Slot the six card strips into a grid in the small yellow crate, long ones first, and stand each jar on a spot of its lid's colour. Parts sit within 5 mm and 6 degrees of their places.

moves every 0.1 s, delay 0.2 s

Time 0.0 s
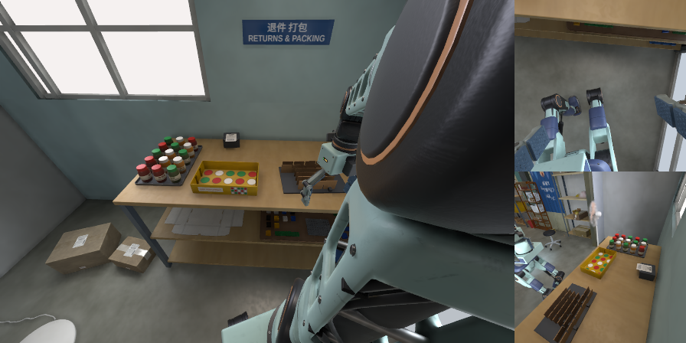C539 R551599341500600500595500530138e520503263

hold
B503501500
B512503500
B525505500
B537508500
B547510500
B554512500
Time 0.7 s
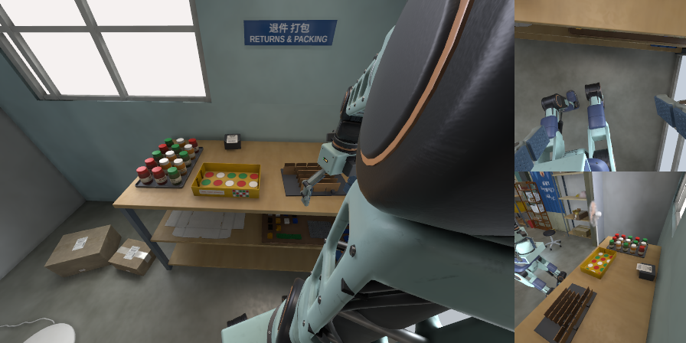C539 R551599341500600501595500530138e520503261

B559513499
B562514499
B561514500
B558513500
B553512500
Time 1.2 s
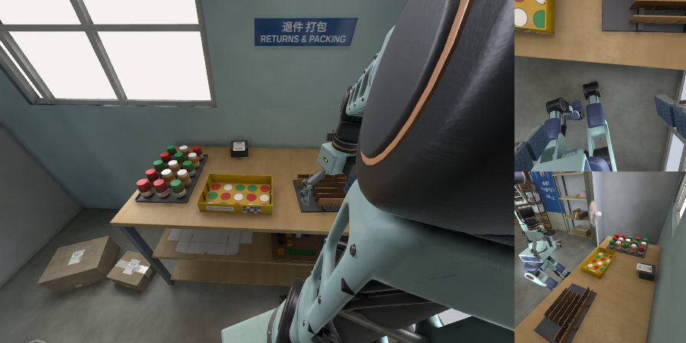C539 R551599341500600501595499530138e520503263

B545510500
B534507500
B523505500
B511502500
hold
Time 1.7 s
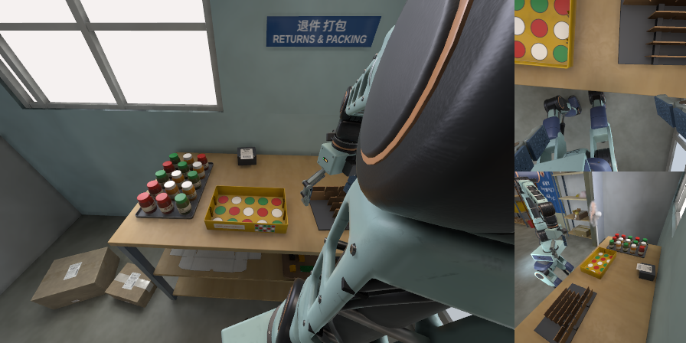C539 R551599341501600500595499530138e520503262

hold
hold
hold
hold
R507503507500499500460
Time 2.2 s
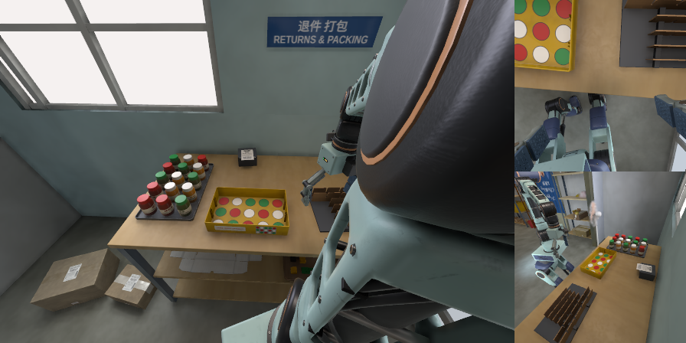C539 R551599341500600500595499530138e520503263

R515507516500497500460
R523511524500492500460
R527513529500487500460
R527514529500484500460
R526513529501483500460
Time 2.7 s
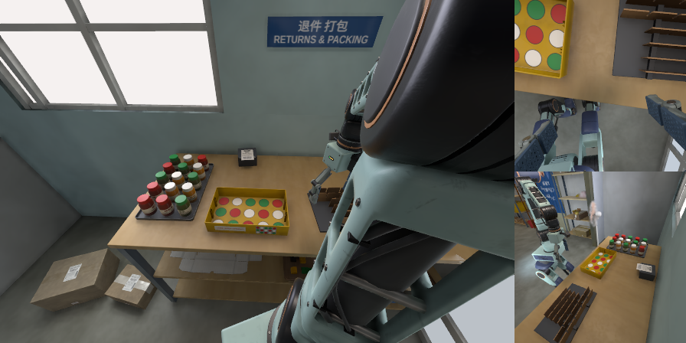C539 R559602349500600500592500539115e524504270

R525512527501482500460
R525512527501482500460
R525512527501483499460
R525512527501482499500
R525512527500482500500
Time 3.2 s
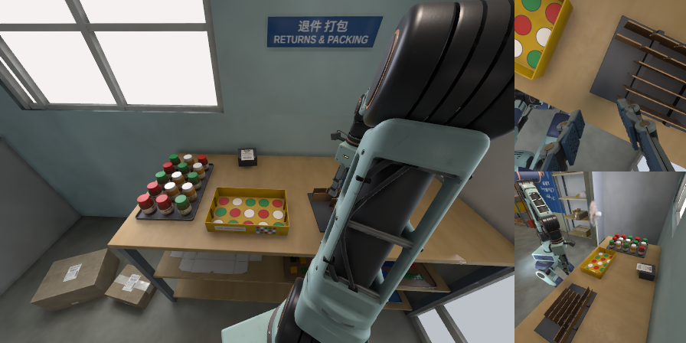C539 R572608363499600500577500564050e535508289

R526513527500483500500
R525513527501482499500
R525512527501482499500
R525511527501483500500
R525512528501482500500
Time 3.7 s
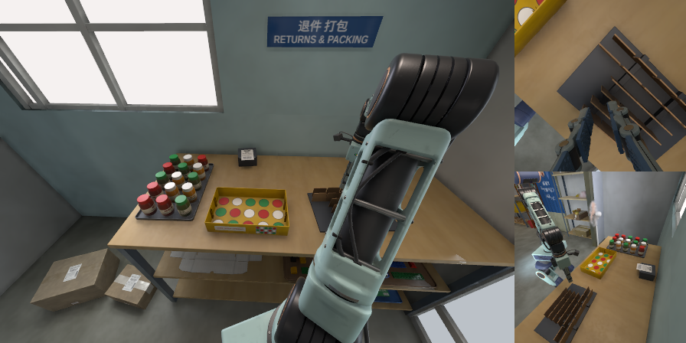C539 R587616379500600500548501588024e547516305

R525513527501482499500
R524514527501482499500
R525516527501483500500
R525520527501483500500
R523528524501487500500
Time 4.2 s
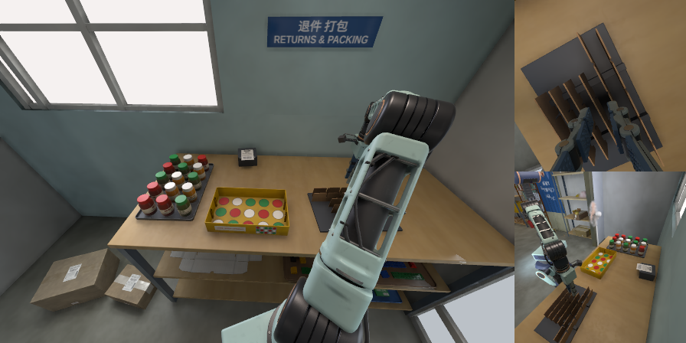C539 R601623394500600500516500599024e559530318

R520533522501491499500
R512530514
R505522507
R501511502
R500504500500500500500
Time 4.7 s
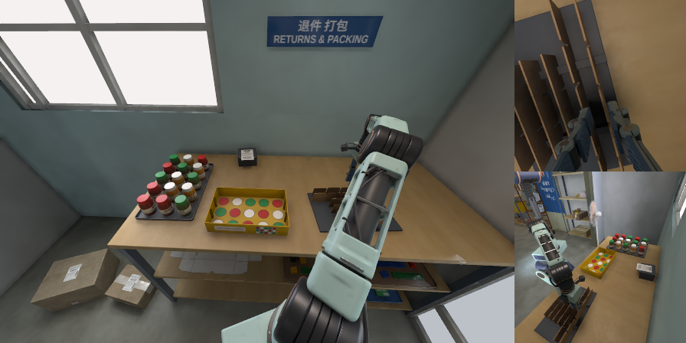C539 R610638404500600500498500600024e568550329

R500500500
hold
R500501500
R500508501
R500517502
R500523503
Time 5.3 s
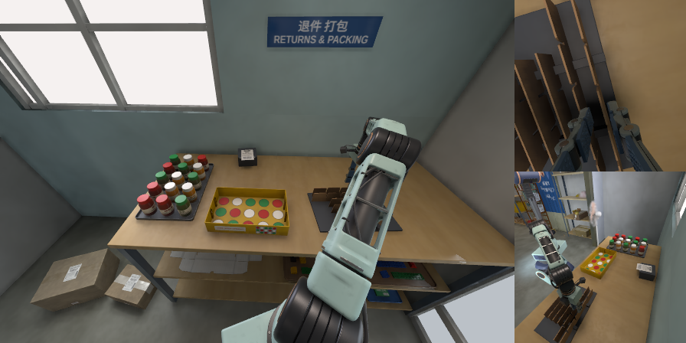C539 R611640405500600500498500600024e568552330

R500524502500499499500
R500521501
R500516500
R500509499
R500503499
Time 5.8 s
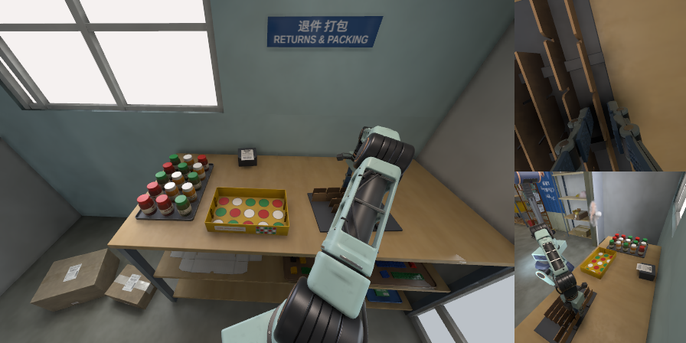C539 R611650406500600500497500600024e569556332

hold
hold
R500500500500500500476
hold
hold
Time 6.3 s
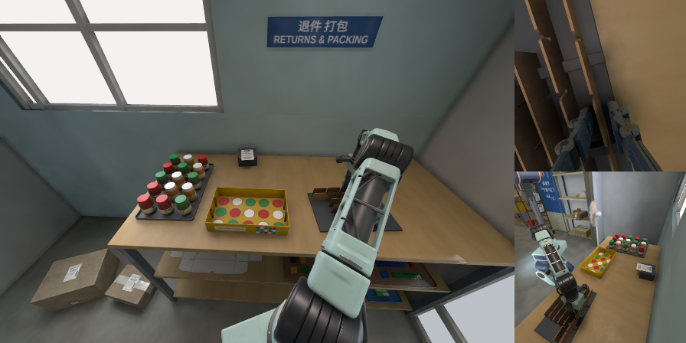C539 R611653406501600500497500600024e569557332

hold
hold
hold
R500498500
R500490500
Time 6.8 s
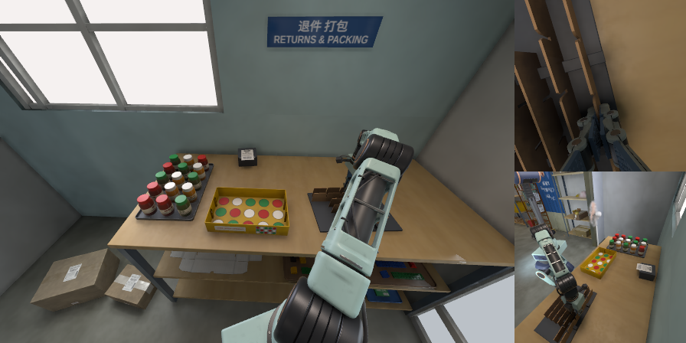C539 R611653406501600500497500600002e569557332

R500479501
R500465500
R498457499
R486458496
R472466492500501500500
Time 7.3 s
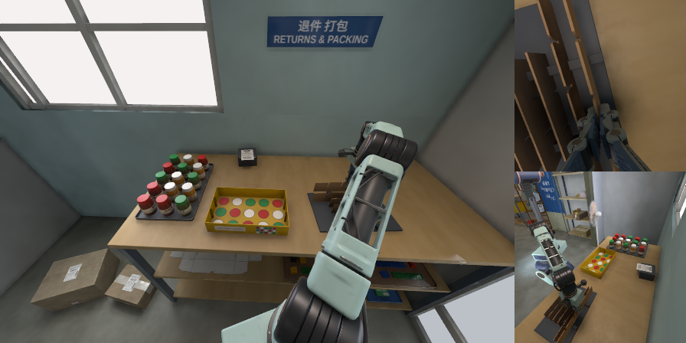C539 R611642406501600500497500600002e568554331

R459479488
R453491486
R450498485499501500500
R449500484
R448500484500501499500
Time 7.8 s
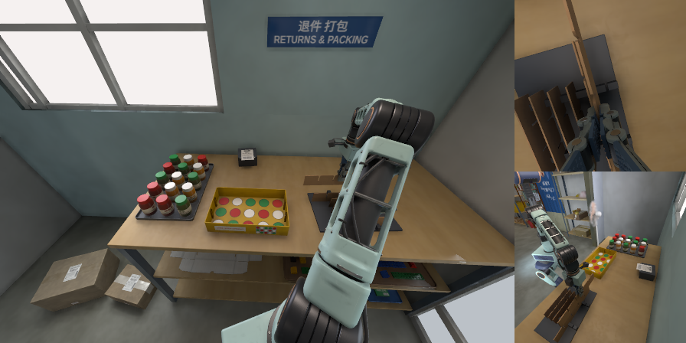C539 R592629400501600501498499600002e559535323

R449500484500501499500
R449500485
R450501485499501500500
R449501485499502500500
R449500485
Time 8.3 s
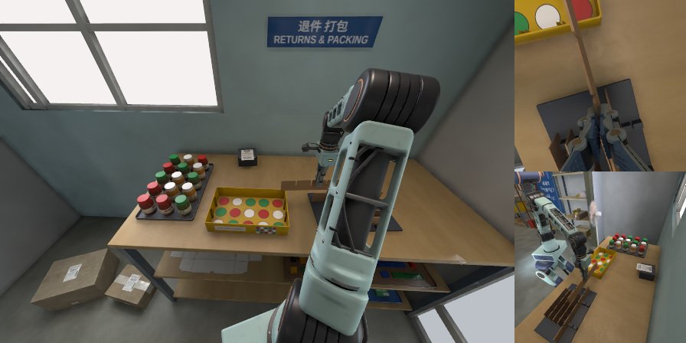C539 R563629392503600501500499600002e544522315

R450500485500501500500
R449500484500501499500
R449500485500501499500
R450501485499501500500
R450501485499501500500
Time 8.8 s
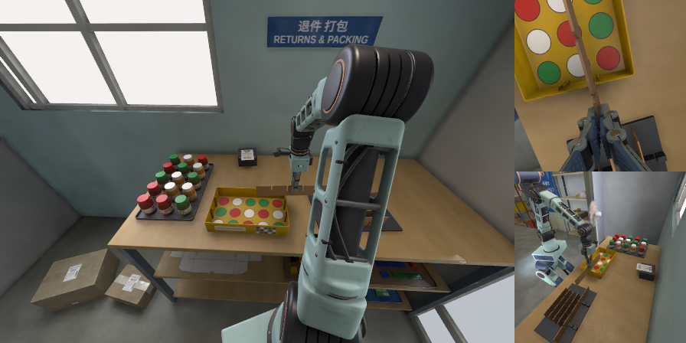C539 R535630383505600501503499600002e532515308

R450500486500501500500
R449500486500501500500
R450501485499501500500
R451501485499501500500
R455502486
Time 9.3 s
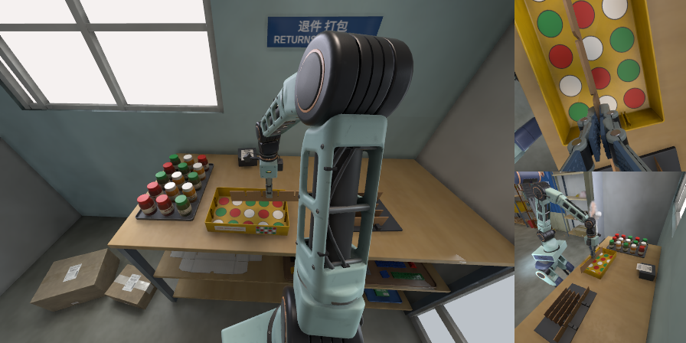C539 R507630375506600501505499600002e522512304

R465504490500500500500
R477506494
R490504497
R498502499
R500500500
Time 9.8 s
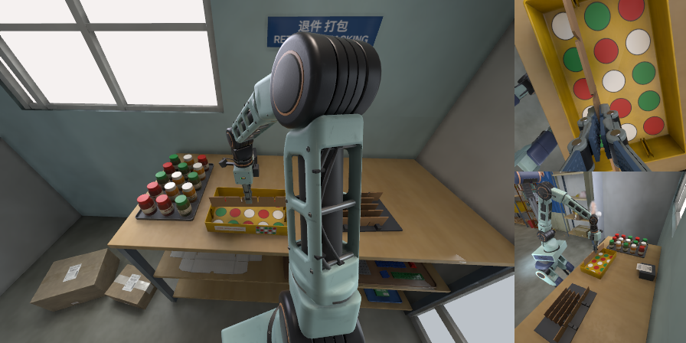C539 R488632370507600500505500600002e516512304

hold
R500501500
R498507501
R496513502
R497513502
R498509501
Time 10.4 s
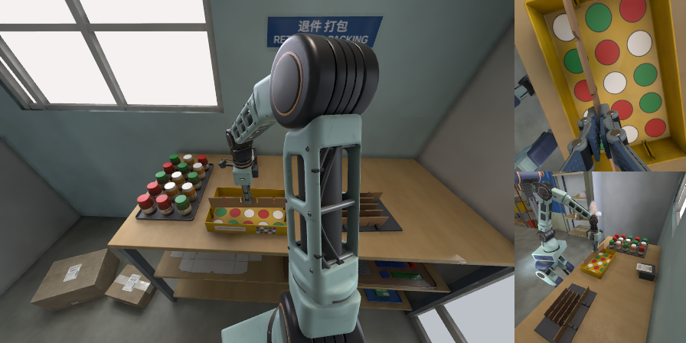C539 R488633370506600500505500600002e515513305

R497508500
R496508500
R497510500
R499511500
R501513500500500501500
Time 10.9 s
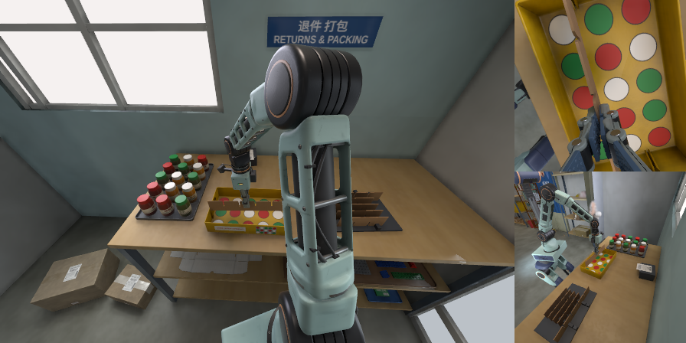C539 R486639370506600500505500600002e514515309

R502514500500500503500
R503516500500500503500
R503517500500500503500
R502517500
R501516500501500501500
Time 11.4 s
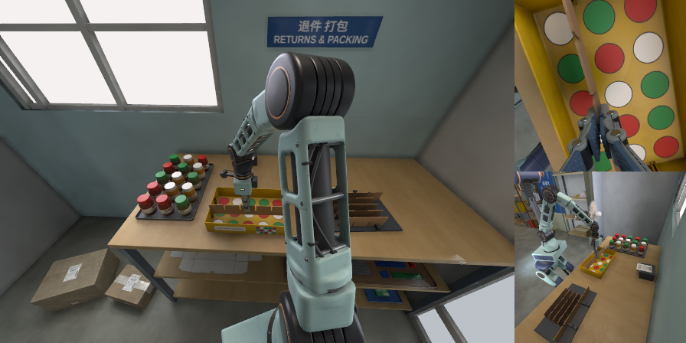C539 R486646370503600500505500600002e514517313

R500514499
R500510499500500500500
R500506500
hold
hold
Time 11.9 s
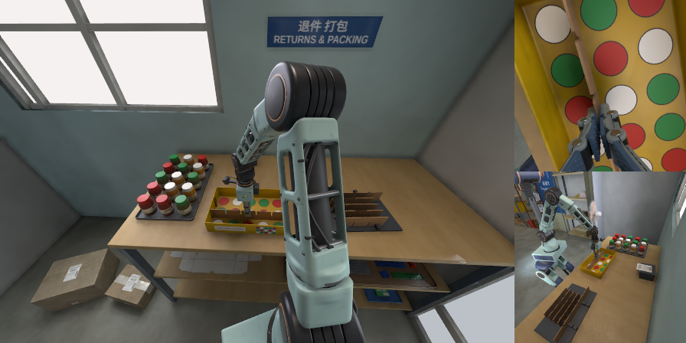C539 R487654370501600501505499600002e514520317

R500500500500500500518
hold
hold
hold
R500498500
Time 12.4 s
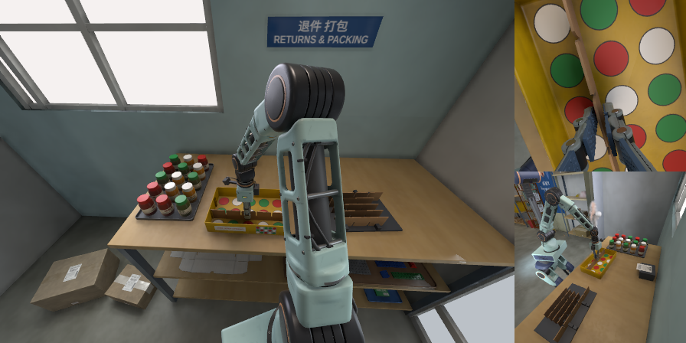C539 R487655370501600500505500600019e514520317

R500489500
R501478500
R508468502
R518463504
R532472507
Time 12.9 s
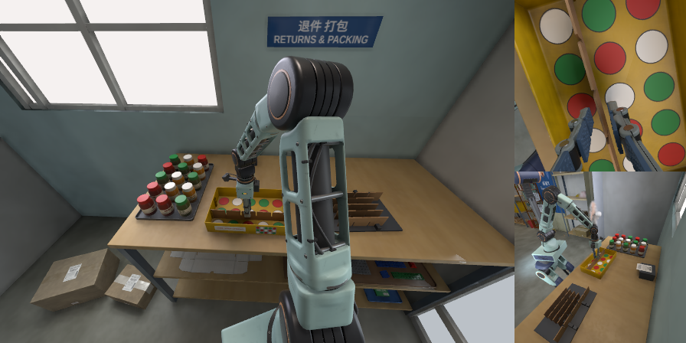C539 R487648370501600500505499600024e515518314

R545486510499499500500
R552496512
R552499511500499500500
R551500511500499500500
R552500511500499500500
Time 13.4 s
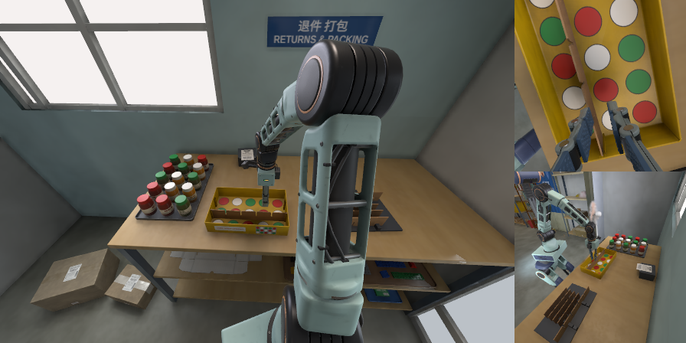C539 R506638374501600500504500600024e523514307

R553500511500499500500
R553500511
R552501512500499499500
R552501512500499499500
R552500512500499500500
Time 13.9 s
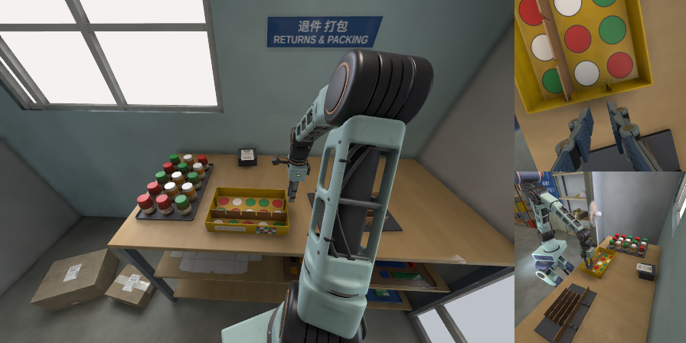C539 R535638380500600500503500600024e534516310

R552500511e526511506
R552500511501499500500
R551500511
R552500512500499499500
R552501512500498499500
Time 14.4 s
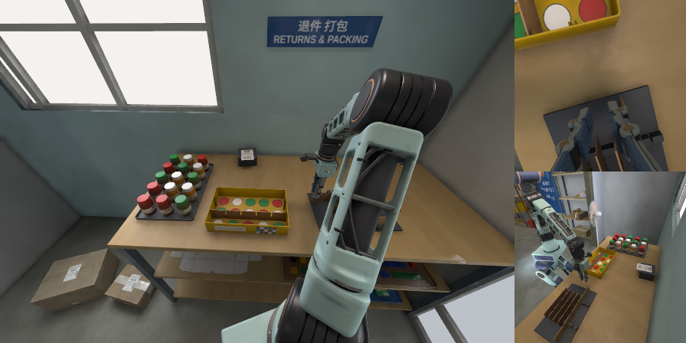C539 R566638387500600500500500600024e547522314

R552500512
R552500511
R550502511
R546505510500499500500
R534508508
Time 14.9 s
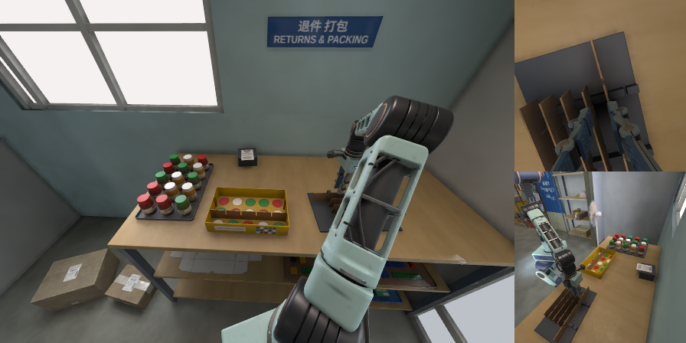C539 R595638394500600499499501600024e560533319

R521510505
R508506502501500499500
hold
hold
R500500500
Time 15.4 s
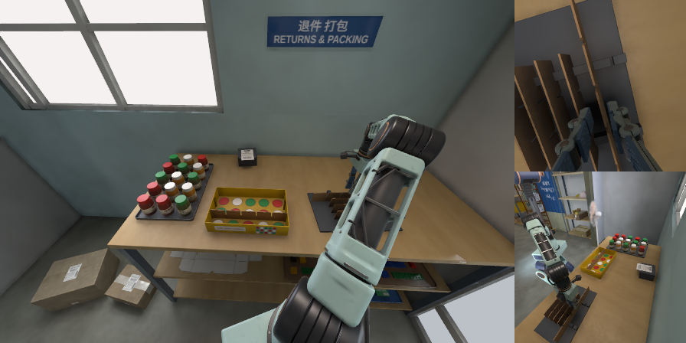C539 R608642396500600499498501600024e569543323

R500501500
R500507501
R501514501
R501519501
R500520500500501500500
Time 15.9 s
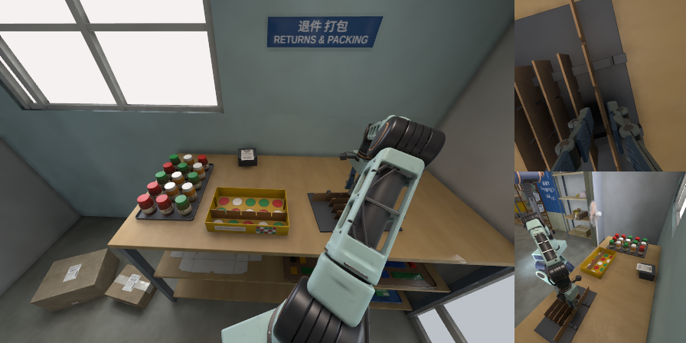C539 R608644397500600500498500600024e569543324

R500518500
R500514500
R500507500
hold
hold
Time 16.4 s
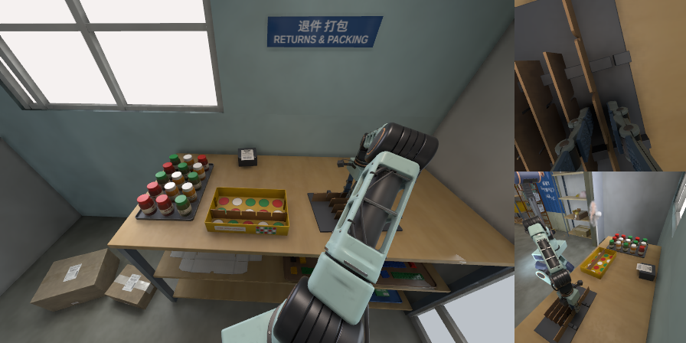C539 R608653397500600500498500600024e570547326

hold
R500500500500500500476
hold
hold
hold
hold
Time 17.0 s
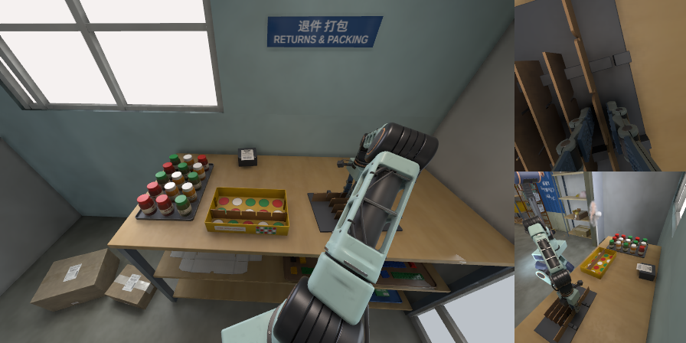C539 R608653397500600500498500600017e570547326

hold
R500499500
R500490500
R500478500
R500464500
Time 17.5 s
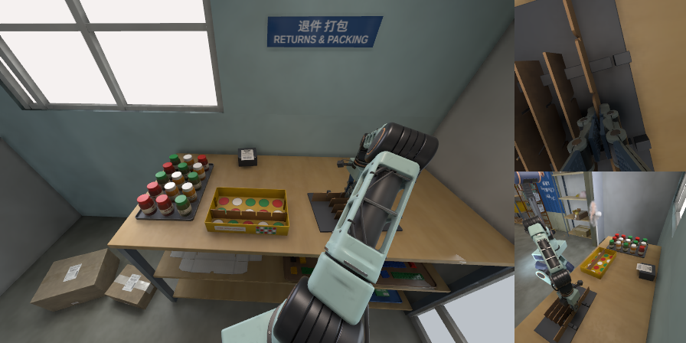C539 R608652397500600500498500600002e570547326

R497457500
R481461498
R462472497
R451485496500500499500
R447494496500501499500
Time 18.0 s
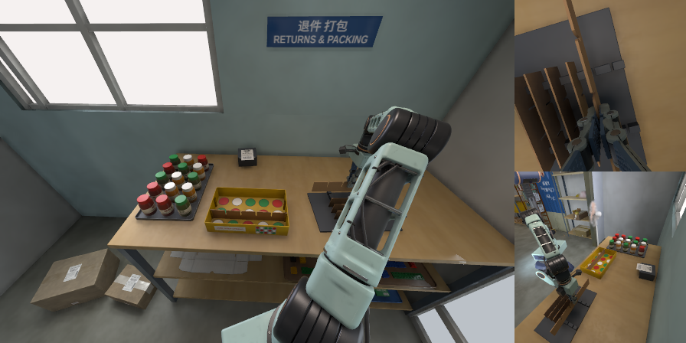C539 R603633396500600500499500600002e566539322

R447499495
R447500496499501500500
R446501496499501500500
R446501496499501499500
R447500495500501499500
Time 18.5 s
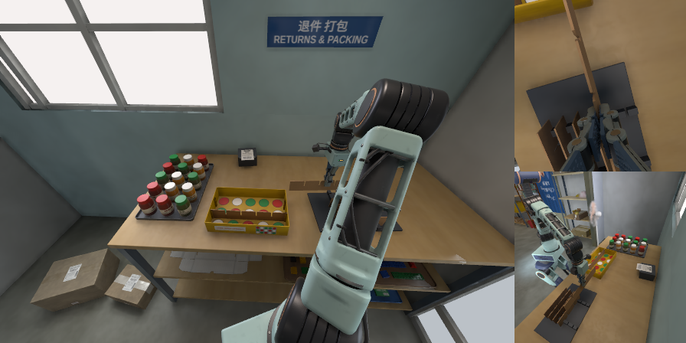C539 R577631394502600501500499600002e551526317

R446500495500501500500
R447500495500501500500
R447501496500501500500
R446500496500501499500
R446500496
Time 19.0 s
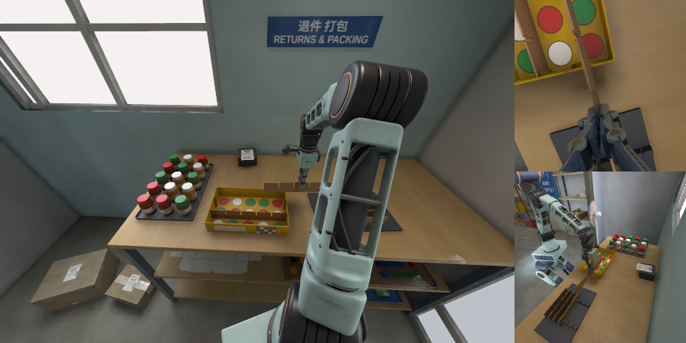C539 R544631391504600501502499600002e538520314

R447500496499501500500
R448501496499501500500
R447501496500501499500
R447501496
R448501496500501500500
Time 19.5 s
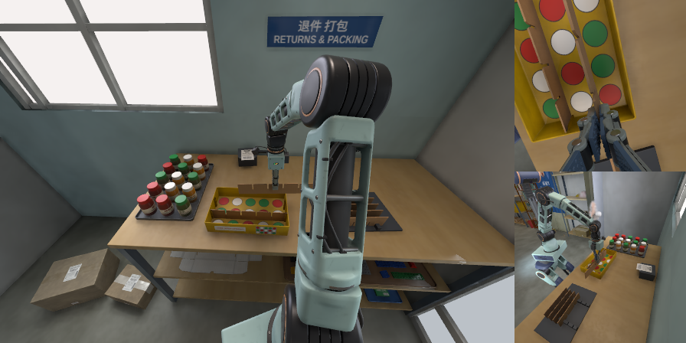C539 R515631389506600500504500600002e527518314

R452502496
R463504497
R476506498
R489504499
R497501500
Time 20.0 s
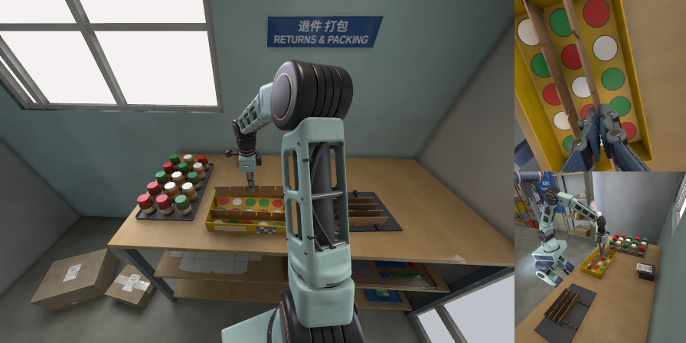C539 R490633387507600500505500600002e517520316

hold
hold
R500503501
R500506501
R500508501
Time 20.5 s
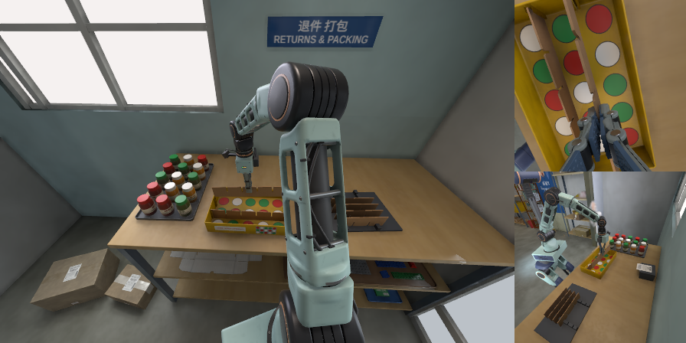C539 R488634387506600500505500600002e515520317

R499508500
R497509499
R495509499
R496510500
R499511500
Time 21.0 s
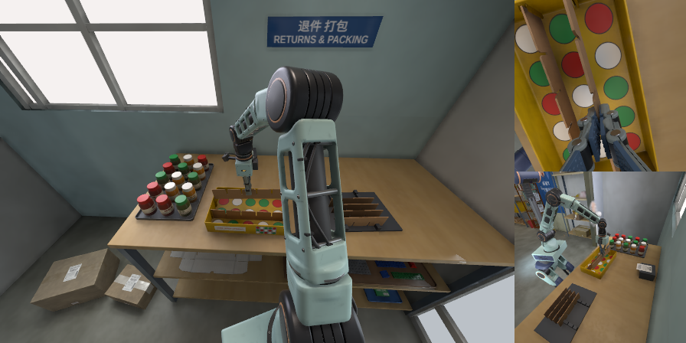C539 R487638387506600500505500600002e515522319

R501513500500500501500
R502515500500500503500
R503516500500500503500
R503517500500500503500
R502517500
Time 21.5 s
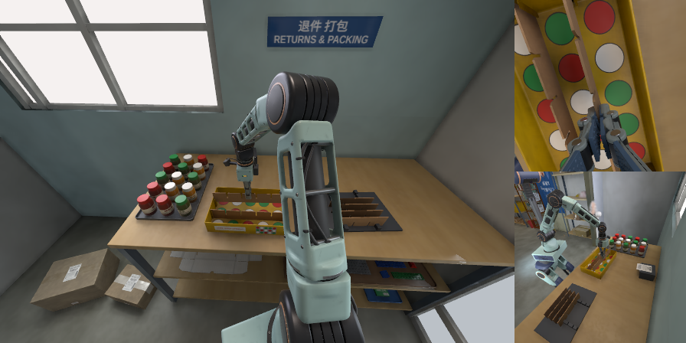C539 R488645387503600500505500600002e515524322

R501517500500500501500
R500513500
R500510500
hold
R500502500
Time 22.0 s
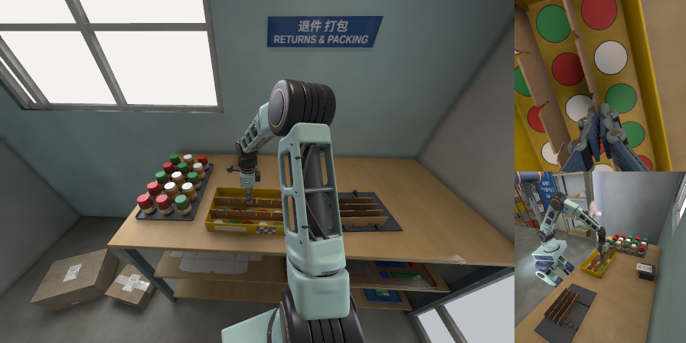C539 R488653387501600500505500600002e516527326

hold
hold
R500500500500500500518
hold
hold
hold
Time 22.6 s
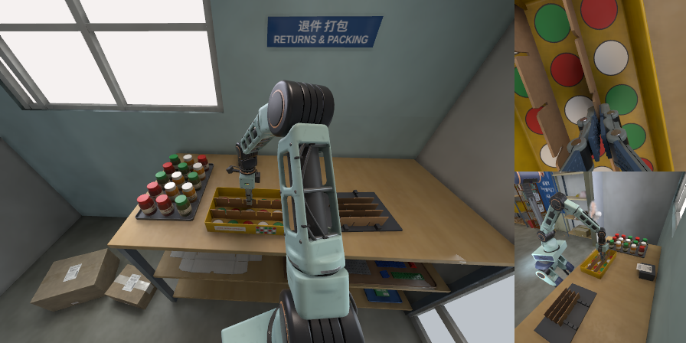C539 R488654387501600500505500600007e516527326

hold
hold
R500494500
R500484500
R505472500
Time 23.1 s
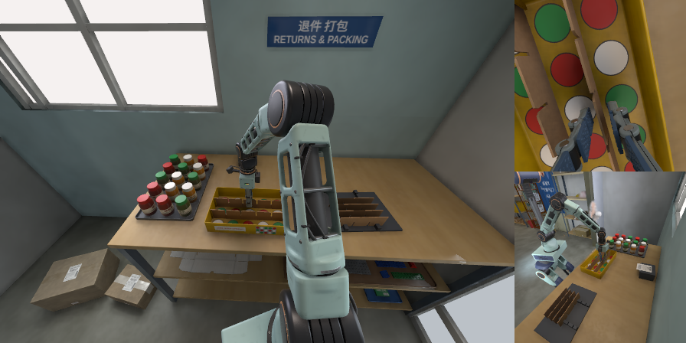C539 R488654387501600500505500600024e516527326

R512463500
R526466500
R541480500
R551492500
R554498500500499500500
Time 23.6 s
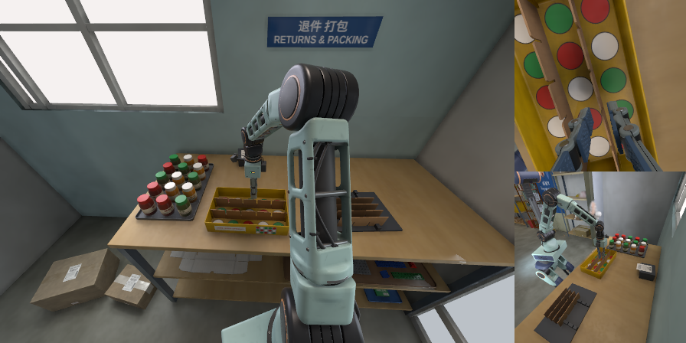C539 R497638387501600500505499600024e520521319

R554500500500498500500
R553500500
R554500500
R554500500500499500500
R554500500
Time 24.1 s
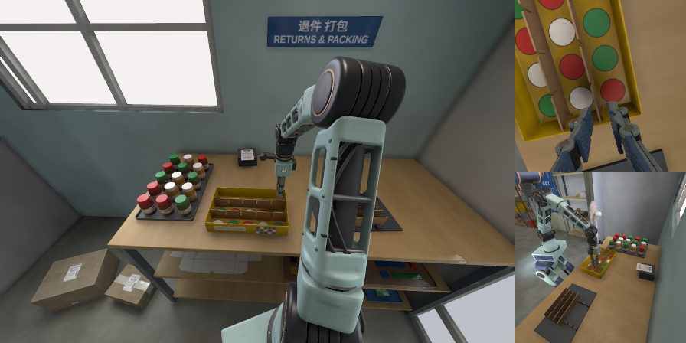C539 R526637387500600500503500600024e531519314

R553500501500499500500
R553501501
R554501500500499499500
R554500499
R553500500500499500500
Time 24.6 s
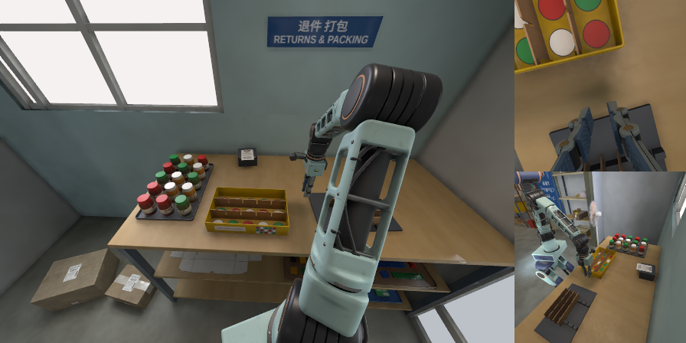C539 R556638387500600500502500600024e543520313

R553500501500499500500
R554500501500499499500
R554500500500499499500
R553500500
R552501500500499500500
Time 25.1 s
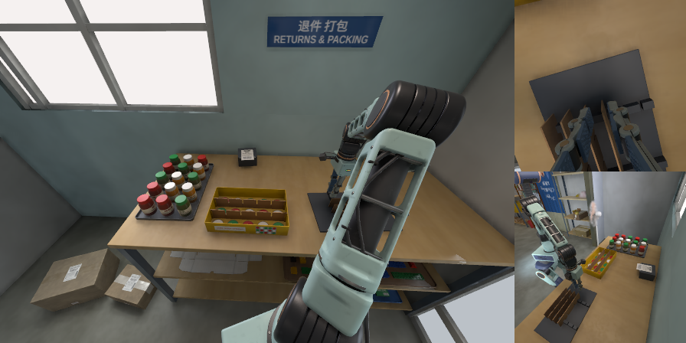C539 R585637387500600500499500600024e555526315

R551503501
R543506501
R527510500
R514508500501500499500
R505504500
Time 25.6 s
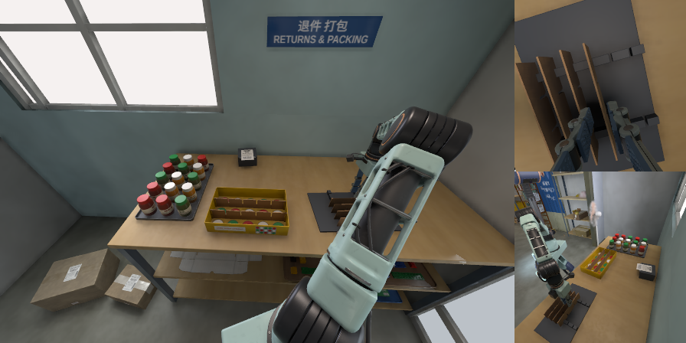C539 R611639387499600499498501600024e568537317

R501501500
hold
hold
R496506501
R492513502
R492520501
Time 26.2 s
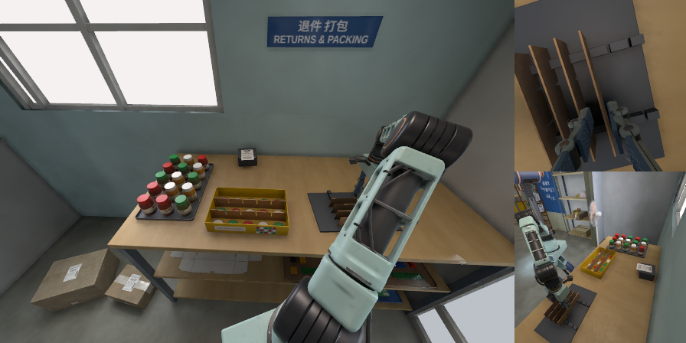C539 R614641387500600500498500600024e571539318

R494522500
R496520500500499500500
R497515500
R499508500
hold
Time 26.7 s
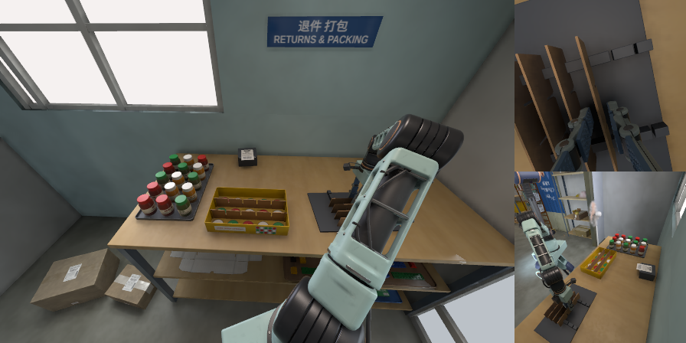C539 R610651388500600500498500600024e571541320

hold
hold
hold
R500500500500500500476
hold
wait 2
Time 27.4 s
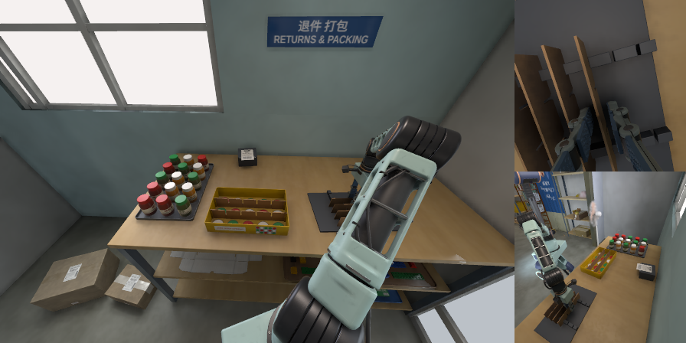C539 R610653388500600500497500600024e571542320

hold
hold
R500498500
R500489500
R500478500
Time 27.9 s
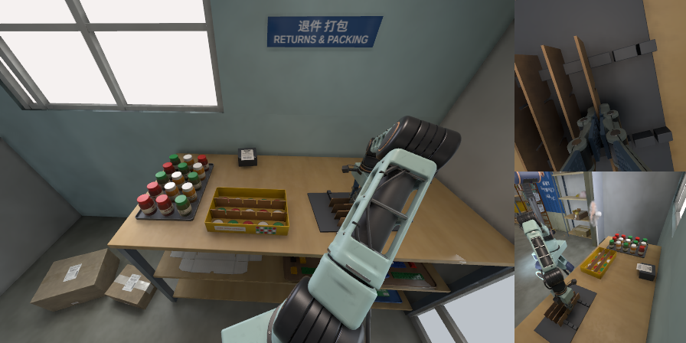C539 R610653388500600500497500600002e571542320

R499464500
R495455500500501500500
R478462499500503500500
R460474498499506500500
R450487497499510499500
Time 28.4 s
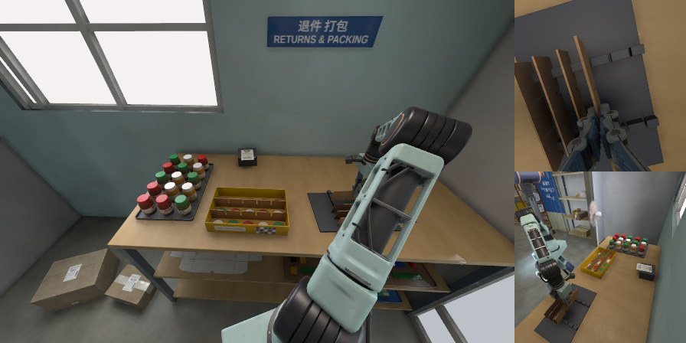C539 R609638388500600501498499600002e568536317

R448496497499514500500
R449500497499518500500
R450500498500519500500
R451500498500518500500
R451500497499519500500
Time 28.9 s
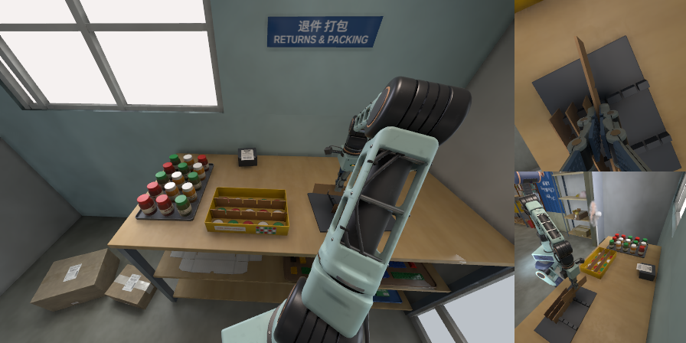C539 R584631386501600500520500598002e553524313

R451500497499519500500
R451500498499518500500
R451500497499519500500
R451501497499519500500
R450500497500519499500
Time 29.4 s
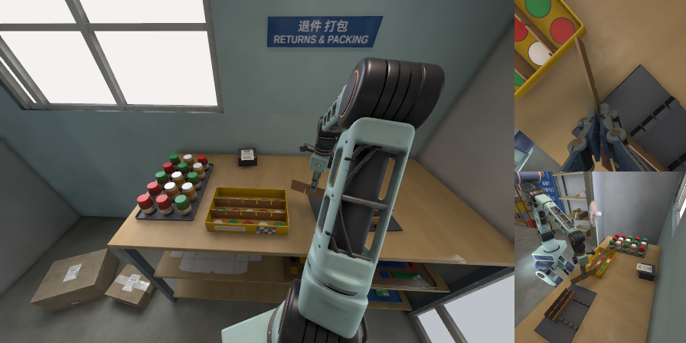C539 R557631385502600499553500585002e539518311

R451500498500519499500
R452501498499518500500
R451501498499519501500
R450500497500519500500
R450500497500519500500
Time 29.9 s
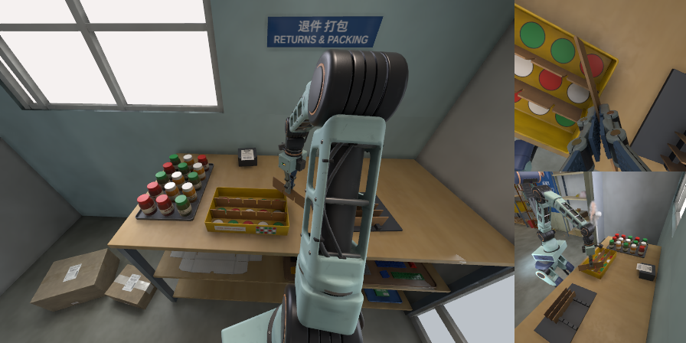C539 R532631384503600498577499564002e527516310

R451500498499519500500
R452501498499519500500
R451500498500518500500
R450500497500519500500
R449501497499519501500
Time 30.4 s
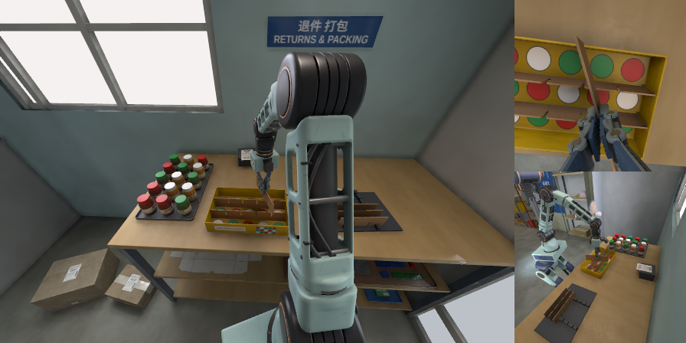C539 R502632382502600495596499530002e516516311

R449501498499517501500
R448501498500513500500
R450503497500508500500
R463506498500504501500
R477507499
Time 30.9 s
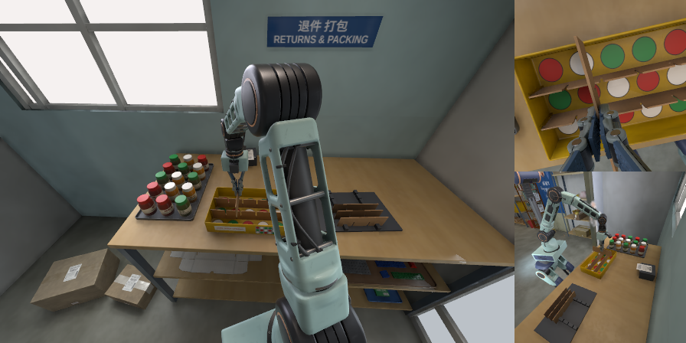C539 R474632381500600494600499498002e504520314

R489505500
hold
hold
hold
hold
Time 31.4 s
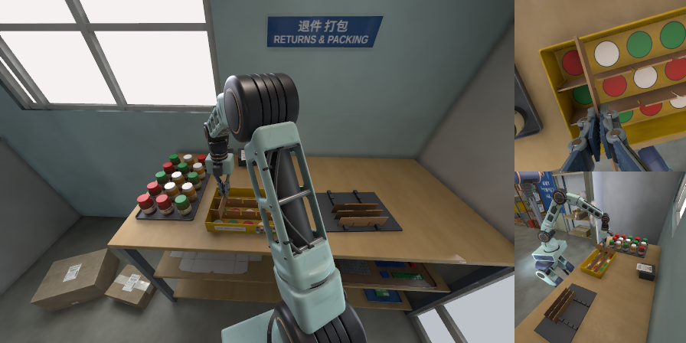C539 R462634380499600494600500495002e499523316

R501503500501500499500
R501507500
R500508500
R500507501
R501506502
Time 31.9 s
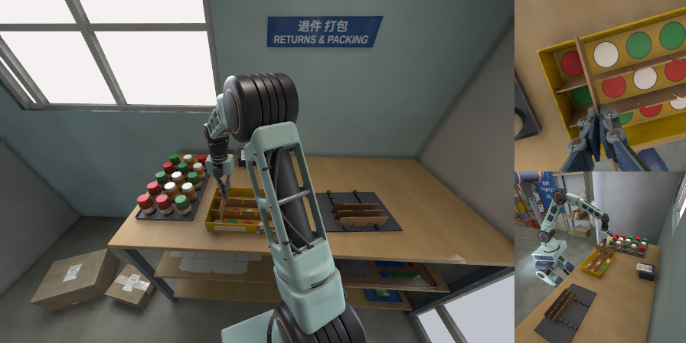C539 R462636380500600495600500494002e498523316

R501506502
R500507501e502503505
R500508500501500500500
R500511499502500500500
R500514498503500500500
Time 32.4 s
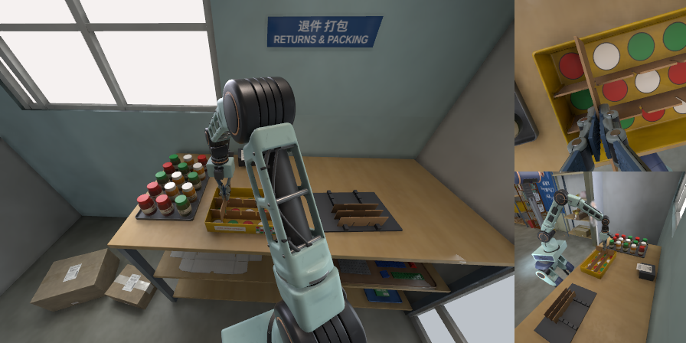C539 R462639381500600495600500495002e498524318

R500518498503500500500
R500520498503500500500
R500521499
R500520499
R500517500
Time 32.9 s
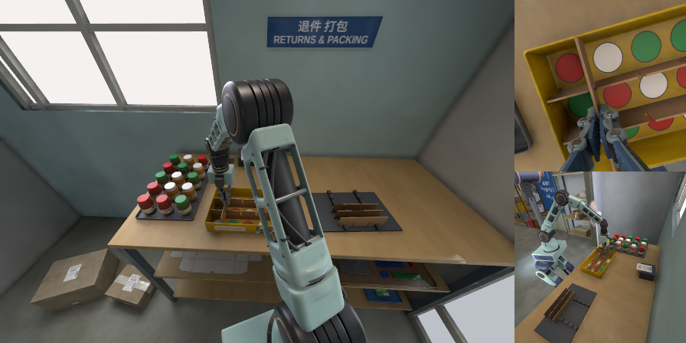C539 R462646380500600500600500494002e497525318

R500512499
R500507499
hold
hold
hold
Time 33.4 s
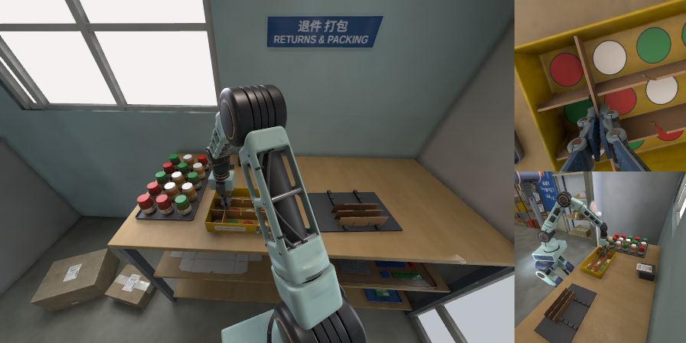C539 R462654380500600501600500495002e495528321

R501501499499500500518
hold
hold
hold
hold
hold
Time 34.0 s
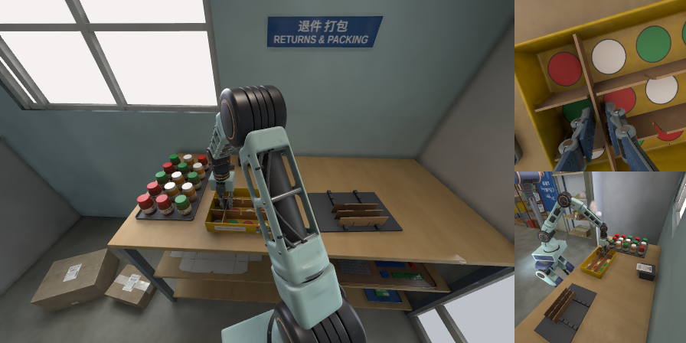C539 R463655380500600500600500495023e495528321

R500494501
R500484501
R504473500
R511465499500501500500
R524467499500505500500
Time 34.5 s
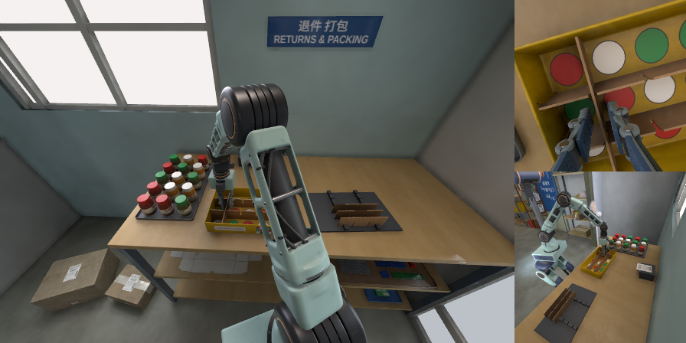C539 R463651380500600500600500495024e496526320

R539479500500509500500
R549491500499513500500
R551498499499515500500
R552500499499517499500
R550500500500518499500
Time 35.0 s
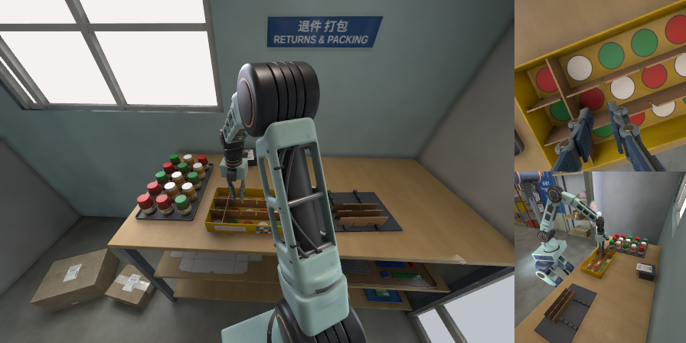C539 R478638380500600500598500482024e505518312

R551500500500518499500
R551500499500518500500
R551500500500518500500
R550500500499517500500
R551500500499517499500
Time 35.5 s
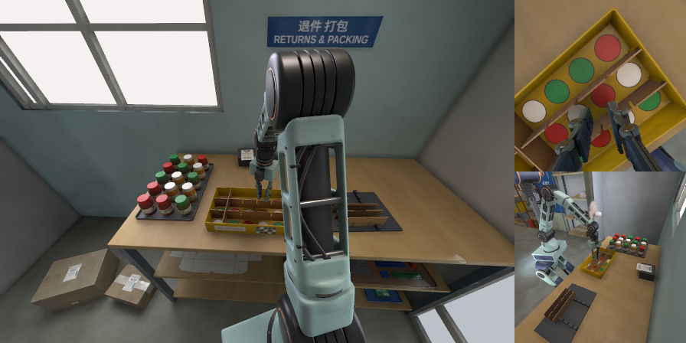C539 R507638380500600500587500450024e514515309

R552500499500518499500
R550500499500518500500
R552500499500518500500
R551501500500517499500
R550500500500517499500
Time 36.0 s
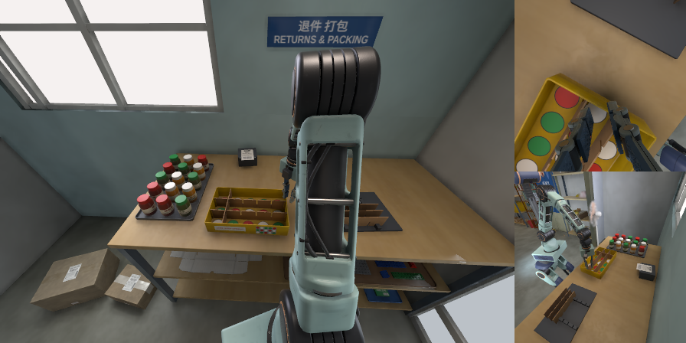C539 R535638379499600500565500424024e522515310

R551500500500518500500
R551500500500518500500
R551500500500517499500
R551500500500517499500
R551500499500517500500
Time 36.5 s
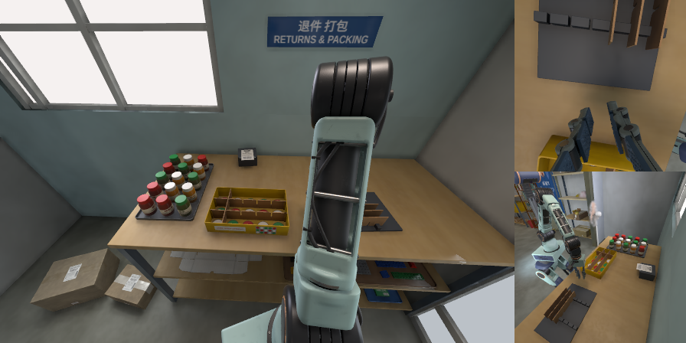C539 R563638379499600499537500407024e530519315

R552500500500516500500
R551501500500513499500
R549503500500509499500
R540506499501505499500
R527510500501502500500
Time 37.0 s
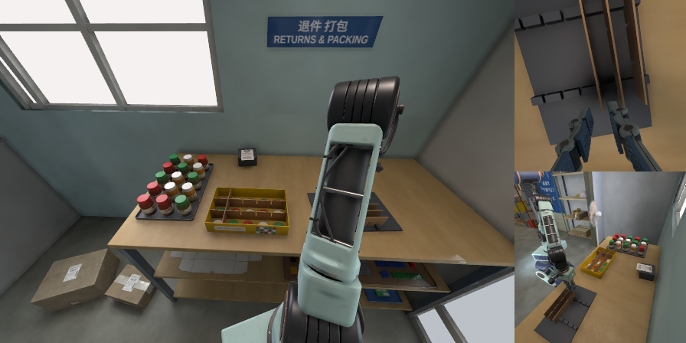C539 R592638379499600499508499400024e542526321

R513508500
R505504500500500499500
R501500500
hold
hold
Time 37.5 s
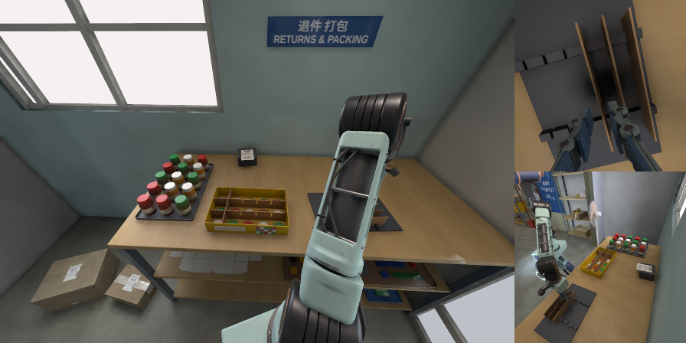C539 R605641379499600499503500400024e549532325

R506506500
R511512500
R512518500501501499500
R509520501
R506519500
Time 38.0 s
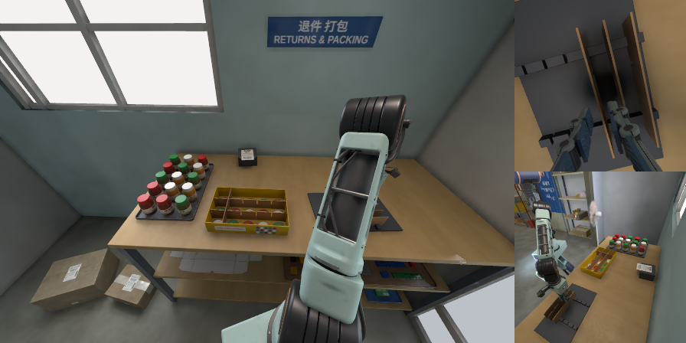C539 R607644379499600499503499400024e551533326

R505516500
R502509500
hold
hold
hold
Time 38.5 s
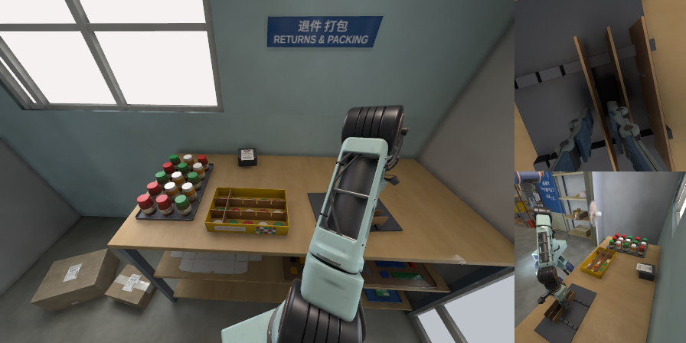C539 R611652379500600500502500400024e554538328

hold
R500500500500500500476
hold
hold
hold
hold
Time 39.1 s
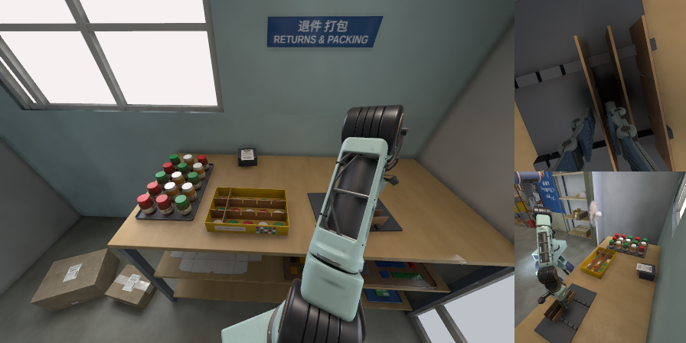C539 R610653379500600501502501400014e554538328

hold
R500494500
R500484500
R500471500
R499459500
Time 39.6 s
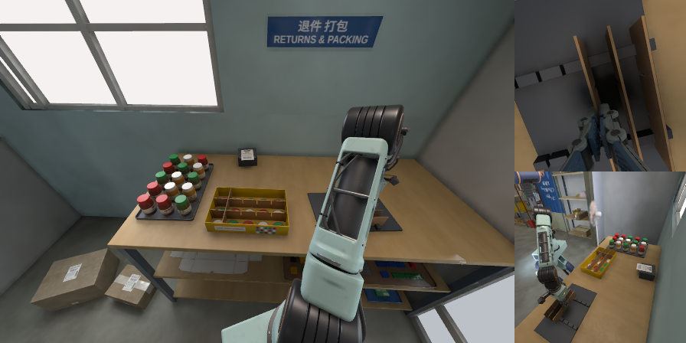C539 R610652379500600500502500400002e553537328

R488458500500498501500
R470467500499496501500
R456480501499491500500
R450492501499486500500
R450498500500484501500
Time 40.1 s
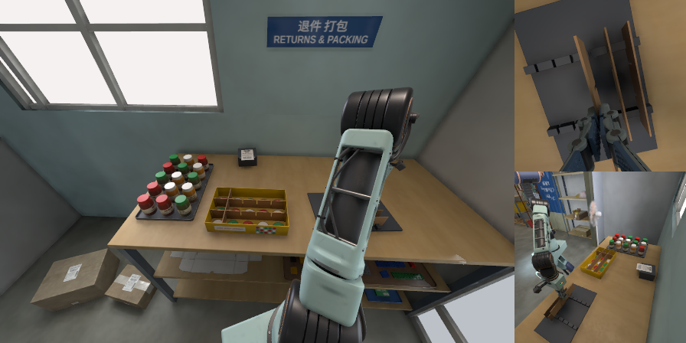C539 R604633379500600501505501400002e547528322

R452500500500483502500
R452500500499481501500
R453501500499481501500
R452501500499482501500
R453500500499482501500
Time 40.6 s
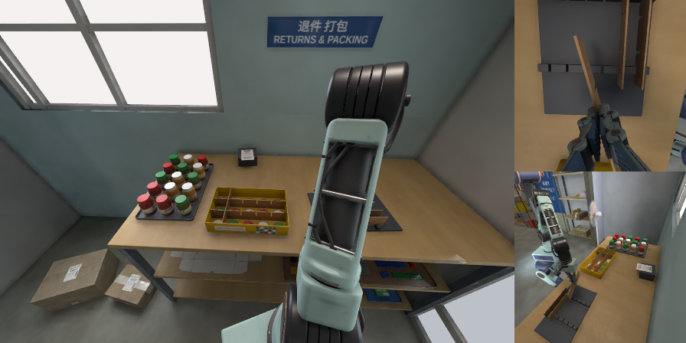C539 R580631379499600500531501405002e535519314

R452500500499481501500
R453500501500482501500
R453500501500482501500
R453501500499482501500
R453501500499482501500
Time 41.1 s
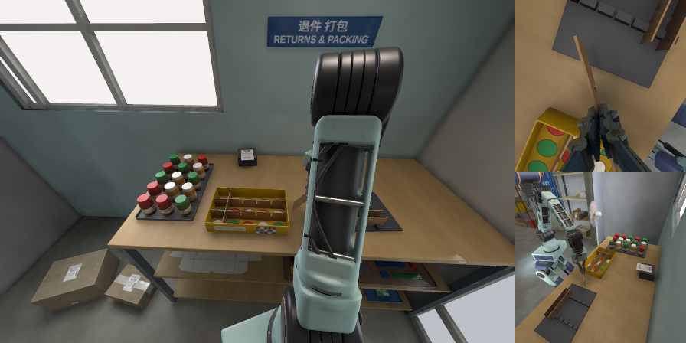C539 R554631379499600499562500422002e527515309

R453500500499482501500
R453500500499481501500
R453501501499481501500
R454501501499482501500
R452500501500482501500
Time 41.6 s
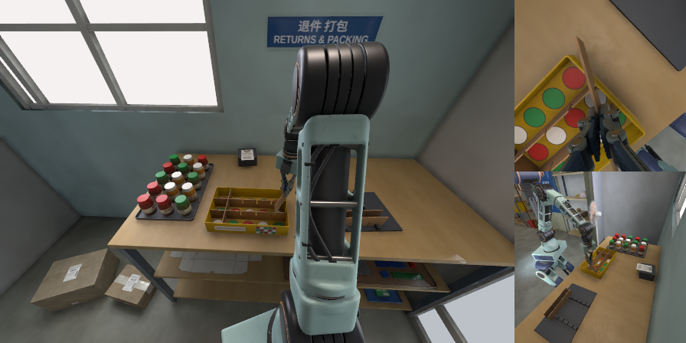C539 R525631379499600497587499451002e520514308

R452500500500482501500e491502503
R452500500499482501500e491504505
R451501501499485501500e487505507
R449503501500489501500e484507508
R456505501500493500500e485507508
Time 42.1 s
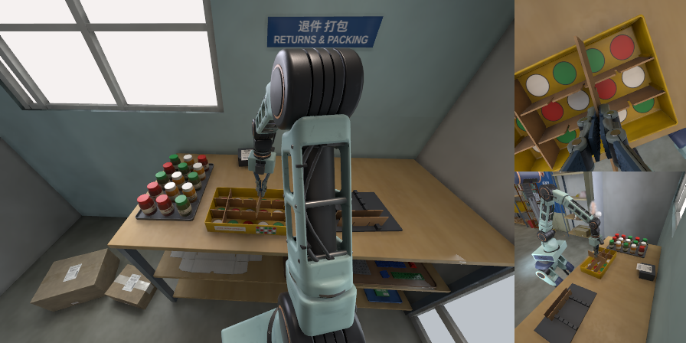C539 R499631380499600495599500484002e514515309

R470508500500497500500
R485507500
R494504500
R499500500
hold
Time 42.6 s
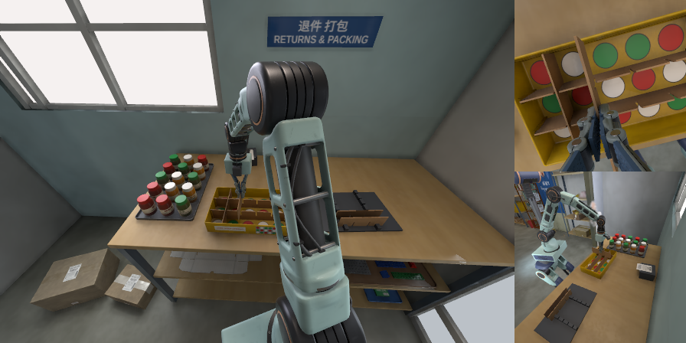C539 R480634380500600495600499495002e507519313

hold
hold
R501503499
R501506499
R501507499
R501507500
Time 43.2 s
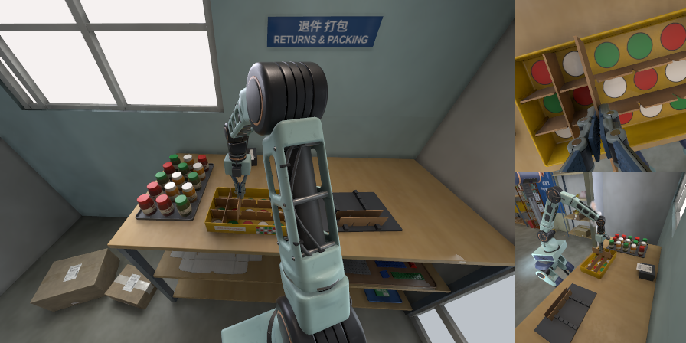C539 R479635379500600495600500495002e507519313

R501507501
R500507502
R500507501
R500508500501500500500
R500511499503500500500
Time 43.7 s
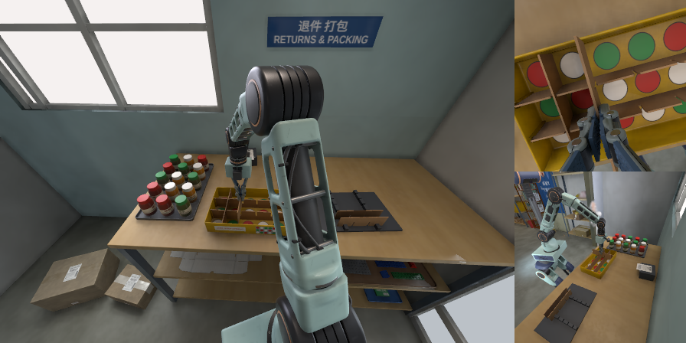C539 R480639380500600495600500495002e507520315

R500514498504500500500
R500517498503500499500
R500520498502500499500
R500521498
R500519499
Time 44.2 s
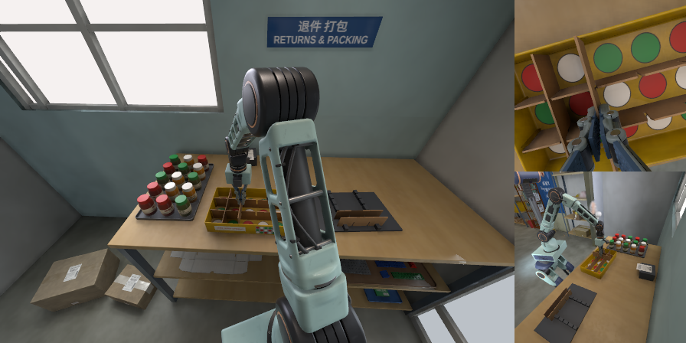C539 R479646379500600500600500495002e505521316

R500517500
R500513499
R501508499
hold
hold
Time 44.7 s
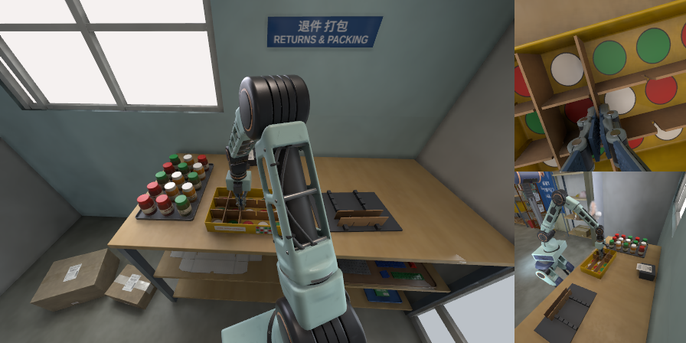C539 R479654379500600501600500495002e504524319

hold
R500501499500500500518
hold
hold
hold
hold
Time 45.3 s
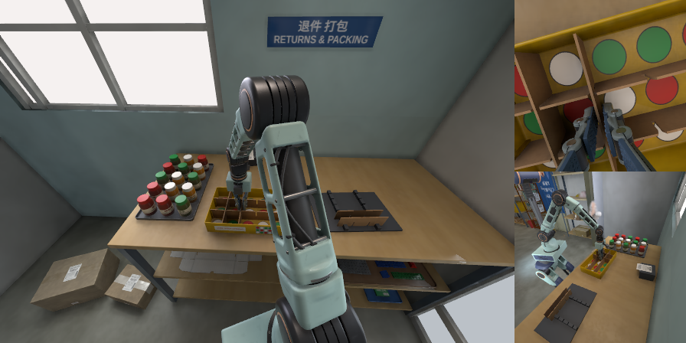C539 R479654379500600501600500495011e504524319

hold
R500494500
R500483501
R505471500500501500500
R513463500500503500500
R527467498499507500500
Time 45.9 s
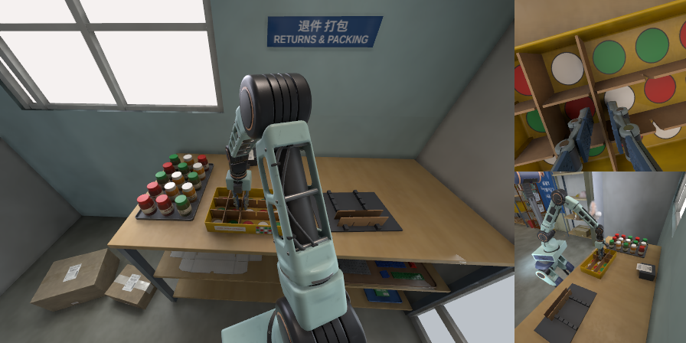C539 R479651379500600501600500495024e504522318

R541479497499512500500
R548492496500516500500
R549498496500517500500
R548500496499518500500
R548500497499519500500
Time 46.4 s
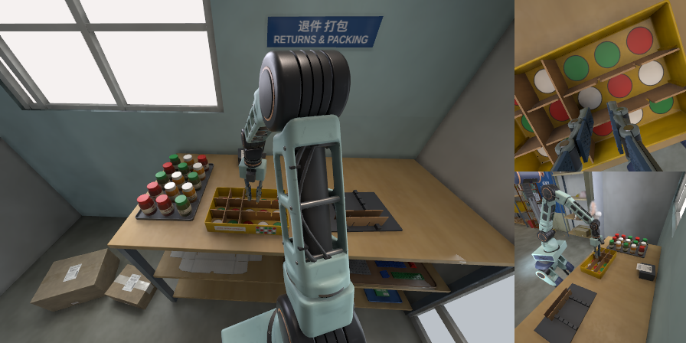C539 R494637378500600501598500481024e512515308

R548500497500519499500
R547500496500518499500
R548500496500518499500
R549500496500518500500
R548500496500519500500
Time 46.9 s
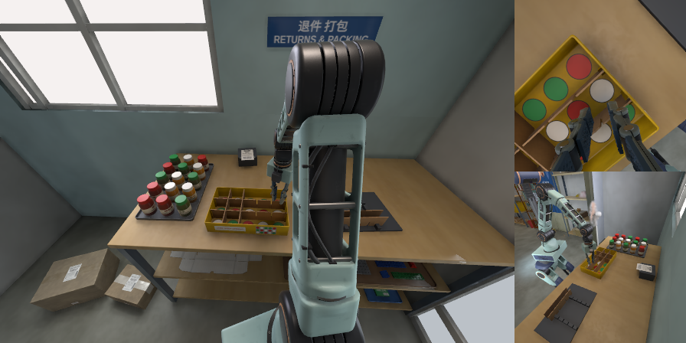C539 R523637376500600500584500446024e519513306

R548500497500519499500
R548501497500518499500
R547501496500518500500
R548500497500519500500
R548499497500519499500
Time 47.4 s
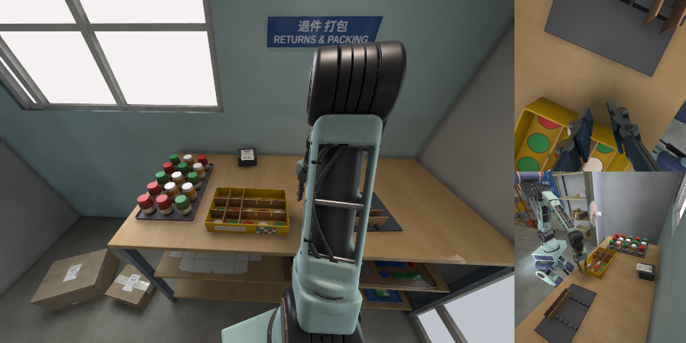C539 R550637374500600500560500420024e526514308

R547500497500518499500
R547500496500518500500
R549500496500518500500
R550500497500518499500
R550501497500516499500
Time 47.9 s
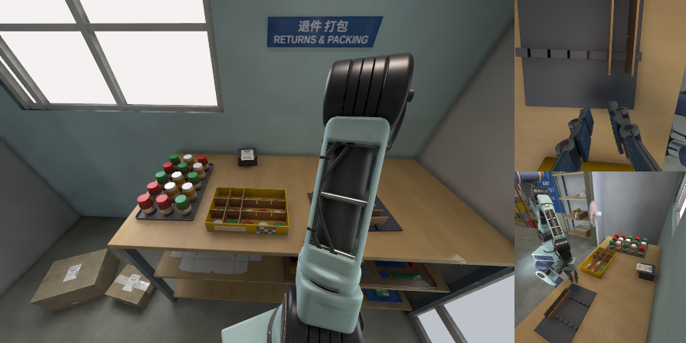C539 R573637372500600500532500405024e535518312

R551503496500512500500
R544506496500507500500
R529510498500503499500
R514508500
R505504500
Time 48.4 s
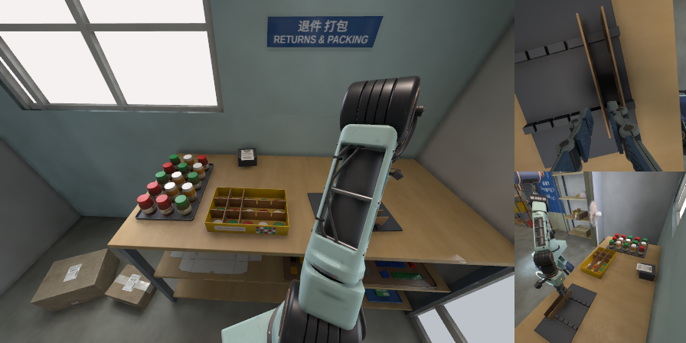C539 R603639370499600500503500400024e546525319

hold
hold
hold
R504507500
R509514500
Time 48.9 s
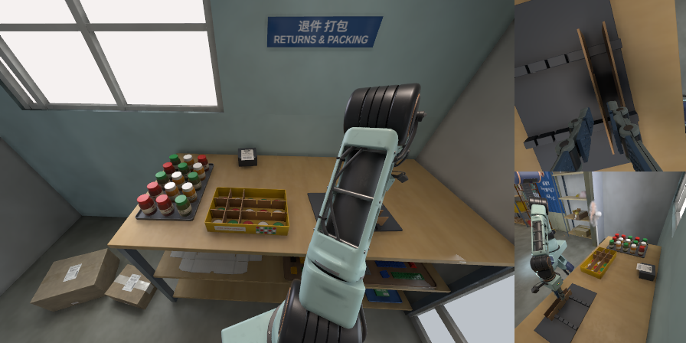C539 R607641370500600500503500400024e549527320

R510520500
R507521499
R504519500501500500500
R503515500
R501509499
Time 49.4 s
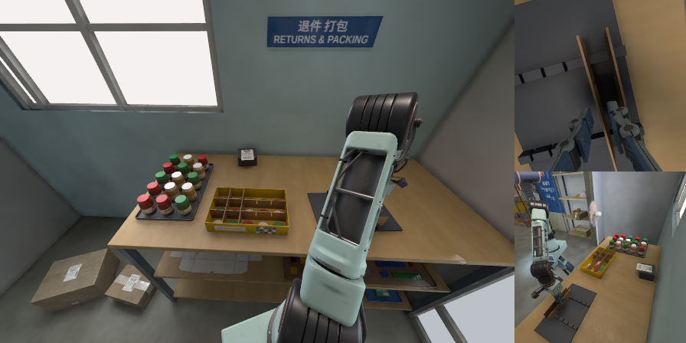C539 R610648370500600500503500400024e552532323

hold
hold
hold
R500499500500500500476
hold
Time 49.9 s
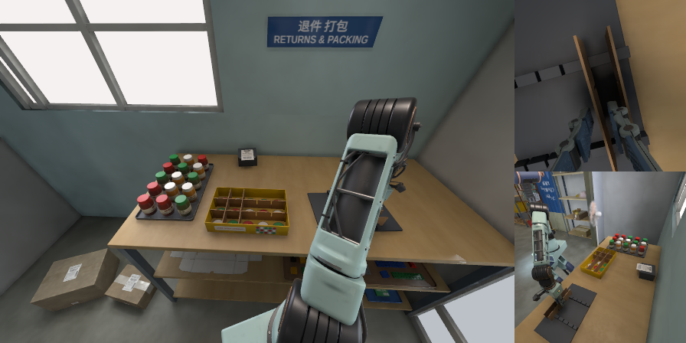C539 R611653370500600501503501400024e554533324

hold
hold
hold
hold
R500499500
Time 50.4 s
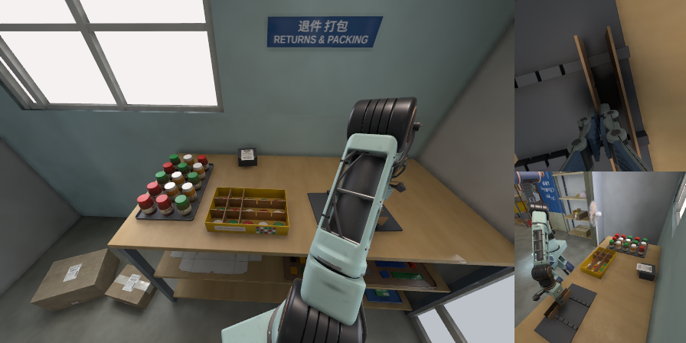C539 R611652370500600501503501400002e554533324

R500490500
R500479500
R500466500
R497458501
R481461502500497501500
R465472503499493501500
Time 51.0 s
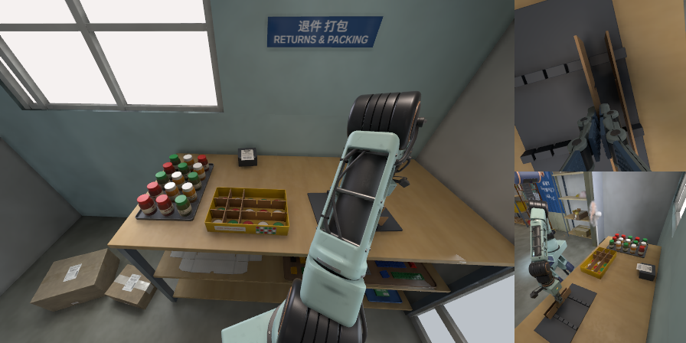C539 R611644370500600501503501400002e551529321

R456485503499489500500
R456495504499485500500
R458499503500482501500
R459500503500482502500
R460501503499482502500
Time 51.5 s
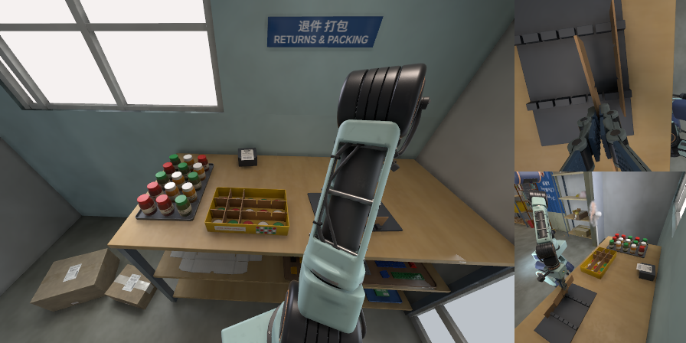C539 R593631371500600500519500402002e540520314

R460501503499482501500
R459500504500482501500
R460500503500483501500
R461501503499483501500
R461501503499482501500
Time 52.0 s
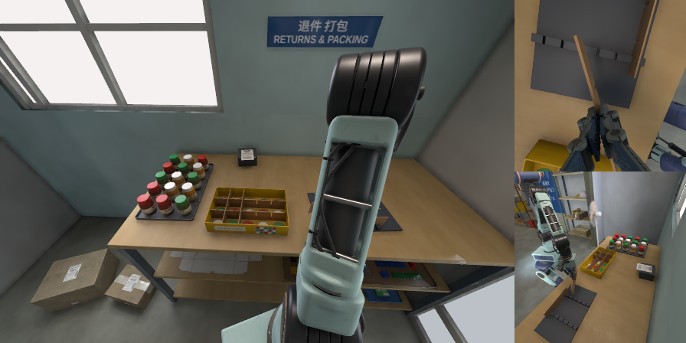C539 R570631373499600500551500414002e533515308

R459500503499482501500
R459500503499482501500
R460500503500482501500
R460500504500482501500
R460500503499482501500
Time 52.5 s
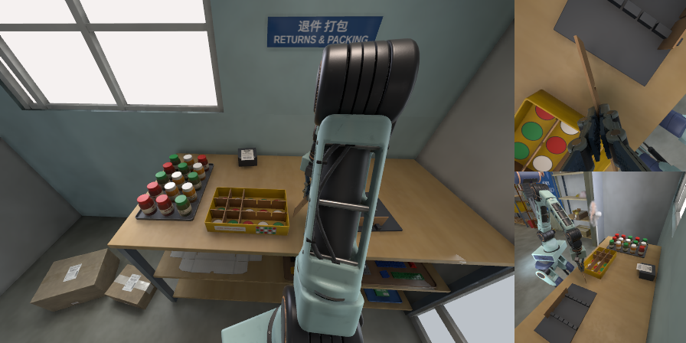C539 R548631375498600498577500436002e527513306

R460501503499482501500
R459501504500483501500
R460500503500483501500
R459500503499482500500
R457501504499482500500
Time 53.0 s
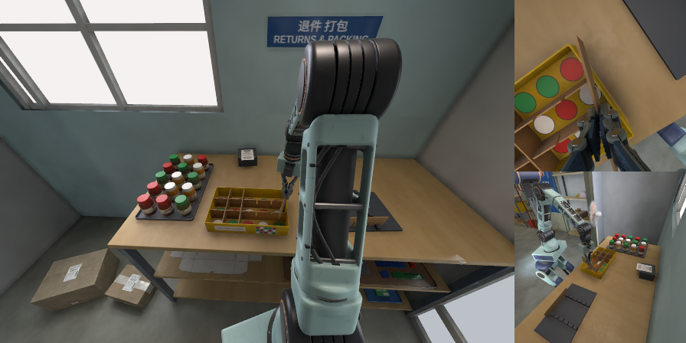C539 R528631376498600496593500463002e521513306

R455502504500486500500
R456504503500491501500
R465506503500495501500
R479508502e496505507
R490505501e500502504
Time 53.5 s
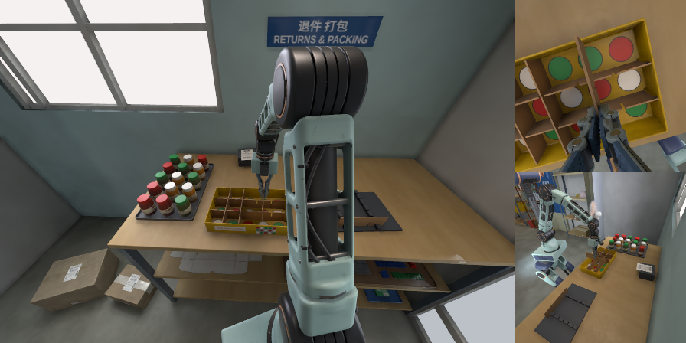C539 R502632378500600495600500493002e515515309

Re501500501
hold
hold
hold
R501503499500499499500
R501506499
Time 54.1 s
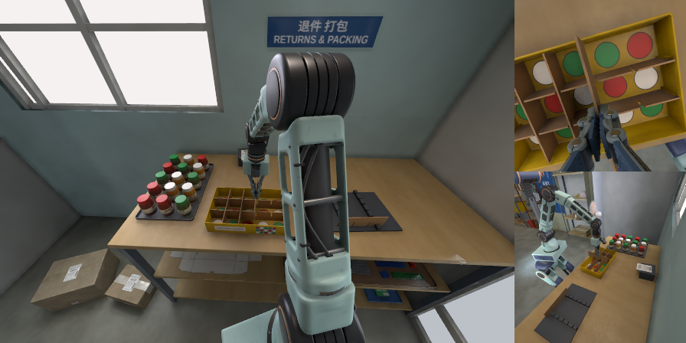C539 R496634379499600495600501494002e513516311

R501507499
R501506500
R500506501
R500507502
R500507502
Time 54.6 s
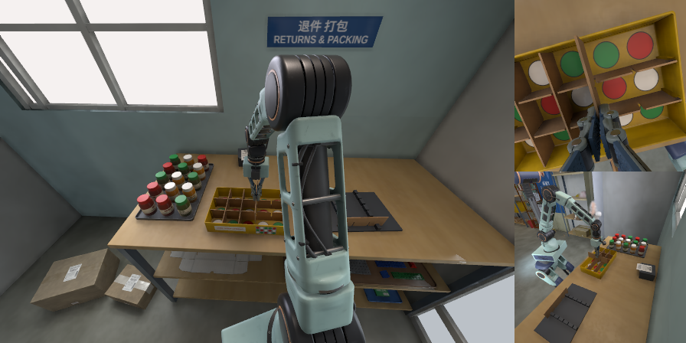C539 R497637379500600495600500495002e513517312

R500508500501500500500
R500511498502500500500
R500514497504500500500
R500518498
R500520498502499500500
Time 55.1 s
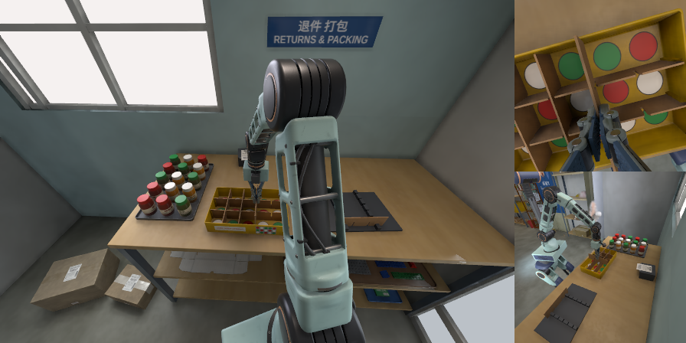C539 R497642379500600497600500495002e513518314

R500521499
R500519499500500500500
R500517499
R500513499
R500508499
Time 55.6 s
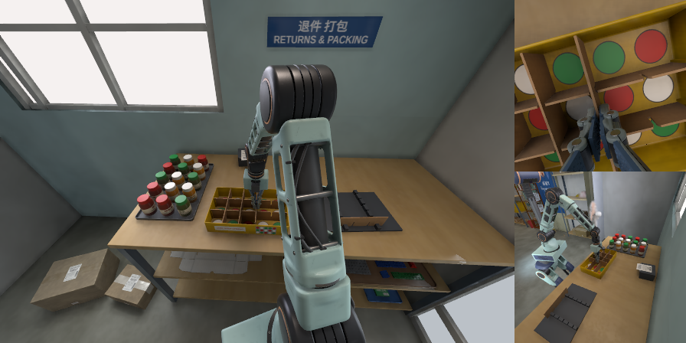C539 R496651378500600500600500496002e511520316

hold
hold
R500500500500500500500
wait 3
R500500500500500500518
hold
hold
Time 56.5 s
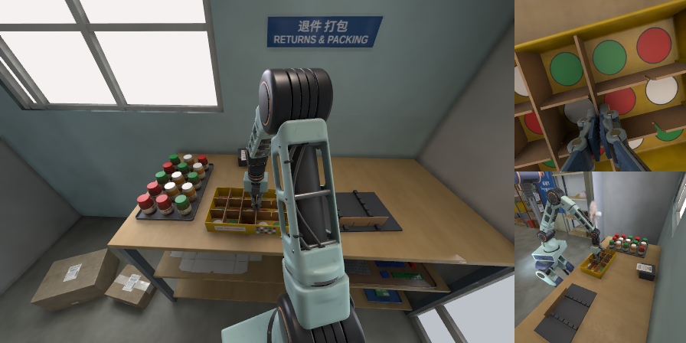C539 R497654378500600501600500496002e511521318

hold
hold
R500492500
R501481499
R507470498500502500500
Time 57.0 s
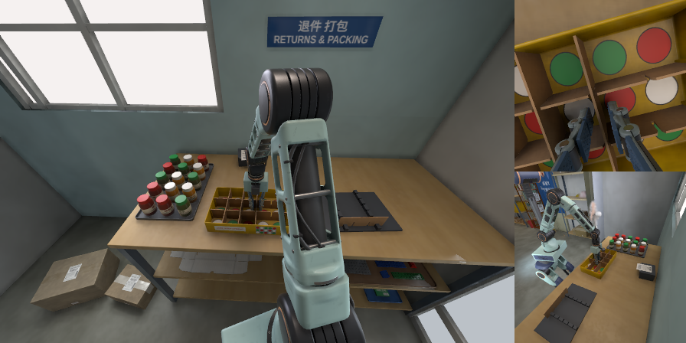C539 R497654378500600501600500496024e511521318

R516463497499504500500
R529470495499509500500
R539484494500514500500
R543495493500517500500
R542499493499518500500
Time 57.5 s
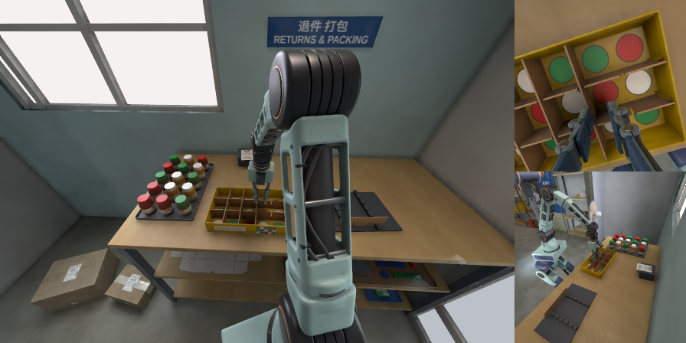C539 R502640377500600500600500491024e515515308

R541500493499518500500
R540500494500518499500
R541500493500518499500
R540500493500518500500
R541500494500519500500
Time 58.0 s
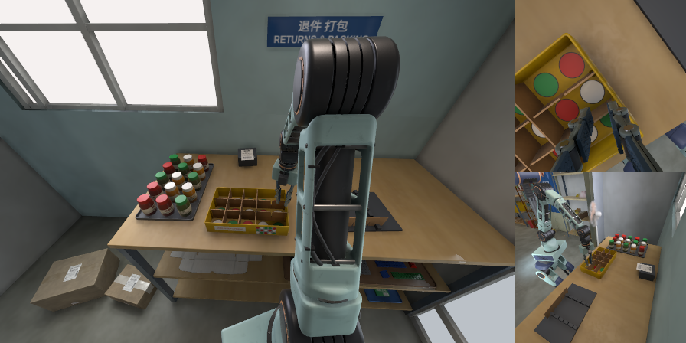C539 R525638373500600500591500459024e521513305

R541500494500519499500
R541500494500518499500
R541500494500518500500
R540500494500518500500
R540500493500518500500
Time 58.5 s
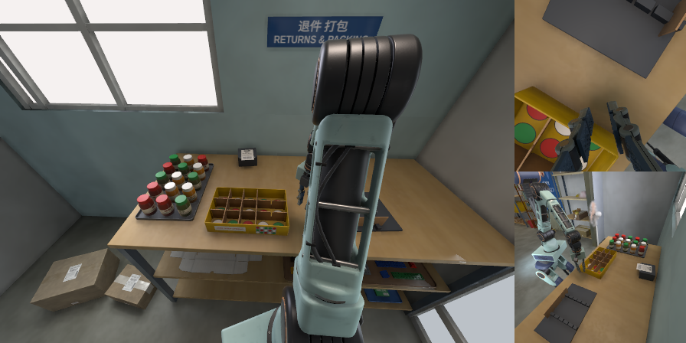C539 R549638369500600500569500428024e527513305

R540500493500518499500
R541500493499518499500
R541501494499518500500
R542500494500518500500
R541500494500518499500
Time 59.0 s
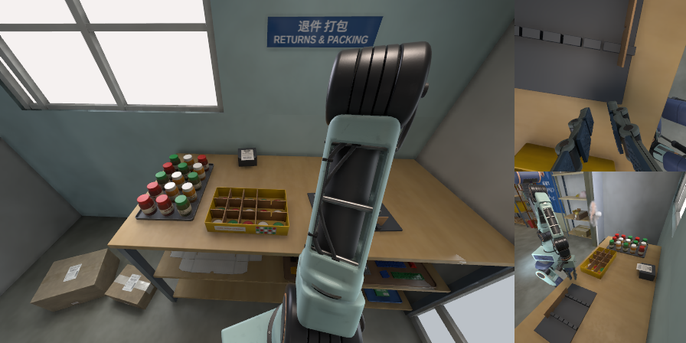C539 R571638366500600499541500409024e533515308

R542500493500518499500
R544502493500515500500
R546504492500512500500
R536507494500507499500
R525509496
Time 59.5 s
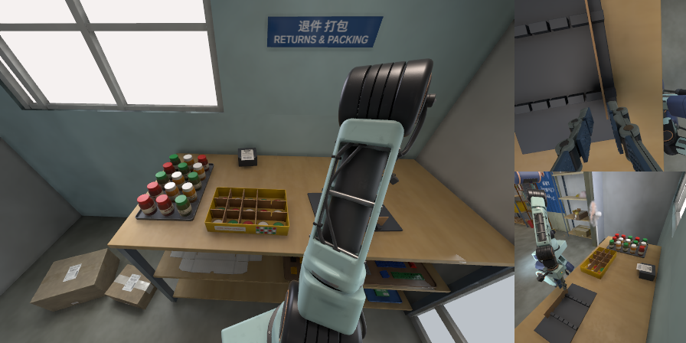C539 R593638362499600499511499401024e542520313

R511507499
R503503500501500500500
hold
hold
R505506501500500499500
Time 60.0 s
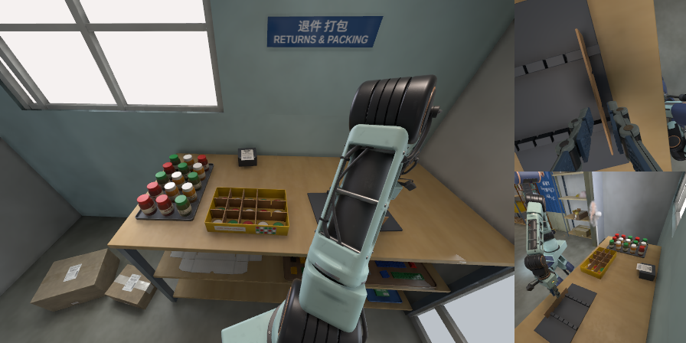C539 R607641360499600500502500400024e548524316

R509513501
R509519501
R507521501
R505519501500500499500
R503514500
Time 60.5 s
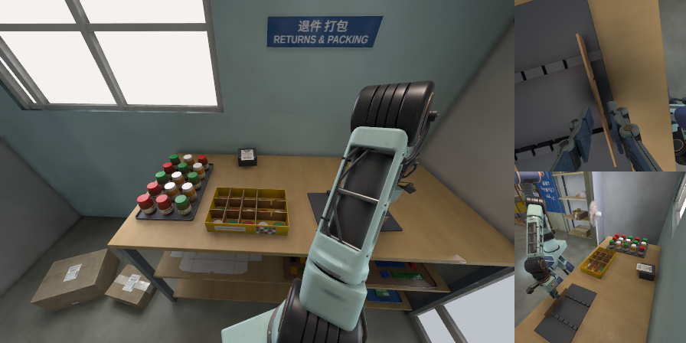C539 R609645360500600500502500400024e551527318

R501508500
hold
hold
hold
R500500500500500500476
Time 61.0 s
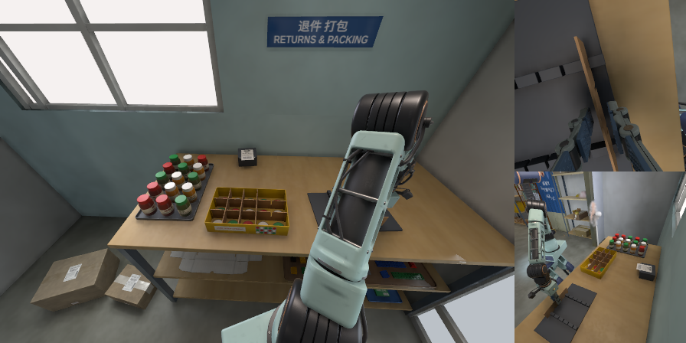C539 R611653361501600500502500400024e553530321

hold
hold
hold
hold
hold
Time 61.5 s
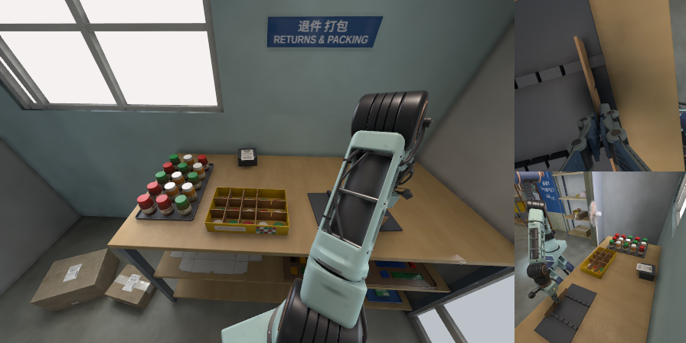C539 R611653361501600500502500400002e553530321

R500494500
R500484500
R499470500
R498458500
R487458502500497501500
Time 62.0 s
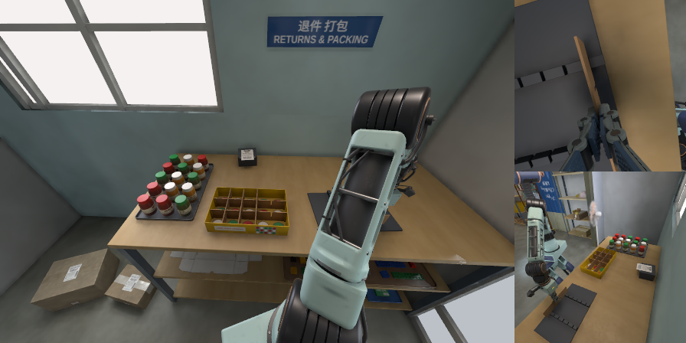C539 R611648361501600500502500400002e552528319

R470468505500492501500
R459482508500488501500
R458492508499484501500
R462498506499482501500
R464500506500481501500
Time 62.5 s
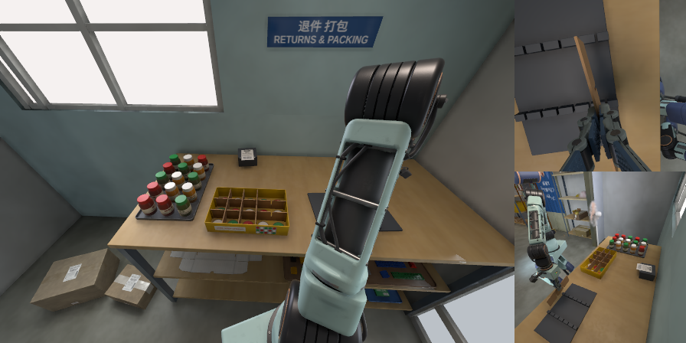C539 R598631363500600501516501401002e543519311

R464500506500481501500
R463501506499481501500
R463501507499481501500
R464501507500481501500
R464500506500481501500
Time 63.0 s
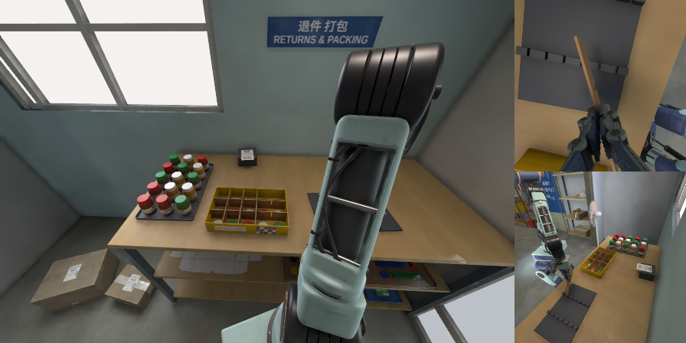C539 R577631367499600499550500413002e535515306

R464500506500481501500
R464500507499481502500
R465501506499482502500
R464501506500482501500
R464500506500481501500
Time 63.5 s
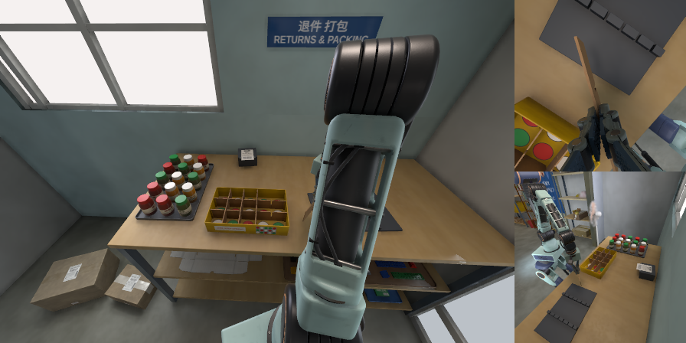C539 R557631370498600498577500437002e530513304

R464500507499481501500
R464501507499481501500
R464501506500481500500
R464500506500482500500
R461501507500483501500
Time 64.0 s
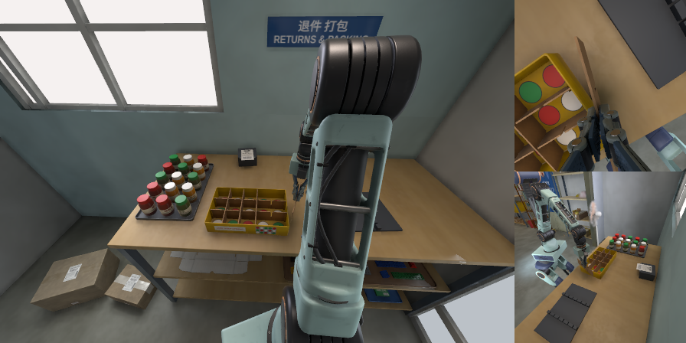C539 R537631374498600496595500468002e526513304

R456503508499485501500
R460505507500489500500
R470507506500495500500
R484507503
R494504501
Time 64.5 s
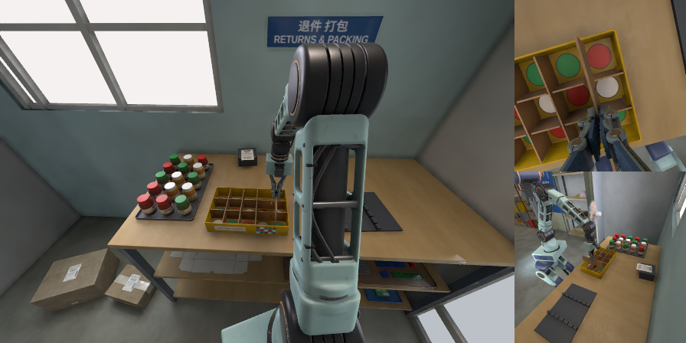C539 R516633377500600495600500495002e520514307

hold
hold
hold
R501502500
R502505499500499499500
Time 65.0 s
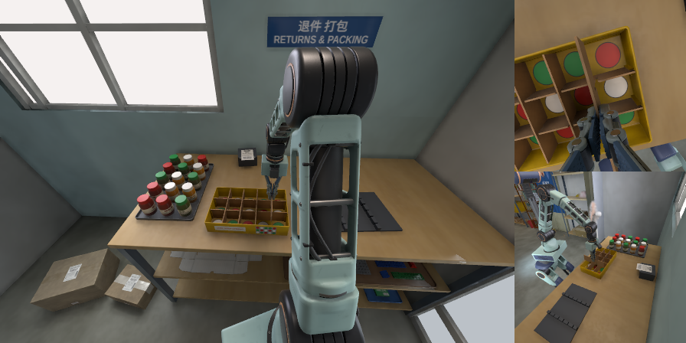C539 R513635378499600495600501494002e518515309

R501506499
R500506500
R500506501
R501507502
R500507502
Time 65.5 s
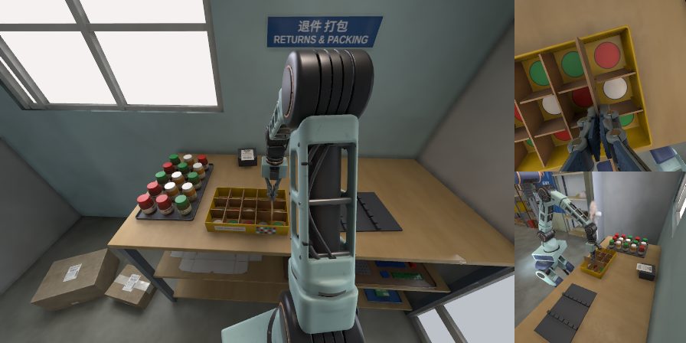C539 R514637378500600495600500495002e518515310

R500508500501500500500
R500511498502500500500
R500514498504500500500
R500517497503500500500
R500520498502500500500
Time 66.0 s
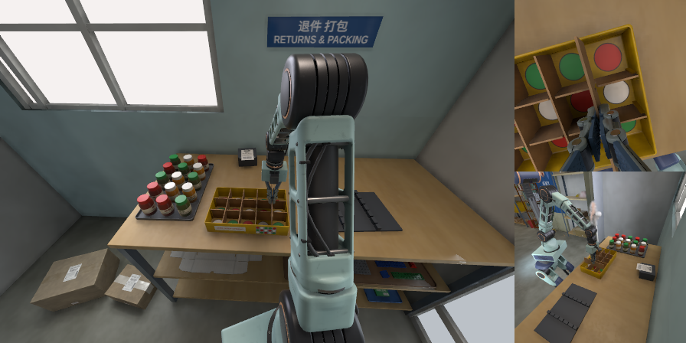C539 R514641378500600497600500495002e518517312

R500521499
R500520499
R500516499
R500513499
R500508499
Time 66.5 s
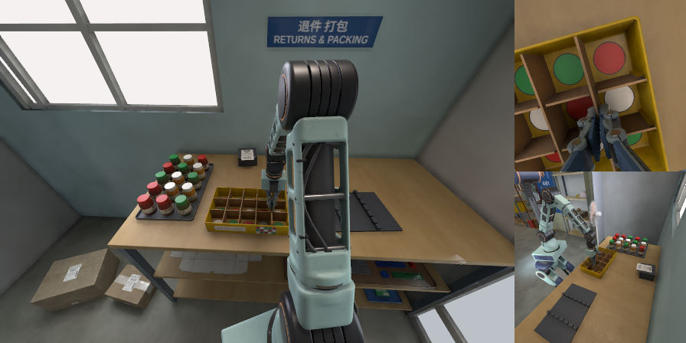C539 R514651378500600501600500495002e518519315

hold
hold
hold
R500501499500500500518
hold
hold
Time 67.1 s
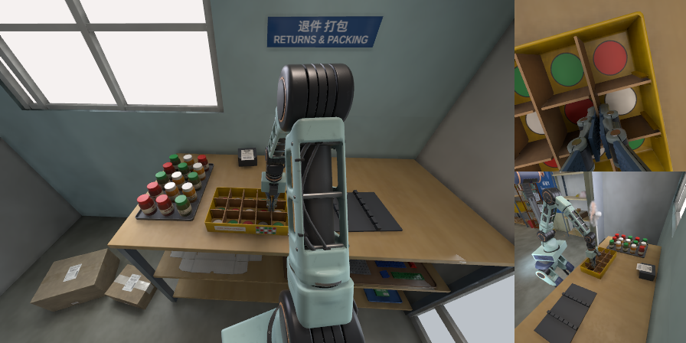C539 R514654378500600501600500495002e517520317

hold
hold
hold
R500494500
R500484500
R500471501
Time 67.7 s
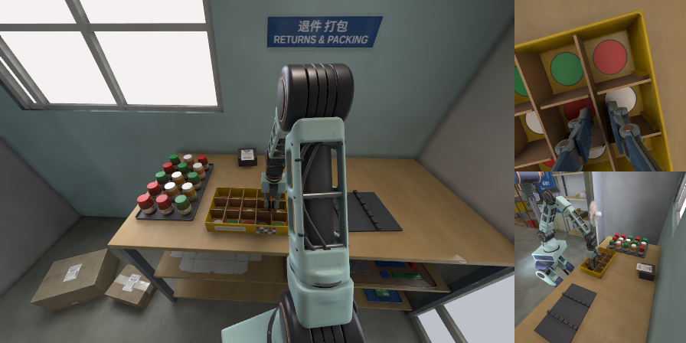C539 R514654377500600501600500495024e517520317

R500458501
R494454501
R481458500499499500500
R467468501499495500500
R455482501499491500500
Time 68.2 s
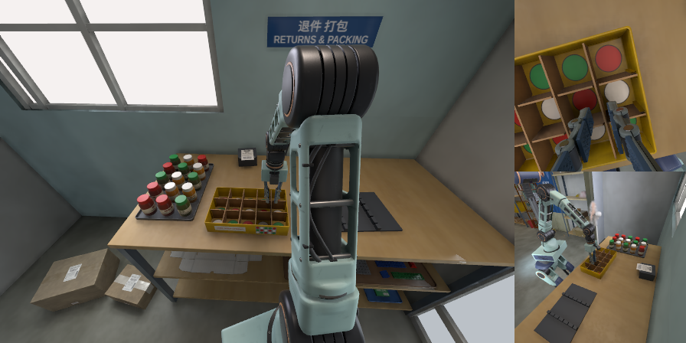C539 R513637378500600501600500495024e518514307

R448493502500488500540
R446499502500486500540
R447501500500486500540
R447501500500486500534
R447500501500485500500e486509513
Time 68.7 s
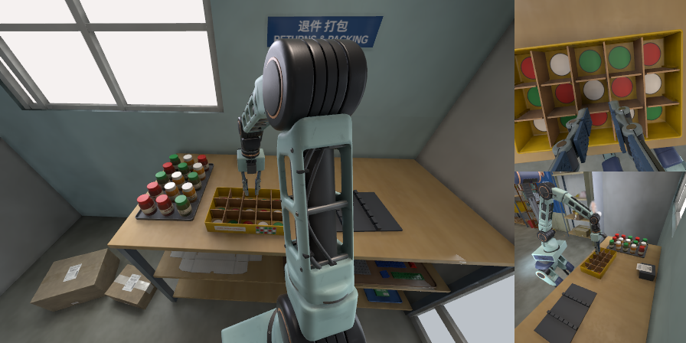C539 R489627378500600501599500513034e511513305

R447500501500485500500
R448500501500486501500
R447500501500486501500
R447500501500486501500
R447501501500486501500
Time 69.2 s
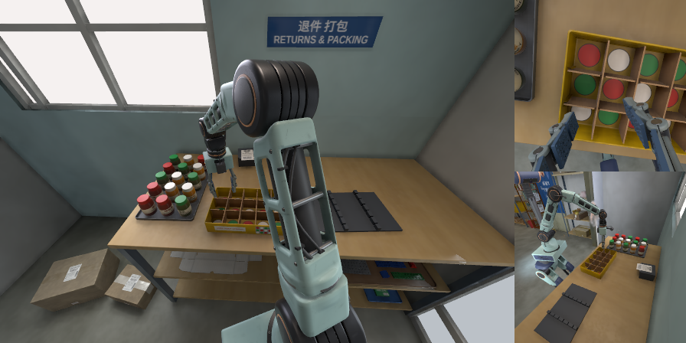C539 R463628378501600500593499537068e502519312

R448501501500486500500
R447501501500486500500
R448504500500488501500
R451507501501491501500
R460511501501494501500
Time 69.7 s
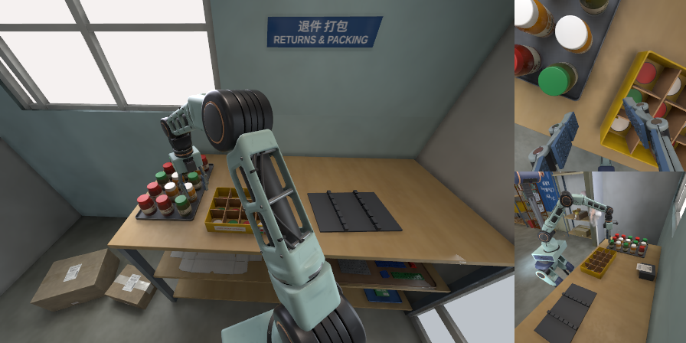C539 R430628379501600500578500562068e488530319

R475514500
R490512500
R497506501
hold
hold
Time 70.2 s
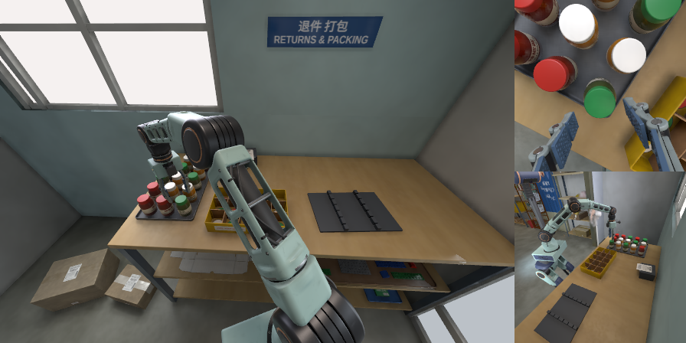C539 R413633379500600500572500569068e477541323

hold
R499509502
R498519504
R499523503
R500519501
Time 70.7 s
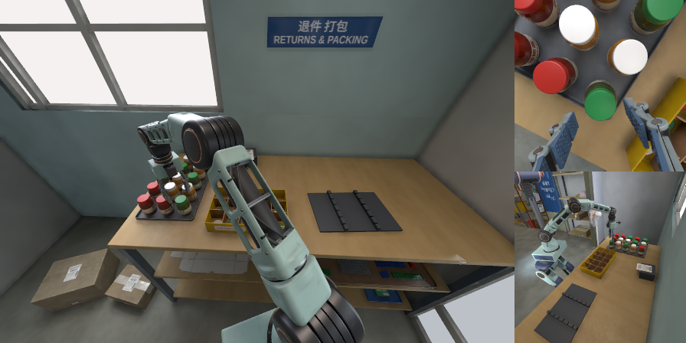C539 R412635379500600500572500569068e476542323

R500510500
hold
R500500500
hold
R500500501499500500468
hold
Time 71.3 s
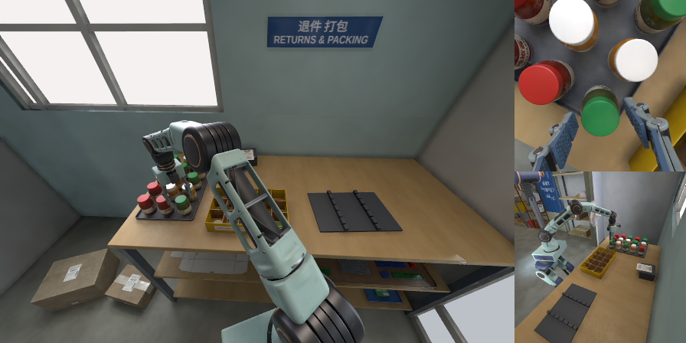C539 R412643380500600500572500569068e475545325

R500500500
hold
hold
hold
R500498500
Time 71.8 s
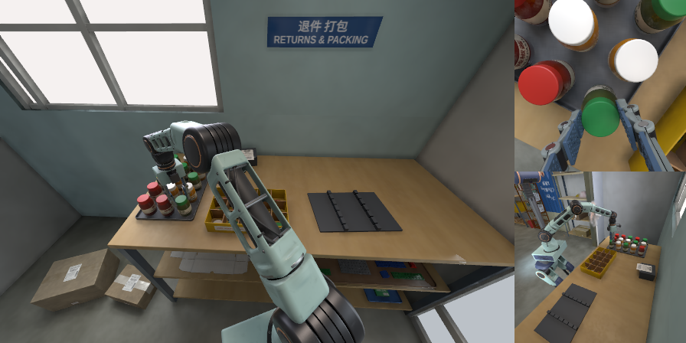C539 R412643380500600500572500569048e475545325

R500488500
R500475500
R500460500
R502451500
R510449502500501500500
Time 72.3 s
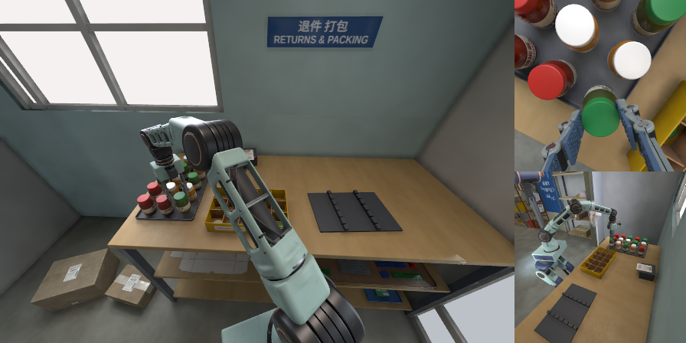C539 R412635380500600500572500569047e476543324

R522454504
R538469506500501500500
R548484507500502499500
R554493508
R555498508499502500500
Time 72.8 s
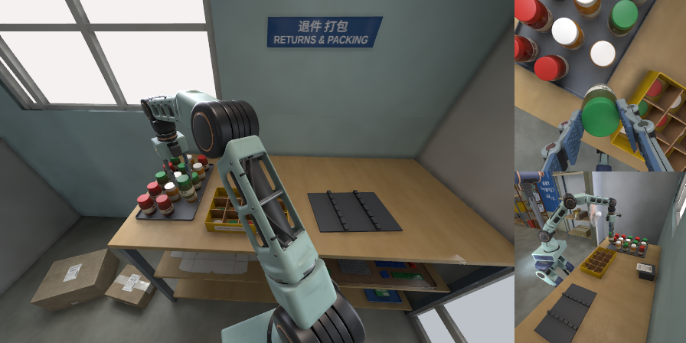C539 R425613382500600500573500568047e484533320

R556500508499502500500
R556501509500502499500
R555501509500502499500
R555501508
R555500508500502500500
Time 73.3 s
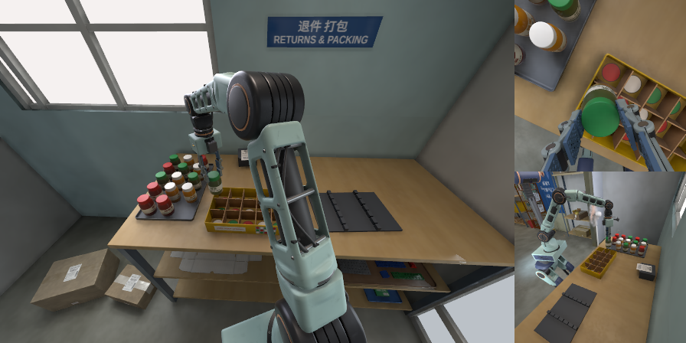C539 R455613387500600500576500565047e500522316

R556500509500502500500
R555500508500502499500
R555501508499502499500
R554502508
R550504508500501500500
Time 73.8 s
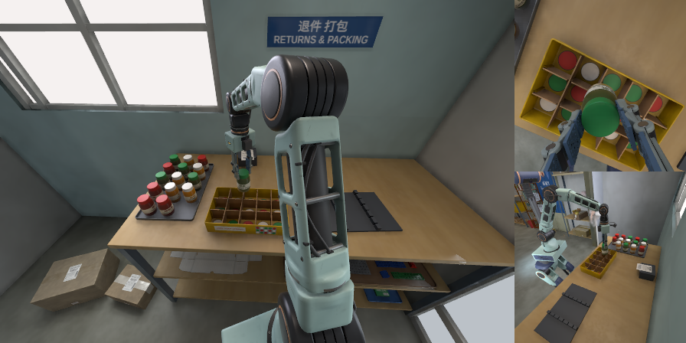C539 R482613391500600500578500563047e512517312

R537506506
R523508504
R511506502
hold
hold
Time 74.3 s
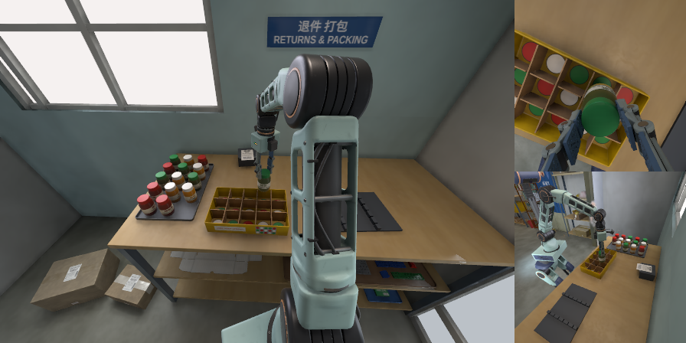C539 R506616395500600500579501562047e520517313

hold
R500509500
R500518500
R499526500
R499530500501500500500
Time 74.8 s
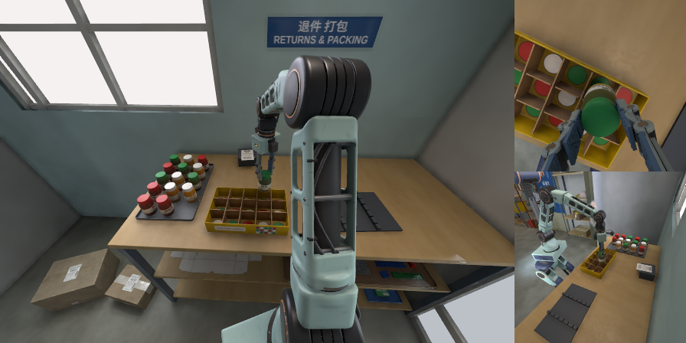C539 R506619395500600500579500562047e520518314

R500532500
R500531500
R500528500
R500523500
R500518499
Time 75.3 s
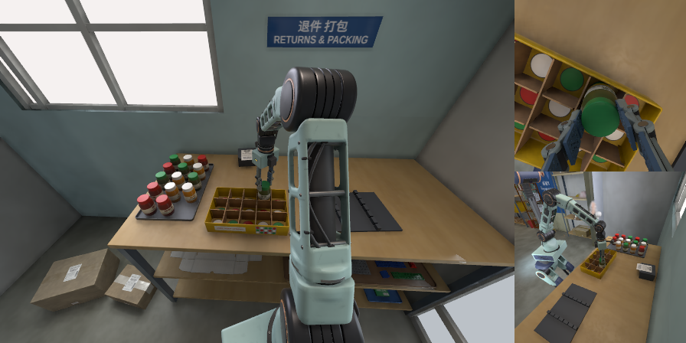C539 R506636395500600500579500562047e520521319

R500513500
R500506500
R500501500
hold
hold
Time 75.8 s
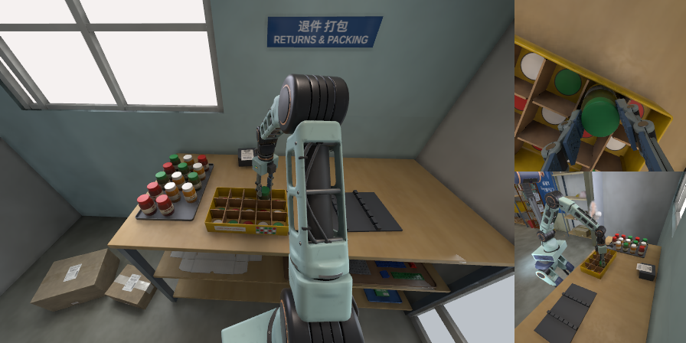C539 R506643395500600500579500562047e520524323

R500500500500500500510
hold
hold
hold
R500495500
R500485500
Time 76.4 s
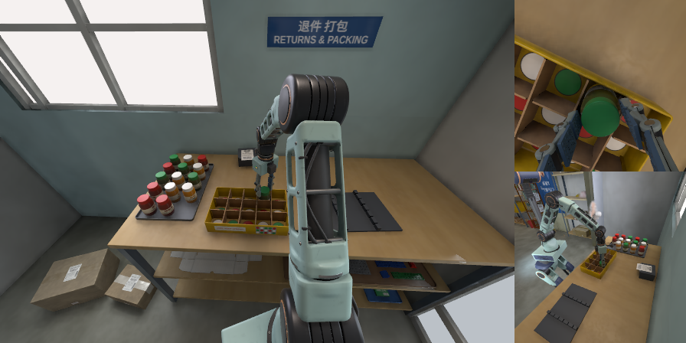C539 R506643395500600501579500562057e520524323

R499478500500502500500
R499477500500504500500
R499481501500507500500
R498487501500513500500
R497492501499516500500
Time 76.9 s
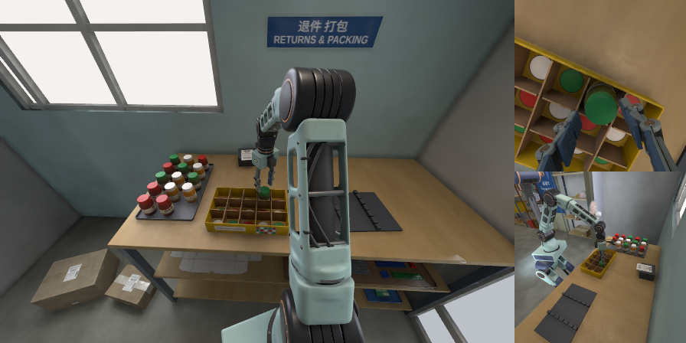C539 R506634395500600501581500558057e519521319

R496494501499517500500
R494496502500517500510
R494497503500517499500
R492497503500516499500e497502502
R491498503500512500500e498503503
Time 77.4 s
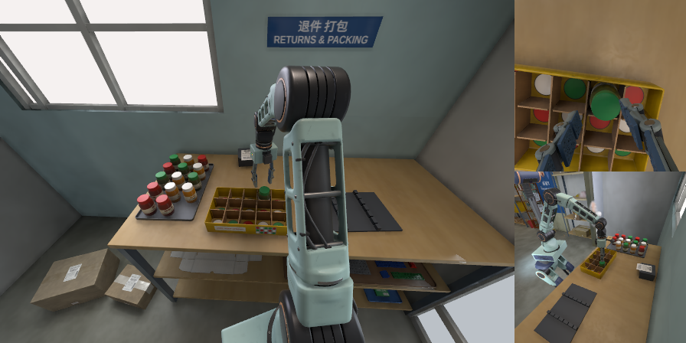C539 R503630396500600500595500531059e517521318

R493499503500508500500
hold
hold
hold
hold
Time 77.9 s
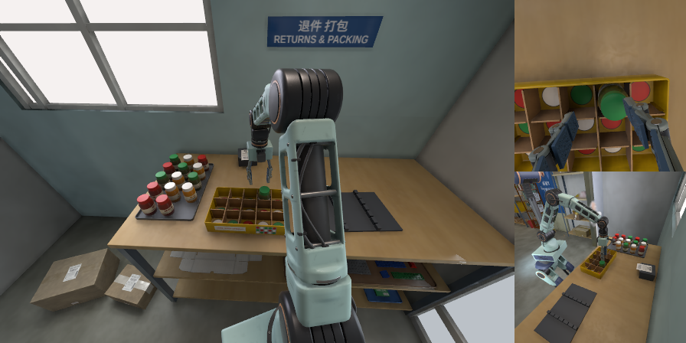C539 R500629397501600500599499515067e515521319

hold
B501502500
B502505500
B503509500
B504511500
B505514500
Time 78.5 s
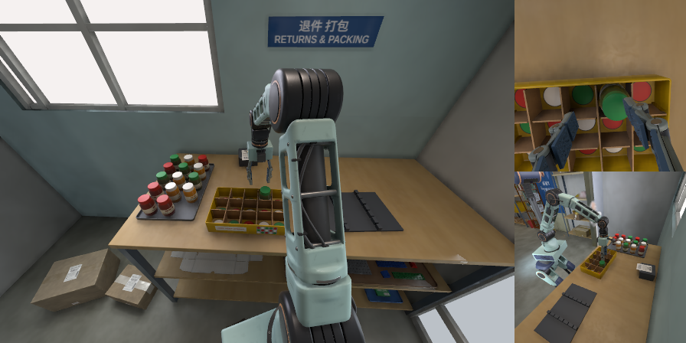C539 R500629397500600500599500515067e515521319

B505516500
B506519500
B507521500
B508523500
B509525500
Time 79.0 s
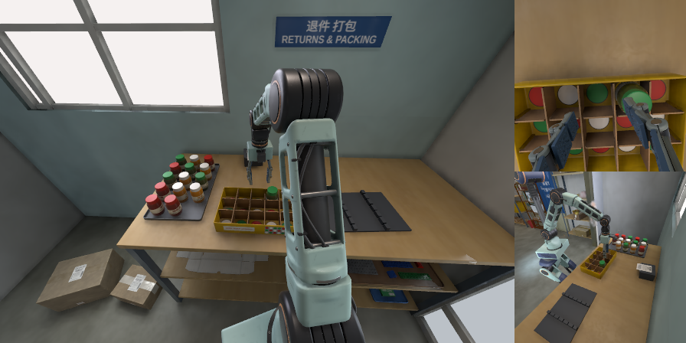C539 R500629397500600500599500515067e516521319

B510527500
B511530500
B511531500
B511533501
B512534501
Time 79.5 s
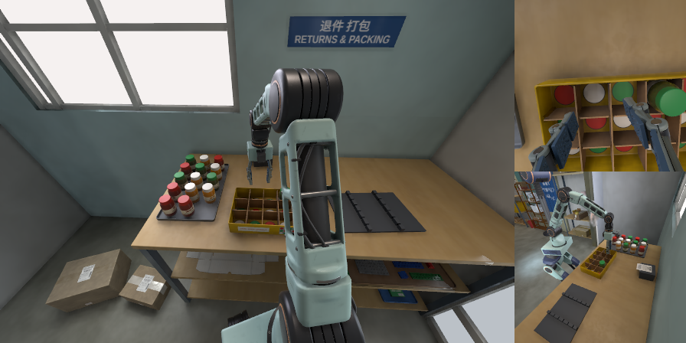C539 R500629397500600500599500515067e517521319

B512535500
B513536500
B513538500
B513539500
B514539500
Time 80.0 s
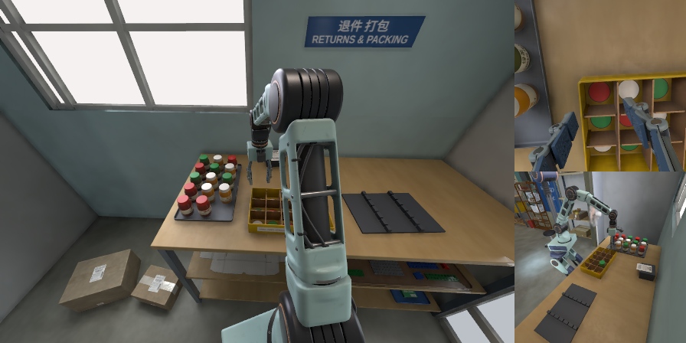C539 R500629397500600500599500515067e517521319

B514539500
B514540500
B514540500
B514540500
B513538500
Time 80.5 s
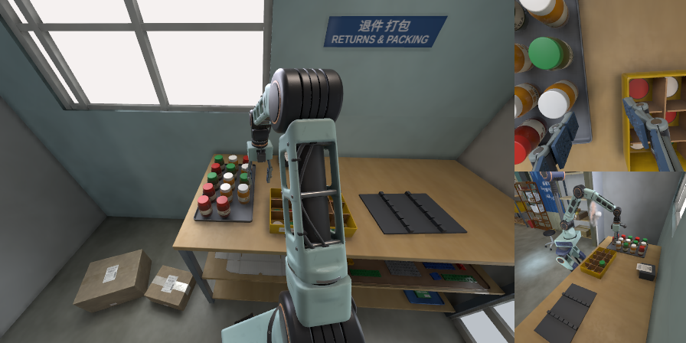C539 R500629397500600500599500515067e517521319

B513538500
B513538501
B513536501
B512535500
B512534500
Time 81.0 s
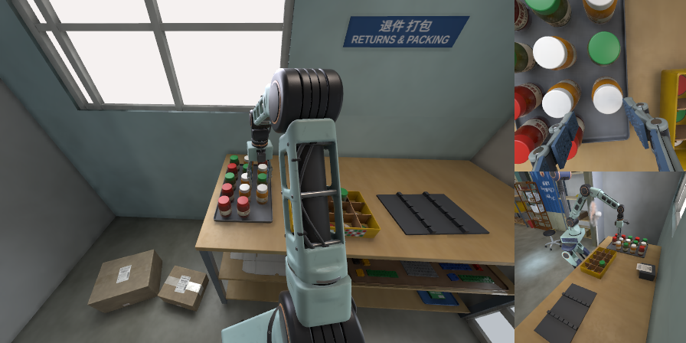C539 R500629397501600500599499515067e517521319

B511532500
B511530500
B510529500
B509527500
B509525500
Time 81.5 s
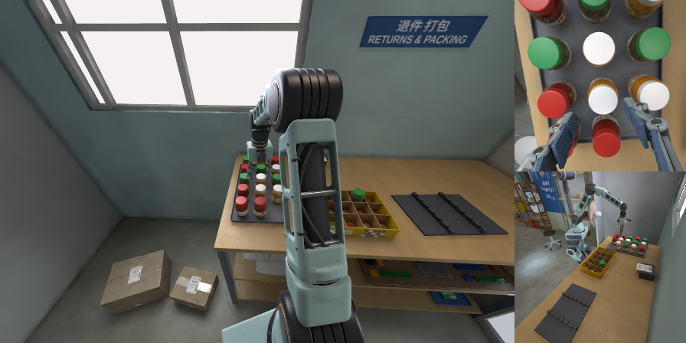C539 R500629397500600500599499515067e517521319

B508523500
B507521500
B506518500
B505515500
B505513500
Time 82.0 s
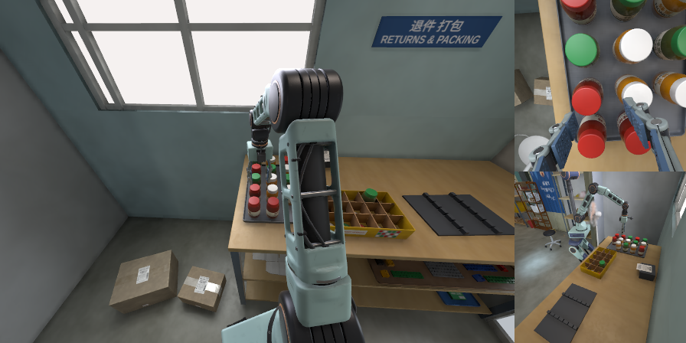C539 R500629397501600500599499515068e516521319

B504510500
B503507500
B501505500
hold
hold
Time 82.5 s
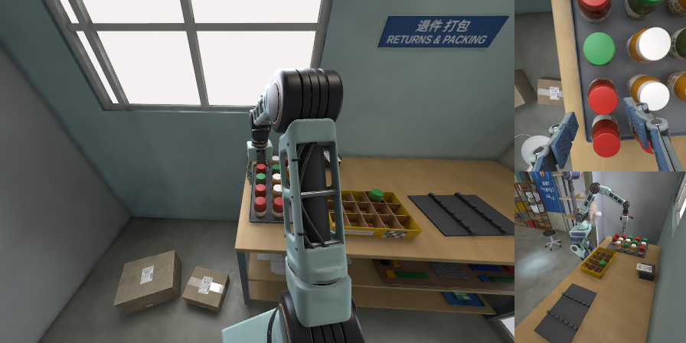C539 R500629397501600500599499515067e515521319

hold
hold
hold
R502508501
R504517503
R505524504
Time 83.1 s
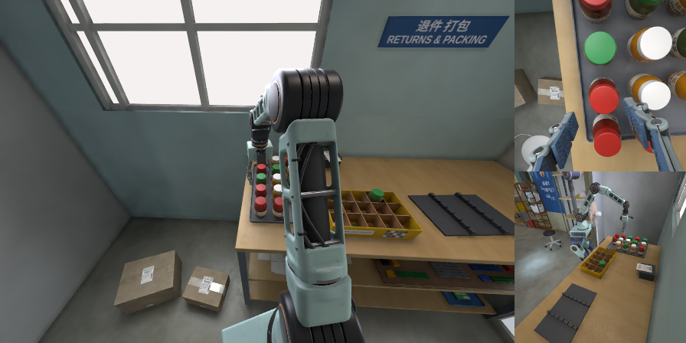C539 R500629397500600500599500515067e515521319

R504526504
R502523502
R501517501
R500508500
R500502500
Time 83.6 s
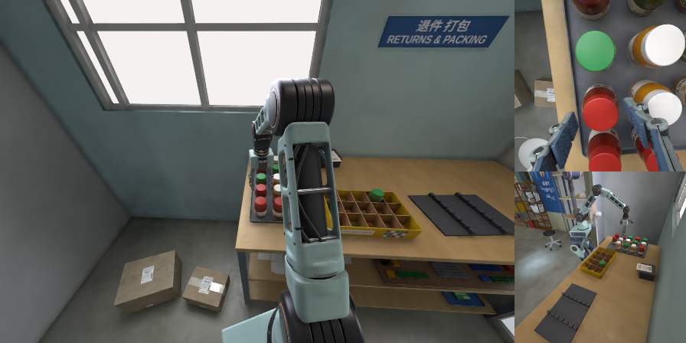C539 R502641398500600500599500515067e515526324

hold
hold
R500500500500500500468
hold
hold
hold
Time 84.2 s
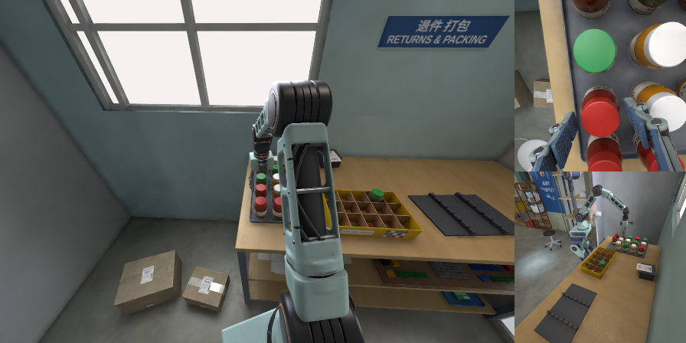C539 R502643399500600500599500515067e515527325

hold
hold
R500494500
R500483500
R500468500
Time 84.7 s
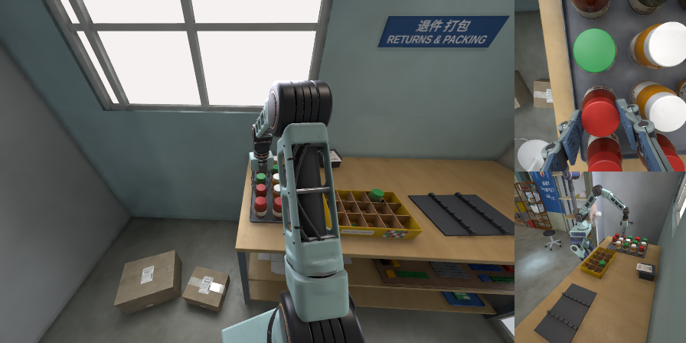C539 R502643399500600500599500515048e515527325

R500454500
R505450499500501500500
R513451497500503501500
R526460494500507501500
R541473491500511500500
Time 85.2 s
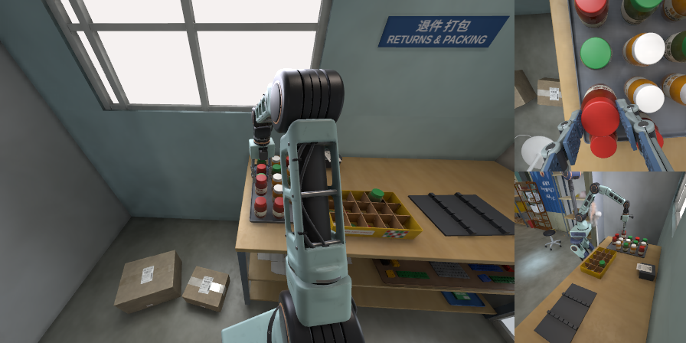C539 R503625398501600500599499515048e516521318

R549487488499514500500
R553495488499515500500
R554499488500516500500
R552500488500515499500
R553500487500515499500
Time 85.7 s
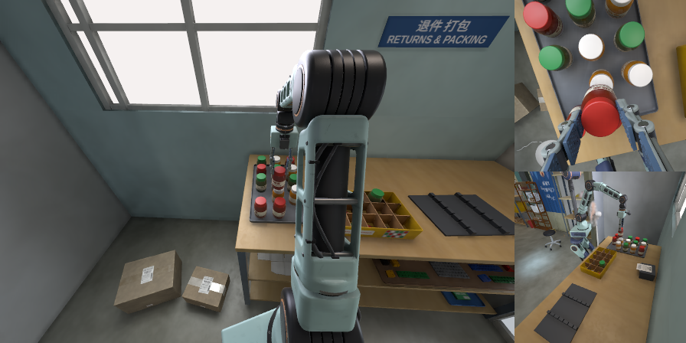C539 R525612393499600500600501494048e523515310

R552499488500516499500
R554500487500516499500
R553500488500515500500
R552500488500515500500
R553500488500516499500
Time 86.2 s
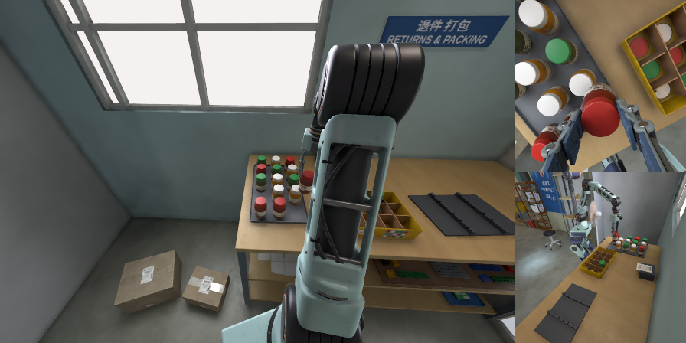C539 R554613387500600500594500465048e530514307

R553500488500516499500
R553500488500516500500
R553501487500514500500
R551503488500510499500
R542505490500506499500
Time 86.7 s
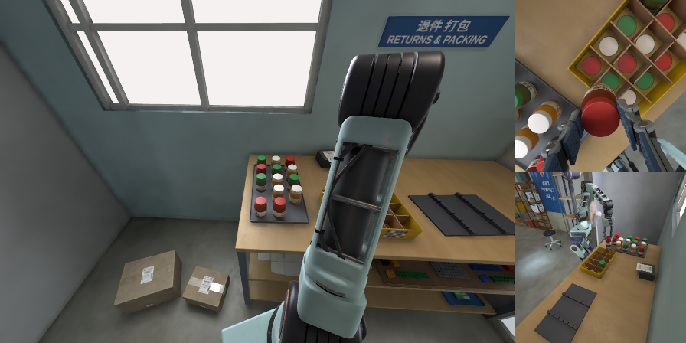C539 R583613380499600500579501439048e539517309

R529507493
R515506497500501499500
R505503499
hold
hold
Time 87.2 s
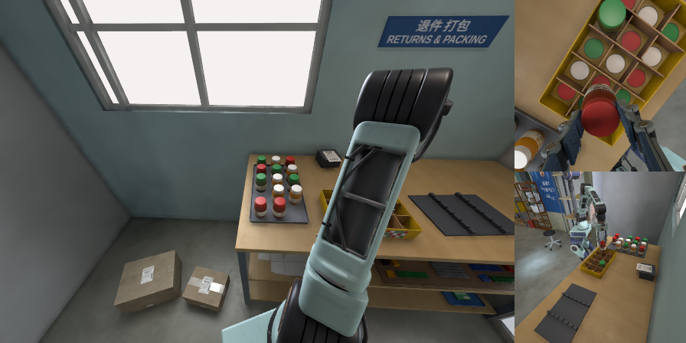C539 R602616375500600500572500431048e547521312

hold
R500507500
R501517500
R501526499500500501500
R501529500
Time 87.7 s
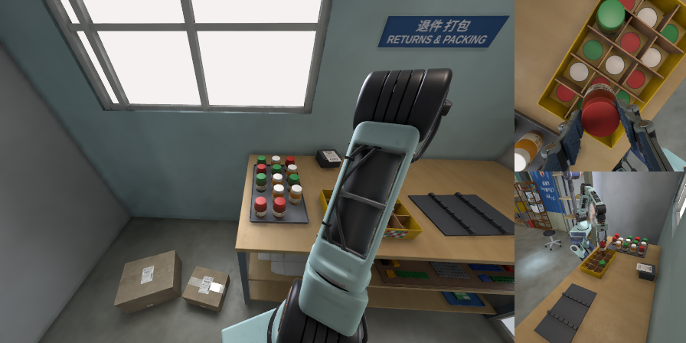C539 R603618375500600500572500431048e547521312

R500531500
R500531499
R500528499
R500522500
R500516500
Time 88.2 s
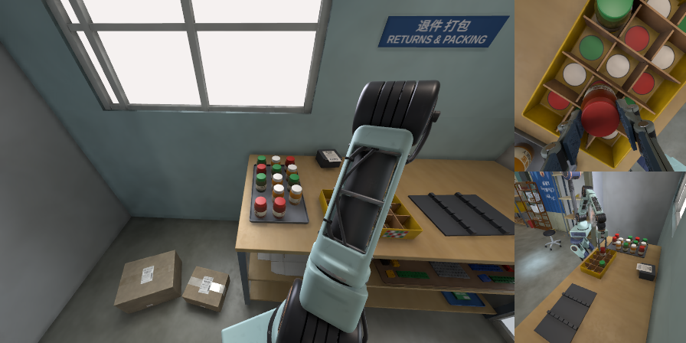C539 R603634375499600500572501431048e550525317

R500511500
R500505499
R500501500
R500499500
hold
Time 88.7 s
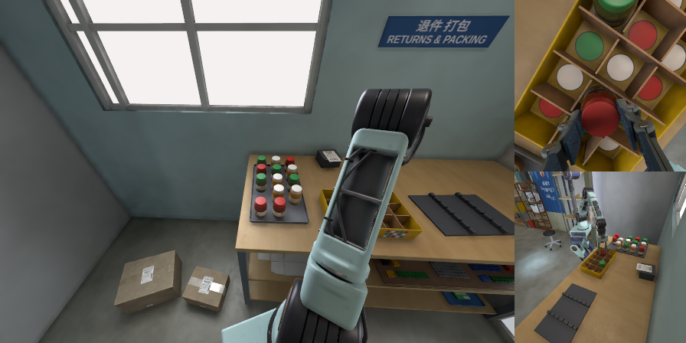C539 R603643375499600500572501431048e552528319

R500500500500500500510
R500500500500500500509
hold
hold
R500498500
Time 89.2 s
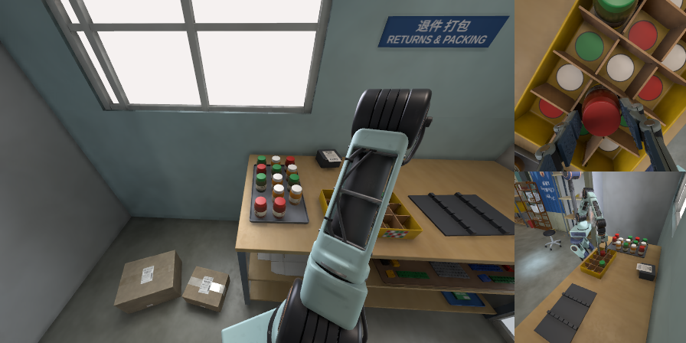C539 R603643375499600500572501431057e552528320

R500489500
R499479502
R492471510500499500500
R485469520501497499500
R478476532502494498500
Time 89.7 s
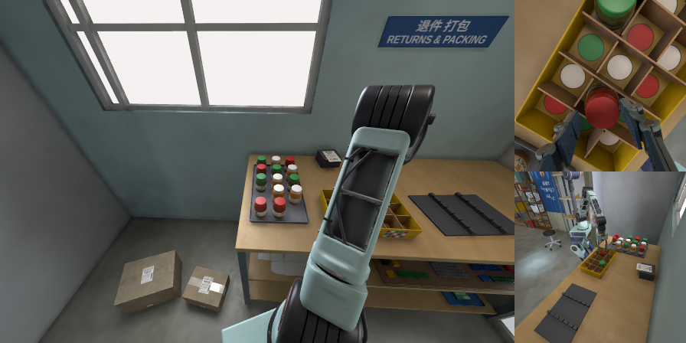C539 R603638376499600500572501431057e551527318

R473487540503492497511
R471497543504490496500
R470500544506489496500
R470500544506489496500
R471500543506489496500
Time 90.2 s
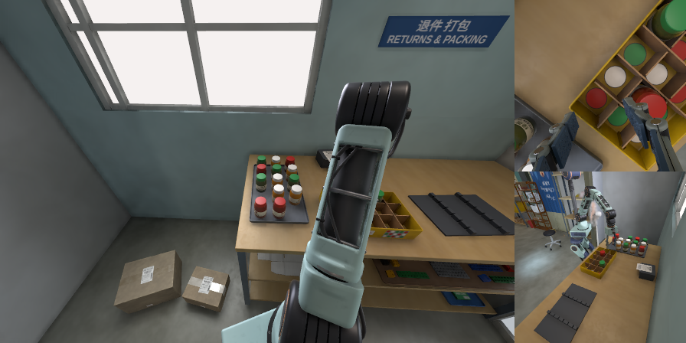C539 R589628396504600506581500442068e544526321

R470500545507489497500
R470500544507489497500
R470501544507488497500
R470500544507488497500
R470499543507489498500
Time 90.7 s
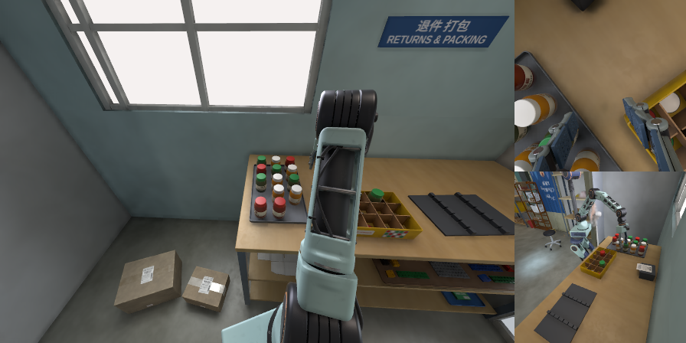C539 R572628420508598519592500460068e537531328

R470500543507489498500
R470501544507489498500
R471502544507490499500
R472505541506492499500
R474509538504494499500
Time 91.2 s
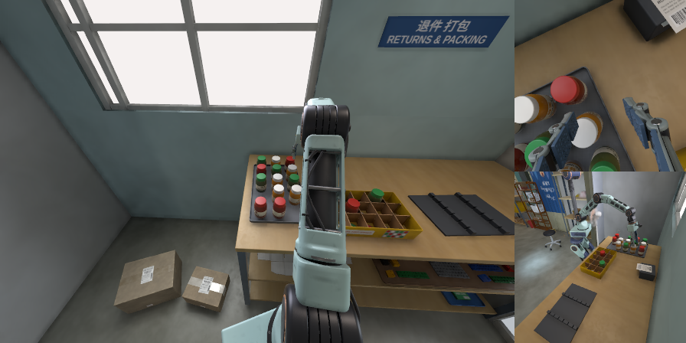C539 R557628441507595531598500478068e533540337

R481513527503497500500
R490514514
R497508505
hold
hold
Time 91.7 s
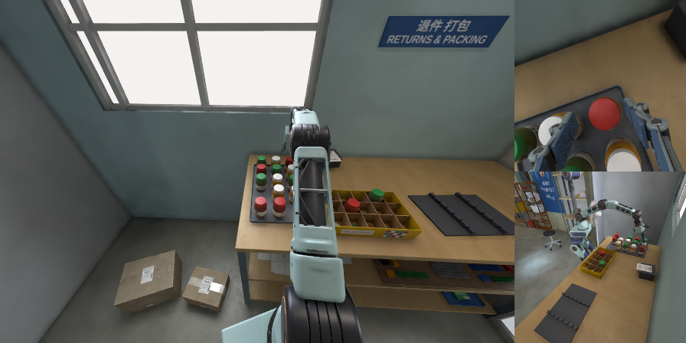C539 R546633458505593537599500487068e530555346

R501499500
hold
R501502500
R502510500
R504518500
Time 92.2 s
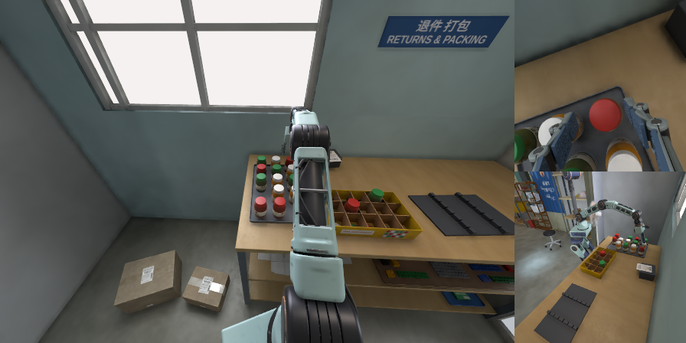C539 R546634458505593537599500487068e530555346

R503521500
R501518500
R500511500
hold
hold
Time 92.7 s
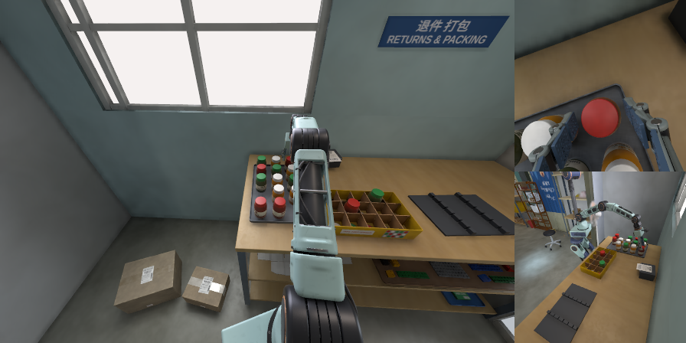C539 R547642458505593537599500487068e531558347

hold
R500500500499499500468
hold
R500500500500500500500
hold
hold
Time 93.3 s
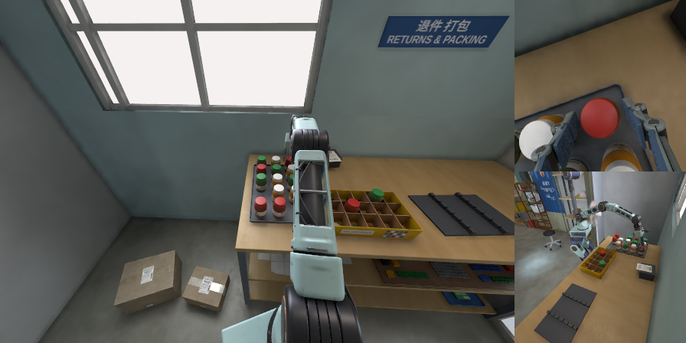C539 R547643458504593537599500488059e531559348

hold
R500498500
R500489500
R500476500
R500460500
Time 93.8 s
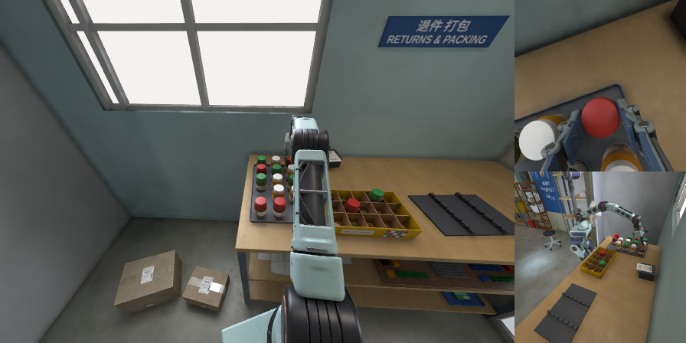C539 R547642458504593537599500488048e531558347

R501450499
R508449495500501500500
R517453490500502500500
R529468481500505500500
R539481475500507500500
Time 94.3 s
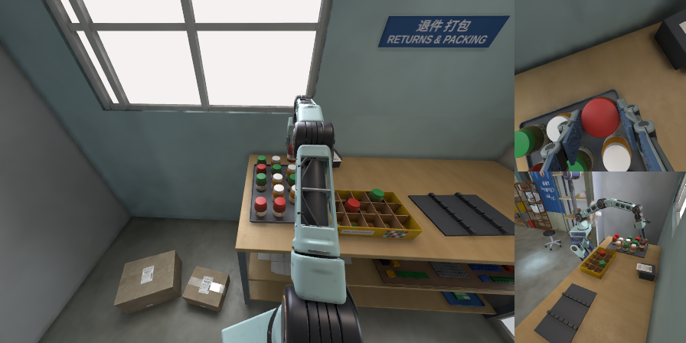C539 R549619457505593537599500487048e531552345

R545491471500509500500
R546496470500510500500
R545499470500509500500
R546500470499509500500
R546500469499510500500
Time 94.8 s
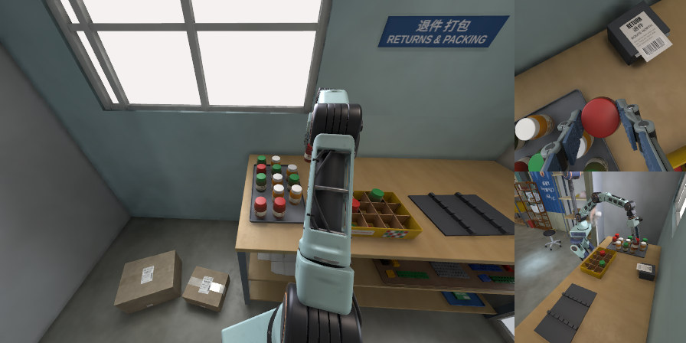C539 R569612444510593536597500474048e537539335

R546500470500510500500
R546500470500510499500
R546500470499510499500
R545500470499510500500
R545499471500509500500
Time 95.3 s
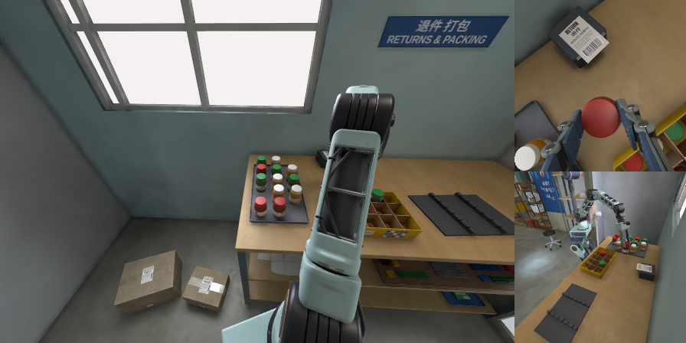C539 R597613426517593533589500455048e544532327

R545500470500509500500
R546500470500510500500
R546500470500510499500
R546500470500510499500
R545500471500509500500
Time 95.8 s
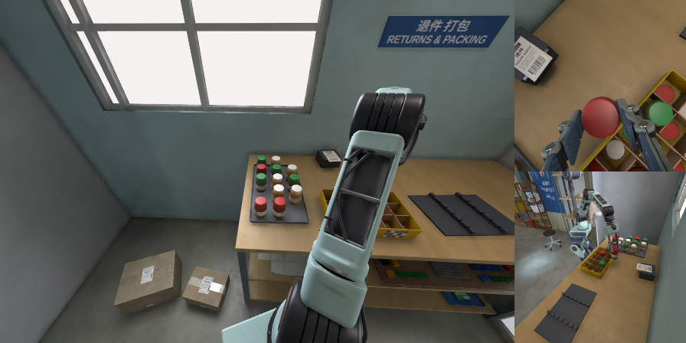C539 R622613410522593530580500440048e552530322

R546500470500509500500
R545502470500507500500
R541503473500505499500
R530506481
R519507488
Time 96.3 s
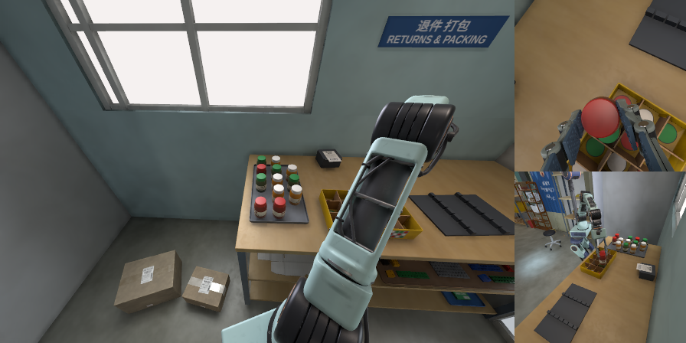C539 R645614395526593526570500429048e563533318

R508504495
hold
R500499500
hold
R500501499
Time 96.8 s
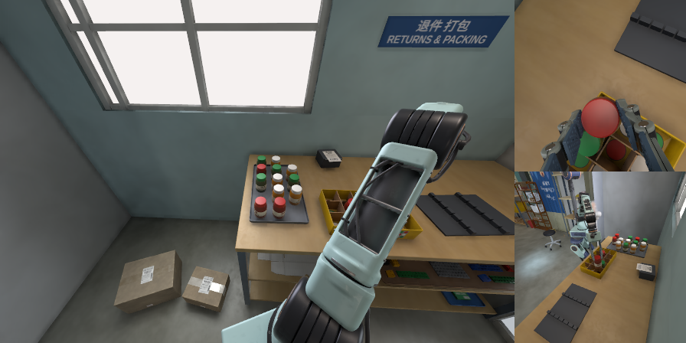C539 R654616389527593525569500427048e568536317

R500507499
R501516499
R501525499501501501500
R500531499
R500532499
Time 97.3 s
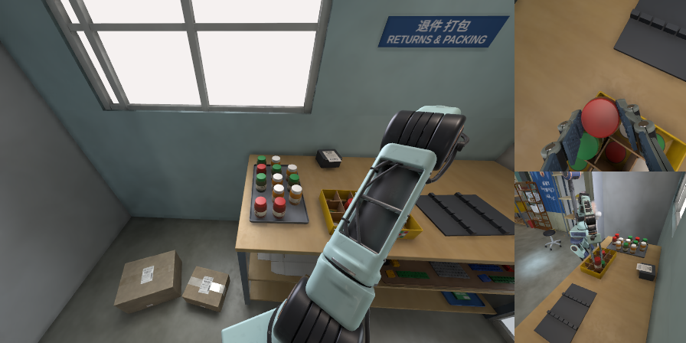C539 R655622389528593526569500427048e568537317

R500531500
R500527500
R499523500
R499516500
R499512499
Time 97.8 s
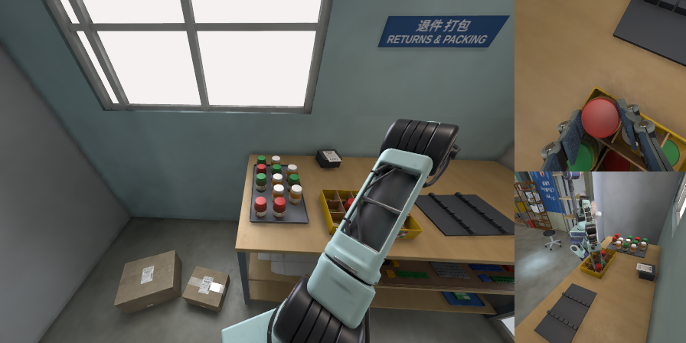C539 R655637389527593526568501427048e571542320

R500506499
hold
hold
R500502500500500500510
R500502499500500500509
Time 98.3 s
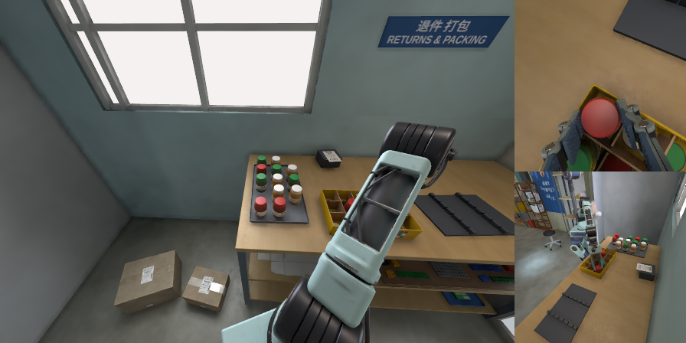C539 R655643389527593526568501427048e572543321

hold
R500500500
R500493501
R500483501
R493473503
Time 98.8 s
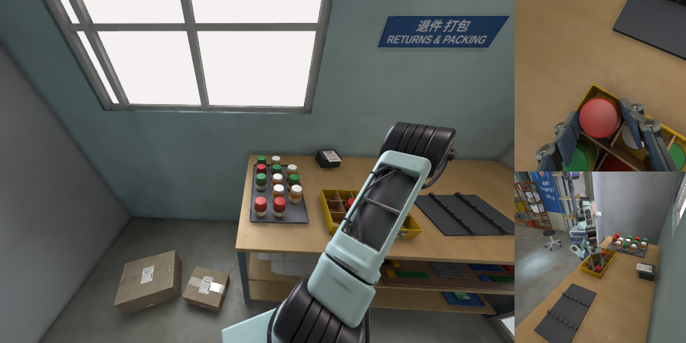C539 R655643389527593526568501427057e572543321

R480467509499499500500
R466471515499496501500
R457483520498493502500
R452493522497492502511
R449499524497490503500
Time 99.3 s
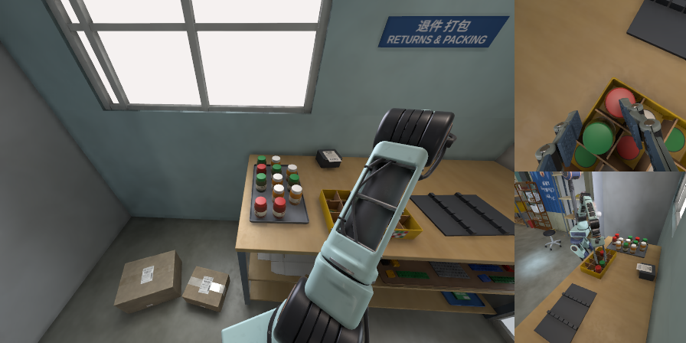C539 R644629394525593527571501430057e566536319

R449500524497489503500
R450500523497489503500
R450500523497490502500
R449500523496489502500
R448501523496489502500
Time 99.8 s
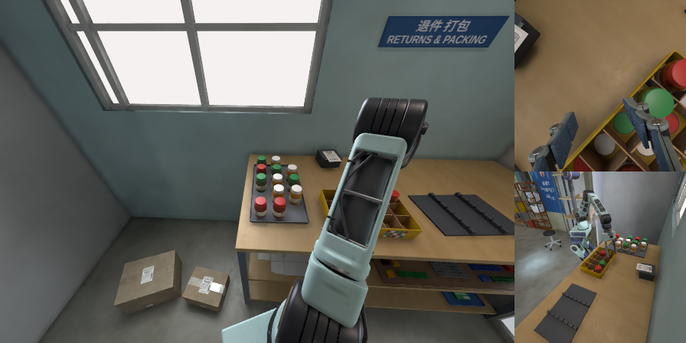C539 R620628405517595525582500443068e555533323

R450501523497489502500
R450500523497489502500
R449500523496489502500
R449500524496490502500
R450500523496490502500
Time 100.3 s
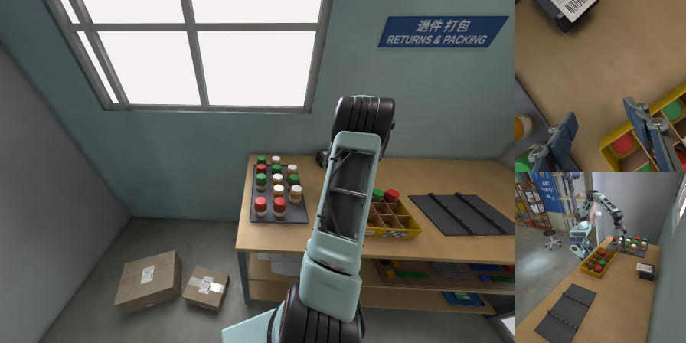C539 R589628419509597521593500463068e546534328

R450500523496489501500
R450501523497489501500
R451503523497491501500
R453507522498494501500
R461511518499496501500
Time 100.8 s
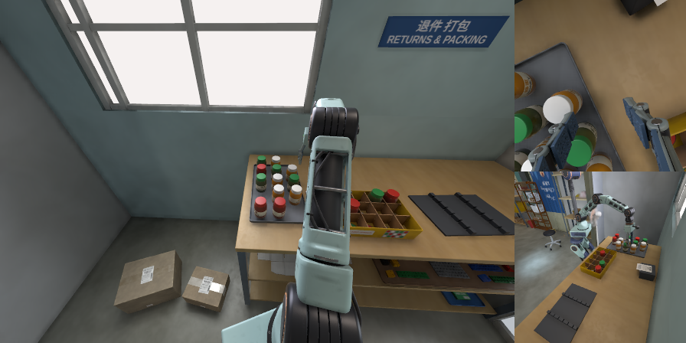C539 R561628431503599515598500481068e538541337

R476514511500498500500
R489512505
R497506502
hold
hold
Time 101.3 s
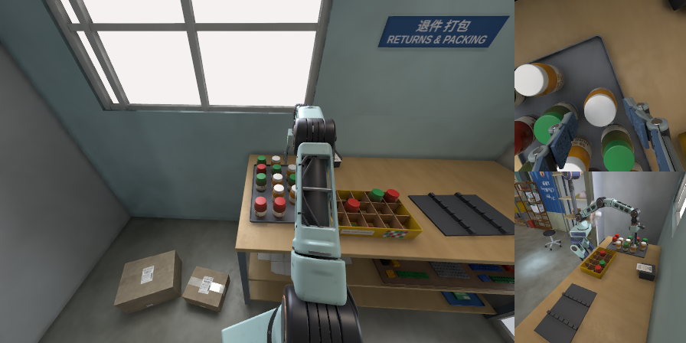C539 R546634438502599513599499486068e531550343

R500500500
R500505500
R499514500
R499519499
R500519500
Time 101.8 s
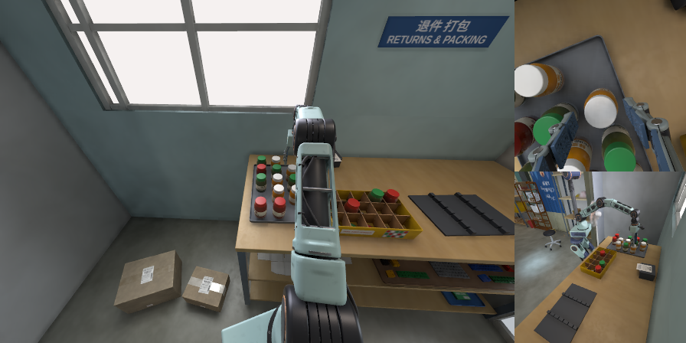C539 R546635438502599514599500486068e531550343

R500514500501501500500
hold
hold
hold
hold
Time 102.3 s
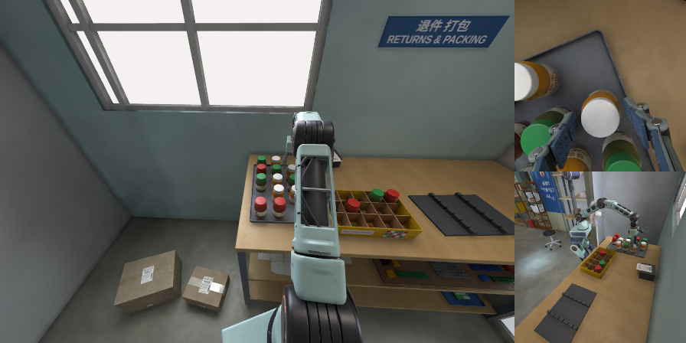C539 R546643438502599514599500486068e531551344

R500500500500499500468
hold
hold
hold
hold
hold
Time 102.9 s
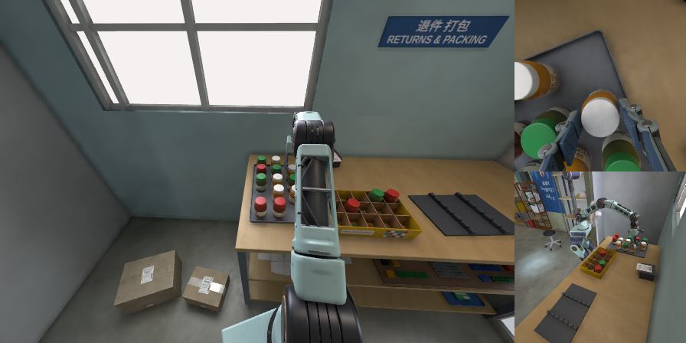C539 R546643438502599514599500486048e531551344

R500495500
R500484500
R500468500
R500454500
R504448498500501500500
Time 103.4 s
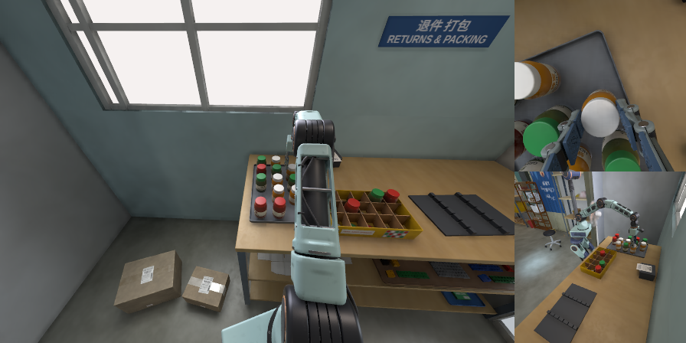C539 R546642438502599514599500486048e531550344

R511450493500502500500
R523460486500504500500
R535474479500506501500
R544487474500508501500
R547494471500510500500
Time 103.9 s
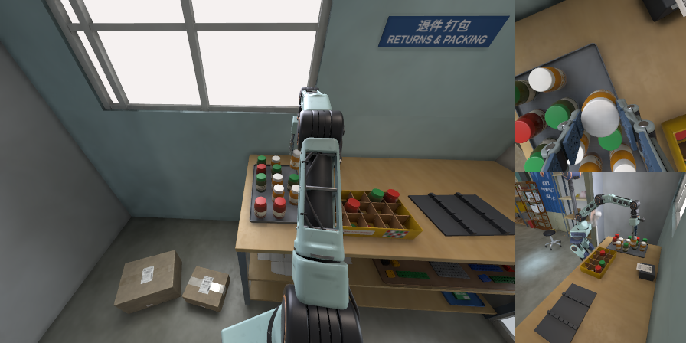C539 R551616435503599514599500483048e533543339

R547498471499511499500
R546499471499511499500
R545500472500510500500
R546500472500510500500
R548500471499511500500
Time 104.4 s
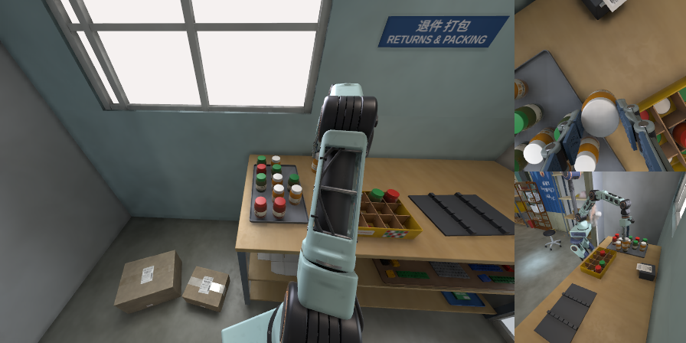C539 R576612420505599513594500465048e541533329

R546500472499510500500
R546500471500510499500
R547500471500511499500
R545500472500511500500
R546500472500510500500
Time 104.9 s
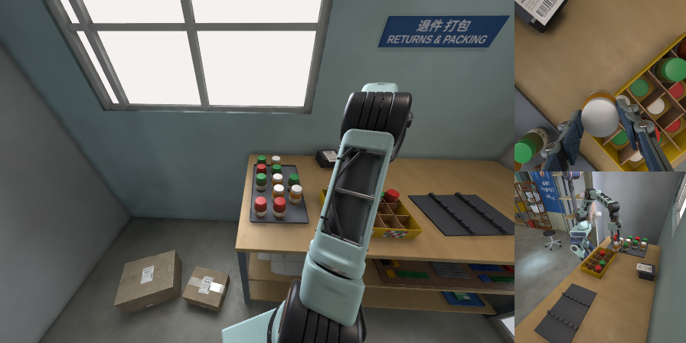C539 R602613404507599512585500448048e549530323

R546500472500510499500
R547500471500511499500
R547500472500510500500
R547499472500510500500
R545501472500508499500
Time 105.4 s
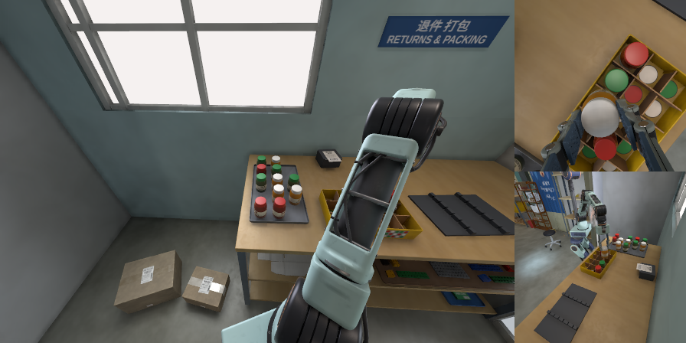C539 R624613391509599511575500433048e559532319

R543502473500506499500
R536504478500504499500
R526508484
R513507492
hold
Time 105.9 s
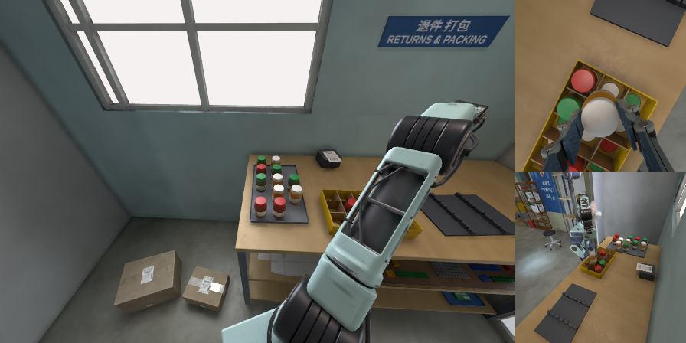C539 R651615374511599509563500423048e572539316

R500499500
hold
hold
R499508500500500501500
R499517500
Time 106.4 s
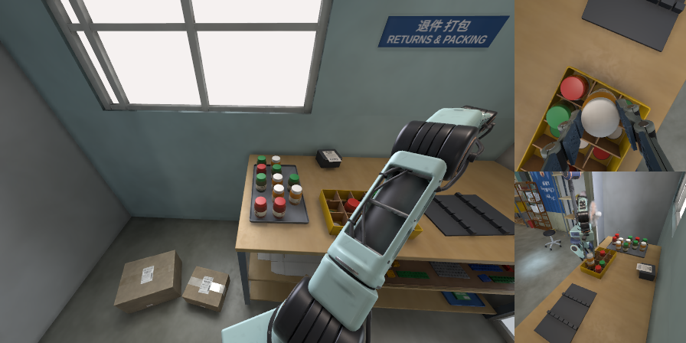C539 R655617372511599509563500422048e574541316

R499526500
R499529500
R499532499
R500531500
R500527500
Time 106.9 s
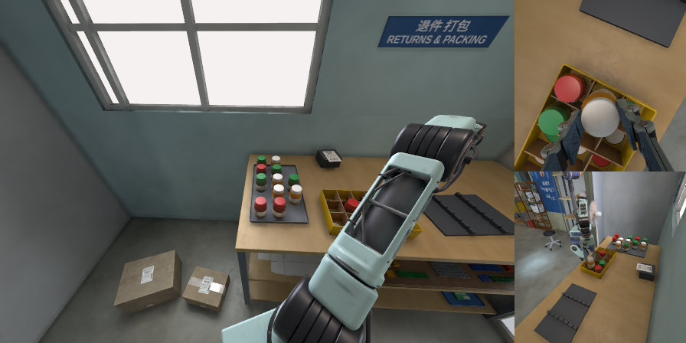C539 R654625372510599509563500422048e575543317

R500523500
R500516500
R499512499
hold
R500500500
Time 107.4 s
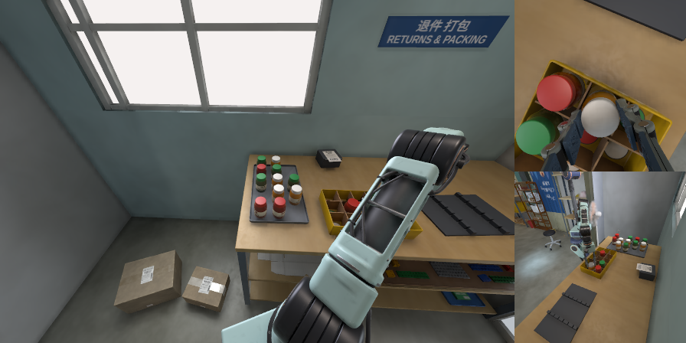C539 R654641372511599509563500422048e577547319

R500500500
hold
R500501500500500500510
R500501500500500501509
hold
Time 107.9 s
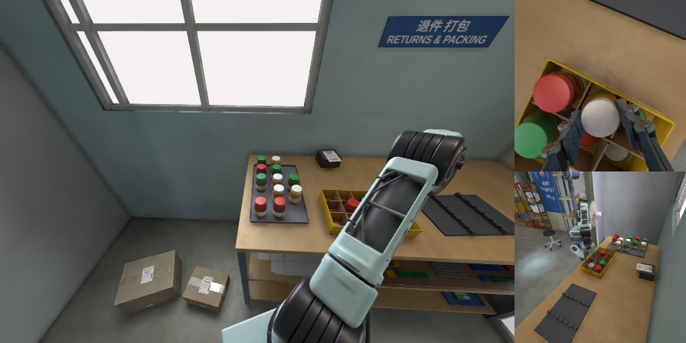C539 R654643372511599509563500422048e577547319

R500500500500500500500
R500498500
R500488500
R498477501
R487469506
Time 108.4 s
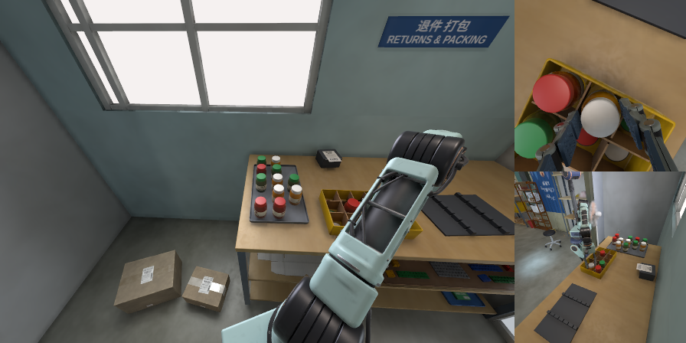C539 R654643372510599509563501422057e577547319

R474468511499498500500
R461476516499495501500
R453489519499492502511
R450497521498490502500
R449499522498489502500
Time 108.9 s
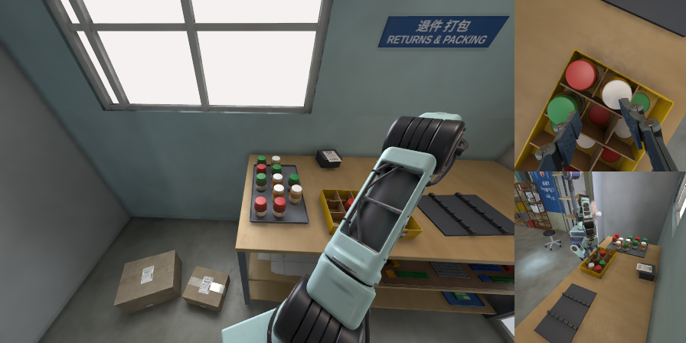C539 R644629377510599509566501425057e569538318

R450500521498489501500
R450500521498488501500
R448500522498488502500
R449500521498489502500
R451501520498489502500
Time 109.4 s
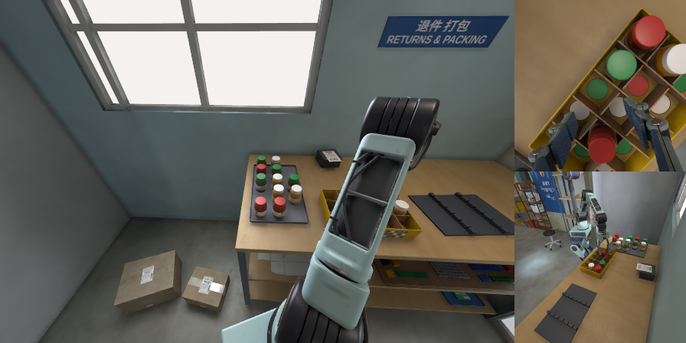C539 R616628388506600507580500440068e556531321

R450500522498488502500
R449500522498488501500
R450500521498489501500
R449500521498489501500
R450500521498489501500
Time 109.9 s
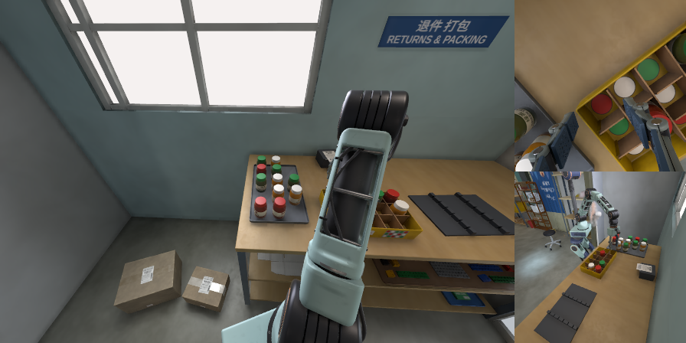C539 R588628400502600504591500459068e546530324

R450500521498489501500
R450501521498489501500
R451505521498491501500
R456509519499495501500
R468513513
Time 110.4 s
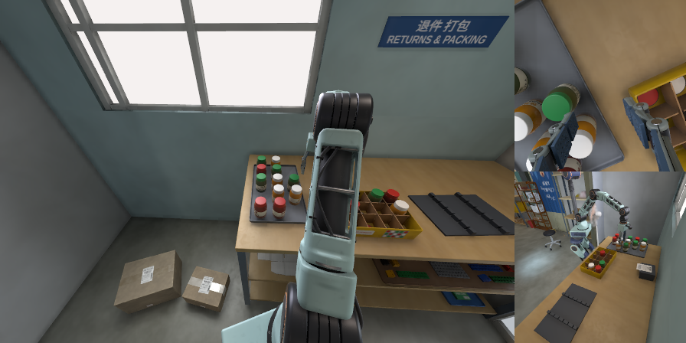C539 R560628412500600500598500479068e536533330

R482515507500499500500
R494510503
hold
hold
hold
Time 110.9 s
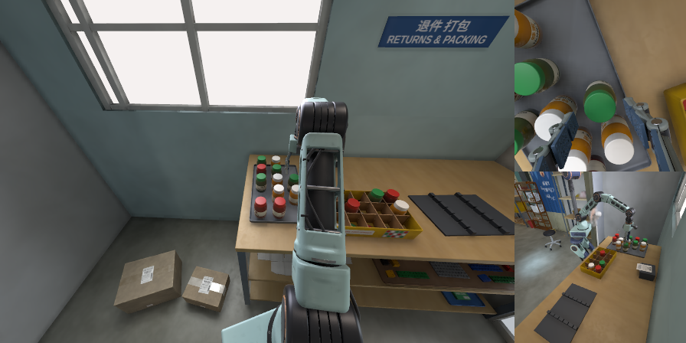C539 R545634418500600499599500484068e531538336

R500509500501500500500
R500518500
R500521500501499500500
R500518500
R501511499
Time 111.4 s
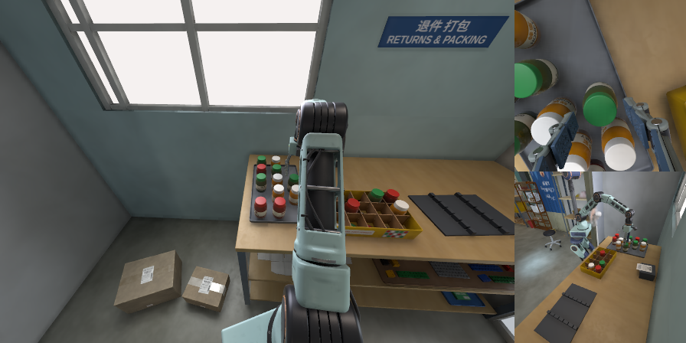C539 R545638418500600500599500484068e531539336

hold
hold
hold
R500500500500500500468
hold
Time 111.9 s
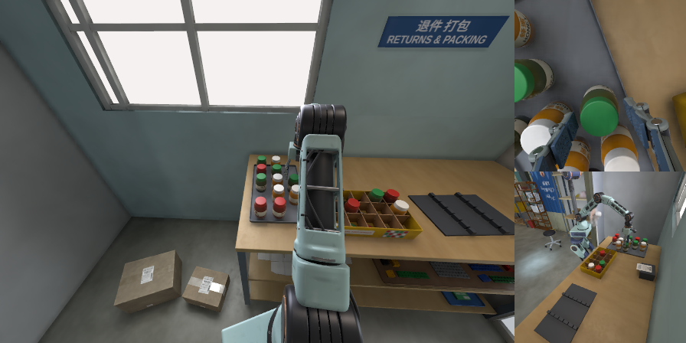C539 R546643418500600501599500485068e531540337

hold
hold
hold
hold
R500494500
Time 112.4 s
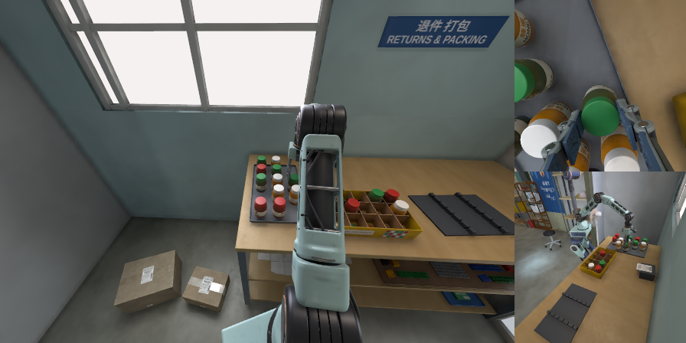C539 R546643418500600501599500485048e531540337

R500483500
R500468500
R500455500
R504450499500502500500
R513450496500504500500
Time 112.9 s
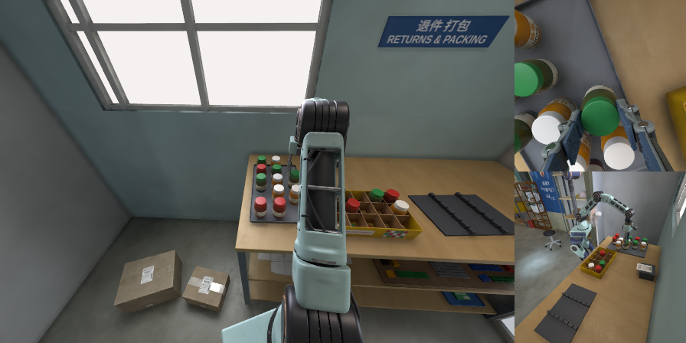C539 R546633418500600501599500485047e531537335

R526462491499506501500
R540476486500510501500
R549488483500513500500
R551495482500513500500
R552500482499513499500
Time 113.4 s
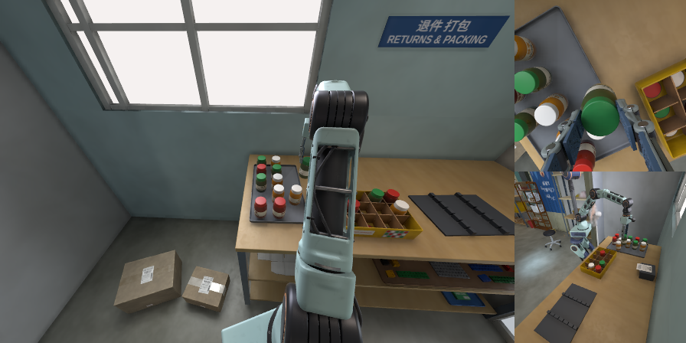C539 R559613413499600501596501473047e534531329

R551501482500513499500
R552501481500514499500
R551501481500513500500
R551501482500513500500
R552500483500514500500
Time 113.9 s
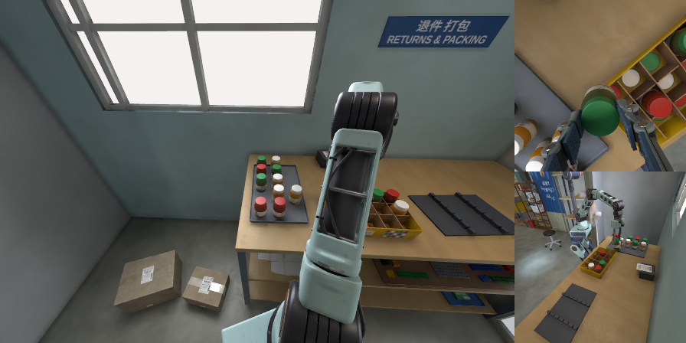C539 R588612403500600501586500449047e545531326

R551501482500512499500
R550504483500510499500
R541506485500507499500
R528508490
R515507495
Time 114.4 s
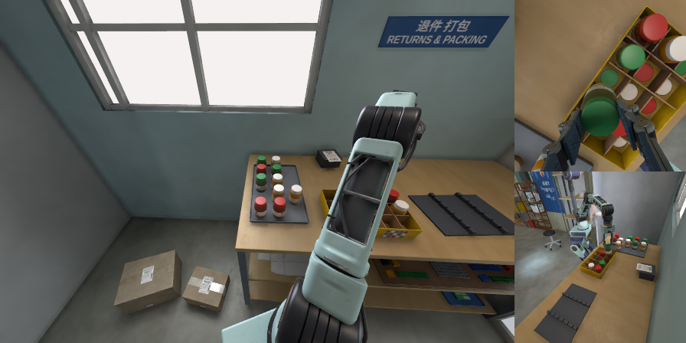C539 R615614393500600501573500431047e558537325

R505503499500500500500
hold
hold
R500508500
R500517501
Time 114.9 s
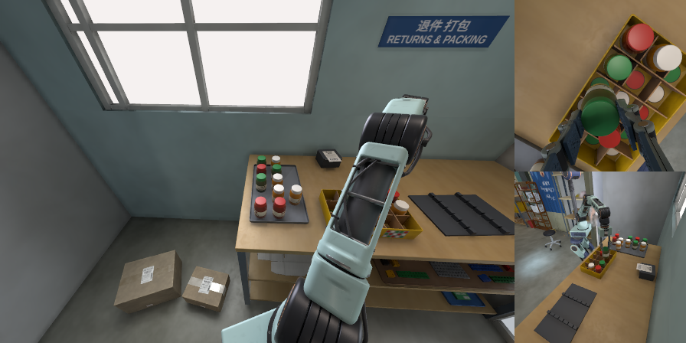C539 R621616391500600501572500431047e562540325

R499526501
R499530500
R499533500
R500532500
R500528500
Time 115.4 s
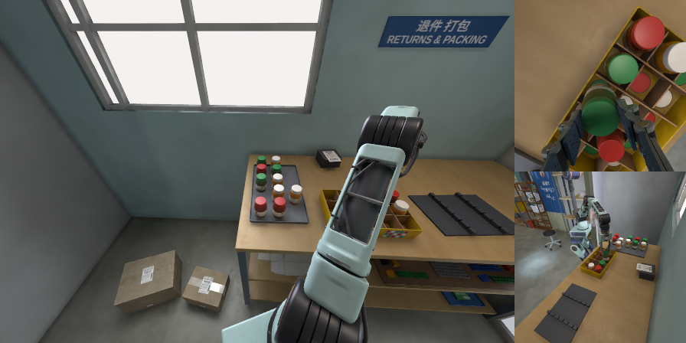C539 R621629391500600500572500431047e563542327

R500523500
R500518500
R500513500
hold
R500501500
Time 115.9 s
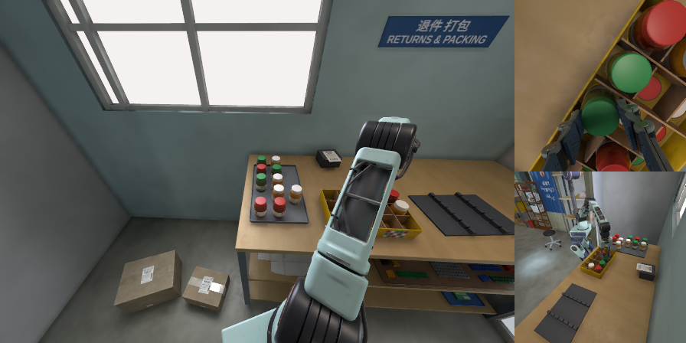C539 R621641391500600500572500431047e564546329

hold
hold
R500500500500500500510
hold
hold
hold
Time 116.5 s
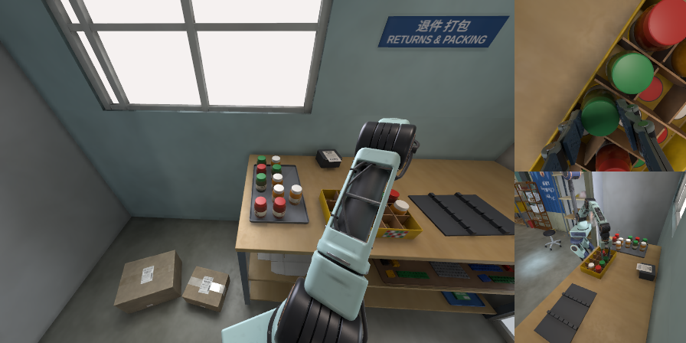C539 R621643392500600501572500431049e564546329

R500495500
R500485500
R494474503
R484467509500499500500
R472471516501497499500
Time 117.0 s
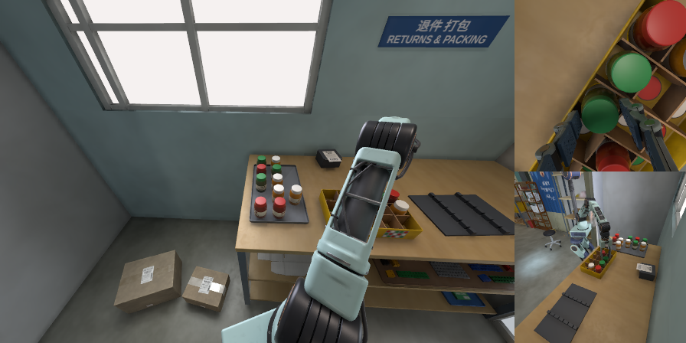C539 R621640391500600501572500431058e564545329

R462483522502495498500
R456493525502492498510
R454498527503490497500
R455499527504489497500
R454499526504488498500
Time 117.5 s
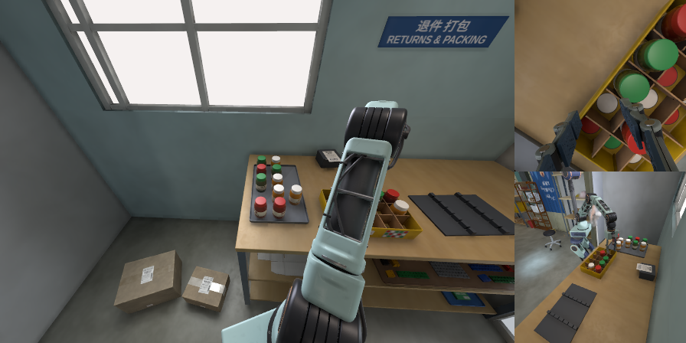C539 R605628401503600503577500436061e554538329

R456500526504489498500
R455501527504489498500
R455500526504489498500
R454500526505489498500
R455500527505489498500
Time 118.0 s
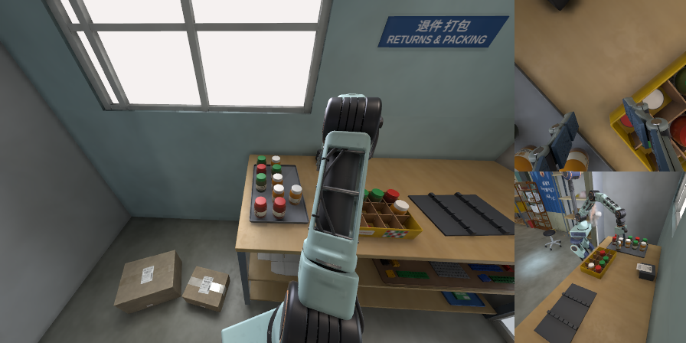C539 R580628415506599512589500454068e541534330

R455500527505488499500
R454500527505488499500
R454500527505489499500
R453500527505489499500
R455500527506489499500
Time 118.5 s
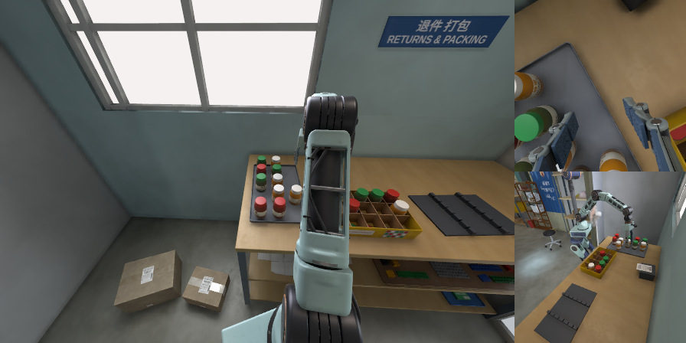C539 R555628430506597521597500474068e532535333

R455500526506489500500
R454500526505488500500
R455501527505489500500
R455501527505490500500
R456503526504491500500
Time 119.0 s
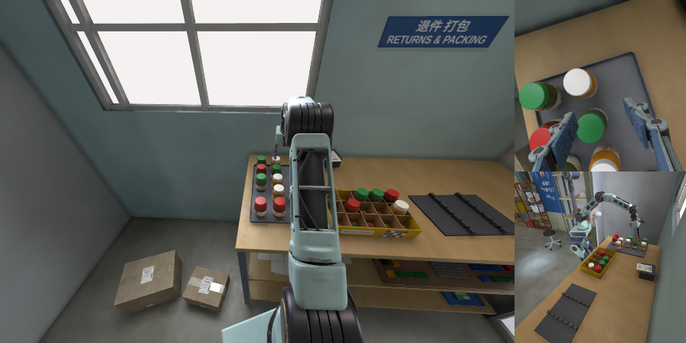C539 R532628443502595530600500493068e523540338

R458507524503494501500
R466511520502497501500
R479514512
R491511506
R497505502
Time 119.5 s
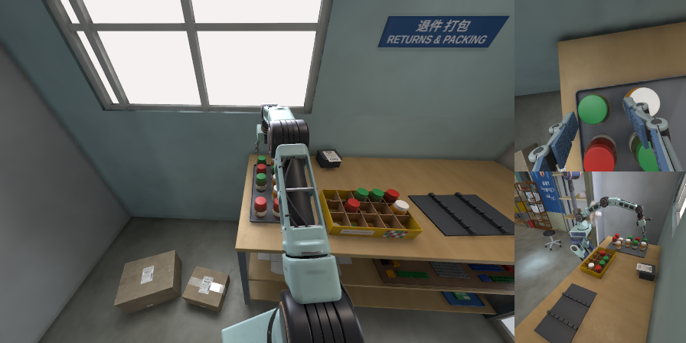C539 R507631458497593536600500509068e515553345

hold
hold
hold
R501510501501500500500
R500519502
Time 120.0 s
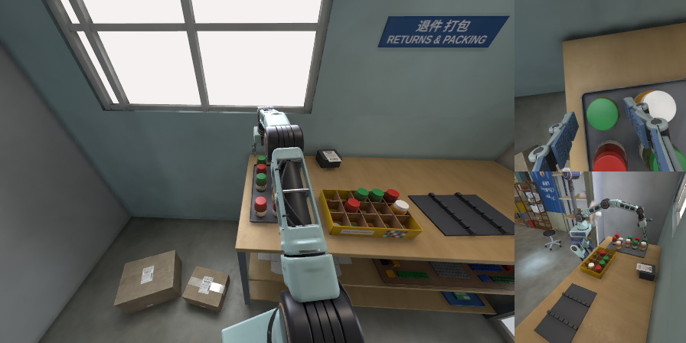C539 R504634459497593537600500509068e514556347

R500523501
R500519500
R500510500
hold
hold
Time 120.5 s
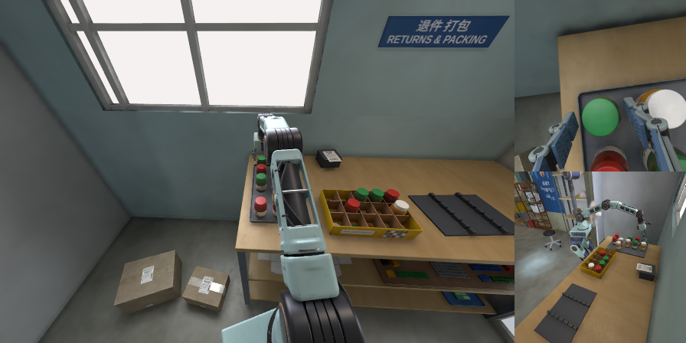C539 R504642460497593538600500509068e514558348

R500500500500500500468
hold
hold
hold
hold
hold
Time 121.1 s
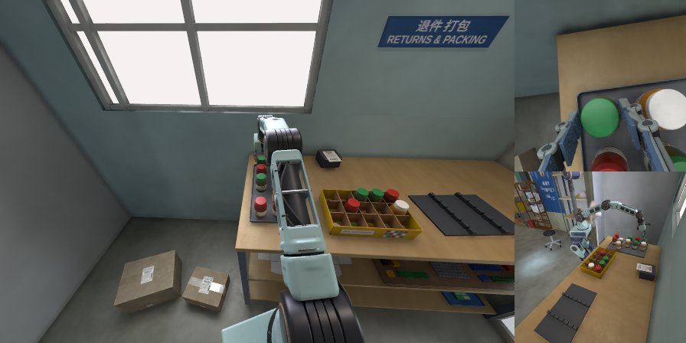C539 R504643460496593538600500509054e514558348

R500498500
R500488500
R500475500
R500460499
R502450499
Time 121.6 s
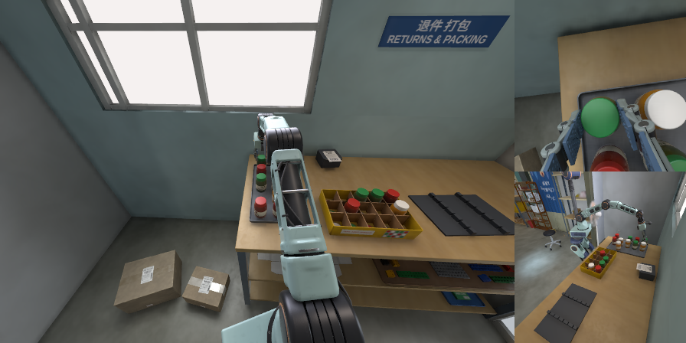C539 R504641460496593538600500509048e514558347

R509449494
R518454487500502500500
R530468478500504500500
R540482471500506500500
R546493468500508500500
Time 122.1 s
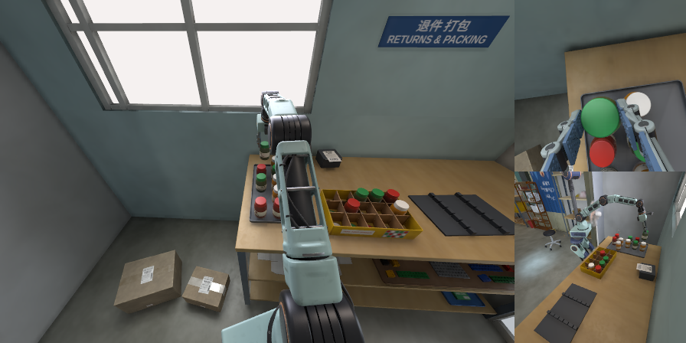C539 R508617457497592538600500508048e516548342

R547497467499509500500
R546500467499510500500
R545500468499510500500
R546500467499511500500
R546500467499511500500
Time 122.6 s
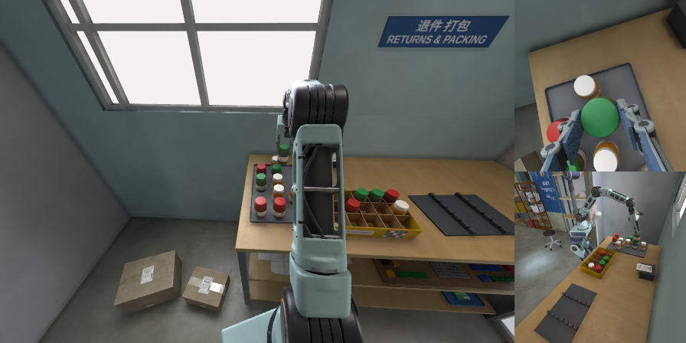C539 R534612438503592538600500491048e524528327

R545500467499510500500
R546500468499510499500
R546500468499510499500
R545501468500510500500
R545500467500510500500
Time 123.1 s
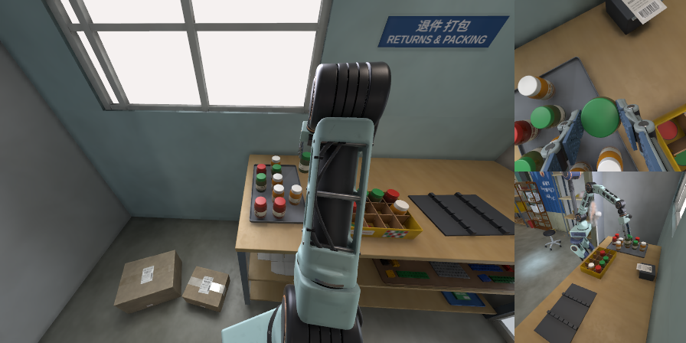C539 R560612420511592537596500472048e529519316

R545500467499510500500
R545500468499511500500
R545500468500511500500
R545501468500510499500
R545500468500510499500
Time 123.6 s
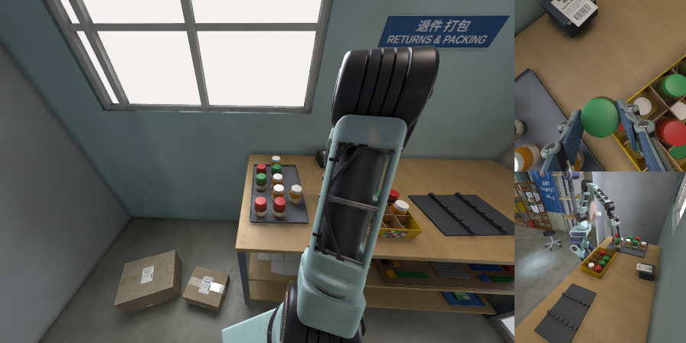C539 R585613403517593534588501453048e534515307

R546500468499510500500
R545500468499510500500
R546501467500510500500
R545501468500510499500
R545500468500510499500e516502495
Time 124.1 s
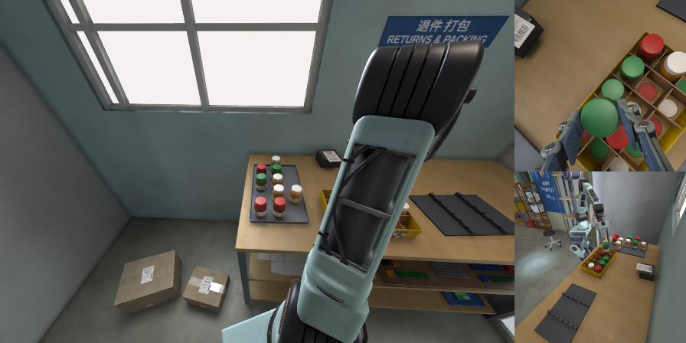C539 R610613385523593529578500437048e540514303

R545500468500510500500
R546500467500510500500
R546500467500508499500
R545501468500506499500
R541503470500504500500
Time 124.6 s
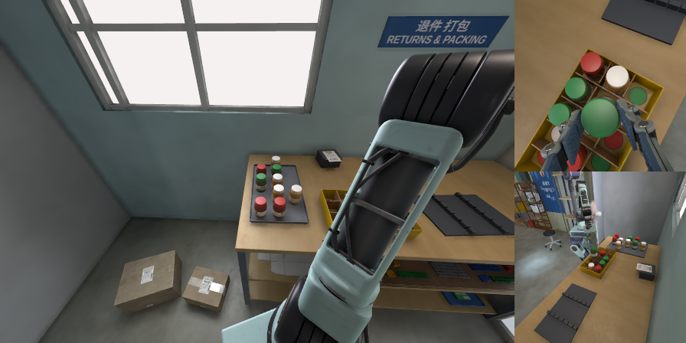C539 R635614367528593525565500424048e549515301

R531507478
R519508487
R509505494
hold
hold
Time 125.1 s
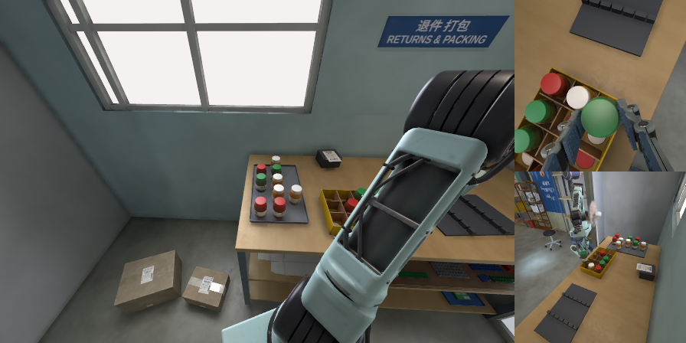C539 R652616355529593523562500421048e559519300

R499500500
R500501500
R500508500
R500517500
R500526499
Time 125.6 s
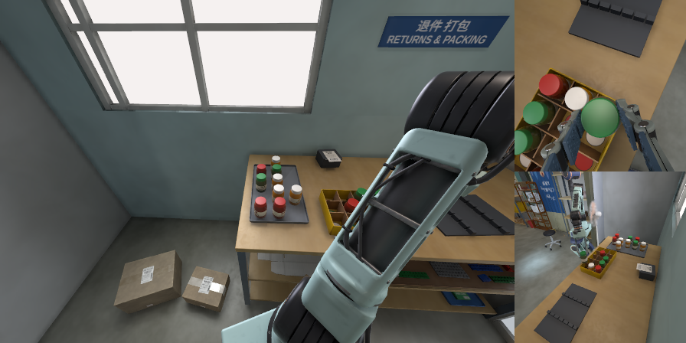C539 R653617355530593523562500421048e560519300

R500531499
R500533500
R500532500
R500527500
R499522500
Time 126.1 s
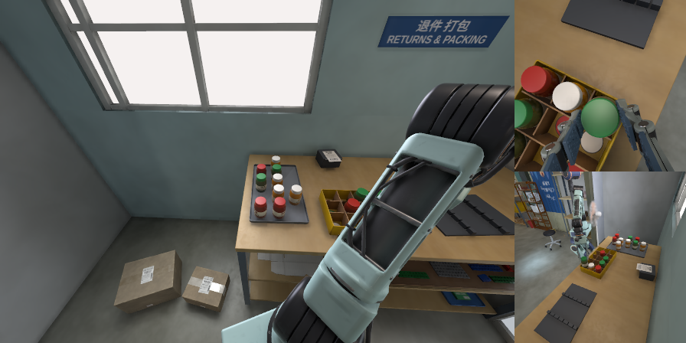C539 R653633355530593523562500421048e564523302

R499517499
R500513499
R500506500
hold
hold
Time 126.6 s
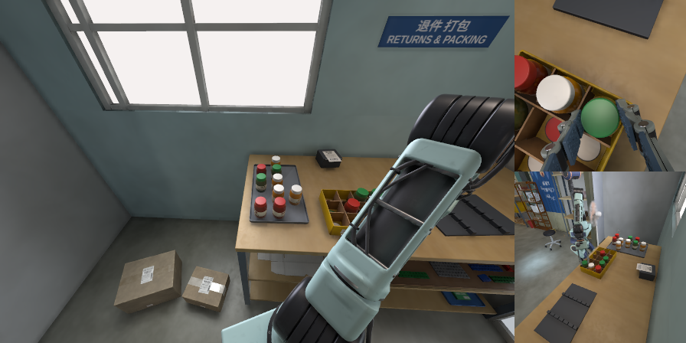C539 R653643354530593523562500421048e568527305

R500501501500500500510
R500501501500500500509
hold
hold
R500494499
R500483500
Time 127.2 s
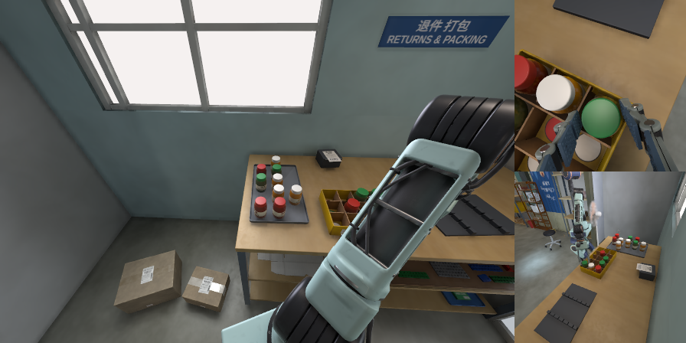C539 R653643355530593523562500421057e568527305

R493472501
R480466504500499501500
R465471506499497501500
R453484508498493502500
R447494510497490503511
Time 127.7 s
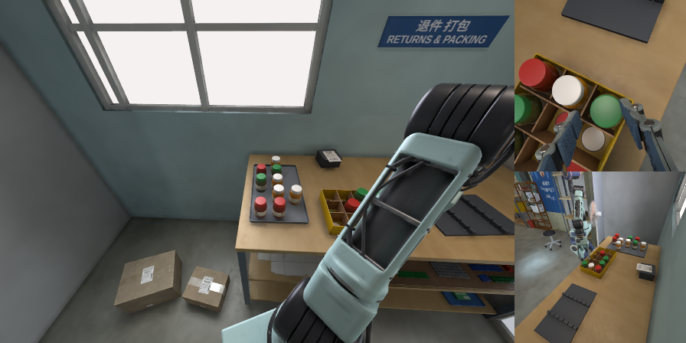C539 R649632355529593524562500422057e562522302

R445498510496489504500
R445500510495488505500
R446501510495487505500
R445500510495487504500
R445500510495487504500
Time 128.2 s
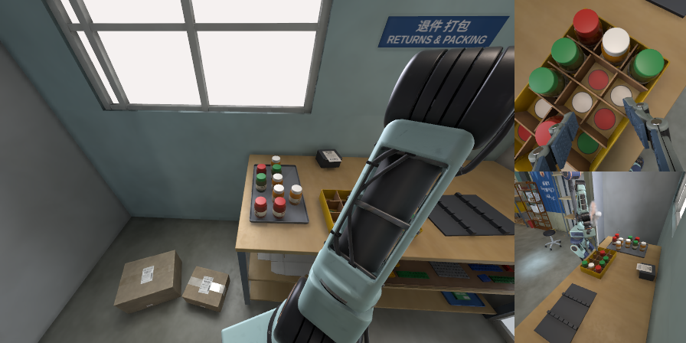C539 R621628360520595523575500434068e548514298

R444500510495487504500
R446500510495487503500
R446500510495487503500
R445501509495488503500
R447501509495488503500
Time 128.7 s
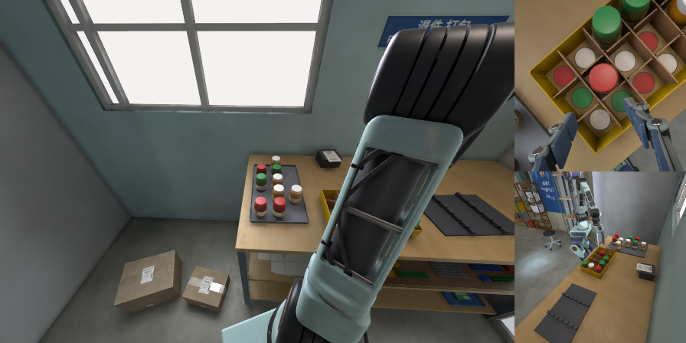C539 R593628365511598518588499452068e539510296

R445500510495487503500
R445500510495487502500
R446500510495488502500
R446500510494488501500
R446500510494488501500
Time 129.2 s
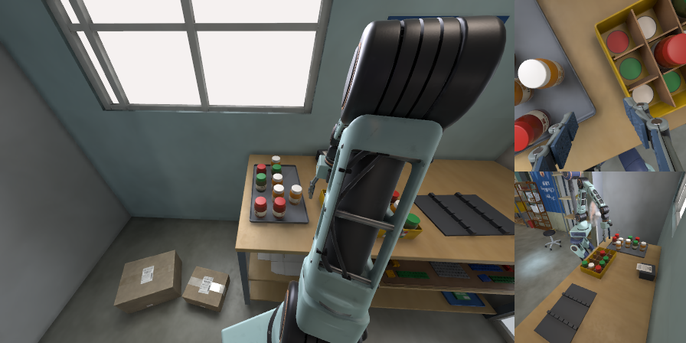C539 R560628371503600509597500477068e531509296

R447503510496489501500
R449507509497492501500
R458511507498496501500
R473515505
R488512503
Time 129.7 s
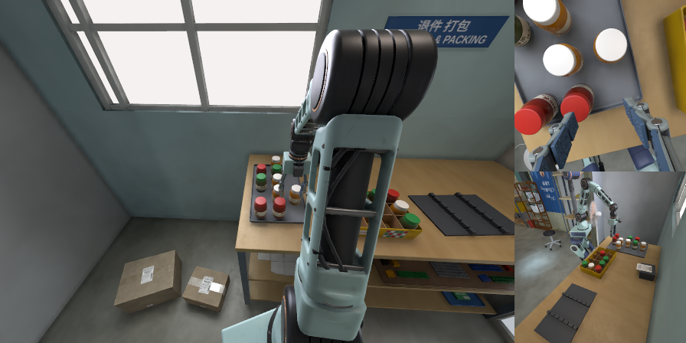C539 R531629376501600501600499497068e525511302

hold
R500501500
hold
hold
R500509499500499500500
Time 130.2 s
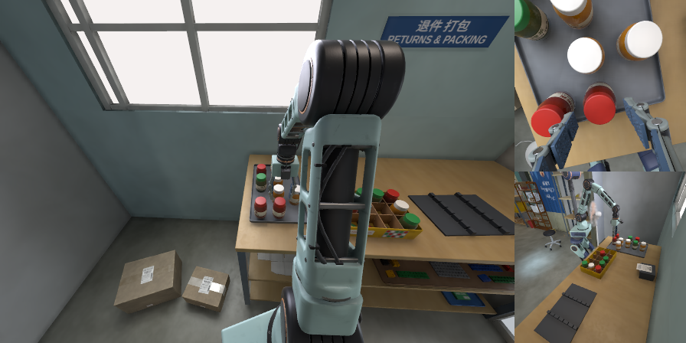C539 R523634378500600500600500498068e523513306

R499518498
R499521498
R500518499501500500500
R500510500
hold
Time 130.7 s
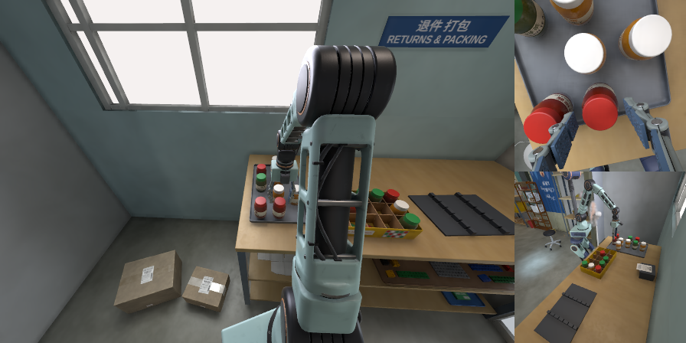C539 R523639377500600500600500499068e523515309

R500500500
hold
R500500500500500500468
hold
R500500500
hold
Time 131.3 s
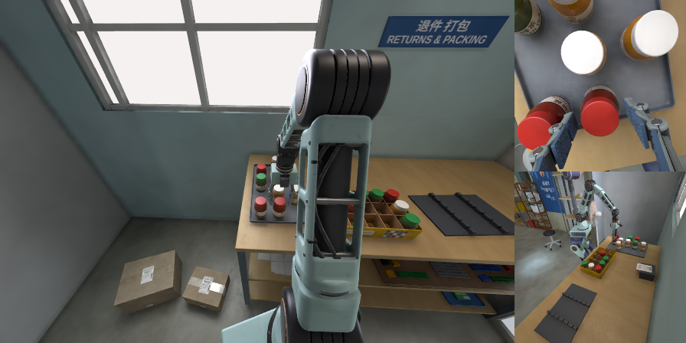C539 R523643377500600501600500499068e523515310

hold
hold
R500498500
R500489500
R500477500
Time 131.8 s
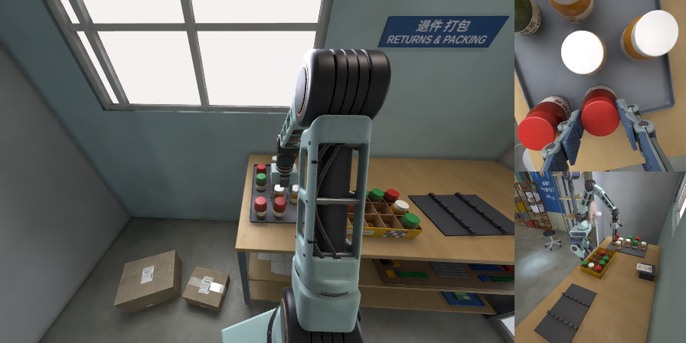C539 R523643377500600501600500499048e523515310

R500462500
R502450501
R509448500500501500500
R519455499500503500500
R534468499500507500500
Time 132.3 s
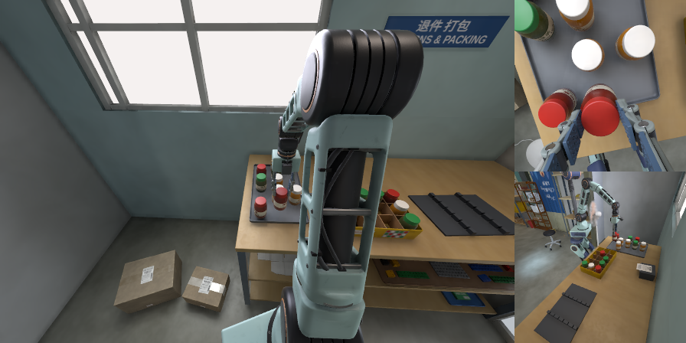C539 R524625377500600501600500499048e523511302

R546481499500510500500
R552492499500511500500
R554497498500512500500
R554499498500512500500
R554500498500512500500
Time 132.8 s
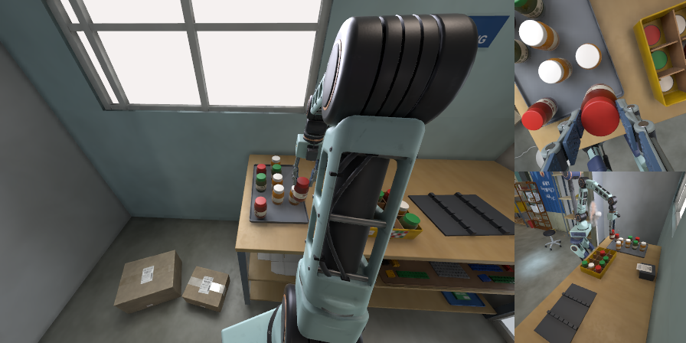C539 R546612376500600501599500483048e527509296

R554500498500512499500
R554500499500513499500
R554500499500513499500
R554500498500512499500e522510512
R554500498500512499500
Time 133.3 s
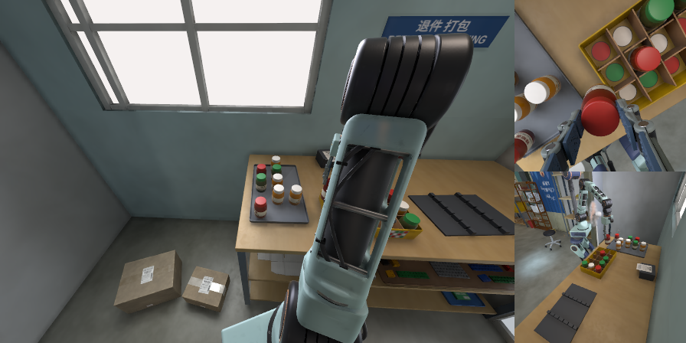C539 R573612375499600500593501462048e535512302

R554500498500513500500
R554500498500512500500
R554500498500512499500
R554500498501512499500
R553500499501512499500
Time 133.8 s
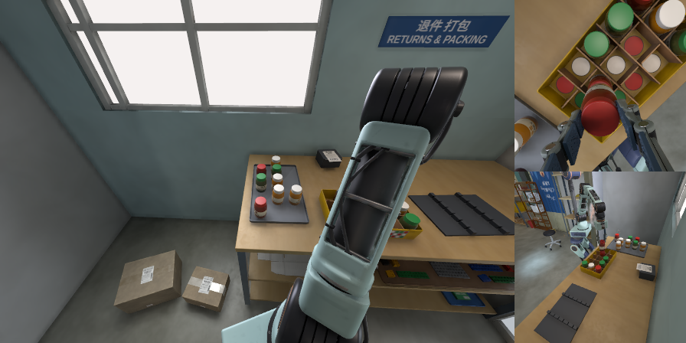C539 R606613374499600500580501440048e548520310

R552502498500509499500
R548504499500506499500
R537506499
R524507499
R509504500
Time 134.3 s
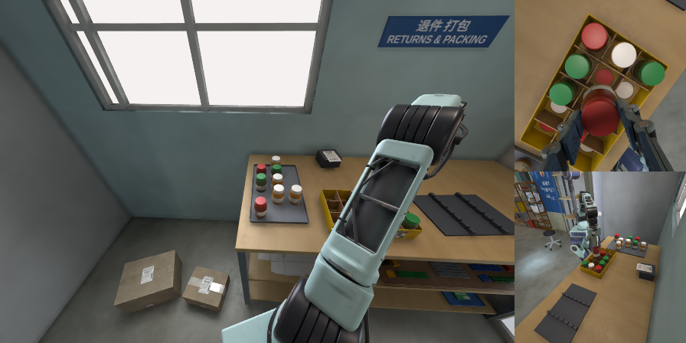C539 R634614373499600500568500427048e565534317

R502501500
hold
hold
R499507501500501500500
R498517501
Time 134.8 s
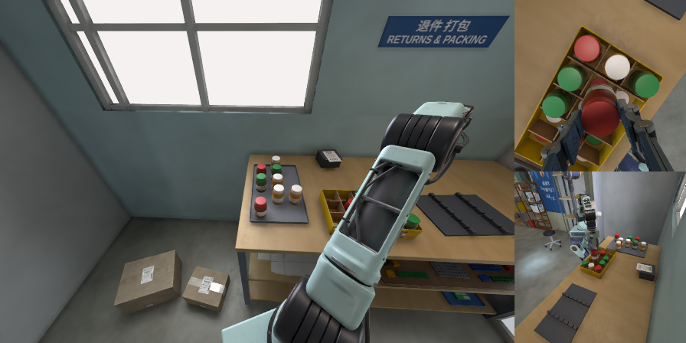C539 R638616373500600500569500427048e569538318

R498526501
R499530500
R500532500
R500532500
R500528500
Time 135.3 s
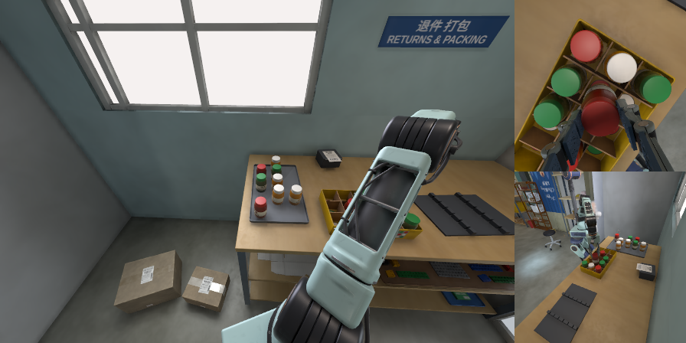C539 R637629373500600500568500427048e570540319

R500522499
R500516500
R500512500
R499507500
hold
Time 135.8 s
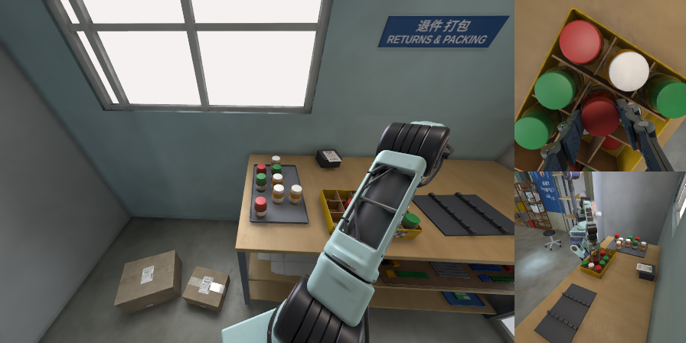C539 R637642374500600500568500427048e571544322

hold
R500500500500500500510
R500500500500500500509
hold
hold
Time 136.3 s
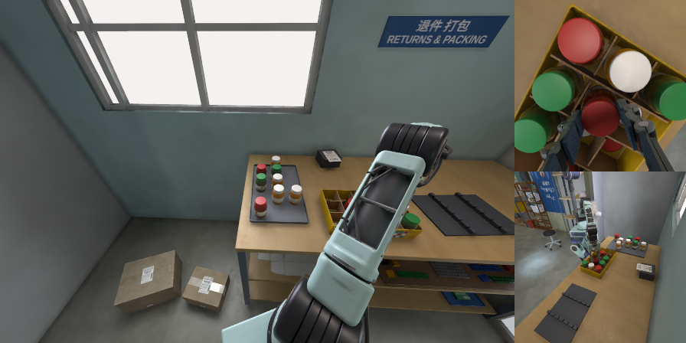C539 R637643374500600500568500427052e571544322

R500498500
R500489500
R498477500
R486469503500499500500
R472468507500497500511
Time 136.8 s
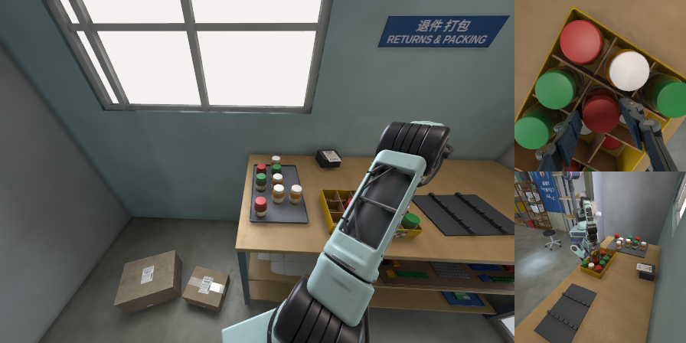C539 R637640374500600500568500427057e571544322

R458477511500493500500
R450489513500490500500
R445496514500488500500
R445499514499487500500
R446500514499487501500
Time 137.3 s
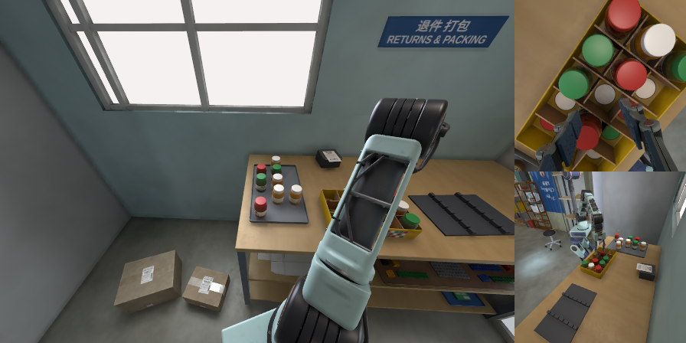C539 R617628379501600501576500435057e559532319

R446500514500488501500
R446500514500488501500
R445500514500487501500
R445500515500487500500
R446500514500487500500
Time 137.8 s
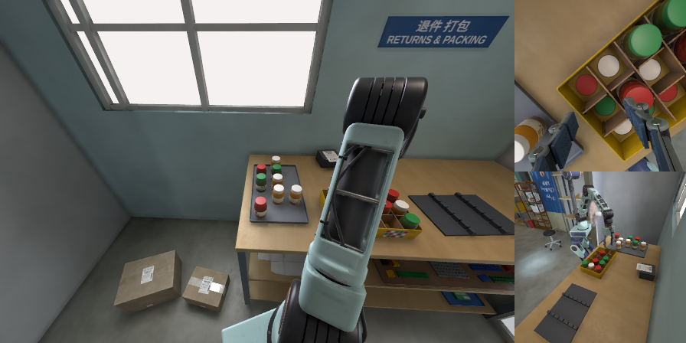C539 R587628386500600501589500455068e545524317

R446500514500487501500
R448501513499488501500
R448504514500490500500
R452509513500493500500
R466513508500496501500
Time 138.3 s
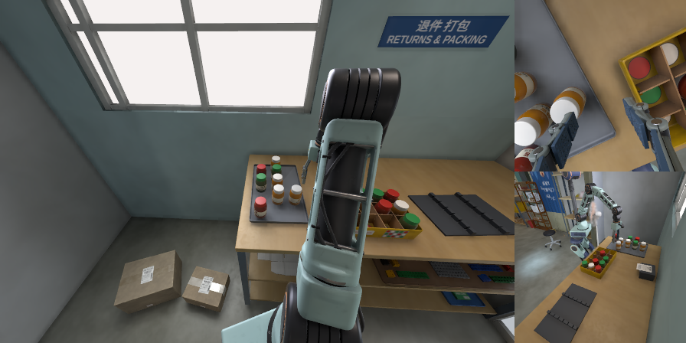C539 R557628394500600500597500478068e534521317

R481515505
R493510502
hold
R500500500500500500500
hold
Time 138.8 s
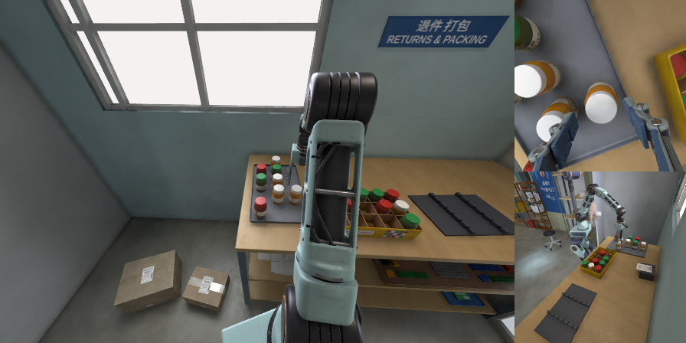C539 R544634397500600500598500483068e529523321

R501501500
R501509499
R501518498
R501521499
R501518500
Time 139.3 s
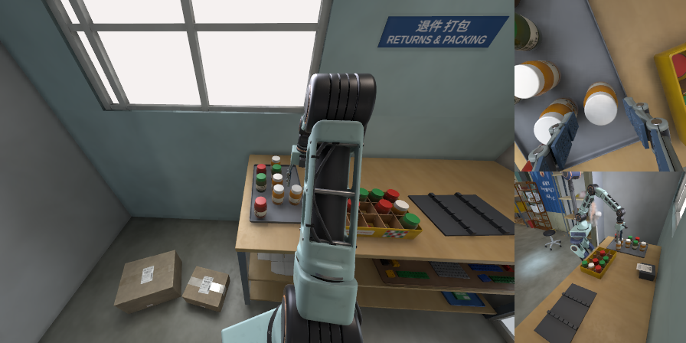C539 R545636397500600500598500483068e529523321

R500511500
hold
hold
hold
R500499500500500500468
hold
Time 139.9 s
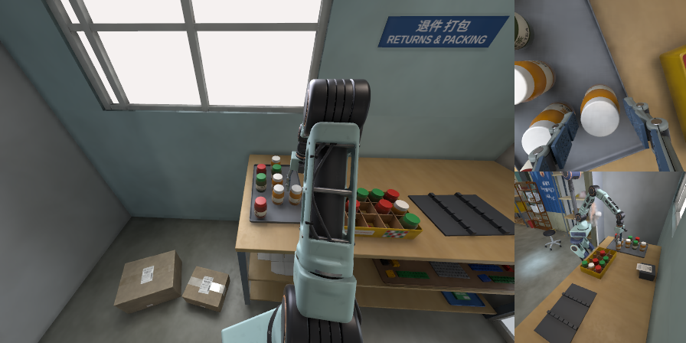C539 R545643397500600500599500483068e530526324

R500500500
hold
hold
hold
R500495500
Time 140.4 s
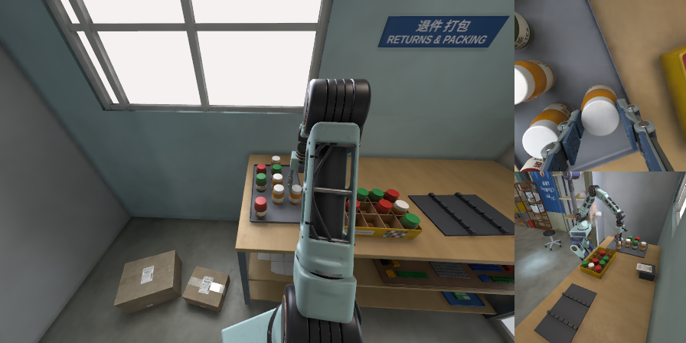C539 R545643397500600500599500483048e530526324

R500486500
R500472500
R500459500
R503451500500501500500
R508451500499503500500
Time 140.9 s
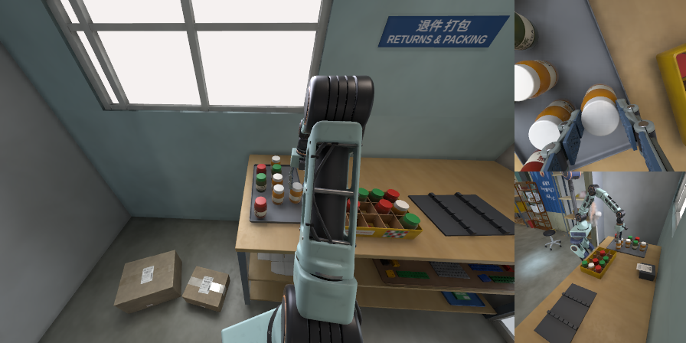C539 R545639397500600500598500483048e529524321

R519460499500507500500
R534473498500512500500
R545484496500514500500
R550492496500515500500
R551497496500516500500
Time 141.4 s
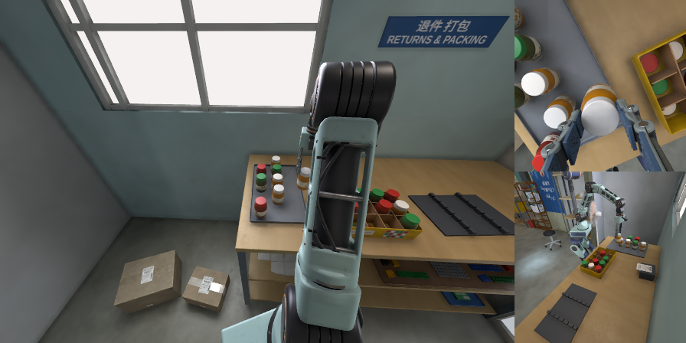C539 R551615397500600500597500475048e531519315

R550500496500516499500
R551501496500516499500
R550501496500515500500
R549502496500514499500
R547504496500512499500
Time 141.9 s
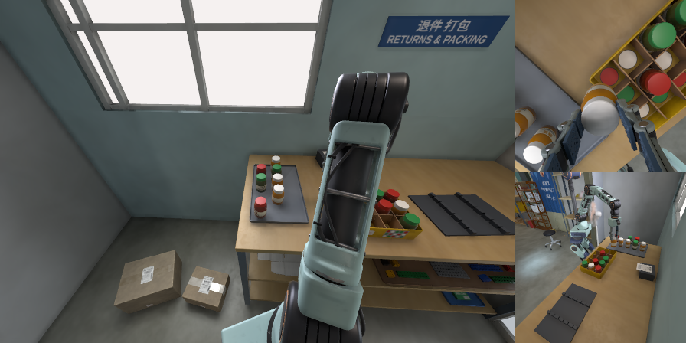C539 R581613394500600500584500445048e540523319

R538506497500508499500
R526508498
R513506499501501499500
R504502500
R501499499500500500500
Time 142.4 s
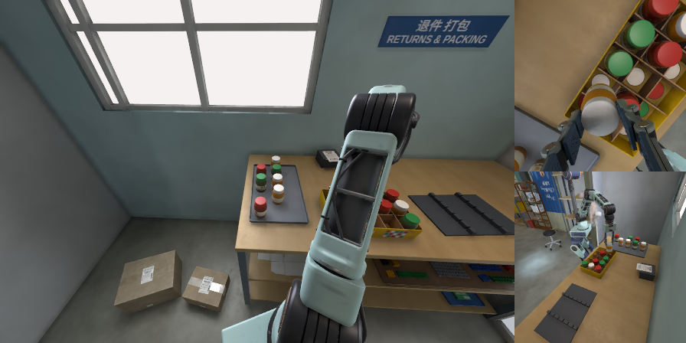C539 R602615392500600499572500431048e551531323

hold
hold
R499508500
R499517501
R499526502
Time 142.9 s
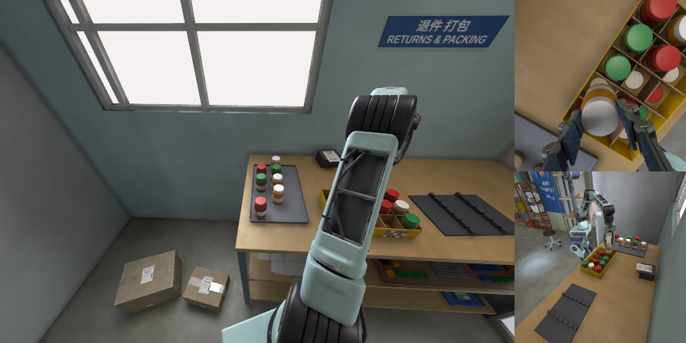C539 R604616392500600500572500431048e552532323

R499530501
R499532500
R499531499
R500528499
R500522500
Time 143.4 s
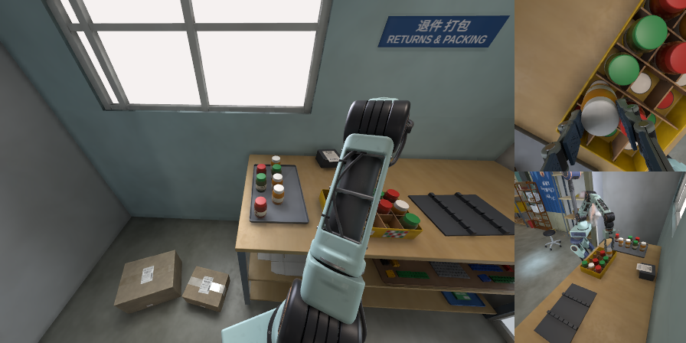C539 R604629393500600500572500431048e553535326

R500516500
R500512500
R500506499
hold
hold
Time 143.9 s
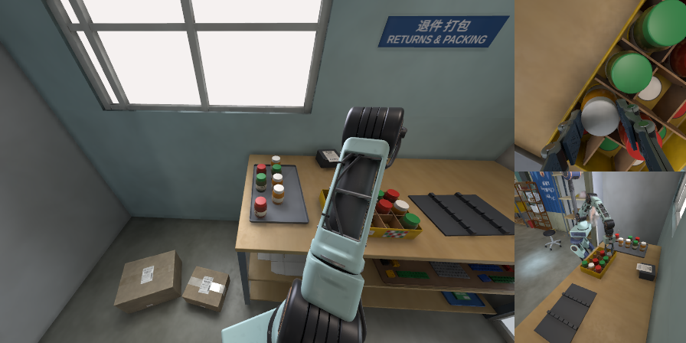C539 R604643393500600500572500431048e554539329

R500500500500500500500
hold
R500501500500500500510
R500501500500500500509
hold
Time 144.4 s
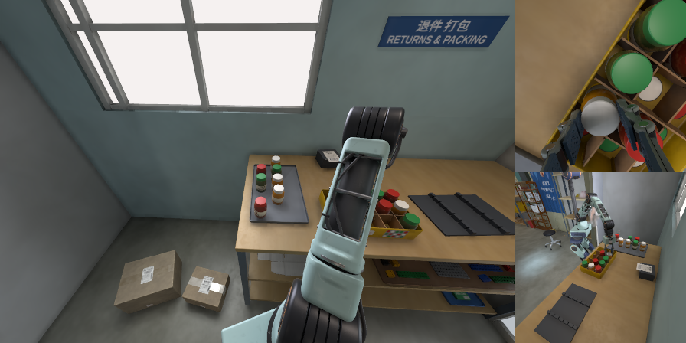C539 R604643393500600500572500431048e554538329

hold
R500498500
R500489500
R498478501
R486469501500498500500
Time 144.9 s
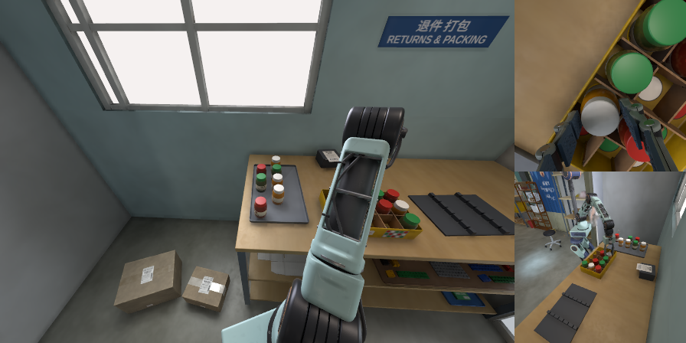C539 R604643392500600500572500431057e554538329

R472468502500496500500
R458477503500491500500
R450489503499486500511
R447497503499484500500
R445499503500483500500
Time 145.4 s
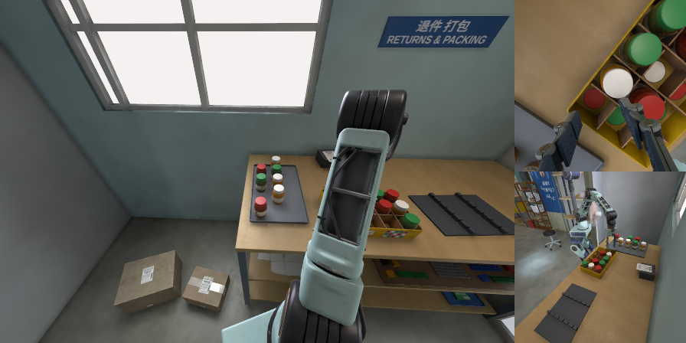C539 R590628394500600501579500438057e547530324

R445500503500483501500
R446500504499483501500
R446500504499483500500
R446500503500483500500
R446500503500483501500
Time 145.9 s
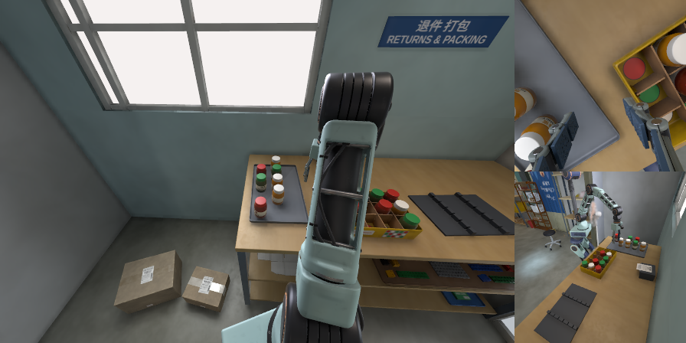C539 R560628395500600500594500466068e534523319

R446501504500484501500
R449505504500486500500
R453509503500489500500
R466513502
R481514501
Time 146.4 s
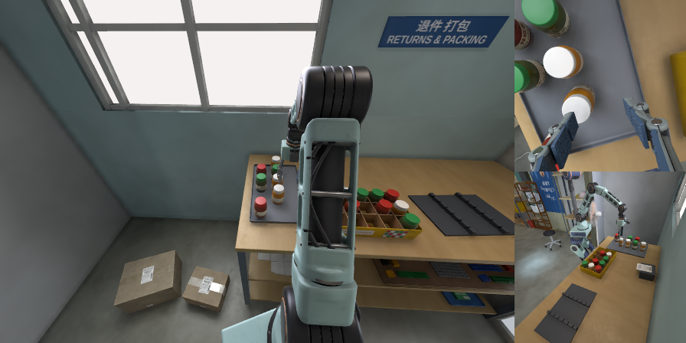C539 R531629397501600500600499495068e525521318

R493510500500500501500
hold
hold
hold
R500509500
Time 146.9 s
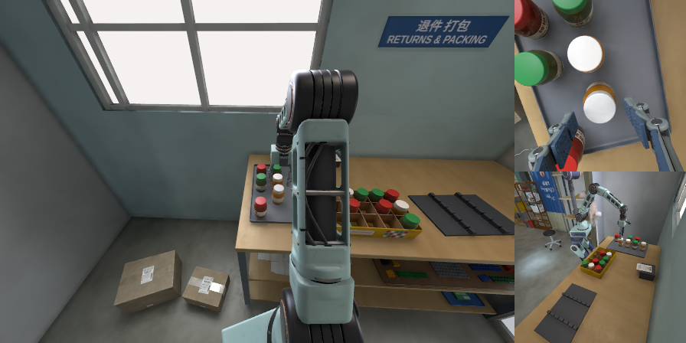C539 R524634398500600500600500498068e522522320

R499518500499499500500
R499520500
R500517501
R500510500
hold
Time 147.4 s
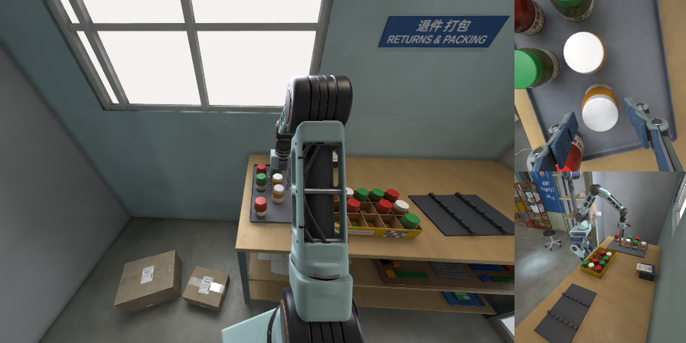C539 R523641398500600499600500499068e522524323

hold
hold
R500500500500500500468
hold
hold
hold
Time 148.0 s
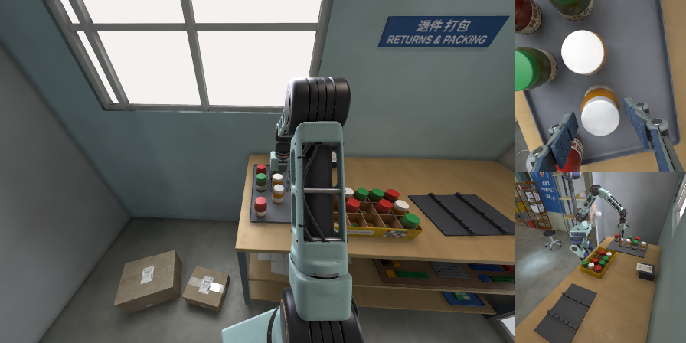C539 R523643398500600500600500499066e522525324

hold
hold
R500494500
R500484500
R500470501
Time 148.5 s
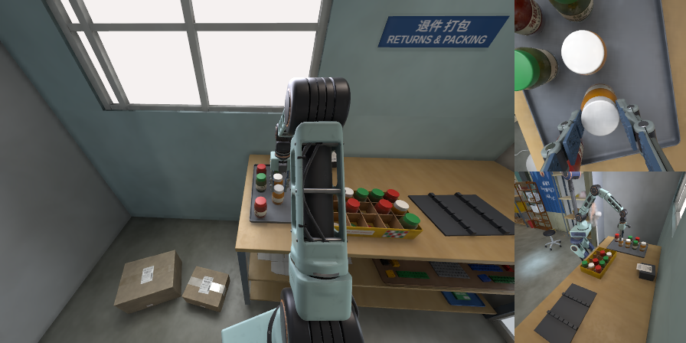C539 R523642398500600499600500499048e522525324

R500456500
R504449499500501500500
R511450498500502500500
R524460495500505500500
R538473491500509500500
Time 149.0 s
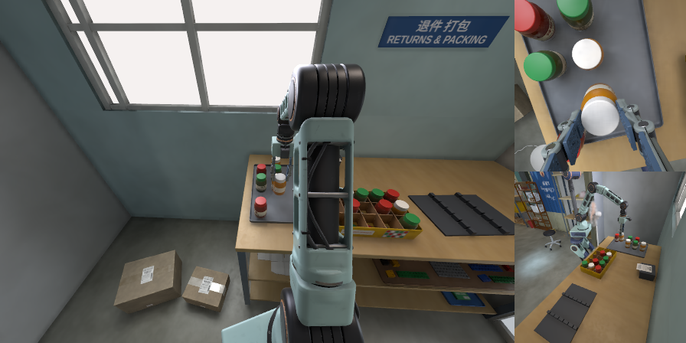C539 R525622397500600500600500498048e522520317

R547486489500512500500
R551494488500513500500
R551498487500513500500
R552499487500513499500
R551500488500512499500
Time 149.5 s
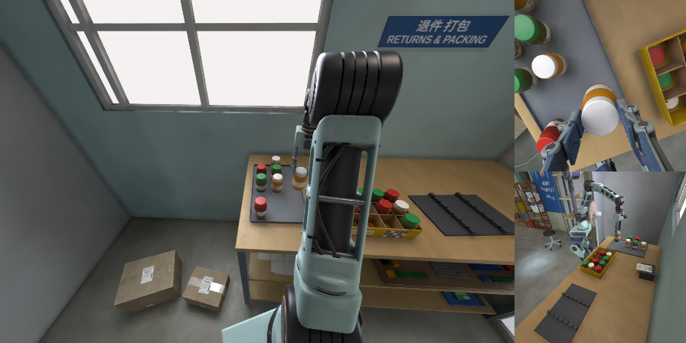C539 R544612393499600500598501481048e527516311

R552500488500513499500
R551500488500513500500
R550500488500513500500e520505502
R551501487500513499500
R552500487500513499500
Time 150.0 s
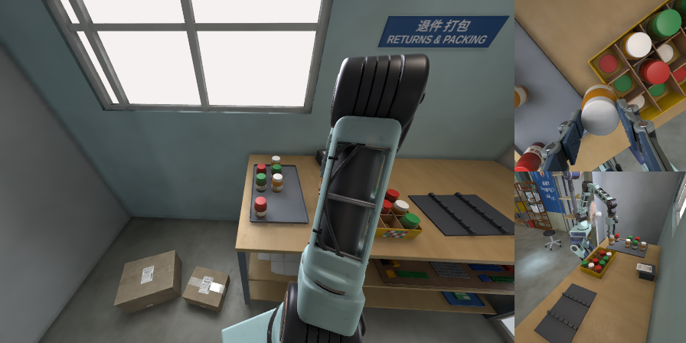C539 R576612385499600500590501456048e536517310

R552500487500513500500
R551500488500512500500
R550501488500511499500
R549502489500508499500
R540505490500505499500
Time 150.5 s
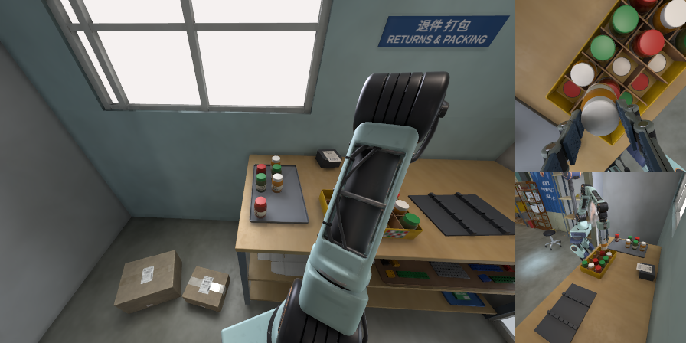C539 R604613378499600500576500435048e548522313

R528508493
R514506496
R505502499
hold
hold
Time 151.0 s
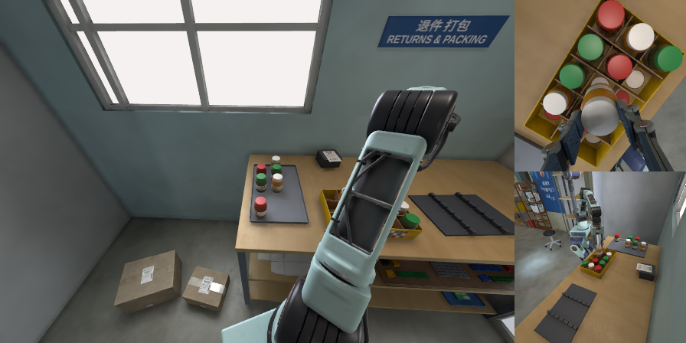C539 R620616374500600500572500431048e557528316

hold
R499508500
R499517500
R499526501500500501500
R499530500
R500533499
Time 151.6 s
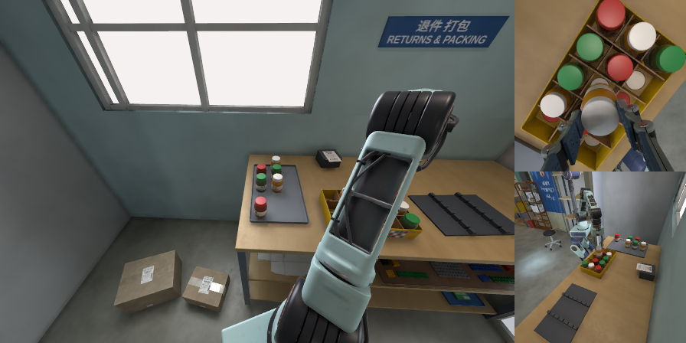C539 R620619374500600500572500431048e558529316

R500532500
R500528500
R500523500
R499517499
R500512500
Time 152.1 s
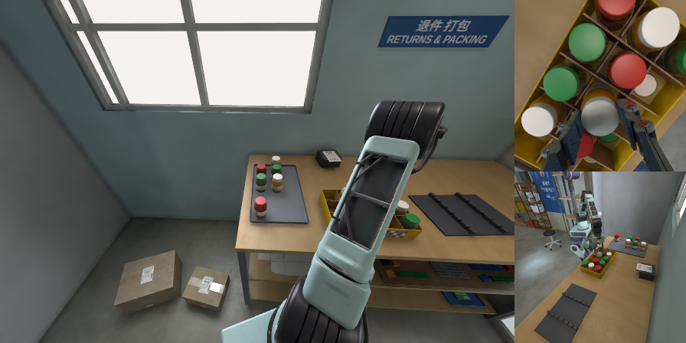C539 R620637375499600500572500431048e560533320

R500506500
R500501500
hold
hold
R500499500
hold
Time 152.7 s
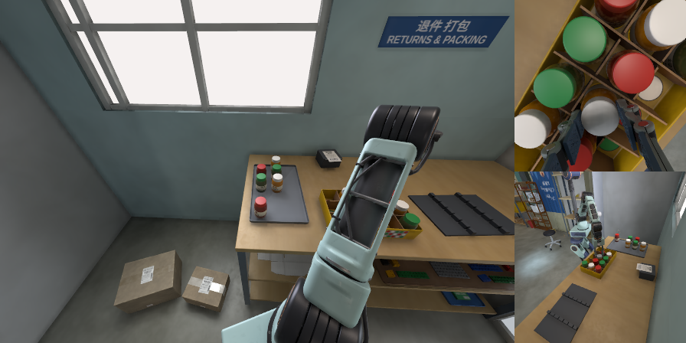C539 R620643375499600500572500431048e561535321

hold
hold
R500500500500500500510
R500500500500500500509
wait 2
R500496500
R500487500
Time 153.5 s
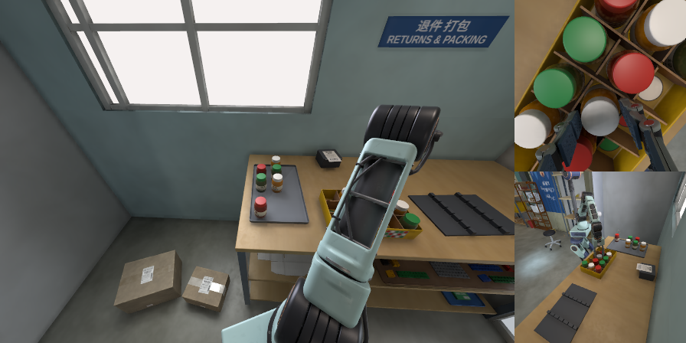C539 R620643375499600500572500431057e561535321

R496477503
R487469510
R478469520501498499500
R468480528502495498500
R462491534502492498511
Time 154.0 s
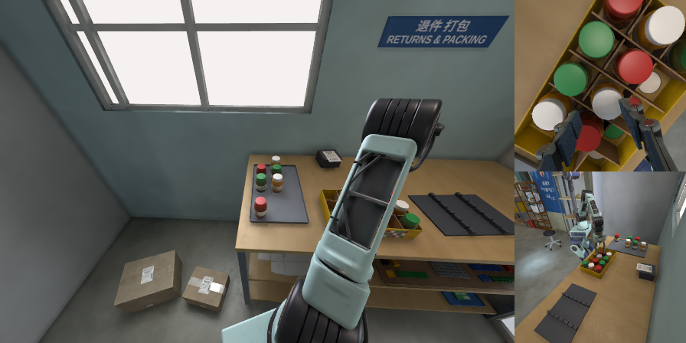C539 R616632378500600500572500431057e558532320

R459497537503490497500
R460499537504489497500
R460500535505490497500
R460501536505490497500
R459501536505489497500
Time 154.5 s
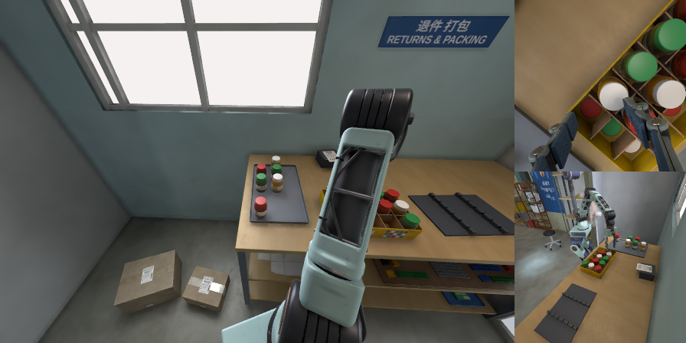C539 R596627396504600506583500444068e548529322

R460500535505489498500
R460500536506489498500
R460500536506489498500
R460500536506490498500
R460500536506490498500
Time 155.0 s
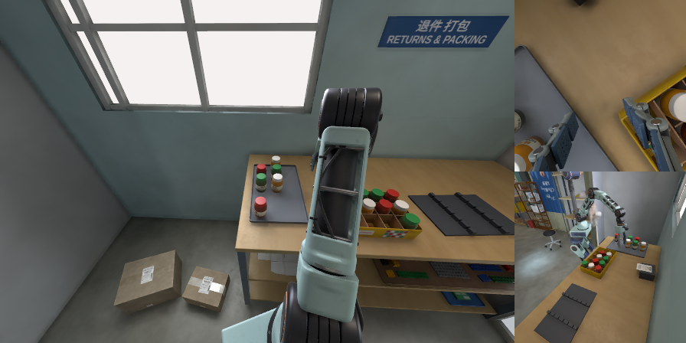C539 R573628416507598517593500462068e538530327

R459500536505489499500
R459500536506489499500
R461500535506490499500
R460499536506490499500
R460501536506490500500
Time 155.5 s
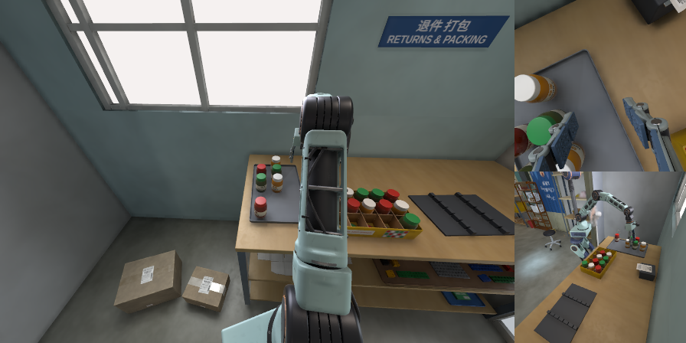C539 R550628436505596528598500481068e531535333

R460503536505491500500
R462506534504493500500
R467510529503496500500
R478514519502498500500
R489513510
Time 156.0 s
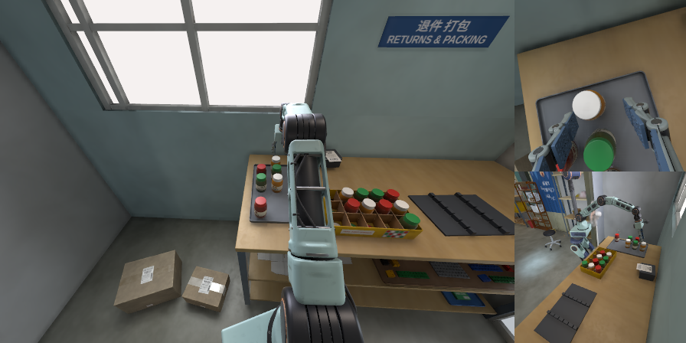C539 R531629453501593536600500496068e524547342

hold
hold
hold
hold
R501511500
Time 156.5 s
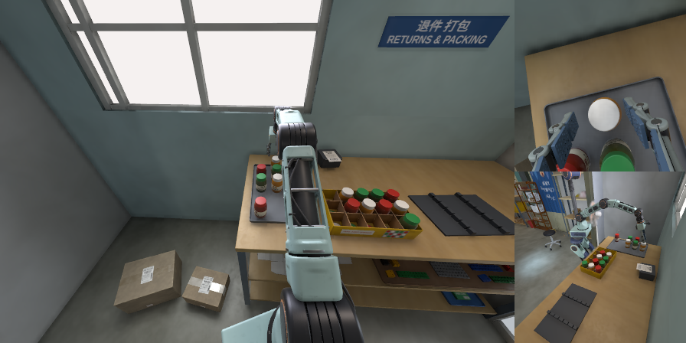C539 R525633459501593537600500498068e522554346

R502520500
R502523500
R501518500
R500510500
R500504500
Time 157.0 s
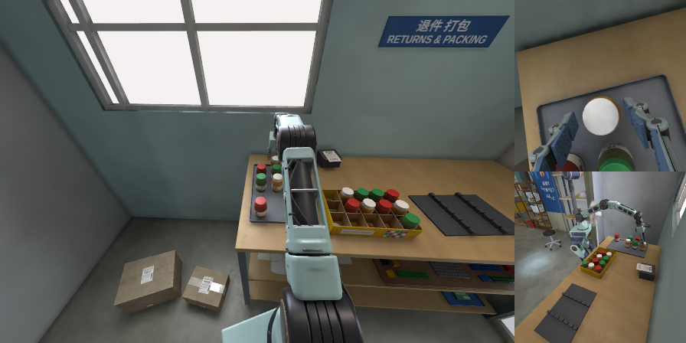C539 R525641459501593537600500498068e522556347

hold
hold
R500499500500500500468
hold
R500500500
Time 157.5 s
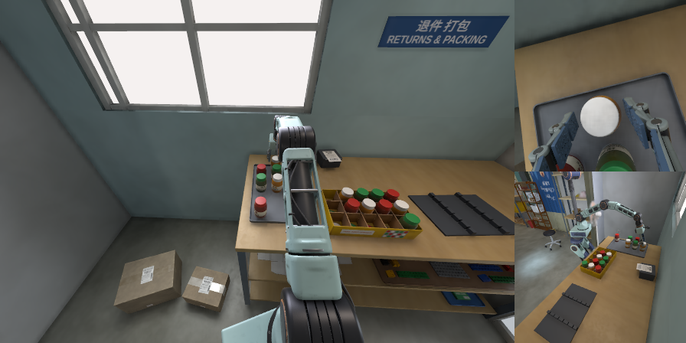C539 R525643459501593537600500498067e522556347

hold
hold
hold
R500499500
R500490500
R500477500
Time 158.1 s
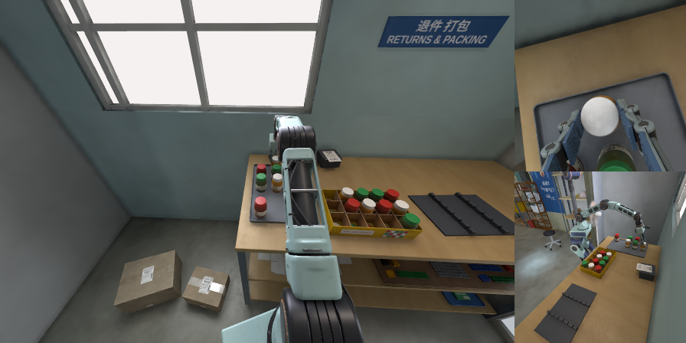C539 R525643459501593537600500498048e522556347

R500459501
R501450499
R506448494
R514454487501502500500
R525467477500505501500
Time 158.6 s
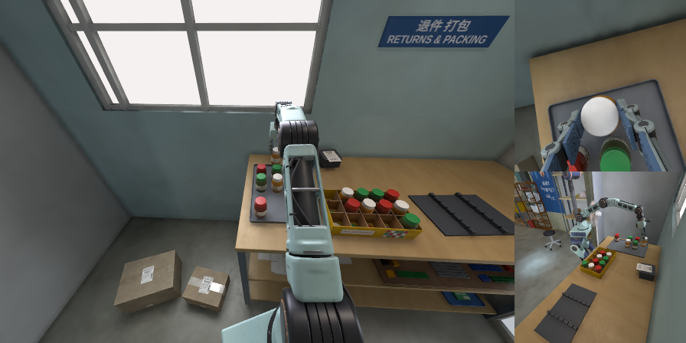C539 R526625458501593537600500498048e522552345

R534480468500507500500
R540491463500508500500
R540496462499509500500
R540499462499511500500
R540500463499511500500
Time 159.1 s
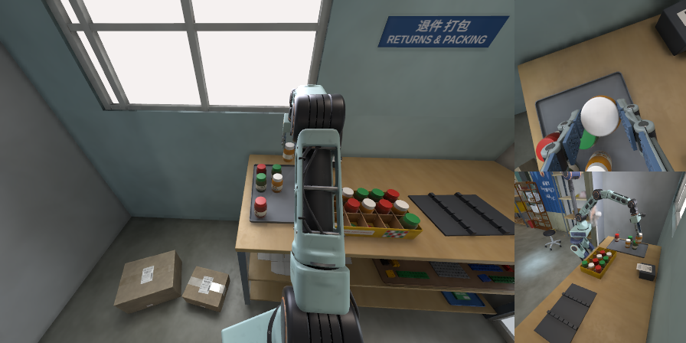C539 R542612443504592538599501487048e526534332

R540499462499510500500
R540499462499510500500
R539500463500511500500
R539500463500511500500
R539500463499510500500
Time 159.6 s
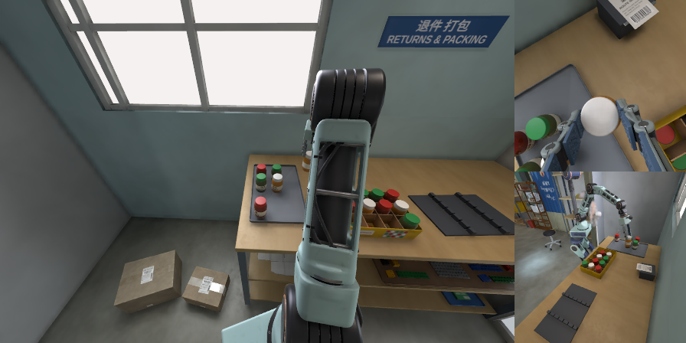C539 R564612423512593536595501467048e531522319

R539500463499510500500
R540500463499511499500
R539499462499511499500
R540499462500510500500
R540500463500510500500
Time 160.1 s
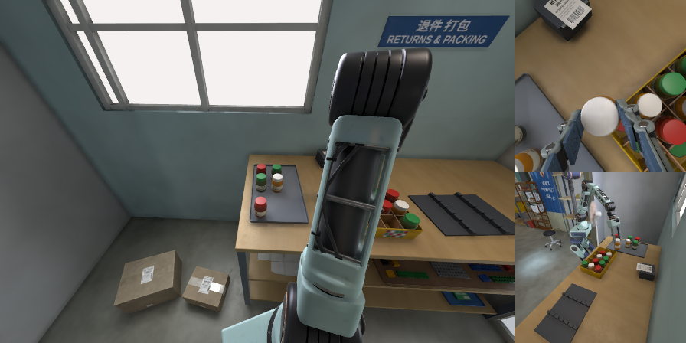C539 R586613402519593533586500449048e534515308

R540500463499511500500
R538500463499511500500
R539500463500510500500
R540500462500510500500
R540500462500510499500
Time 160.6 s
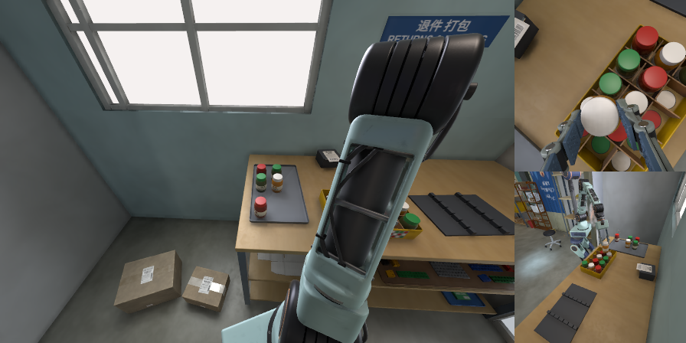C539 R608613382524593528574501433048e538513301

R539500463500509499500
R538502464500507500500
R536504466499504500500
R527506475499502499500
R516507485500501499500
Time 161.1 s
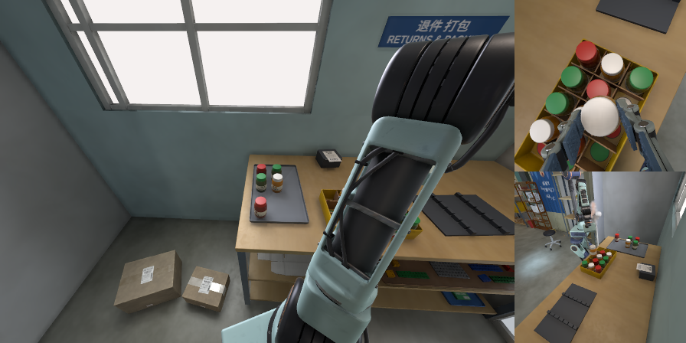C539 R629614362528593524563501423048e544512298

R506504493
hold
hold
hold
R500508500
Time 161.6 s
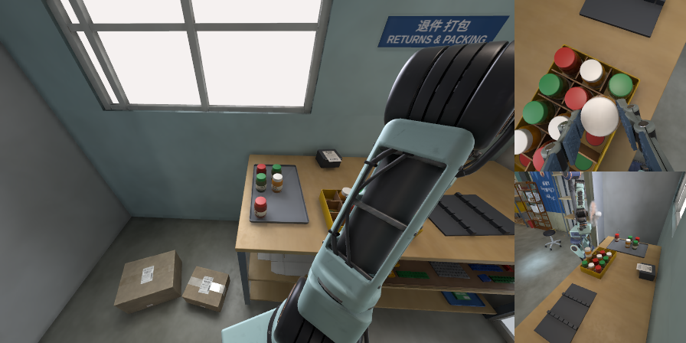C539 R636617356529593524562500422048e548513297

R499517500
R499526500
R499529500
R499532499
R500531499
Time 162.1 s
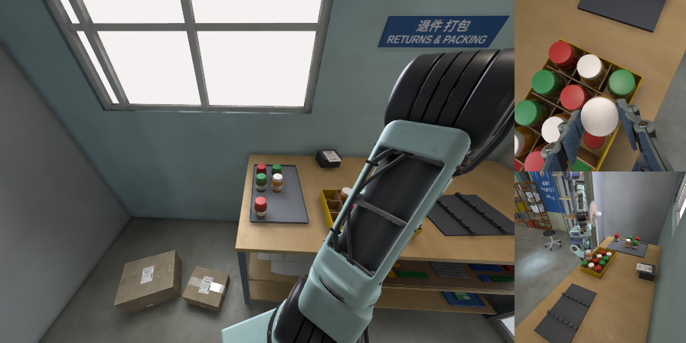C539 R636625356529593524562500422048e550515299

R500527499
R500522500
R499516500
R499511500
R500506499
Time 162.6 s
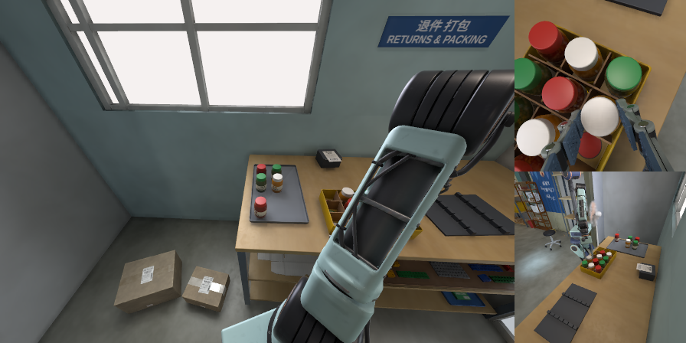C539 R635641356529593524562500422048e556520303

hold
hold
R500501500499500500510
R500501500499500500509
hold
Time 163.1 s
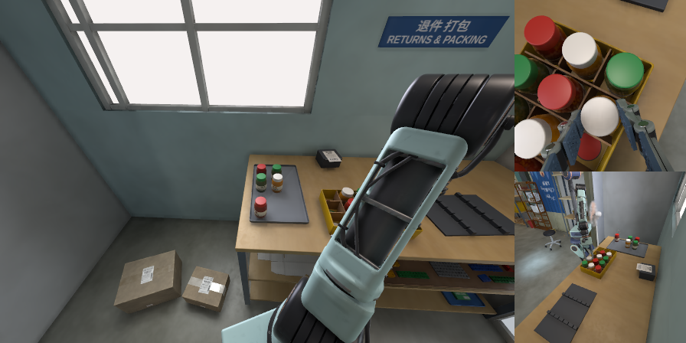C539 R635643356529593524562500422048e558521304

hold
R500494500
R500484500
R493474502
R482467505500499501500
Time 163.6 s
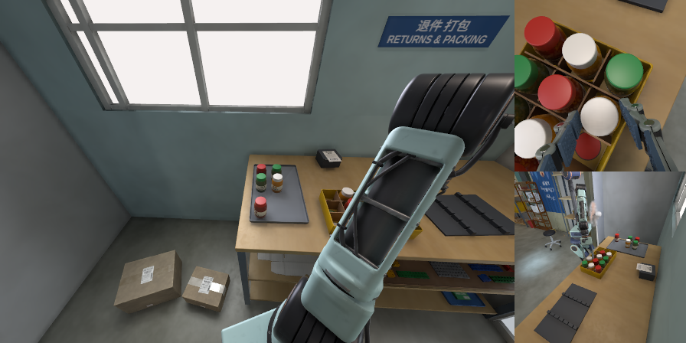C539 R635641356529593523562500422057e557521304

R469470509499496501500
R458482512498493502500
R452493514497491503511
R449498515497488504500
R447499515497486504500
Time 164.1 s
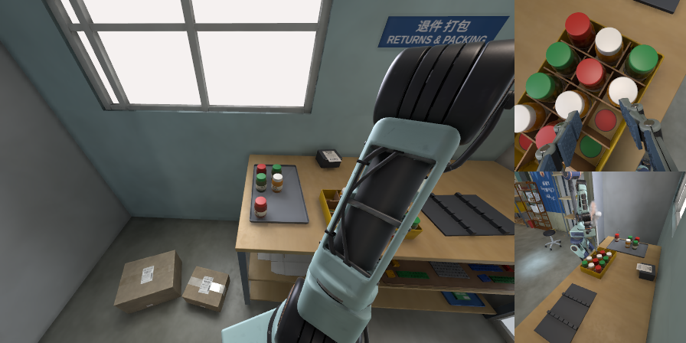C539 R620628360526594524568500427057e546514299

R449500515496486503500
R449501515495486503500
R448501515496486504500
R448500514496486504500
R450500513495486503500
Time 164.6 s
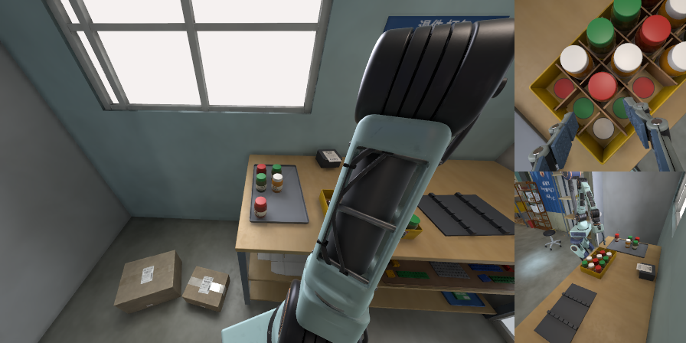C539 R592628368514597522584499447068e537510296

R448500514495485502500
R448500513496486502500
R449500512495486502500
R448500511495486502500
R449500509495486502500
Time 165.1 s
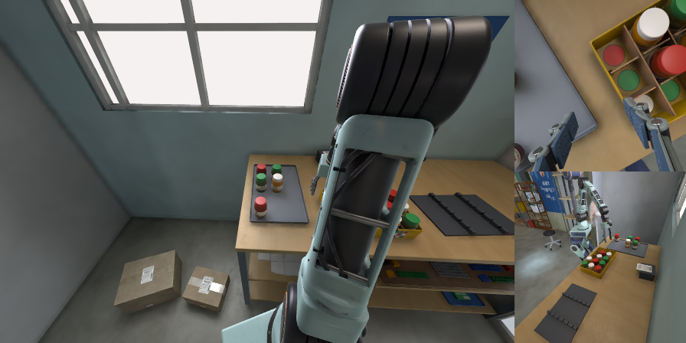C539 R566628375506598517595499468068e531510297

R448500508495486502500
R447500507495486501500
R448501505495486501500
R447500501495486501500
R447501498496487500500
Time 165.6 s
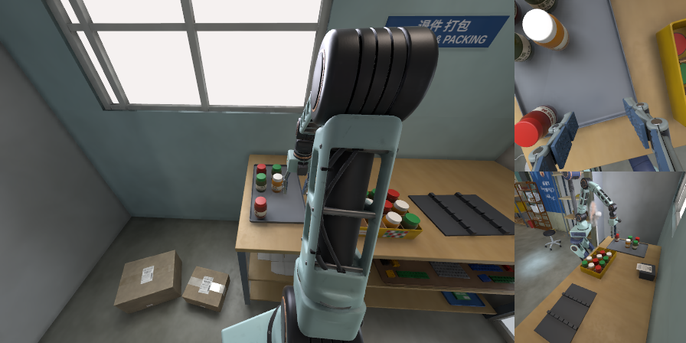C539 R534628380501600507600500498068e525511301

R448503496497489500500
R450507495497492500500
R461511496498496500500
R476514497
R490512498
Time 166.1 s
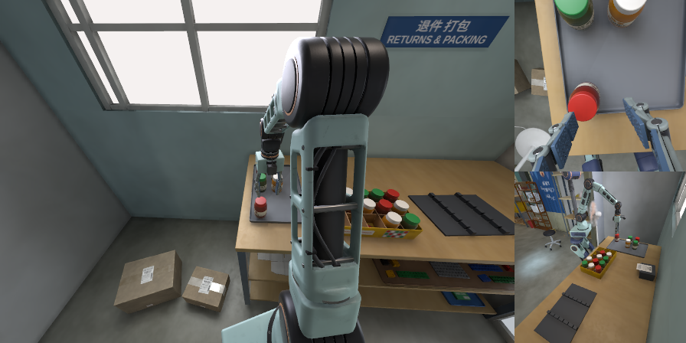C539 R506630378500600500598500517068e518513305

R497506500
R499501500
hold
hold
R499509500
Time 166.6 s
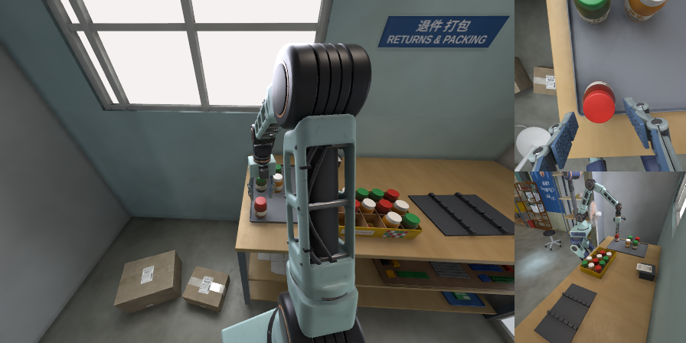C539 R502634378500600500598500518068e515514307

R498519500
R499522500
R500517500
R500510500
hold
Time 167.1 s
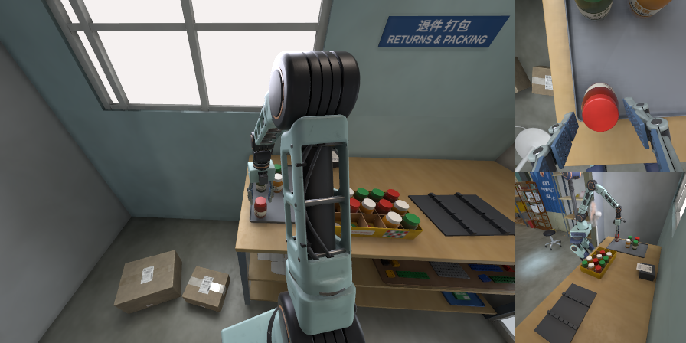C539 R501641378500600499598500518068e515516310

hold
hold
R500500500501500500468
hold
hold
hold
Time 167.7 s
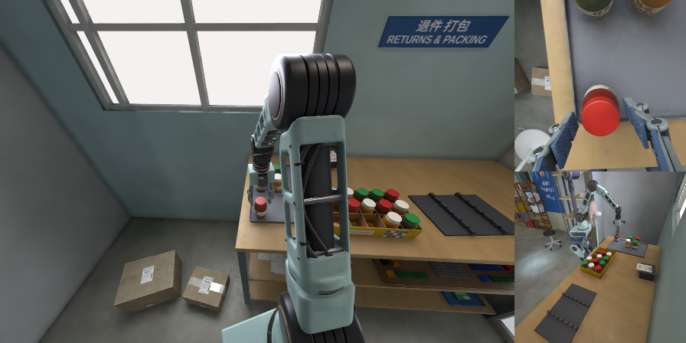C539 R501643378500600500598500518068e514516311

hold
hold
R500494500
R500484500
R500470501
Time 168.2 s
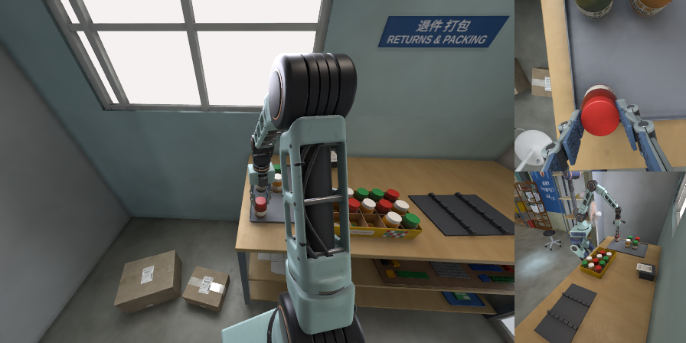C539 R501643378500600500598500518047e514516311

R500456501
R504450501500501500500
R511451502499503500500
R524461504499508501500
R538475507500513500500
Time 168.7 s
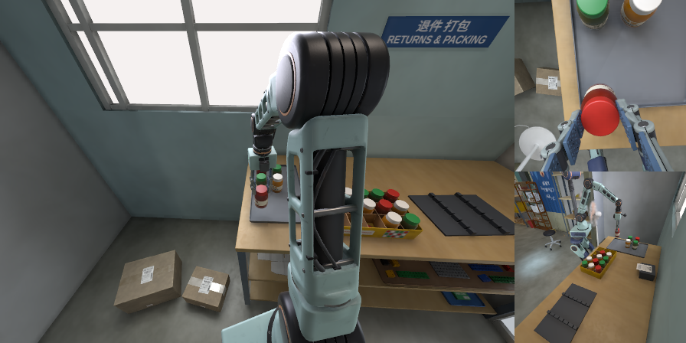C539 R502625378500600501599500517047e516512302

R548486509500517500500
R550494509500518500500
R552498509500518500500
R552499509501518499500
R551500509500518499500
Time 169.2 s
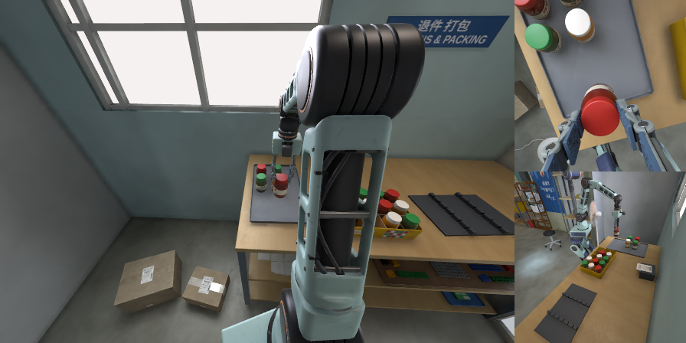C539 R525612382499600500599501489047e521510300

R551500509500518499500
R552501510500518499500
R552500509501517499500
R551500509501517500500
R551500509500518500500
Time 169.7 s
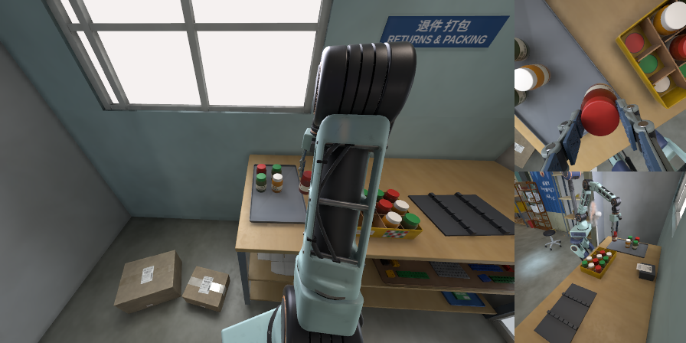C539 R554613387500600500590500456047e528514307

R551501509500516499500
R549503509500513499500
R541505507501508499500
R528508505
R514506502
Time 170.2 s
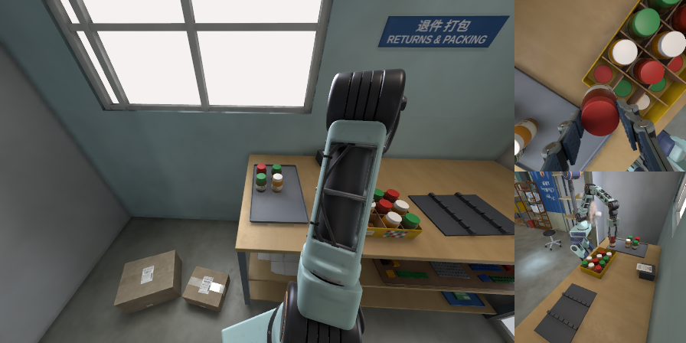C539 R579613391499600499575500433047e538522318

R505502501500500499500
hold
hold
hold
R499507501
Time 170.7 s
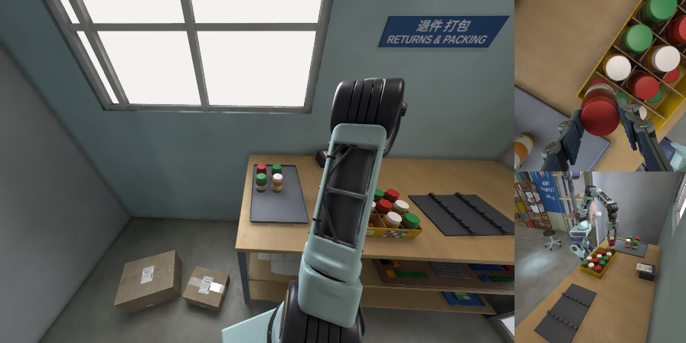C539 R587616393500600500573500431047e541525321

R498517502500501501500
R497526502
R498530501
R498532500
R499531500
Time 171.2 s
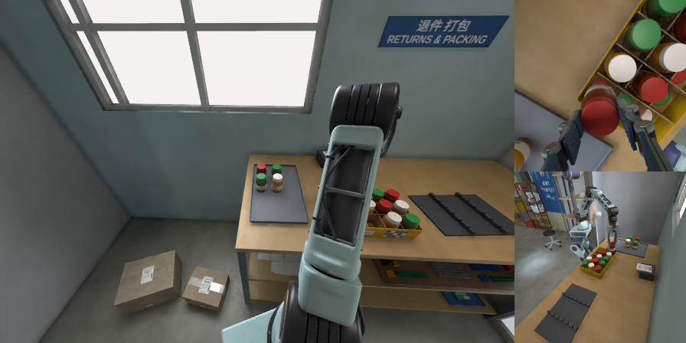C539 R587625394499600500572500431047e542527322

R500528499
R501523499e507507505
R500517499
R500512500
hold
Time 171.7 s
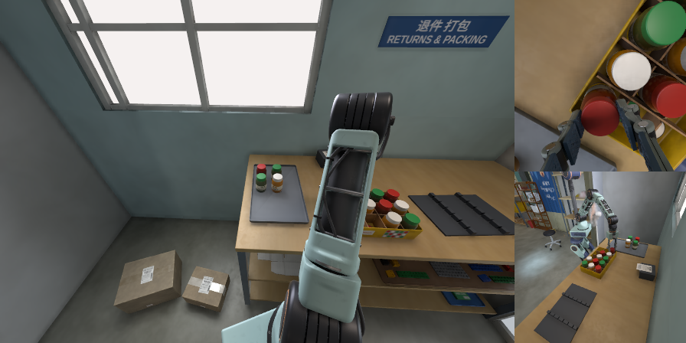C539 R587640394499600500572500431047e544532327

R500501500
hold
hold
R500500500499500500510
R500500500499500500509
R500500500500500500500
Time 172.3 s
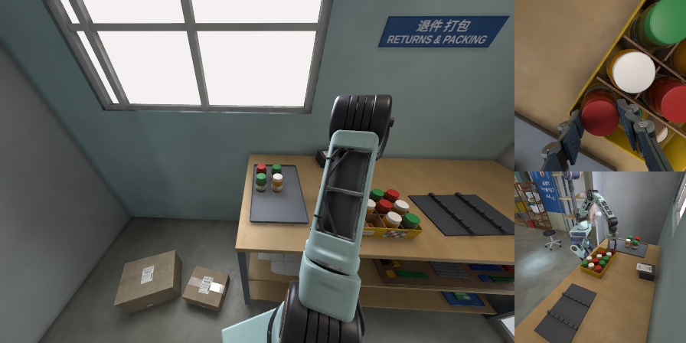C539 R586643394499600500572501431048e545533327

R500500499
R500494499
R500483500
R493472504500499500500
R481467510500497500500
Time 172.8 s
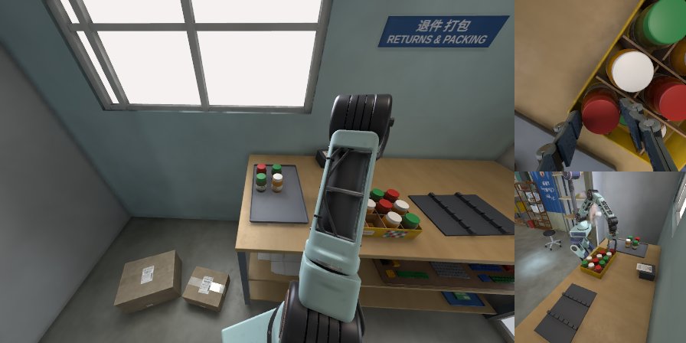C539 R586642393499600500572500431057e545532327

R469472518501494499500
R458483524501489499500
R453494526501485499511
R452499527502483498500
R451500527503483498500
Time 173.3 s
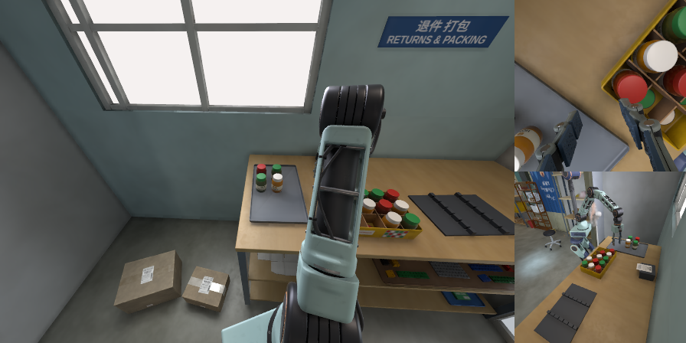C539 R574628401500600501579500438057e538528325

R450500528503483499500
R452500527502483499500
R451500527503483500500
R451500527503483500500
R451500527503483500500
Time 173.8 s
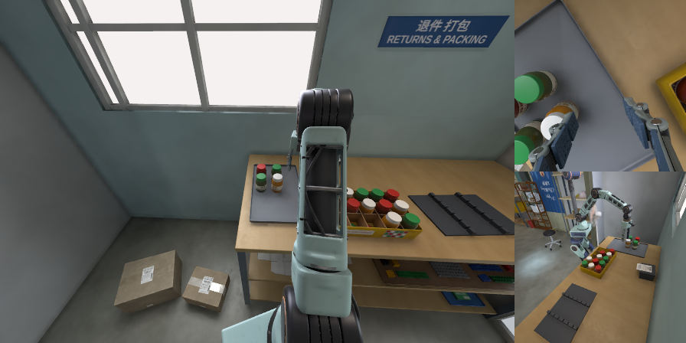C539 R544628417502600506595500469068e528531330

R451501527503483500500
R451501527503483500500
R452503527503485500500
R453507526503488500500
R462511521502492500500
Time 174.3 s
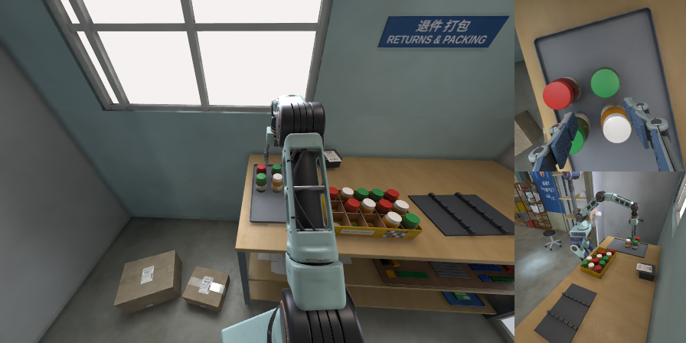C539 R520628430500599511600500498068e520539337

R477514513
R489512507501499501500
R497506503
R499501500
hold
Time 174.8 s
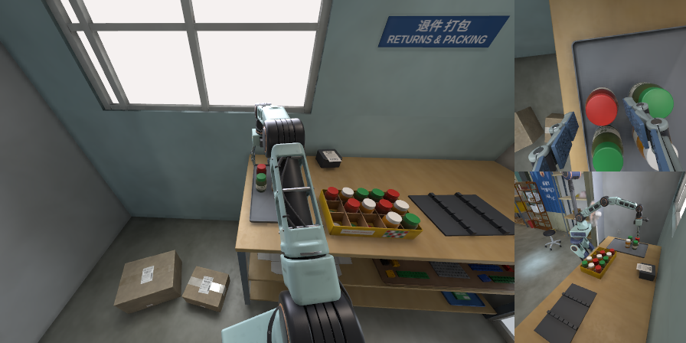C539 R503634440499599513599500511068e513550344

hold
R501509500
R502518500
R502522500
R501519499
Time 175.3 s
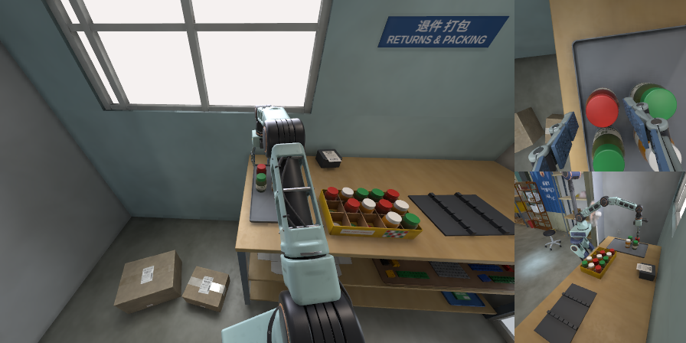C539 R503636440498599514599500511068e513550344

R500511499
hold
R500500500
hold
R500500500500501500468
hold
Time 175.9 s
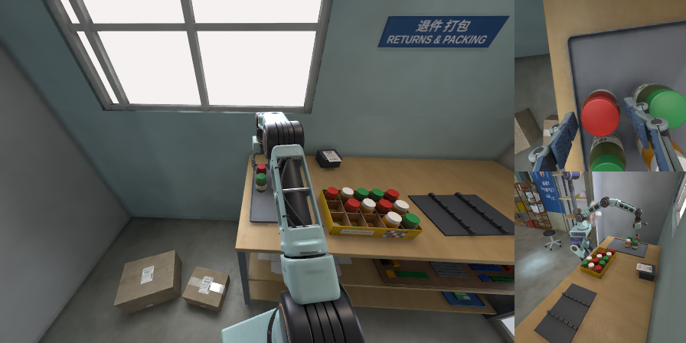C539 R503643439498599514599500511068e513552345

hold
hold
hold
hold
R500498500
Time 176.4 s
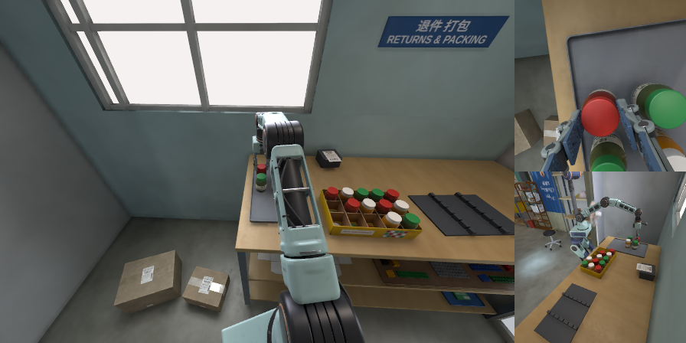C539 R503643439499599514600500510048e513552345

R500489500
R500475500
R500459500
R501449499
R508448495
R517455488500502500500
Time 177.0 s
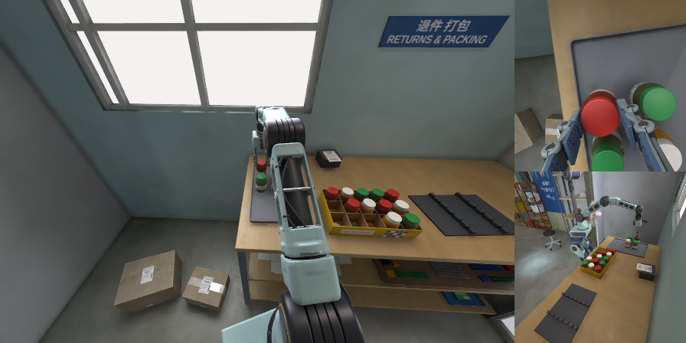C539 R503633439499599514600500510048e513549343

R530468479500506500500
R540481472500509500500
R544491468500510500500
R546496467500511500500
R545499467499512500500
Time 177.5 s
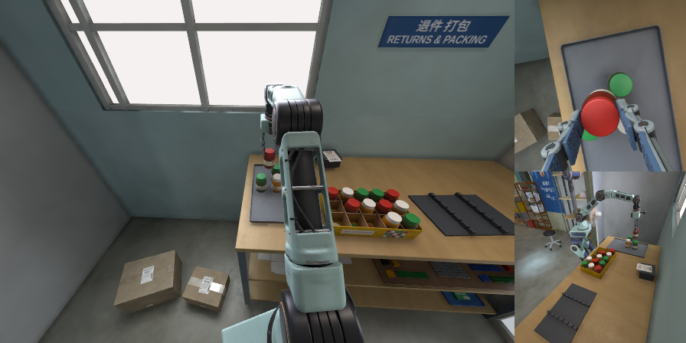C539 R513613433499599514600500504048e518535333

R545500467499512500500
R545500468499512499500
R545499468499512499500
R546500468499512500500
R545500468500511500500
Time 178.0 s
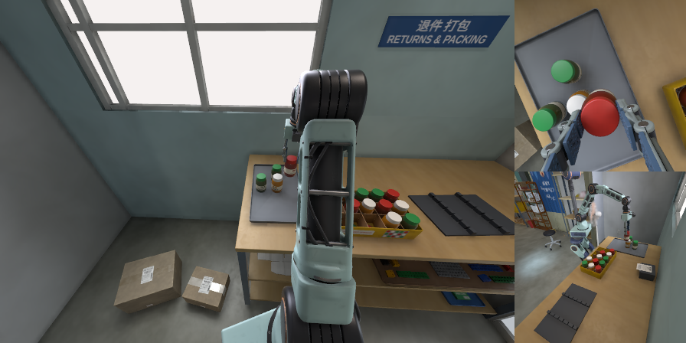C539 R540612413502599514598500481048e525521319

R545499468500512500500
R543499468499512500500
R544500468499511499500
R545500468500511499500
R546499467500512500500
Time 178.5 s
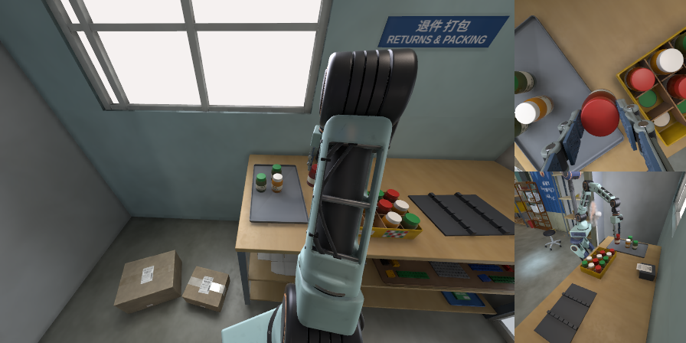C539 R565612396505599513591501459048e531515309

R545499468500512500500
R544500468499512500500
R545500468499512499500
R545500468500511499500
R545500468500510500500
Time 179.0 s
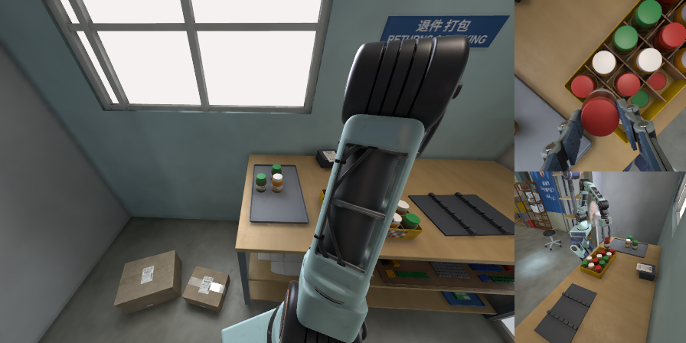C539 R587613380508599512581501442048e537513302

R543501469500508500500
R540503471499505499500
R530506479500503499500
R519508487
R509505494
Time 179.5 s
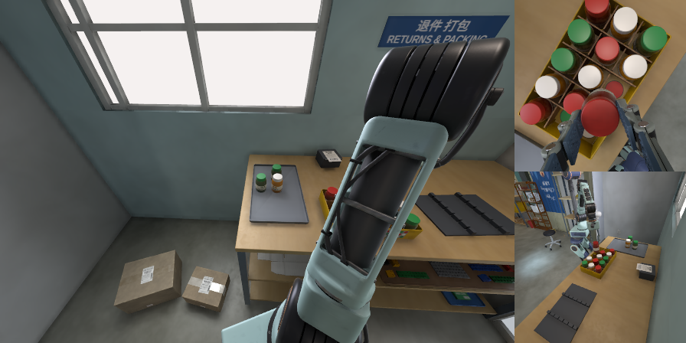C539 R614614361510599510569500428048e544514301

hold
R499499500
hold
R500501500
R500508499
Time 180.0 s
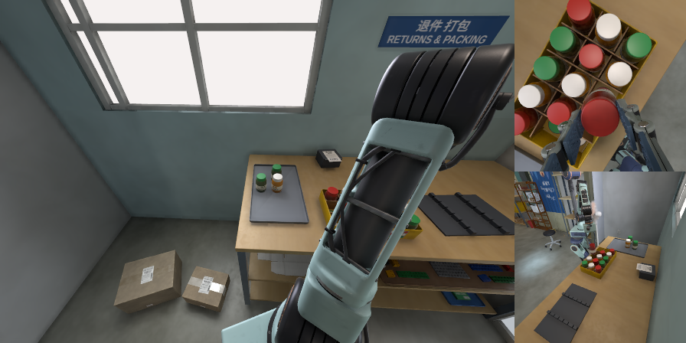C539 R619616357511599510568500427048e547515301

R499517499499499501500
R499525499
R500530499
R500532499
R499531500
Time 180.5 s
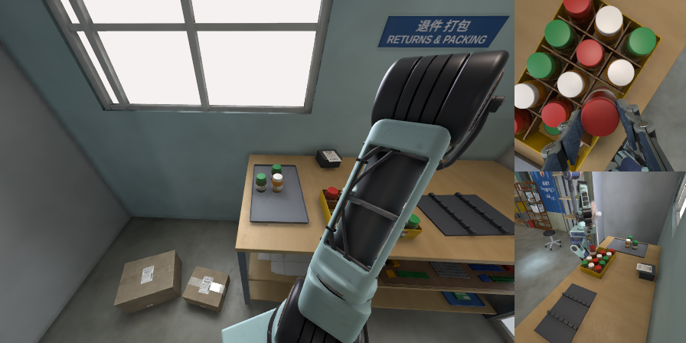C539 R619623357510599509569500428048e548516303

R499528500
R500523500
R500517499
R500512499
hold
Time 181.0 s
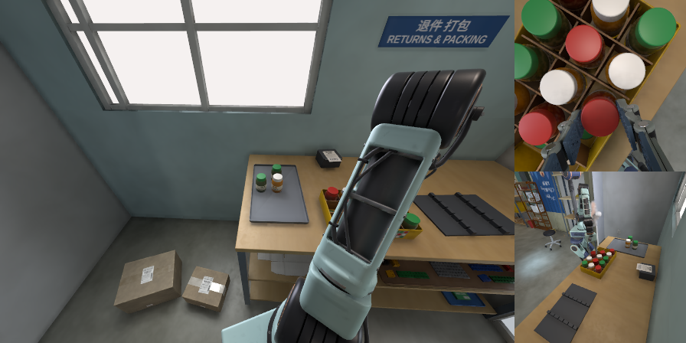C539 R619640357510599509569500428048e553521309

R499501500
hold
hold
R500499500500500500500
hold
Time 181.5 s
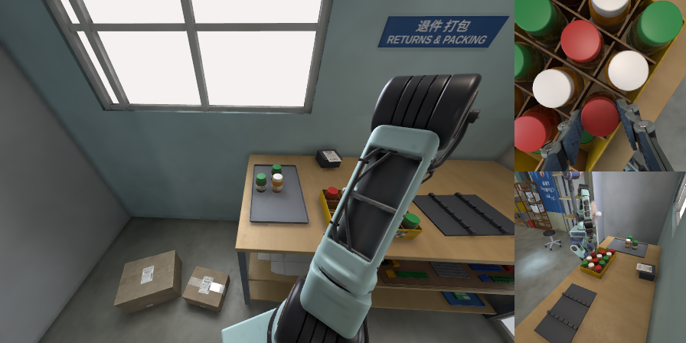C539 R619643357510599509569500428048e554522310

hold
hold
R500500500500500500510
R500500500500500500509
hold
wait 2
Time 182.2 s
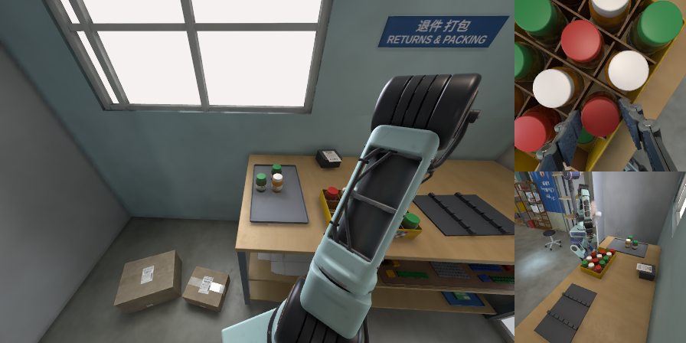C539 R619643357510599509569500428055e554522309

R500492500
R499482501
R493472506
R484466513500499500500
R473472523500496500500
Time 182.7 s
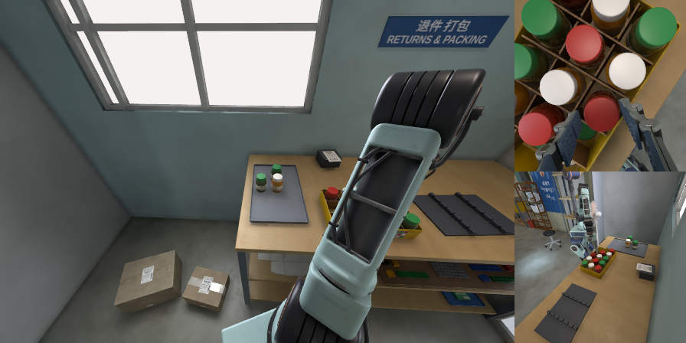C539 R618638357510599509569500428057e552520308

R465485531500493500511
R461495535500490500500
R460499535500489501500
R460500535500489501500
R459501536500489500500
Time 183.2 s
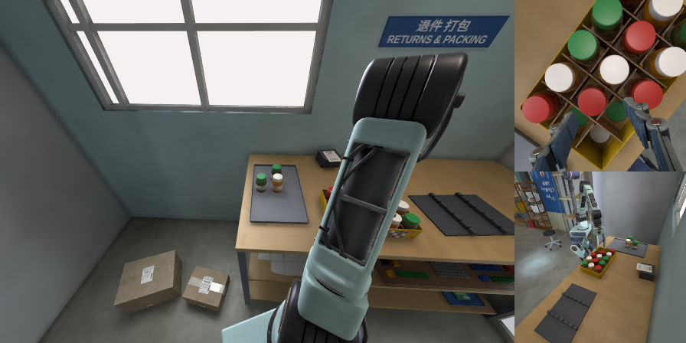C539 R601627372509599511577500436068e543517307

R460500535500489500500
R459500535500488500500
R461500535500488500500
R459500536500488500500
R460500535501489500500
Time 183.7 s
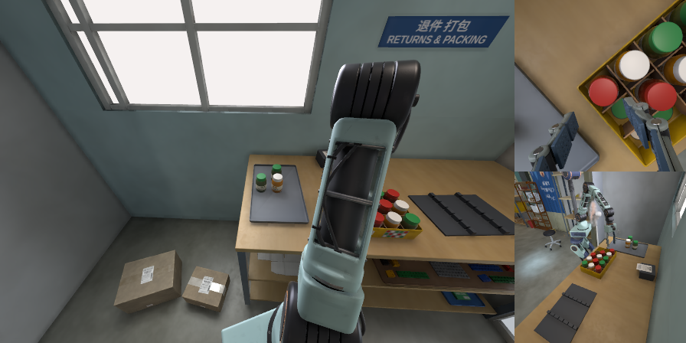C539 R579628391507599512589499454068e537519313

R460500535501489501500
R460500535500489501500
R460501535500489500500
R460500536501489500500
R460500535501489500500
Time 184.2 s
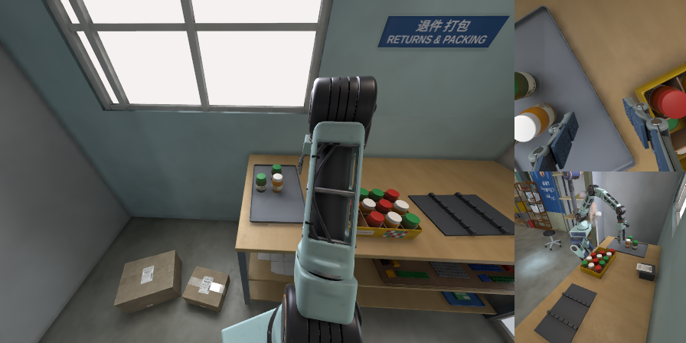C539 R557627411504599512597500474068e531525322

R460501535501489500500
R460502536501489501500
R462504534500491501500
R464508532500494500500
R472512524501497500500
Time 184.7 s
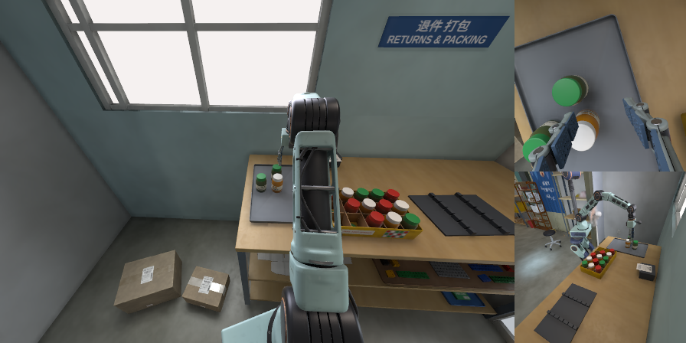C539 R535628430501599513600500494068e526536334

R484514514
R495509506
R498505502
hold
hold
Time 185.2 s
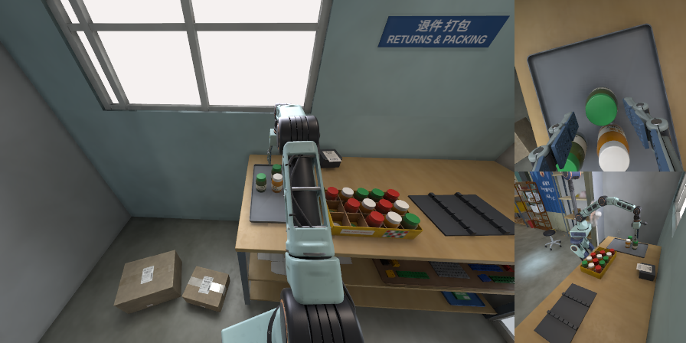C539 R525633439500599513600500498068e521548343

R501509499
R502519499
R502522500
R501518500
R500511499
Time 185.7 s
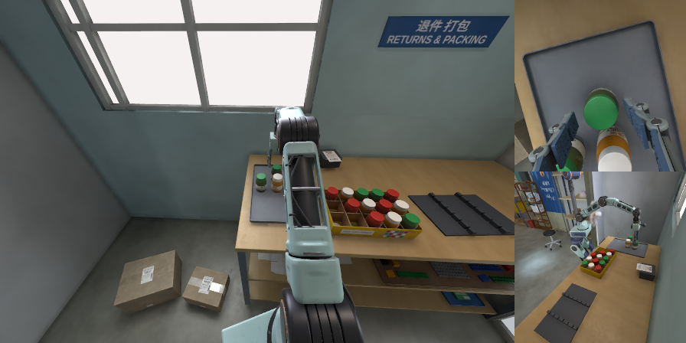C539 R525639439500599513600500498068e521549343

R500503500501500500500
hold
hold
R500500500500500500468
hold
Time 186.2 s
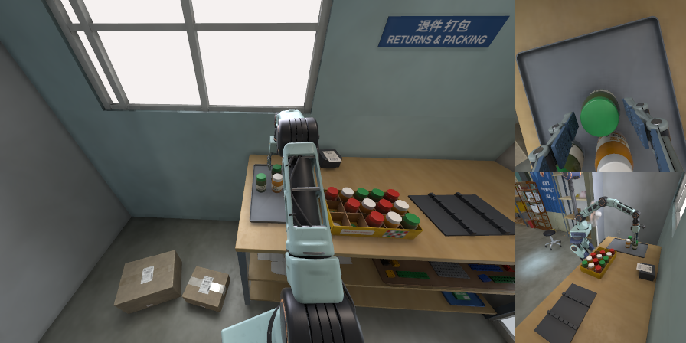C539 R525643439500599514600500498068e521550344

hold
hold
hold
hold
R500499500
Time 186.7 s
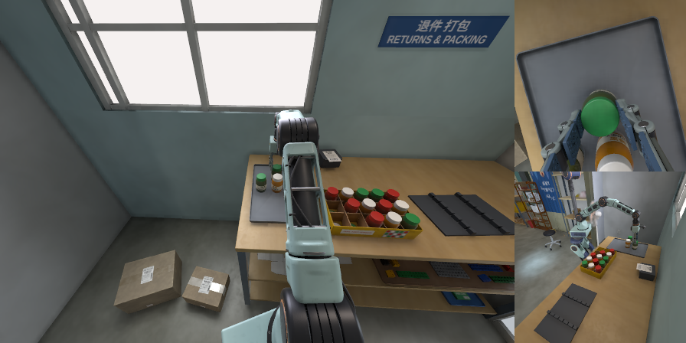C539 R525643439500599514600500498048e521550344

R500490500
R500478500
R500462500
R501453499
R505449495500502500500
R511455488499504500500
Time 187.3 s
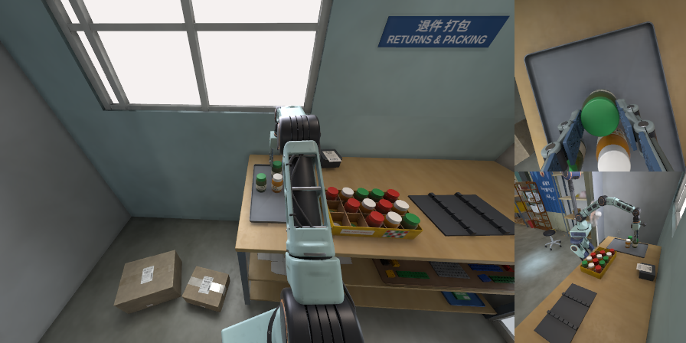C539 R525634439500599514600500498048e521547342

R521467478499508500500
R531480468500512500500
R536490463500514500500
R537496461499514500500
R536500462499514499500
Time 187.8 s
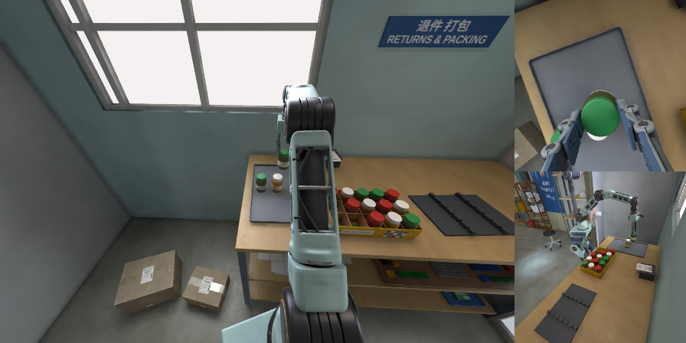C539 R534613429502599514599500487048e524533332

R536500462499515499500
R536501461499515500500
R537501462499514500500
R538501461499514500500
R537500461500515500500
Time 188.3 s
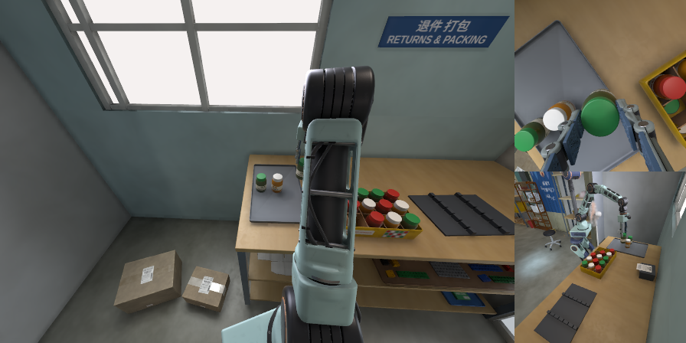C539 R552612410505599513593500462048e527520317

R537500461500515500500
R536501462499514500500
R534503464499511500500
R532504467499508499500
R524506474499505499500
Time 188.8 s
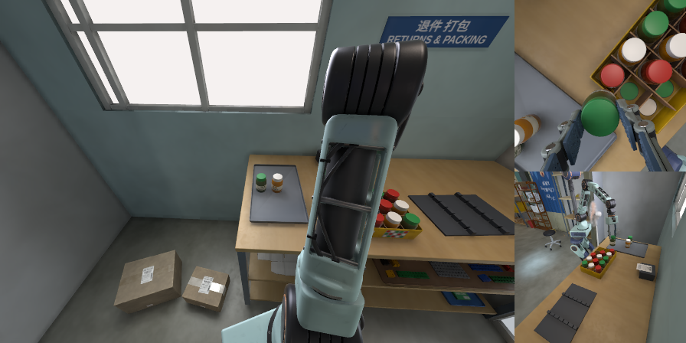C539 R574613387508599511578501437048e531514306

R515508484
R506506494
R502502498500500500500
hold
hold
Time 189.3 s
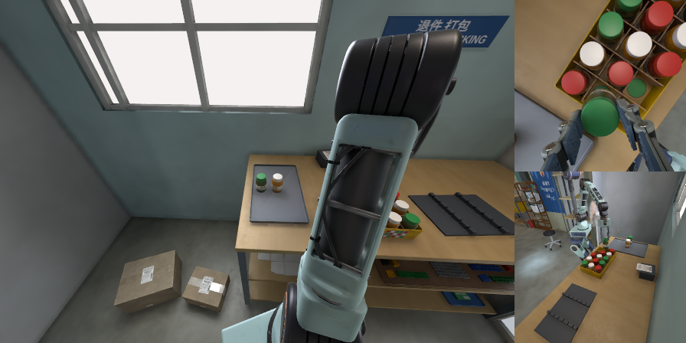C539 R585617376510599510572499431048e533512302

R500507502
R499517503
R499526502
R500529501501499500500
R500531501
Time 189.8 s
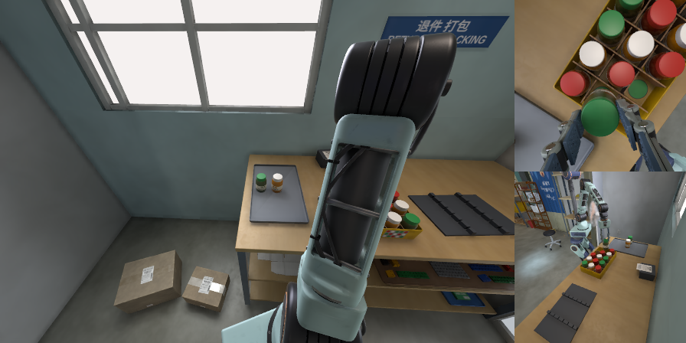C539 R586620376510599510572500431048e534513304

R500531500
R500527500
R500523499
R500517499
R500512500
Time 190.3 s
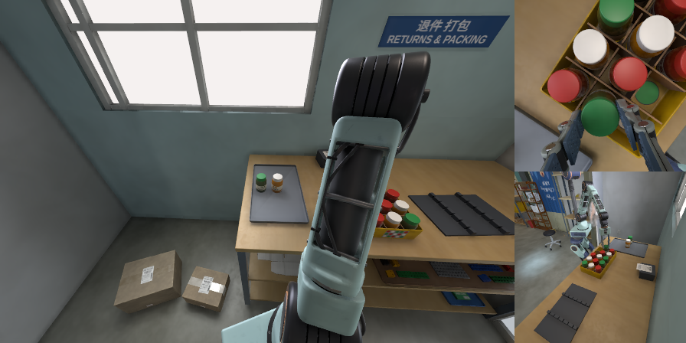C539 R585637376510599511573500431048e536517310

hold
hold
R500499500
hold
R500500500500500500510
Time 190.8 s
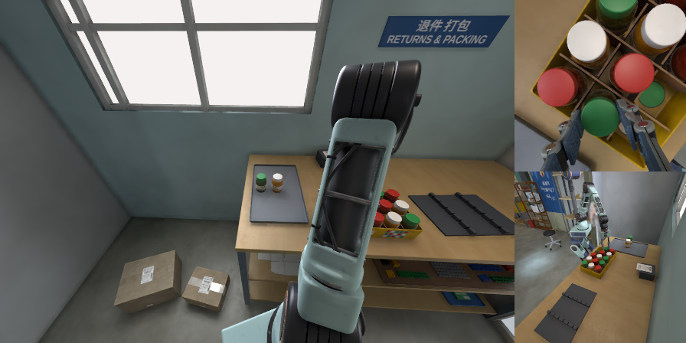C539 R585643376510599511573500431048e538519313

R500500500500500500509
hold
hold
R500498500
R500489500
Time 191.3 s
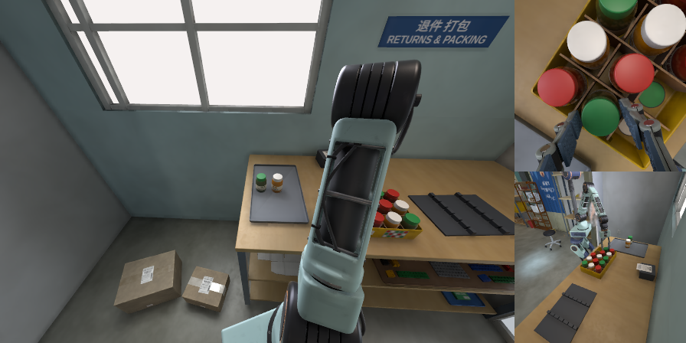C539 R586643376510599511573500431057e538519313

R498478501
R487470506500499500500
R475468513499496500500
R463478519498491501500
R456489523498487502511
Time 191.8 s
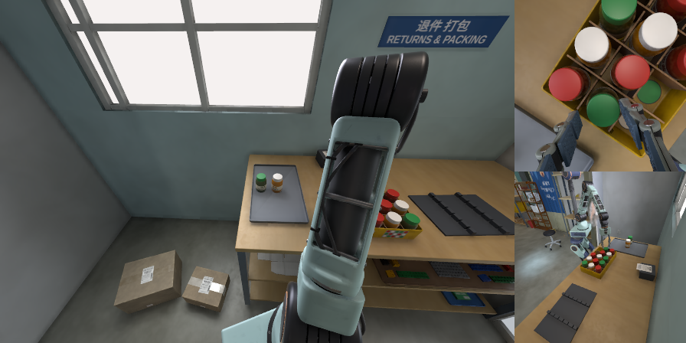C539 R583634378510599511573501432057e535516309

R452497525498484502500
R451500526497482501500
R452501525497483501500
R451500526498483502500
R452500525498483502500
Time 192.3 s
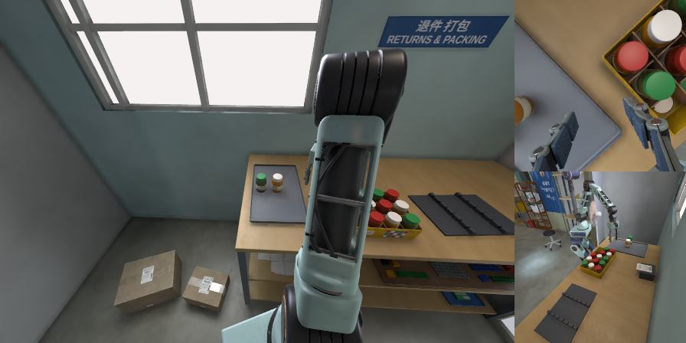C539 R562627388506599509586500449067e528516311

R452500525498483501500
R451500525497482501500
R451500525497482501500
R452501525498483501500
R452502525498484501500
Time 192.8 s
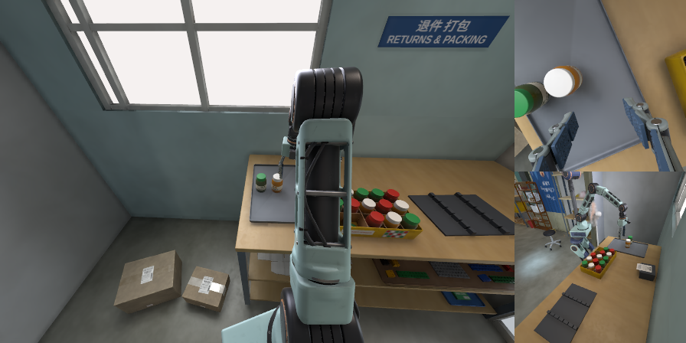C539 R536627402502600505598499479068e522522320

R453505525498486500500
R458509523499490500500
R469513516500495500500
R484514508
R495509503
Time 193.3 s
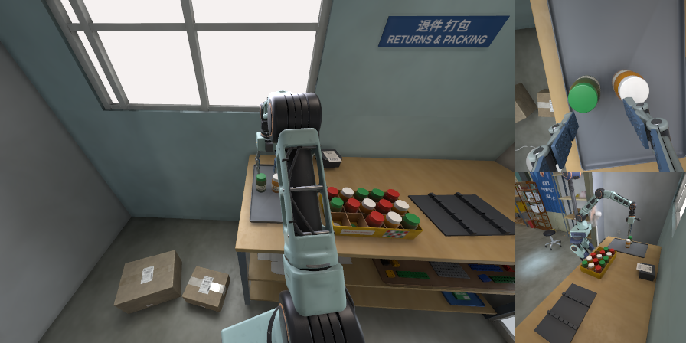C539 R507630417500600500599500510068e514534333

R499503501500500501500
hold
hold
R500509500501499500500
R500519500
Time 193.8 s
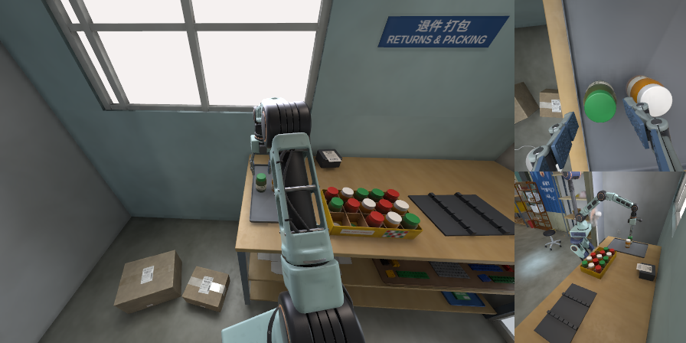C539 R503634419500600500599500512068e512538336

R500523500
R500519500
R501511500
hold
hold
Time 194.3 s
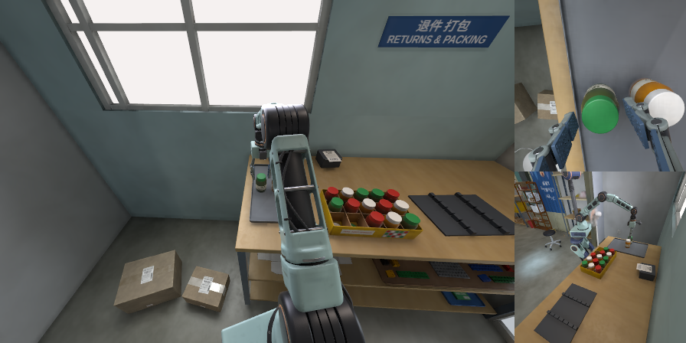C539 R503642419500600500599500513068e512540337

hold
R500500500500500500468
hold
hold
hold
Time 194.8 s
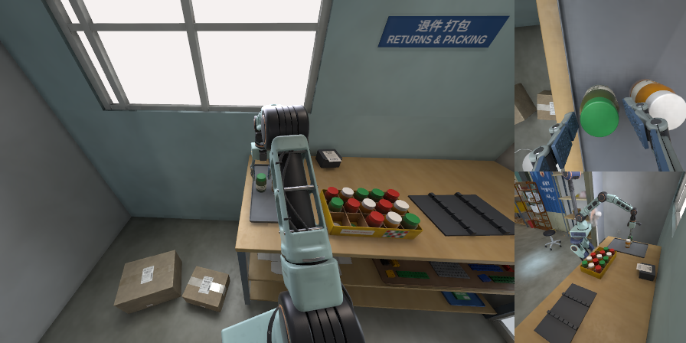C539 R503643419500600500599500513064e512541338

hold
hold
R500494500
R500483500
R499468500
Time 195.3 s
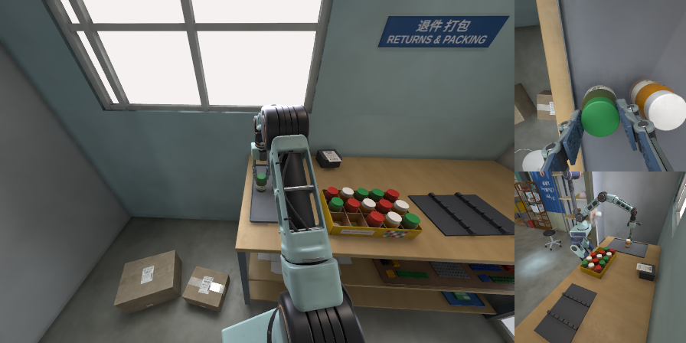C539 R503643419500600500599500513047e512541338

R500455500
R504449498500501500500
R512451493500503500500
R524462486500505500500
R536475478500509500500
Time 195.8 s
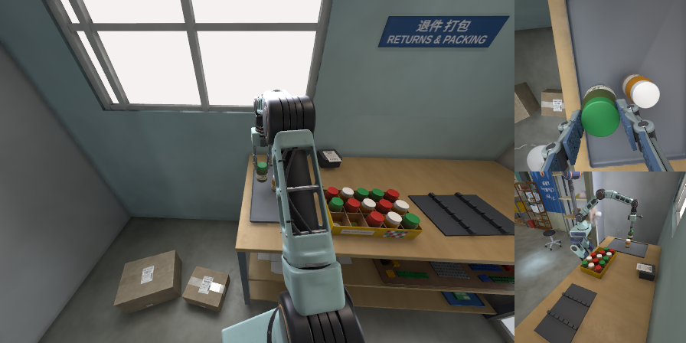C539 R504622418500600501599500512047e513535333

R543487473499512501500
R546494471499513500500
R547499471499513500500
R547500471500514500500
R547500472500514500500
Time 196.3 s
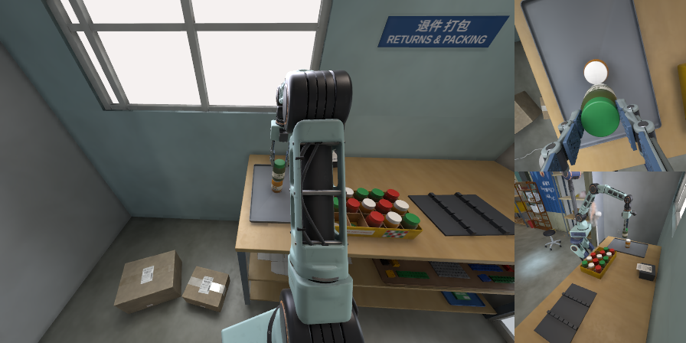C539 R525612405500600501600500492047e520523321

R546500472499513499500
R547500471499513499500
R546500471499514500500
R547500471500514500500
R547500472500514499500
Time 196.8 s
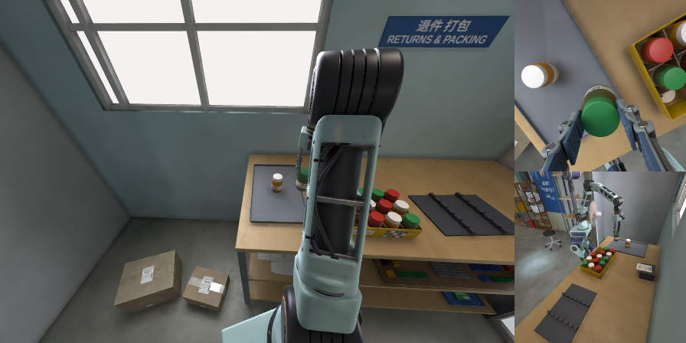C539 R551612390500600501594500467047e527515310

R546500472499513500500
R547500471499513500500
R547500472500513499500
R546500471500514499500
R545501472500512500500
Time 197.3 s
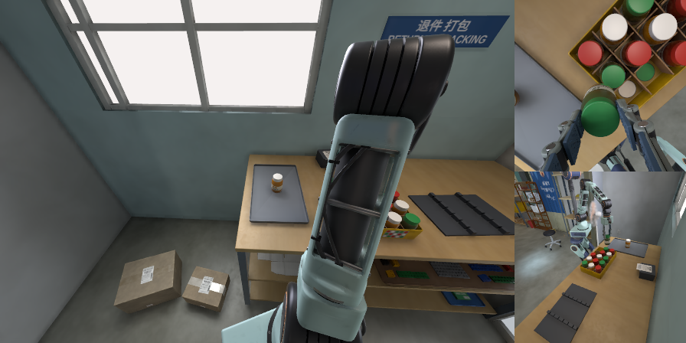C539 R577613374500600501583501444047e533513303

R545503473500509500500
R537505477499505499500
R526507484
R514507492
R505504497500500500500
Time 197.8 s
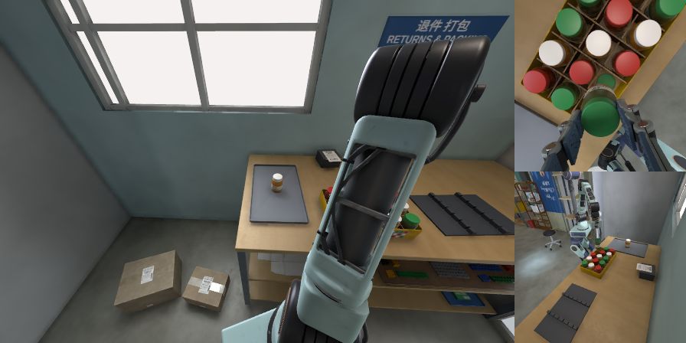C539 R598614361500600501572501431047e540513302

hold
hold
hold
hold
R500508500
R500518500
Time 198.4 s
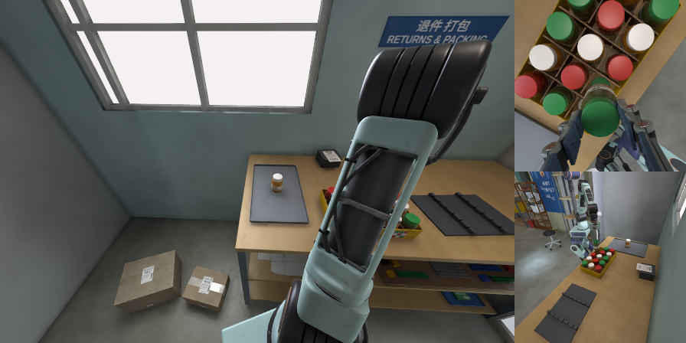C539 R602616358500600500572500430047e542514302

R500526500
R500530500
R500533500
R500532500
R500529499
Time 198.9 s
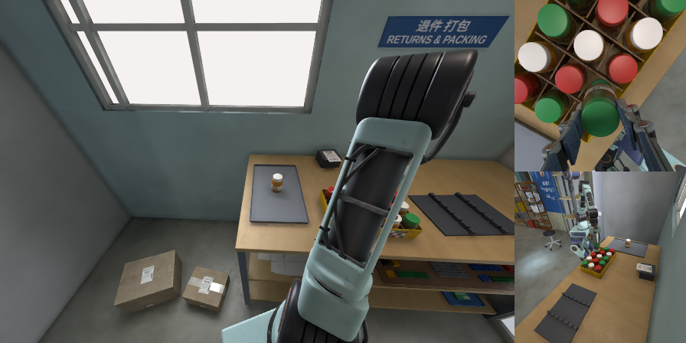C539 R602627358500600500572500431047e544516306

R500523499
R500517500
R500512500
R500506500
hold
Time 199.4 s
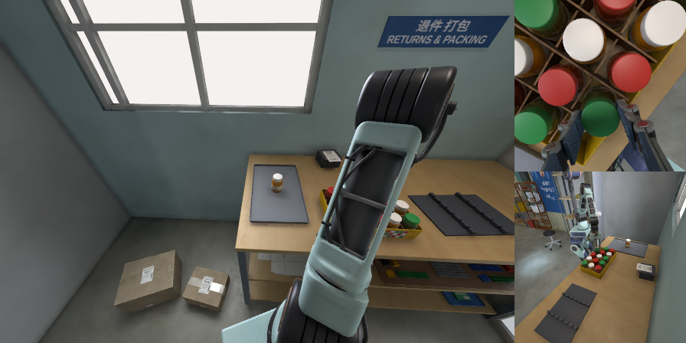C539 R602640358500600500572500430047e548521311

hold
hold
R500500500500500500510
hold
hold
hold
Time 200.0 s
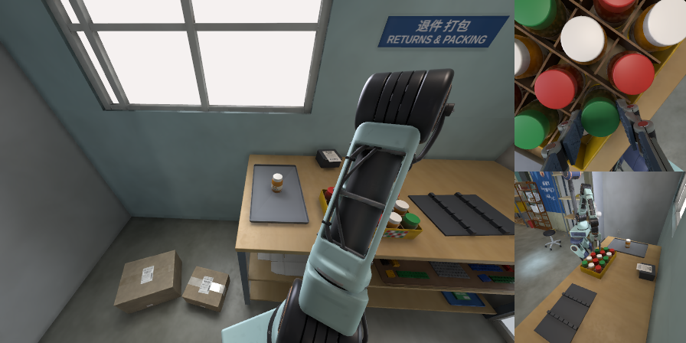C539 R602643358500600500572500431047e548521312

R499494500
R499484500
R495475504
R488468511500498500500
R477470519500496500500
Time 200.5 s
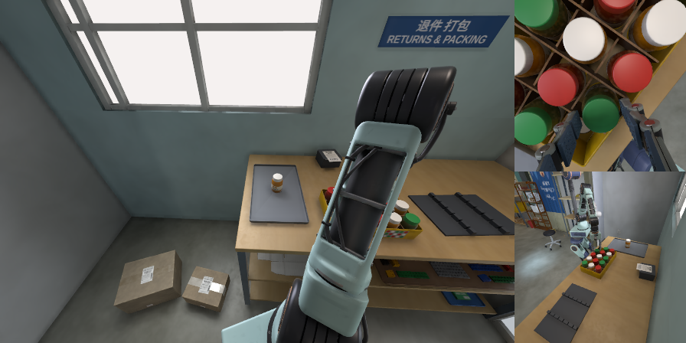C539 R602640358500600500572500431058e547520311

R466481526500492500500
R460491531500489500510
R459498531499488500500
R459500531500487500500
R459501532500486500500
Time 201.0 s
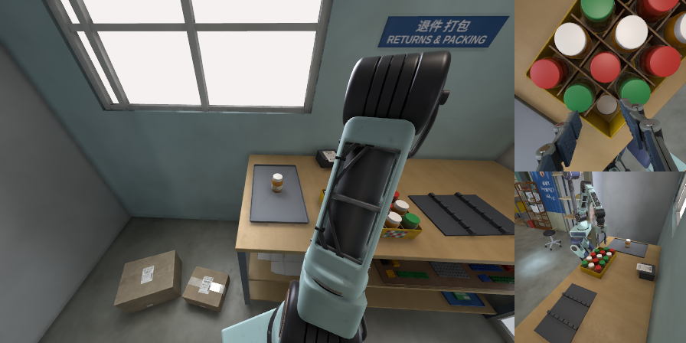C539 R588627370500600501579500439059e539516308

R459500532500487500500
R458500532500487501500
R459500532500487501500
R459500532501486500500
R459501531501487500500
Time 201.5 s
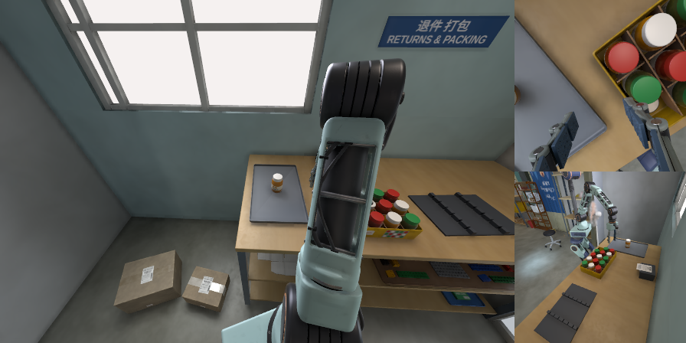C539 R567627385501600500591499458067e532519315

R459500532500487500500
R459501532500487500500
R459501532500487501500
R460503531500488501500
R461507531501491500500
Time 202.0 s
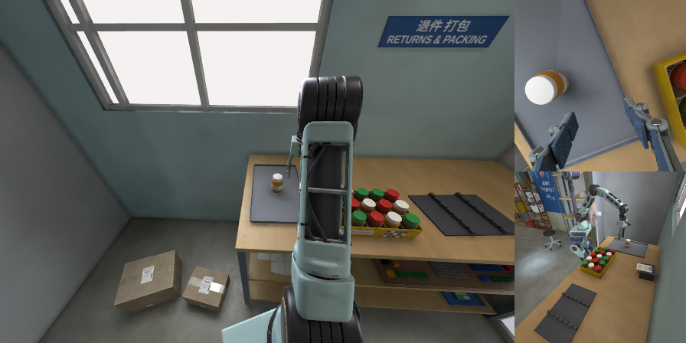C539 R542628405501600500599499485067e526526324

R468512524501495500500
R481514514
R493511507
R498506503
hold
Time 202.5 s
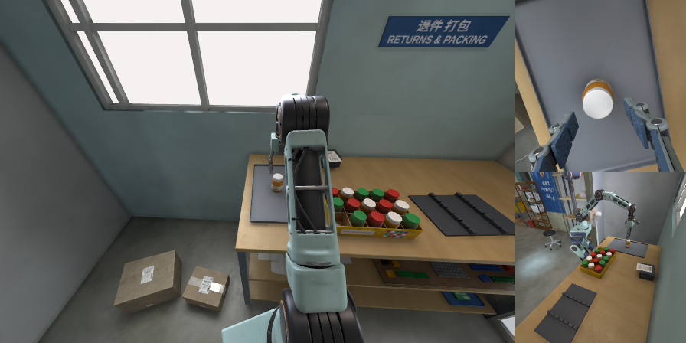C539 R524632418501600500600499499067e520536334

R500500499
hold
R501505499
R501514499
R501520499
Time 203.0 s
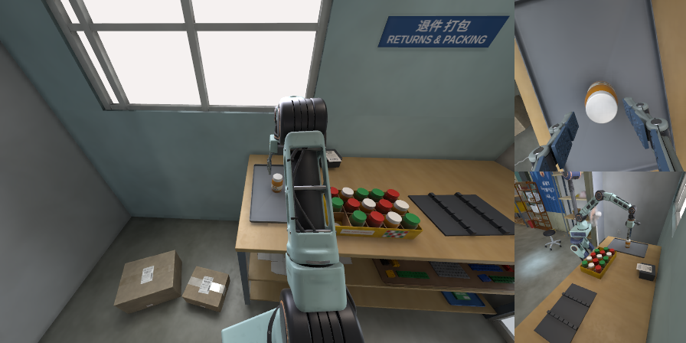C539 R524634419500600500600500499067e520536335

R501521499
R500515499
R500506500
hold
hold
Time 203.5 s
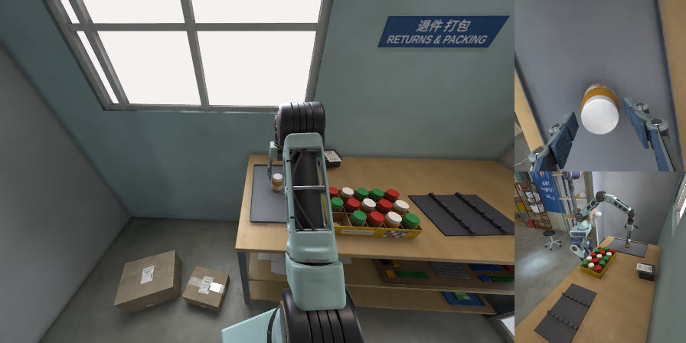C539 R524642418500600500600500498068e520539337

R500500500
R500500500500499500468
hold
hold
hold
hold
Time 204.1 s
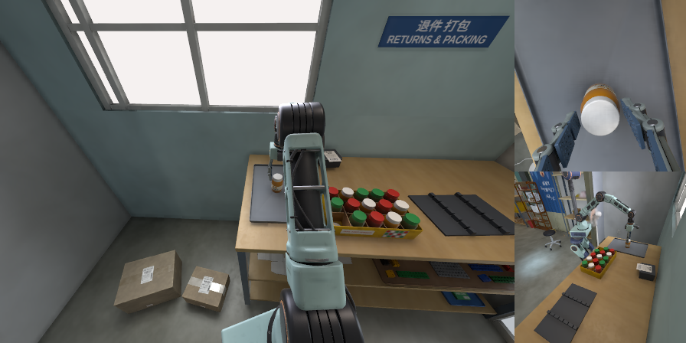C539 R524643418500600500600500499056e520539337

hold
R500495500
R500485500
R500470500
R500457500
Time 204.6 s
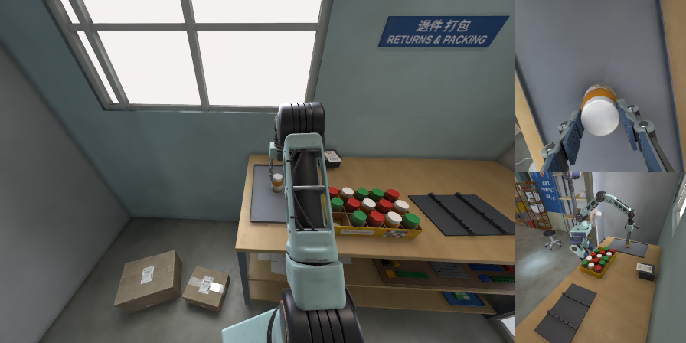C539 R524643418500600500600500499048e520539337

R502451498500501500500
R506450494500503500500
R516459485500506500500
R527473474500510500500
R534485466500513501500
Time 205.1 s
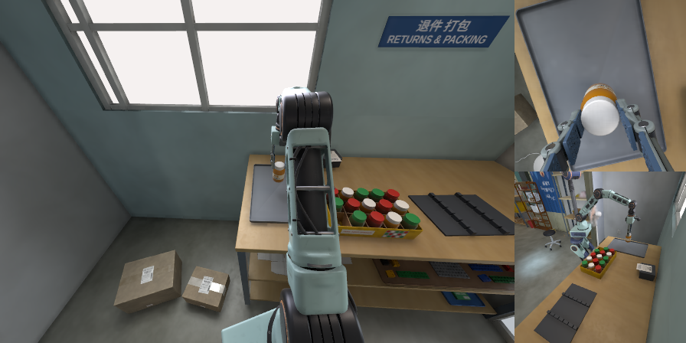C539 R525620417500600500600500497048e521532331

R536492464499514501500
R538497463499515500500
R537499464499515499500
R537500463499514499500
R537500463499514500500
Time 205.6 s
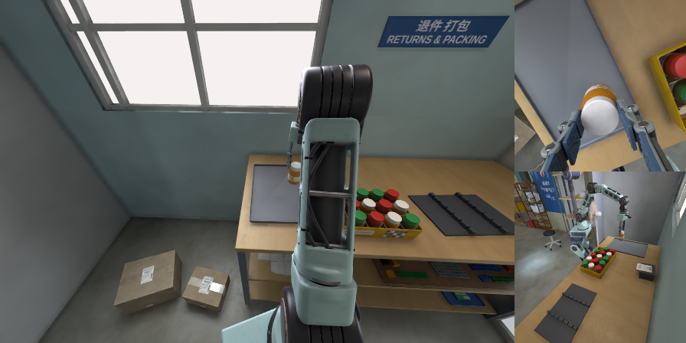C539 R543612400499600501597501474048e526519316

R537500464500515500500
R537500463499515500500
R537500463499514500500
R537500464499514499500
R536501465500513499500
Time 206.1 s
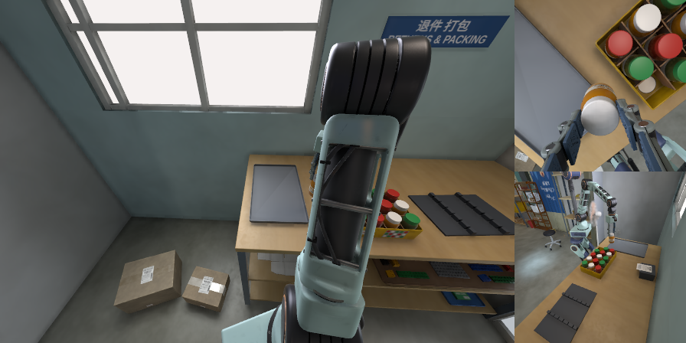C539 R563613380499600501586501448048e530513304

R534502466500510500500
R529504472500506500500
R520507481499503500500
R510507490
hold
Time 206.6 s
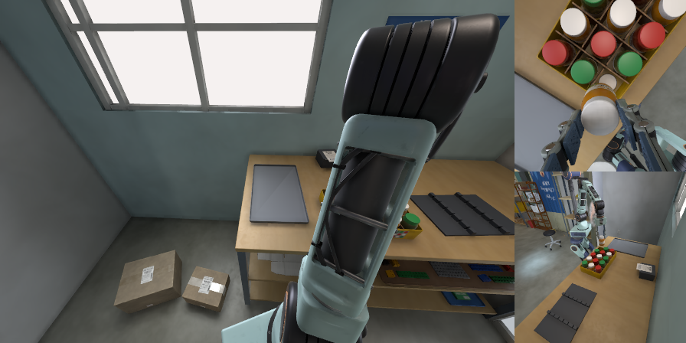C539 R582614362500600501573501432048e533510296

R501500499
hold
hold
R499508501
R499517501
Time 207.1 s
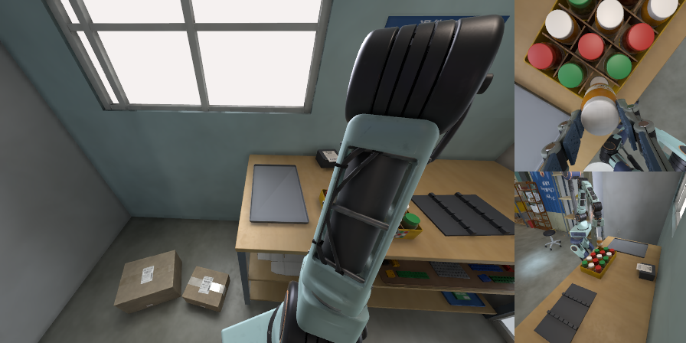C539 R585616359500600500573500431048e534510297

R499526501501501499500
R499530500
R499532499
R500531500
R500528500
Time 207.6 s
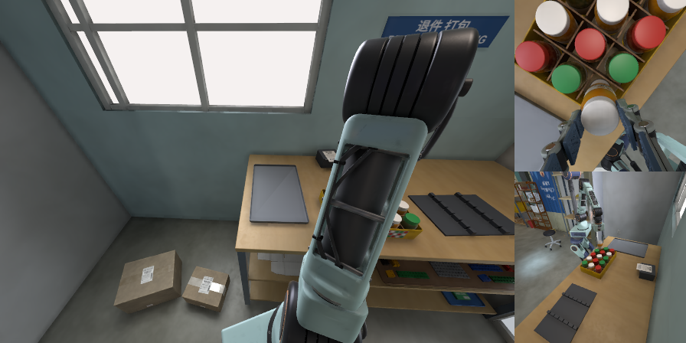C539 R585629359501600501572500431048e536512301

R500523500
R500517499
R500511499
R500505500
hold
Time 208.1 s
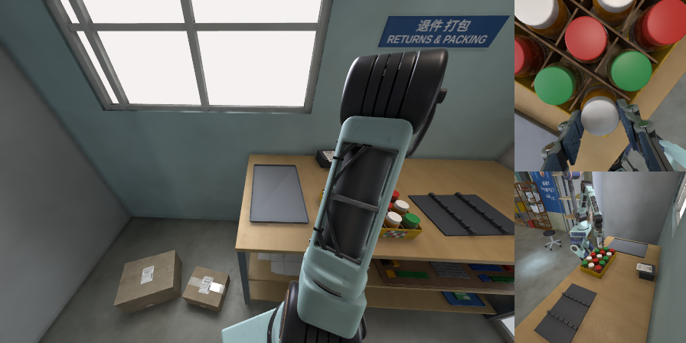C539 R585642359501600501572500431048e539516308

hold
R500501500500500500510
R500501500500500500509
hold
hold
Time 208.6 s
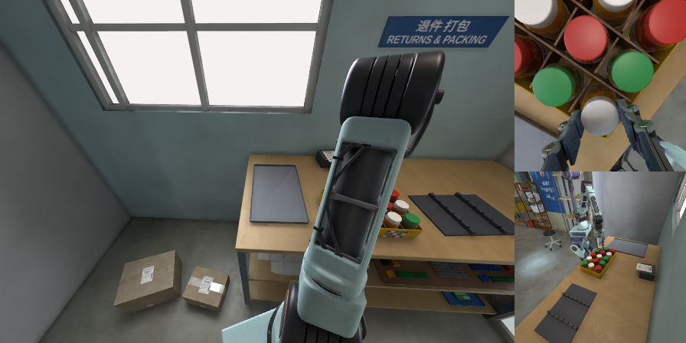C539 R585643359501600501572500431050e539516309

R500495500
R500487500
R500475500
R500463500
R500457500
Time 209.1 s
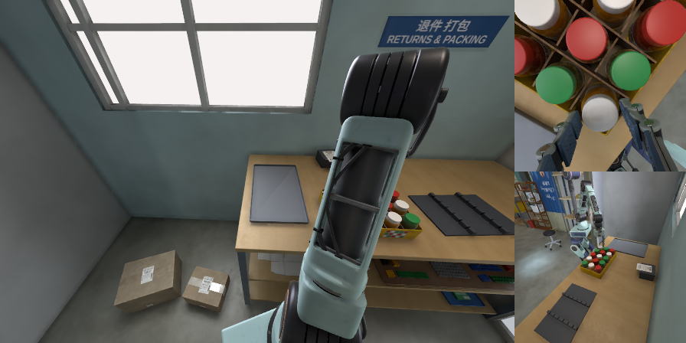C539 R585639359501600501572500431057e538516307

R500458500
R500465500
R500474500
R500485500
R500495501
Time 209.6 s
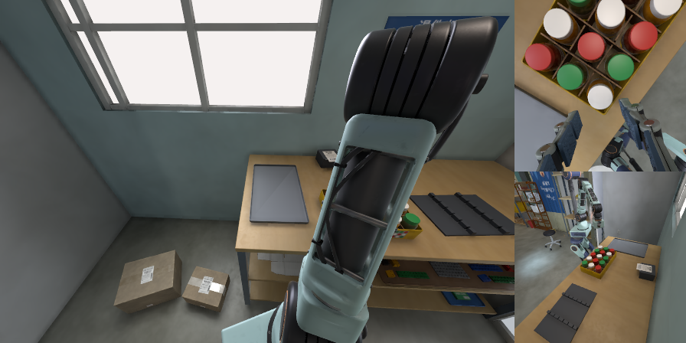C539 R585618359501600501572500431057e534510297

hold
R500500500
hold
hold
hold
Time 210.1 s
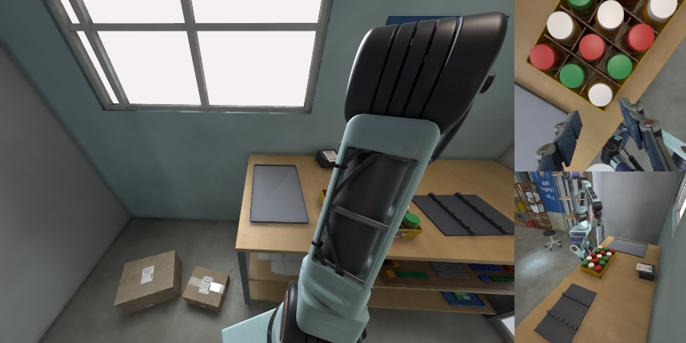C539 R585615359501600501572500431057e534510296

hold
hold
hold
hold
hold
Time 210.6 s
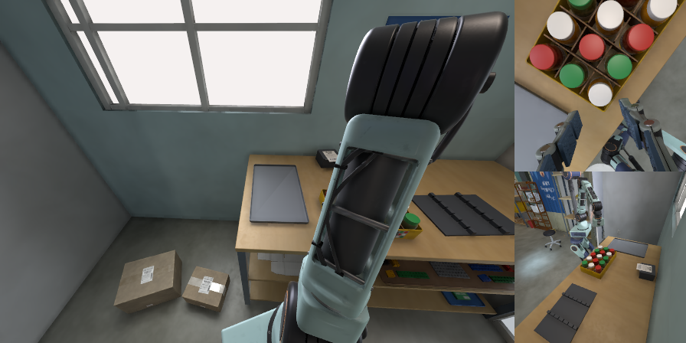C539 R585615359501600501572500431057e534510296

done
